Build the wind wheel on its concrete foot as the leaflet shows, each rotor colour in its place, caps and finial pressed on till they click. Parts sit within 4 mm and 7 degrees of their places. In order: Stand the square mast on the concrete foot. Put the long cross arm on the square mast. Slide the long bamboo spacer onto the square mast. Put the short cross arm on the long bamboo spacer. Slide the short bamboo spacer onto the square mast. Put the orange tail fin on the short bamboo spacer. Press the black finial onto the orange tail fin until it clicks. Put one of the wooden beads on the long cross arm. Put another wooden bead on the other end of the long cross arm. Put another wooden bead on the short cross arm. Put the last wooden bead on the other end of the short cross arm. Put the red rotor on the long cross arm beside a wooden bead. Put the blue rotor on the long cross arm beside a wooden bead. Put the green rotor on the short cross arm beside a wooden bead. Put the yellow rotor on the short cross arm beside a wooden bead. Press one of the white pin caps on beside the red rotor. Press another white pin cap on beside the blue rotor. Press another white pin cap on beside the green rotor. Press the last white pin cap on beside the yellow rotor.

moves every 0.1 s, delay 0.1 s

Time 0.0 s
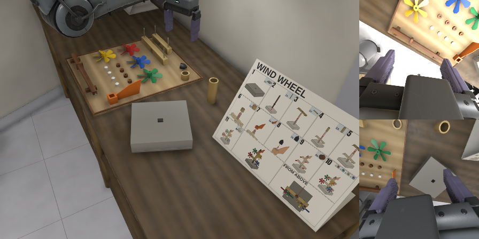C545 R501623470500600500579500439094e435577408 L405626520500600500579500439094e330581471

hold
R499503505
R499508512
R498514522
R497520530
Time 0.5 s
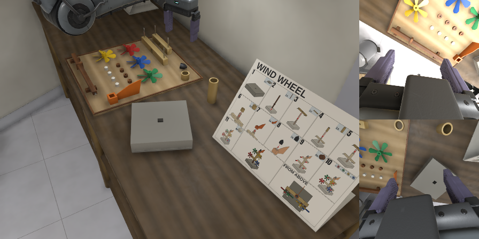C545 R500627475500600500579500439094e437575411 L405626520500600500579500439094e330581471

R497519529
R498513521
R499507512
R500503505
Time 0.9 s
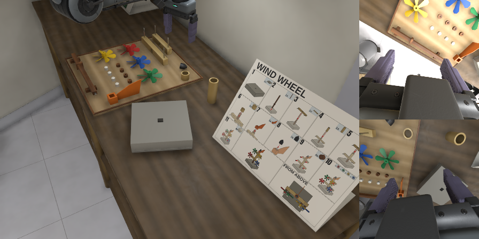C545 R499633484500600500579500439094e440572417 L405626520500600500579500439094e330581471

R500501501
hold
R500500500500500500460
R496502497500498500460 L495502500501500499500
R491506492500495500460 L486506500503500498500
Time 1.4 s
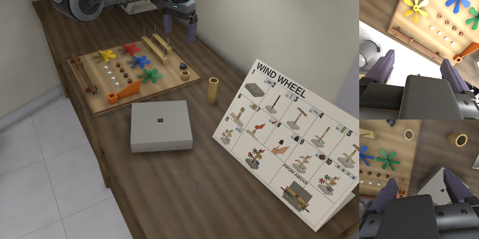C545 R499633484500600500580500439094e439572416 L404627521501600501579500439094e329581470

R482513483500492500500 L473512499505500496500
R474518476500488500500 L463517500507500494500
R469521471500485500460 L456520500509500493500
R467521470500484500463 L452521500510500493500
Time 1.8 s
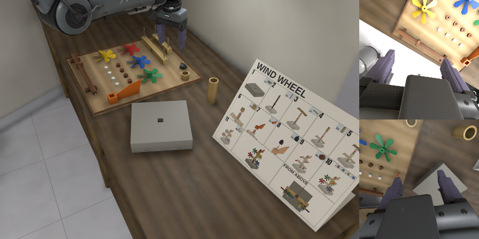C545 R489640475500600500589500454057e430578406 L389633521509599511579500439094e311583462

R466519469500483500500 L451521500510500492500
R464515467500482500500 L451521500510500492500
R464510466500482500500 L453520500510500492500
R464506467500483501500 L457519501509500493500
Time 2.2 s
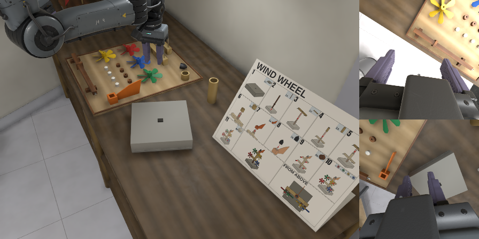C545 R473647460501600500598499480035e417583390 L368642520520595525579500439094e290578447

R465503468500483501500 L465515501508500495500
R465500468500482500500 L476510501506500496500
R465498467500482500500 L487505500
R465496467499483500500 L495502499
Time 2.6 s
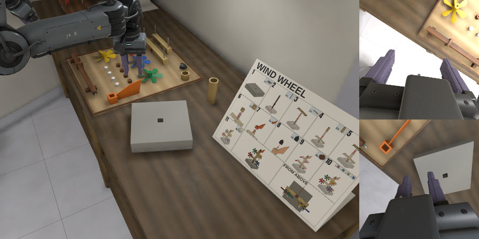C545 R457647446500600501600500507035e404582375 L357647520526591533579500438094e281573441

R465495468499483500500
R465494468500482500500
R464493467500482501500
R465493467500483501500
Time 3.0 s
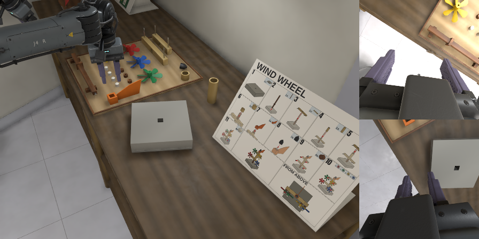C545 R442644431500600500594500533035e393576358 L357647520526591533579500438094e281573441

R466494469500484500500
R469494471500484500500
R476495477500487500500
R483497486500492501500
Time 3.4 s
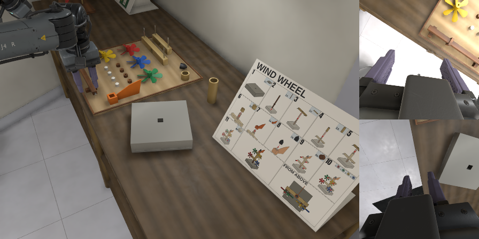C545 R428641419501600501584499554035e392568341 L357647520526591533579500438094e281573441

R491498492500496501500
L500500501
R499500499
hold
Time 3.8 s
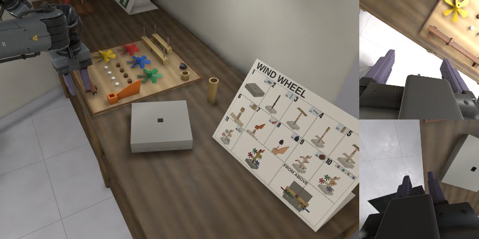C545 R426641417500600501582500557035e391566338 L357647521526591533579500438094e281573441

hold
B501502500
B505508499
B511517497
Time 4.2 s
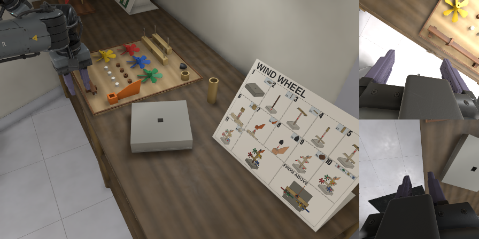C545 R426641418500600500582500557035e390566340 L357648521526591533579500438094e280573442

B517525496
B522532495
B526539493
B530545492
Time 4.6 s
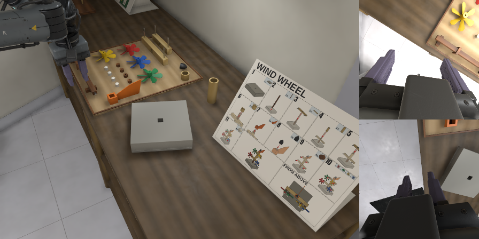C545 R421641432500600500583500555035e384566355 L353647537526591533578500437094e275573459

B533549492
B535552492
B537555491
B537556490
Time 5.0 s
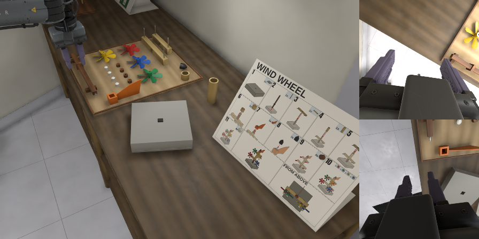C545 R412641457500600501585500553035e374566380 L348647564527591532576500435094e268573487

R500500501 B537556490
B536554491
B535551492
B532548492
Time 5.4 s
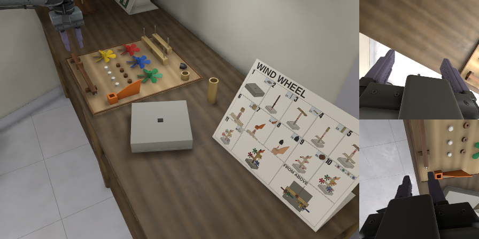C545 R404641486500600501586500550035e364566407 L342647595528591531574500433094e261573517

B529543493
B525537494
B520530495
B515522496
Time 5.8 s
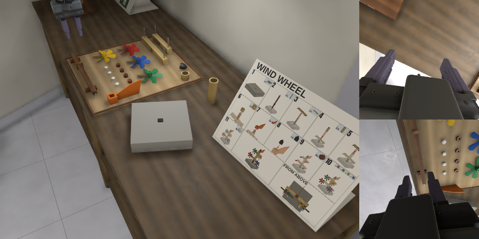C545 R400641502500600501587500549035e358566426 L340647611529591531573500432094e257573538

B509515498
B504507499
hold
hold
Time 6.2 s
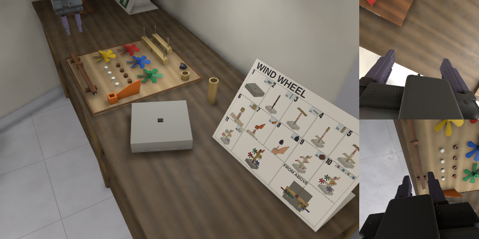C545 R398641506500600500587500549035e356566431 L339647615529591530573500431094e256573543

hold
hold
hold
hold
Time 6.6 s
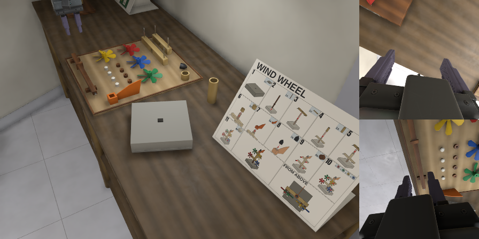C545 R398641505500600501587500549035e356566430 L339647615529591531573500431094e256573543

R500501500 L500501500
R500505500e500505500 L500505500e500505500
R500512500e499512500 L500512500e500512500
R500518500e500518500 L500518500e500518500
R500523500e504520498 L500523500e501520501
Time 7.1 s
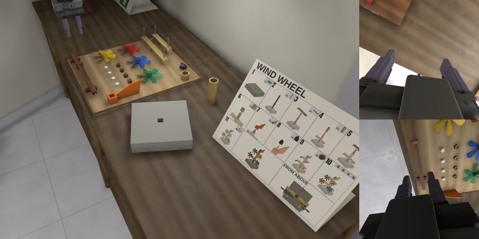C545 R399645506500600501587500549035e357571430 L339651615529591530573500431094e256578543

R500525500e507521497 L500525500e501521501
R500522500e503521499 L500522500e500521500
R500521500e500521500 L500521500e500521500
R499521500e499520500 L500521500e500521500
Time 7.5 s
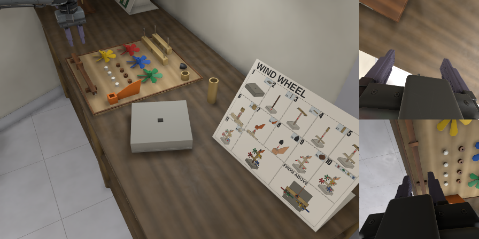C545 R399655506500600501587500549035e358580430 L339662615529591531573500431094e256587543

R500521500e499520500 L501520500e500521500
R500519500e499520500 L500519500e500520500
R500519500e499520501 L500519500e500520500
R500519500e500520500 L500519500e500520500
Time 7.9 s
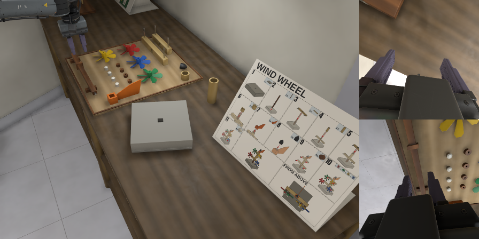C545 R398664506500600501587500549035e358589430 L339671615529591531573500431094e256596543

R500520500e500520500 L500519500e500520500
R500520500e500520500 L500520500e500520500
R500518500e497520501 L500518500e500520499
R500512500e492519503 L500513500e499519499
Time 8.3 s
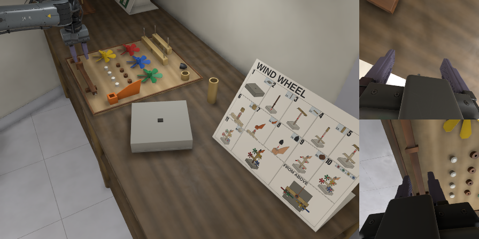C545 R399674506500600501587500549035e358598430 L339680615529591531573500431094e256605543

R500506500e494511502 L500506500
Re499502501
R500500500
hold
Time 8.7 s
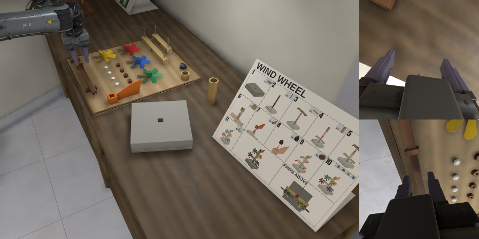C545 R398675506500600501587500549035e356600430 L339681615529591531573500431094e256608543

hold
R498504499
R496508497499499500500
R497510497
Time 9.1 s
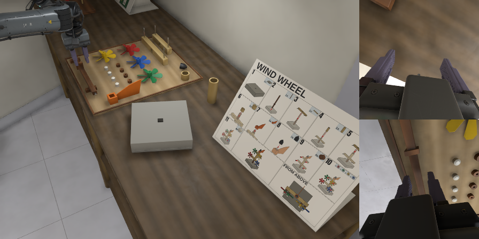C545 R398676505500600500587500549035e359600428 L339682615529591531573500431094e256608543

R499510499
R500507500
hold
hold
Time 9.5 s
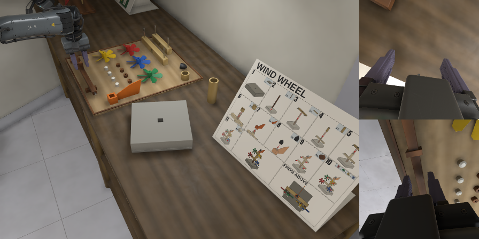C545 R397680505500600500587500549035e363600427 L339682615529591531573500431094e256608543

hold
R499506501
R499512500
R500514500501500499500
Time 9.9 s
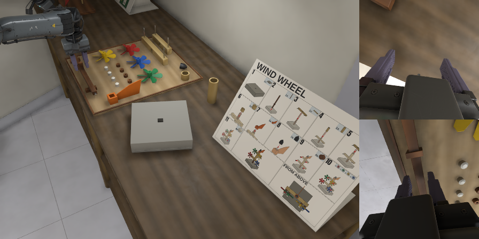C545 R397682505500600500587500549035e366600426 L339682615529591531573500431094e256608543

R500514500
R501513499
R500510500
R499505500
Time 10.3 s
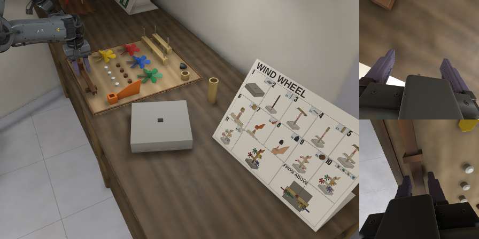C545 R397688505501600500587499549035e372600425 L339682615529591531573500431094e256608543

R500502500
hold
R500500500500500500466
hold
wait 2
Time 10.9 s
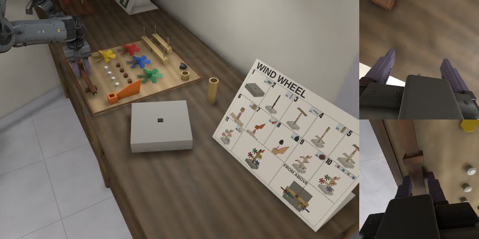C545 R397688505501600500587499549035e373600425 L339682615529591531573500431094e256608543

hold
hold
hold
hold
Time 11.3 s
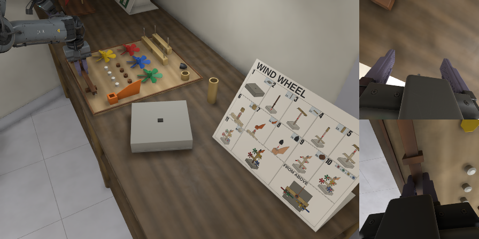C545 R397688505501600500587499549017e373600425 L339682615529591531573500431094e256608543

hold
hold
hold
R500491500
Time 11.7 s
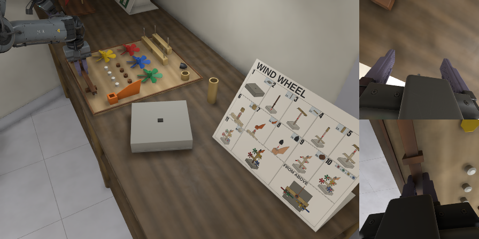C545 R397688505501600500587499549017e373600425 L339682615529591531573500431094e256608543

R500480501
R501471500
R506466498500499499500
R519468492501494496500
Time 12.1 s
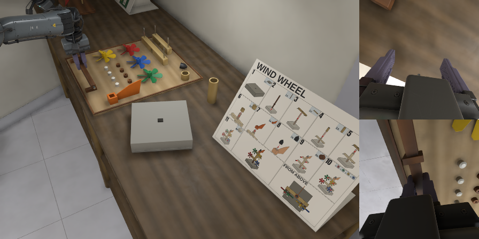C545 R398676504501600501587499550017e361599427 L339682615529591531573500431094e256608543

R533472486501489493500
R544475481502486491500
R547477481502485490500
R548479480501485489500e478510533
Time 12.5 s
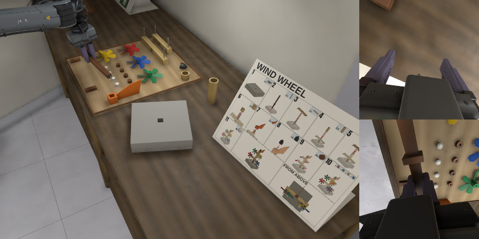C545 R415665497513599505574487566017e348599434 L339682615529591530573500431094e256608543

R549481480501485489500e490513531
R547483480501486488500e509508506
R548484480501487487500e523499477
R547486480501487486500e522491466
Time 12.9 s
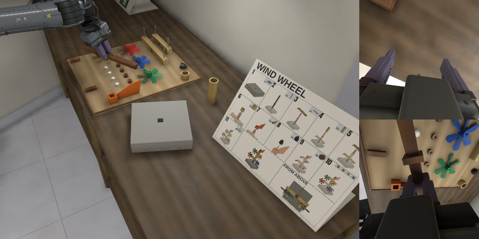C545 R436658489528595511554474580017e350602438 L339682615529591531573500431094e256608543

R545487481501487486500e516487467
R543487482501488485500e511487473
R543487482500489484500e507488480
R543486480500490483500e504490485
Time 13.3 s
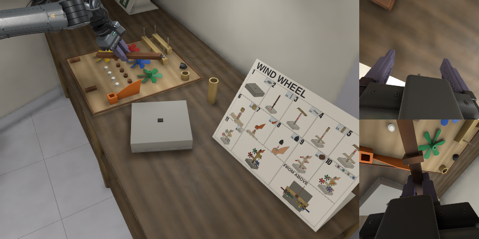C545 R455652480545587519531464588017e357597426 L339682615529591530573500431094e256608543

R541485479499491483500e503492489
R539484477498492483500e502494491
R538482476498493482500
R536480475498495482500
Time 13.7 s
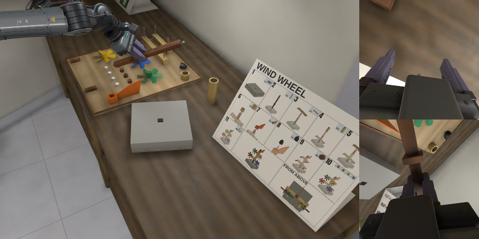C545 R473645471563573525510461592017e358594421 L339682615529591530573500431094e256608543

R534478473497496482500
R532477472496496481500
R529478472496497481500
R525481472496499482500e497502504
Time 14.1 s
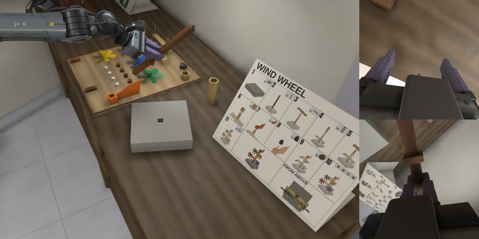C545 R487635459580555526493466594017e359593419 L339682615529591530573500431094e256608543

R520483471495499482500e495504507
R514488472494500482500e492504508
R508492471493501482500
R501498471493502483500
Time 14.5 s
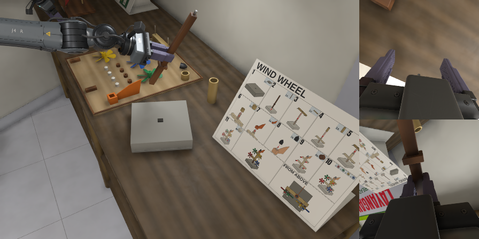C545 R494630446592534522485477596017e356594422 L339682615529591531573500431094e256608543

R495503471493503483500
R489507472492505483500
R485510472492505484500
R484515474493505485500
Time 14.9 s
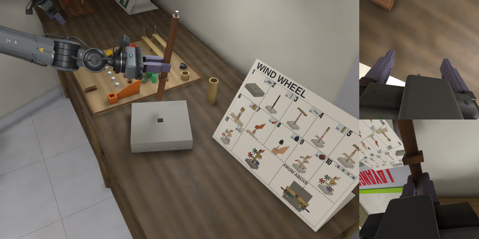C545 R490632434598511514487492599017e350596428 L339682615529591531573500431094e256608543

R487519477494504487500
R492519488496503492500
R498516496
R501510500
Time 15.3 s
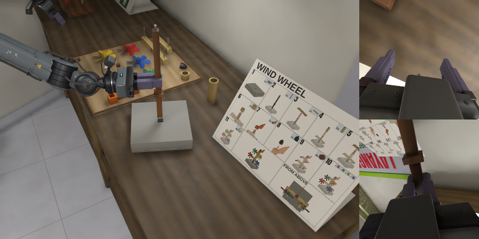C545 R486640428600499509491500600017e351600433 L339682615529591531573500431094e256608543

R501503500
hold
hold
R500504501
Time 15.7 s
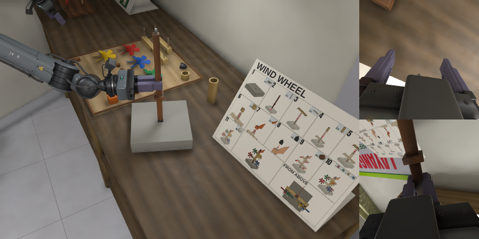C545 R486641428600500509491500600017e352600433 L339682615529591531573500431094e256608543

R500509502
R500510501
R500510500
R501512500
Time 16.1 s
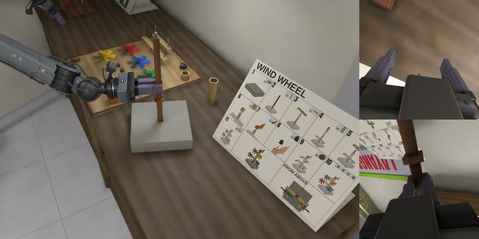C545 R486645428600500509491500600017e353601434 L339682615529591531573500431094e256608543

R500514500
R500514500500500501500
R500512500
R500510500e505504505
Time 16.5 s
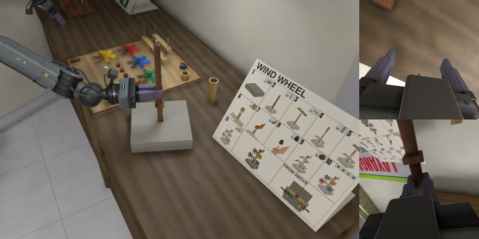C545 R486651428600500509491500600017e356603435 L339682615529591531573500431094e256608543

R500508500e504504504
R500505500e502502501
Re501501500
R499502500
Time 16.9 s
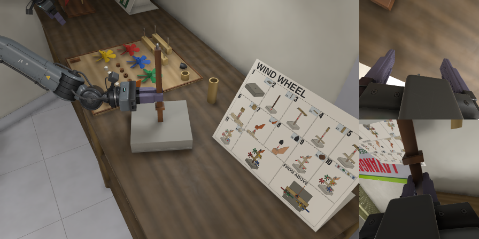C545 R487653428600500510490500600017e357604436 L340682615529591531573500431094e256608543

hold
R499502500500500500512
hold
hold
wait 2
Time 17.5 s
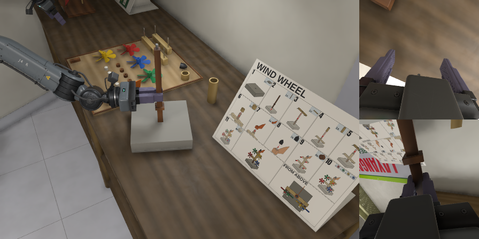C545 R486653428600500510490500600025e357604436 L340682615529591531573500431094e256608543

hold
R499500500
R491500499
R482500500501500500511
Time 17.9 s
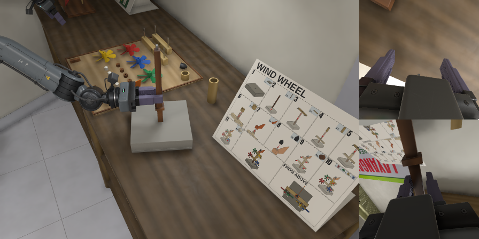C545 R485653428600500510490500600029e356603436 L340682615529591531573500431094e256608543

R477502510504499502500
R480503523508499503500
R493504538513499504500
R505506549516498505500
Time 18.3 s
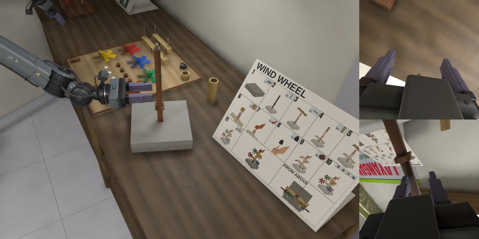C545 R477655437599503511489488599040e348602440 L339682615529591531573500431094e256608543

R512506553517498506500e502511523
R512506553517498506500e504512525
R511506553517498506500e505511523
R511506553517498507500e507511523
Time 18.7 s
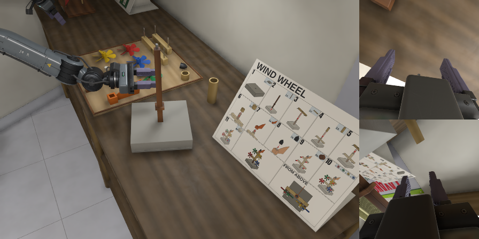C545 R482657461598509515489462592040e350607450 L339682615529591531573500431094e256608543

R512505553517498507500
R512504553517498507500
R511503553517498507500
R510503553516498508500
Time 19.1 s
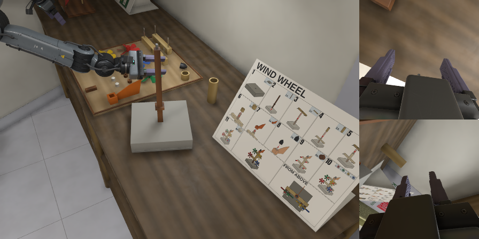C545 R487659484597514521492438578040e354611460 L339682615529591531573500431094e256608543

R510502553515498509500e510507528
R511500554515498509500e512506523
R510499554514498510500e515506515
R510499552514498510500
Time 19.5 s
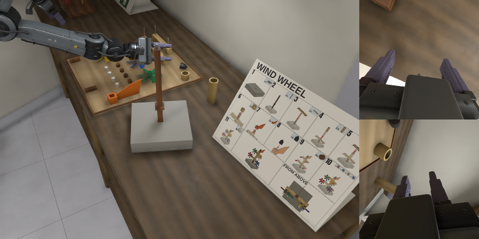C545 R492659508593522528500421562040e359614470 L339682615529591531573500431094e256608543

R509497553514498511500e517505517
R509495555513498512500e519504515
R509494553512497512500e519503519
R508494553511497512500e518502524
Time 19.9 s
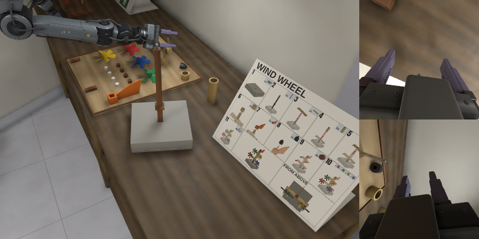C545 R496658531588531537513412545040e367616478 L339682615529591531573500431094e256608543

R506494554511497514500e521502519
R504493554510497515500e522501519
R502494551508498516500e520499524
R498496551506498517500e521498521
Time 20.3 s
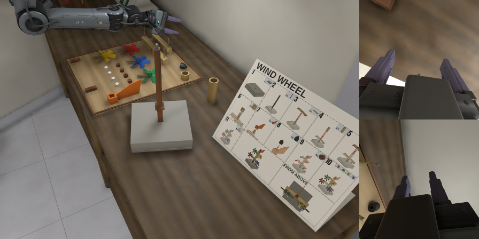C545 R498655555578544545531411532040e376616488 L340682615529591531573500431094e256608543

R493497547504498518500e519497520
R490498540502498518500e515495523
R485499535499498518500e516495517
R482501529497499518500e516496514
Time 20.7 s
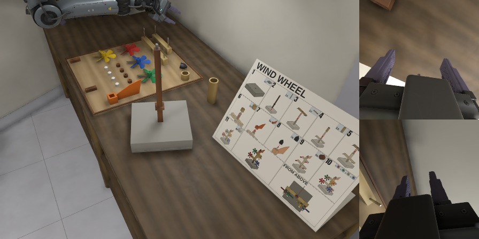C545 R493654574562561549553421531040e384615497 L339682615529591531573500431094e256608543

R481504520495500518500
R480506515493499518500
R479508509492499517500
R479510502491500516500
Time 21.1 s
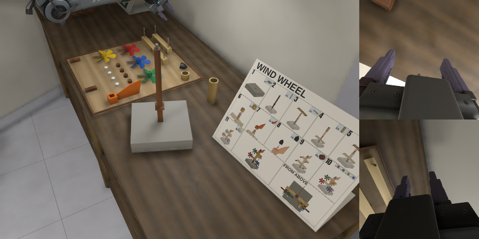C545 R484657581543580542572441538040e389613503 L339682615529591531573500431094e256608543

R480512495489500515500
R480514490488500514500
R480515484488501514500
R480517479487501514500
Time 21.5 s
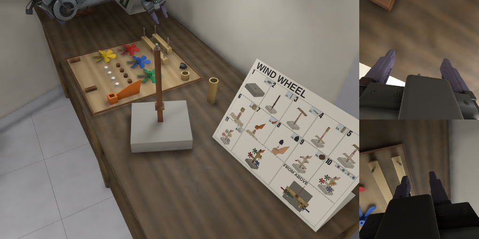C545 R475662576524593527582465545040e394612502 L339682615529591531573500431094e256608543

R480518476486500513500
R480518475486500512500
R481519476487501512500
R484520479489501511500
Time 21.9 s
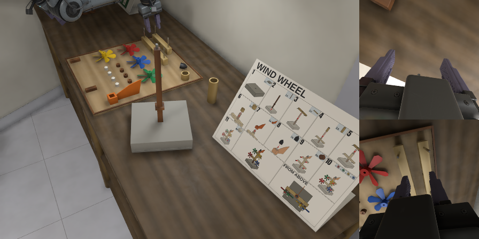C545 R466672564504600505587494549040e400612499 L339682615529591530573500431094e256608543

R490518488493500507500
R496516495
R499510499
hold
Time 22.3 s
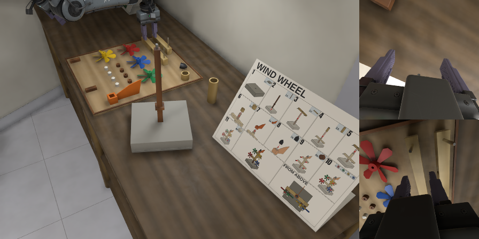C545 R464677562500600500587500549040e401612499 L339682615529591531573500431094e256608543

hold
hold
R500508501499500500500
R499516501
R499519501
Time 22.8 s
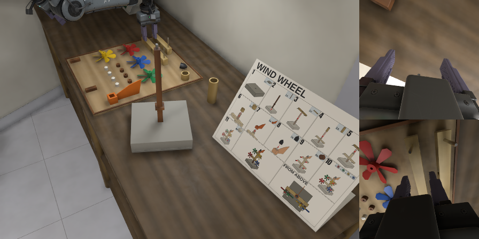C545 R464681562500600500587500549040e401611501 L339682615529591531573500431094e256608543

R500518500
R501516499
R501513500
R500507500
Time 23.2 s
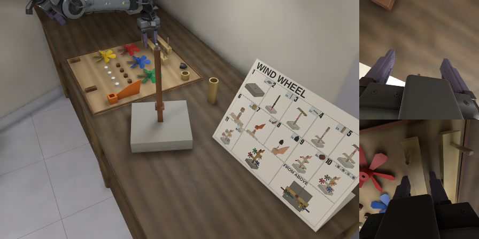C545 R464687562500600500587500549040e401610503 L339682615529591531573500431094e256608543

hold
hold
R500500500500499500460
hold
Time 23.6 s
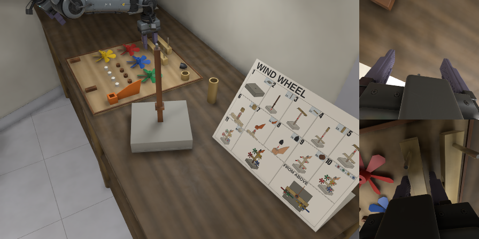C545 R464688562500600500587500549040e401610503 L339682615529591531573500431094e256608543

hold
hold
hold
hold
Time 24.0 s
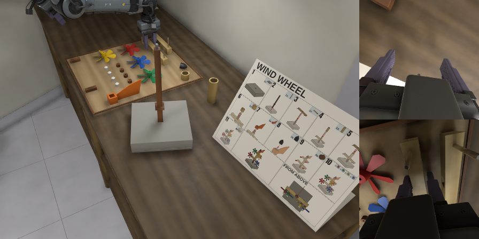C545 R464688562500600500587500550024e401610503 L339682615529591531573500431094e256608543

hold
hold
R500491500
R500481500
R502472499
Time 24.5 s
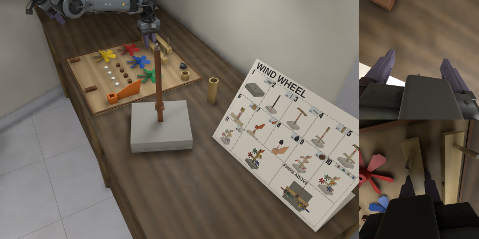C545 R464684562500600500587500550024e401611501 L339682615529591530573500431094e256608543

R505466497500501498500
R515465490502502494500
R526467483504503490500
R535471477505505486500
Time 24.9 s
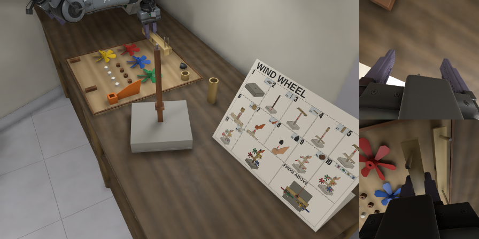C545 R468671559507600502588493548024e401613494 L339682615529591531573500431094e256608543

R539473475506506484500e501504477
R539473474506505483500e499503480
R539473474506505483500e498503481
R539473473506505483500
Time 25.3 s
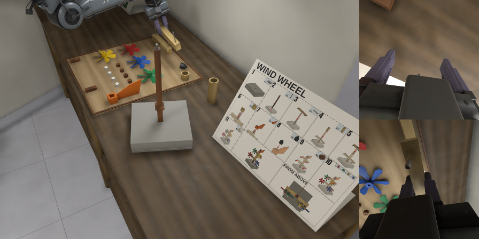C545 R485659549531595510586468539024e401615485 L339682615529591530573500431094e256608543

R538472472506505483500
R535470472506505483500
R532469472505506483500
R529468471505506483500
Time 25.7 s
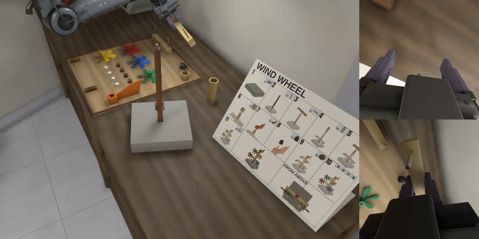C545 R501646536554583515578444528024e398616478 L339682615529591530573500431094e256608543

R527467470505505482500e487502491
R523467470505504482500e485502492
R519466470505505482500e487502489
R517464468505505482500
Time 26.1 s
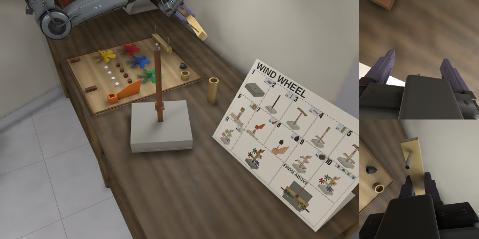C545 R512632523575564516562423518024e393617474 L339682615529591531573500431094e256608543

R513463467504504482500
R510462466504504482500
R507462465504504482500
R503464462504504482500
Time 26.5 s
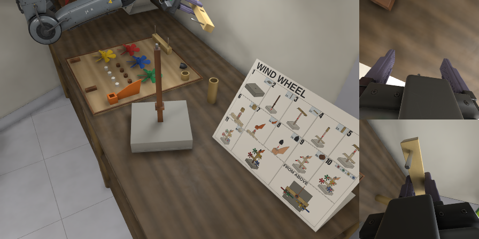C545 R518615509590541514540409508024e387617466 L339682615529591530573500431094e256608543

R498466459504504482500e480498480
R492470455503503483500e475496477
R487475453503502484500
R482482453502502486500
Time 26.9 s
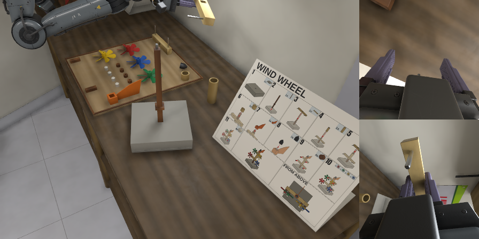C545 R516601490598516511515401502024e377615455 L339682615529591530573500431094e256608543

R477489453502501488500
R474493454501500490500
R472496454501501492500
R471498455500501494500
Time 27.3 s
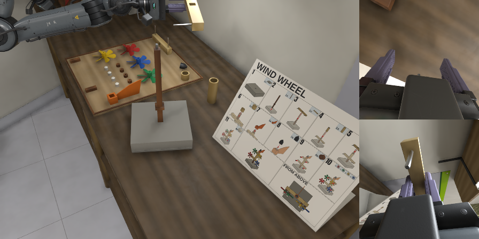C545 R505597469599498510499400499024e361608443 L339682615529591530573500431094e256608543

R470499456500500496500
R469500457500500499500
R469503457499501502500
R471507462498501504500
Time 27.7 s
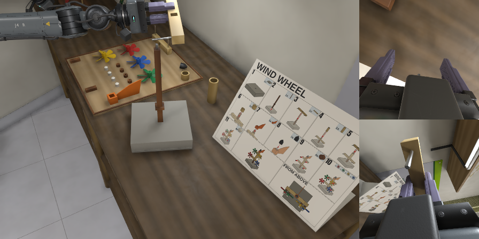C545 R492597450599495510495400499024e345598434 L339682615529591530573500431094e256608543

R476512469499500504500
R486515482
R496515493499500501500
R501509500
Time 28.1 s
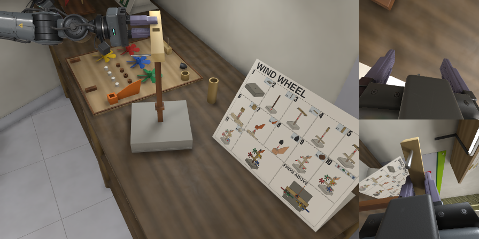C545 R483602439600500510500400500024e339592432 L339682615529591530573500431094e256608543

R501503500
hold
hold
R500504500
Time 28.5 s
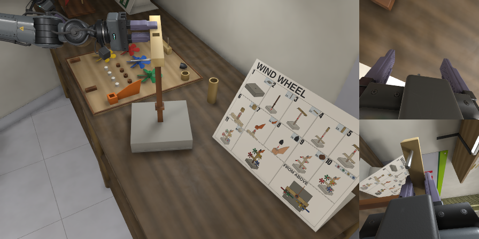C545 R483604439600500509500400500024e339592432 L339682615529591531573500431094e256608543

R500508500500499500500
R500511500
R500512500500499500500
R500512500
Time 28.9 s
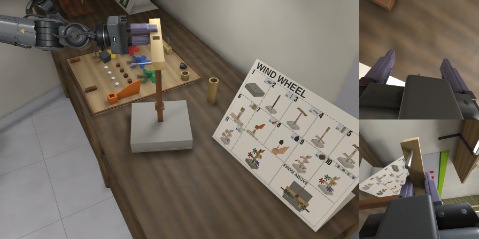C545 R483608439599500511500400500024e339593433 L339682615529591531573500431094e256608543

R500515500
R500520500
R500527500
R500531500
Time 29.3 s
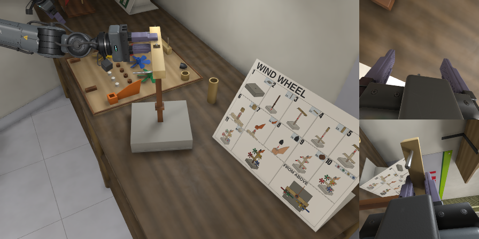C545 R483616439599500511500400500024e341595434 L339682615529591531573500431094e256608543

R500533500
R500533500
R500533500
R501533500
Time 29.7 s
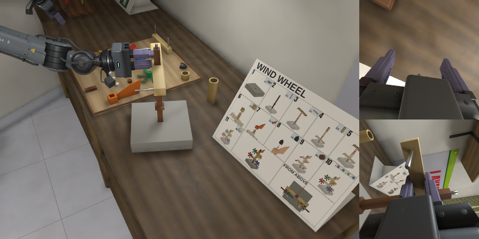C545 R483632439599500511500400500024e344599437 L339682615529591531573500431094e256608543

R500534500
R500534500
R500534500
R500533500
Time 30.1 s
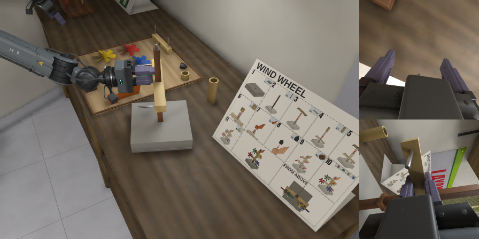C545 R483645439599500511500400500024e350603439 L339682615529591531573500431094e256608543

R500531500
R500526499
R500520500
R500514500
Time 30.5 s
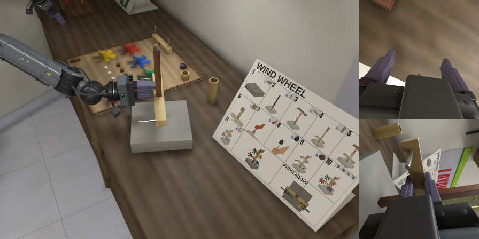C545 R483658439599500511500400500024e356606442 L339682615529591531573500431094e256608543

R500509500
R500505500
R500502500
hold
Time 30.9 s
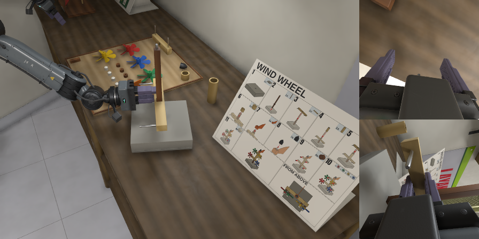C545 R484661439599500511500400501024e357607442 L340682615529591531573500431094e256608543

hold
R499502499501500500512
hold
hold
R500502500500500501500
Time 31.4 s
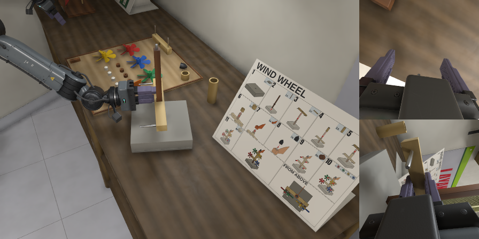C545 R483661439599499511499400500024e357607442 L339682615529591531573500431094e256608543

hold
hold
R495500499
R486500498
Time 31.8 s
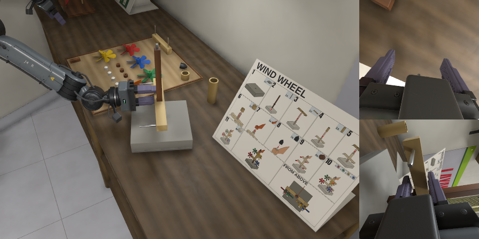C545 R483661439599500511500400500036e357607442 L340682615529591531573500431094e256608543

R477497499499500501517e479494503
R472490502496501503500
R479481506492501505500
R493472510487501507500
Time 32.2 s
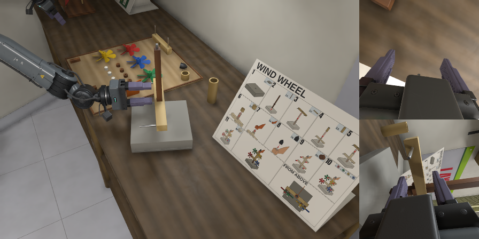C545 R473658439599504510503400505053e345602442 L339682615529591531573500431094e256608543

R505467513485502509500
R509467515485502509500
R510472515485502509500
R512478514485502510500
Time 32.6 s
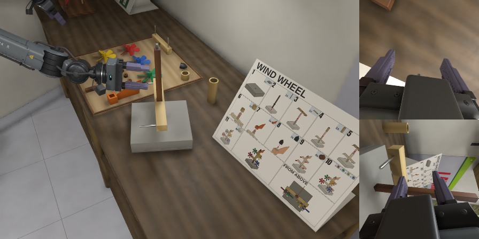C545 R475645445598519505517405526053e339597439 L339682615529591531573500431094e256608543

R516486515485502510500
R519493515485502509500
R520498516485502509500
R521503516485502510500
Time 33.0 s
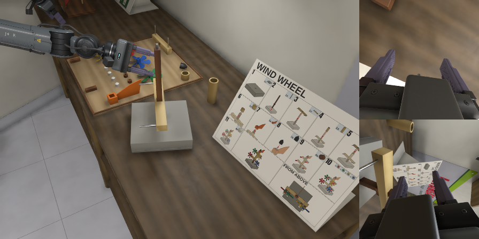C545 R482640451594533496531417547053e345601440 L339682615529591531573500431094e256608543

R523507515485502510500
R525510515485502510500
R526513516485502510500
R527516515484502509500
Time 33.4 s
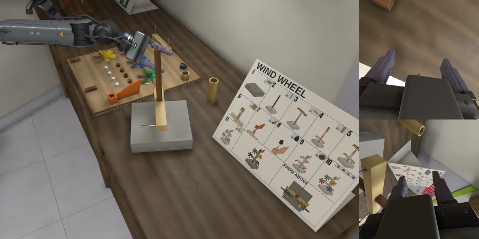C545 R493643458588544484544436563053e360610447 L339682615529591531573500431094e256608543

R527518515484502509500
R528520515485502510500e545514529
R528520515485502510500
R528520516485502510500
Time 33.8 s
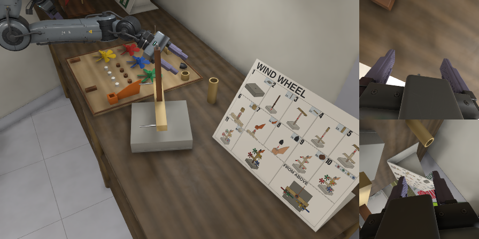C545 R505651465581551471553459574053e380616459 L339682615529591531573500431094e256608543

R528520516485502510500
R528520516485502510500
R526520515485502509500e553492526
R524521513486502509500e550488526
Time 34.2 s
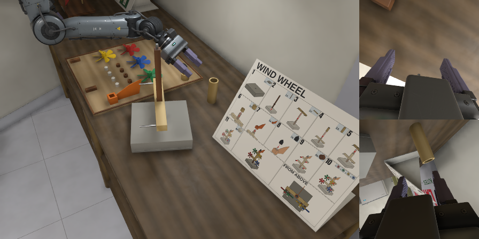C545 R517660472572554456559485579053e402615471 L339682615529591531573500431094e256608543

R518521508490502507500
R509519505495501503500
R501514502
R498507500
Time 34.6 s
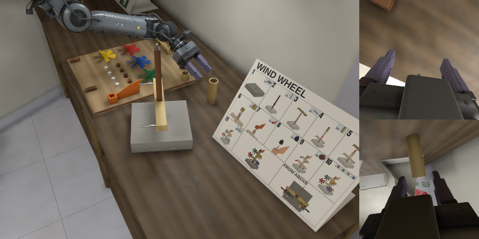C545 R524669475567553448562500579053e413611479 L340682615529591531573500431094e256608543

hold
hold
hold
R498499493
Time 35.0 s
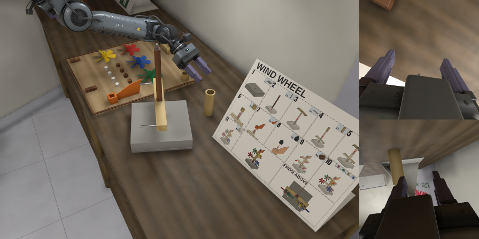C545 R524669475567553448561500579053e413611479 L340682615529591531573500431094e256608543

R496496485
R494493475
R493492469
R492495468500500501500
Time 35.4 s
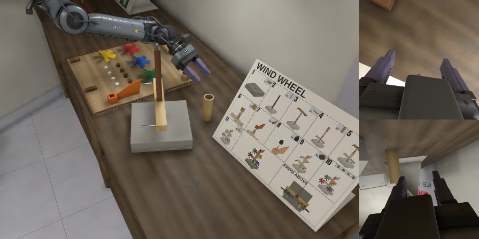C545 R522667467567553448561500579053e408613470 L339682615529591530573500431094e256608543

R492500471
R496506483
R499510494
R500507501
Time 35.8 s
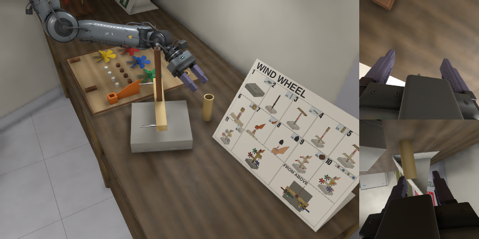C545 R519668457567553448561500579053e405613464 L339682615529591530573500431094e256608543

hold
hold
hold
R499497495
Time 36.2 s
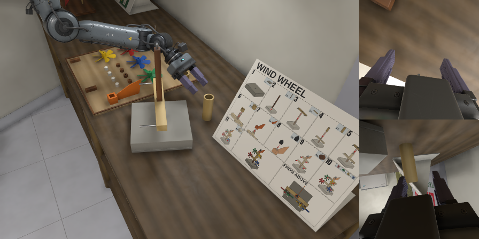C545 R519669457567553448561500579053e405613465 L339682615529591530573500431094e256608543

R498493489
R496494483
R495497483
R497503489
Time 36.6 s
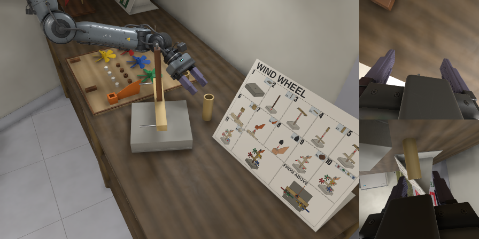C545 R518667452567553448561500579053e402613460 L339682615529591530573500431094e256608543

R499508497
R500507500
hold
hold
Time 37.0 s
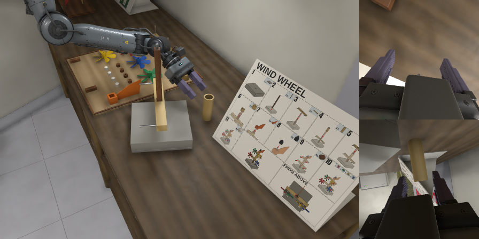C545 R517670450567553448561500579053e402613460 L339682615529591531573500431094e256608543

hold
R505504496
R511508492
R514509490
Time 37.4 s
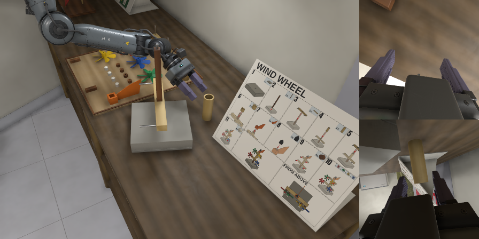C545 R519671449567553448561500579053e405613460 L339682615529591531573500431094e256608543

R514509489
R512510490
R510509491
R509507493
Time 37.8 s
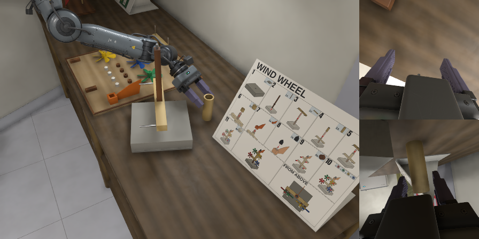C545 R525676444567553448562500579053e410611461 L339682615529591531573500431094e256608543

R508506494
R505504496
hold
hold
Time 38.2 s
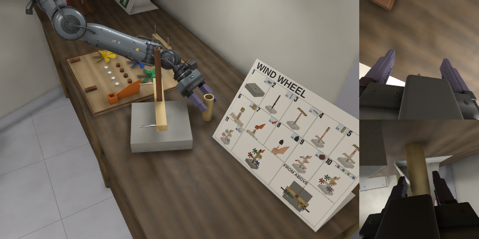C545 R527677443567553448561500579053e413610462 L339682615529591531573500431094e256608543

R499500500500500500460
R500500500500500500460
R500500500500500500460
hold
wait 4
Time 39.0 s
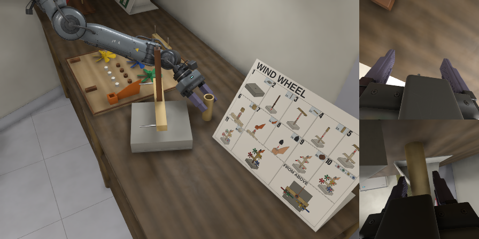C545 R527677443567553448561500579053e413610462 L339682615529591531573500431094e256608543

R500500500500500500460
R500500500500500500465
hold
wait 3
R500491500e495502500
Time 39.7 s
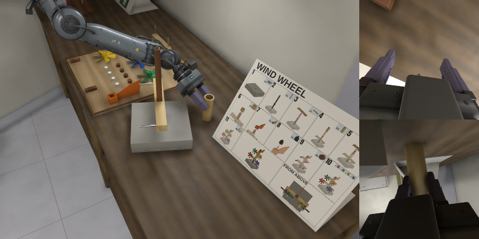C545 R527677443567553448561500579034e413610462 L339682615529591531573500431094e256608543

R500482500
R500473500
R500467499500499499500
R499461498500496499500
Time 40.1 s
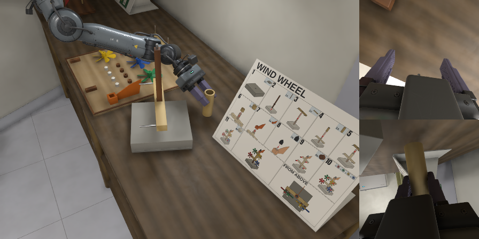C545 R527668443567553448561500579034e409611458 L339682615529591531573500431094e256608543

R497457496500492500500e482495461
R495453494500487500500e477491454
R494451494500484500500e471490458
R494450495500483500500e470492467
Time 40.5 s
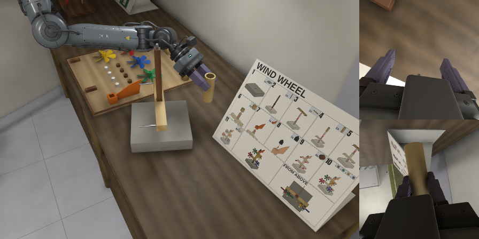C545 R526649441574553459549500587034e399608440 L340682615529591530573500431094e256608543

R493450495500483500500e471494476
R492450494500483500500e474495485
R491450494500483499500e479497492
R488451493500484499500e486499497 L500500500
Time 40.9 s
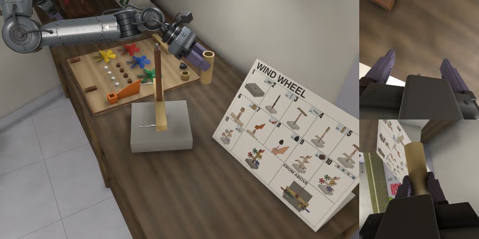C545 R522624439583553481522500597034e388606433 L339682615529591530573500431094e256608543

R484452493501485500500
R480454492501486501500
R475458491500487501500
R469462490500489501500
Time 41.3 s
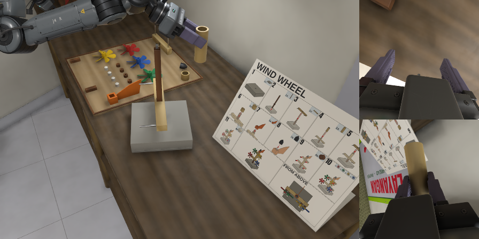C545 R514605436585552496504501600034e386604429 L339682615529591530573500431094e256608543

R464467490501492501500
R460472490501494501500
R458477489501496501500e472482479
R459485490501497501500e463480481
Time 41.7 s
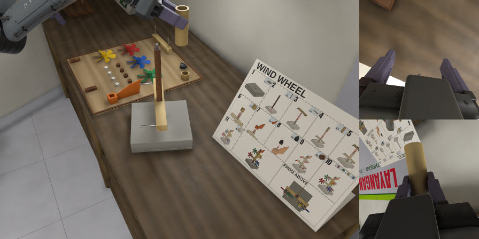C545 R498591431585553505493501600034e377597420 L339682615529591530573500431094e256608543

R464493491501497500500e464487491
R479503495501498500500e476499503
R493511499
R500509500
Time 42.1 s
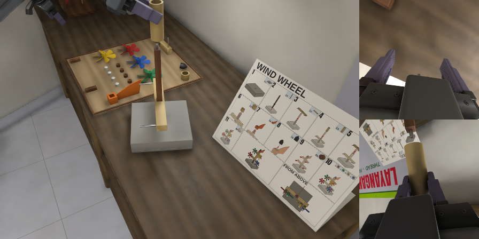C545 R486589428584553509489501599034e366594419 L339682615529591531573500431094e256608543

hold
hold
hold
R500506500
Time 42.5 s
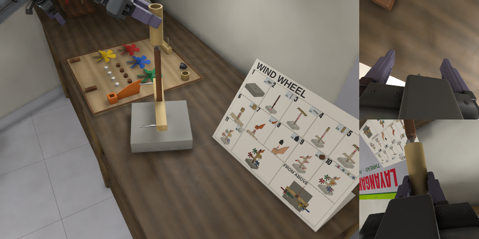C545 R486591428584553509490500599034e366595420 L339682615529591531573500431094e256608543

R500511499500500499500
R500512499
R500511500501500499500
R500513499
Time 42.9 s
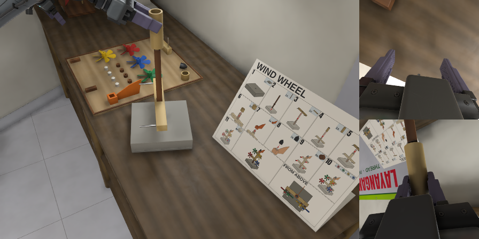C545 R486595428585552509489500599034e364598424 L339682615529591531573500431094e256608543

R500515500
R499522500
R499529500
R500533500e492514525
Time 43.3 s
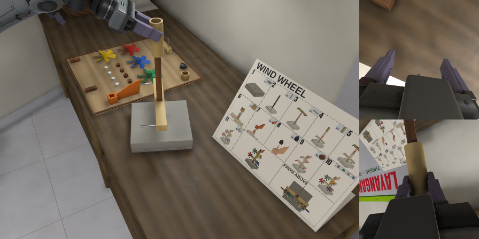C545 R486604428585552509489500599034e360602431 L339682615529591531573500431094e256608543

R500534500e494513525
R500534500e493510523
R499534500e494507520
R500534500e495507518
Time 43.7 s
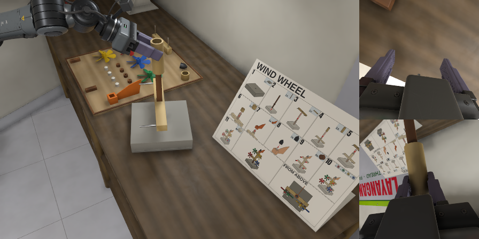C545 R486619428585552509489500599034e358606441 L339682615529591531573500431094e256608543

R500533500e496506516
R500533500e497505515
R499532500e498504513
R499527500e499503510
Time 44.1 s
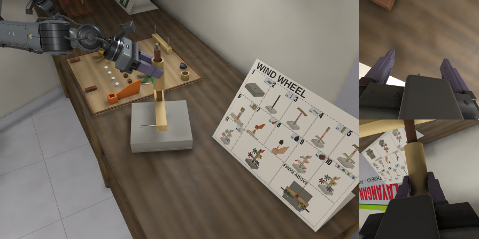C545 R486634428585552509489500599034e356609447 L339682615529591531573500431094e256608543

R500520500e500502507
R500514500
R500509500
R500505500
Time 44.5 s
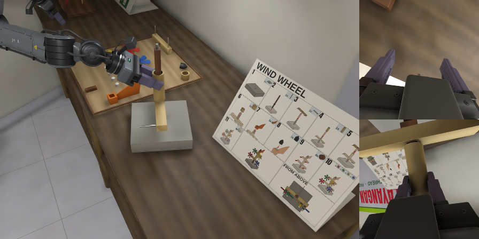C545 R486642428585552509489500599034e357609449 L339682615529591531573500431094e256608543

hold
R499502500
hold
hold
R500502500500500500512
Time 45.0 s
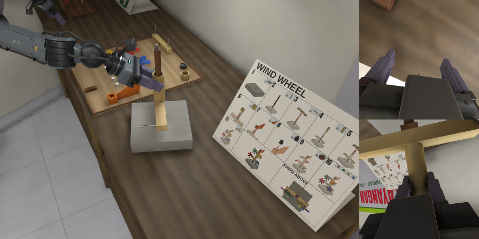C545 R486642428585552509489500599034e356609449 L339682615529591531573500431094e256608543

hold
hold
hold
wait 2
R499499500
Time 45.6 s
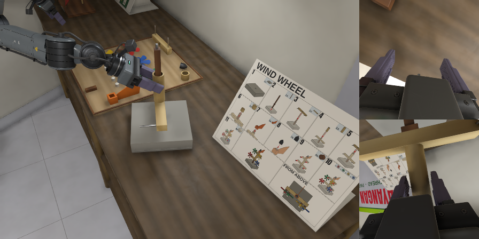C545 R486643428585552509489500599046e357609450 L339682615529591531573500431094e256608543

R492495499
R484491499500500501494
R476487502500501502500
R473486509502502503500e477494510
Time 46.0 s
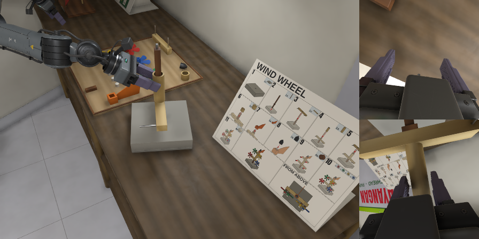C545 R481640428585553509490500599046e351607450 L339682615529591531573500431094e256608543

R481496527504505507500e486500519
R493507542506508512500e495503518
R501512550507509513500e499501505
R502513550507509513500e502499493
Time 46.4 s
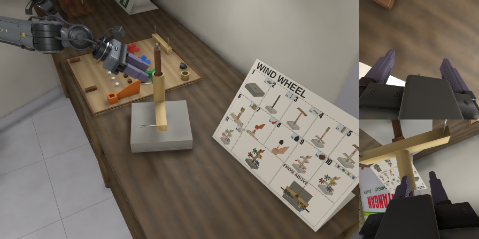C545 R474640444576564505501491600040e347607456 L340681616529591531573500431094e256608543

R500514550507510514500e508502494
R500514551507510514500e515505497
R500514552508509514500e519510507
R500513550507509513500e522512516
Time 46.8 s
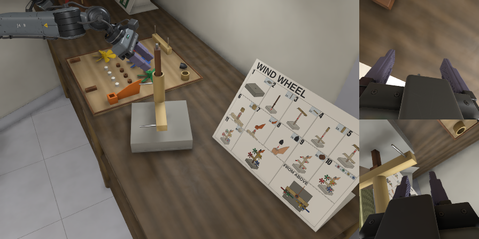C545 R474646463564577502517483597040e352610455 L339682615529591531573500431094e256608543

R500513551507509514500e524511515
R500513552507509514500e529510510
R501512551507509513500
R500513551507509514500
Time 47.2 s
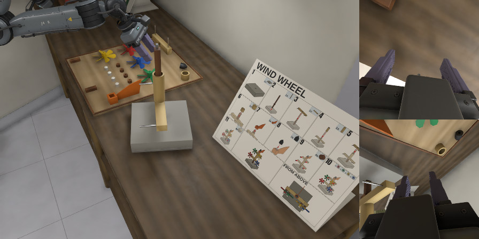C545 R474651486547588504534478591040e364614460 L339682615529591531573500431094e256608543

R500513551507509514500
R500512552507509514500
R500511552507510514500
R500511552507510513500
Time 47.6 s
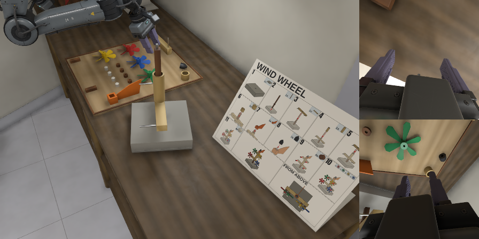C545 R474657509528596508551478583040e377617472 L339682615529591531573500431094e256608543

R500512552507509513500
R500512552508509514500
R500511553508509514500
R500510552507509513500
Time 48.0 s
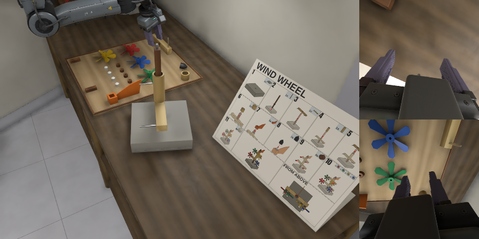C545 R474662532509598516567482572040e387616490 L339682615529591531573500431094e256608543

R500510552507509513500
R500510552507509513500
R500510552507510513500
R500511551507510513500
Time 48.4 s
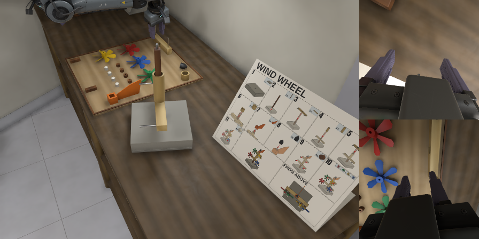C545 R474667555492596526579490560040e396610507 L339682615529591531573500431094e256608543

R501512547506508512500
R501513540505507510500
R500514524504504506500
R499514508
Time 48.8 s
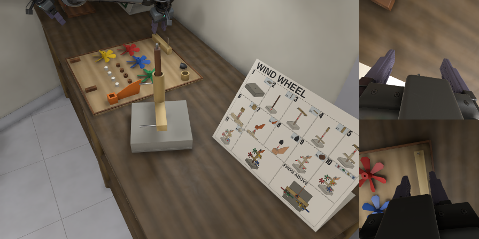C545 R474672574479591536587500550040e405602518 L340682615529591531573500431094e256608543

R499510500500501500500
hold
R501500500
hold
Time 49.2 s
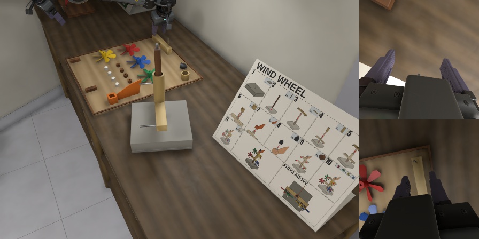C545 R474676575479591537587500549040e406602518 L339682615529591531573500431094e256608543

hold
hold
R499508502
R497516503500499500500
R496519504
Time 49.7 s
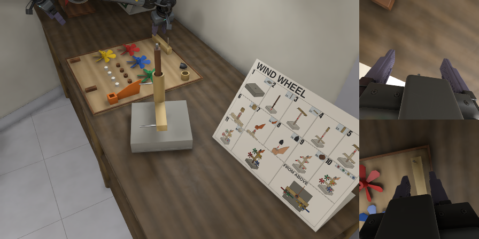C545 R473678575479591537587500549040e407601518 L339682615529591531573500431094e256608543

R497518504
R498516503500500499500
R498513503
R499507502
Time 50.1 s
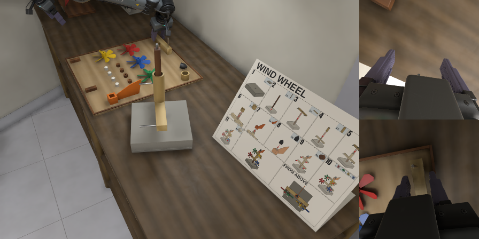C545 R472686577479591537587500550040e410600517 L339682615529591531573500431094e256608543

R500502501
hold
R500500499500500500460
hold
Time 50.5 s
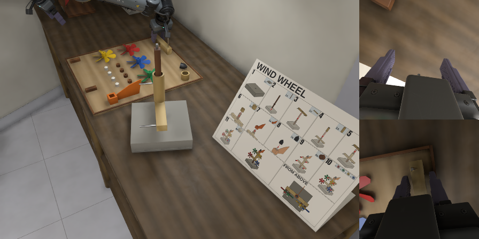C545 R472687577479591537587500550040e411600517 L339682615529591531573500431094e256608543

R500500500
hold
hold
hold
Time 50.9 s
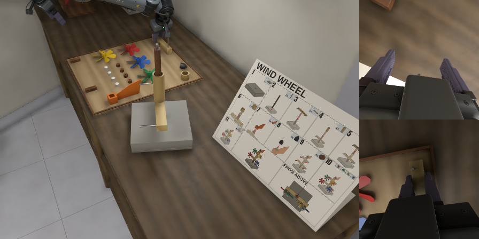C545 R472687577479591537587500550023e411600517 L339682615529591531573500431094e256608543

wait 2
R500490500
R500480500
R501471500e485502505
R505466497500501498500
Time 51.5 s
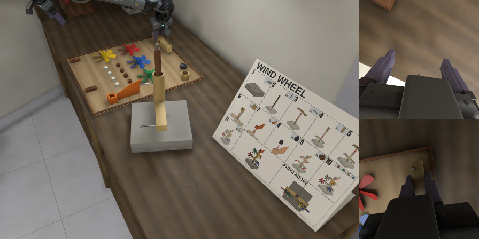C545 R472679577480591537587499550023e406601518 L339682615529591530573500431094e256608543

R517465491501505494500
R528469483502508489500
R535473478502509486500
R538475477502510485500
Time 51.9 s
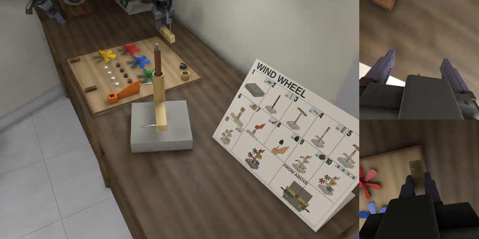C545 R481667572494591540590488542023e401604516 L339682615529591530573500431094e256608543

R539476476502510484500
R539475475502510484500
R539475475503511484500e497503496
R539475475503511484500e497501498
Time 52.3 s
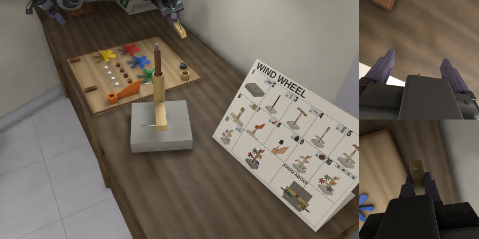C545 R498656561522588542590465527023e399607513 L339682615529591530573500431094e256608543

R537474474502510484500e498502497
R536473472502510483500
R534472471502510483500
R532471471502509483500
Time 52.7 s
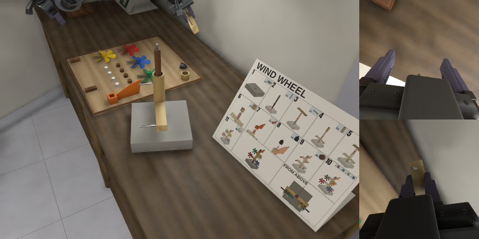C545 R516643548552576539580440510023e398607511 L339682615529591530573500431094e256608543

R531469469502509483500e499501499
R529468467502509483500e499500500
R526467466502508483500
R524466464502508482500
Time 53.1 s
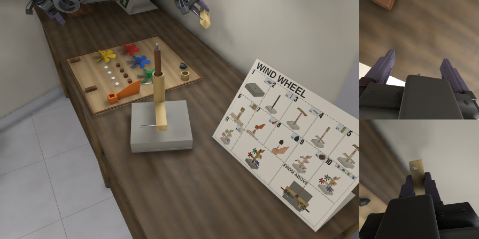C545 R527630536572561534565424500023e398608510 L339682615529591531573500431094e256608543

R521465462502507482500
R518464462502507482500e500502495
R515462460501506482500e501502494
R512460459501506482500e502503491
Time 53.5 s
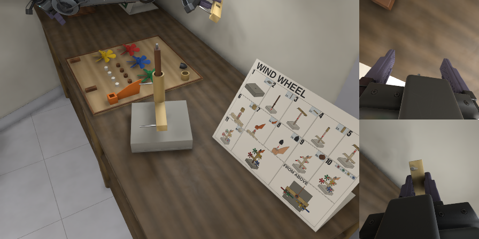C545 R536615519588538527542409492023e399609508 L339682615529591530573500431094e256608543

R509461457501505482500e502505487
R506462456501504481500e503506484
R502463455500503481500e502506480
R497465454500502482500e501507477
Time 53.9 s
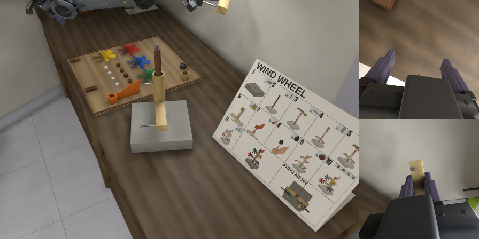C545 R540598500597512521514402488023e400611501 L339682615529591530573500431094e256608543

R489468454499501482500e497508474
R482474455498499483500e493509469
R473482458498496485500e487509466
R466489460497494488500e481509463
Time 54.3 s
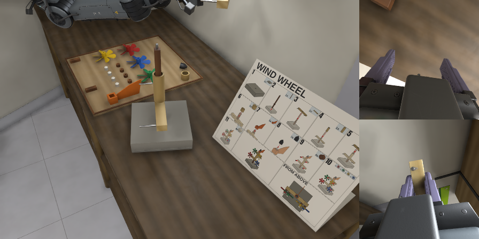C545 R534585480597487521489401490023e397615488 L339682615529591530573500431094e256608543

R460496463496493491500e476507462
R458501465496493494500
R458506467496492498500
R458510468496492501500
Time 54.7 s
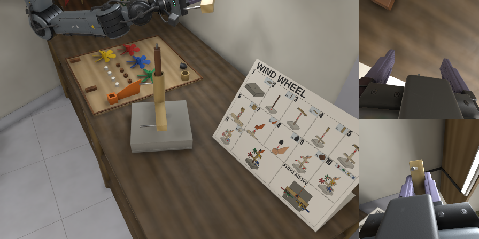C545 R516583464592477531478403493023e385617471 L339682615529591530573500431094e256608543

R458513468497493504500e470497466
R458517469497493506500e470494468
R458520470496493509500e470490466
R459521470496493510500e470488465
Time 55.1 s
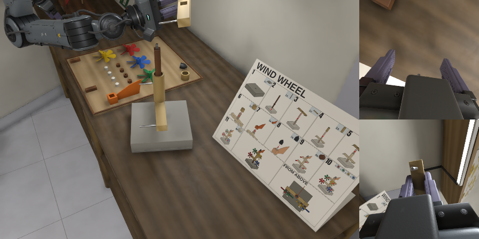C545 R498590450589485543486401496023e371615456 L339682615529591530573500431094e256608543

R463524473497494510500e473487469
R470526478497495509500e478488476
R483524487498497505500
R494519495
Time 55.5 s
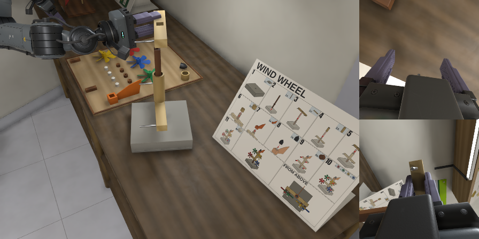C545 R483600440586500550500400500023e362610446 L339682615529591530573500431094e256608543

R500511500
hold
hold
hold
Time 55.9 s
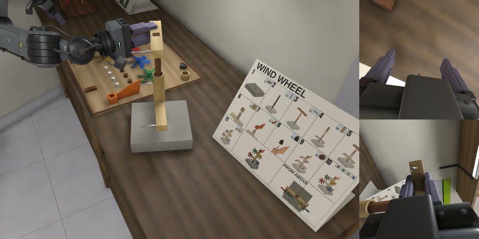C545 R482604439586500551500400500023e362610446 L339682615529591531573500431094e256608543

hold
R501505500
R501511499
R501512500
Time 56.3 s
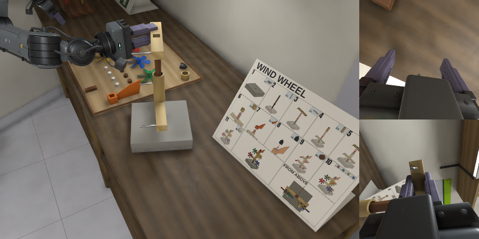C545 R482607439586500551500400500023e362610446 L339682615529591531573500431094e256608543

R500511500
R500511500
R500513499
R500520500
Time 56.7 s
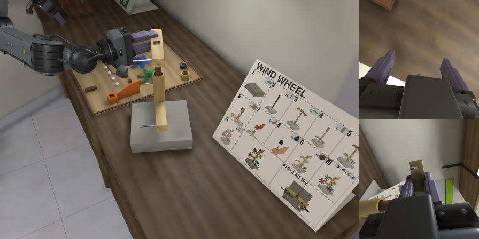C545 R483613439586500551500400500023e362610447 L339682615529591531573500431094e256608543

R500527500
R500530500e504501501
R500529500e505501501
R500523500e504501499
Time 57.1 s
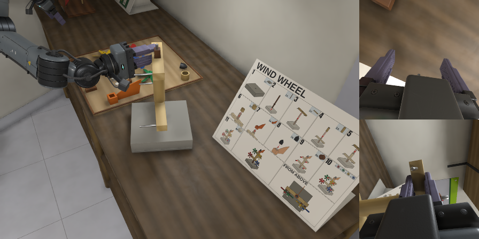C545 R482624439586500551500400500023e363610447 L339682615529591531573500431094e256608543

R500517500
R500512500
R500508500
R500504500
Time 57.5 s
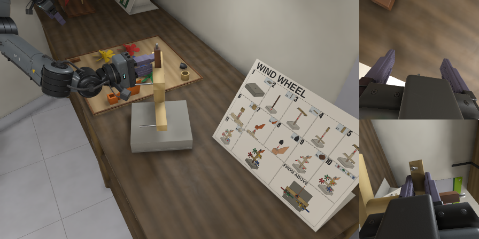C545 R482630439586500551500400500023e364610446 L339682615529591531573500431094e256608543

R500501500
hold
hold
R500501500500500501512
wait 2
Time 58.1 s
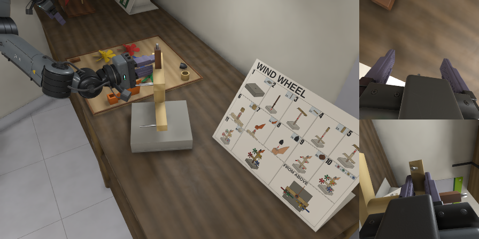C545 R483630439586500551500400501023e364610446 L339682615529591531573500431094e256608543

hold
hold
hold
R496500497
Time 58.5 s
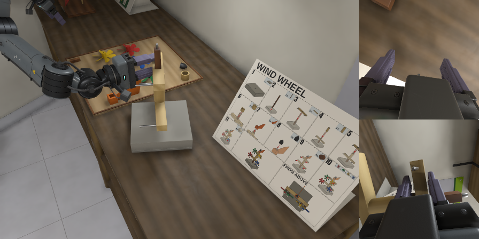C545 R482630439586501551500400501035e364610446 L339682615529591531573500431094e256608543

R488500493
R479501494501499500517
R471501500501498500500
R473502516502496500500
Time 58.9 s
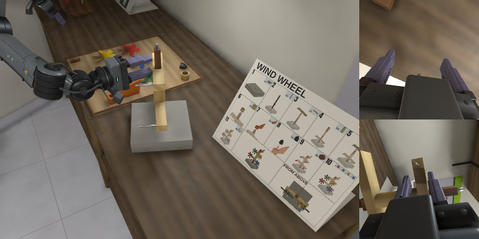C545 R474630437586500552500400500035e358609445 L339682615529591530573500431094e256608543

R482504537502494501500e488502518
R491504551503493501500
R494505555503493501500
R493505554502493501500
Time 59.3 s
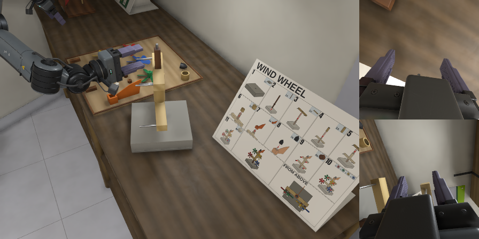C545 R468632457580499560502400496052e353610454 L340682615529591531573500431094e256608543

R492505553501492502500e491500515
R492506554501492501500e491499509
R493508554500492501500e491497503
R493509553497492501500e492495494
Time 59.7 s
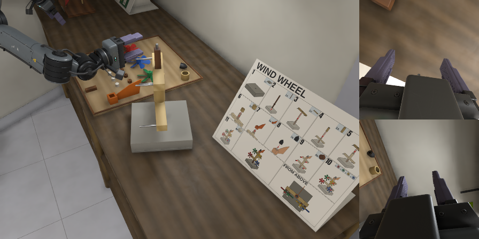C545 R465635481573500569505400495052e349609459 L339682615529591531573500431094e256608543

R493511553495491500500e495496493
R493513552493491500500
R495514552491491499500
R497517551489490498500
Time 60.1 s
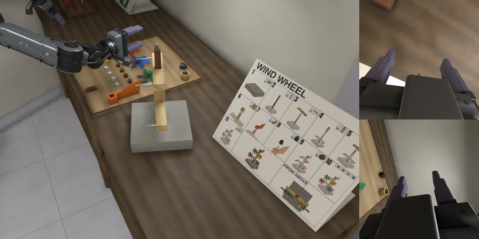C545 R462641504563507577504400506052e349609459 L339682615529591531573500431094e256608543

R500520547487490498500
R504521541484491497500
R508522535484493496500
R511523528484494496500e520507506
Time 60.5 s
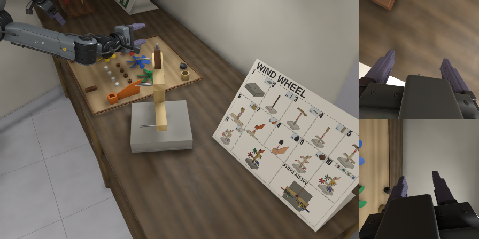C545 R464650523553522582497404528052e356612460 L339682615529591531573500431094e256608543

R514522523483494496500e521507506
R516522519482495495500
R518523516483495494500
R518522512483496495500
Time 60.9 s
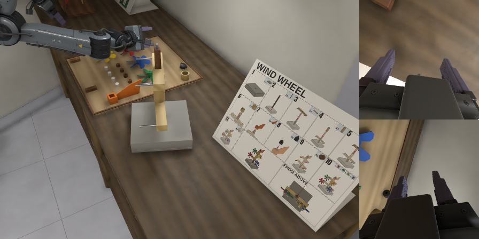C545 R470660532549539578486415551052e366615462 L339682615529591531573500431094e256608543

R519520508483497495500
R519518504483497494500
R520517499483497494500
R520515494483497494500e517502501
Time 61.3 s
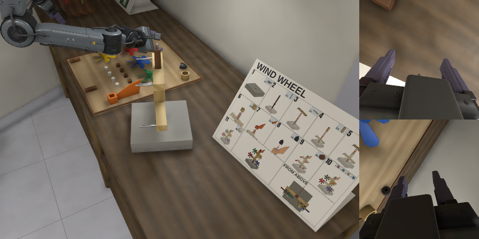C545 R480669533549555567475435572052e375616463 L339682615529591531573500431094e256608543

R520512489482497495500
R520510484482498495500
R521508478483499494500
R520506473483499494500e512498489
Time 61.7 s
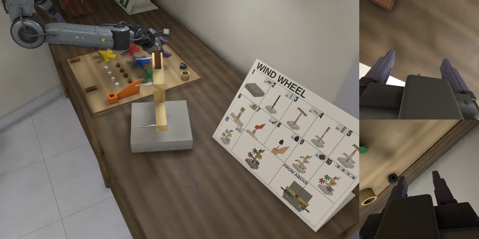C545 R488673527552565555468455584052e382616460 L339682615529591531573500431094e256608543

R520503468483499494500e511497488
R521501465483499494500e511496485
R521501463483499494500e512496483
R521502464483499494500e515493478
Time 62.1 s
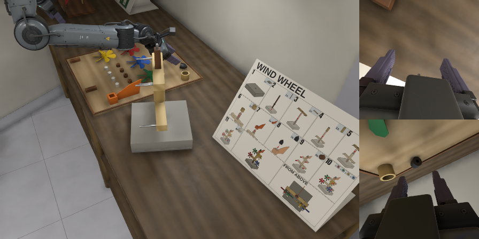C545 R498674512558572538464481591052e387615454 L339682615529591531573500431094e256608543

R519504466484499495500e521489471
R515508475488500496500e522488472
R507513487494500498500e515492484
R501512497
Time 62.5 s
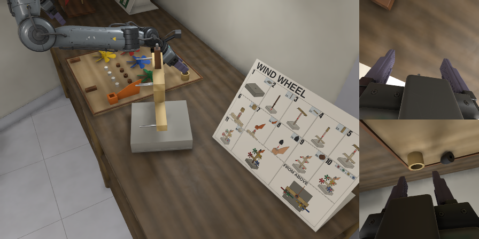C545 R504678501562574525462500593052e395610444 L340682615529591530573500431094e256608543

hold
hold
hold
hold
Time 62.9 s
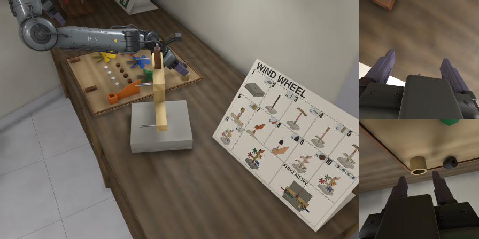C545 R504679501562574525462500593052e395610444 L339682615529591531573500431094e256608543

R502506501500501499500
R504511502
R505514503
R506513502
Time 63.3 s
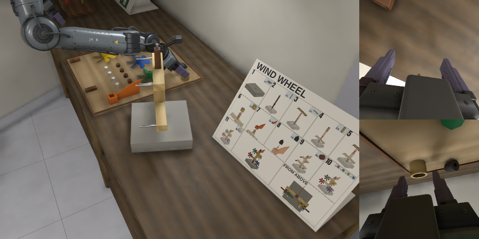C545 R505683502563574525463500593052e397611446 L339682615529591531573500431094e256608543

R505511502
R504509501
R502505501
hold
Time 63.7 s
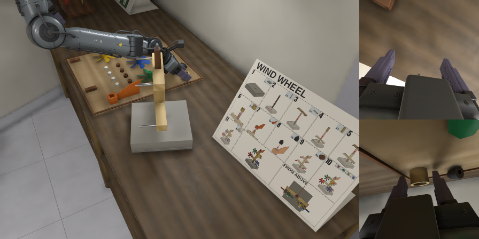C545 R507687503563574525463500593052e400611448 L339682615529591531573500431094e256608543

hold
R500501500500500500460
R500500500500500500460
R500500500500500500460
R500500500500500500460
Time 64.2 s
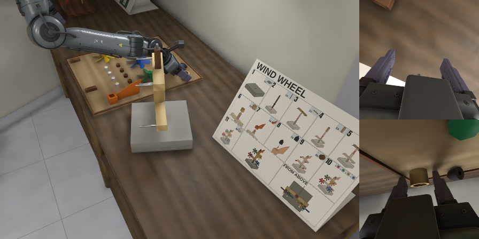C545 R507687503563574525463500593041e400611448 L339682615529591531573500431094e256608543

R500500500500500500466
hold
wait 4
R500491500
R500481500e495499494
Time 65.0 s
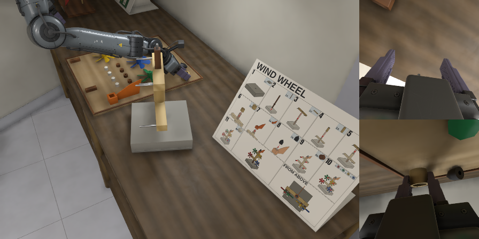C545 R507686503563574525463500593034e399611448 L339682615529591531573500431094e256608543

R500472499e493498492
R497466497e491497488
R489464490500501500500e484496482
R480464483500502500500e476494478
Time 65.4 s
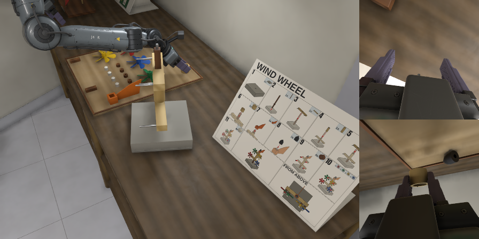C545 R506673502563574525463500593034e395610442 L339682615529591531573500431094e256608543

R472465478500502500500e470492475
R469466475500502500500e466490475
R468467473500503500500e465488477
R468467473500503500500e465486479
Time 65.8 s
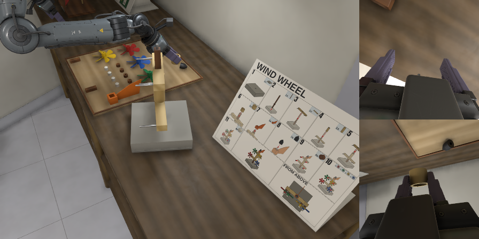C545 R494658492564574522466500594034e380605431 L339682615529591530573500431094e256608543

R470466472500503500500e467485481
R474465469500503500500e471484482
R479464467500504501500e477483482
R484463464500504501500
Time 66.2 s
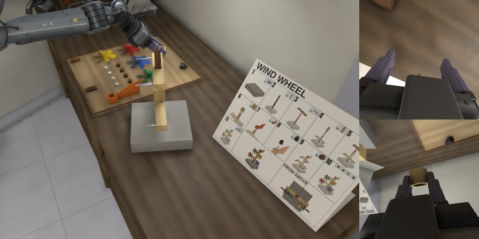C545 R481642479565574519471501596034e368598423 L339682615529591530573500431094e256608543

R489463463500504500500
R494463461500504500500
R499464460500504501500
R504464460500505501500e510482481
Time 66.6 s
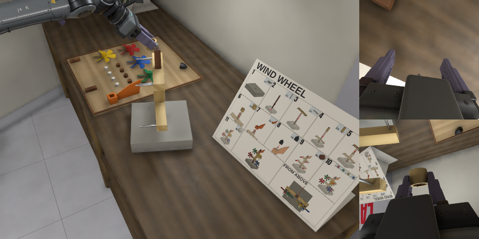C545 R477626462566574515477501597034e366587412 L339682615529591530573500431094e256608543

R508464460500505501500e512490487
R510466459500505501500
R512466458500505500500
R513466458500505500500
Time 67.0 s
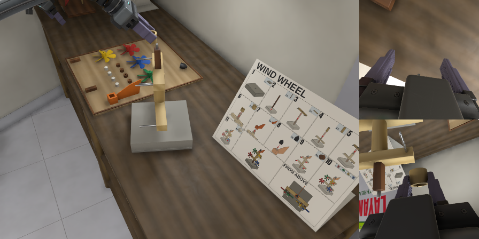C545 R480610444566574510484501599034e371580405 L339682615529591531573500431094e256608543

R511472461500505500500
R510480466500505500500
R506496480
R502509493
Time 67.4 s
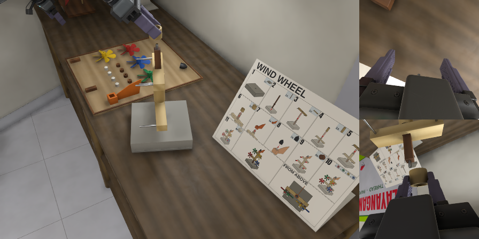C545 R485600429567574506491501600034e374574401 L339682615529591530573500431094e256608543

R500510499
hold
hold
hold
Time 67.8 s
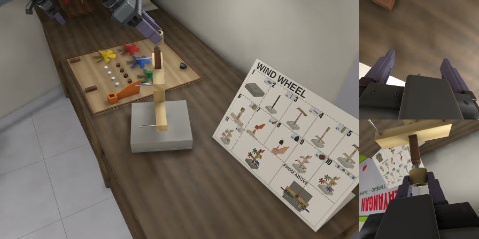C545 R485603428567574505491501600034e373575402 L339682615529591531573500431094e256608543

R500506501
R499512501
R499513500
R500512499
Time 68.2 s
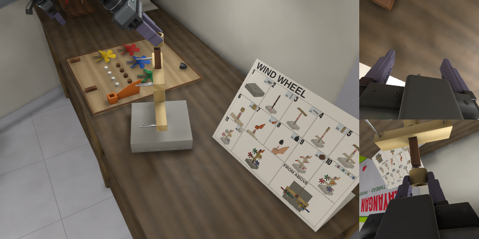C545 R485606428567574506491501600034e371578404 L339682615529591531573500431094e256608543

R500512500
R500514500e495512509
R500521500e495525519
R500527500e494529524
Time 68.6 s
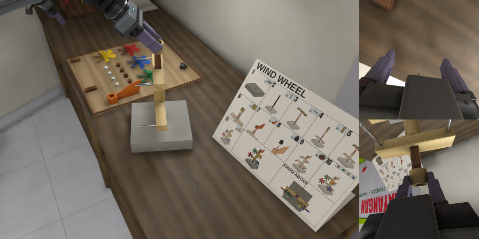C545 R485612428567574506491501600034e370584409 L339682615529591531573500431094e256608543

R499525501e493520518
R500518500
R500513499
R500509500
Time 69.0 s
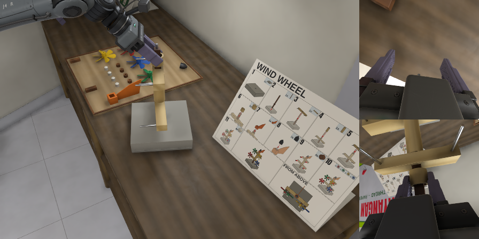C545 R485622428567574506491501600034e367590414 L339682615529591531573500431094e256608543

hold
R499502500
hold
hold
R499502500500500500512
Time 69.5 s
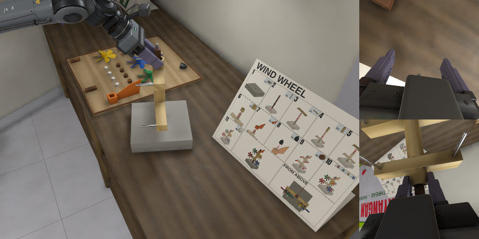C545 R485623428567574506491501600034e367591415 L339682615529591531573500431094e256608543

hold
hold
hold
hold
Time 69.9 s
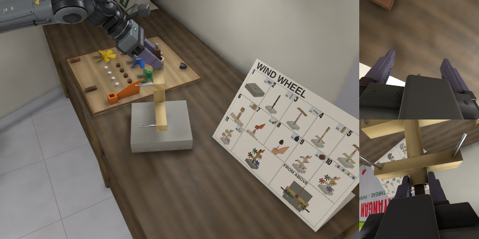C545 R485624428567574506491501600046e366591415 L339682615529591531573500431094e256608543

hold
R497496499
R491489499
R489488499
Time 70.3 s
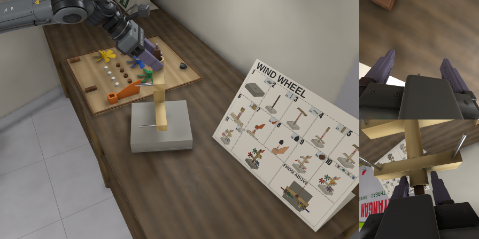C545 R484622428567574506491501600046e365590414 L339682615529591531573500431094e256608543

Re495486490
Re497481485
R500500500500500500503e497481486
R486499502500499500500e485487494
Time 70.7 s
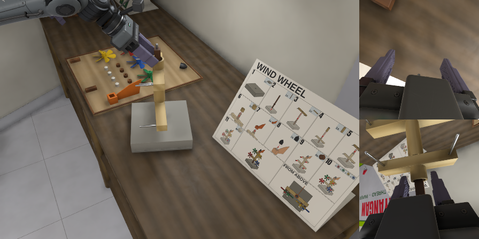C545 R482620428567574506491501600046e363583409 L339682615529591530573500431094e256608543

R469499505500497500500e469492505
R460512508501495500500e458500518
R459527512501493500503e455506528
R460535515500492500500e456507533
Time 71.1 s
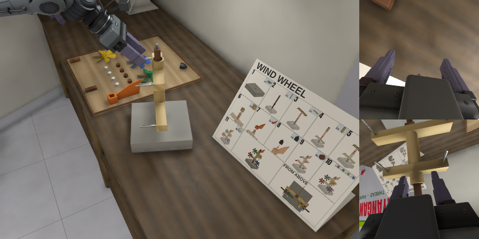C545 R468623430566574510485500599049e346582416 L339682615529591530573500431094e256608543

R460536515500492500500e458504535
R460536514500492500500e462501535
R460536513500492500500e466499534
R460536514500492500500e470493527
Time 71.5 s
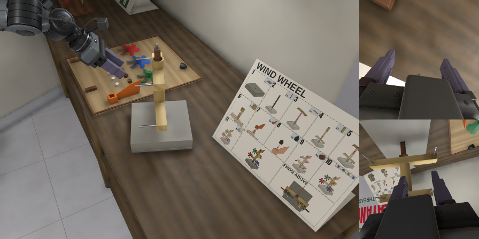C545 R449641437564574518472500596049e329583431 L339682615529591531573500431094e256608543

R461536515500492500500e475481511
R462537516500492500500e482474497
R464537518500492500500e489476490
R469538523500492500500e496487492
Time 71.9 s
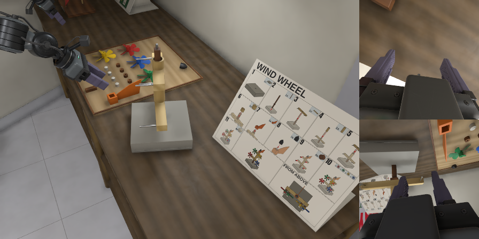C545 R434655444562574525462501592049e321574432 L339682615529591531573500431094e256608543

R477537529500492500500e502501499
R496531533500493500500e509516504
R515522533500496501500e517526504
R518517523500498501500e516523503
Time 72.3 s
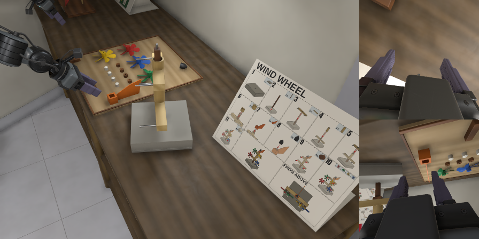C545 R428670456559574532452501588049e324579433 L339682615529591531573500431094e256608543

R509516510e511514503
R501512502e505507502
Re502503501
hold
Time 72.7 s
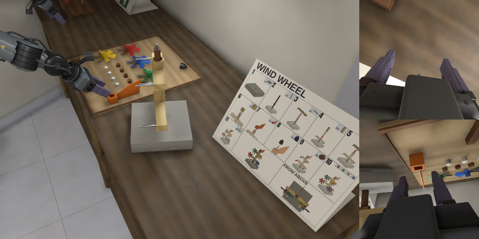C545 R431676461558575533451500587049e327583434 L339682615529591531573500431094e256608543

hold
hold
hold
R502507501
R505514503501499499500
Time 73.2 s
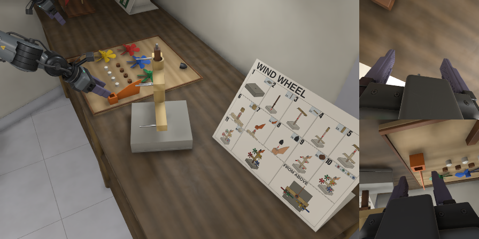C545 R432676461558575532451500587049e328584434 L339682615529591531573500431094e256608543

R508517505
R508516504
R506514503
R504512503
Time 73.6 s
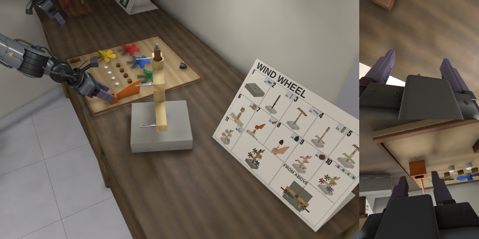C545 R435683462559574534450500587049e333589434 L339682615529591531573500431094e256608543

R503507502
hold
hold
R499500500500500500460
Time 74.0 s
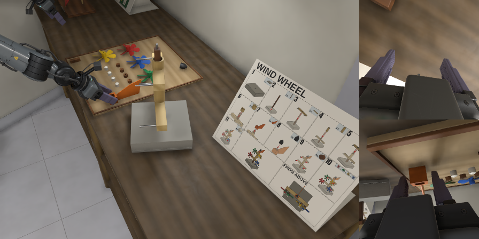C545 R436686463559574534450500587049e334590434 L339682615529591531573500431094e256608543

R500500500500500500460
R500500500500500500460
hold
hold
R500500500500500500460
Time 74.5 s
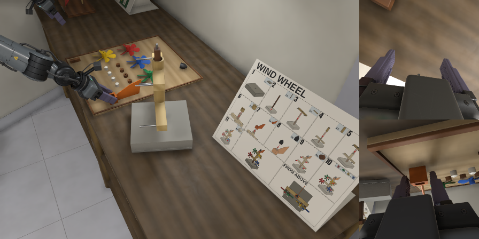C545 R436686463559574534450500587032e334590434 L339682615529591531573500431094e256608543

R500500500500500500468
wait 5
R500491500
R500482500e492493499
R500474499e490489498
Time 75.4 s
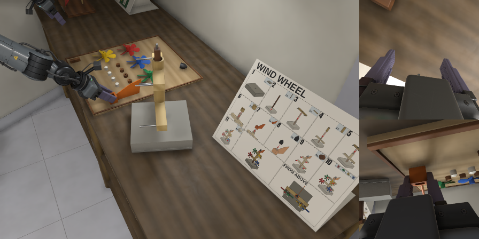C545 R436683463559574534450500587031e332588434 L339682615529591531573500431094e256608543

R501467499e490487495
R505461496500501500500e491485492
R510458494500503500500e494486490
R514455491500504500500e498486487
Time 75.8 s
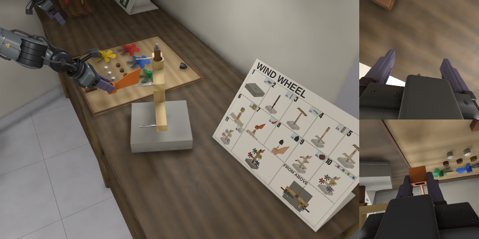C545 R437668462559574533451500587031e328582431 L339682615529591531573500431094e256608543

R516454489500504500500e502486484
R518453487500504500500e503492489
R519453487500504500500e503504500
R520454487500505500500e507513505
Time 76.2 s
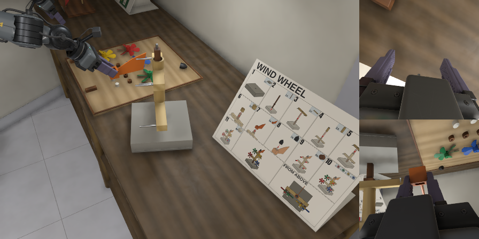C545 R444647457561574529457500590031e329579427 L339682615529591530573500431094e256608543

R521455486500505500500e514517503
R523456483500505500500e523519497
R526458481500506500500e532520491
R528461480500507500500e539512480
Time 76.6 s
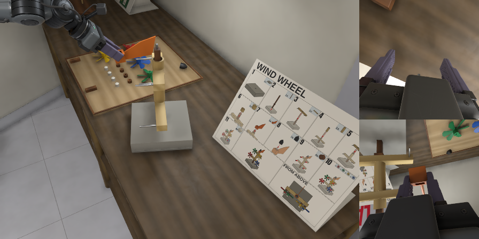C545 R454628450563574524465500594031e338587426 L339682615529591531573500431094e256608543

R530462479500508500500e541497467
R532464477500508500500e542486462
R533466476500508500500e543481464
R534468476500509500500
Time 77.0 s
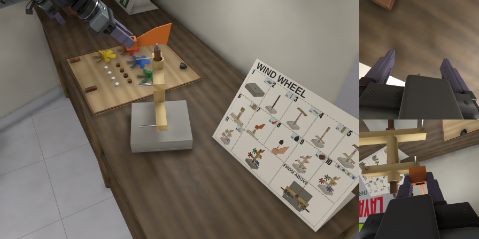C545 R469609439565574515477500597031e357583411 L339682615529591530573500431094e256608543

R534470476499509500500
R532476477499508500500
R528484480500507500500
R516498488
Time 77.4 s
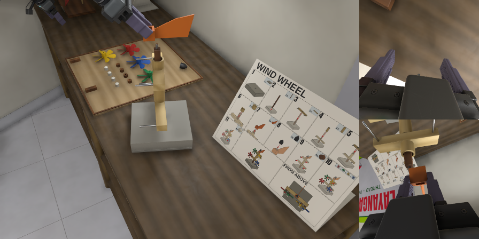C545 R481599430566574508488501599031e373574402 L340682615529591530573500431094e256608543

R504509496
R499509500
R500504500500501500500
hold
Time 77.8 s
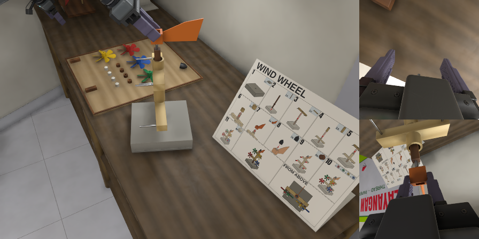C545 R484601428567574506490500600031e373576403 L339682615529591531573500431094e256608543

R500500500
hold
R499505501500499499500
R499510500500499498500
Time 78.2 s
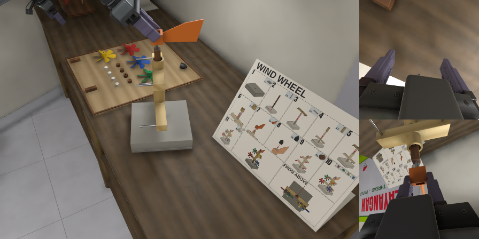C545 R484602428567574506491501600031e372577403 L339682615529591531573500431094e256608543

R499512500
R500512500
R500513500
R500513500
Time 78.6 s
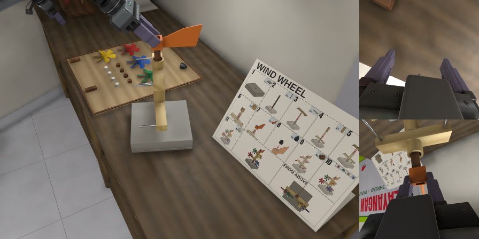C545 R484607428568573506490501600031e369580406 L339682615529591531573500431094e256608543

R500514500
R500514500
R500513500
R500510500
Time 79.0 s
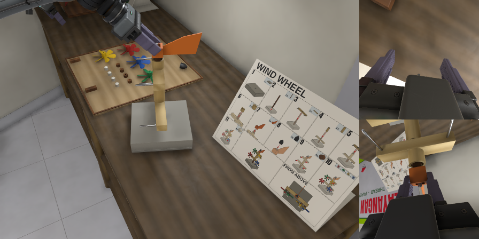C545 R484613428568573506490500600031e367584409 L339682615529591531573500431094e256608543

hold
R499502500
hold
hold
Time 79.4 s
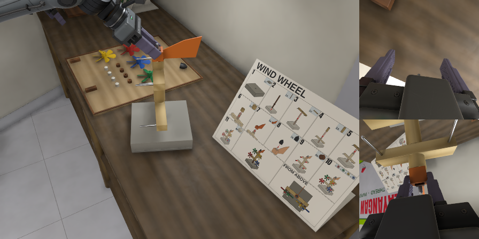C545 R484615428568573506490500600031e366584409 L339682615529591531573500431094e256608543

R500502500500500500512
hold
R499502500
hold
hold
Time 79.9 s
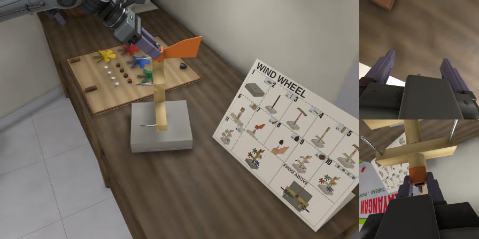C545 R484615428568573506490500600039e366584410 L339682615529591531573500431094e256608543

hold
R497496499
R491489499
R487483504502501500500
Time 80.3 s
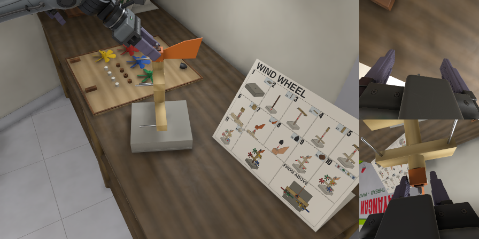C545 R483614428568573506490500600043e365583409 L339682615529591531573500431094e256608543

R487480514506503500500
R494482525511506500500e506500499
R505489534514508500500e516507501
R512495540516508500500e522510503
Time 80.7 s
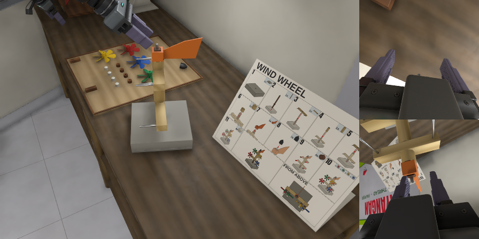C545 R479606435569572510497489599043e367583408 L339682615529591531573500431094e256608543

R514496541517508500500e523511505
R514496540517509500500e522512508
R514496540516509500500e521514509
R514497538516509500500
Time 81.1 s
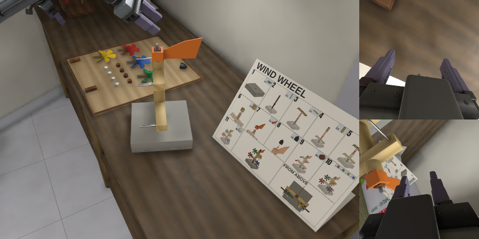C545 R485605453571568519510464593043e377589412 L339682615529591531573500431094e256608543

R514498535516509500500
R513500533516509501500
R513501532516509502500
R514502529515510502500
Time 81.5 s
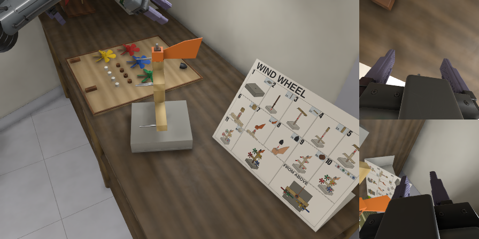C545 R491604469573564525523443579043e385595417 L339682615529591531573500431094e256608543

R514503526515511502500
R513505523515511503500
R512506521515511503500
R513507519514511503500
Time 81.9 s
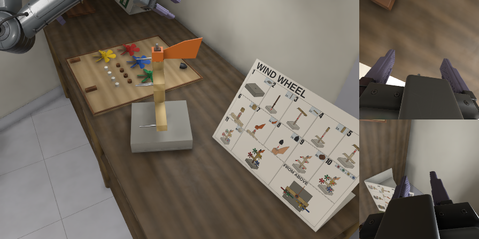C545 R497606480575561527537428559043e390601426 L339682615529591531573500431094e256608543

R513508518514511504500e506516525
R513508516514511504500
R513509514514511505500
R512511512514511505500
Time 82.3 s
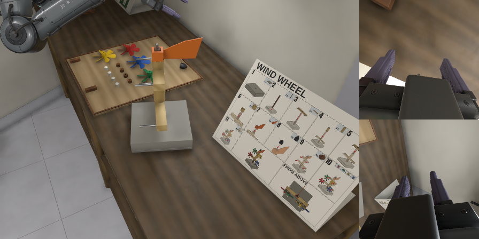C545 R503609488575560527550421535043e392607436 L339682615529591531573500431094e256608543

R512511511513512505500
R511512511513512506500
R512512510513512506500
R511513510512512506500
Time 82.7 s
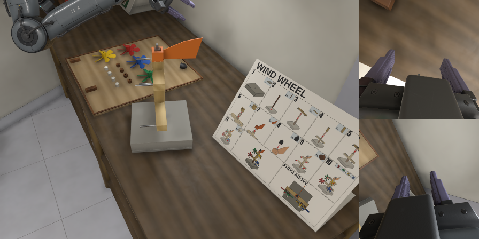C545 R508615493575561526561421509043e394611446 L339682615529591531573500431094e256608543

R510513510512513506500
R509513509511513507500
R508513509511513507500
R508514509510514507500
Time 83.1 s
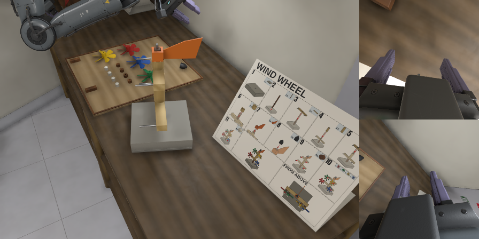C545 R512620497573564523568429483043e395614455 L339682615529591531573500431094e256608543

R507514508510514508500
R507514508510514508500
R506515509509513508500
R505515507508514509500
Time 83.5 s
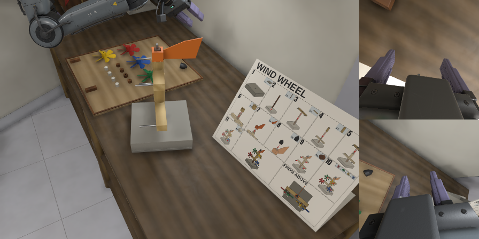C545 R515627501569570518569442458043e398615462 L339682615529591531573500431094e256608543

R504515507508514509500
R504515507508514509500
R502516507507514510500
R501516507506514510500
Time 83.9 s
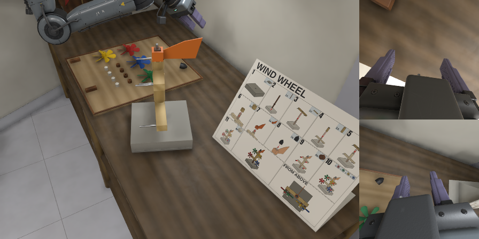C545 R517634504562577513565458437043e402615468 L339682615529591531573500431094e256608543

R501517508506514510500
R500517507506514510500
R499517507506514511500
R498518507505514511500
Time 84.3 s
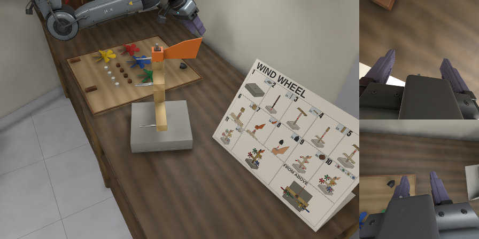C545 R517641507552585508555474421043e407614473 L339682615529591531573500431094e256608543

R497519508504514511500
R496520508504514511500
R495520508504514512500
R493520508503514512500
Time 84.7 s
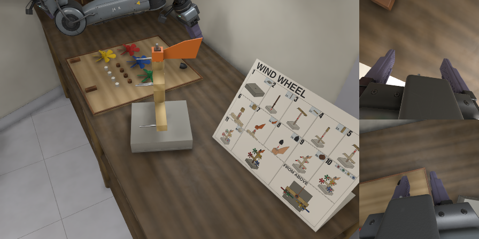C545 R516650511538593505540489409043e411612479 L339682615529591531573500431094e256608543

R492520508502514512500
R491521507501513513500
R490521507501513513500
R490521508501513513500
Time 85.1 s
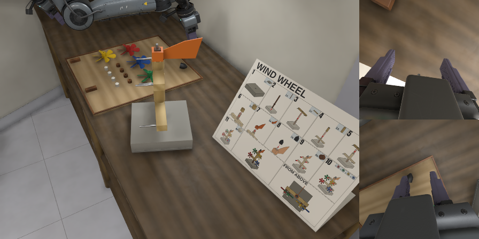C545 R512659514520598501521497402043e417609484 L339682615529591531573500431094e256608543

R489522508501513513500
R488522508501513513500
R488522508500513513500
R489522508500513513500
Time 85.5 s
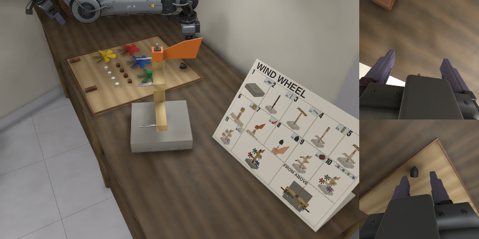C545 R507669517500600501501501400043e422605491 L339682615529591531573500431094e256608543

R491523508500512512500
R493522506501509509500
R496519503501505504500
R498513501
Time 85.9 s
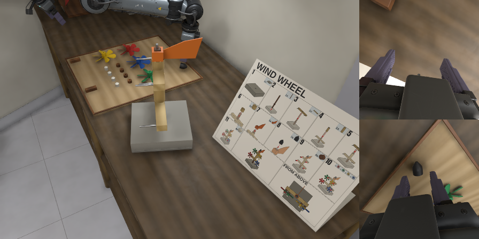C545 R504679520485599503485500401043e429600496 L340682615529591531573500431094e256608543

R499506500
hold
hold
hold
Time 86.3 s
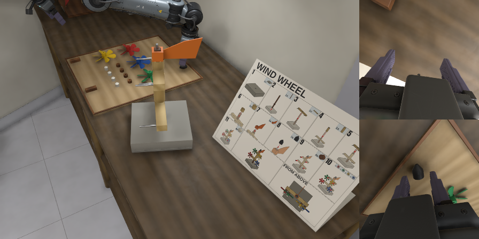C545 R503681521485599503484500401043e429600496 L339682615529591531573500431094e256608543

R500506501499501500500
R500512502499503499500
R500514502500503498500
R499514501500502499500
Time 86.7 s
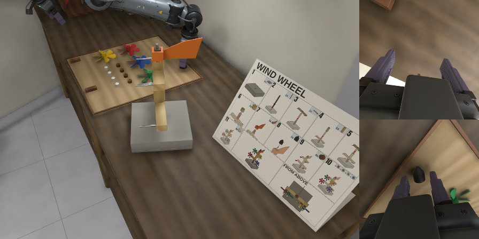C545 R503686521486599502481500402043e430599496 L339682615529591531573500431094e256608543

R498513500
R500510500
hold
R500501500
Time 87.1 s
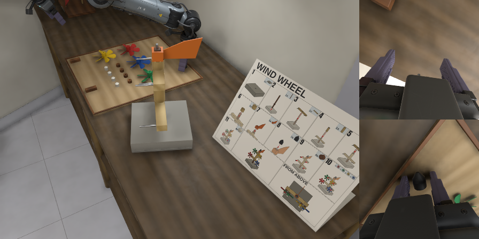C545 R503690521486599502481500402043e432597497 L339682615529591531573500431094e256608543

hold
R499501500500501500460
R500501500500501500460
R500500500500500500460
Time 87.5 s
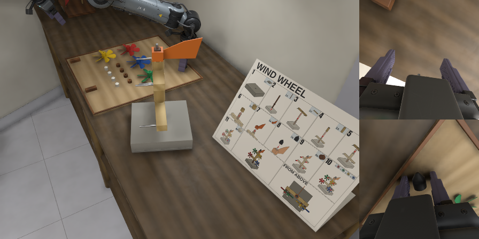C545 R503690521486599503480500402043e432597497 L339682615529591531573500431094e256608543

hold
hold
R499500500500500500472
R500500500
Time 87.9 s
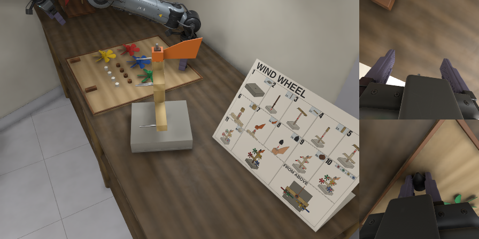C545 R503690521486599502480500402025e431598497 L339682615529591531573500431094e256608543

hold
hold
hold
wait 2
R500491500
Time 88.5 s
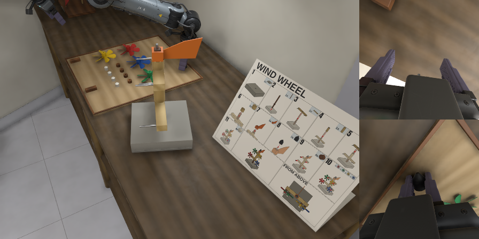C545 R503690521486599502480500402025e432597497 L339682615529591531573500431094e256608543

R500481500
R499473499500500499500
R499467497500500498500
R496467491499499493500
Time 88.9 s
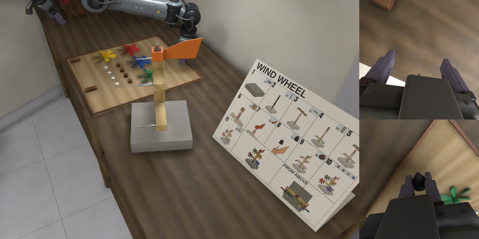C545 R503679521488599503480500402025e425603495 L339682615529591531573500431094e256608543

R494469484499498487500
R490474480499497484500
R490477479499497482500
R492478479499498481500
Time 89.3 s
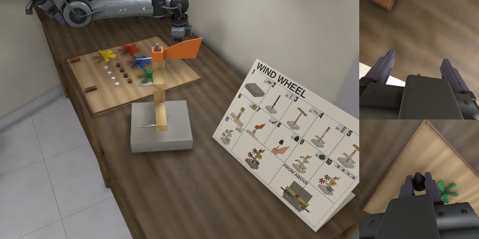C545 R499666513512599501484503401025e408613484 L339682615529591530573500431094e256608543

R492478478499498482500
R491478478499498482500
R491478478499498481500
R492477478499498481500
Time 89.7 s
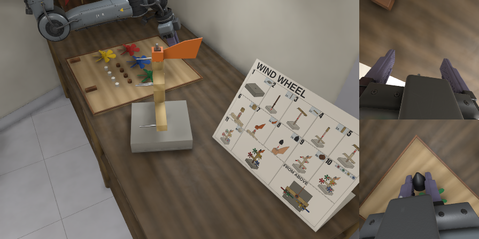C545 R495656503538592501488506401025e392617470 L339682615529591530573500431094e256608543

R492476477499497481500
R493475475498497482500
R493474472498498482500
R493473469499498481500
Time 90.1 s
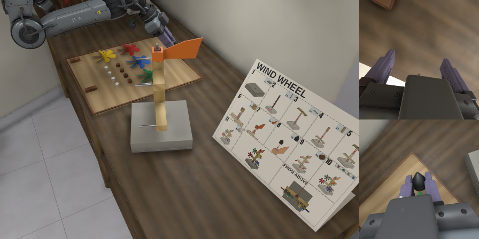C545 R492645492562578501494506400025e376615458 L339682615529591530573500431094e256608543

R493472468499498481500
R493471466499498481500
R495469463499497481500
R495468460499497481500
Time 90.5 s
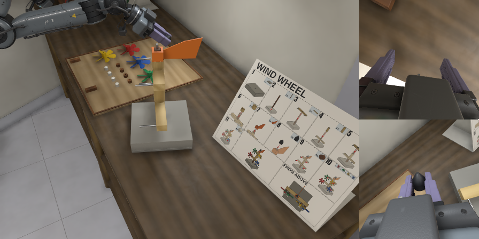C545 R489632477581558503499506400025e358610451 L339682615529591530573500431094e256608543

R495468458499497482500
R496468457499498483500
R497468455499498483500
R498468455500498484500
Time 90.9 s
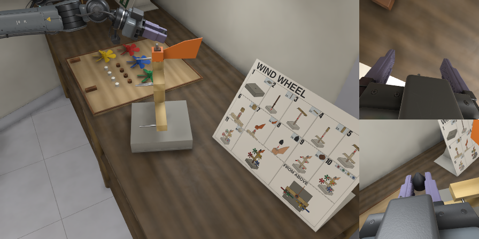C545 R487618458594535505504504400025e347601439 L339682615529591530573500431094e256608543

R498469454500498484500
R498468454499498484500
R497470455499498485500
R497475457499498485500
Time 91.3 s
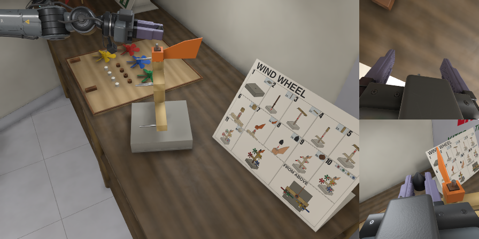C545 R486604438599512508508502400025e342593430 L339682615529591530573500431094e256608543

R498483463499499487500
R499498478499499492500
R500510492500500497500
R500509499
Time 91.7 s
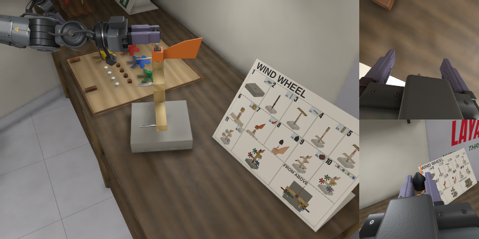C545 R486602428600500510510499400025e341592429 L339682615529591530573500431094e256608543

R500504501
hold
hold
R500504500
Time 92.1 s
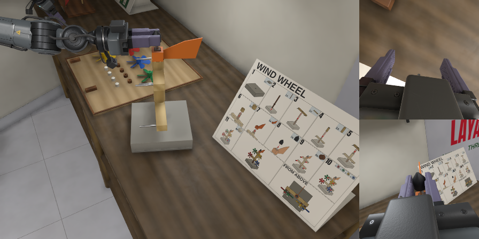C545 R486603428600500509509500400025e341592430 L339682615529591531573500431094e256608543

R500508500500500501500
R500509500
R501507500
hold
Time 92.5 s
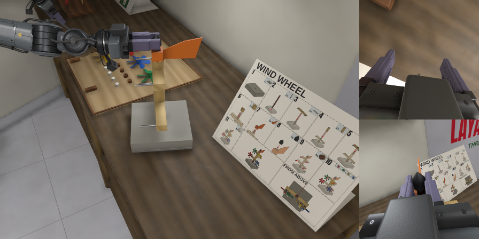C545 R486607428600501509509500400025e342593430 L339682615529591531573500431094e256608543

R500501500
hold
hold
R500504499
R500507499
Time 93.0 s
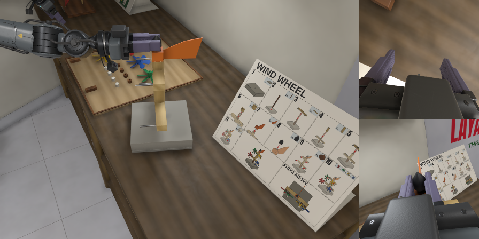C545 R486607428600501509509500400025e342593430 L339682615529591531573500431094e256608543

R500507500
R500508501500500500500
hold
R498507500
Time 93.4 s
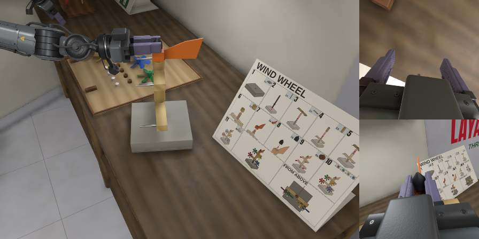C545 R486608428600498510510499400025e343594431 L340682615529591530573500431094e256608543

R498504500
R498501500e498495495
R498498500e498495495
R499495499
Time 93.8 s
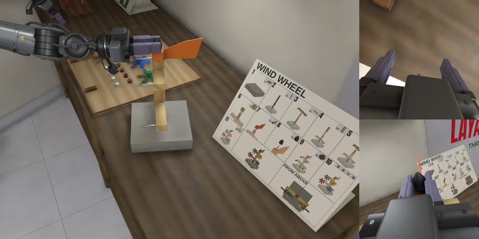C545 R486608428600500509509500400025e342593430 L339682615529591531573500431094e256608543

hold
hold
hold
hold
R500501500
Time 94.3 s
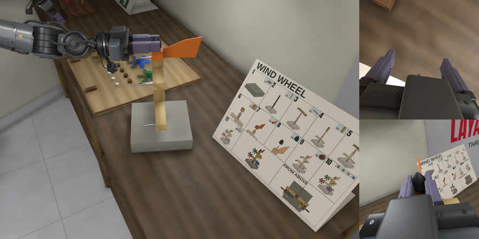C545 R486607428600501509509500400025e342592430 L339682615529591531573500431094e256608543

R500502500500500499512
R501502500
R501500500
hold
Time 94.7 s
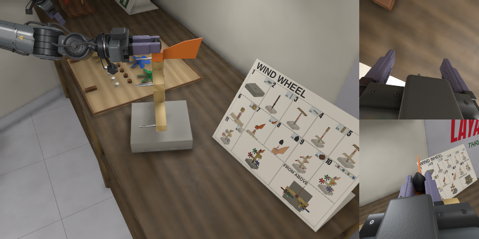C545 R486608428600500509509500400036e342593430 L339682615529591531573500431094e256608543

hold
hold
R498501500
R491500499
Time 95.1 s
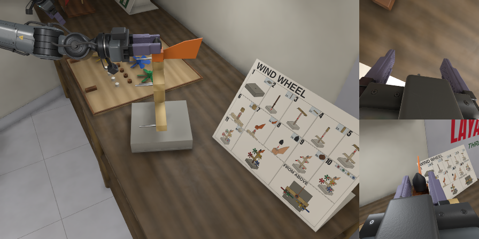C545 R486608428600500509509500400037e342593430 L339682615529591531573500431094e256608543

R482501500500500501495
R471506503500500504500
R465512508500500507500
R468520515499501512500
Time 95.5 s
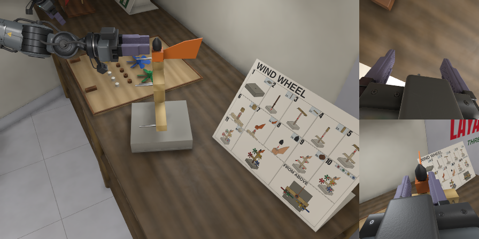C545 R472612430599508509509500400033e332587433 L339682615529591531573500431094e256608543

R474527522499501516500
R478529526499501518500e485484500
R479529526500501518500e490482492
R481529525500500518500
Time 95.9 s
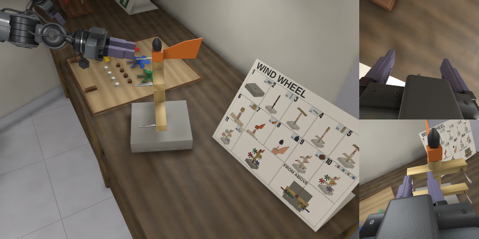C545 R464623440595531507507501400032e324580434 L339682615529591531573500431094e256608543

R483529527499500519500
R486529528499501519500
R488529528500501518500
R490528527500501518500
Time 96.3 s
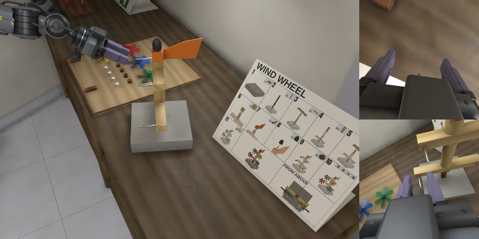C545 R457636452583556506506502400032e325582435 L339682615529591531573500431094e256608543

R491528527499501518500
R492528527499501518500
R493528528499501519500
R494528528499501519500
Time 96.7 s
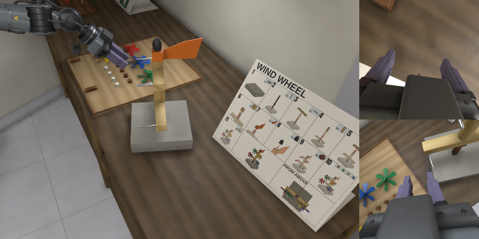C545 R453648464565576504503502400032e332590437 L339682615529591531573500431094e256608543

R496527528500501518500
R496527528500501519500
R495527528499501519500
R496526527499501518500
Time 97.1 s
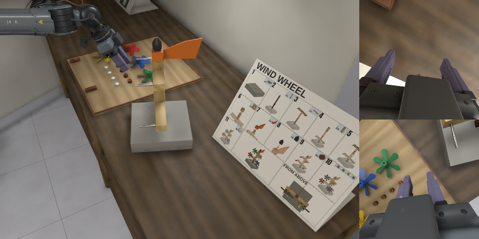C545 R451661477538592502501501400032e345602443 L339682615529591531573500431094e256608543

R496526528499501518500
R495526529500501519500
R495526528500501519500
R495526528499501517500
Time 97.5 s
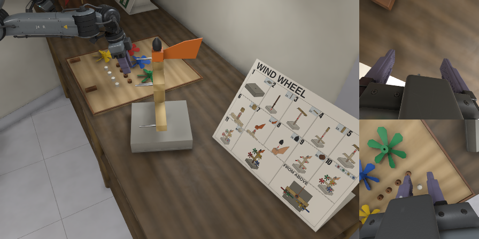C545 R449671488514599501500501400032e356613466 L339682615529591531573500431094e256608543

R496526522499500514500
R498523512500500509500
R499517505
R499509501
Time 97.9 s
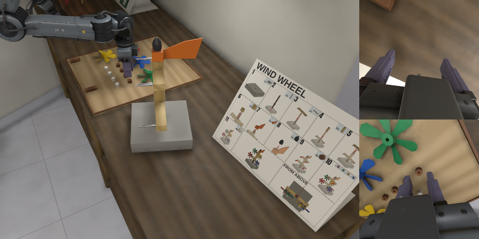C545 R448681495500600500499500400032e363615471 L339682615529591531573500431094e256608543

R500503499
R500500500500500500500
hold
R500501500
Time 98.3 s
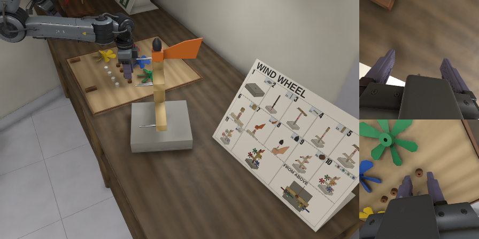C545 R448682494500600500499500400032e364615470 L339682615529591531573500431094e256608543

R500506500
R500511500
R500514500
R500515500
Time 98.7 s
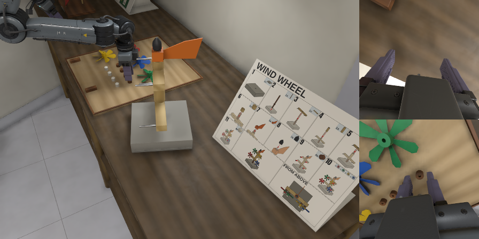C545 R448686494500600500499500400032e365615467 L339682615529591531573500431094e256608543

R500512500
R500509500
R500506499
hold
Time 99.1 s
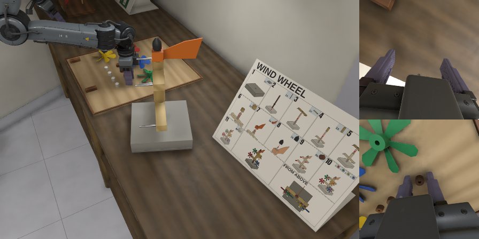C545 R448691494500600500499500400032e366615465 L339682615529591531573500431094e256608543

hold
R500499501500500501468
hold
hold
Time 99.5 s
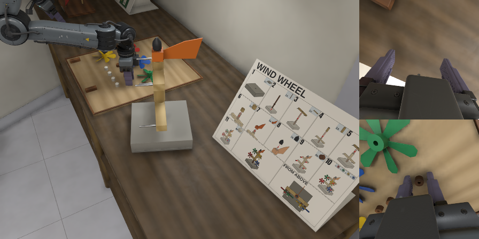C545 R448690495499600500499500400032e367616466 L339682615529591531573500431094e256608543

hold
hold
hold
hold
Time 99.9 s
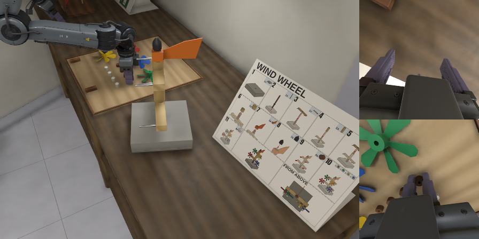C545 R448690494499600500499500400016e367615466 L339682615529591531573500431094e256608543

hold
R500492500
R500482499500500499500
R501476496500500495500
R501474491500500491500
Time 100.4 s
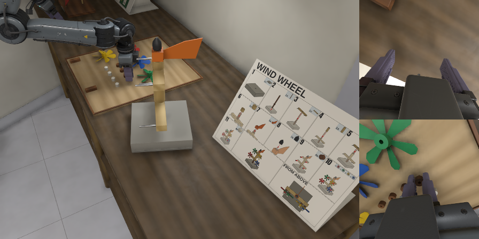C545 R448684494503600500499500400016e363615467 L340682615529591531573500431094e256608543

R503480486500500487500
R505488483501499484500
R505492482501498482500
R504493483501499482500
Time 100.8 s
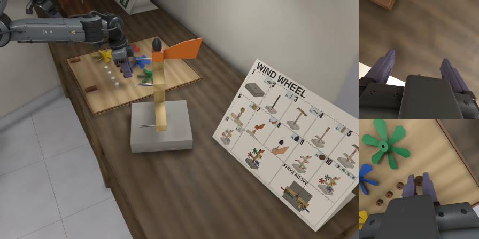C545 R450677487525597501500501400016e359608444 L339682615529591530573500431094e256608543

R503495484502499482500
R503495484502498482500e513465443
R502494483501499481500
R503493482501499481500
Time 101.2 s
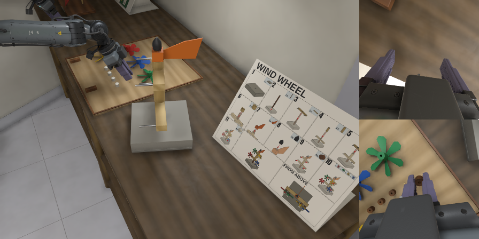C545 R451674480550586503502503400016e363594420 L339682615529591530573500431094e256608543

R503493482500499482500
R503493482500499482500
R503492482501499481500
R503492482501499481500
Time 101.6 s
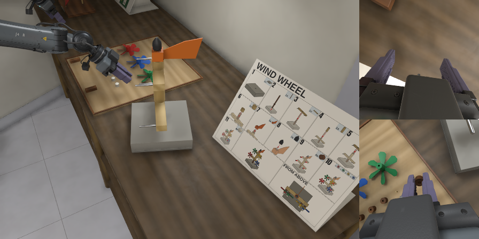C545 R453671472572569506505503400016e358588416 L339682615529591530573500431094e256608543

R502493483500499482500
R502492483500500482500
R502492483501500482500
R502492483501499482500
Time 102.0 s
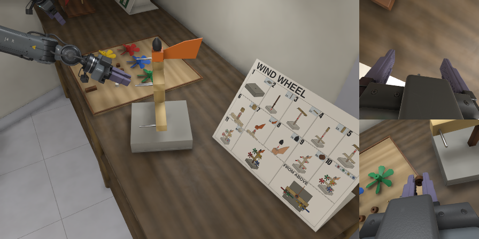C545 R453668464588547507506502400016e353587417 L339682615529591531573500431094e256608543

R501491483501499481500e497503505
R501491483501499481500e498506507
R501491483501499482500
R502491483501499482500
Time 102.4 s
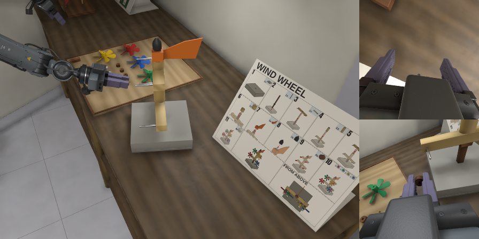C545 R454663456598518509509501400016e351590420 L339682615529591531573500431094e256608543

R506492485500499483500
R510493488500499486500
R513495493501500492500
R514498498
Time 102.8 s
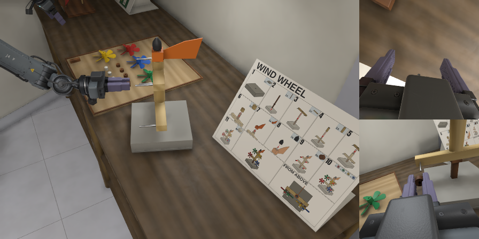C545 R458661451599501510510500401016e353595425 L339682615529591531573500431094e256608543

R509500501
R503500500499500500500
hold
R500500500
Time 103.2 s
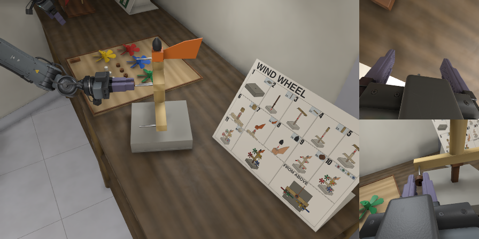C545 R460661452599501510510500401016e355596425 L339682615529591531573500431094e256608543

hold
R504500501
R507499500
R509498500
R508498500
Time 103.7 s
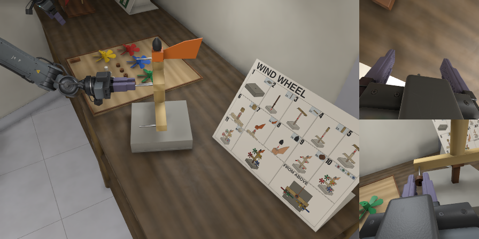C545 R462660452599501510510500401016e356596425 L339682615529591531573500431094e256608543

hold
R501500500
R502501501
R505500501
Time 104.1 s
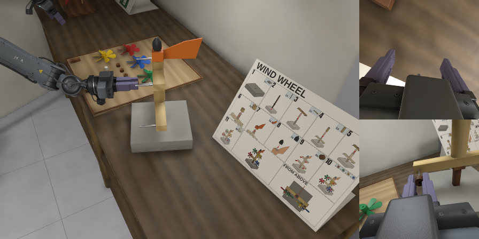C545 R464660452599501510510500401016e357596425 L339682615529591531573500431094e256608543

R508500500
R509500500
R513500501
R517500502
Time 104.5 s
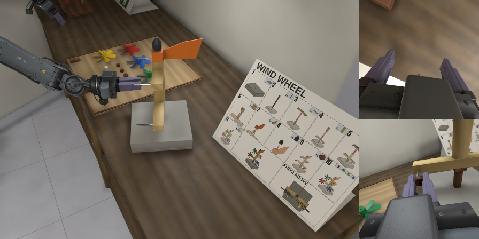C545 R467660452599501510510500401016e359597425 L339682615529591531573500431094e256608543

R521500501
R525499500500501500500
R525498500
R524497500
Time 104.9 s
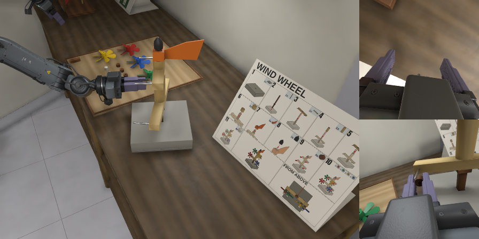C545 R472661453599501511511500401016e363599426 L338682615528591531573500431094e256608543

R519497498
R515497496
hold
hold
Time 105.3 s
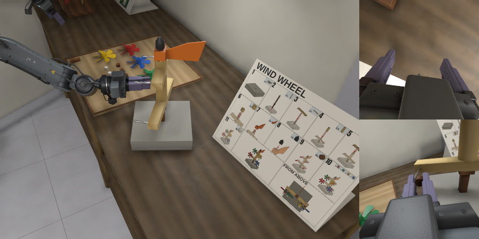C545 R474661454599501512512500401016e364599426 L338682615528591531573500431094e256608543

hold
hold
hold
hold
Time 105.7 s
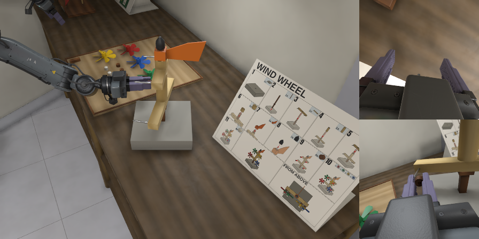C545 R475661454599501511511500401016e364599426 L339682615528591531573500431094e256608543

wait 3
R504497496
R497497496
R491497496
R488498497500502500500
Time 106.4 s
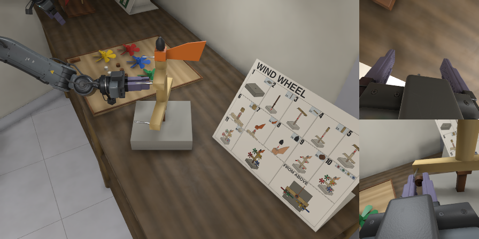C545 R472661453599501510510500401016e362599426 L339682615529591531573500431094e256608543

R489498502500505500500
R492499507499509500500
R495499511499512501500
R498499512499514501500
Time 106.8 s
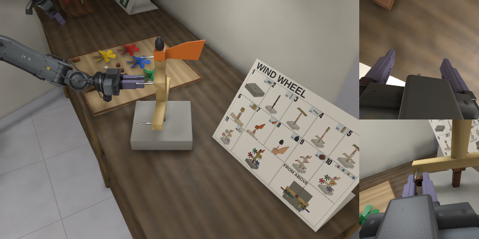C545 R468660456600502495495499400016e357601431 L339682615529591531573500431094e256608543

R499499509499511501500
R499500507500507500500
R499500502500504500500
hold
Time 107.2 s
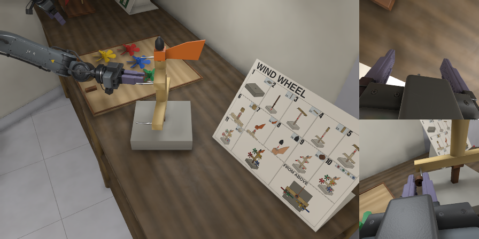C545 R468660458599503486486498401016e355605438 L339682615529591531573500431094e256608543

hold
hold
hold
R503501498500498498500
R505502496499495497500
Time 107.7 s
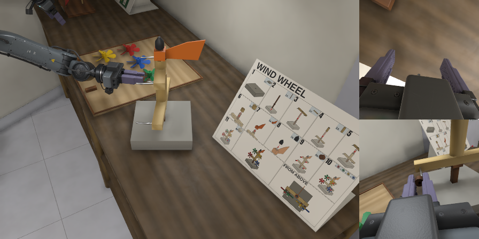C545 R468660458599501487487498401016e356605438 L339682615529591531573500431094e256608543

R506502495499495497500
R505502496500496498500
R503501499
R501500499500499500500
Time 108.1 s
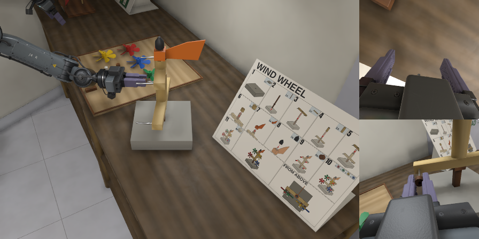C545 R470661456600498493493498400016e358605437 L339682615529591531573500431094e256608543

R503500499
R505500499
R506500500
R506500499
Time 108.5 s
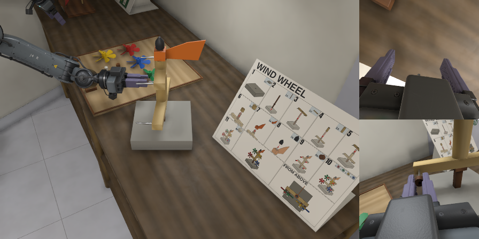C545 R472661456600498493493498400016e360605436 L339682615529591531573500431094e256608543

R504500499
hold
hold
R505500499500499500500
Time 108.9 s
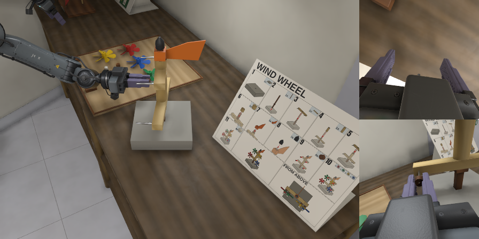C545 R473660456600498493493498400016e360605436 L339682615529591531573500431094e256608543

R511499499500497500500e511499492
R515499498500496501500
R516499497500495501500
R513499498500496501500
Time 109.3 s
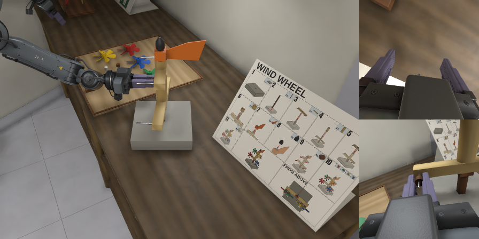C545 R479660455600499499499498400016e365604433 L339682615529591531573500431094e256608543

R509500498500497500500
hold
R501500499
hold
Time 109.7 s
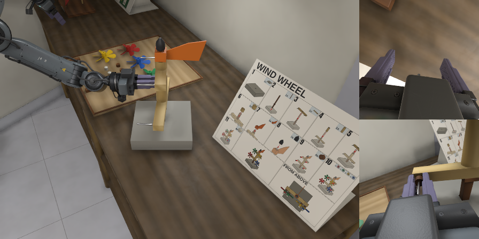C545 R481660455600499501501498400016e367604432 L339682615529591531573500431094e256608543

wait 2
R502500500500502501500
R504499500500504501500
R505499499500504501500
R504499500500503501500
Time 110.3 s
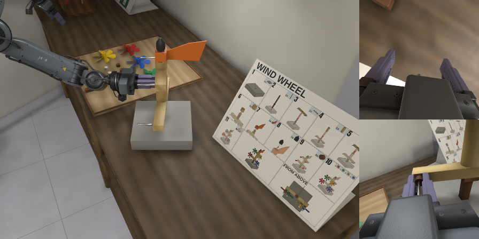C545 R482660455600500498498498400016e367605433 L339682615529591531573500431094e256608543

hold
R501499499500501500500
hold
hold
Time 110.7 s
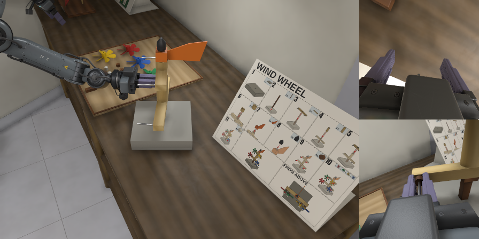C545 R483660455600501495495498400016e367605433 L339682615529591531573500431094e256608543

R501500500500500500512
hold
hold
hold
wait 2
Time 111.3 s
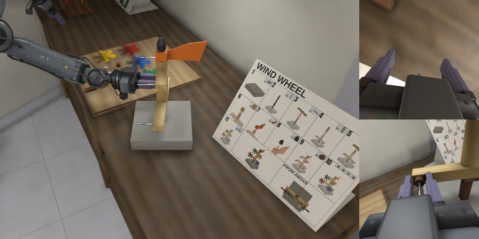C545 R483660455600501495496498400028e367605433 L339682615529591531573500431094e256608543

R499499499
R491499500
R481500501
R470501503
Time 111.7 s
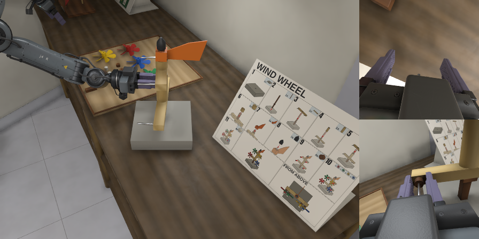C545 R481660454600501495495498400028e364604433 L340682615529591530573500431094e256608543

R464502505500500502504
R465504510500500508500
R470507516500500515500
R475508520501500518500
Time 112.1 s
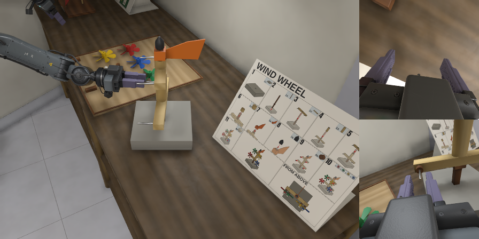C545 R466661458599510495495498400032e354599430 L339682615529591531573500431094e256608543

R477508521501500518500
R479508521501499518500e492489491
R481509520501499518500e496492492
R484509520501500519500
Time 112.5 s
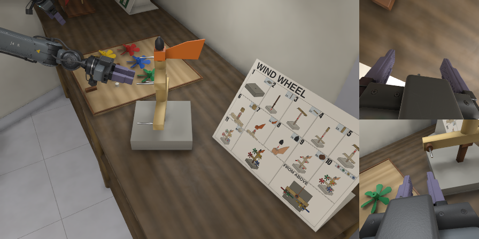C545 R456665467593537496497498400032e350594426 L339682615529591531573500431094e256608543

R487508521501500519500
R488508521501499519500
R490508520501500518500
R492507520501500518500
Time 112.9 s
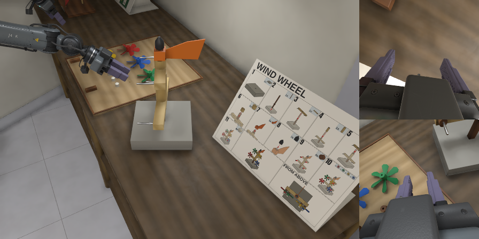C545 R450668476578562497497498400032e349595427 L339682615529591531573500431094e256608543

R493507521501500519500
R495507520501500519500
R496506520501500519500
R496506520501499519500
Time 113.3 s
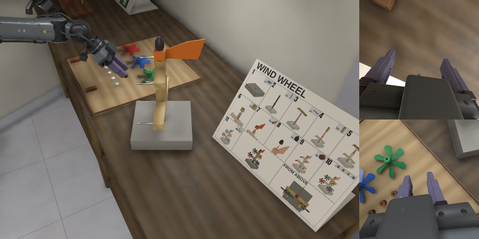C545 R447672485558581498498499400032e354600431 L339682615529591531573500431094e256608543

R495506521501499518500
R495506520500500518500
R496506520501500519500
R496506521501500519500
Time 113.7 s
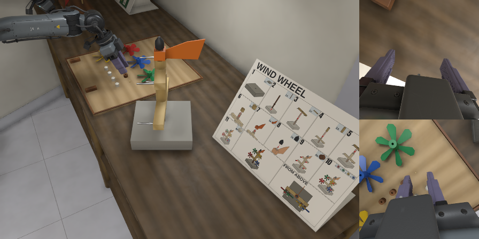C545 R445674494534594499499499400032e357607443 L339682615529591531573500431094e256608543

R495507521501500519500
R497507519501500518500
R496509517501500516500
R497512511500500510500
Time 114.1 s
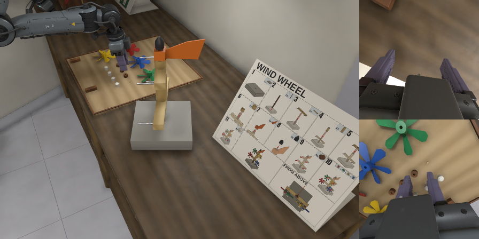C545 R443677502507600500499500400032e360614463 L339682615529591531573500431094e256608543

R499513504
R500509500500500501500
hold
hold
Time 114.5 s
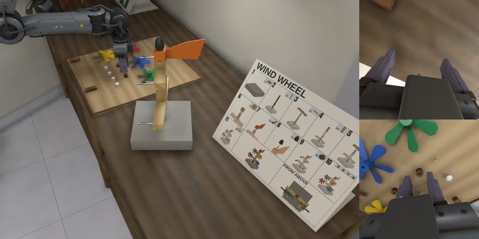C545 R442682504500600500499500400032e362615466 L339682615529591531573500431094e256608543

hold
hold
hold
hold
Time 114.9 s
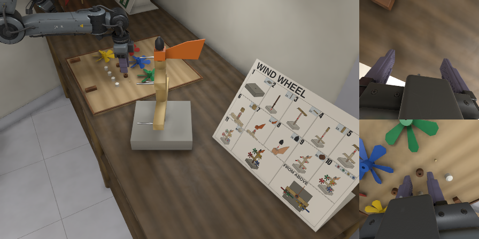C545 R443682504500600500499500400032e361615466 L339682615529591531573500431094e256608543

hold
hold
hold
hold
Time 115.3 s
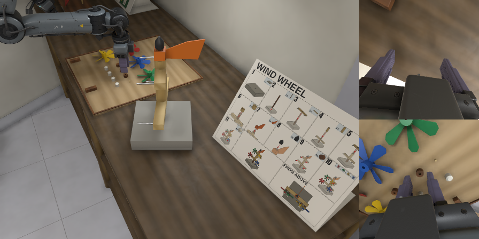C545 R443682504500600500499500400032e362615466 L339682615529591531573500431094e256608543

hold
hold
hold
hold
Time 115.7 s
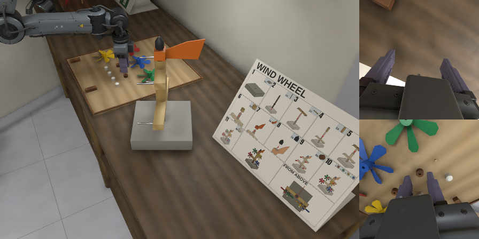C545 R443682504500600500499500400032e362615466 L339682615529591531573500431094e256608543

hold
hold
hold
hold
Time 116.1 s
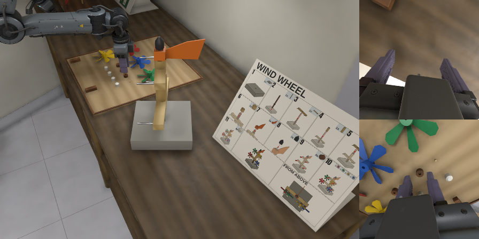C545 R443682504500600500499500400032e362615466 L339682615529591531573500431094e256608543

hold
hold
hold
hold
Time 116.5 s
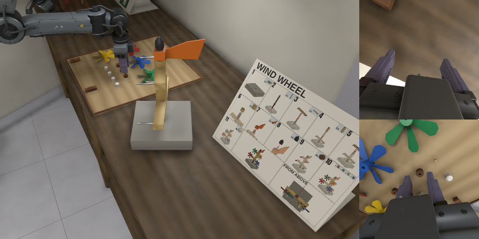C545 R443682504500600500499500400032e362615466 L339682615529591531573500431094e256608543

hold
hold
hold
hold
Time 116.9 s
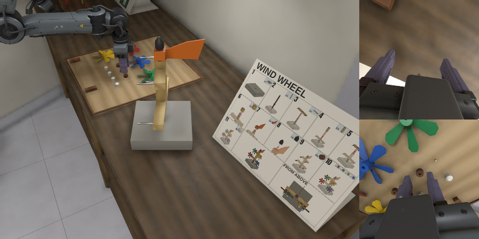C545 R443682504500600500499500400032e362615466 L339682615529591531573500431094e256608543

hold
hold
hold
hold
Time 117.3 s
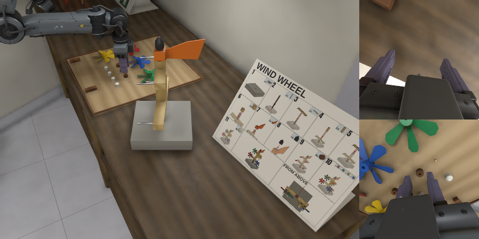C545 R443682504500600500499500400032e362615466 L339682615529591531573500431094e256608543

hold
R500501500
R499506499
R499511499
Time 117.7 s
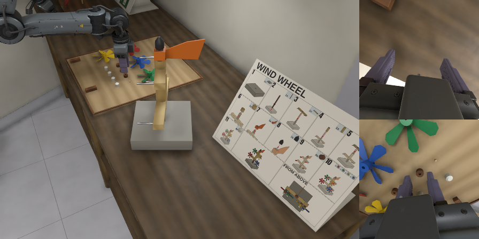C545 R443682504500600500499500400032e361615466 L339682615529591531573500431094e256608543

R499514499
R500515500
R500513500
R500510500
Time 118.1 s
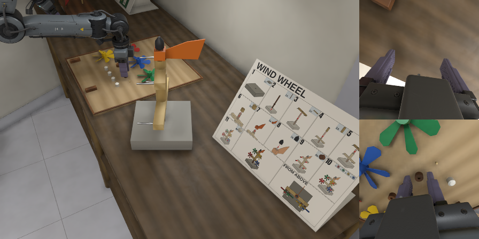C545 R442688504500600500499500400032e362615468 L339682615529591531573500431094e256608543

R500505499
hold
R500500500
R500500500499500500468
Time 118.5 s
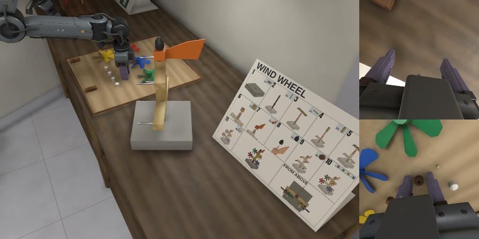C545 R442690504500600500499500400032e362615468 L339682615529591531573500431094e256608543

R500500500
hold
hold
hold
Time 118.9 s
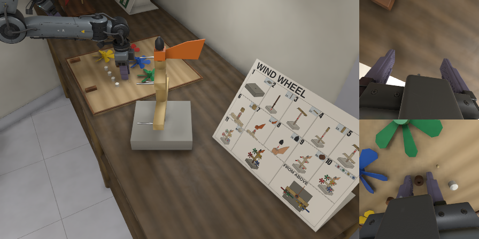C545 R442690504500600500499500400017e362615467 L339682615529591531573500431094e256608543

hold
hold
hold
hold
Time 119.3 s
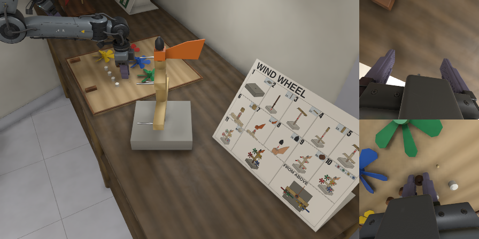C545 R442690504500600500499500400017e362615467 L339682615529591531573500431094e256608543

R500499500
R500491500
R500482499500500499500
R501475491499499496500
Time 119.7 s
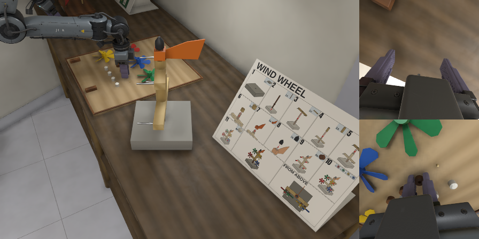C545 R442688504500600500499500400017e362615466 L339682615529591531573500431094e256608543

R503473482498498492500
R506481470497497488500
R507490462496496485500
R507494458495496483500
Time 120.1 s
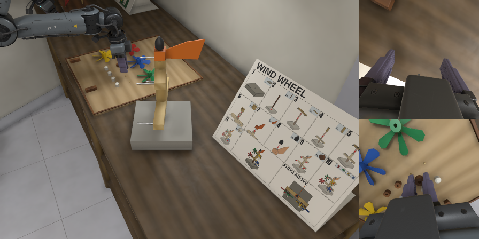C545 R444678494515599496502496400017e357610451 L339682615529591530573500431094e256608543

R507494458495496482500
R507494459495495482500
R507494460495495482500
R507493460495496482500e496472463
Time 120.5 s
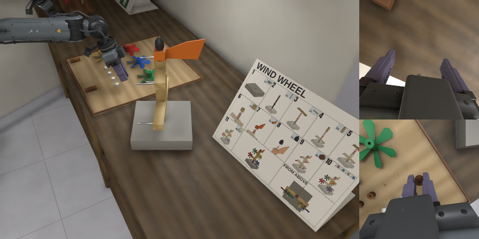C545 R448675474544589490507486401017e354599430 L339682615529591530573500431094e256608543

R507493459495496482500e494474470
R507493459495496482500e491477478
R506493460495496482500
R506492460494496482500
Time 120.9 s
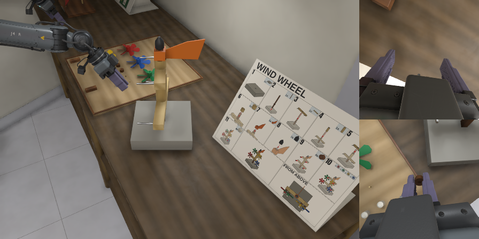C545 R450672458564576488508478403017e350588419 L339682615529591530573500431094e256608543

R506492460494496482500
R506492460495496482500
R506492460495496482500
R506492460495496482500
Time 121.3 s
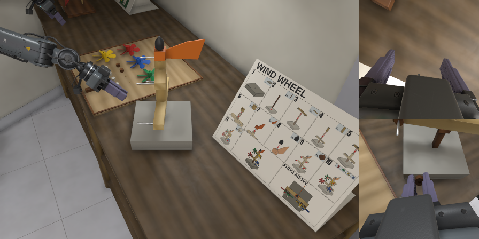C545 R453668438585552487506467406017e347583416 L339682615529591530573500431094e256608543

R505492461495496483500
R505491461495496483500
R505491460495495482500
R504491461495495482500
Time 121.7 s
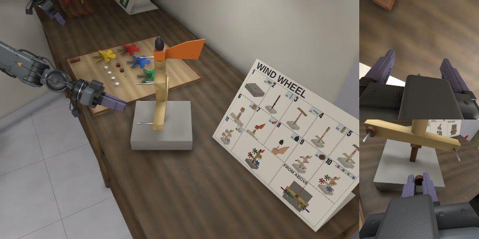C545 R455665423595530490503460409017e348584416 L339682615529591530573500431094e256608543

R505491461495496482500
R508492465495497484500
R512493470496497486500
R515495482498498492500
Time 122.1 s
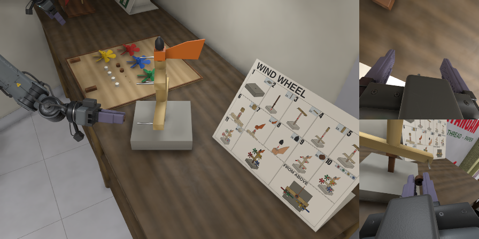C545 R458661407600505495498453412017e354592421 L339682615529591531573500431094e256608543

R516498493
R510500498
hold
hold
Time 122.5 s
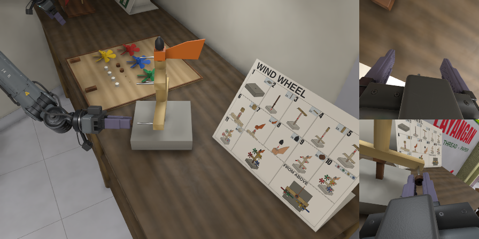C545 R464661403600500496497452412017e358594421 L340682615529591531573500431094e256608543

hold
hold
hold
hold
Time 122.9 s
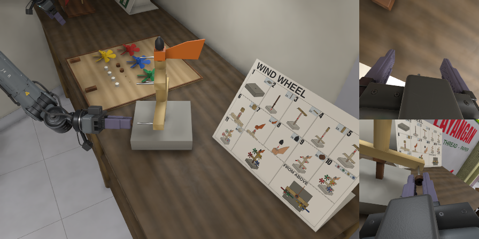C545 R464661403600500496497452412017e358594421 L339682615529591531573500431094e256608543

hold
R505500500
R509500500
R510499500
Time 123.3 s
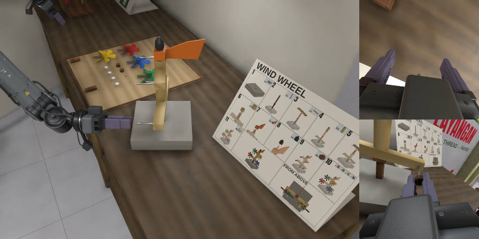C545 R465661403600500496497452412017e359594421 L339682615529591531573500431094e256608543

R507500500
R505501500
R505500500
R504500500
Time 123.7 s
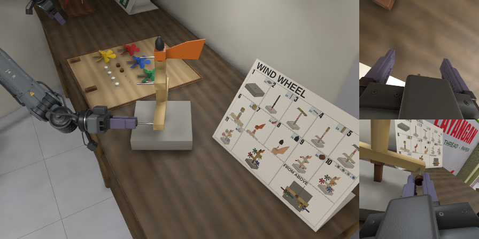C545 R468661403600500496497452412017e361595421 L339682615529591531573500431094e256608543

hold
hold
hold
R500499500500499502500
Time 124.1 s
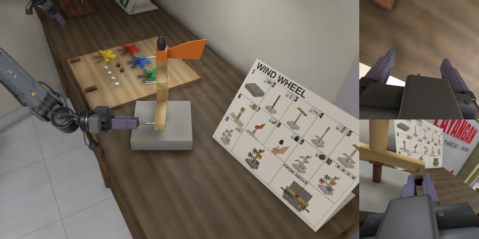C545 R468661403600500496497452412017e361595421 L339682615529591531573500431094e256608543

R500499500500498503500
R502499500
R504499500500499501500
R505499500
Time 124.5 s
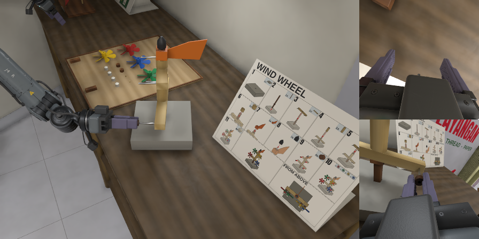C545 R469660403600503498500452412017e361593419 L339682615529591530573500431094e256608543

R504500499
R503500500
hold
hold
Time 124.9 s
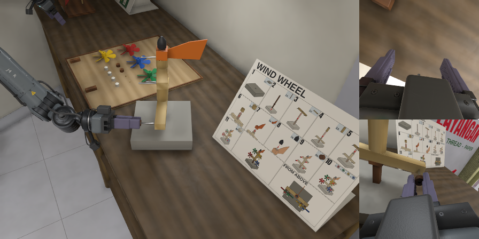C545 R471660403600503498500452412017e362593418 L339682615529591531573500431094e256608543

hold
hold
hold
hold
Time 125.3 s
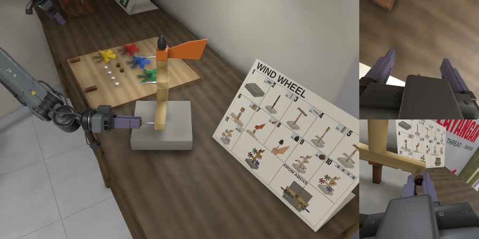C545 R471660403600503498500452412017e362593418 L339682615529591531573500431094e256608543

R505500499
R511500499500499500500
R515500500
R516500500500499500500
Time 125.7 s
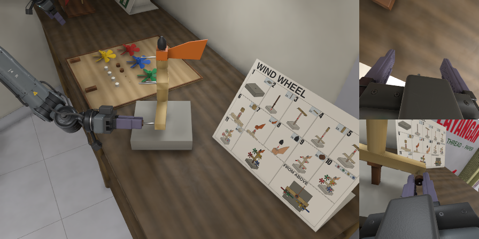C545 R474660403600503499501452412017e365594418 L339682615529591531573500431094e256608543

R515500499
R514500499500499500500
R510500499
R507500500
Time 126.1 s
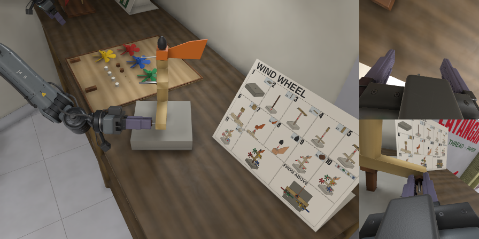C545 R480660403600503501502452412017e369595418 L339682615529591531573500431094e256608543

R504500500
hold
hold
hold
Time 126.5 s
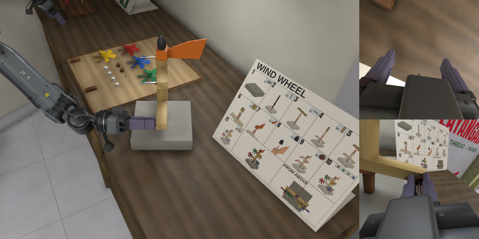C545 R481660403600503501502452412017e370595419 L339682615529591531573500431094e256608543

R500500500500499500512
hold
R500500500500500500500
hold
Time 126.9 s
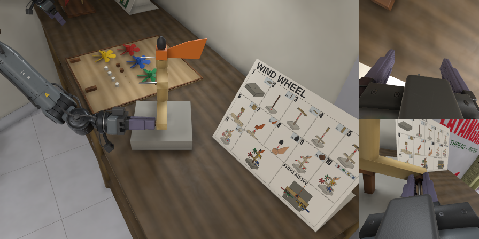C545 R481660403600503502503452412017e370595418 L339682615529591531573500431094e256608543

hold
hold
R499500500
R491500500
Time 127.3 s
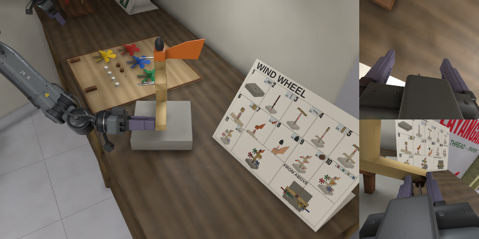C545 R481660403600503501503452412029e370595418 L339682615529591531573500431094e256608543

R481499500
R470500501e482492497
R463502504500500502503
R465510519501499506500
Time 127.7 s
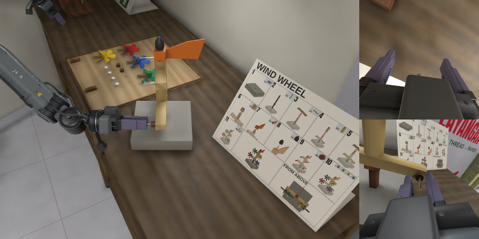C545 R472660403600504501503452412029e362591417 L339682615529591531573500431094e256608543

R470518533501499510500
R474522542501498512500
R475524544502498513500
R476523546502498514500
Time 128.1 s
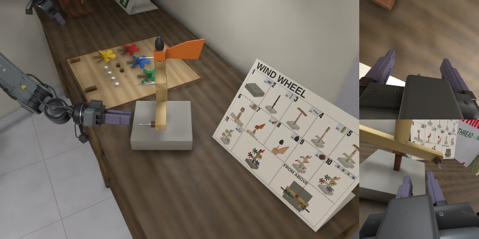C545 R457669420598522503513455412032e354587416 L339682615529591531573500431094e256608543

R478520547501498515500
R480517549502498515500
R482514551502498516500e499494496
R485510553502498516500
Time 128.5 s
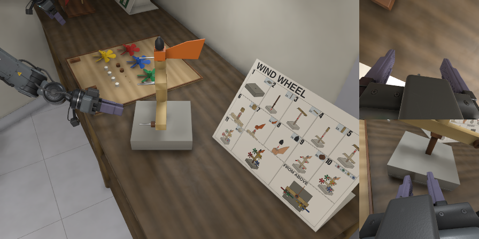C545 R449677439591541506523461411032e351584415 L339682615529591531573500431094e256608543

R487506553502498516500
R489504554502498517500
R490502554502497517500
R492500555502497517500
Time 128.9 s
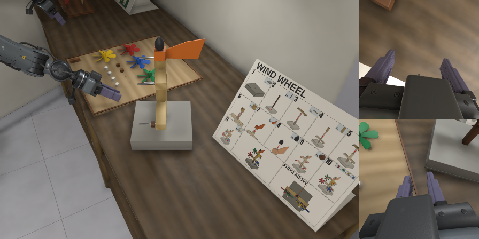C545 R443679462578562510535470411032e352585415 L339682615529591531573500431094e256608543

R493498554502498517500
R494496554502498517500
R494496554502498517500
R493496554502498517500e517524518
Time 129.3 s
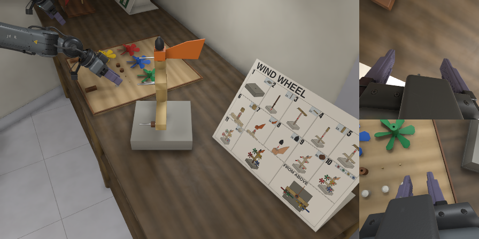C545 R440678486559579514544483412032e356593421 L339682615529591531573500431094e256608543

R493496554502498517500
R494498550502498516500
R494501544502499514500
R496508527501499509500
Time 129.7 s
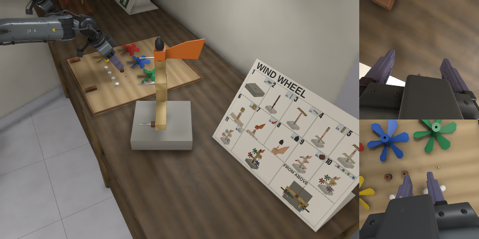C545 R437677509538591518548497413032e362604433 L339682615529591531573500431094e256608543

R499513510
R499510501500500501500
hold
hold
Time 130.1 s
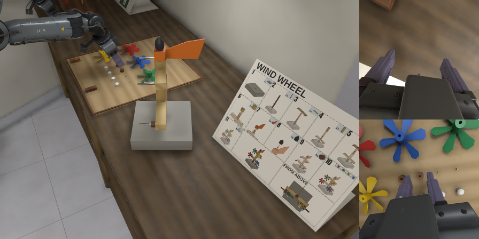C545 R436681514533593518549500413032e362606436 L339682615529591530573500431094e256608543

hold
hold
hold
R501506500
R502512500
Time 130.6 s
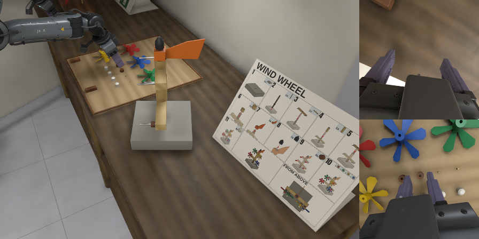C545 R436681514533593518549500413032e362606437 L339682615529591531573500431094e256608543

R503514501
R503514501
R502512501
R502509501
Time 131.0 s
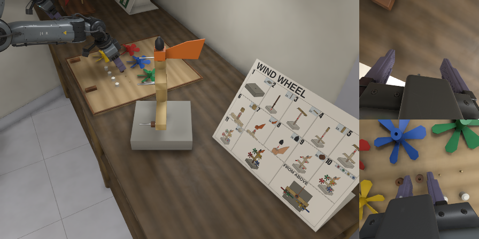C545 R437687514533593518549500413032e364607439 L339682615529591531573500431094e256608543

R501506501
hold
R500500500500499501500
R500500499500499501468
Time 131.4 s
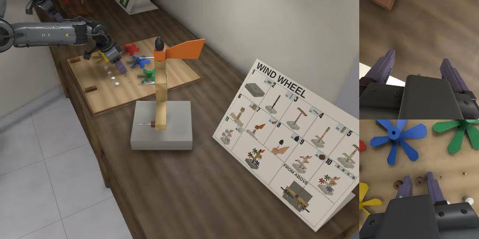C545 R437689514533593518549500413032e364608440 L339682615529591531573500431094e256608543

R500500500500500500500
hold
hold
hold
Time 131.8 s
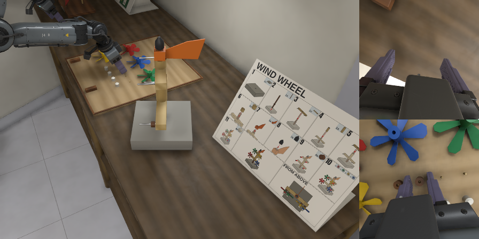C545 R437689514532593518549500413018e364608440 L339682615529591531573500431094e256608543

hold
hold
hold
R500490500
R500480499501500499500
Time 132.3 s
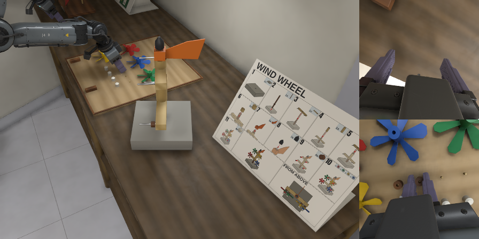C545 R437688514532593519549500413017e364607439 L339682615529591531573500431094e256608543

R502472494502502497500
R505468488504504494500
R507472482506506489500
R508479478508507486500
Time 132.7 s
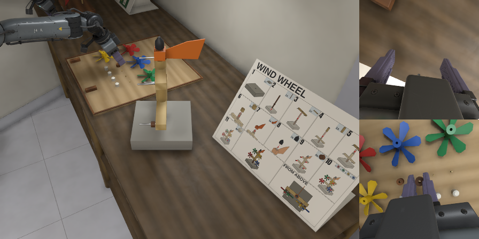C545 R439675510542588522545501411017e359602432 L340682615529591530573500431094e256608543

R508483476509508485500
R509483476509508485500
R509482476509508485500
R508482475508508485500
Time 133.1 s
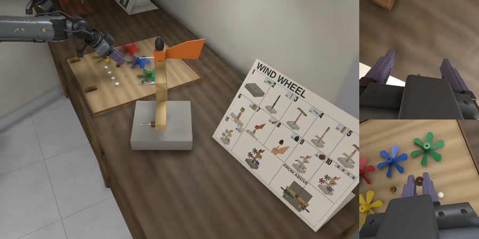C545 R443667499563573527534505406017e351593425 L339682615529591530573500431094e256608543

R508483475508508485500
R508483475509508485500
R507482475509508485500
R507482474509508484500
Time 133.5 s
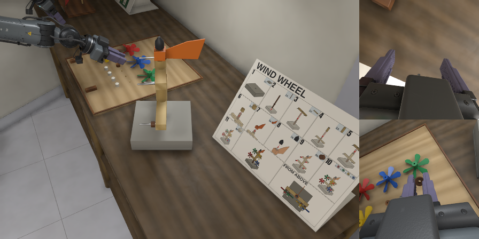C545 R447659488580553526524511404017e343587422 L339682615529591530573500431094e256608543

R507482475509508485500
R507482475508508485500
R508481474508508485500
R507482474509508485500
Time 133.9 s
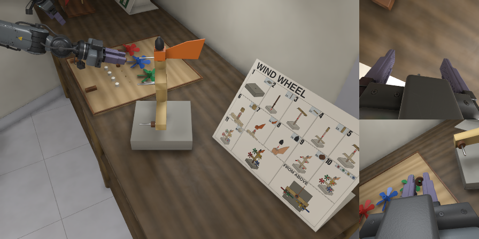C545 R450651477593530521516519403017e337585424 L339682615529591531573500431094e256608543

R506482474509508485500
R506482473508508485500
R506482473508508485500
R506482474509508485500
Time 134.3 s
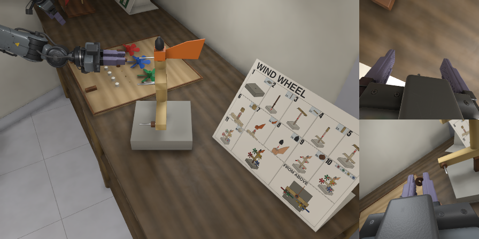C545 R452643465599506512510529405017e334586430 L339682615529591531573500431094e256608543

R505481474509508485500
R505481473509508485500
R505482472509508485500
R505482473508508485500
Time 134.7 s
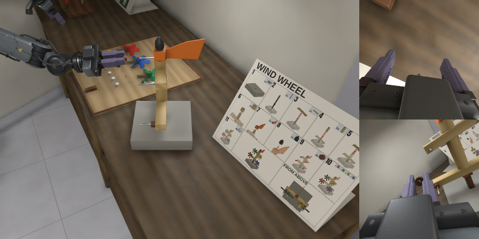C545 R455635453598483500507540409017e333591438 L339682615529591531573500431094e256608543

R508483475508508486500
R512486478507507488500
R516492487504504493500
R516497496502502498500
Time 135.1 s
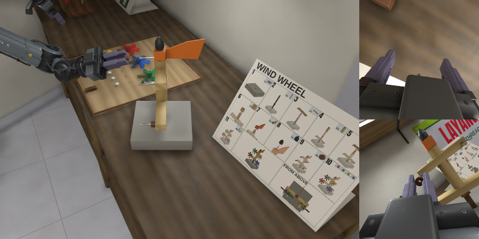C545 R460629444594467489506547412017e337598445 L339682615529591531573500431094e256608543

R510499500
hold
hold
R500500500
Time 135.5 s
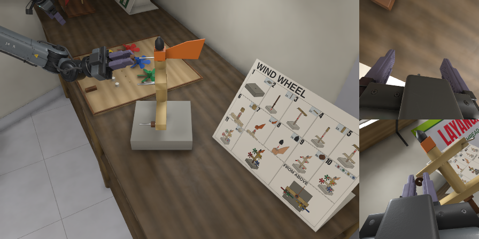C545 R462629444594467488505548413017e338599445 L339682615529591531573500431094e256608543

R501500500
R506500500
R510501499
R510500499e509503495
R507500500
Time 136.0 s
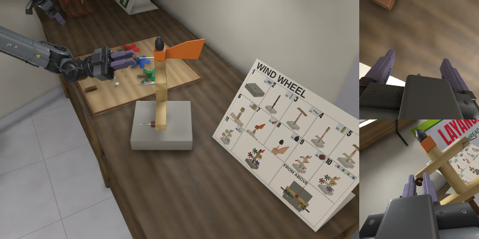C545 R466629444594467488506548413017e341601444 L339682615529591531573500431094e256608543

R506501500
R506501501
hold
R501500500
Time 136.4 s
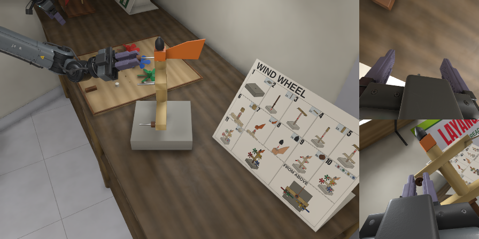C545 R468629444594467488506548413017e343602444 L339682615529591531573500431094e256608543

hold
hold
hold
hold
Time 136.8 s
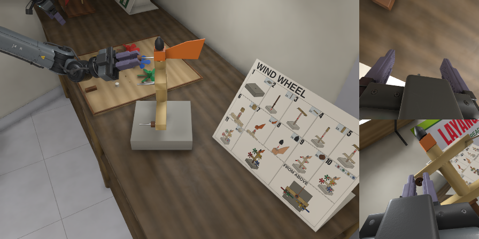C545 R468629444594467488506548413017e343602444 L339682615529591531573500431094e256608543

hold
hold
R506500500
R512500501500501500500
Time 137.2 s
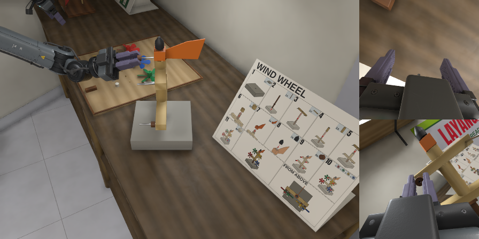C545 R468629444594467488506548413017e344602444 L339682615529591531573500431094e256608543

R516499501500502500500
R516500501500502500500
R516500501500502500500
R515500501
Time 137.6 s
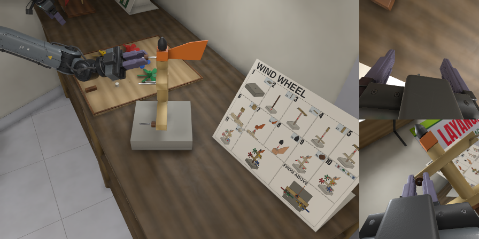C545 R475629445593467486504548412017e349605445 L339682615529591531573500431094e256608543

R512500501500501501500
R508500500500501501500
R503500500500501500500
hold
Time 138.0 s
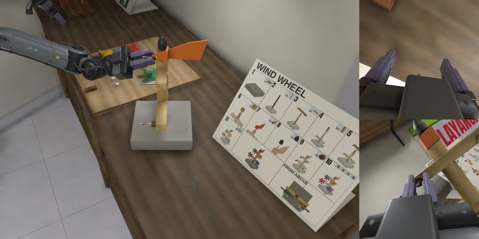C545 R479629445593467484502548412017e352607446 L339682615529591531573500431094e256608543

hold
hold
hold
hold
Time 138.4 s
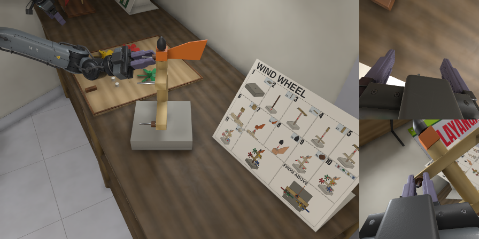C545 R479629445593467484502548412017e352607446 L339682615529591531573500431094e256608543

R503500500500501501500
R505500500500501502500
R503500500500501502500
R501500500
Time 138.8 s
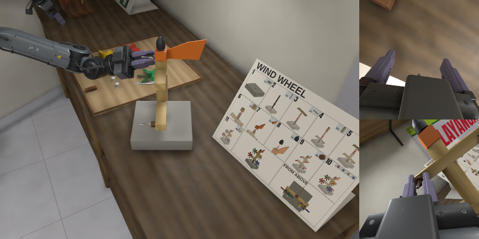C545 R481629445593468483500548412017e352607446 L339682615529591531573500431094e256608543

hold
hold
hold
hold
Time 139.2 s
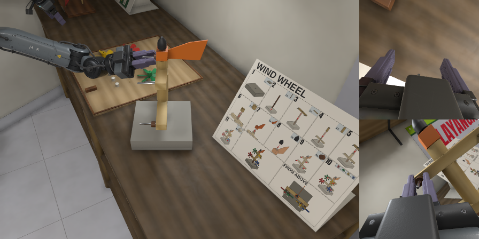C545 R481629445593469482499548412017e352607446 L339682615529591531573500431094e256608543

R500500500500500500512
hold
hold
hold
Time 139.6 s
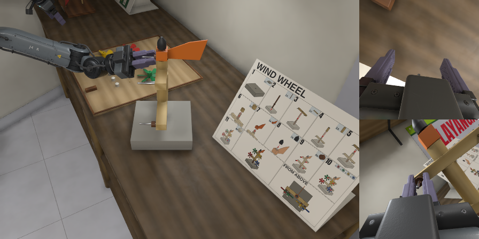C545 R481629445593469482499548412017e352607446 L339682615529591531573500431094e256608543

hold
hold
R497501501
R489503502
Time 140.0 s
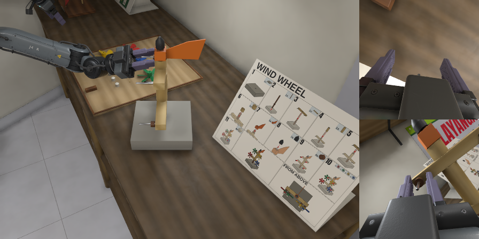C545 R481629445593469482499548412029e352607446 L339682615529591531573500431094e256608543

R480507504
R471511506
R469512511498498502503
R475514520495495508500
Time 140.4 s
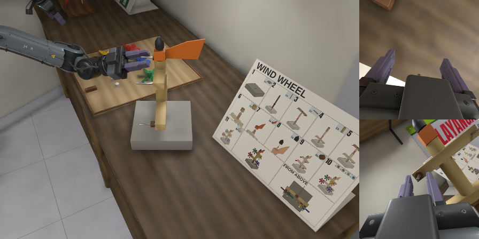C545 R471633447594470483499548412029e344604448 L339682615529591531573500431094e256608543

R482516525493493512500
R488516527493492514500
R490515528492492514500
R489515529492492514500
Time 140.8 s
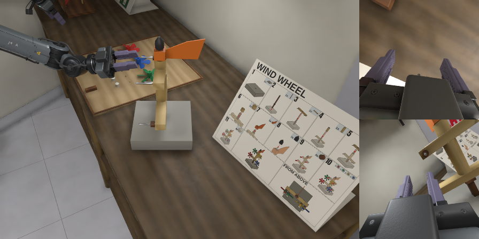C545 R463640460599489497501537407032e339597441 L339682615529591530573500431094e256608543

R489515528492492514500
R489515528492491514500e500488481
R489515528492491514500e502489482
R488516527492492515500e502491486
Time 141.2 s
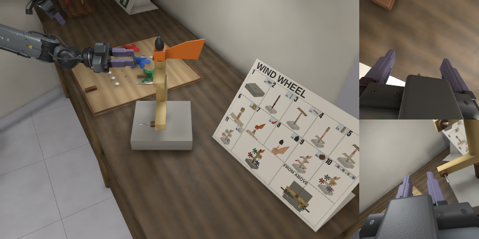C545 R458646471599508508506527404032e338592433 L339682615529591531573500431094e256608543

R488516527493492515500
R488515528493492514500
R488515527492492514500
R487515527492492514500
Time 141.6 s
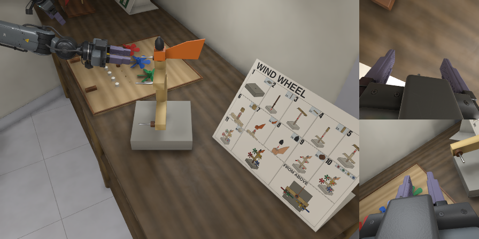C545 R453653483594530517512518402032e339590430 L339682615529591531573500431094e256608543

R487515526492492514500
R487515527492491515500
R487515527492491515500
R487515526493492514500
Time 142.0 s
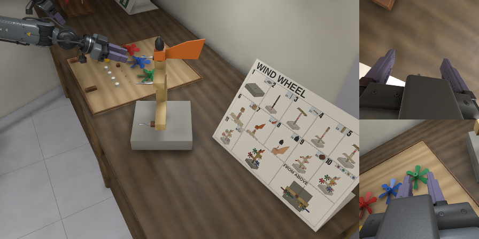C545 R447660495582552523522509403032e342592429 L339682615529591531573500431094e256608543

R486515526493492514500
R486514526492492515500
R486514526492492515500
R486514526492492514500
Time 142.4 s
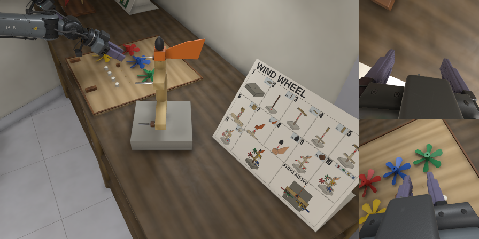C545 R441666506565571525532504405032e346597433 L339682615529591531573500431094e256608543

R485514525492492514500
R485514526492492515500
R486515525492493514500
R487516523493493513500
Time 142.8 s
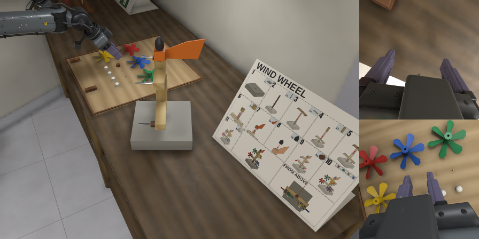C545 R434672517546586522543500410032e352605442 L339682615529591531573500431094e256608543

R489517518495494511500
R494517510497497506500
R498514503
R499507500
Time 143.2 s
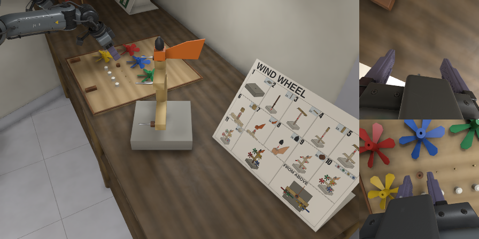C545 R430680524533593518549500413032e355608448 L339682615529591531573500431094e256608543

hold
hold
hold
R501506500500499501500
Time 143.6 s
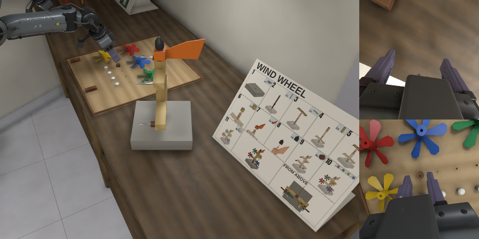C545 R430681523533593519549500413032e355608448 L339682615529591531573500431094e256608543

R502512500
R503514501
R503514502
R503513502
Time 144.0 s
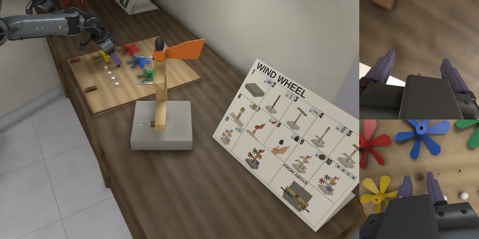C545 R431686524532593519550501413032e356609450 L339682615529591531573500431094e256608543

R502510501
R501505500
hold
hold
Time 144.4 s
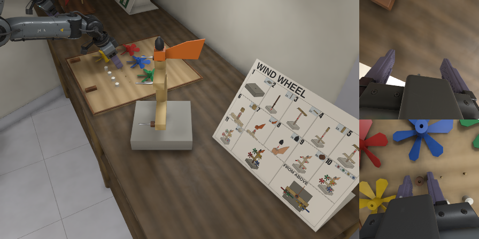C545 R432689524532593519550501413032e356610451 L339682615529591531573500431094e256608543

R500500500500500500468
hold
hold
hold
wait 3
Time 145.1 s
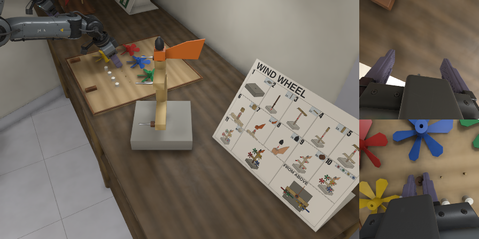C545 R432689524532593519549501413017e356610451 L339682615529591531573500431094e256608543

hold
R500491500
R501481499
R504473491499500497500
R509471482499500493500
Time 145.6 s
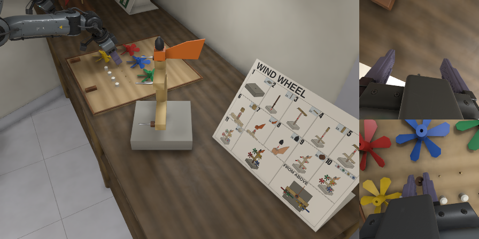C545 R433682523534592518550499413017e356609448 L339682615529591531573500431094e256608543

R516478469500500487500
R521487459500500483500
R523491454500500481500
R523491454500500481500
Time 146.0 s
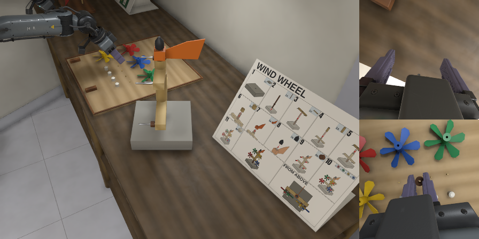C545 R441675506554582518548488413017e354601434 L339682615529591530573500431094e256608543

R523490454500500481500
R523490454500501481500
R522489454500501481500
R521489454500500481500
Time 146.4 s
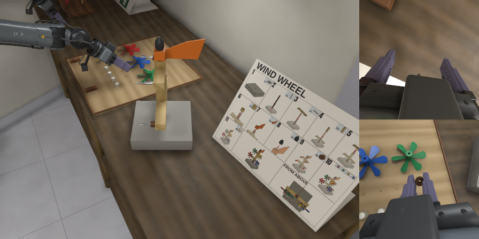C545 R452669484577561518541474413017e353593423 L339682615529591530573500431094e256608543

R520488454499500481500
R518486454499500481500
R515485455500500481500e501490489
R514483454500501481500
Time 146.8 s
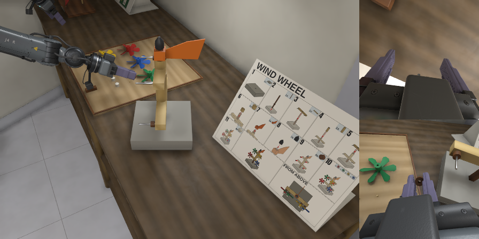C545 R459664466590540518534464413017e353587417 L339682615529591530573500431094e256608543

R512480454500501482500
R509479455500500482500
R505477455500500481500
R501473454500500481500
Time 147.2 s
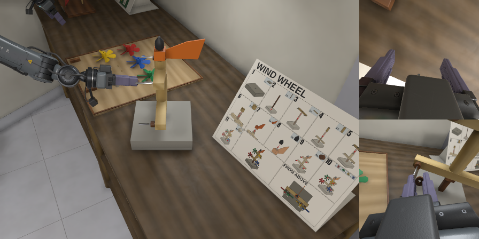C545 R463655446597513518522456413017e352585416 L339682615529591530573500431094e256608543

R496470455499501481500
R493467456499501482500
R490465457500500482500
R489465458500500482500
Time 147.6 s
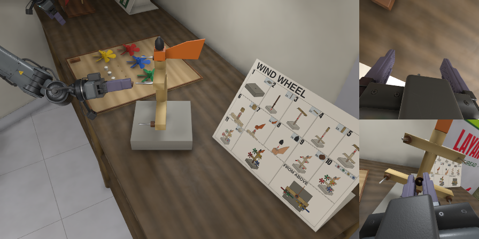C545 R461640426598487518509451413017e348585417 L339682615529591531573500431094e256608543

R494468461500501484500
R500472468500501486500
R508483481500500491500
R513495493
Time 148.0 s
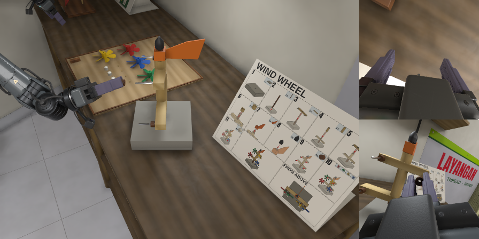C545 R461629412593467518499450414017e349589420 L339682615529591531573500431094e256608543

R511500499
hold
hold
hold
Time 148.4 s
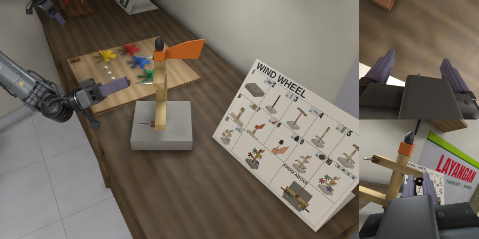C545 R463629412593468518499450413017e351590420 L339682615529591531573500431094e256608543

R506500500500500501500
R511500500
R510499500500501501500
R507500500
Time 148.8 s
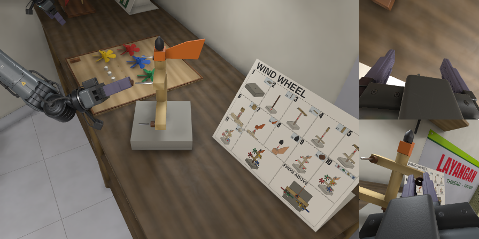C545 R466629412593469517499450413017e352590419 L340682615529591531573500431094e256608543

R506501500
R506501500
hold
R501500500
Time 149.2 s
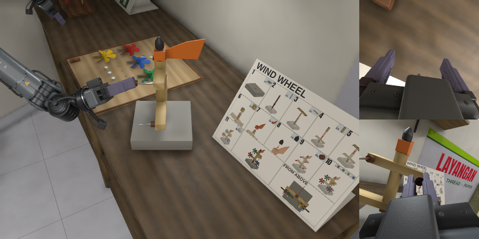C545 R468629412594469517499450413017e354590419 L340682615529591531573500431094e256608543

R500500500
hold
hold
R506500500500499500500
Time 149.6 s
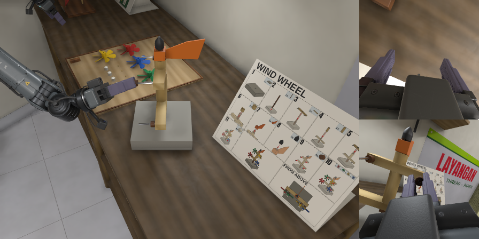C545 R469629412594469517499450413017e354590419 L339682615529591531573500431094e256608543

R511500500
R515499499500499499500
R516500499500499499500
R516500500500498500500
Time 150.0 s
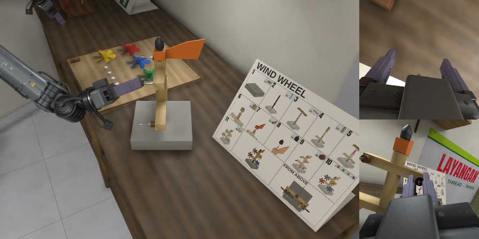C545 R474629412593468519500450413017e359592419 L339682615529591531573500431094e256608543

R514500499
R511500499500499500500
R508500500
hold
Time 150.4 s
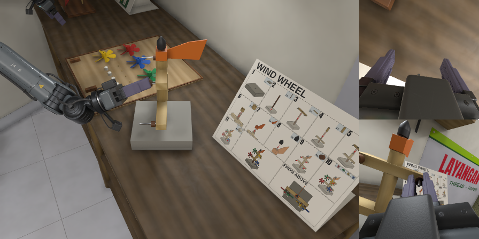C545 R480629412593468520502450413017e363593418 L339682615529591531573500431094e256608543

hold
hold
hold
hold
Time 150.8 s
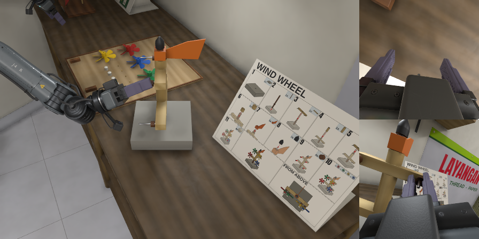C545 R480629412593468520502450413017e363593418 L339682615529591531573500431094e256608543

hold
R502500500500500502500
R504501500500500503500
hold
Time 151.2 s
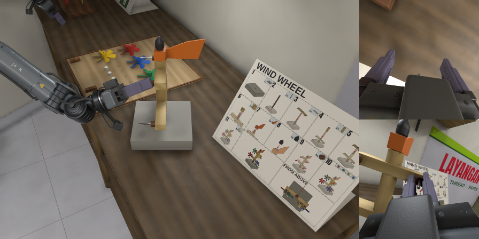C545 R480629412593470520503450413017e363592417 L339682615529591531573500431094e256608543

hold
hold
hold
hold
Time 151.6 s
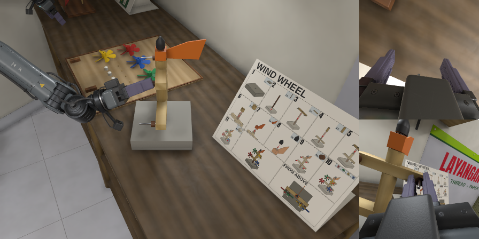C545 R481629412593470520503450413017e363592417 L339682615529591531573500431094e256608543

hold
hold
R500499499
hold
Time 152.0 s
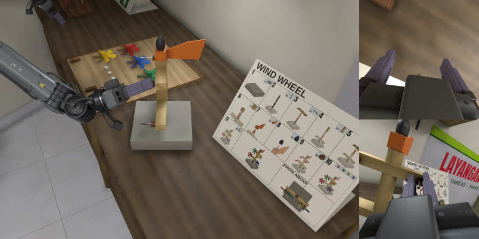C545 R481629412593470520503450413017e363592417 L339682615529591531573500431094e256608543

hold
hold
hold
hold
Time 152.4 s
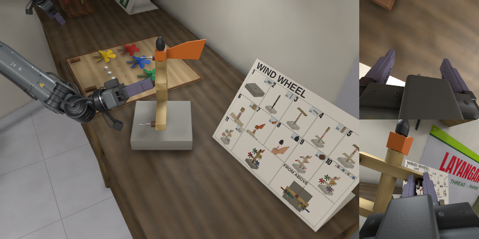C545 R481629412593471520503450413017e363592417 L339682615529591531573500431094e256608543

hold
hold
hold
hold
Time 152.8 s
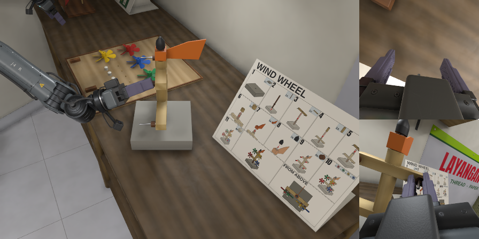C545 R481629412593470520503450413017e363592417 L339682615529591531573500431094e256608543

hold
R501500500500500500512
hold
R500500500
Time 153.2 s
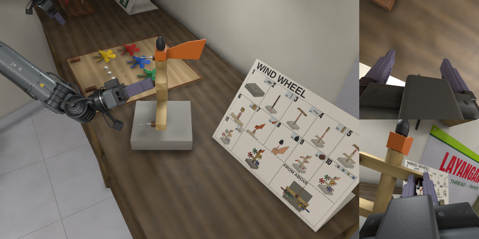C545 R481629412593470520503450413021e363592417 L339682615529591531573500431094e256608543

hold
hold
R494502499
R485505497
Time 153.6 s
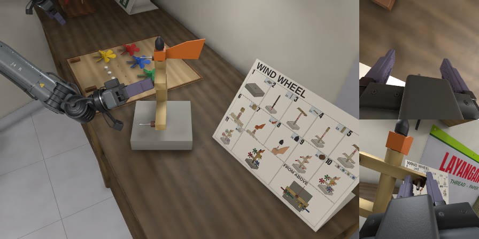C545 R480629412593470520503450413029e363592417 L340682615529591531573500431094e256608543

R475509496
R467512496500500501505
R471517511500499505500
R481523531499498510500
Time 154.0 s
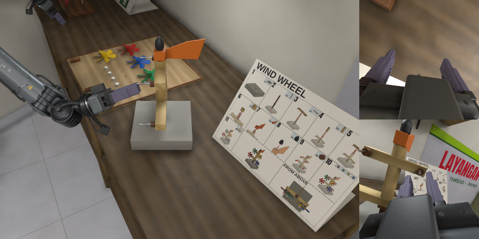C545 R468635412594474521505450413029e355590419 L339682615529591531573500431094e256608543

R490526544498498513500e492485489
R492527548498498514500e497486489
R492527548498498514500e499490491
R492527549498498515500
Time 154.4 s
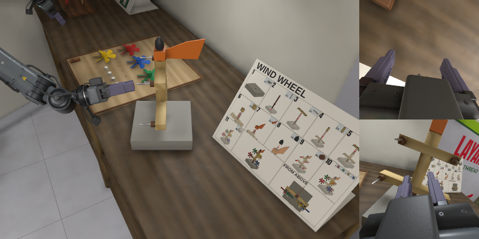C545 R464646432597494523517450415034e353585415 L339682615529591531573500431094e256608543

R492525550498498515500
R492523550498498515500
R492520551498498515500
R491518552498497516500
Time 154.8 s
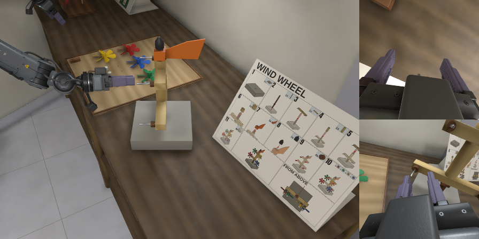C545 R460657454595517526531453417034e353584414 L339682615529591531573500431094e256608543

R491516552498497516500
R490514552498498516500
R490513553498498516500
R490512553498498516500
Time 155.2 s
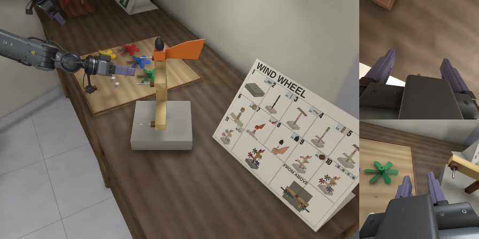C545 R455663478587540528544459420034e355587416 L339682615529591531573500431094e256608543

R490510553498498516500
R489508553498498516500
R489507553498498516500
R489507553498497516500e512523525
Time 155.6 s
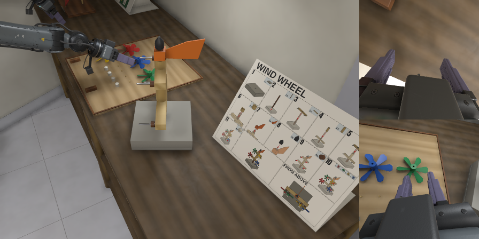C545 R451667501574560528555469422034e357596424 L339682615529591531573500431094e256608543

R488506553498497516500e513524529
R489505553498498516500
R488505553498498517500
R488505553498498517500
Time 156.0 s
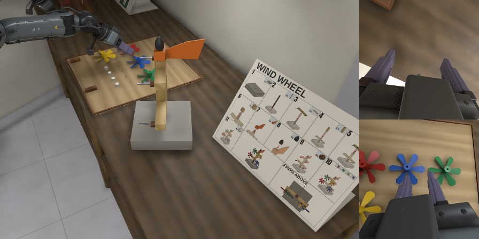C545 R445670525556578529564481425034e362607439 L339682615529591531573500431094e256608543

R488505553498498516500
R488505553498498516500
R488506550498498515500
R489508545498498514500
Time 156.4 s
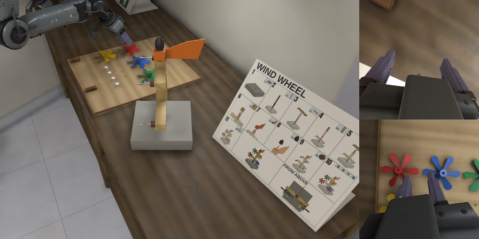C545 R440672548536589527569495428034e369615460 L339682615529591531573500431094e256608543

R492511530499499510500
R497514513
R498512502500500501500
hold
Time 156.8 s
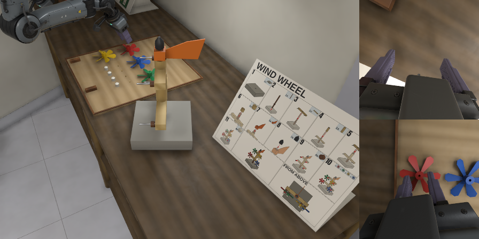C545 R438678556527593526570500428034e370616470 L339682615529591530573500431094e256608543

R501500500500500500500
hold
hold
R501504500
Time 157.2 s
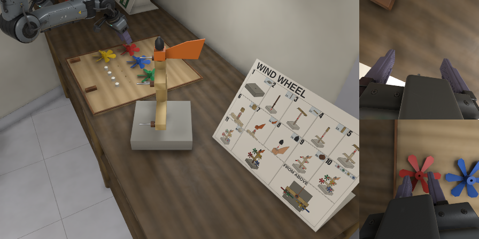C545 R438677556527593526570500428034e370616470 L339682615529591531573500431094e256608543

R501510502
R501513503500499501500
R501515502
R502513502
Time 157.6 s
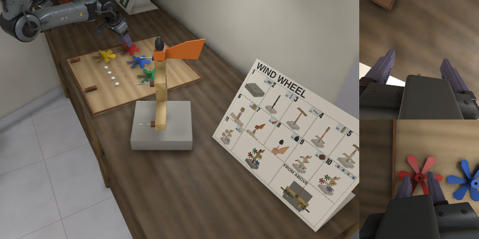C545 R439683557526593527570501429034e369616473 L339682615529591531573500431094e256608543

R502511502
R501507501
hold
hold
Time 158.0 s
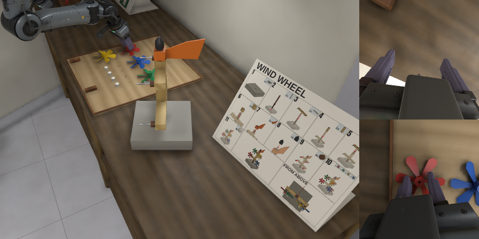C545 R439686557526593527571501429034e369617474 L339682615529591531573500431094e256608543

R500500500499500500466
hold
hold
hold
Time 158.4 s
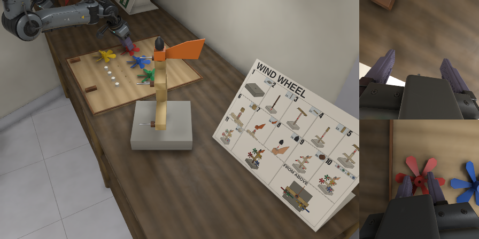C545 R439686557526593526570500429019e370617474 L339682615529591531573500431094e256608543

hold
hold
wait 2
R500491500
R501481498500500499500
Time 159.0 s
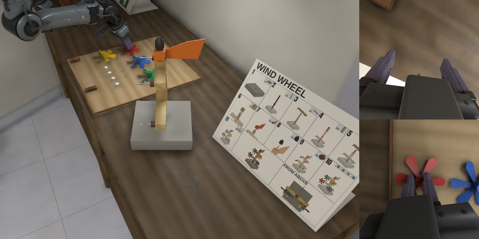C545 R439684557526593526571500429018e370617474 L339682615529591531573500431094e256608543

R502475491500500497500
R503473482500499495500
R505481466499498492500
R508491453498498488500
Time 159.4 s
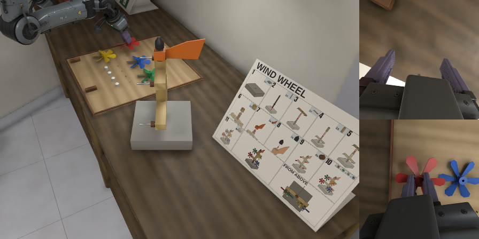C545 R441674546535590526571492430018e371616462 L339682615529591531573500431094e256608543

R508496447498498486500
R508496447498498485500
R508496448498499485500
R508495448498499485500
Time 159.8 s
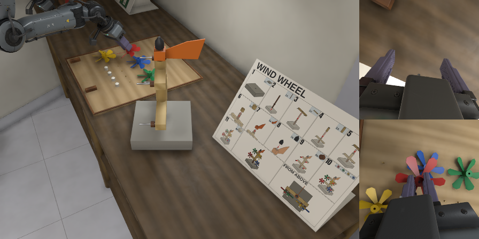C545 R444672526551582524570477433018e368609440 L339682615529591530573500431094e256608543

R509495447498498484500e489475458
R509495448498497483500
R508495450498498483500
R507494453498498482500
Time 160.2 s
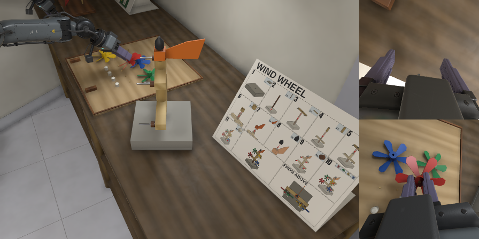C545 R448670503569568524564458436018e364597423 L339682615529591530573500431094e256608543

R507494457498498482500
R506494461498498482500
R506495464497498482500
R506495467497498482500
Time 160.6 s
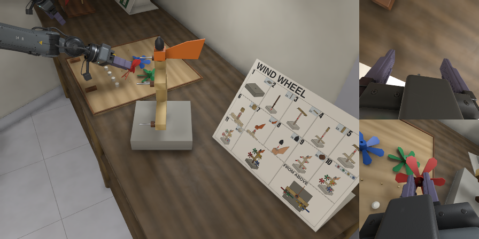C545 R451667484585545525551438440018e362590415 L339682615529591530573500431094e256608543

R505495470498497482500
R504495472498497482500
R504494474498498482500
R503494477498498482500
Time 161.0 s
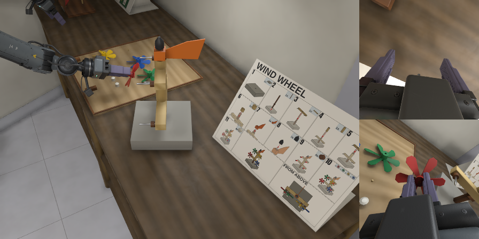C545 R453665473593524528536426444018e360589415 L339682615529591530573500431094e256608543

R503495478498498482500
R503495477498498482500
R503494477498498482500
R503494478498498482500
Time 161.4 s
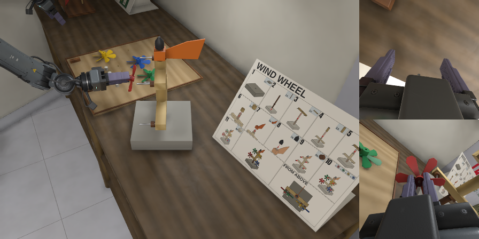C545 R454662462595499531516417447018e360594421 L339682615529591531573500431094e256608543

R507495479498498483500
R511496482498498486500
R515497490499499492500
R515499497
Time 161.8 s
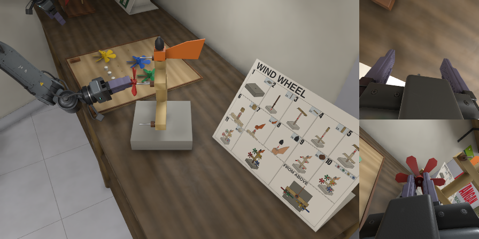C545 R458660455592481534501414450018e363601429 L339682615529591531573500431094e256608543

R510500500
hold
hold
hold
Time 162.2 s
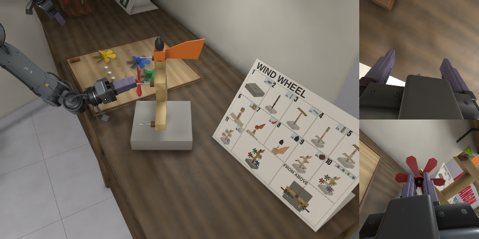C545 R461660455592481533501414450018e364602429 L339682615529591531573500431094e256608543

R503500500499500499500
R507500500
R508500501
R506500500
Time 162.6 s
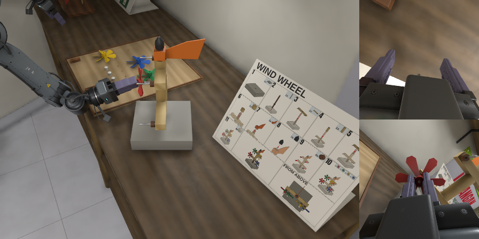C545 R463660455592480534500413450018e366602429 L339682615529591531573500431094e256608543

R506500500
R508500500
R509500500
R509500500
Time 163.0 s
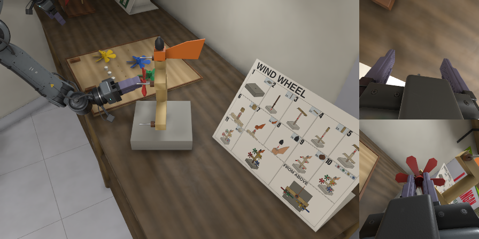C545 R466660455592480534500413450018e368603430 L339682615529591531573500431094e256608543

R505500500
hold
hold
R500500500
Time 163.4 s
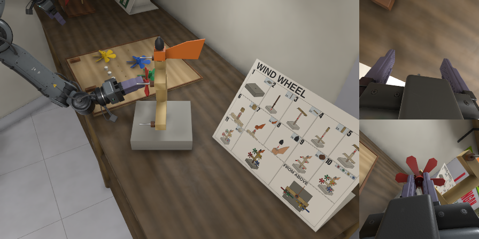C545 R468660455592481534500413450018e369603430 L339682615529591531573500431094e256608543

hold
hold
hold
hold
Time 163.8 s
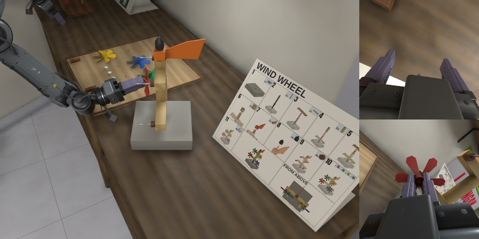C545 R468660455592481534500413450018e369603430 L339682615529591531573500431094e256608543

R500500500500500500510
R500500500500500500508
hold
hold
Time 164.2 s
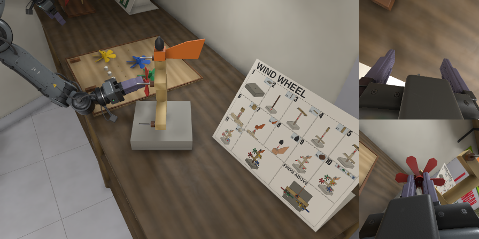C545 R468660455592481534500413450018e369603430 L339682615529591531573500431094e256608543

hold
hold
hold
R496500501
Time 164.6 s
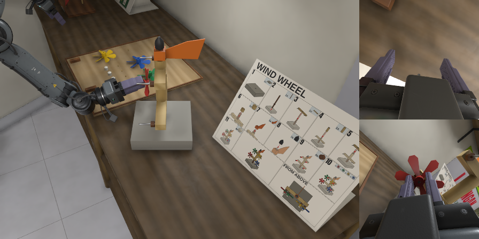C545 R468660455592480534500413450026e369603430 L339682615529591531573500431094e256608543

R492499502
R490499503
R491499503
R495499502
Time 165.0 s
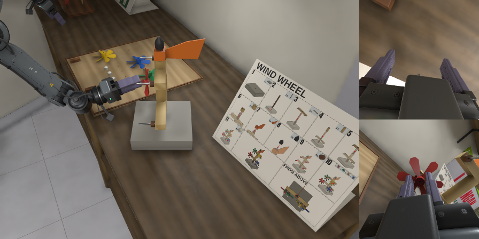C545 R464660456592481534500413450026e366602429 L339682615529591531573500431094e256608543

R498500501
hold
R500500500500500500486
hold
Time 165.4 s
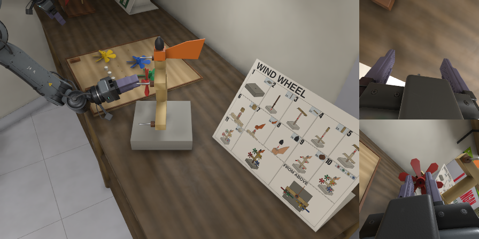C545 R463660457592481534500413450026e366602429 L339682615529591531573500431094e256608543

hold
hold
hold
hold
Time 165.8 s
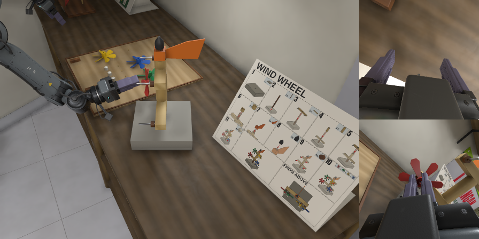C545 R463660457592481534500413450012e366602429 L339682615529591531573500431094e256608543

R502500500
R507500500
R511500500
R513499500
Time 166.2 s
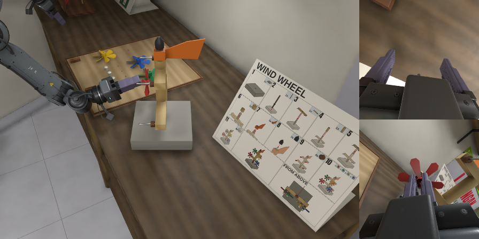C545 R466660457592480534500413450012e368603429 L339682615529591531573500431094e256608543

R513500500
R510500500
R507500500
hold
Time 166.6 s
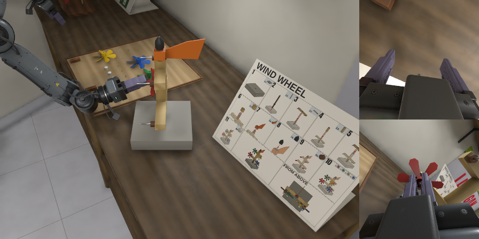C545 R471660457592480534500413450012e370603430 L339682615529591531573500431094e256608543

hold
hold
hold
hold
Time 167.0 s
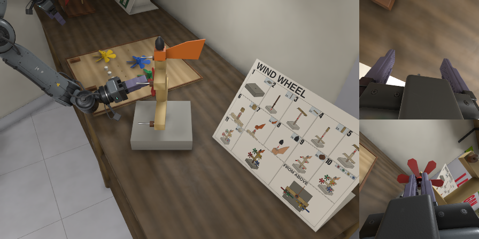C545 R471660457592481534500413450012e371603430 L339682615529591531573500431094e256608543

hold
hold
hold
hold
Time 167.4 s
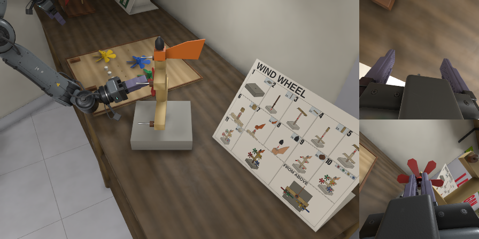C545 R471660457592481534500413450012e371603430 L339682615529591531573500431094e256608543

hold
hold
hold
R491500501
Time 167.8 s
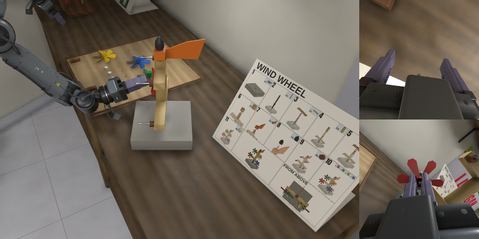C545 R471660457592481534500413450012e371603430 L339682615529591531573500431094e256608543

R482501503500501501522
R478503515500502507500
R480505529501503513500
R483506538500504516500
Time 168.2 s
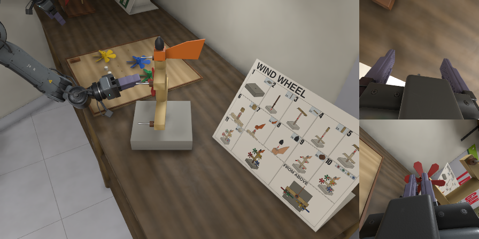C545 R462661463595490531507414450026e365599426 L339682615529591530573500431094e256608543

R486507542499505517500
R487507543500505518500
R487507542500504519500e497498500
R489507540500504519500
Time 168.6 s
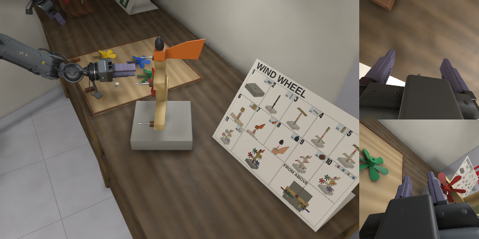C545 R456664482596517524527418449034e361597424 L339682615529591531573500431094e256608543

R491506538500504518500
R492506535500504518500
R493506531500505518500
R495506529499505518500
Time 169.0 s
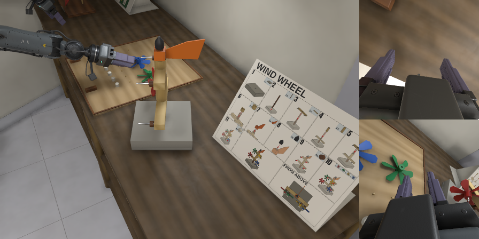C545 R453667497589542517544428447034e359600429 L339682615529591531573500431094e256608543

R496506528499504519500
R498506525500505519500
R499505522500505518500
R499505521500505518500
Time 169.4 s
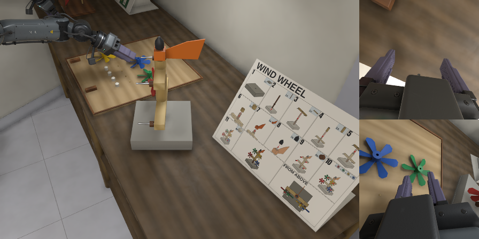C545 R451669508575565511559442444034e359606439 L339682615529591531573500431094e256608543

R500505519500505518500
R502504518500505519500
R502503517499505519500
R502503515499505518500
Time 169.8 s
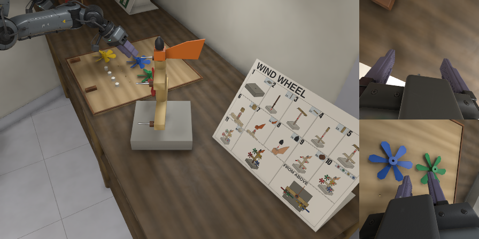C545 R452671516554584505568460439034e364612452 L339682615529591531573500431094e256608543

R502504515500505518500
R502504515500505519500
R503502515500504519500
R503502516500504519500
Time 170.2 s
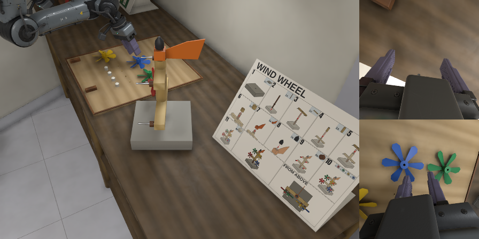C545 R452673523529596502572479434034e375616465 L339682615529591531573500431094e256608543

R503503515499505518500
R502505514499505517500
R502507512500504515500
R500510508500503510500
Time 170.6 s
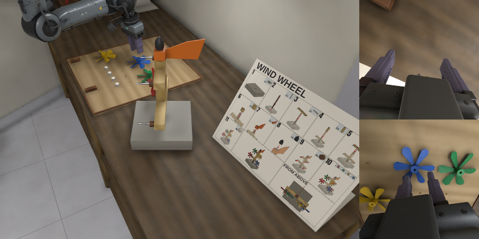C545 R454675529505600500570497429034e388617475 L340682615529591531573500431094e256608543

R499513504500501505500
R499509501
R500503500
hold
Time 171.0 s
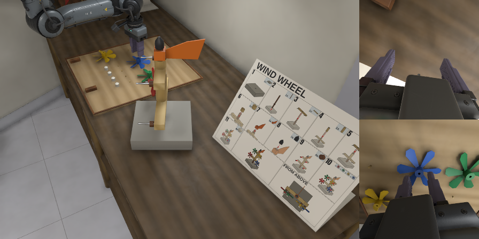C545 R453678531500600500570500428034e387617480 L339682615529591531573500431094e256608543

hold
R500506500
R499512500
R499515500499499500500
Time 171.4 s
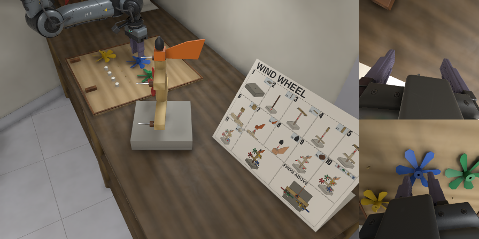C545 R453681530500600500570500428034e385617482 L339682615529591531573500431094e256608543

R499515500
R500513500500500500500
R500510500
R500505500
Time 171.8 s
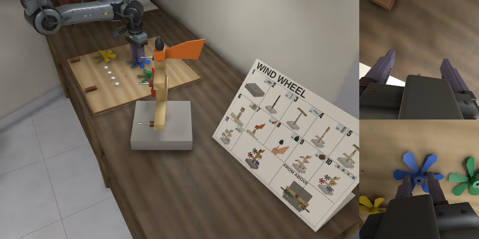C545 R453687530500600500570500429034e383617486 L339682615529591531573500431094e256608543

hold
hold
R500500500500500500466
hold
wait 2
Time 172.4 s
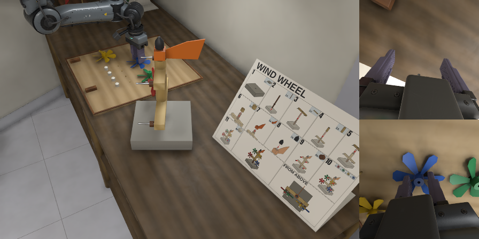C545 R453687530500600500570500429031e382617486 L339682615529591531573500431094e256608543

hold
hold
hold
hold
R500491500
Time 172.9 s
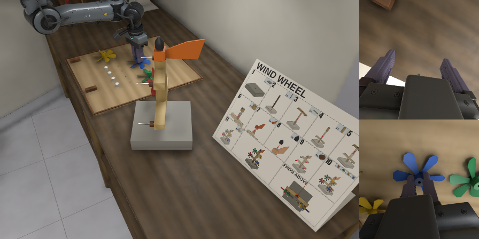C545 R453687530500600500570500429018e382617486 L339682615529591531573500431094e256608543

R500482499500500499500
R502475492499499496500
R502474485499499492500
R501482478498499488500
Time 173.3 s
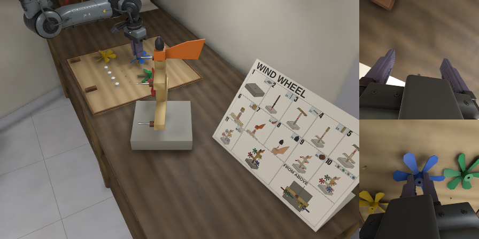C545 R454676526509600499571492430018e386617474 L340682615529591530573500431094e256608543

R501492473498498485500
R503497470498497483500
R503497470497498482500
R503497470497498481500e469494475
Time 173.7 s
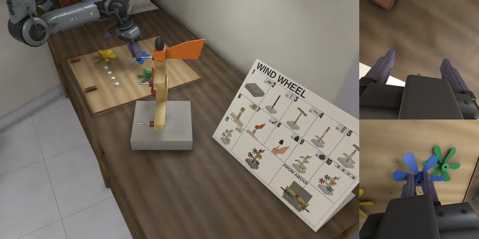C545 R455674515531595496569475432018e377616460 L339682615529591530573500431094e256608543

R504497469497498481500
R502496468497498482500
R503495467497498482500
R503495464498497482500
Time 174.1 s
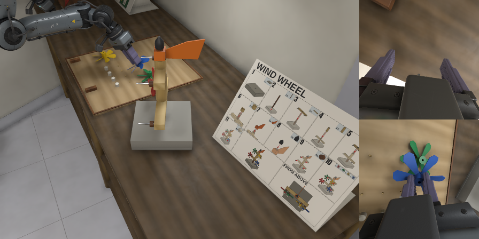C545 R456673501556583493561454436018e364611448 L339682615529591530573500431094e256608543

R502495462498497482500
R501494458498498482500
R501494455498498482500
R501494451497498482500
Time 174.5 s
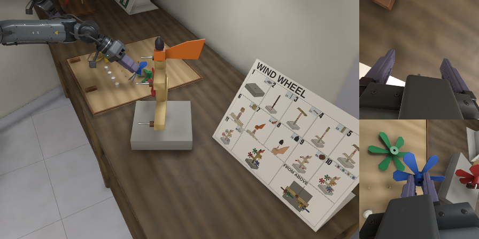C545 R457670482576565494549437440018e357602432 L339682615529591530573500431094e256608543

R500493448497498482500
R500493448498498484500
R500493448498498485500
R500494448498498486500
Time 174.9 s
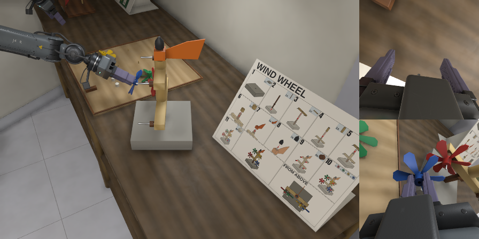C545 R457667460590544494533424444018e354591421 L339682615529591530573500431094e256608543

R499494447498498487500
R498494447498499488500
R498494448498499488500
R498494448498499488500
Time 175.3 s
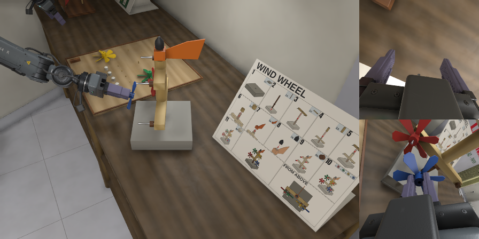C545 R456665436597526496520418446018e353586416 L339682615529591530573500431094e256608543

R499494448498499488500
R498494448498499489500
R499494449498499489500
R503495453499499490500
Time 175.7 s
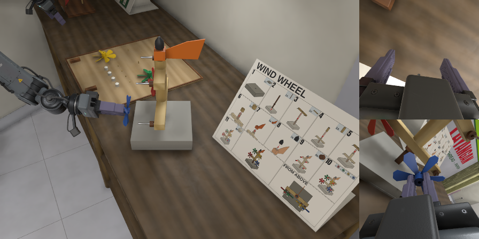C545 R456662413600508498506414449018e354588417 L339682615529591530573500431094e256608543

R508495461499499492500
R513497477499500495500
R515499492
R510500500
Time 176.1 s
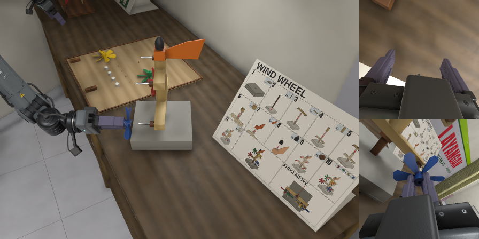C545 R461660402600500499499413450018e359592419 L339682615529591531573500431094e256608543

hold
hold
hold
hold
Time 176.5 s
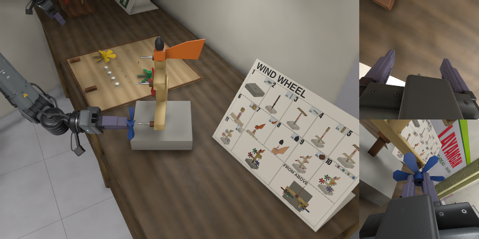C545 R462660403600500498499413450018e359592419 L339682615529591531573500431094e256608543

hold
R504501500
R508501500
R509500500
R507500500
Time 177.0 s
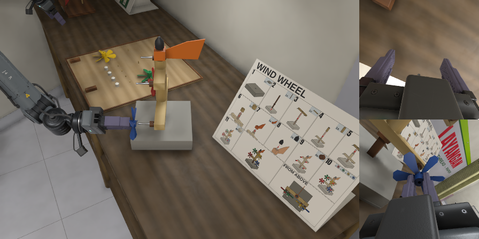C545 R464661403600500499499413450018e361593419 L339682615529591531573500431094e256608543

R506500500
R508500500
R510500500
R509500500
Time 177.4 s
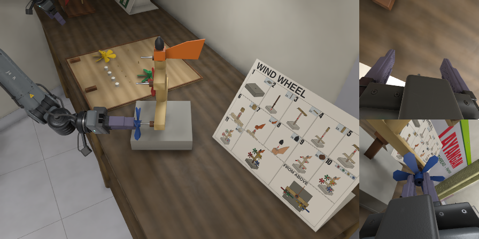C545 R468661403600500498499413450018e363594419 L339682615529591531573500431094e256608543

R505500500
hold
hold
hold
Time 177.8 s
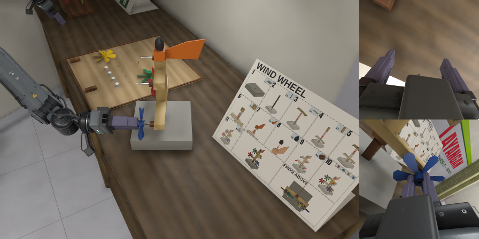C545 R469661403600500498499413450018e364594419 L339682615529591531573500431094e256608543

hold
hold
hold
hold
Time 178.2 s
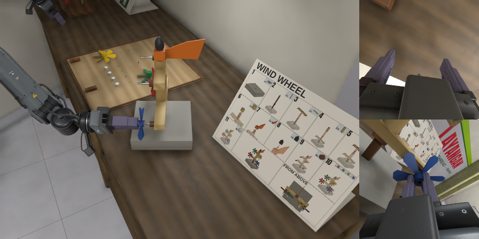C545 R469661403600500498499413450018e364594419 L339682615529591531573500431094e256608543

R500500500500500500510
R500500500500500500508
hold
hold
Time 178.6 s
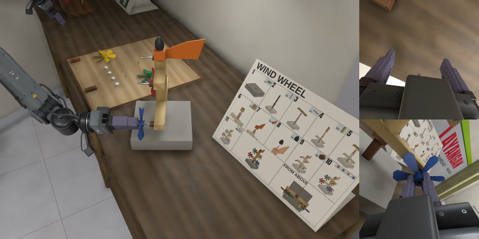C545 R469661403600500498499413450018e364594419 L339682615529591531573500431094e256608543

hold
hold
hold
R497500500
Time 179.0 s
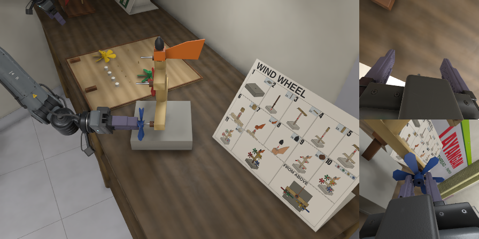C545 R469661403600500498499413450026e364594419 L339682615529591531573500431094e256608543

R493500500
R490501500
R490501500
R493500500
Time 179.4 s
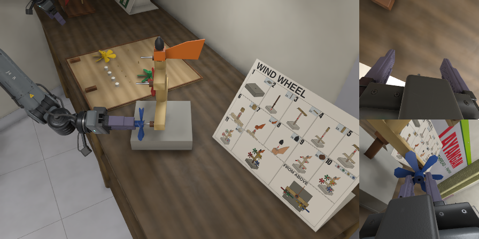C545 R465661403600500498499413450026e362593419 L339682615529591531573500431094e256608543

hold
hold
R501500500500500500486
hold
R500500500
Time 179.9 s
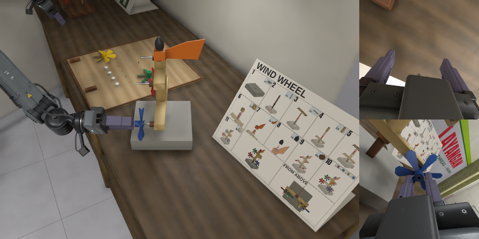C545 R465661403600500499499413450021e361593419 L339682615529591531573500431094e256608543

hold
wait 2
R501500500
R506500500
R511500500
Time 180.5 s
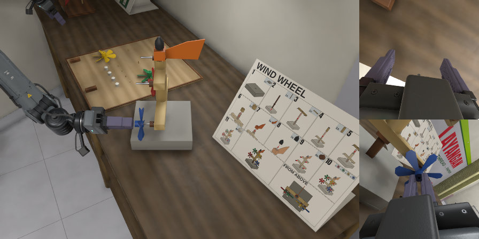C545 R465661403600500498499413450012e362593419 L339682615529591531573500431094e256608543

R514500499
R514500499
R511500500
R508500501
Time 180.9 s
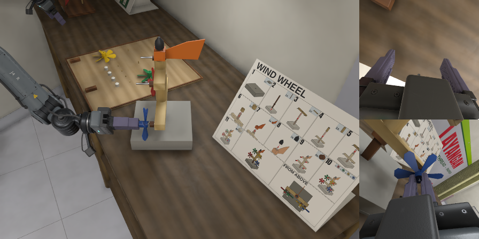C545 R471661403600500499499413450012e366594419 L339682615529591531573500431094e256608543

R504500500
hold
hold
hold
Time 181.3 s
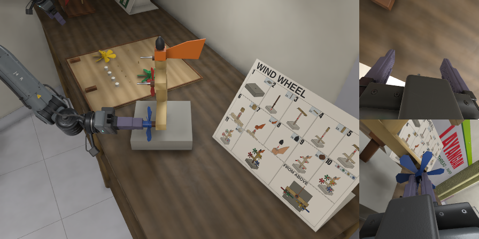C545 R472661403600500499499413450012e366595419 L339682615529591531573500431094e256608543

hold
R499500500
R491500500
R483500503501500501522
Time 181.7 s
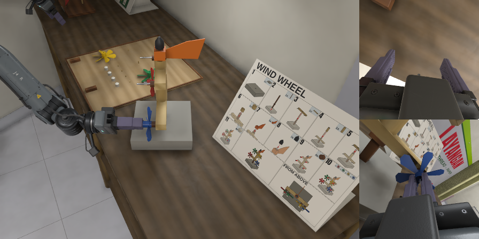C545 R472661403600500499499413450012e365594419 L339682615529591531573500431094e256608543

R479502514503502504500
R479504527506503509500e479482489
R483505537509504512500e481479487
R486505540509505513500
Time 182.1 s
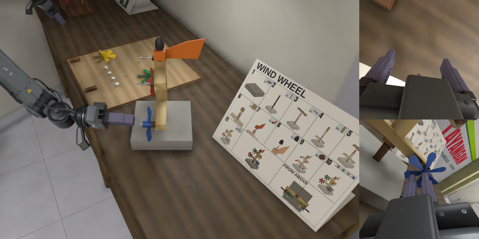C545 R463662411599510495506417444028e357587415 L339682615529591531573500431094e256608543

R489506542509505514500
R490506542510504514500
R494506543510504514500
R497505542510504514500
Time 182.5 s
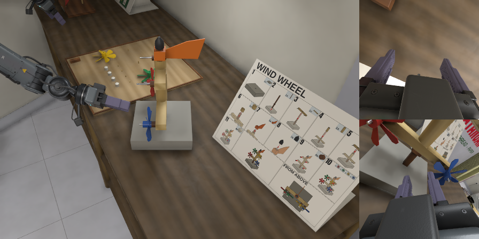C545 R458665429594532491517429432034e352583414 L339682615529591531573500431094e256608543

R500505543510504514500
R501506543509505515500
R503506544509505515500
R505505544510505514500e511514508
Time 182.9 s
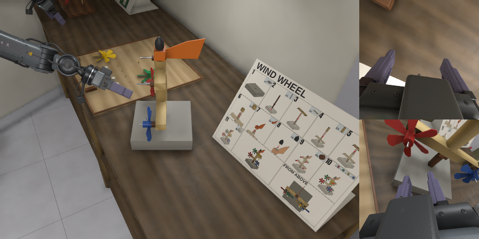C545 R458667451583555491527446420034e352587417 L339682615529591531573500431094e256608543

R506504543510505514500
R507504543510504514500
R508505544510504514500
R508505543509505514500
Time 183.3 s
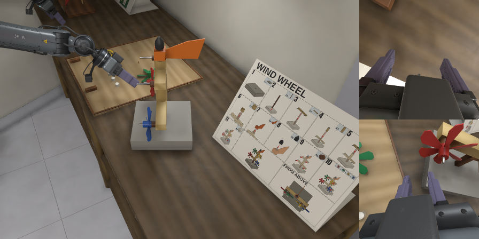C545 R461669470569573495530465411034e359595423 L339682615529591531573500431094e256608543

R508504544509505514500
R508504544510505515500
R508504544510505515500
R508504544510504514500
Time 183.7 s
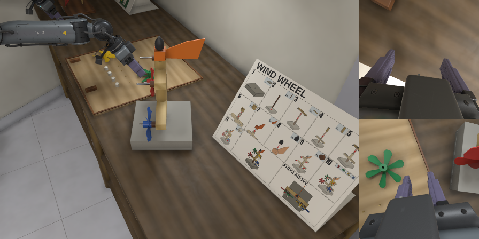C545 R464671487553585500529482406034e365606436 L339682615529591531573500431094e256608543

R508506541509504513500
R506509536508504512500
R503512522505502507500
R501513508
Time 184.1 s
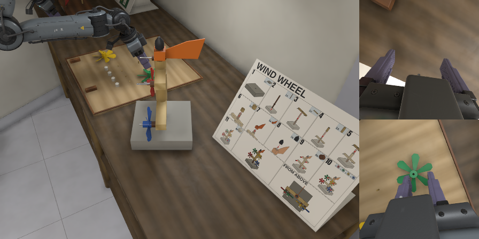C545 R467674504537592509525500403034e367614456 L339682615529591531573500431094e256608543

R499509499
R500503499500500500500
hold
hold
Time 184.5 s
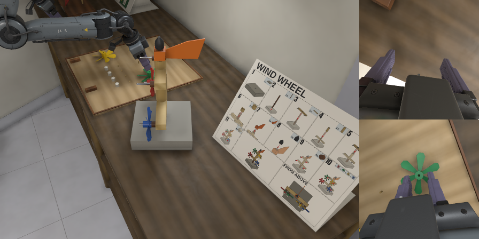C545 R467677504536593509525500403034e368614457 L339682615529591531573500431094e256608543

R501506500
R501512501
R502514502
R503514501
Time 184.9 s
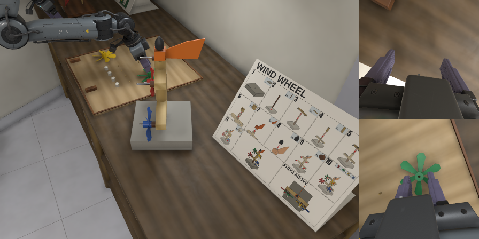C545 R468682505536593509525500403034e369614457 L339682615529591531573500431094e256608543

R503513500
R502510500
R502505501
hold
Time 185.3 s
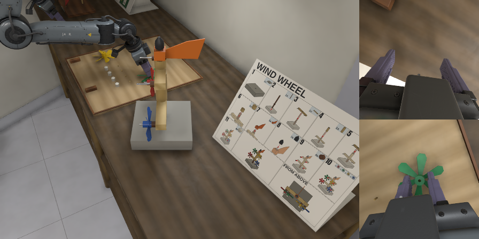C545 R469686505536593509525500403034e371615458 L339682615529591531573500431094e256608543

hold
R500500499500500500466
hold
R499500500
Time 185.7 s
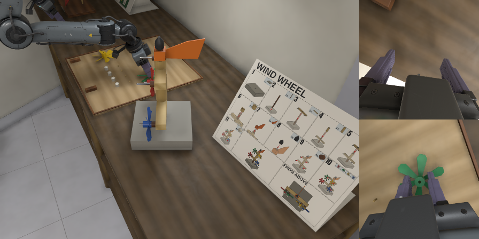C545 R469686505536593509525500403034e371615458 L339682615529591531573500431094e256608543

hold
hold
hold
hold
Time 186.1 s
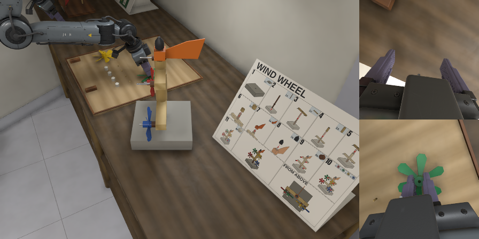C545 R469686505536593509525500403018e371615458 L339682615529591531573500431094e256608543

hold
R501491500
R501481499
R500474496500499496500
R499472493499499491500
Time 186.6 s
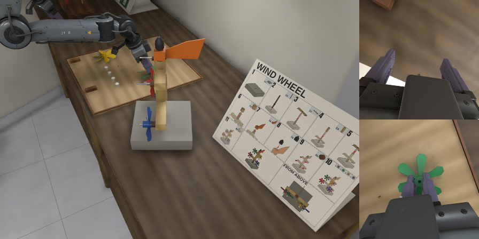C545 R469679504539592510525500403018e369614456 L340682615529591531573500431094e256608543

R499477489498498487500
R500483487498497483500
R500486486498497482500
R499488485498498482500
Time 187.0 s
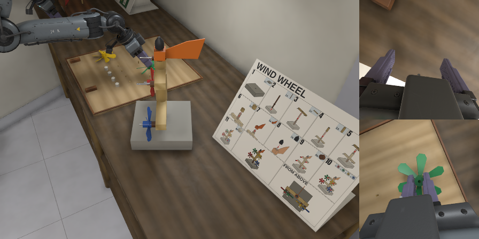C545 R469670499558581509528491404018e367608440 L339682615529591530573500431094e256608543

R499489486498498482500
R498489486497497481500
R498488485497497481500
R498487485498497482500
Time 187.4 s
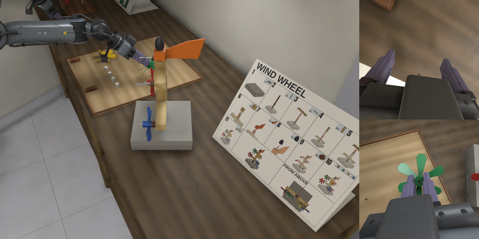C545 R468665492578562509527479406018e362603432 L339682615529591530573500431094e256608543

R498486484498498482500
R497485482498498482500
R495484480498497482500
R495483478498497482500
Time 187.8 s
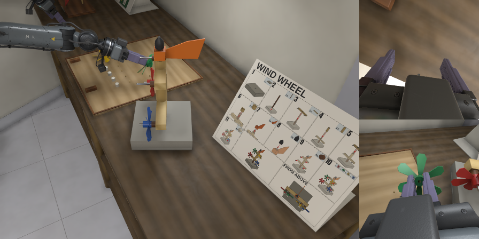C545 R466658484591539511524470408018e357598427 L339682615529591531573500431094e256608543

R494482476498497482500
R493480475498498481500
R492478472498498481500
R491477470497497482500
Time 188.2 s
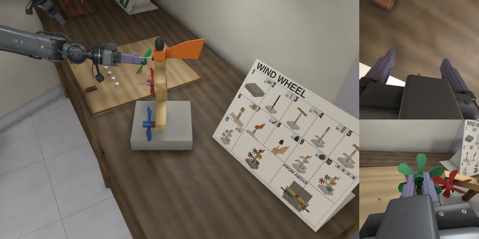C545 R463649473598512514518461410018e353593423 L339682615529591531573500431094e256608543

R490475466497497482500
R489473463498498481500
R487473463498498482500
R488473463498497482500
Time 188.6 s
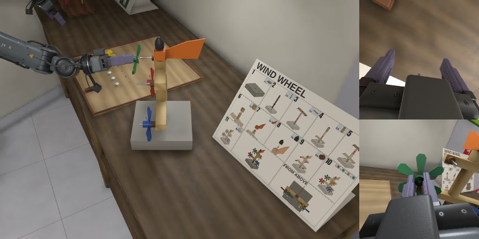C545 R458638458597486518510453412018e349588419 L339682615529591530573500431094e256608543

R493474465498497483500e499498498
R499478470499498485500
R508487483500499491500
R513496495500500497500
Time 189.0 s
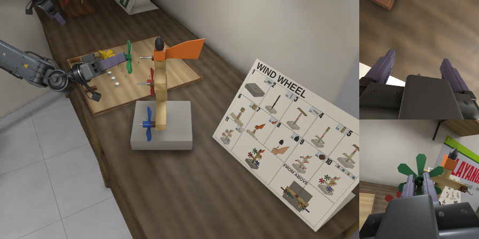C545 R458629445592467522503450413018e349588419 L339682615529591530573500431094e256608543

R510499500
hold
hold
hold
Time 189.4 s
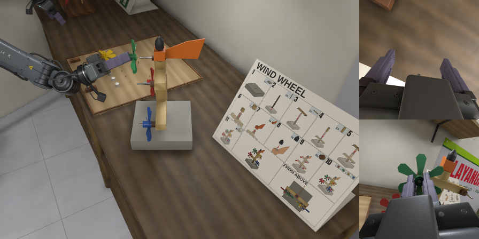C545 R460629445592467522503450413018e351589419 L339682615529591531573500431094e256608543

hold
hold
R504501500
R508502500500499500500
R509501500
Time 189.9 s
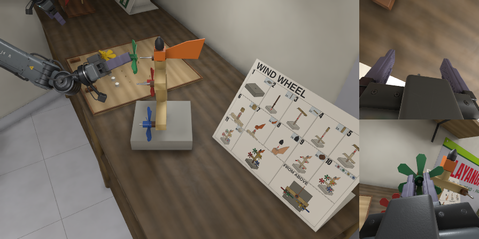C545 R462629445592467522503450413018e352590419 L339682615529591531573500431094e256608543

R507500500
R506500500
R507500500
R509500500
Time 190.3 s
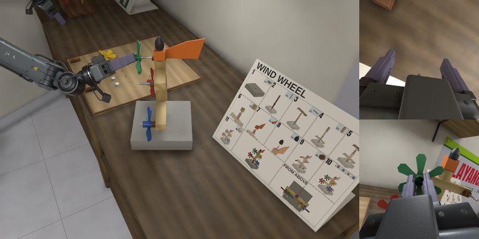C545 R465629445592467523503450413018e354590419 L339682615529591531573500431094e256608543

R509500500
R506500500
hold
hold
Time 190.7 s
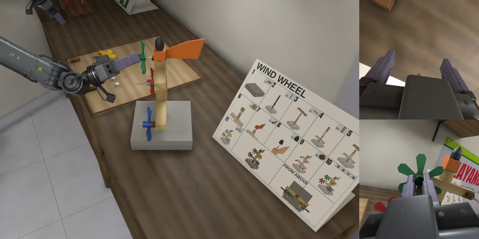C545 R468629445592467523503450413018e356591419 L339682615529591531573500431094e256608543

hold
hold
R500501500500500500510
R500501500500500500508
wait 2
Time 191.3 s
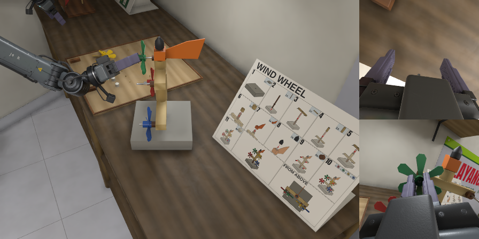C545 R468629445592467523503450413023e356591419 L339682615529591531573500431094e256608543

hold
hold
R499499500
R495498501
R491497502
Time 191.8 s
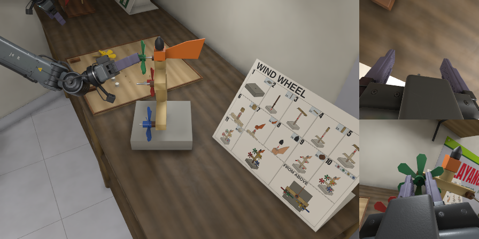C545 R467629445592467523503450413026e355591419 L339682615529591531573500431094e256608543

R490497502
R492497502
R496498501
hold
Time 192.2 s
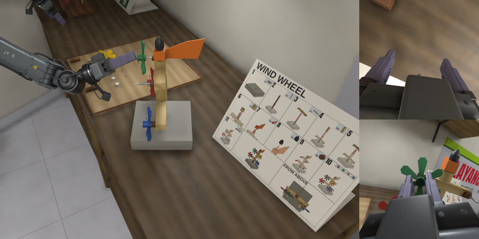C545 R464628446592467523503450413026e353589419 L339682615529591531573500431094e256608543

R500500500
R500500500500500500486
hold
hold
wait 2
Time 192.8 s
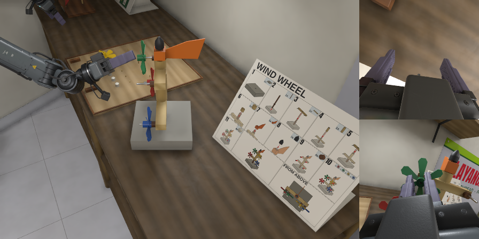C545 R464628446592467523503450413012e353589419 L339682615529591531573500431094e256608543

hold
R503500500
R508500500
R512500500
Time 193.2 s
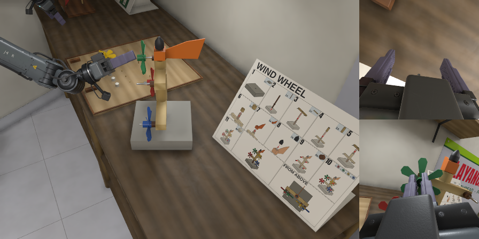C545 R465628446592467523503450413012e354590419 L339682615529591531573500431094e256608543

R513500500
R512500501
R509500501
R506500500
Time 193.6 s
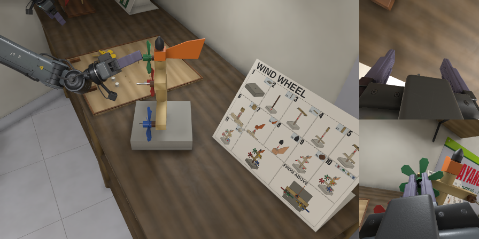C545 R470628446592467523503450413012e357591419 L339682615529591531573500431094e256608543

hold
hold
hold
R490500500
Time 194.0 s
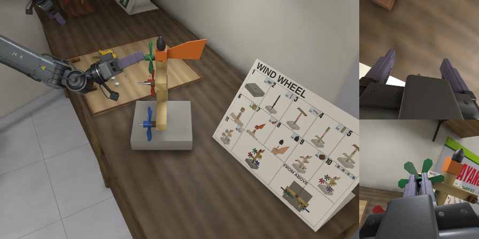C545 R471628446592467523503450413012e358591419 L339682615529591531573500431094e256608543

R481502503500500501522
R476513514498498506500
R477524526495495511500
R480530533493494514500
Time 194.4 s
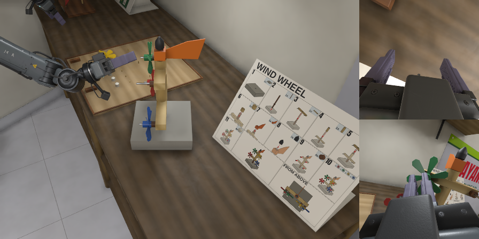C545 R461633452593476527511448416012e353587417 L339682615529591531573500431094e256608543

R482533536493494516500
R483533538493493516500e509491489
R482532538493493516500e511493489
R482528537493493517500
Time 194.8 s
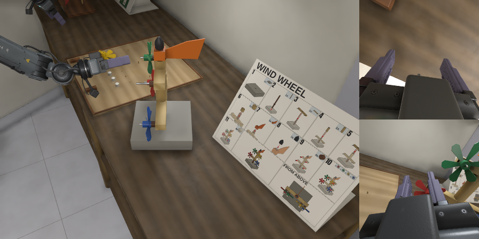C545 R454648469593502537531444423034e356584412 L339682615529591531573500431094e256608543

R482525538493493517500
R481522538493494517500
R481520538493494517500
R481517537493493516500
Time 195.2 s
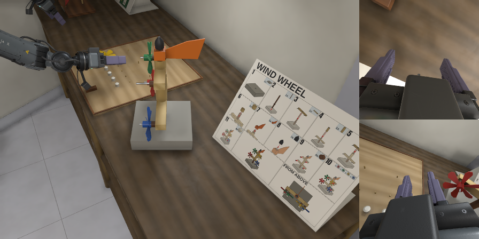C545 R445658485585529543552447433034e360583410 L339682615529591531573500431094e256608543

R481515536493493516500
R480513536493493517500
R480512537493493517500
R480511536493494516500
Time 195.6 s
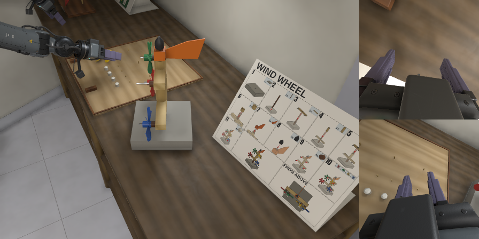C545 R436664501570554547571456445034e364585410 L339682615529591531573500431094e256608543

R480510536493494516500
R479509536493493517500
R479508536493493517500
R479507536493494517500
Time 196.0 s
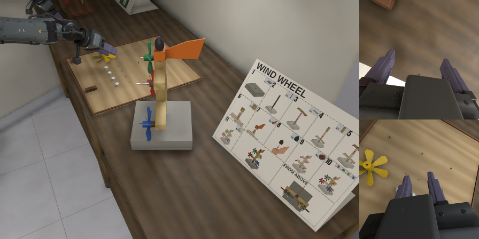C545 R427668517550574546585470457034e368592416 L339682615529591531573500431094e256608543

R478507535493494517500
R478507535493493517500
R479507535493493517500
R480508533493494516500
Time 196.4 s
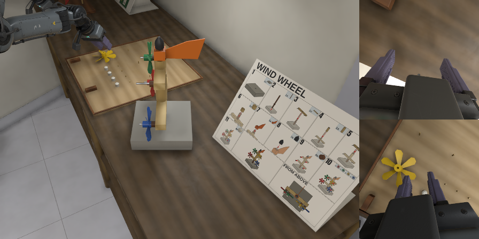C545 R418671533525588541594488468034e374602427 L339682615529591531573500431094e256608543

R482511528494495514500
R488514518497497509500
R495515507499499504500
R499510500
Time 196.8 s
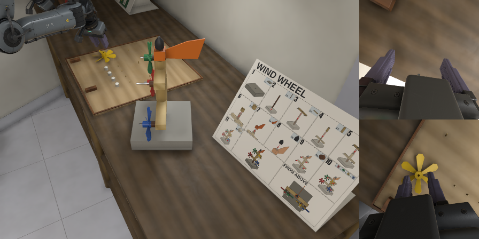C545 R412677541511593536596500473034e371609440 L339682615529591531573500431094e256608543

hold
hold
hold
R500506501499499500500
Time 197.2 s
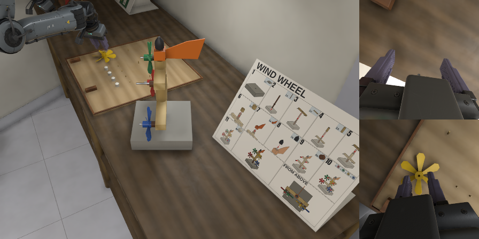C545 R412678541511593536596500473034e371609440 L339682615529591531573500431094e256608543

R500512502
R500515504500500501500
R500515503500500501500
R500513503
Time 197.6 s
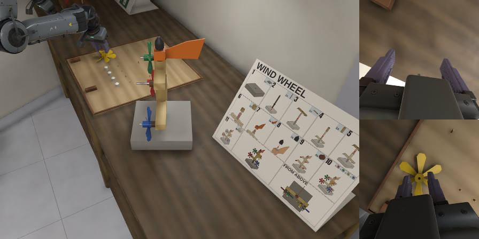C545 R412683542509593536596500473034e373610442 L339682615529591531573500431094e256608543

R500509502
R501505501
hold
hold
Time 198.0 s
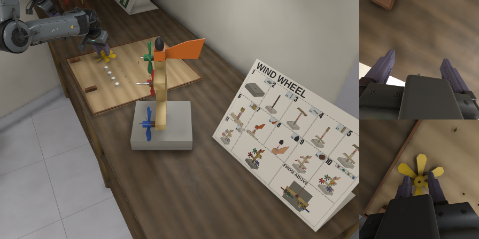C545 R413686543509593536596500473034e374611443 L339682615529591531573500431094e256608543

R499500500500500500466
hold
hold
hold
hold
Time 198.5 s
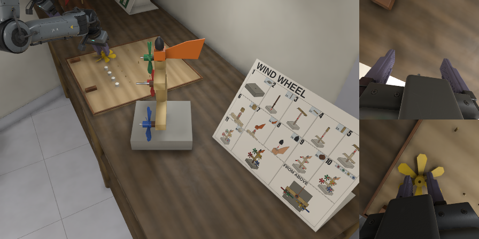C545 R412686543510593536596500473020e374611443 L339682615529591531573500431094e256608543

hold
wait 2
R500491500
R500480501
R499470506504500500500
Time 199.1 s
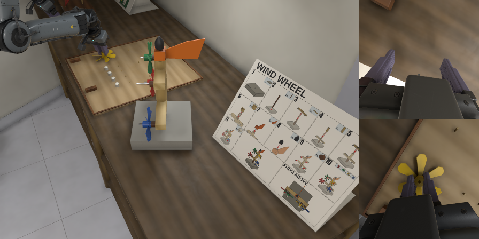C545 R412683543509593536596500474019e373610442 L339682615529591531573500431094e256608543

R498465513508501501500
R496468521513501502500
R495472527517501503500
R495475529519501503500
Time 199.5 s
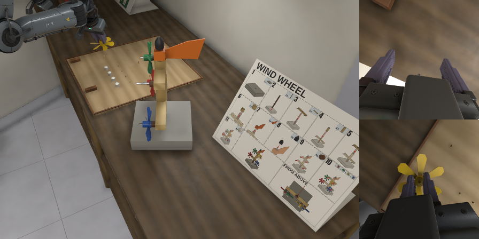C545 R411669550508587549596506473019e366610444 L339682615529591531573500431094e256608543

R495475529519502503500
R495475528519502503500
R496475527519501503500
R496476524519502502500
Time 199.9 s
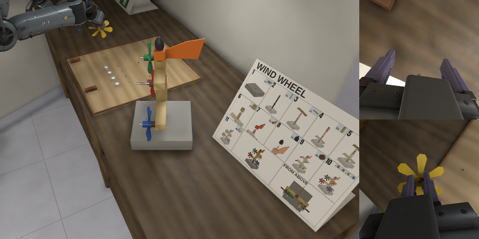C545 R409658562506570571595519474019e362610447 L339682615529591531573500431094e256608543

R497477521519503501500
R498478516519503500500
R500478512519504500500
R501480506518505499500
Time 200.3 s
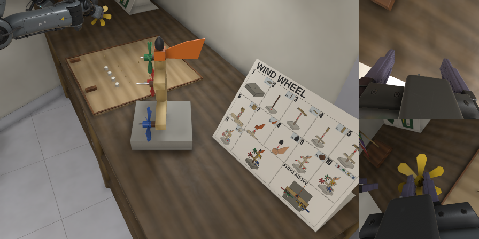C545 R408648571508547588593527477019e357609447 L339682615529591531573500431094e256608543

R502482500518506498500
R504485493518507497500
R506487488517507496500
R508488481516509495500
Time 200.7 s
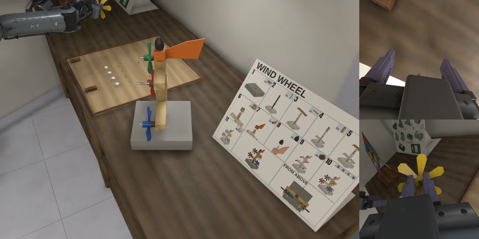C545 R409640569519518596592530476019e351606445 L339682615529591530573500431094e256608543

R511490474515510494500
R514493466512511492500
R519494460510512490500e485488492
R522496455506513488500e487488491
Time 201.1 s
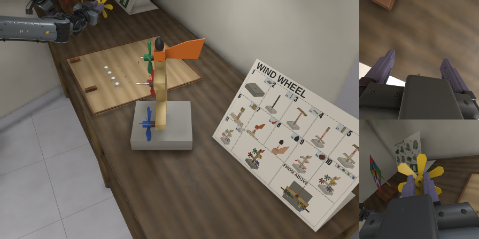C545 R416636554536497593591525466019e344601441 L339682615529591530573500431094e256608543

R524498452503514487500
R526499450500514487500
R527500449498514487500
R526502449496513487500
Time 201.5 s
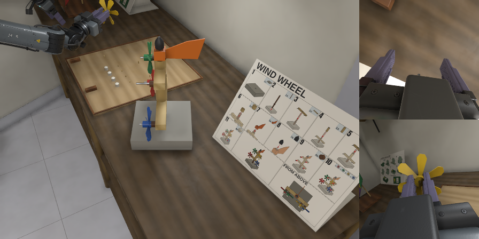C545 R425636535551488585586510450019e341596436 L339682615529591530573500431094e256608543

R525502449495513488500
R524501449493513488500
R522501448492513489500
R520500447492512489500
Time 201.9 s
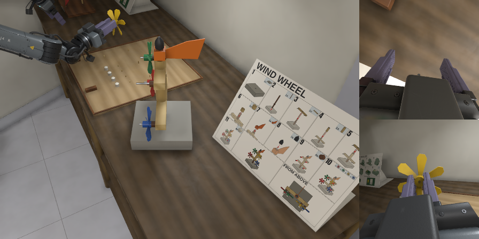C545 R436636513564485575575489434019e339592432 L339682615529591530573500431094e256608543

R518499446491512489500
R516498446490512489500
R513498445489512490500
R512497445489511491500
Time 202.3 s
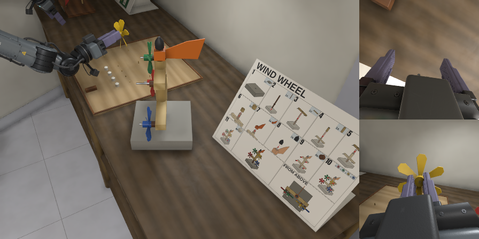C545 R444636489574483565559467426019e337588429 L339682615529591530573500431094e256608543

R511497445488511491500
R510496445488511491500
R509496444487511491500
R508495444487511492500
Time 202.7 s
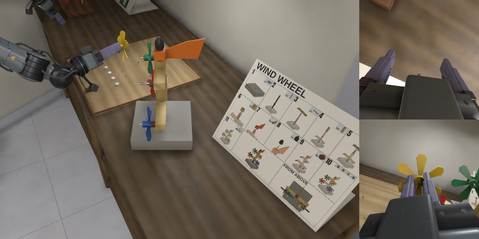C545 R449634464581484556540447426019e335584426 L339682615529591530573500431094e256608543

R507495444487511492500
R506495444487511492500
R506495444486511492500
R507494445487511492500
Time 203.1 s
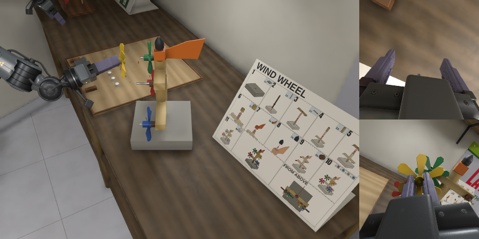C545 R452632439588484545521428434019e335582424 L339682615529591530573500431094e256608543

R507494446487511492500
R510495450488510493500
R514496457490508494500
R517497475494505496500
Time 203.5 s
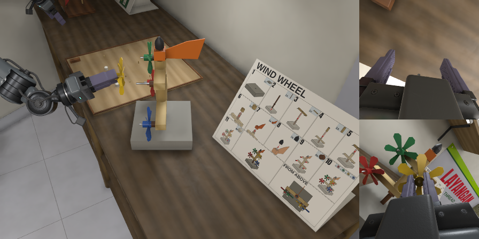C545 R456630416592481535503415447019e340584422 L339682615529591530573500431094e256608543

R516499492
R510501500
hold
hold
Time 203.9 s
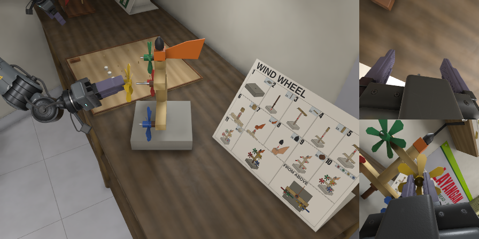C545 R461629412592480533499413450019e343586422 L339682615529591531573500431094e256608543

hold
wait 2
R504500500
R508501500
R509501500
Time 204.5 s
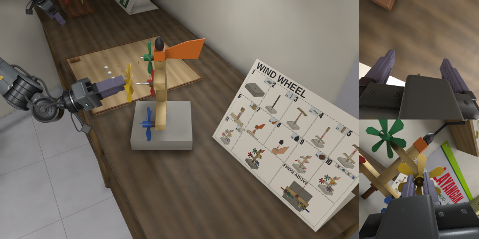C545 R462629412592480533500413450019e344587421 L339682615529591531573500431094e256608543

R507500500
R507500500
R508500500
R509500501
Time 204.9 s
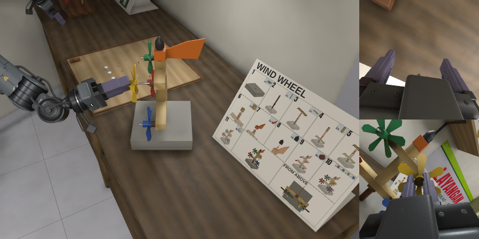C545 R466629412592480533500413450019e347588421 L339682615529591531573500431094e256608543

R509500501
R506500500
hold
hold
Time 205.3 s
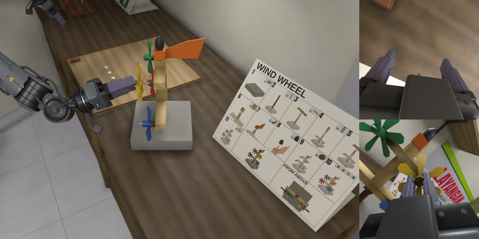C545 R469629412592480533500413450019e348588420 L339682615529591531573500431094e256608543

hold
hold
hold
R500500500500500500510
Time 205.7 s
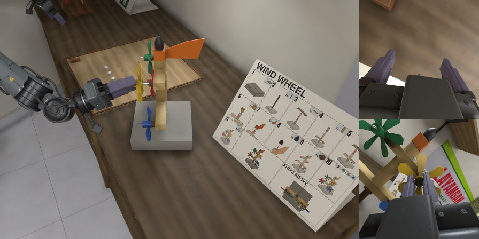C545 R469629412592480533500413450019e348588420 L339682615529591531573500431094e256608543

R500500500500500500508
hold
hold
hold
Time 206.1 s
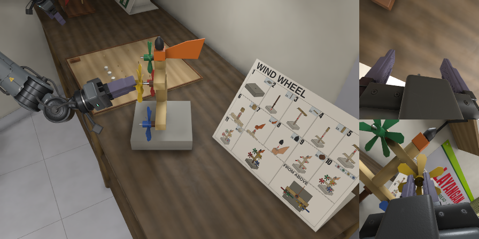C545 R469629412592480533500413450019e348588420 L339682615529591531573500431094e256608543

hold
hold
hold
hold
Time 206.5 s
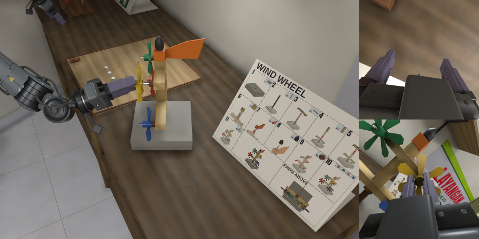C545 R469629412592480533500413450024e348588420 L339682615529591531573500431094e256608543

hold
R497500501
R493499503
R490499504
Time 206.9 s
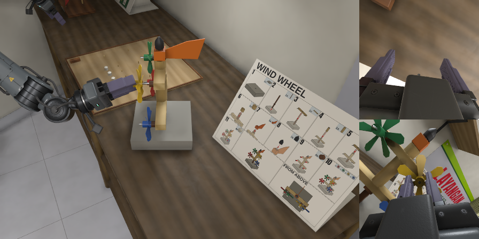C545 R468629413592480533500413450027e347588421 L339682615529591531573500431094e256608543

R491499503
R494499502
R497500501
hold
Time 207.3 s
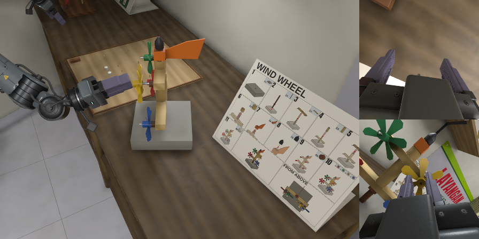C545 R464629414592480533500413450027e345587421 L339682615529591531573500431094e256608543

R500500500
R500500500500500500486
hold
hold
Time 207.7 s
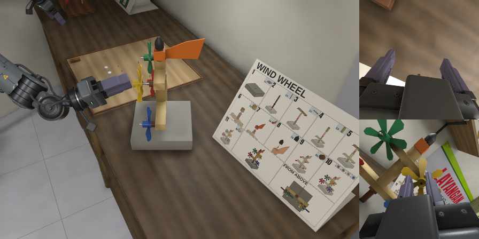C545 R464629414592480533500413450027e345587421 L339682615529591531573500431094e256608543

hold
hold
hold
R503499500
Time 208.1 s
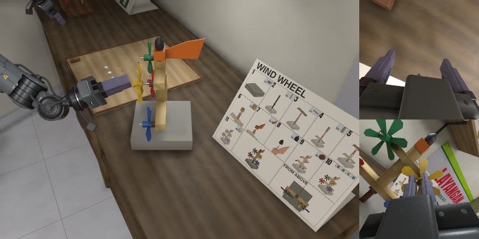C545 R464629414592480533500413450013e345587421 L339682615529591531573500431094e256608543

R508499500
R512500500
R513500500
R511499500
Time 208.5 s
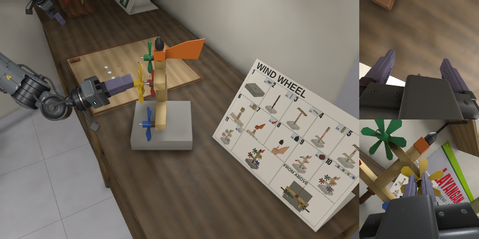C545 R468629414592480533500413450013e348588421 L339682615529591531573500431094e256608543

R509500500
R505500500
R502500500
hold
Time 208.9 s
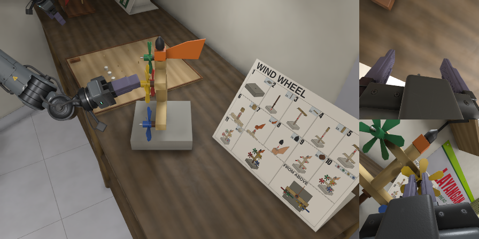C545 R471629414592480533500413450013e349589420 L339682615529591531573500431094e256608543

hold
hold
hold
R499500500
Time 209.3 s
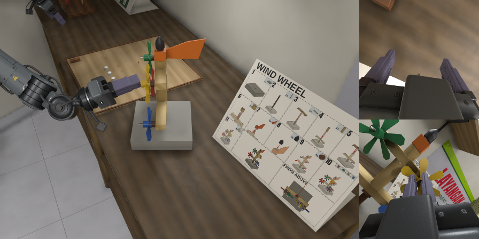C545 R471629414592480533500413450013e349589420 L339682615529591531573500431094e256608543

R491501501
R483503504500500501517
R483512518500500507500
R490521535500500513500
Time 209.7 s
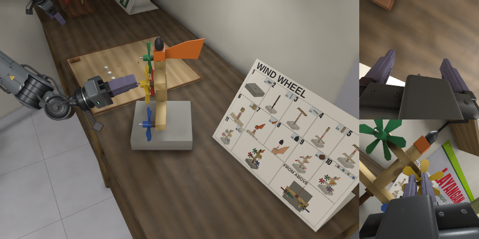C545 R466631417593485533504414450013e345587421 L339682615529591530573500431094e256608543

R497527545500500517500e486494505
R502529548500500518500e491498505
R502530548500500519500e496500503
R500529547500500519500e498500502
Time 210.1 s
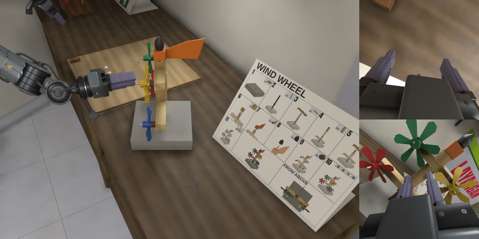C545 R466644438594510533526418450030e340585423 L339682615529591531573500431094e256608543

R497527543500500519500
R495525540500500520500
R492523536500500520500
R490521533500500519500
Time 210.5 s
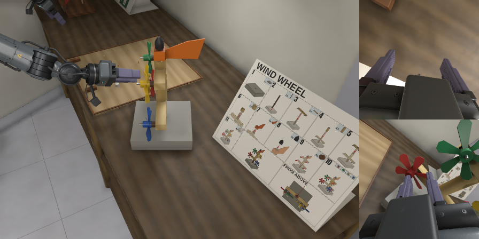C545 R464654454588534532546427450030e340586424 L339682615529591531573500431094e256608543

R488520530500500519500
R486518527500500519500
R484517524500500519500
R482516522500500520500
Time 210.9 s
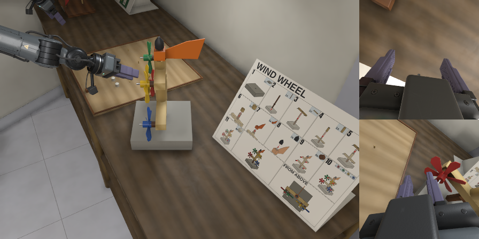C545 R458662467575557532565443449030e342587423 L339682615529591531573500431094e256608543

R481514521500500520500
R480513519500500519500
R479512518501500519500
R478512518501500519500
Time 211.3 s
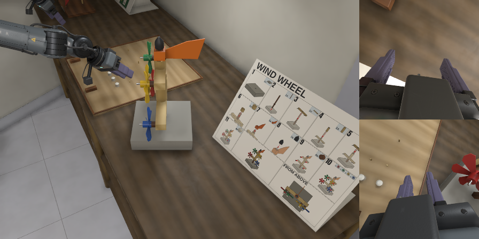C545 R449669476556577532578464449030e347588421 L339682615529591531573500431094e256608543

R479512518500500519500
R479512519500499520500
R480513517500499519500
R482514514500500516500
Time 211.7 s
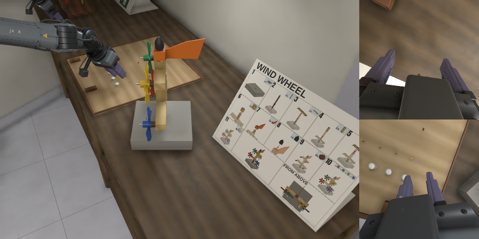C545 R440674484531589532585488449030e357592420 L339682615529591531573500431094e256608543

R487516509500500511500
R494516505
R498510501500500502500
R500503500
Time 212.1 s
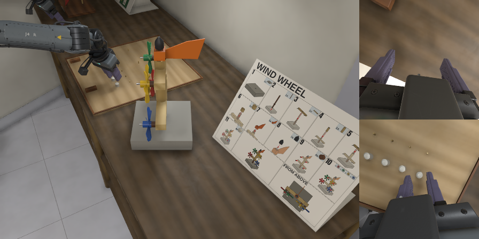C545 R435680487519593532586499449030e361595422 L339682615529591531573500431094e256608543

hold
hold
R500506501
R501512501
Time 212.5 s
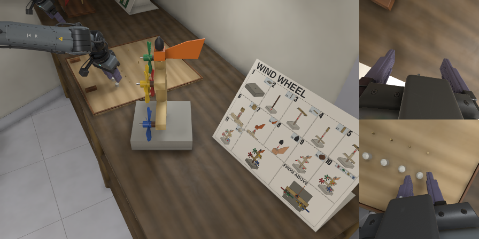C545 R435681487519593532586500449030e362596422 L339682615529591531573500431094e256608543

R501515502501500500500
R502514503
R502512503
R501510502
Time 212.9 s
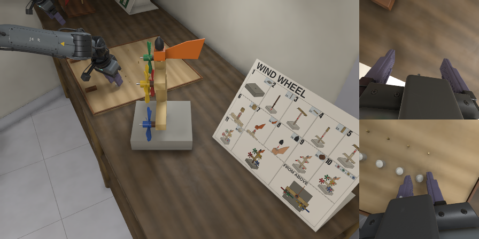C545 R436687488519593533586500449030e363598424 L339682615529591531573500431094e256608543

hold
hold
R500500500
R500500500500500500470
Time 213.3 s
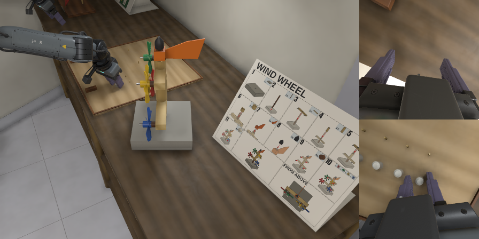C545 R436689488519593533586500449030e363598425 L339682615529591531573500431094e256608543

hold
hold
hold
hold
hold
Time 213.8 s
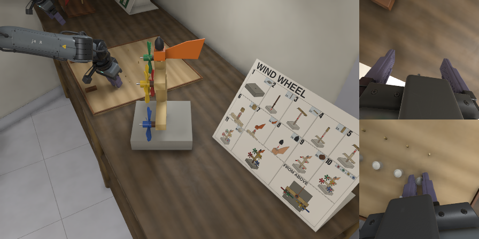C545 R436689488519593533586500449015e363598425 L339682615529591531573500431094e256608543

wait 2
R500492500
R501482500500500499500
R503476496500500495500
R505475493500500491500
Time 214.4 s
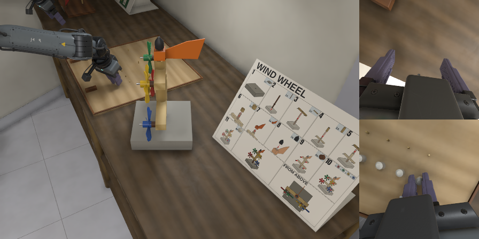C545 R437684488521592533586499449015e361596422 L339682615529591531573500431094e256608543

R507480491500500487500
R509487489500500483500
R509492487500500482500
R509493486500500481500e471491507
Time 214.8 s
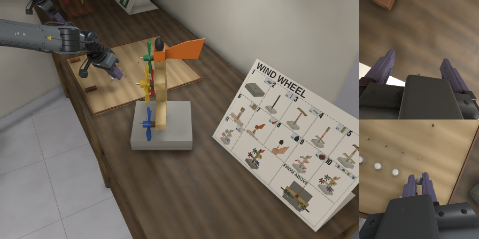C545 R440676484539586533584481449015e350590421 L339682615529591530573500431094e256608543

R510494486500500481500
R510494487500500481500
R509494487500500482500
R509494486500500482500
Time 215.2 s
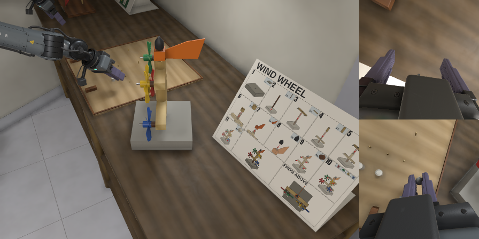C545 R444673478561572533576459450015e341587424 L339682615529591531573500431094e256608543

R509493486500500481500
R508493487500500482500
R508493487500500482500
R508492487500500482500
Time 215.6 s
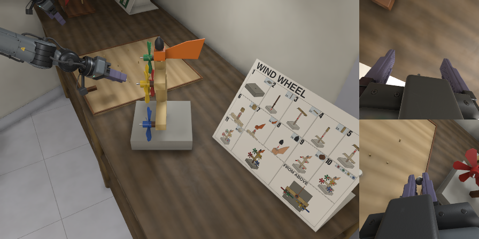C545 R448670472578553534562440450015e337587427 L339682615529591531573500431094e256608543

R508492487500500482500
R507492487500500482500
R507492487500500482500
R507492487500500482500
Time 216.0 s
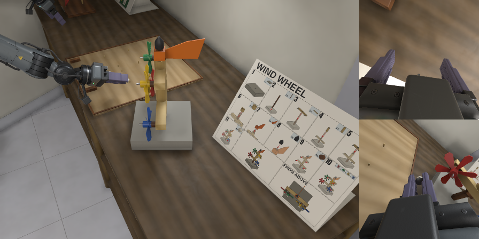C545 R451667466589529534543425450015e338590430 L339682615529591531573500431094e256608543

R507492487500500482500
R507492487500500482500
R507492487500500482500
R508492487500500482500
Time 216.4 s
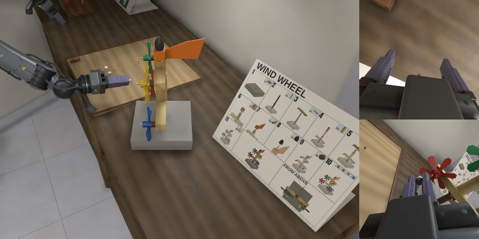C545 R454663460594504534521416450015e343596433 L339682615529591531573500431094e256608543

R510493488500500483500
R513493490500500486500
R516496495501500492500
R516499498500500497500
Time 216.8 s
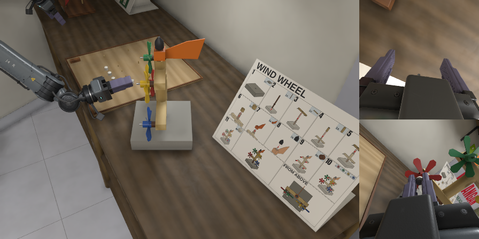C545 R459660456592482534502413450015e351602437 L339682615529591531573500431094e256608543

R509500500
R503500500
hold
R500500500
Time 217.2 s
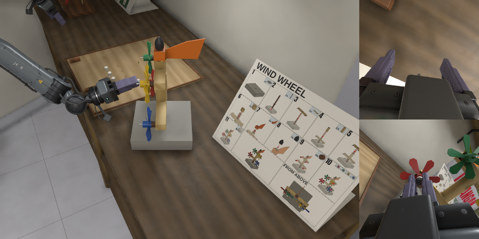C545 R463660455592481534501413450015e352603437 L339682615529591531573500431094e256608543

hold
R503501499
R506501499
R507501500
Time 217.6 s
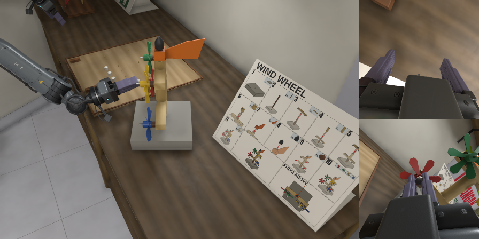C545 R464660455592481534501413450015e353603437 L339682615529591531573500431094e256608543

R506501500
hold
R501500500
R502500500
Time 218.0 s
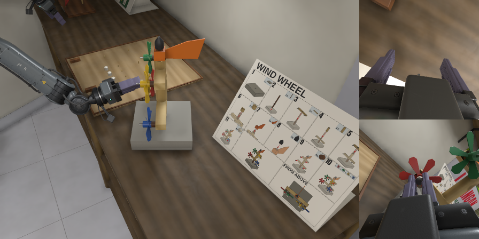C545 R465660455592481534501413450015e355604437 L339682615529591531573500431094e256608543

R505500500
R507500500
R507500500
R504500500
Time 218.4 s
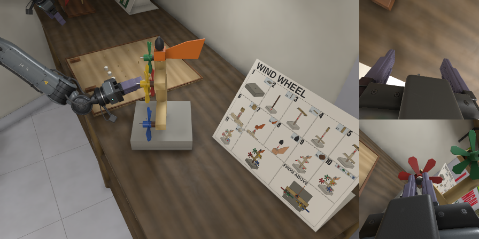C545 R468660455592481534501413450015e356604437 L339682615529591531573500431094e256608543

hold
hold
hold
hold
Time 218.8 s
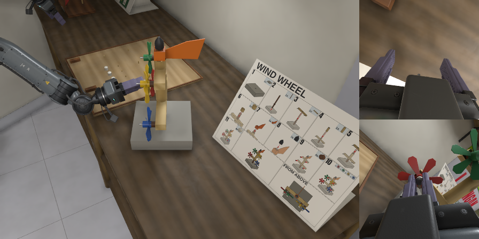C545 R468660455592481534501413450015e357604437 L339682615529591531573500431094e256608543

R503500501500501499500
R506500502500503498500
R509500504500506499500
R510500504500508501500
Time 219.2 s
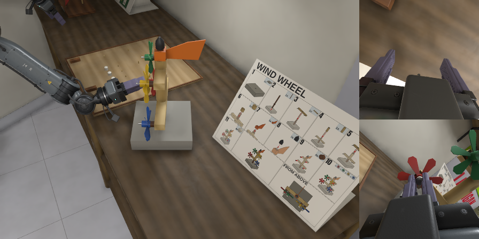C545 R471661456593480530497413450015e357606440 L339682615529591531573500431094e256608543

R509499503501508502500
R508499501500507501500
R510499500500504500500
R511499499
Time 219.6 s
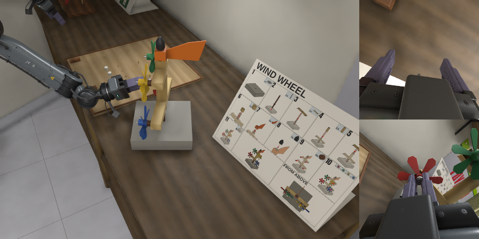C545 R473661457596481521494414450015e357608445 L339682615529591531573500431094e256608543

hold
hold
R503499498
R498499499
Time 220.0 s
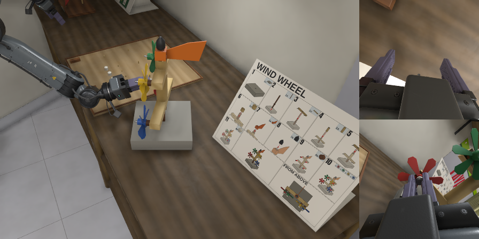C545 R473661457596481521494414450015e357608445 L339682615529591531573500431094e256608543

R495499498500498500500
R494499498500495500500
R492500497500493499500
R491500496500493499500
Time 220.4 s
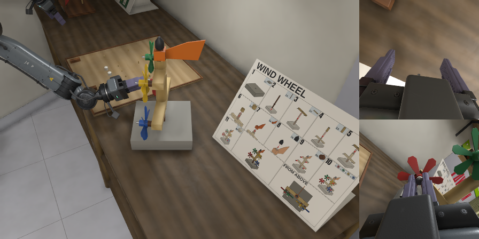C545 R470660456594481528497414450015e356606441 L340682615529591530573500431094e256608543

R492500497500494499500
R495500498500495499500
R497500499
hold
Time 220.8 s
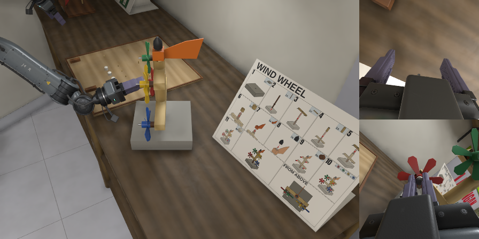C545 R468660455592480534500414450015e357605438 L339682615529591530573500431094e256608543

hold
hold
R501500500500500501500
R503501501500500501512
hold
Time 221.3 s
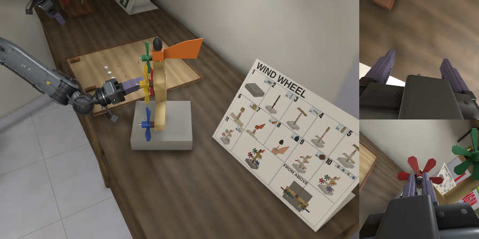C545 R469660455592481534500414450015e357605438 L339682615529591531573500431094e256608543

hold
hold
hold
hold
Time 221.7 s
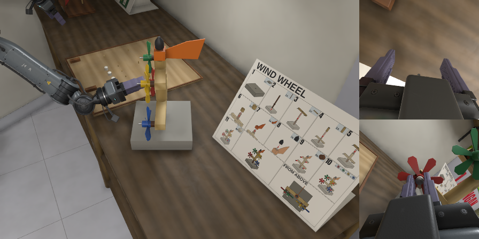C545 R469661455592481534500414450027e357605438 L339682615529591531573500431094e256608543

R499500500
R492501497500500501500
R484504496500500502503
R481506502500500508500
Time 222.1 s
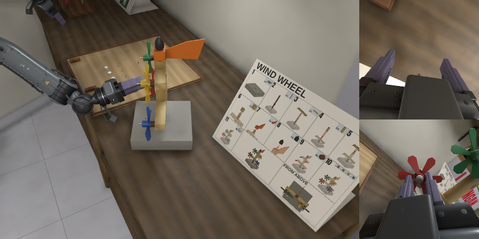C545 R466661454592482534502414450030e355604437 L339682615529591531573500431094e256608543

R483507511500500514500
R485507516500500518500
R487507518500500519500
R487507518500500519500
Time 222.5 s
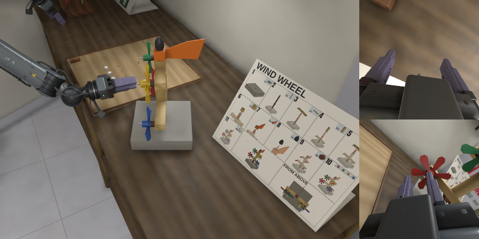C545 R459664461594506533523417450030e345597433 L339682615529591531573500431094e256608543

R487507518500500518500
R488507518500500518500
R488507518500500519500
R487506518500500519500
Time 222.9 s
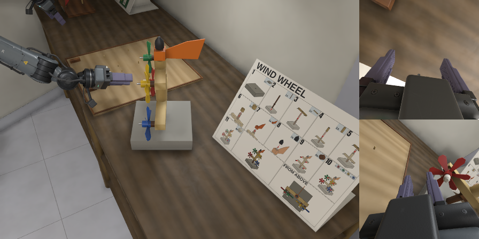C545 R453668469589532533545426450030e339591430 L339682615529591531573500431094e256608543

R486506518500500519500e492492497
R486506518500500519500e495494498
R486506518500500519500
R486506518500499519500
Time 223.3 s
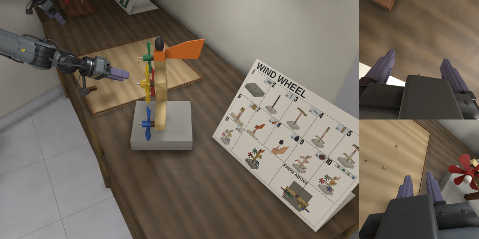C545 R447670476576556533564442449030e337588428 L339682615529591531573500431094e256608543

R486506518500500519500
R486505518500500518500
R485505519500500518500
R485506518500500519500
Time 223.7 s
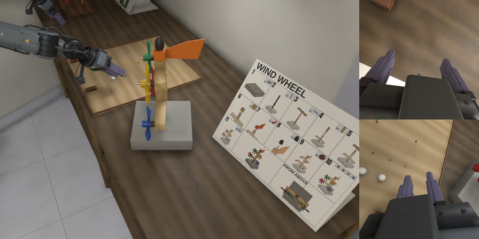C545 R441673484558575533578462449030e340588427 L339682615529591531573500431094e256608543

R485505518500500519500
R485504518500500519500
R484505518500500519500
R486507517500500518500
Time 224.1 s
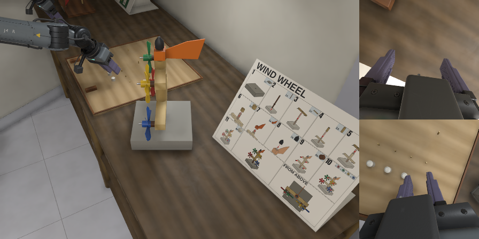C545 R433675492534588532585486449030e348593425 L339682615529591531573500431094e256608543

R488509515500500516500
R492512510500500511500
R496514504
R498510501
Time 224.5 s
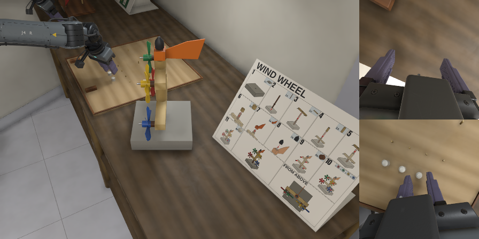C545 R430680497520593532586499449030e355598428 L340682615529591531573500431094e256608543

R499504501501500501500
hold
hold
R501505500
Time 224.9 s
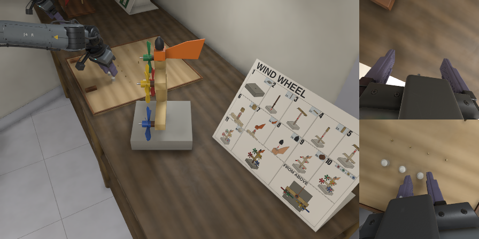C545 R430681497519593533586500449030e356598428 L339682615529591531573500431094e256608543

R501511500499499500500
R502514502
R502514503
R502512503
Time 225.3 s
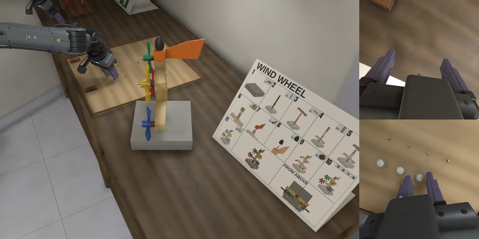C545 R430686497519593532586500450030e357600429 L339682615529591531573500431094e256608543

R501510502
hold
R500501500
hold
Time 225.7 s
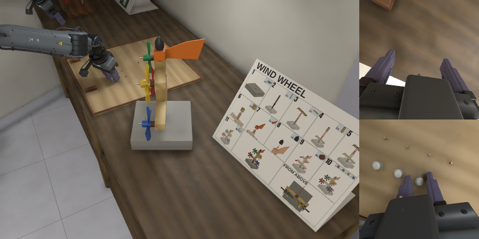C545 R431689498519593532586500450030e358601430 L339682615529591531573500431094e256608543

R500500500500500500470
hold
hold
hold
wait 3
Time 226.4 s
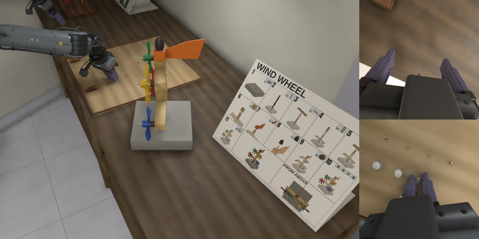C545 R431689498519593532586500450015e358601430 L339682615529591531573500431094e256608543

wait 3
R500492500
R501482498500500499500
R503476491500500496500
R505476484500500492500e483485488
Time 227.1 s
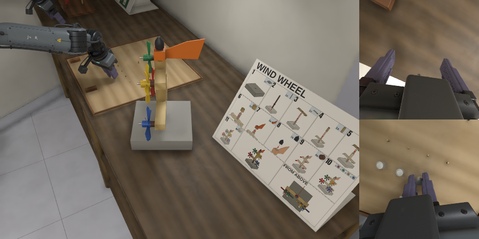C545 R432681495523592532586496450015e356598428 L340682615529591531573500431094e256608543

R508487474501500488500e477481488
R511498466501500484500
R512503461500500481500
R513504460499500481500
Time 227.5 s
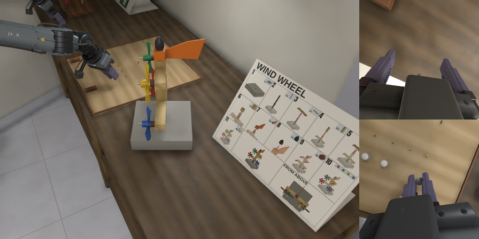C545 R436679483541585533584479450015e346590423 L339682615529591530573500431094e256608543

R512504461500501481500
R512503461500500481500
R511503461500500481500
R512502461500500481500
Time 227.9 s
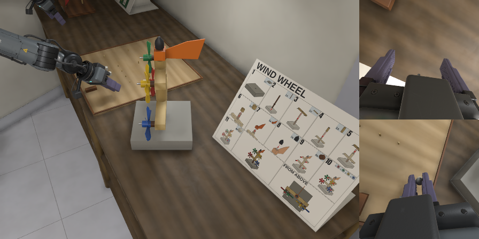C545 R442681464565568533573454450015e341585422 L339682615529591530573500431094e256608543

R511500462500500481500
R511499462500501482500
R511498462500501482500
R510496463500500482500
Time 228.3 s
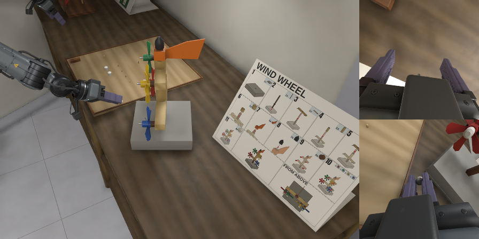C545 R446680449580550533560438450015e341586423 L339682615529591530573500431094e256608543

R510494462500500482500
R510492462500500481500
R511489462500500481500
R510486463500500482500
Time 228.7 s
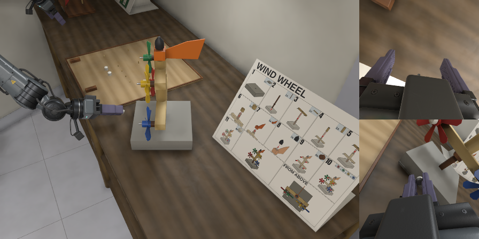C545 R451677432591526533540423450015e347591424 L339682615529591531573500431094e256608543

R509482462500500482500
R509479462500500482500
R509477462500500482500
R509476463500500482500
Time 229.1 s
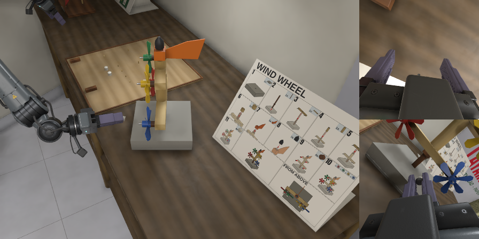C545 R455668415594500534518415450015e355596425 L339682615529591531573500431094e256608543

R512477466500501484500
R516481472500501486500
R518489484500500491500
R517496495
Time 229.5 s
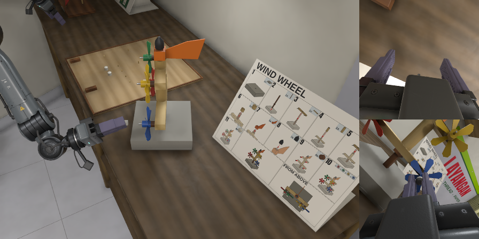C545 R462660403592481534500413450015e369600425 L340682615529591531573500431094e256608543

R510500500
hold
hold
hold
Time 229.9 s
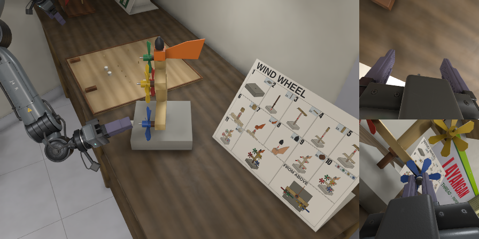C545 R463660403592481533500413450015e371601426 L339682615529591531573500431094e256608543

R505500499
R509501498500501499500
R507501499
R503500500
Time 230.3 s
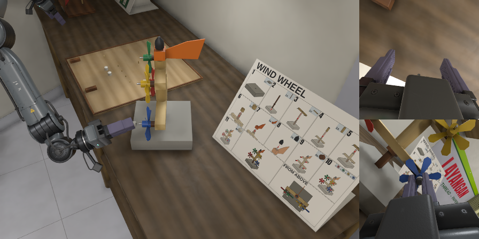C545 R466660403592480533499413450015e374601426 L340682615529591531573500431094e256608543

R502501500
R504501500
R507500500
R507499500
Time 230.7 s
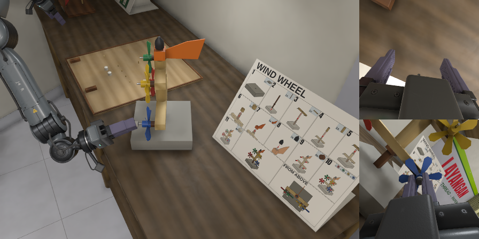C545 R468660403593480532499413450015e376602426 L339682615529591531573500431094e256608543

R504499500
hold
hold
R504501499500497500500
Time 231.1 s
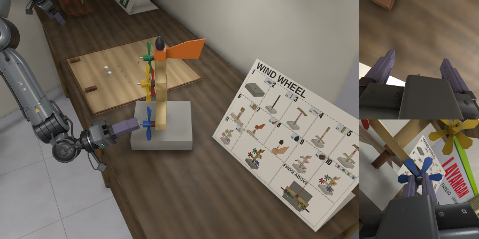C545 R469660403593481532499413450015e376602426 L339682615529591531573500431094e256608543

R507501498500495501500
R511500497500493501500
R510501497500492501500
R510501498500492501500
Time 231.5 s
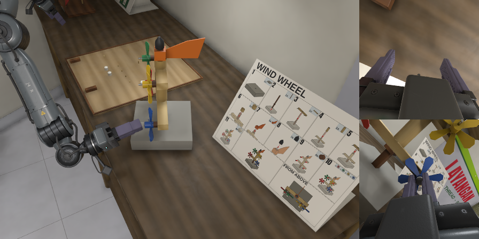C545 R472661402589481541505413450015e389601425 L339682615529591530573500431094e256608543

R509499497500494501500e550494506
R507497498500497501500e533495505
hold
hold
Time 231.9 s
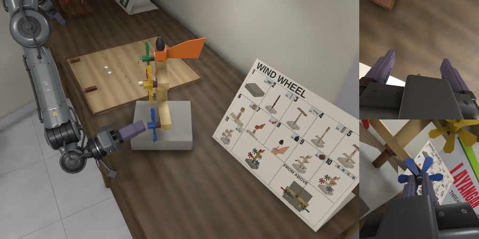C545 R473660401587483546509414451015e402599427 L339682615529591531573500431094e256608543

hold
hold
R504499500497500499500e491500496
R504499500494500499500e481499492
R503499500490500498500e477498490
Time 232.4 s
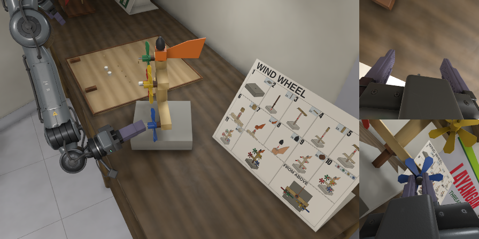C545 R473660401587484547509412453015e398599425 L339682615529591531573500431094e256608543

R503499500487500498500
R504499500485500497500
R504499500483501497500
R504499500484501497500
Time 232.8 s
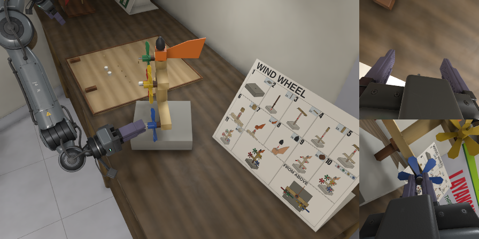C545 R473660401586491550506404472015e390597420 L339682615529591531573500431094e256608543

R503499500486500497500
R505499501490500498500
R507499501493501498500
R510499501
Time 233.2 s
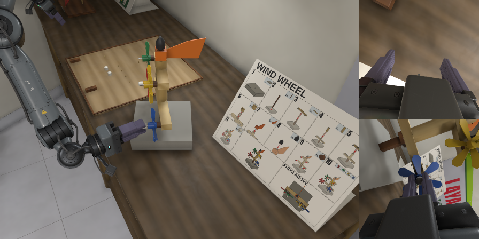C545 R474661401586498551503401490015e386595418 L339682615529591530573500431094e256608543

R512498502
R511498502
hold
R504498501
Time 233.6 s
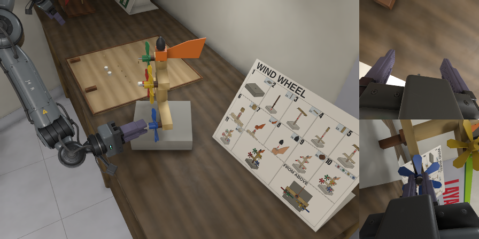C545 R474661401586498551503400491015e387595418 L339682615529591530573500431094e256608543

R500498501
R497499502500503500500
R496499503500505499500
R494500504500507499500
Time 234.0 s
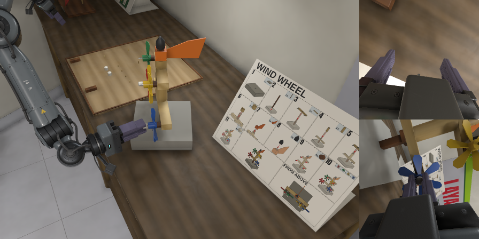C545 R473661401587498549503400492015e382595417 L339682615529591531573500431094e256608543

R493499504500508499500
R493499504500506499500
R494500503500504499500
hold
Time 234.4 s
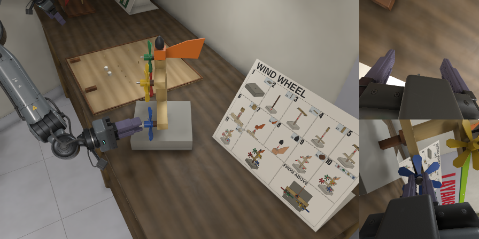C545 R470660403592497540500400492015e373595418 L339682615529591531573500431094e256608543

R499500500500501500500
hold
hold
hold
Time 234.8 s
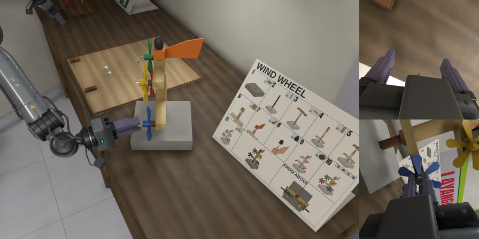C545 R470661403592497539500400492015e372595418 L339682615529591531573500431094e256608543

R500500500500501500500
R500501500500501500512
R499501500500501500500
hold
hold
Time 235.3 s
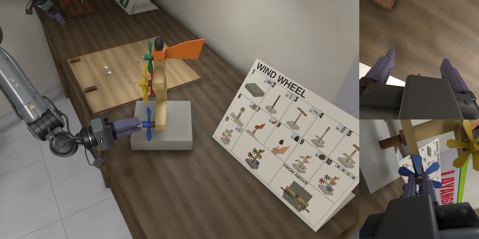C545 R470661403593497537500400492015e371595419 L339682615529591531573500431094e256608543

hold
hold
R499500499
R492501497
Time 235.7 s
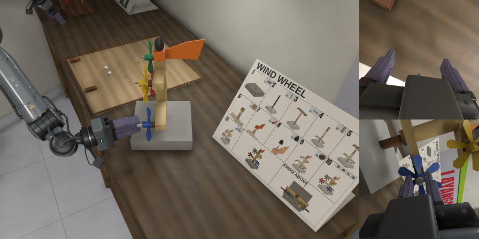C545 R470661403593497537500400492027e371595419 L339682615529591531573500431094e256608543

R484501499500500501503
R484503517502501506500
R489506537503503511500
R493507550503503513500
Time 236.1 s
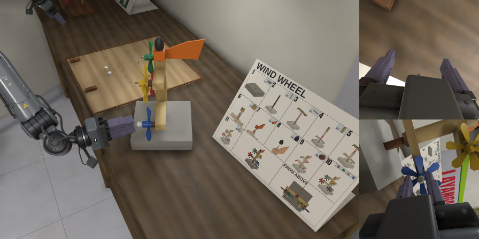C545 R464662407593502536506401490030e361591417 L339682615529591530573500431094e256608543

R495507554503503514500
R496507554503503514500
R496507554504503514500
R495507555504503515500
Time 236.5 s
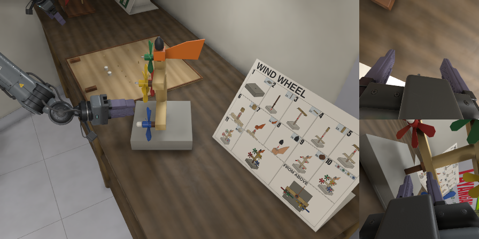C545 R462665431593520532526405485030e352585415 L339682615529591531573500431094e256608543

R493507554503503515500
R490507553504503516500
R489507552504504518500
R487507548504504518500
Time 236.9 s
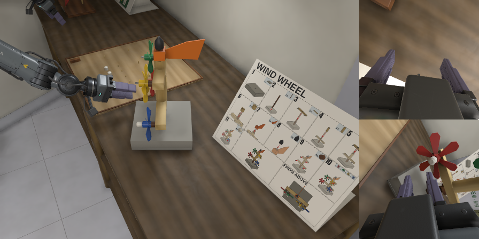C545 R458669457586543528550417476030e347585417 L339682615529591531573500431094e256608543

R485506545505504518500
R483506541505504518500
R482506537504504518500
R481506534504504518500
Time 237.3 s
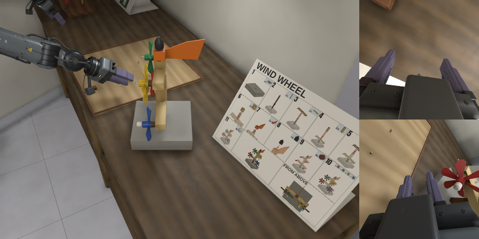C545 R451671474575561527567432468030e345588421 L339682615529591531573500431094e256608543

R480505532504503518500
R479505528504503518500
R478505526504504519500
R477504526504504519500
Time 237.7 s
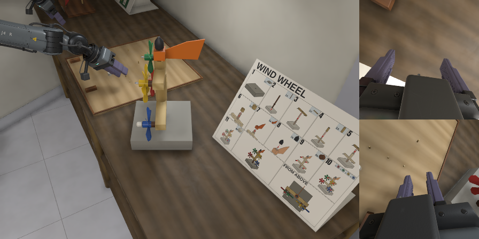C545 R441673489554580527581458460030e346591424 L339682615529591531573500431094e256608543

R477503526505504518500
R477504526505504518500
R476504526504504518500
R478505524504504517500
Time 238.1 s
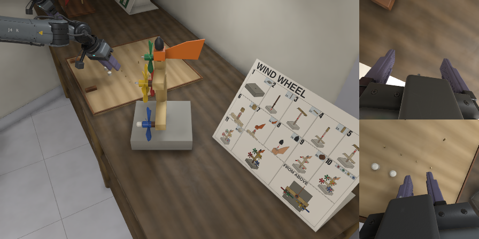C545 R432675499536589530586481453030e349595428 L339682615529591531573500431094e256608543

R480508522504503516500
R487513514502502510500e504512516
R495515506501501505500
R498510501
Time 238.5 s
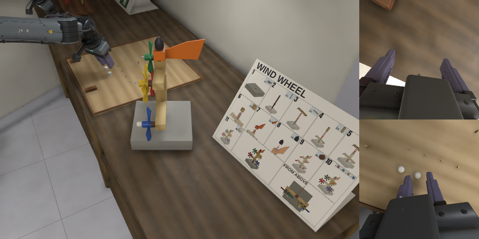C545 R425679506520593532586499449030e350600434 L340682615529591531573500431094e256608543

R500503500
hold
hold
hold
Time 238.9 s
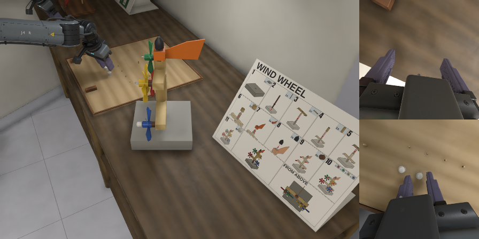C545 R424681507519593532586500449030e351600434 L339682615529591531573500431094e256608543

hold
R500506500
R500512501
R501514502
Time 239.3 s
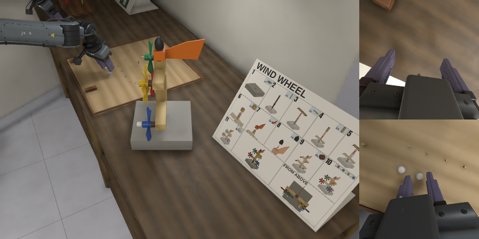C545 R424683507519593532586500449030e351601435 L339682615529591531573500431094e256608543

R502514502
R501513502
R501510502
R501505501
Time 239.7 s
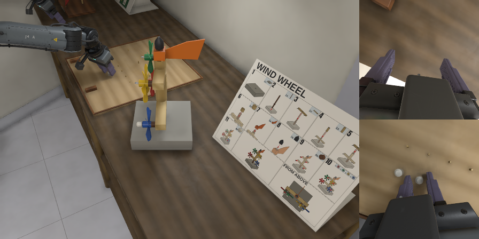C545 R425689508519593532586500449030e353602436 L339682615529591531573500431094e256608543

hold
hold
R499500500500500500470
hold
hold
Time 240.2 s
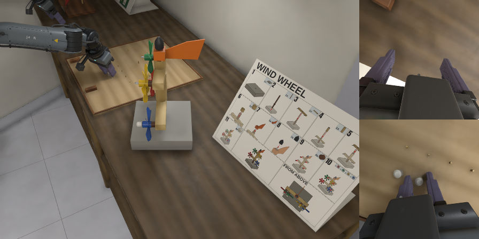C545 R425689508519593532586500449030e353602436 L339682615529591531573500431094e256608543

hold
hold
hold
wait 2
R500491500
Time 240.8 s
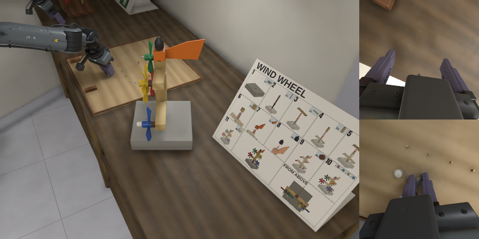C545 R425689508519593532586500449015e353602436 L339682615529591531573500431094e256608543

R501481499500500499500
R503474496501501495500
R506471494503502491500
R508476491504504487500
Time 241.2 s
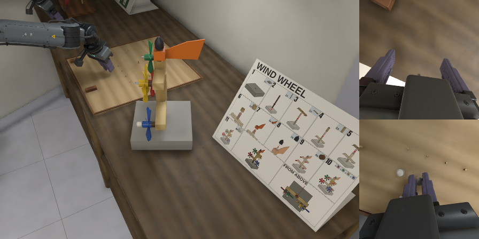C545 R426679506526590534585495448015e349598432 L339682615529591530573500431094e256608543

R510482488504505483500
R510486486504505481500
R510488486504505481500e474484503
R511488485504505482500e476487506
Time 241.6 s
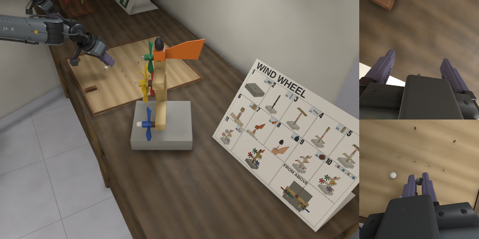C545 R430672502547580536579480442015e338590430 L339682615529591530573500431094e256608543

R510488485504505482500e480488506
R510487485504505482500
R510486485505505482500
R510485483505505482500
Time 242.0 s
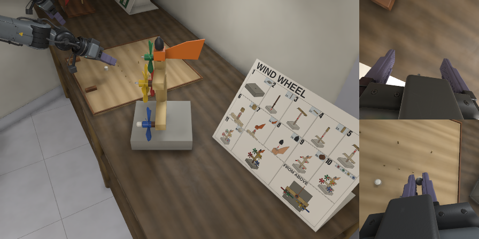C545 R435667495570562537566464435015e331586432 L339682615529591530573500431094e256608543

R511484481504506482500
R512483480504506482500
R512482478505505482500
R512480475504505482500
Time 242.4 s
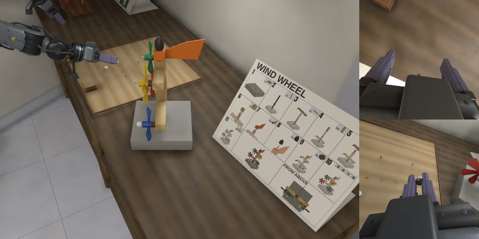C545 R440659487586538534549453427015e328584434 L339682615529591531573500431094e256608543

R513478473504505482500
R514476471505505482500
R515475468505505482500
R516473465504505482500
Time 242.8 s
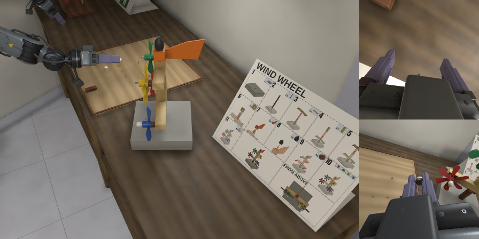C545 R446649474595511529530447420015e328586435 L339682615529591531573500431094e256608543

R517471463504505482500
R517470461504505482500
R517471461504505483500
R519473464504505484500
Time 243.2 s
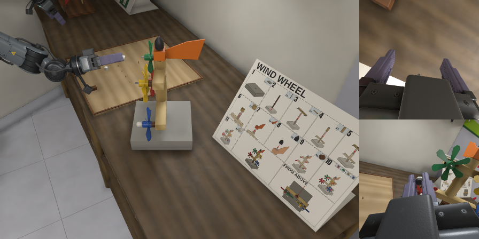C545 R453637458596483522510447416015e331590437 L339682615529591531573500431094e256608543

R521477470504504486500
R521486482502503492500
R518496494
R510500499
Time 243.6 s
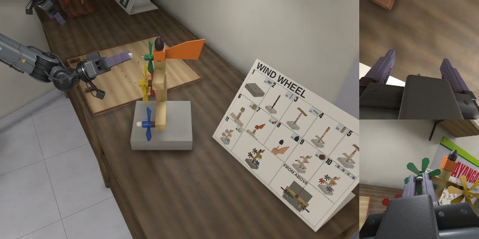C545 R462628447593467516497450413015e338596439 L340682615529591531573500431094e256608543

hold
hold
hold
hold
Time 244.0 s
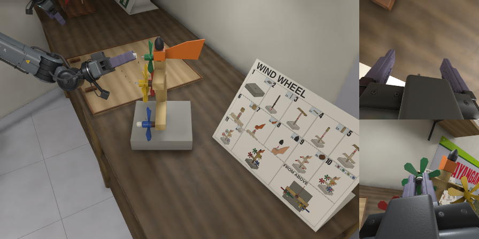C545 R463629447593467516497450413015e338596439 L339682615529591531573500431094e256608543

R500501501
hold
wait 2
R503500500
R506500499500499499500
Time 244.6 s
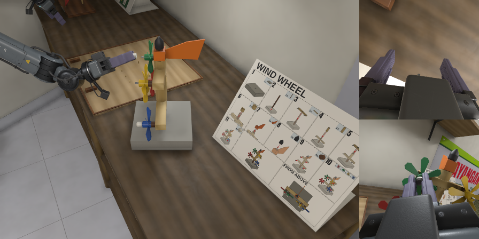C545 R464629447593467516497450413015e339596439 L339682615529591531573500431094e256608543

R507500499
R506500499
R503501499
hold
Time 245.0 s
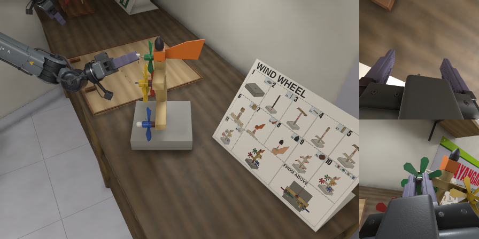C545 R466629447593466517497450413015e341597438 L339682615529591531573500431094e256608543

R502500500
R505500500
R507500500
R507499500
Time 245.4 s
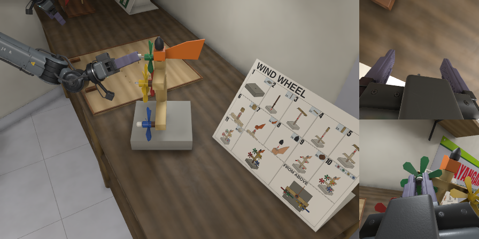C545 R468629447593466517497450413015e342598438 L339682615529591531573500431094e256608543

R504499500
hold
R500500500
hold
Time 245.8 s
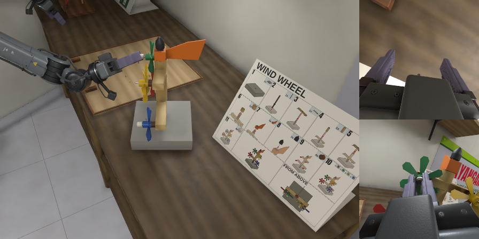C545 R469629447593467517497450413015e343598438 L339682615529591531573500431094e256608543

R501500500
R504500500500501501500
R506500500500502502500
R509499500500503503500
R510499500500503503500
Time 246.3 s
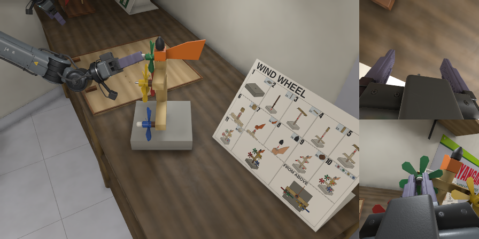C545 R471629447594468515497450414015e343599438 L339682615529591531573500431094e256608543

R510500500500502502500
R509500500
hold
hold
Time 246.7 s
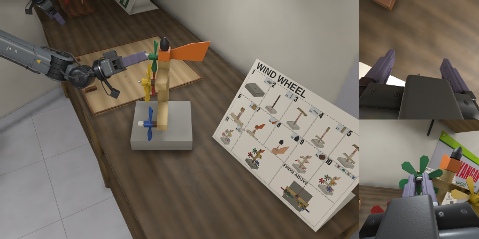C545 R473629447595470513496450414015e344600439 L339682615529591531573500431094e256608543

R501500499
R496500500
R493501499501497499500
R491501497501495497500
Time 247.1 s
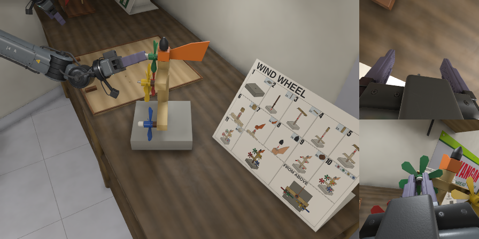C545 R472629447594470514497450413015e343599438 L339682615529591531573500431094e256608543

R491501496500495498500
R492501497500495498500
R495501499
hold
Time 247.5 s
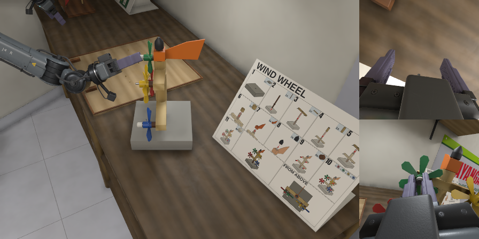C545 R468629445592467520501451413015e343598436 L339682615529591530573500431094e256608543

hold
hold
hold
R502500500
R503500500500500500512
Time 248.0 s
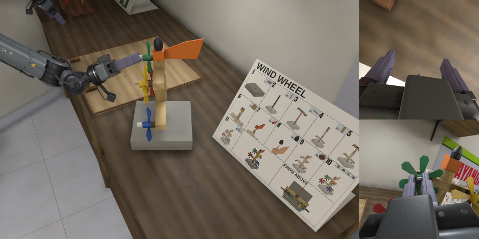C545 R469629446592467520501451413015e343598436 L339682615529591531573500431094e256608543

hold
R501500500
hold
hold
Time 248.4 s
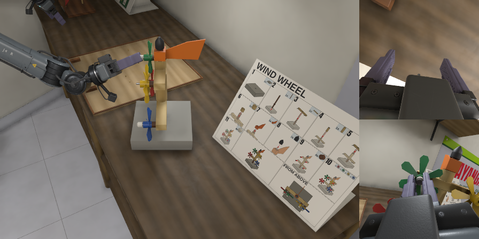C545 R469629446592467520501451413027e344598436 L339682615529591531573500431094e256608543

hold
R499500499
R492503498
R483507500499500501503
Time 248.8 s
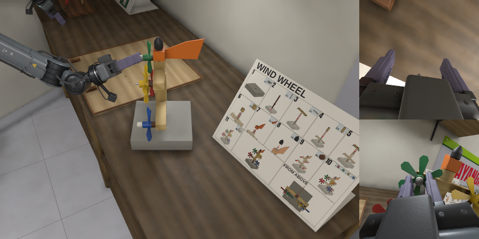C545 R468630445592467520501451413027e343598436 L340682615529591531573500431094e256608543

R477515513498499506500
R476521528497497511500
R476523538496496514500
R477525543496496516500
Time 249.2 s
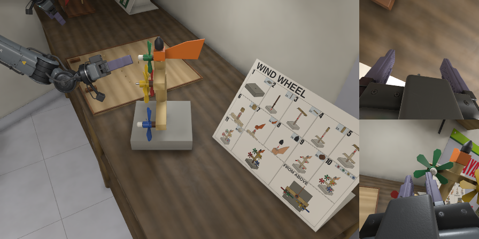C545 R458638456595481524511448416030e336592435 L339682615529591531573500431094e256608543

R477525544496496517500
R477525544496495517500
R477524542495495517500
R478523539495495517500
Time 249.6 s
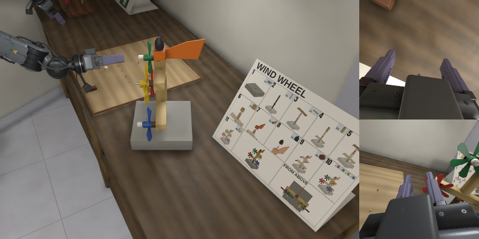C545 R447649475595508531530447420030e330587434 L339682615529591531573500431094e256608543

R480522536496495517500
R481521533496495517500
R483519530495495517500
R483517528495495518500
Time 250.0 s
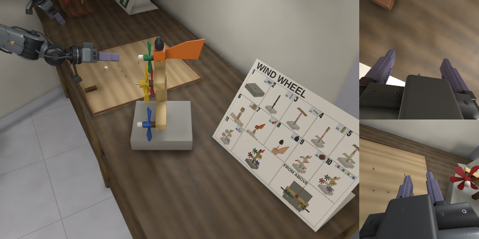C545 R439658490587534536549452427030e328585434 L339682615529591531573500431094e256608543

R484516525495496518500
R485515523495496517500
R486514522496495517500
R487513520496495517500
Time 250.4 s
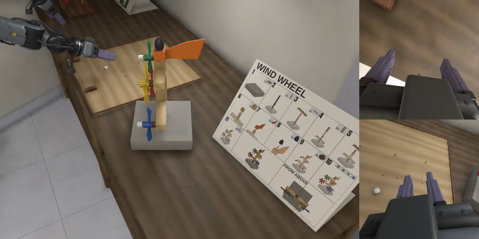C545 R432665500572558538565462434030e329586434 L339682615529591531573500431094e256608543

R488512518496496518500
R488512517495496518500
R488511516495495517500
R487510515495495517500
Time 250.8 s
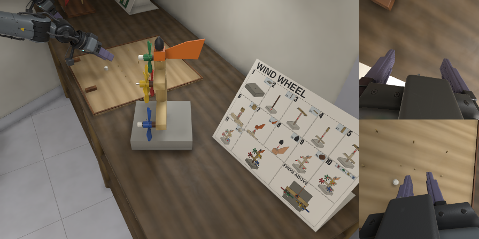C545 R426670508552577537577477441030e334590435 L339682615529591531573500431094e256608543

R487510515496496518500
R487511516496496518500
R488513515496496516500
R490514513496496514500
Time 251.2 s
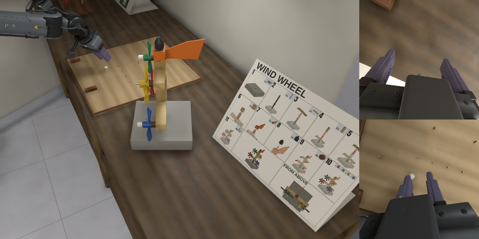C545 R421675514528590534584494447030e342597438 L339682615529591531573500431094e256608543

R493515507497497510500
R497515503
R499510501
R499503500
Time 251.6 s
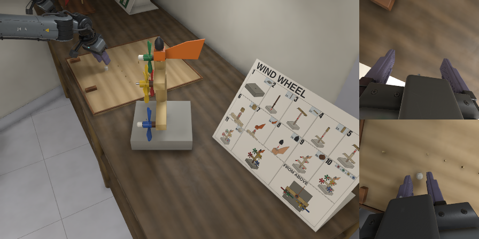C545 R419681516519593532586500449030e345601441 L339682615529591531573500431094e256608543

hold
hold
R500506500
R501511501500500501500
R501514502
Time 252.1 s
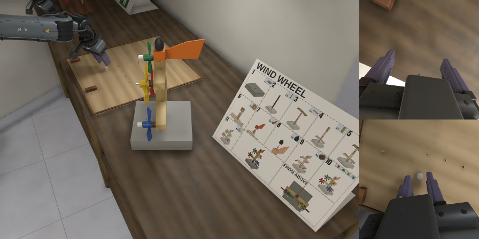C545 R419683516519593532586500449030e346602442 L339682615529591531573500431094e256608543

R502514503
R501512502
R501509502
R500505501
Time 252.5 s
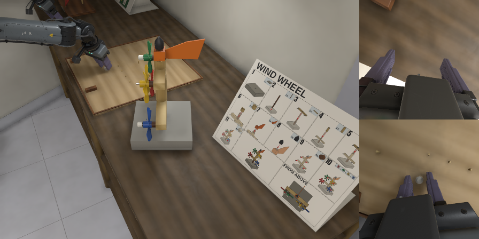C545 R419688517519593532586500449030e348604443 L339682615529591531573500431094e256608543

hold
R500501500
R500500500500500500470
hold
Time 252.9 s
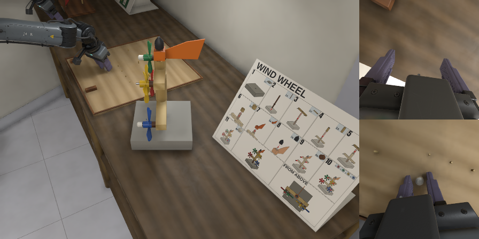C545 R419689518519593532586500449030e348604443 L339682615529591531573500431094e256608543

R500500500
hold
hold
hold
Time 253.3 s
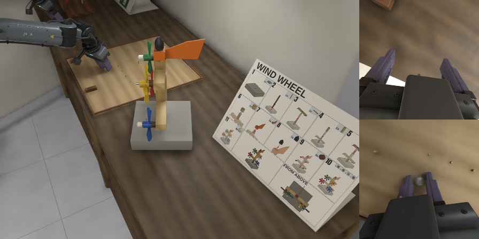C545 R419689518519593532586500449015e348604443 L339682615529591531573500431094e256608543

hold
hold
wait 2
R500491500
R501481499e493496499
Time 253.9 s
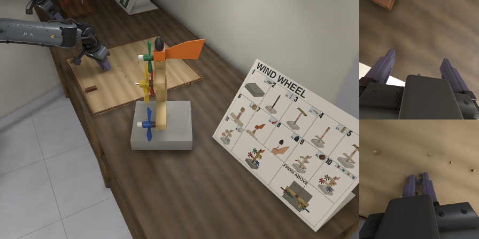C545 R420687518519593532586500449015e348603443 L339682615529591531573500431094e256608543

R505474494501501498500e489493497
R511470488503502495500
R520474478505505491500
R528480470507507488500
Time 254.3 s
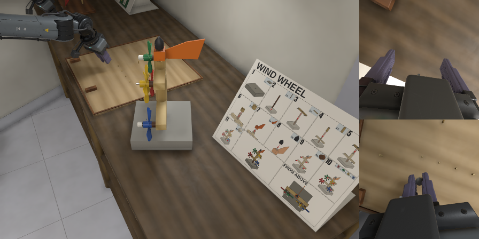C545 R425676512527590535584496445015e343599439 L339682615529591531573500431094e256608543

R531484466508508486500
R532484465508508485500
R530484465508508485500
R527484465508508486500
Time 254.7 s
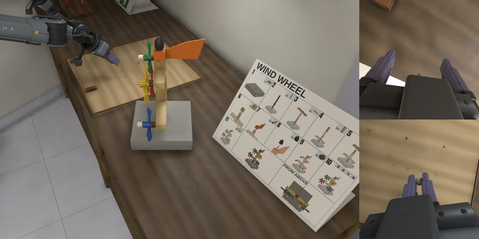C545 R440668495552575541573486434015e339593433 L339682615529591530573500431094e256608543

R524484464508508486500
R521484464508508485500
R517483464508509485500
R515483464508509486500
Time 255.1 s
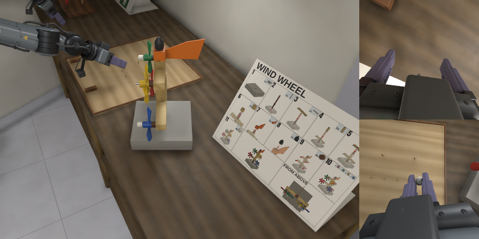C545 R448661481569559542562480424015e334587431 L339682615529591530573500431094e256608543

R513483464508508486500
R511483464508508486500
R509483464508508486500
R508483463508508485500
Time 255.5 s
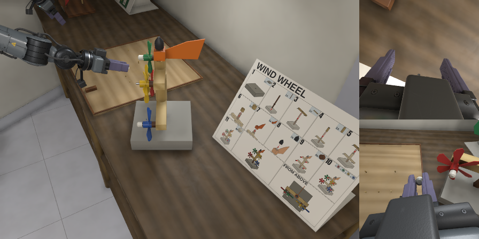C545 R453653466584537538548479415015e331585432 L339682615529591530573500431094e256608543

R507483463508508485500
R506483463508508486500
R504483463508508486500
R503483463508508486500
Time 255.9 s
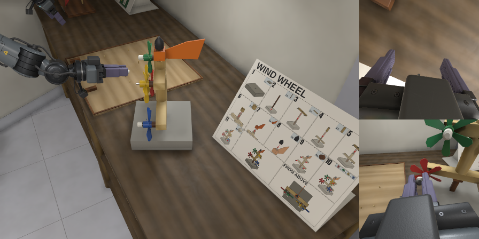C545 R455646449594513531533481408015e329587435 L339682615529591531573500431094e256608543

R503483463508509486500
R502483462509509486500
R502483463508508486500e507511507
R502482462508508485500e509512506
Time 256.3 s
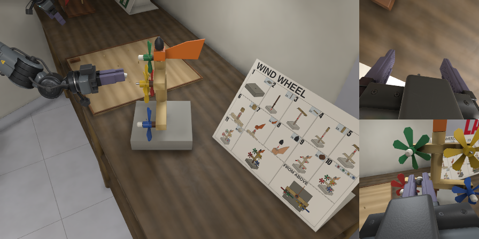C545 R456637430598487518516489402015e331591440 L339682615529591531573500431094e256608543

R502482461508509485500e511514507
R502483463508508486500e513515510
R506484466507507487500e517517512
R511487471507507489500e520518511
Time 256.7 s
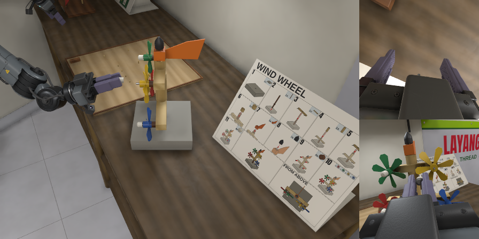C545 R458631416595468506505497400015e337598443 L339682615529591531573500431094e256608543

R515493483e517514505
R515498494501502498500e512508501
R509499499
hold
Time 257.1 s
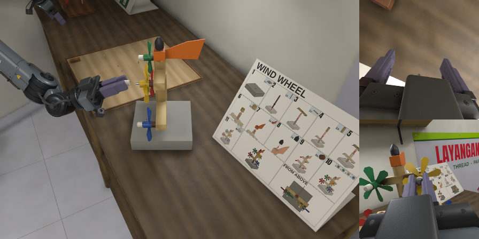C545 R463629412592462501501500400015e343602444 L339682615529591531573500431094e256608543

hold
hold
R503501500
R506501499
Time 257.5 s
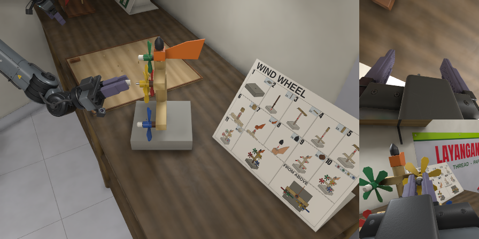C545 R463629412593462500501500400015e343602444 L339682615529591531573500431094e256608543

R507501499
R505501499500500499500
hold
R501500500
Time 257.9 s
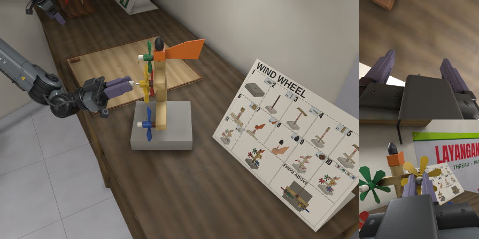C545 R466629411592461501501500400015e345603444 L339682615529591531573500431094e256608543

R503500500
R506500500
R507500500
R506500500
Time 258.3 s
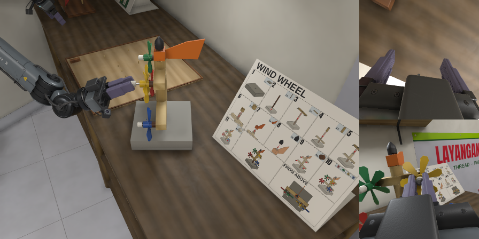C545 R468629411592461501501500400015e347603444 L339682615529591531573500431094e256608543

R504500500
hold
hold
hold
R504499499500498501500
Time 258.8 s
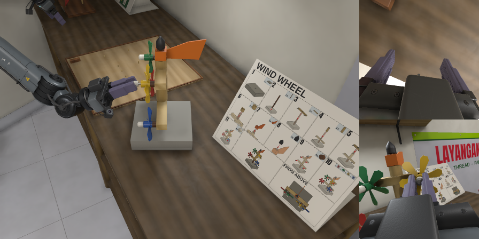C545 R469629411592461500501500400015e348604443 L339682615529591531573500431094e256608543

R509499498500496502500
R511498496500494503500
R511498497500493504500
R510499498500495503500
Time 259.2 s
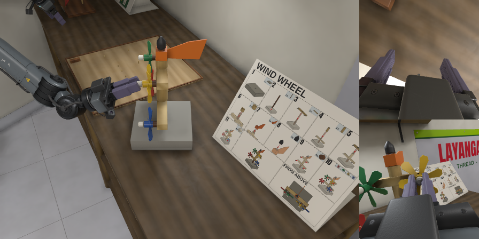C545 R472629410593464507508500400015e350602437 L339682615529591530573500431094e256608543

R509499498
R508499500
R506499501
R501499500
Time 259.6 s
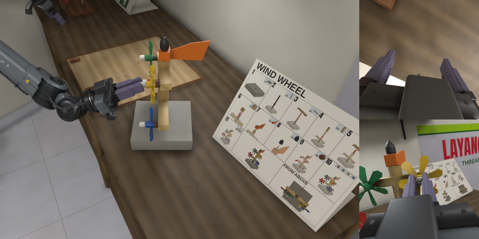C545 R474629410593466510511501401015e351602436 L339682615529591531573500431094e256608543

R496499500500501500500
R493499501500503499500
R491500502500505498500
R490501503500506497500
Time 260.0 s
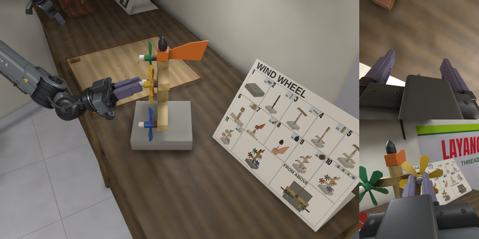C545 R472629410594465507508501400015e349602439 L339682615529591531573500431094e256608543

R492501503500505497500
hold
R499500500
hold
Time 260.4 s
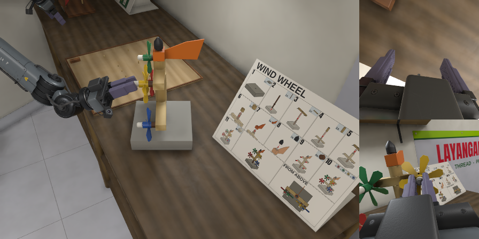C545 R469629411593463502502500400015e347603442 L339682615529591531573500431094e256608543

hold
hold
R502500500
R505499499500501499500
R506499499
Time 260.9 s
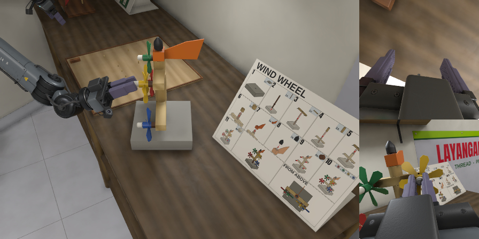C545 R469629411593462502502500400015e348603442 L339682615529591531573500431094e256608543

R506499500
hold
R501500499
R498500499500499500500
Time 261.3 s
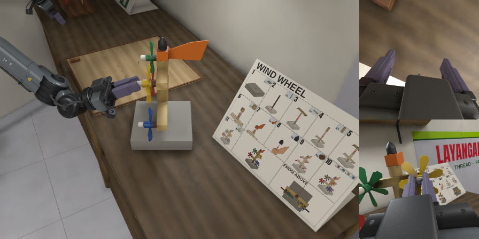C545 R471629411592462501502500400015e349604442 L339682615529591531573500431094e256608543

R496500498500498500512
hold
hold
R500499501
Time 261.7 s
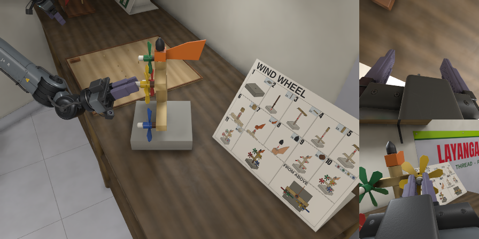C545 R470629410592462503504500400015e349603441 L339682615529591530573500431094e256608543

hold
hold
R498501500
R492504499
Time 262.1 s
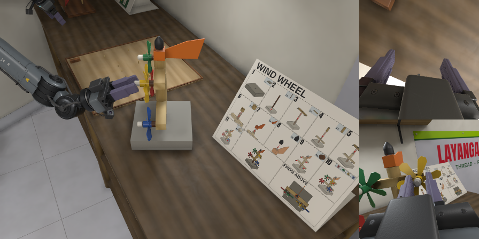C545 R470629410592462503503500400027e348603441 L339682615529591531573500431094e256608543

R485510498501500501503
R484525494502500507500
R487538489502499513500
R492544486503499516500
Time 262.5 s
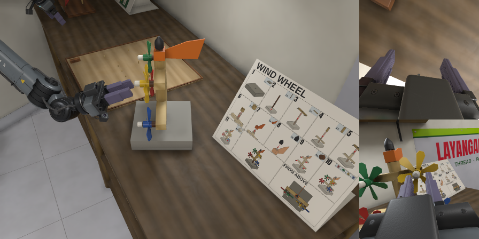C545 R464637409595469502503503400030e346602440 L339682615529591531573500431094e256608543

R495546485504499518500
R497545486504499518500
R499540488503499516500
R507525493502499510500
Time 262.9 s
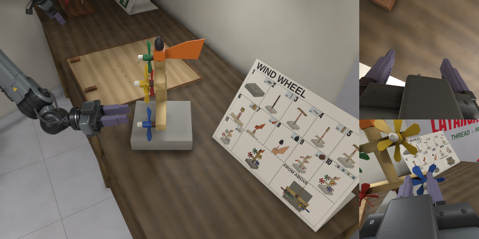C545 R462656402600493503504509400030e349600434 L339682615529591530573500431094e256608543

R512510497
R510502500
R503500501500500501500
hold
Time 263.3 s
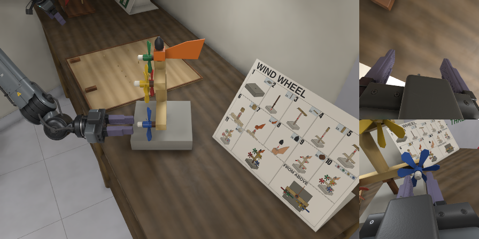C545 R466661401600499504504510401030e352600433 L340682615529591531573500431094e256608543

hold
R506500501
R512500501
R514500502
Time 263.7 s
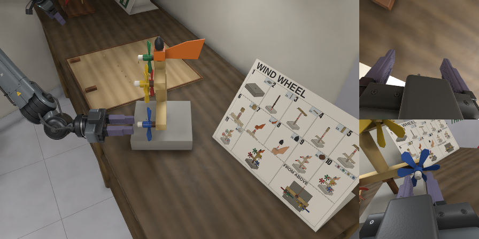C545 R467661401600500504504510401030e354601433 L339682615529591531573500431094e256608543

R511501501499501500500
R506501501
hold
hold
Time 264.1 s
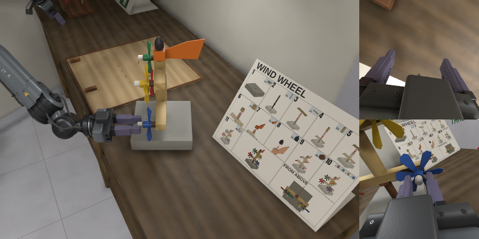C545 R471661402600500503503509400030e356602433 L339682615529591531573500431094e256608543

R500500500500500500470
hold
R500500500
hold
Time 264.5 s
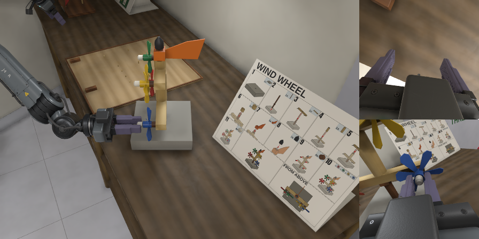C545 R471661402600500503503509400015e356602433 L339682615529591531573500431094e256608543

hold
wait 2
R498500500500501500500
hold
R498500500500501500500
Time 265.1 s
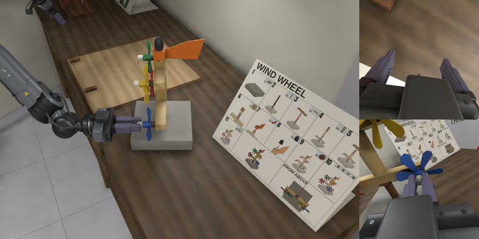C545 R471661402600500502502509400015e355602434 L339682615529591531573500431094e256608543

R499500500
hold
hold
R500500500500500500515
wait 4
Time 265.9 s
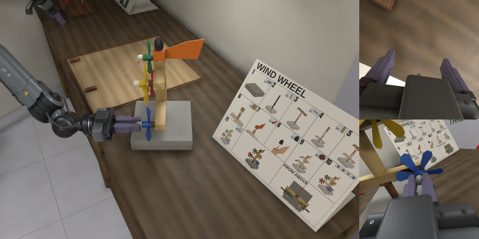C545 R471661402600500501502509400016e355602434 L339682615529591531573500431094e256608543

hold
hold
hold
R496500500
R488500500
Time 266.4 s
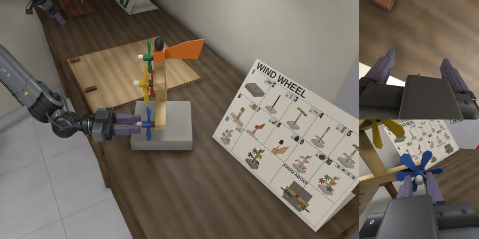C545 R471661402600500502502509400030e355602434 L339682615529591531573500431094e256608543

R477498500500500500540
R467494500500500500540
R462492499500500500540
R463491499500500500540
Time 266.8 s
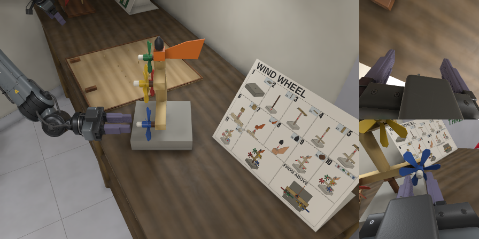C545 R459659402600500501501509400042e344598435 L339682615529591531573500431094e256608543

R469491500500500500540
R479493500500500499530
R489496500
R496498500
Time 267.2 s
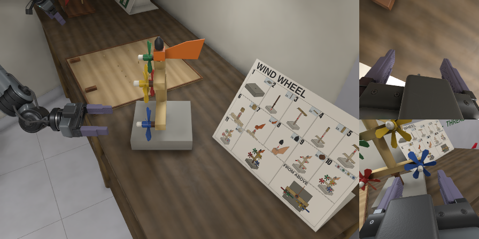C545 R447656402600500501501509400087e337594437 L339682615529591531573500431094e256608543

hold
hold
hold
hold
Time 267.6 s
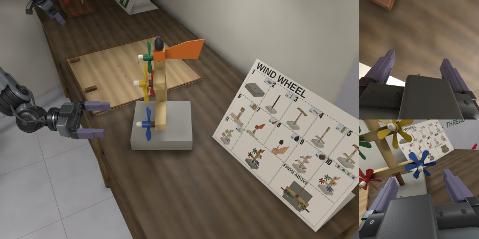C545 R447656402600500501501509400094e336594437 L339682615529591531573500431094e256608543

hold
hold
hold
hold
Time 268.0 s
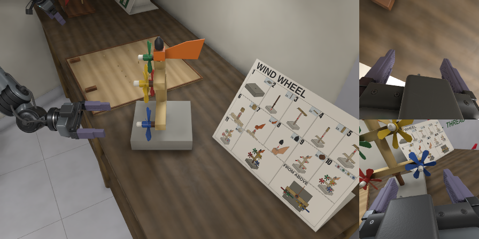C545 R447656402600500501501509400094e337594437 L339682615529591531573500431094e256608543

hold
hold
hold
hold
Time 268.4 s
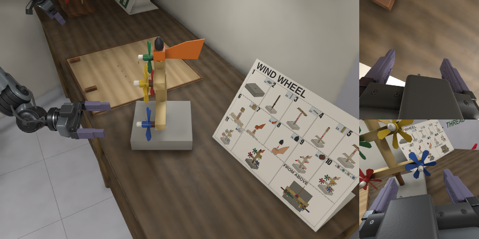C545 R447656402600500501501509400094e337594437 L339682615529591531573500431094e256608543

done
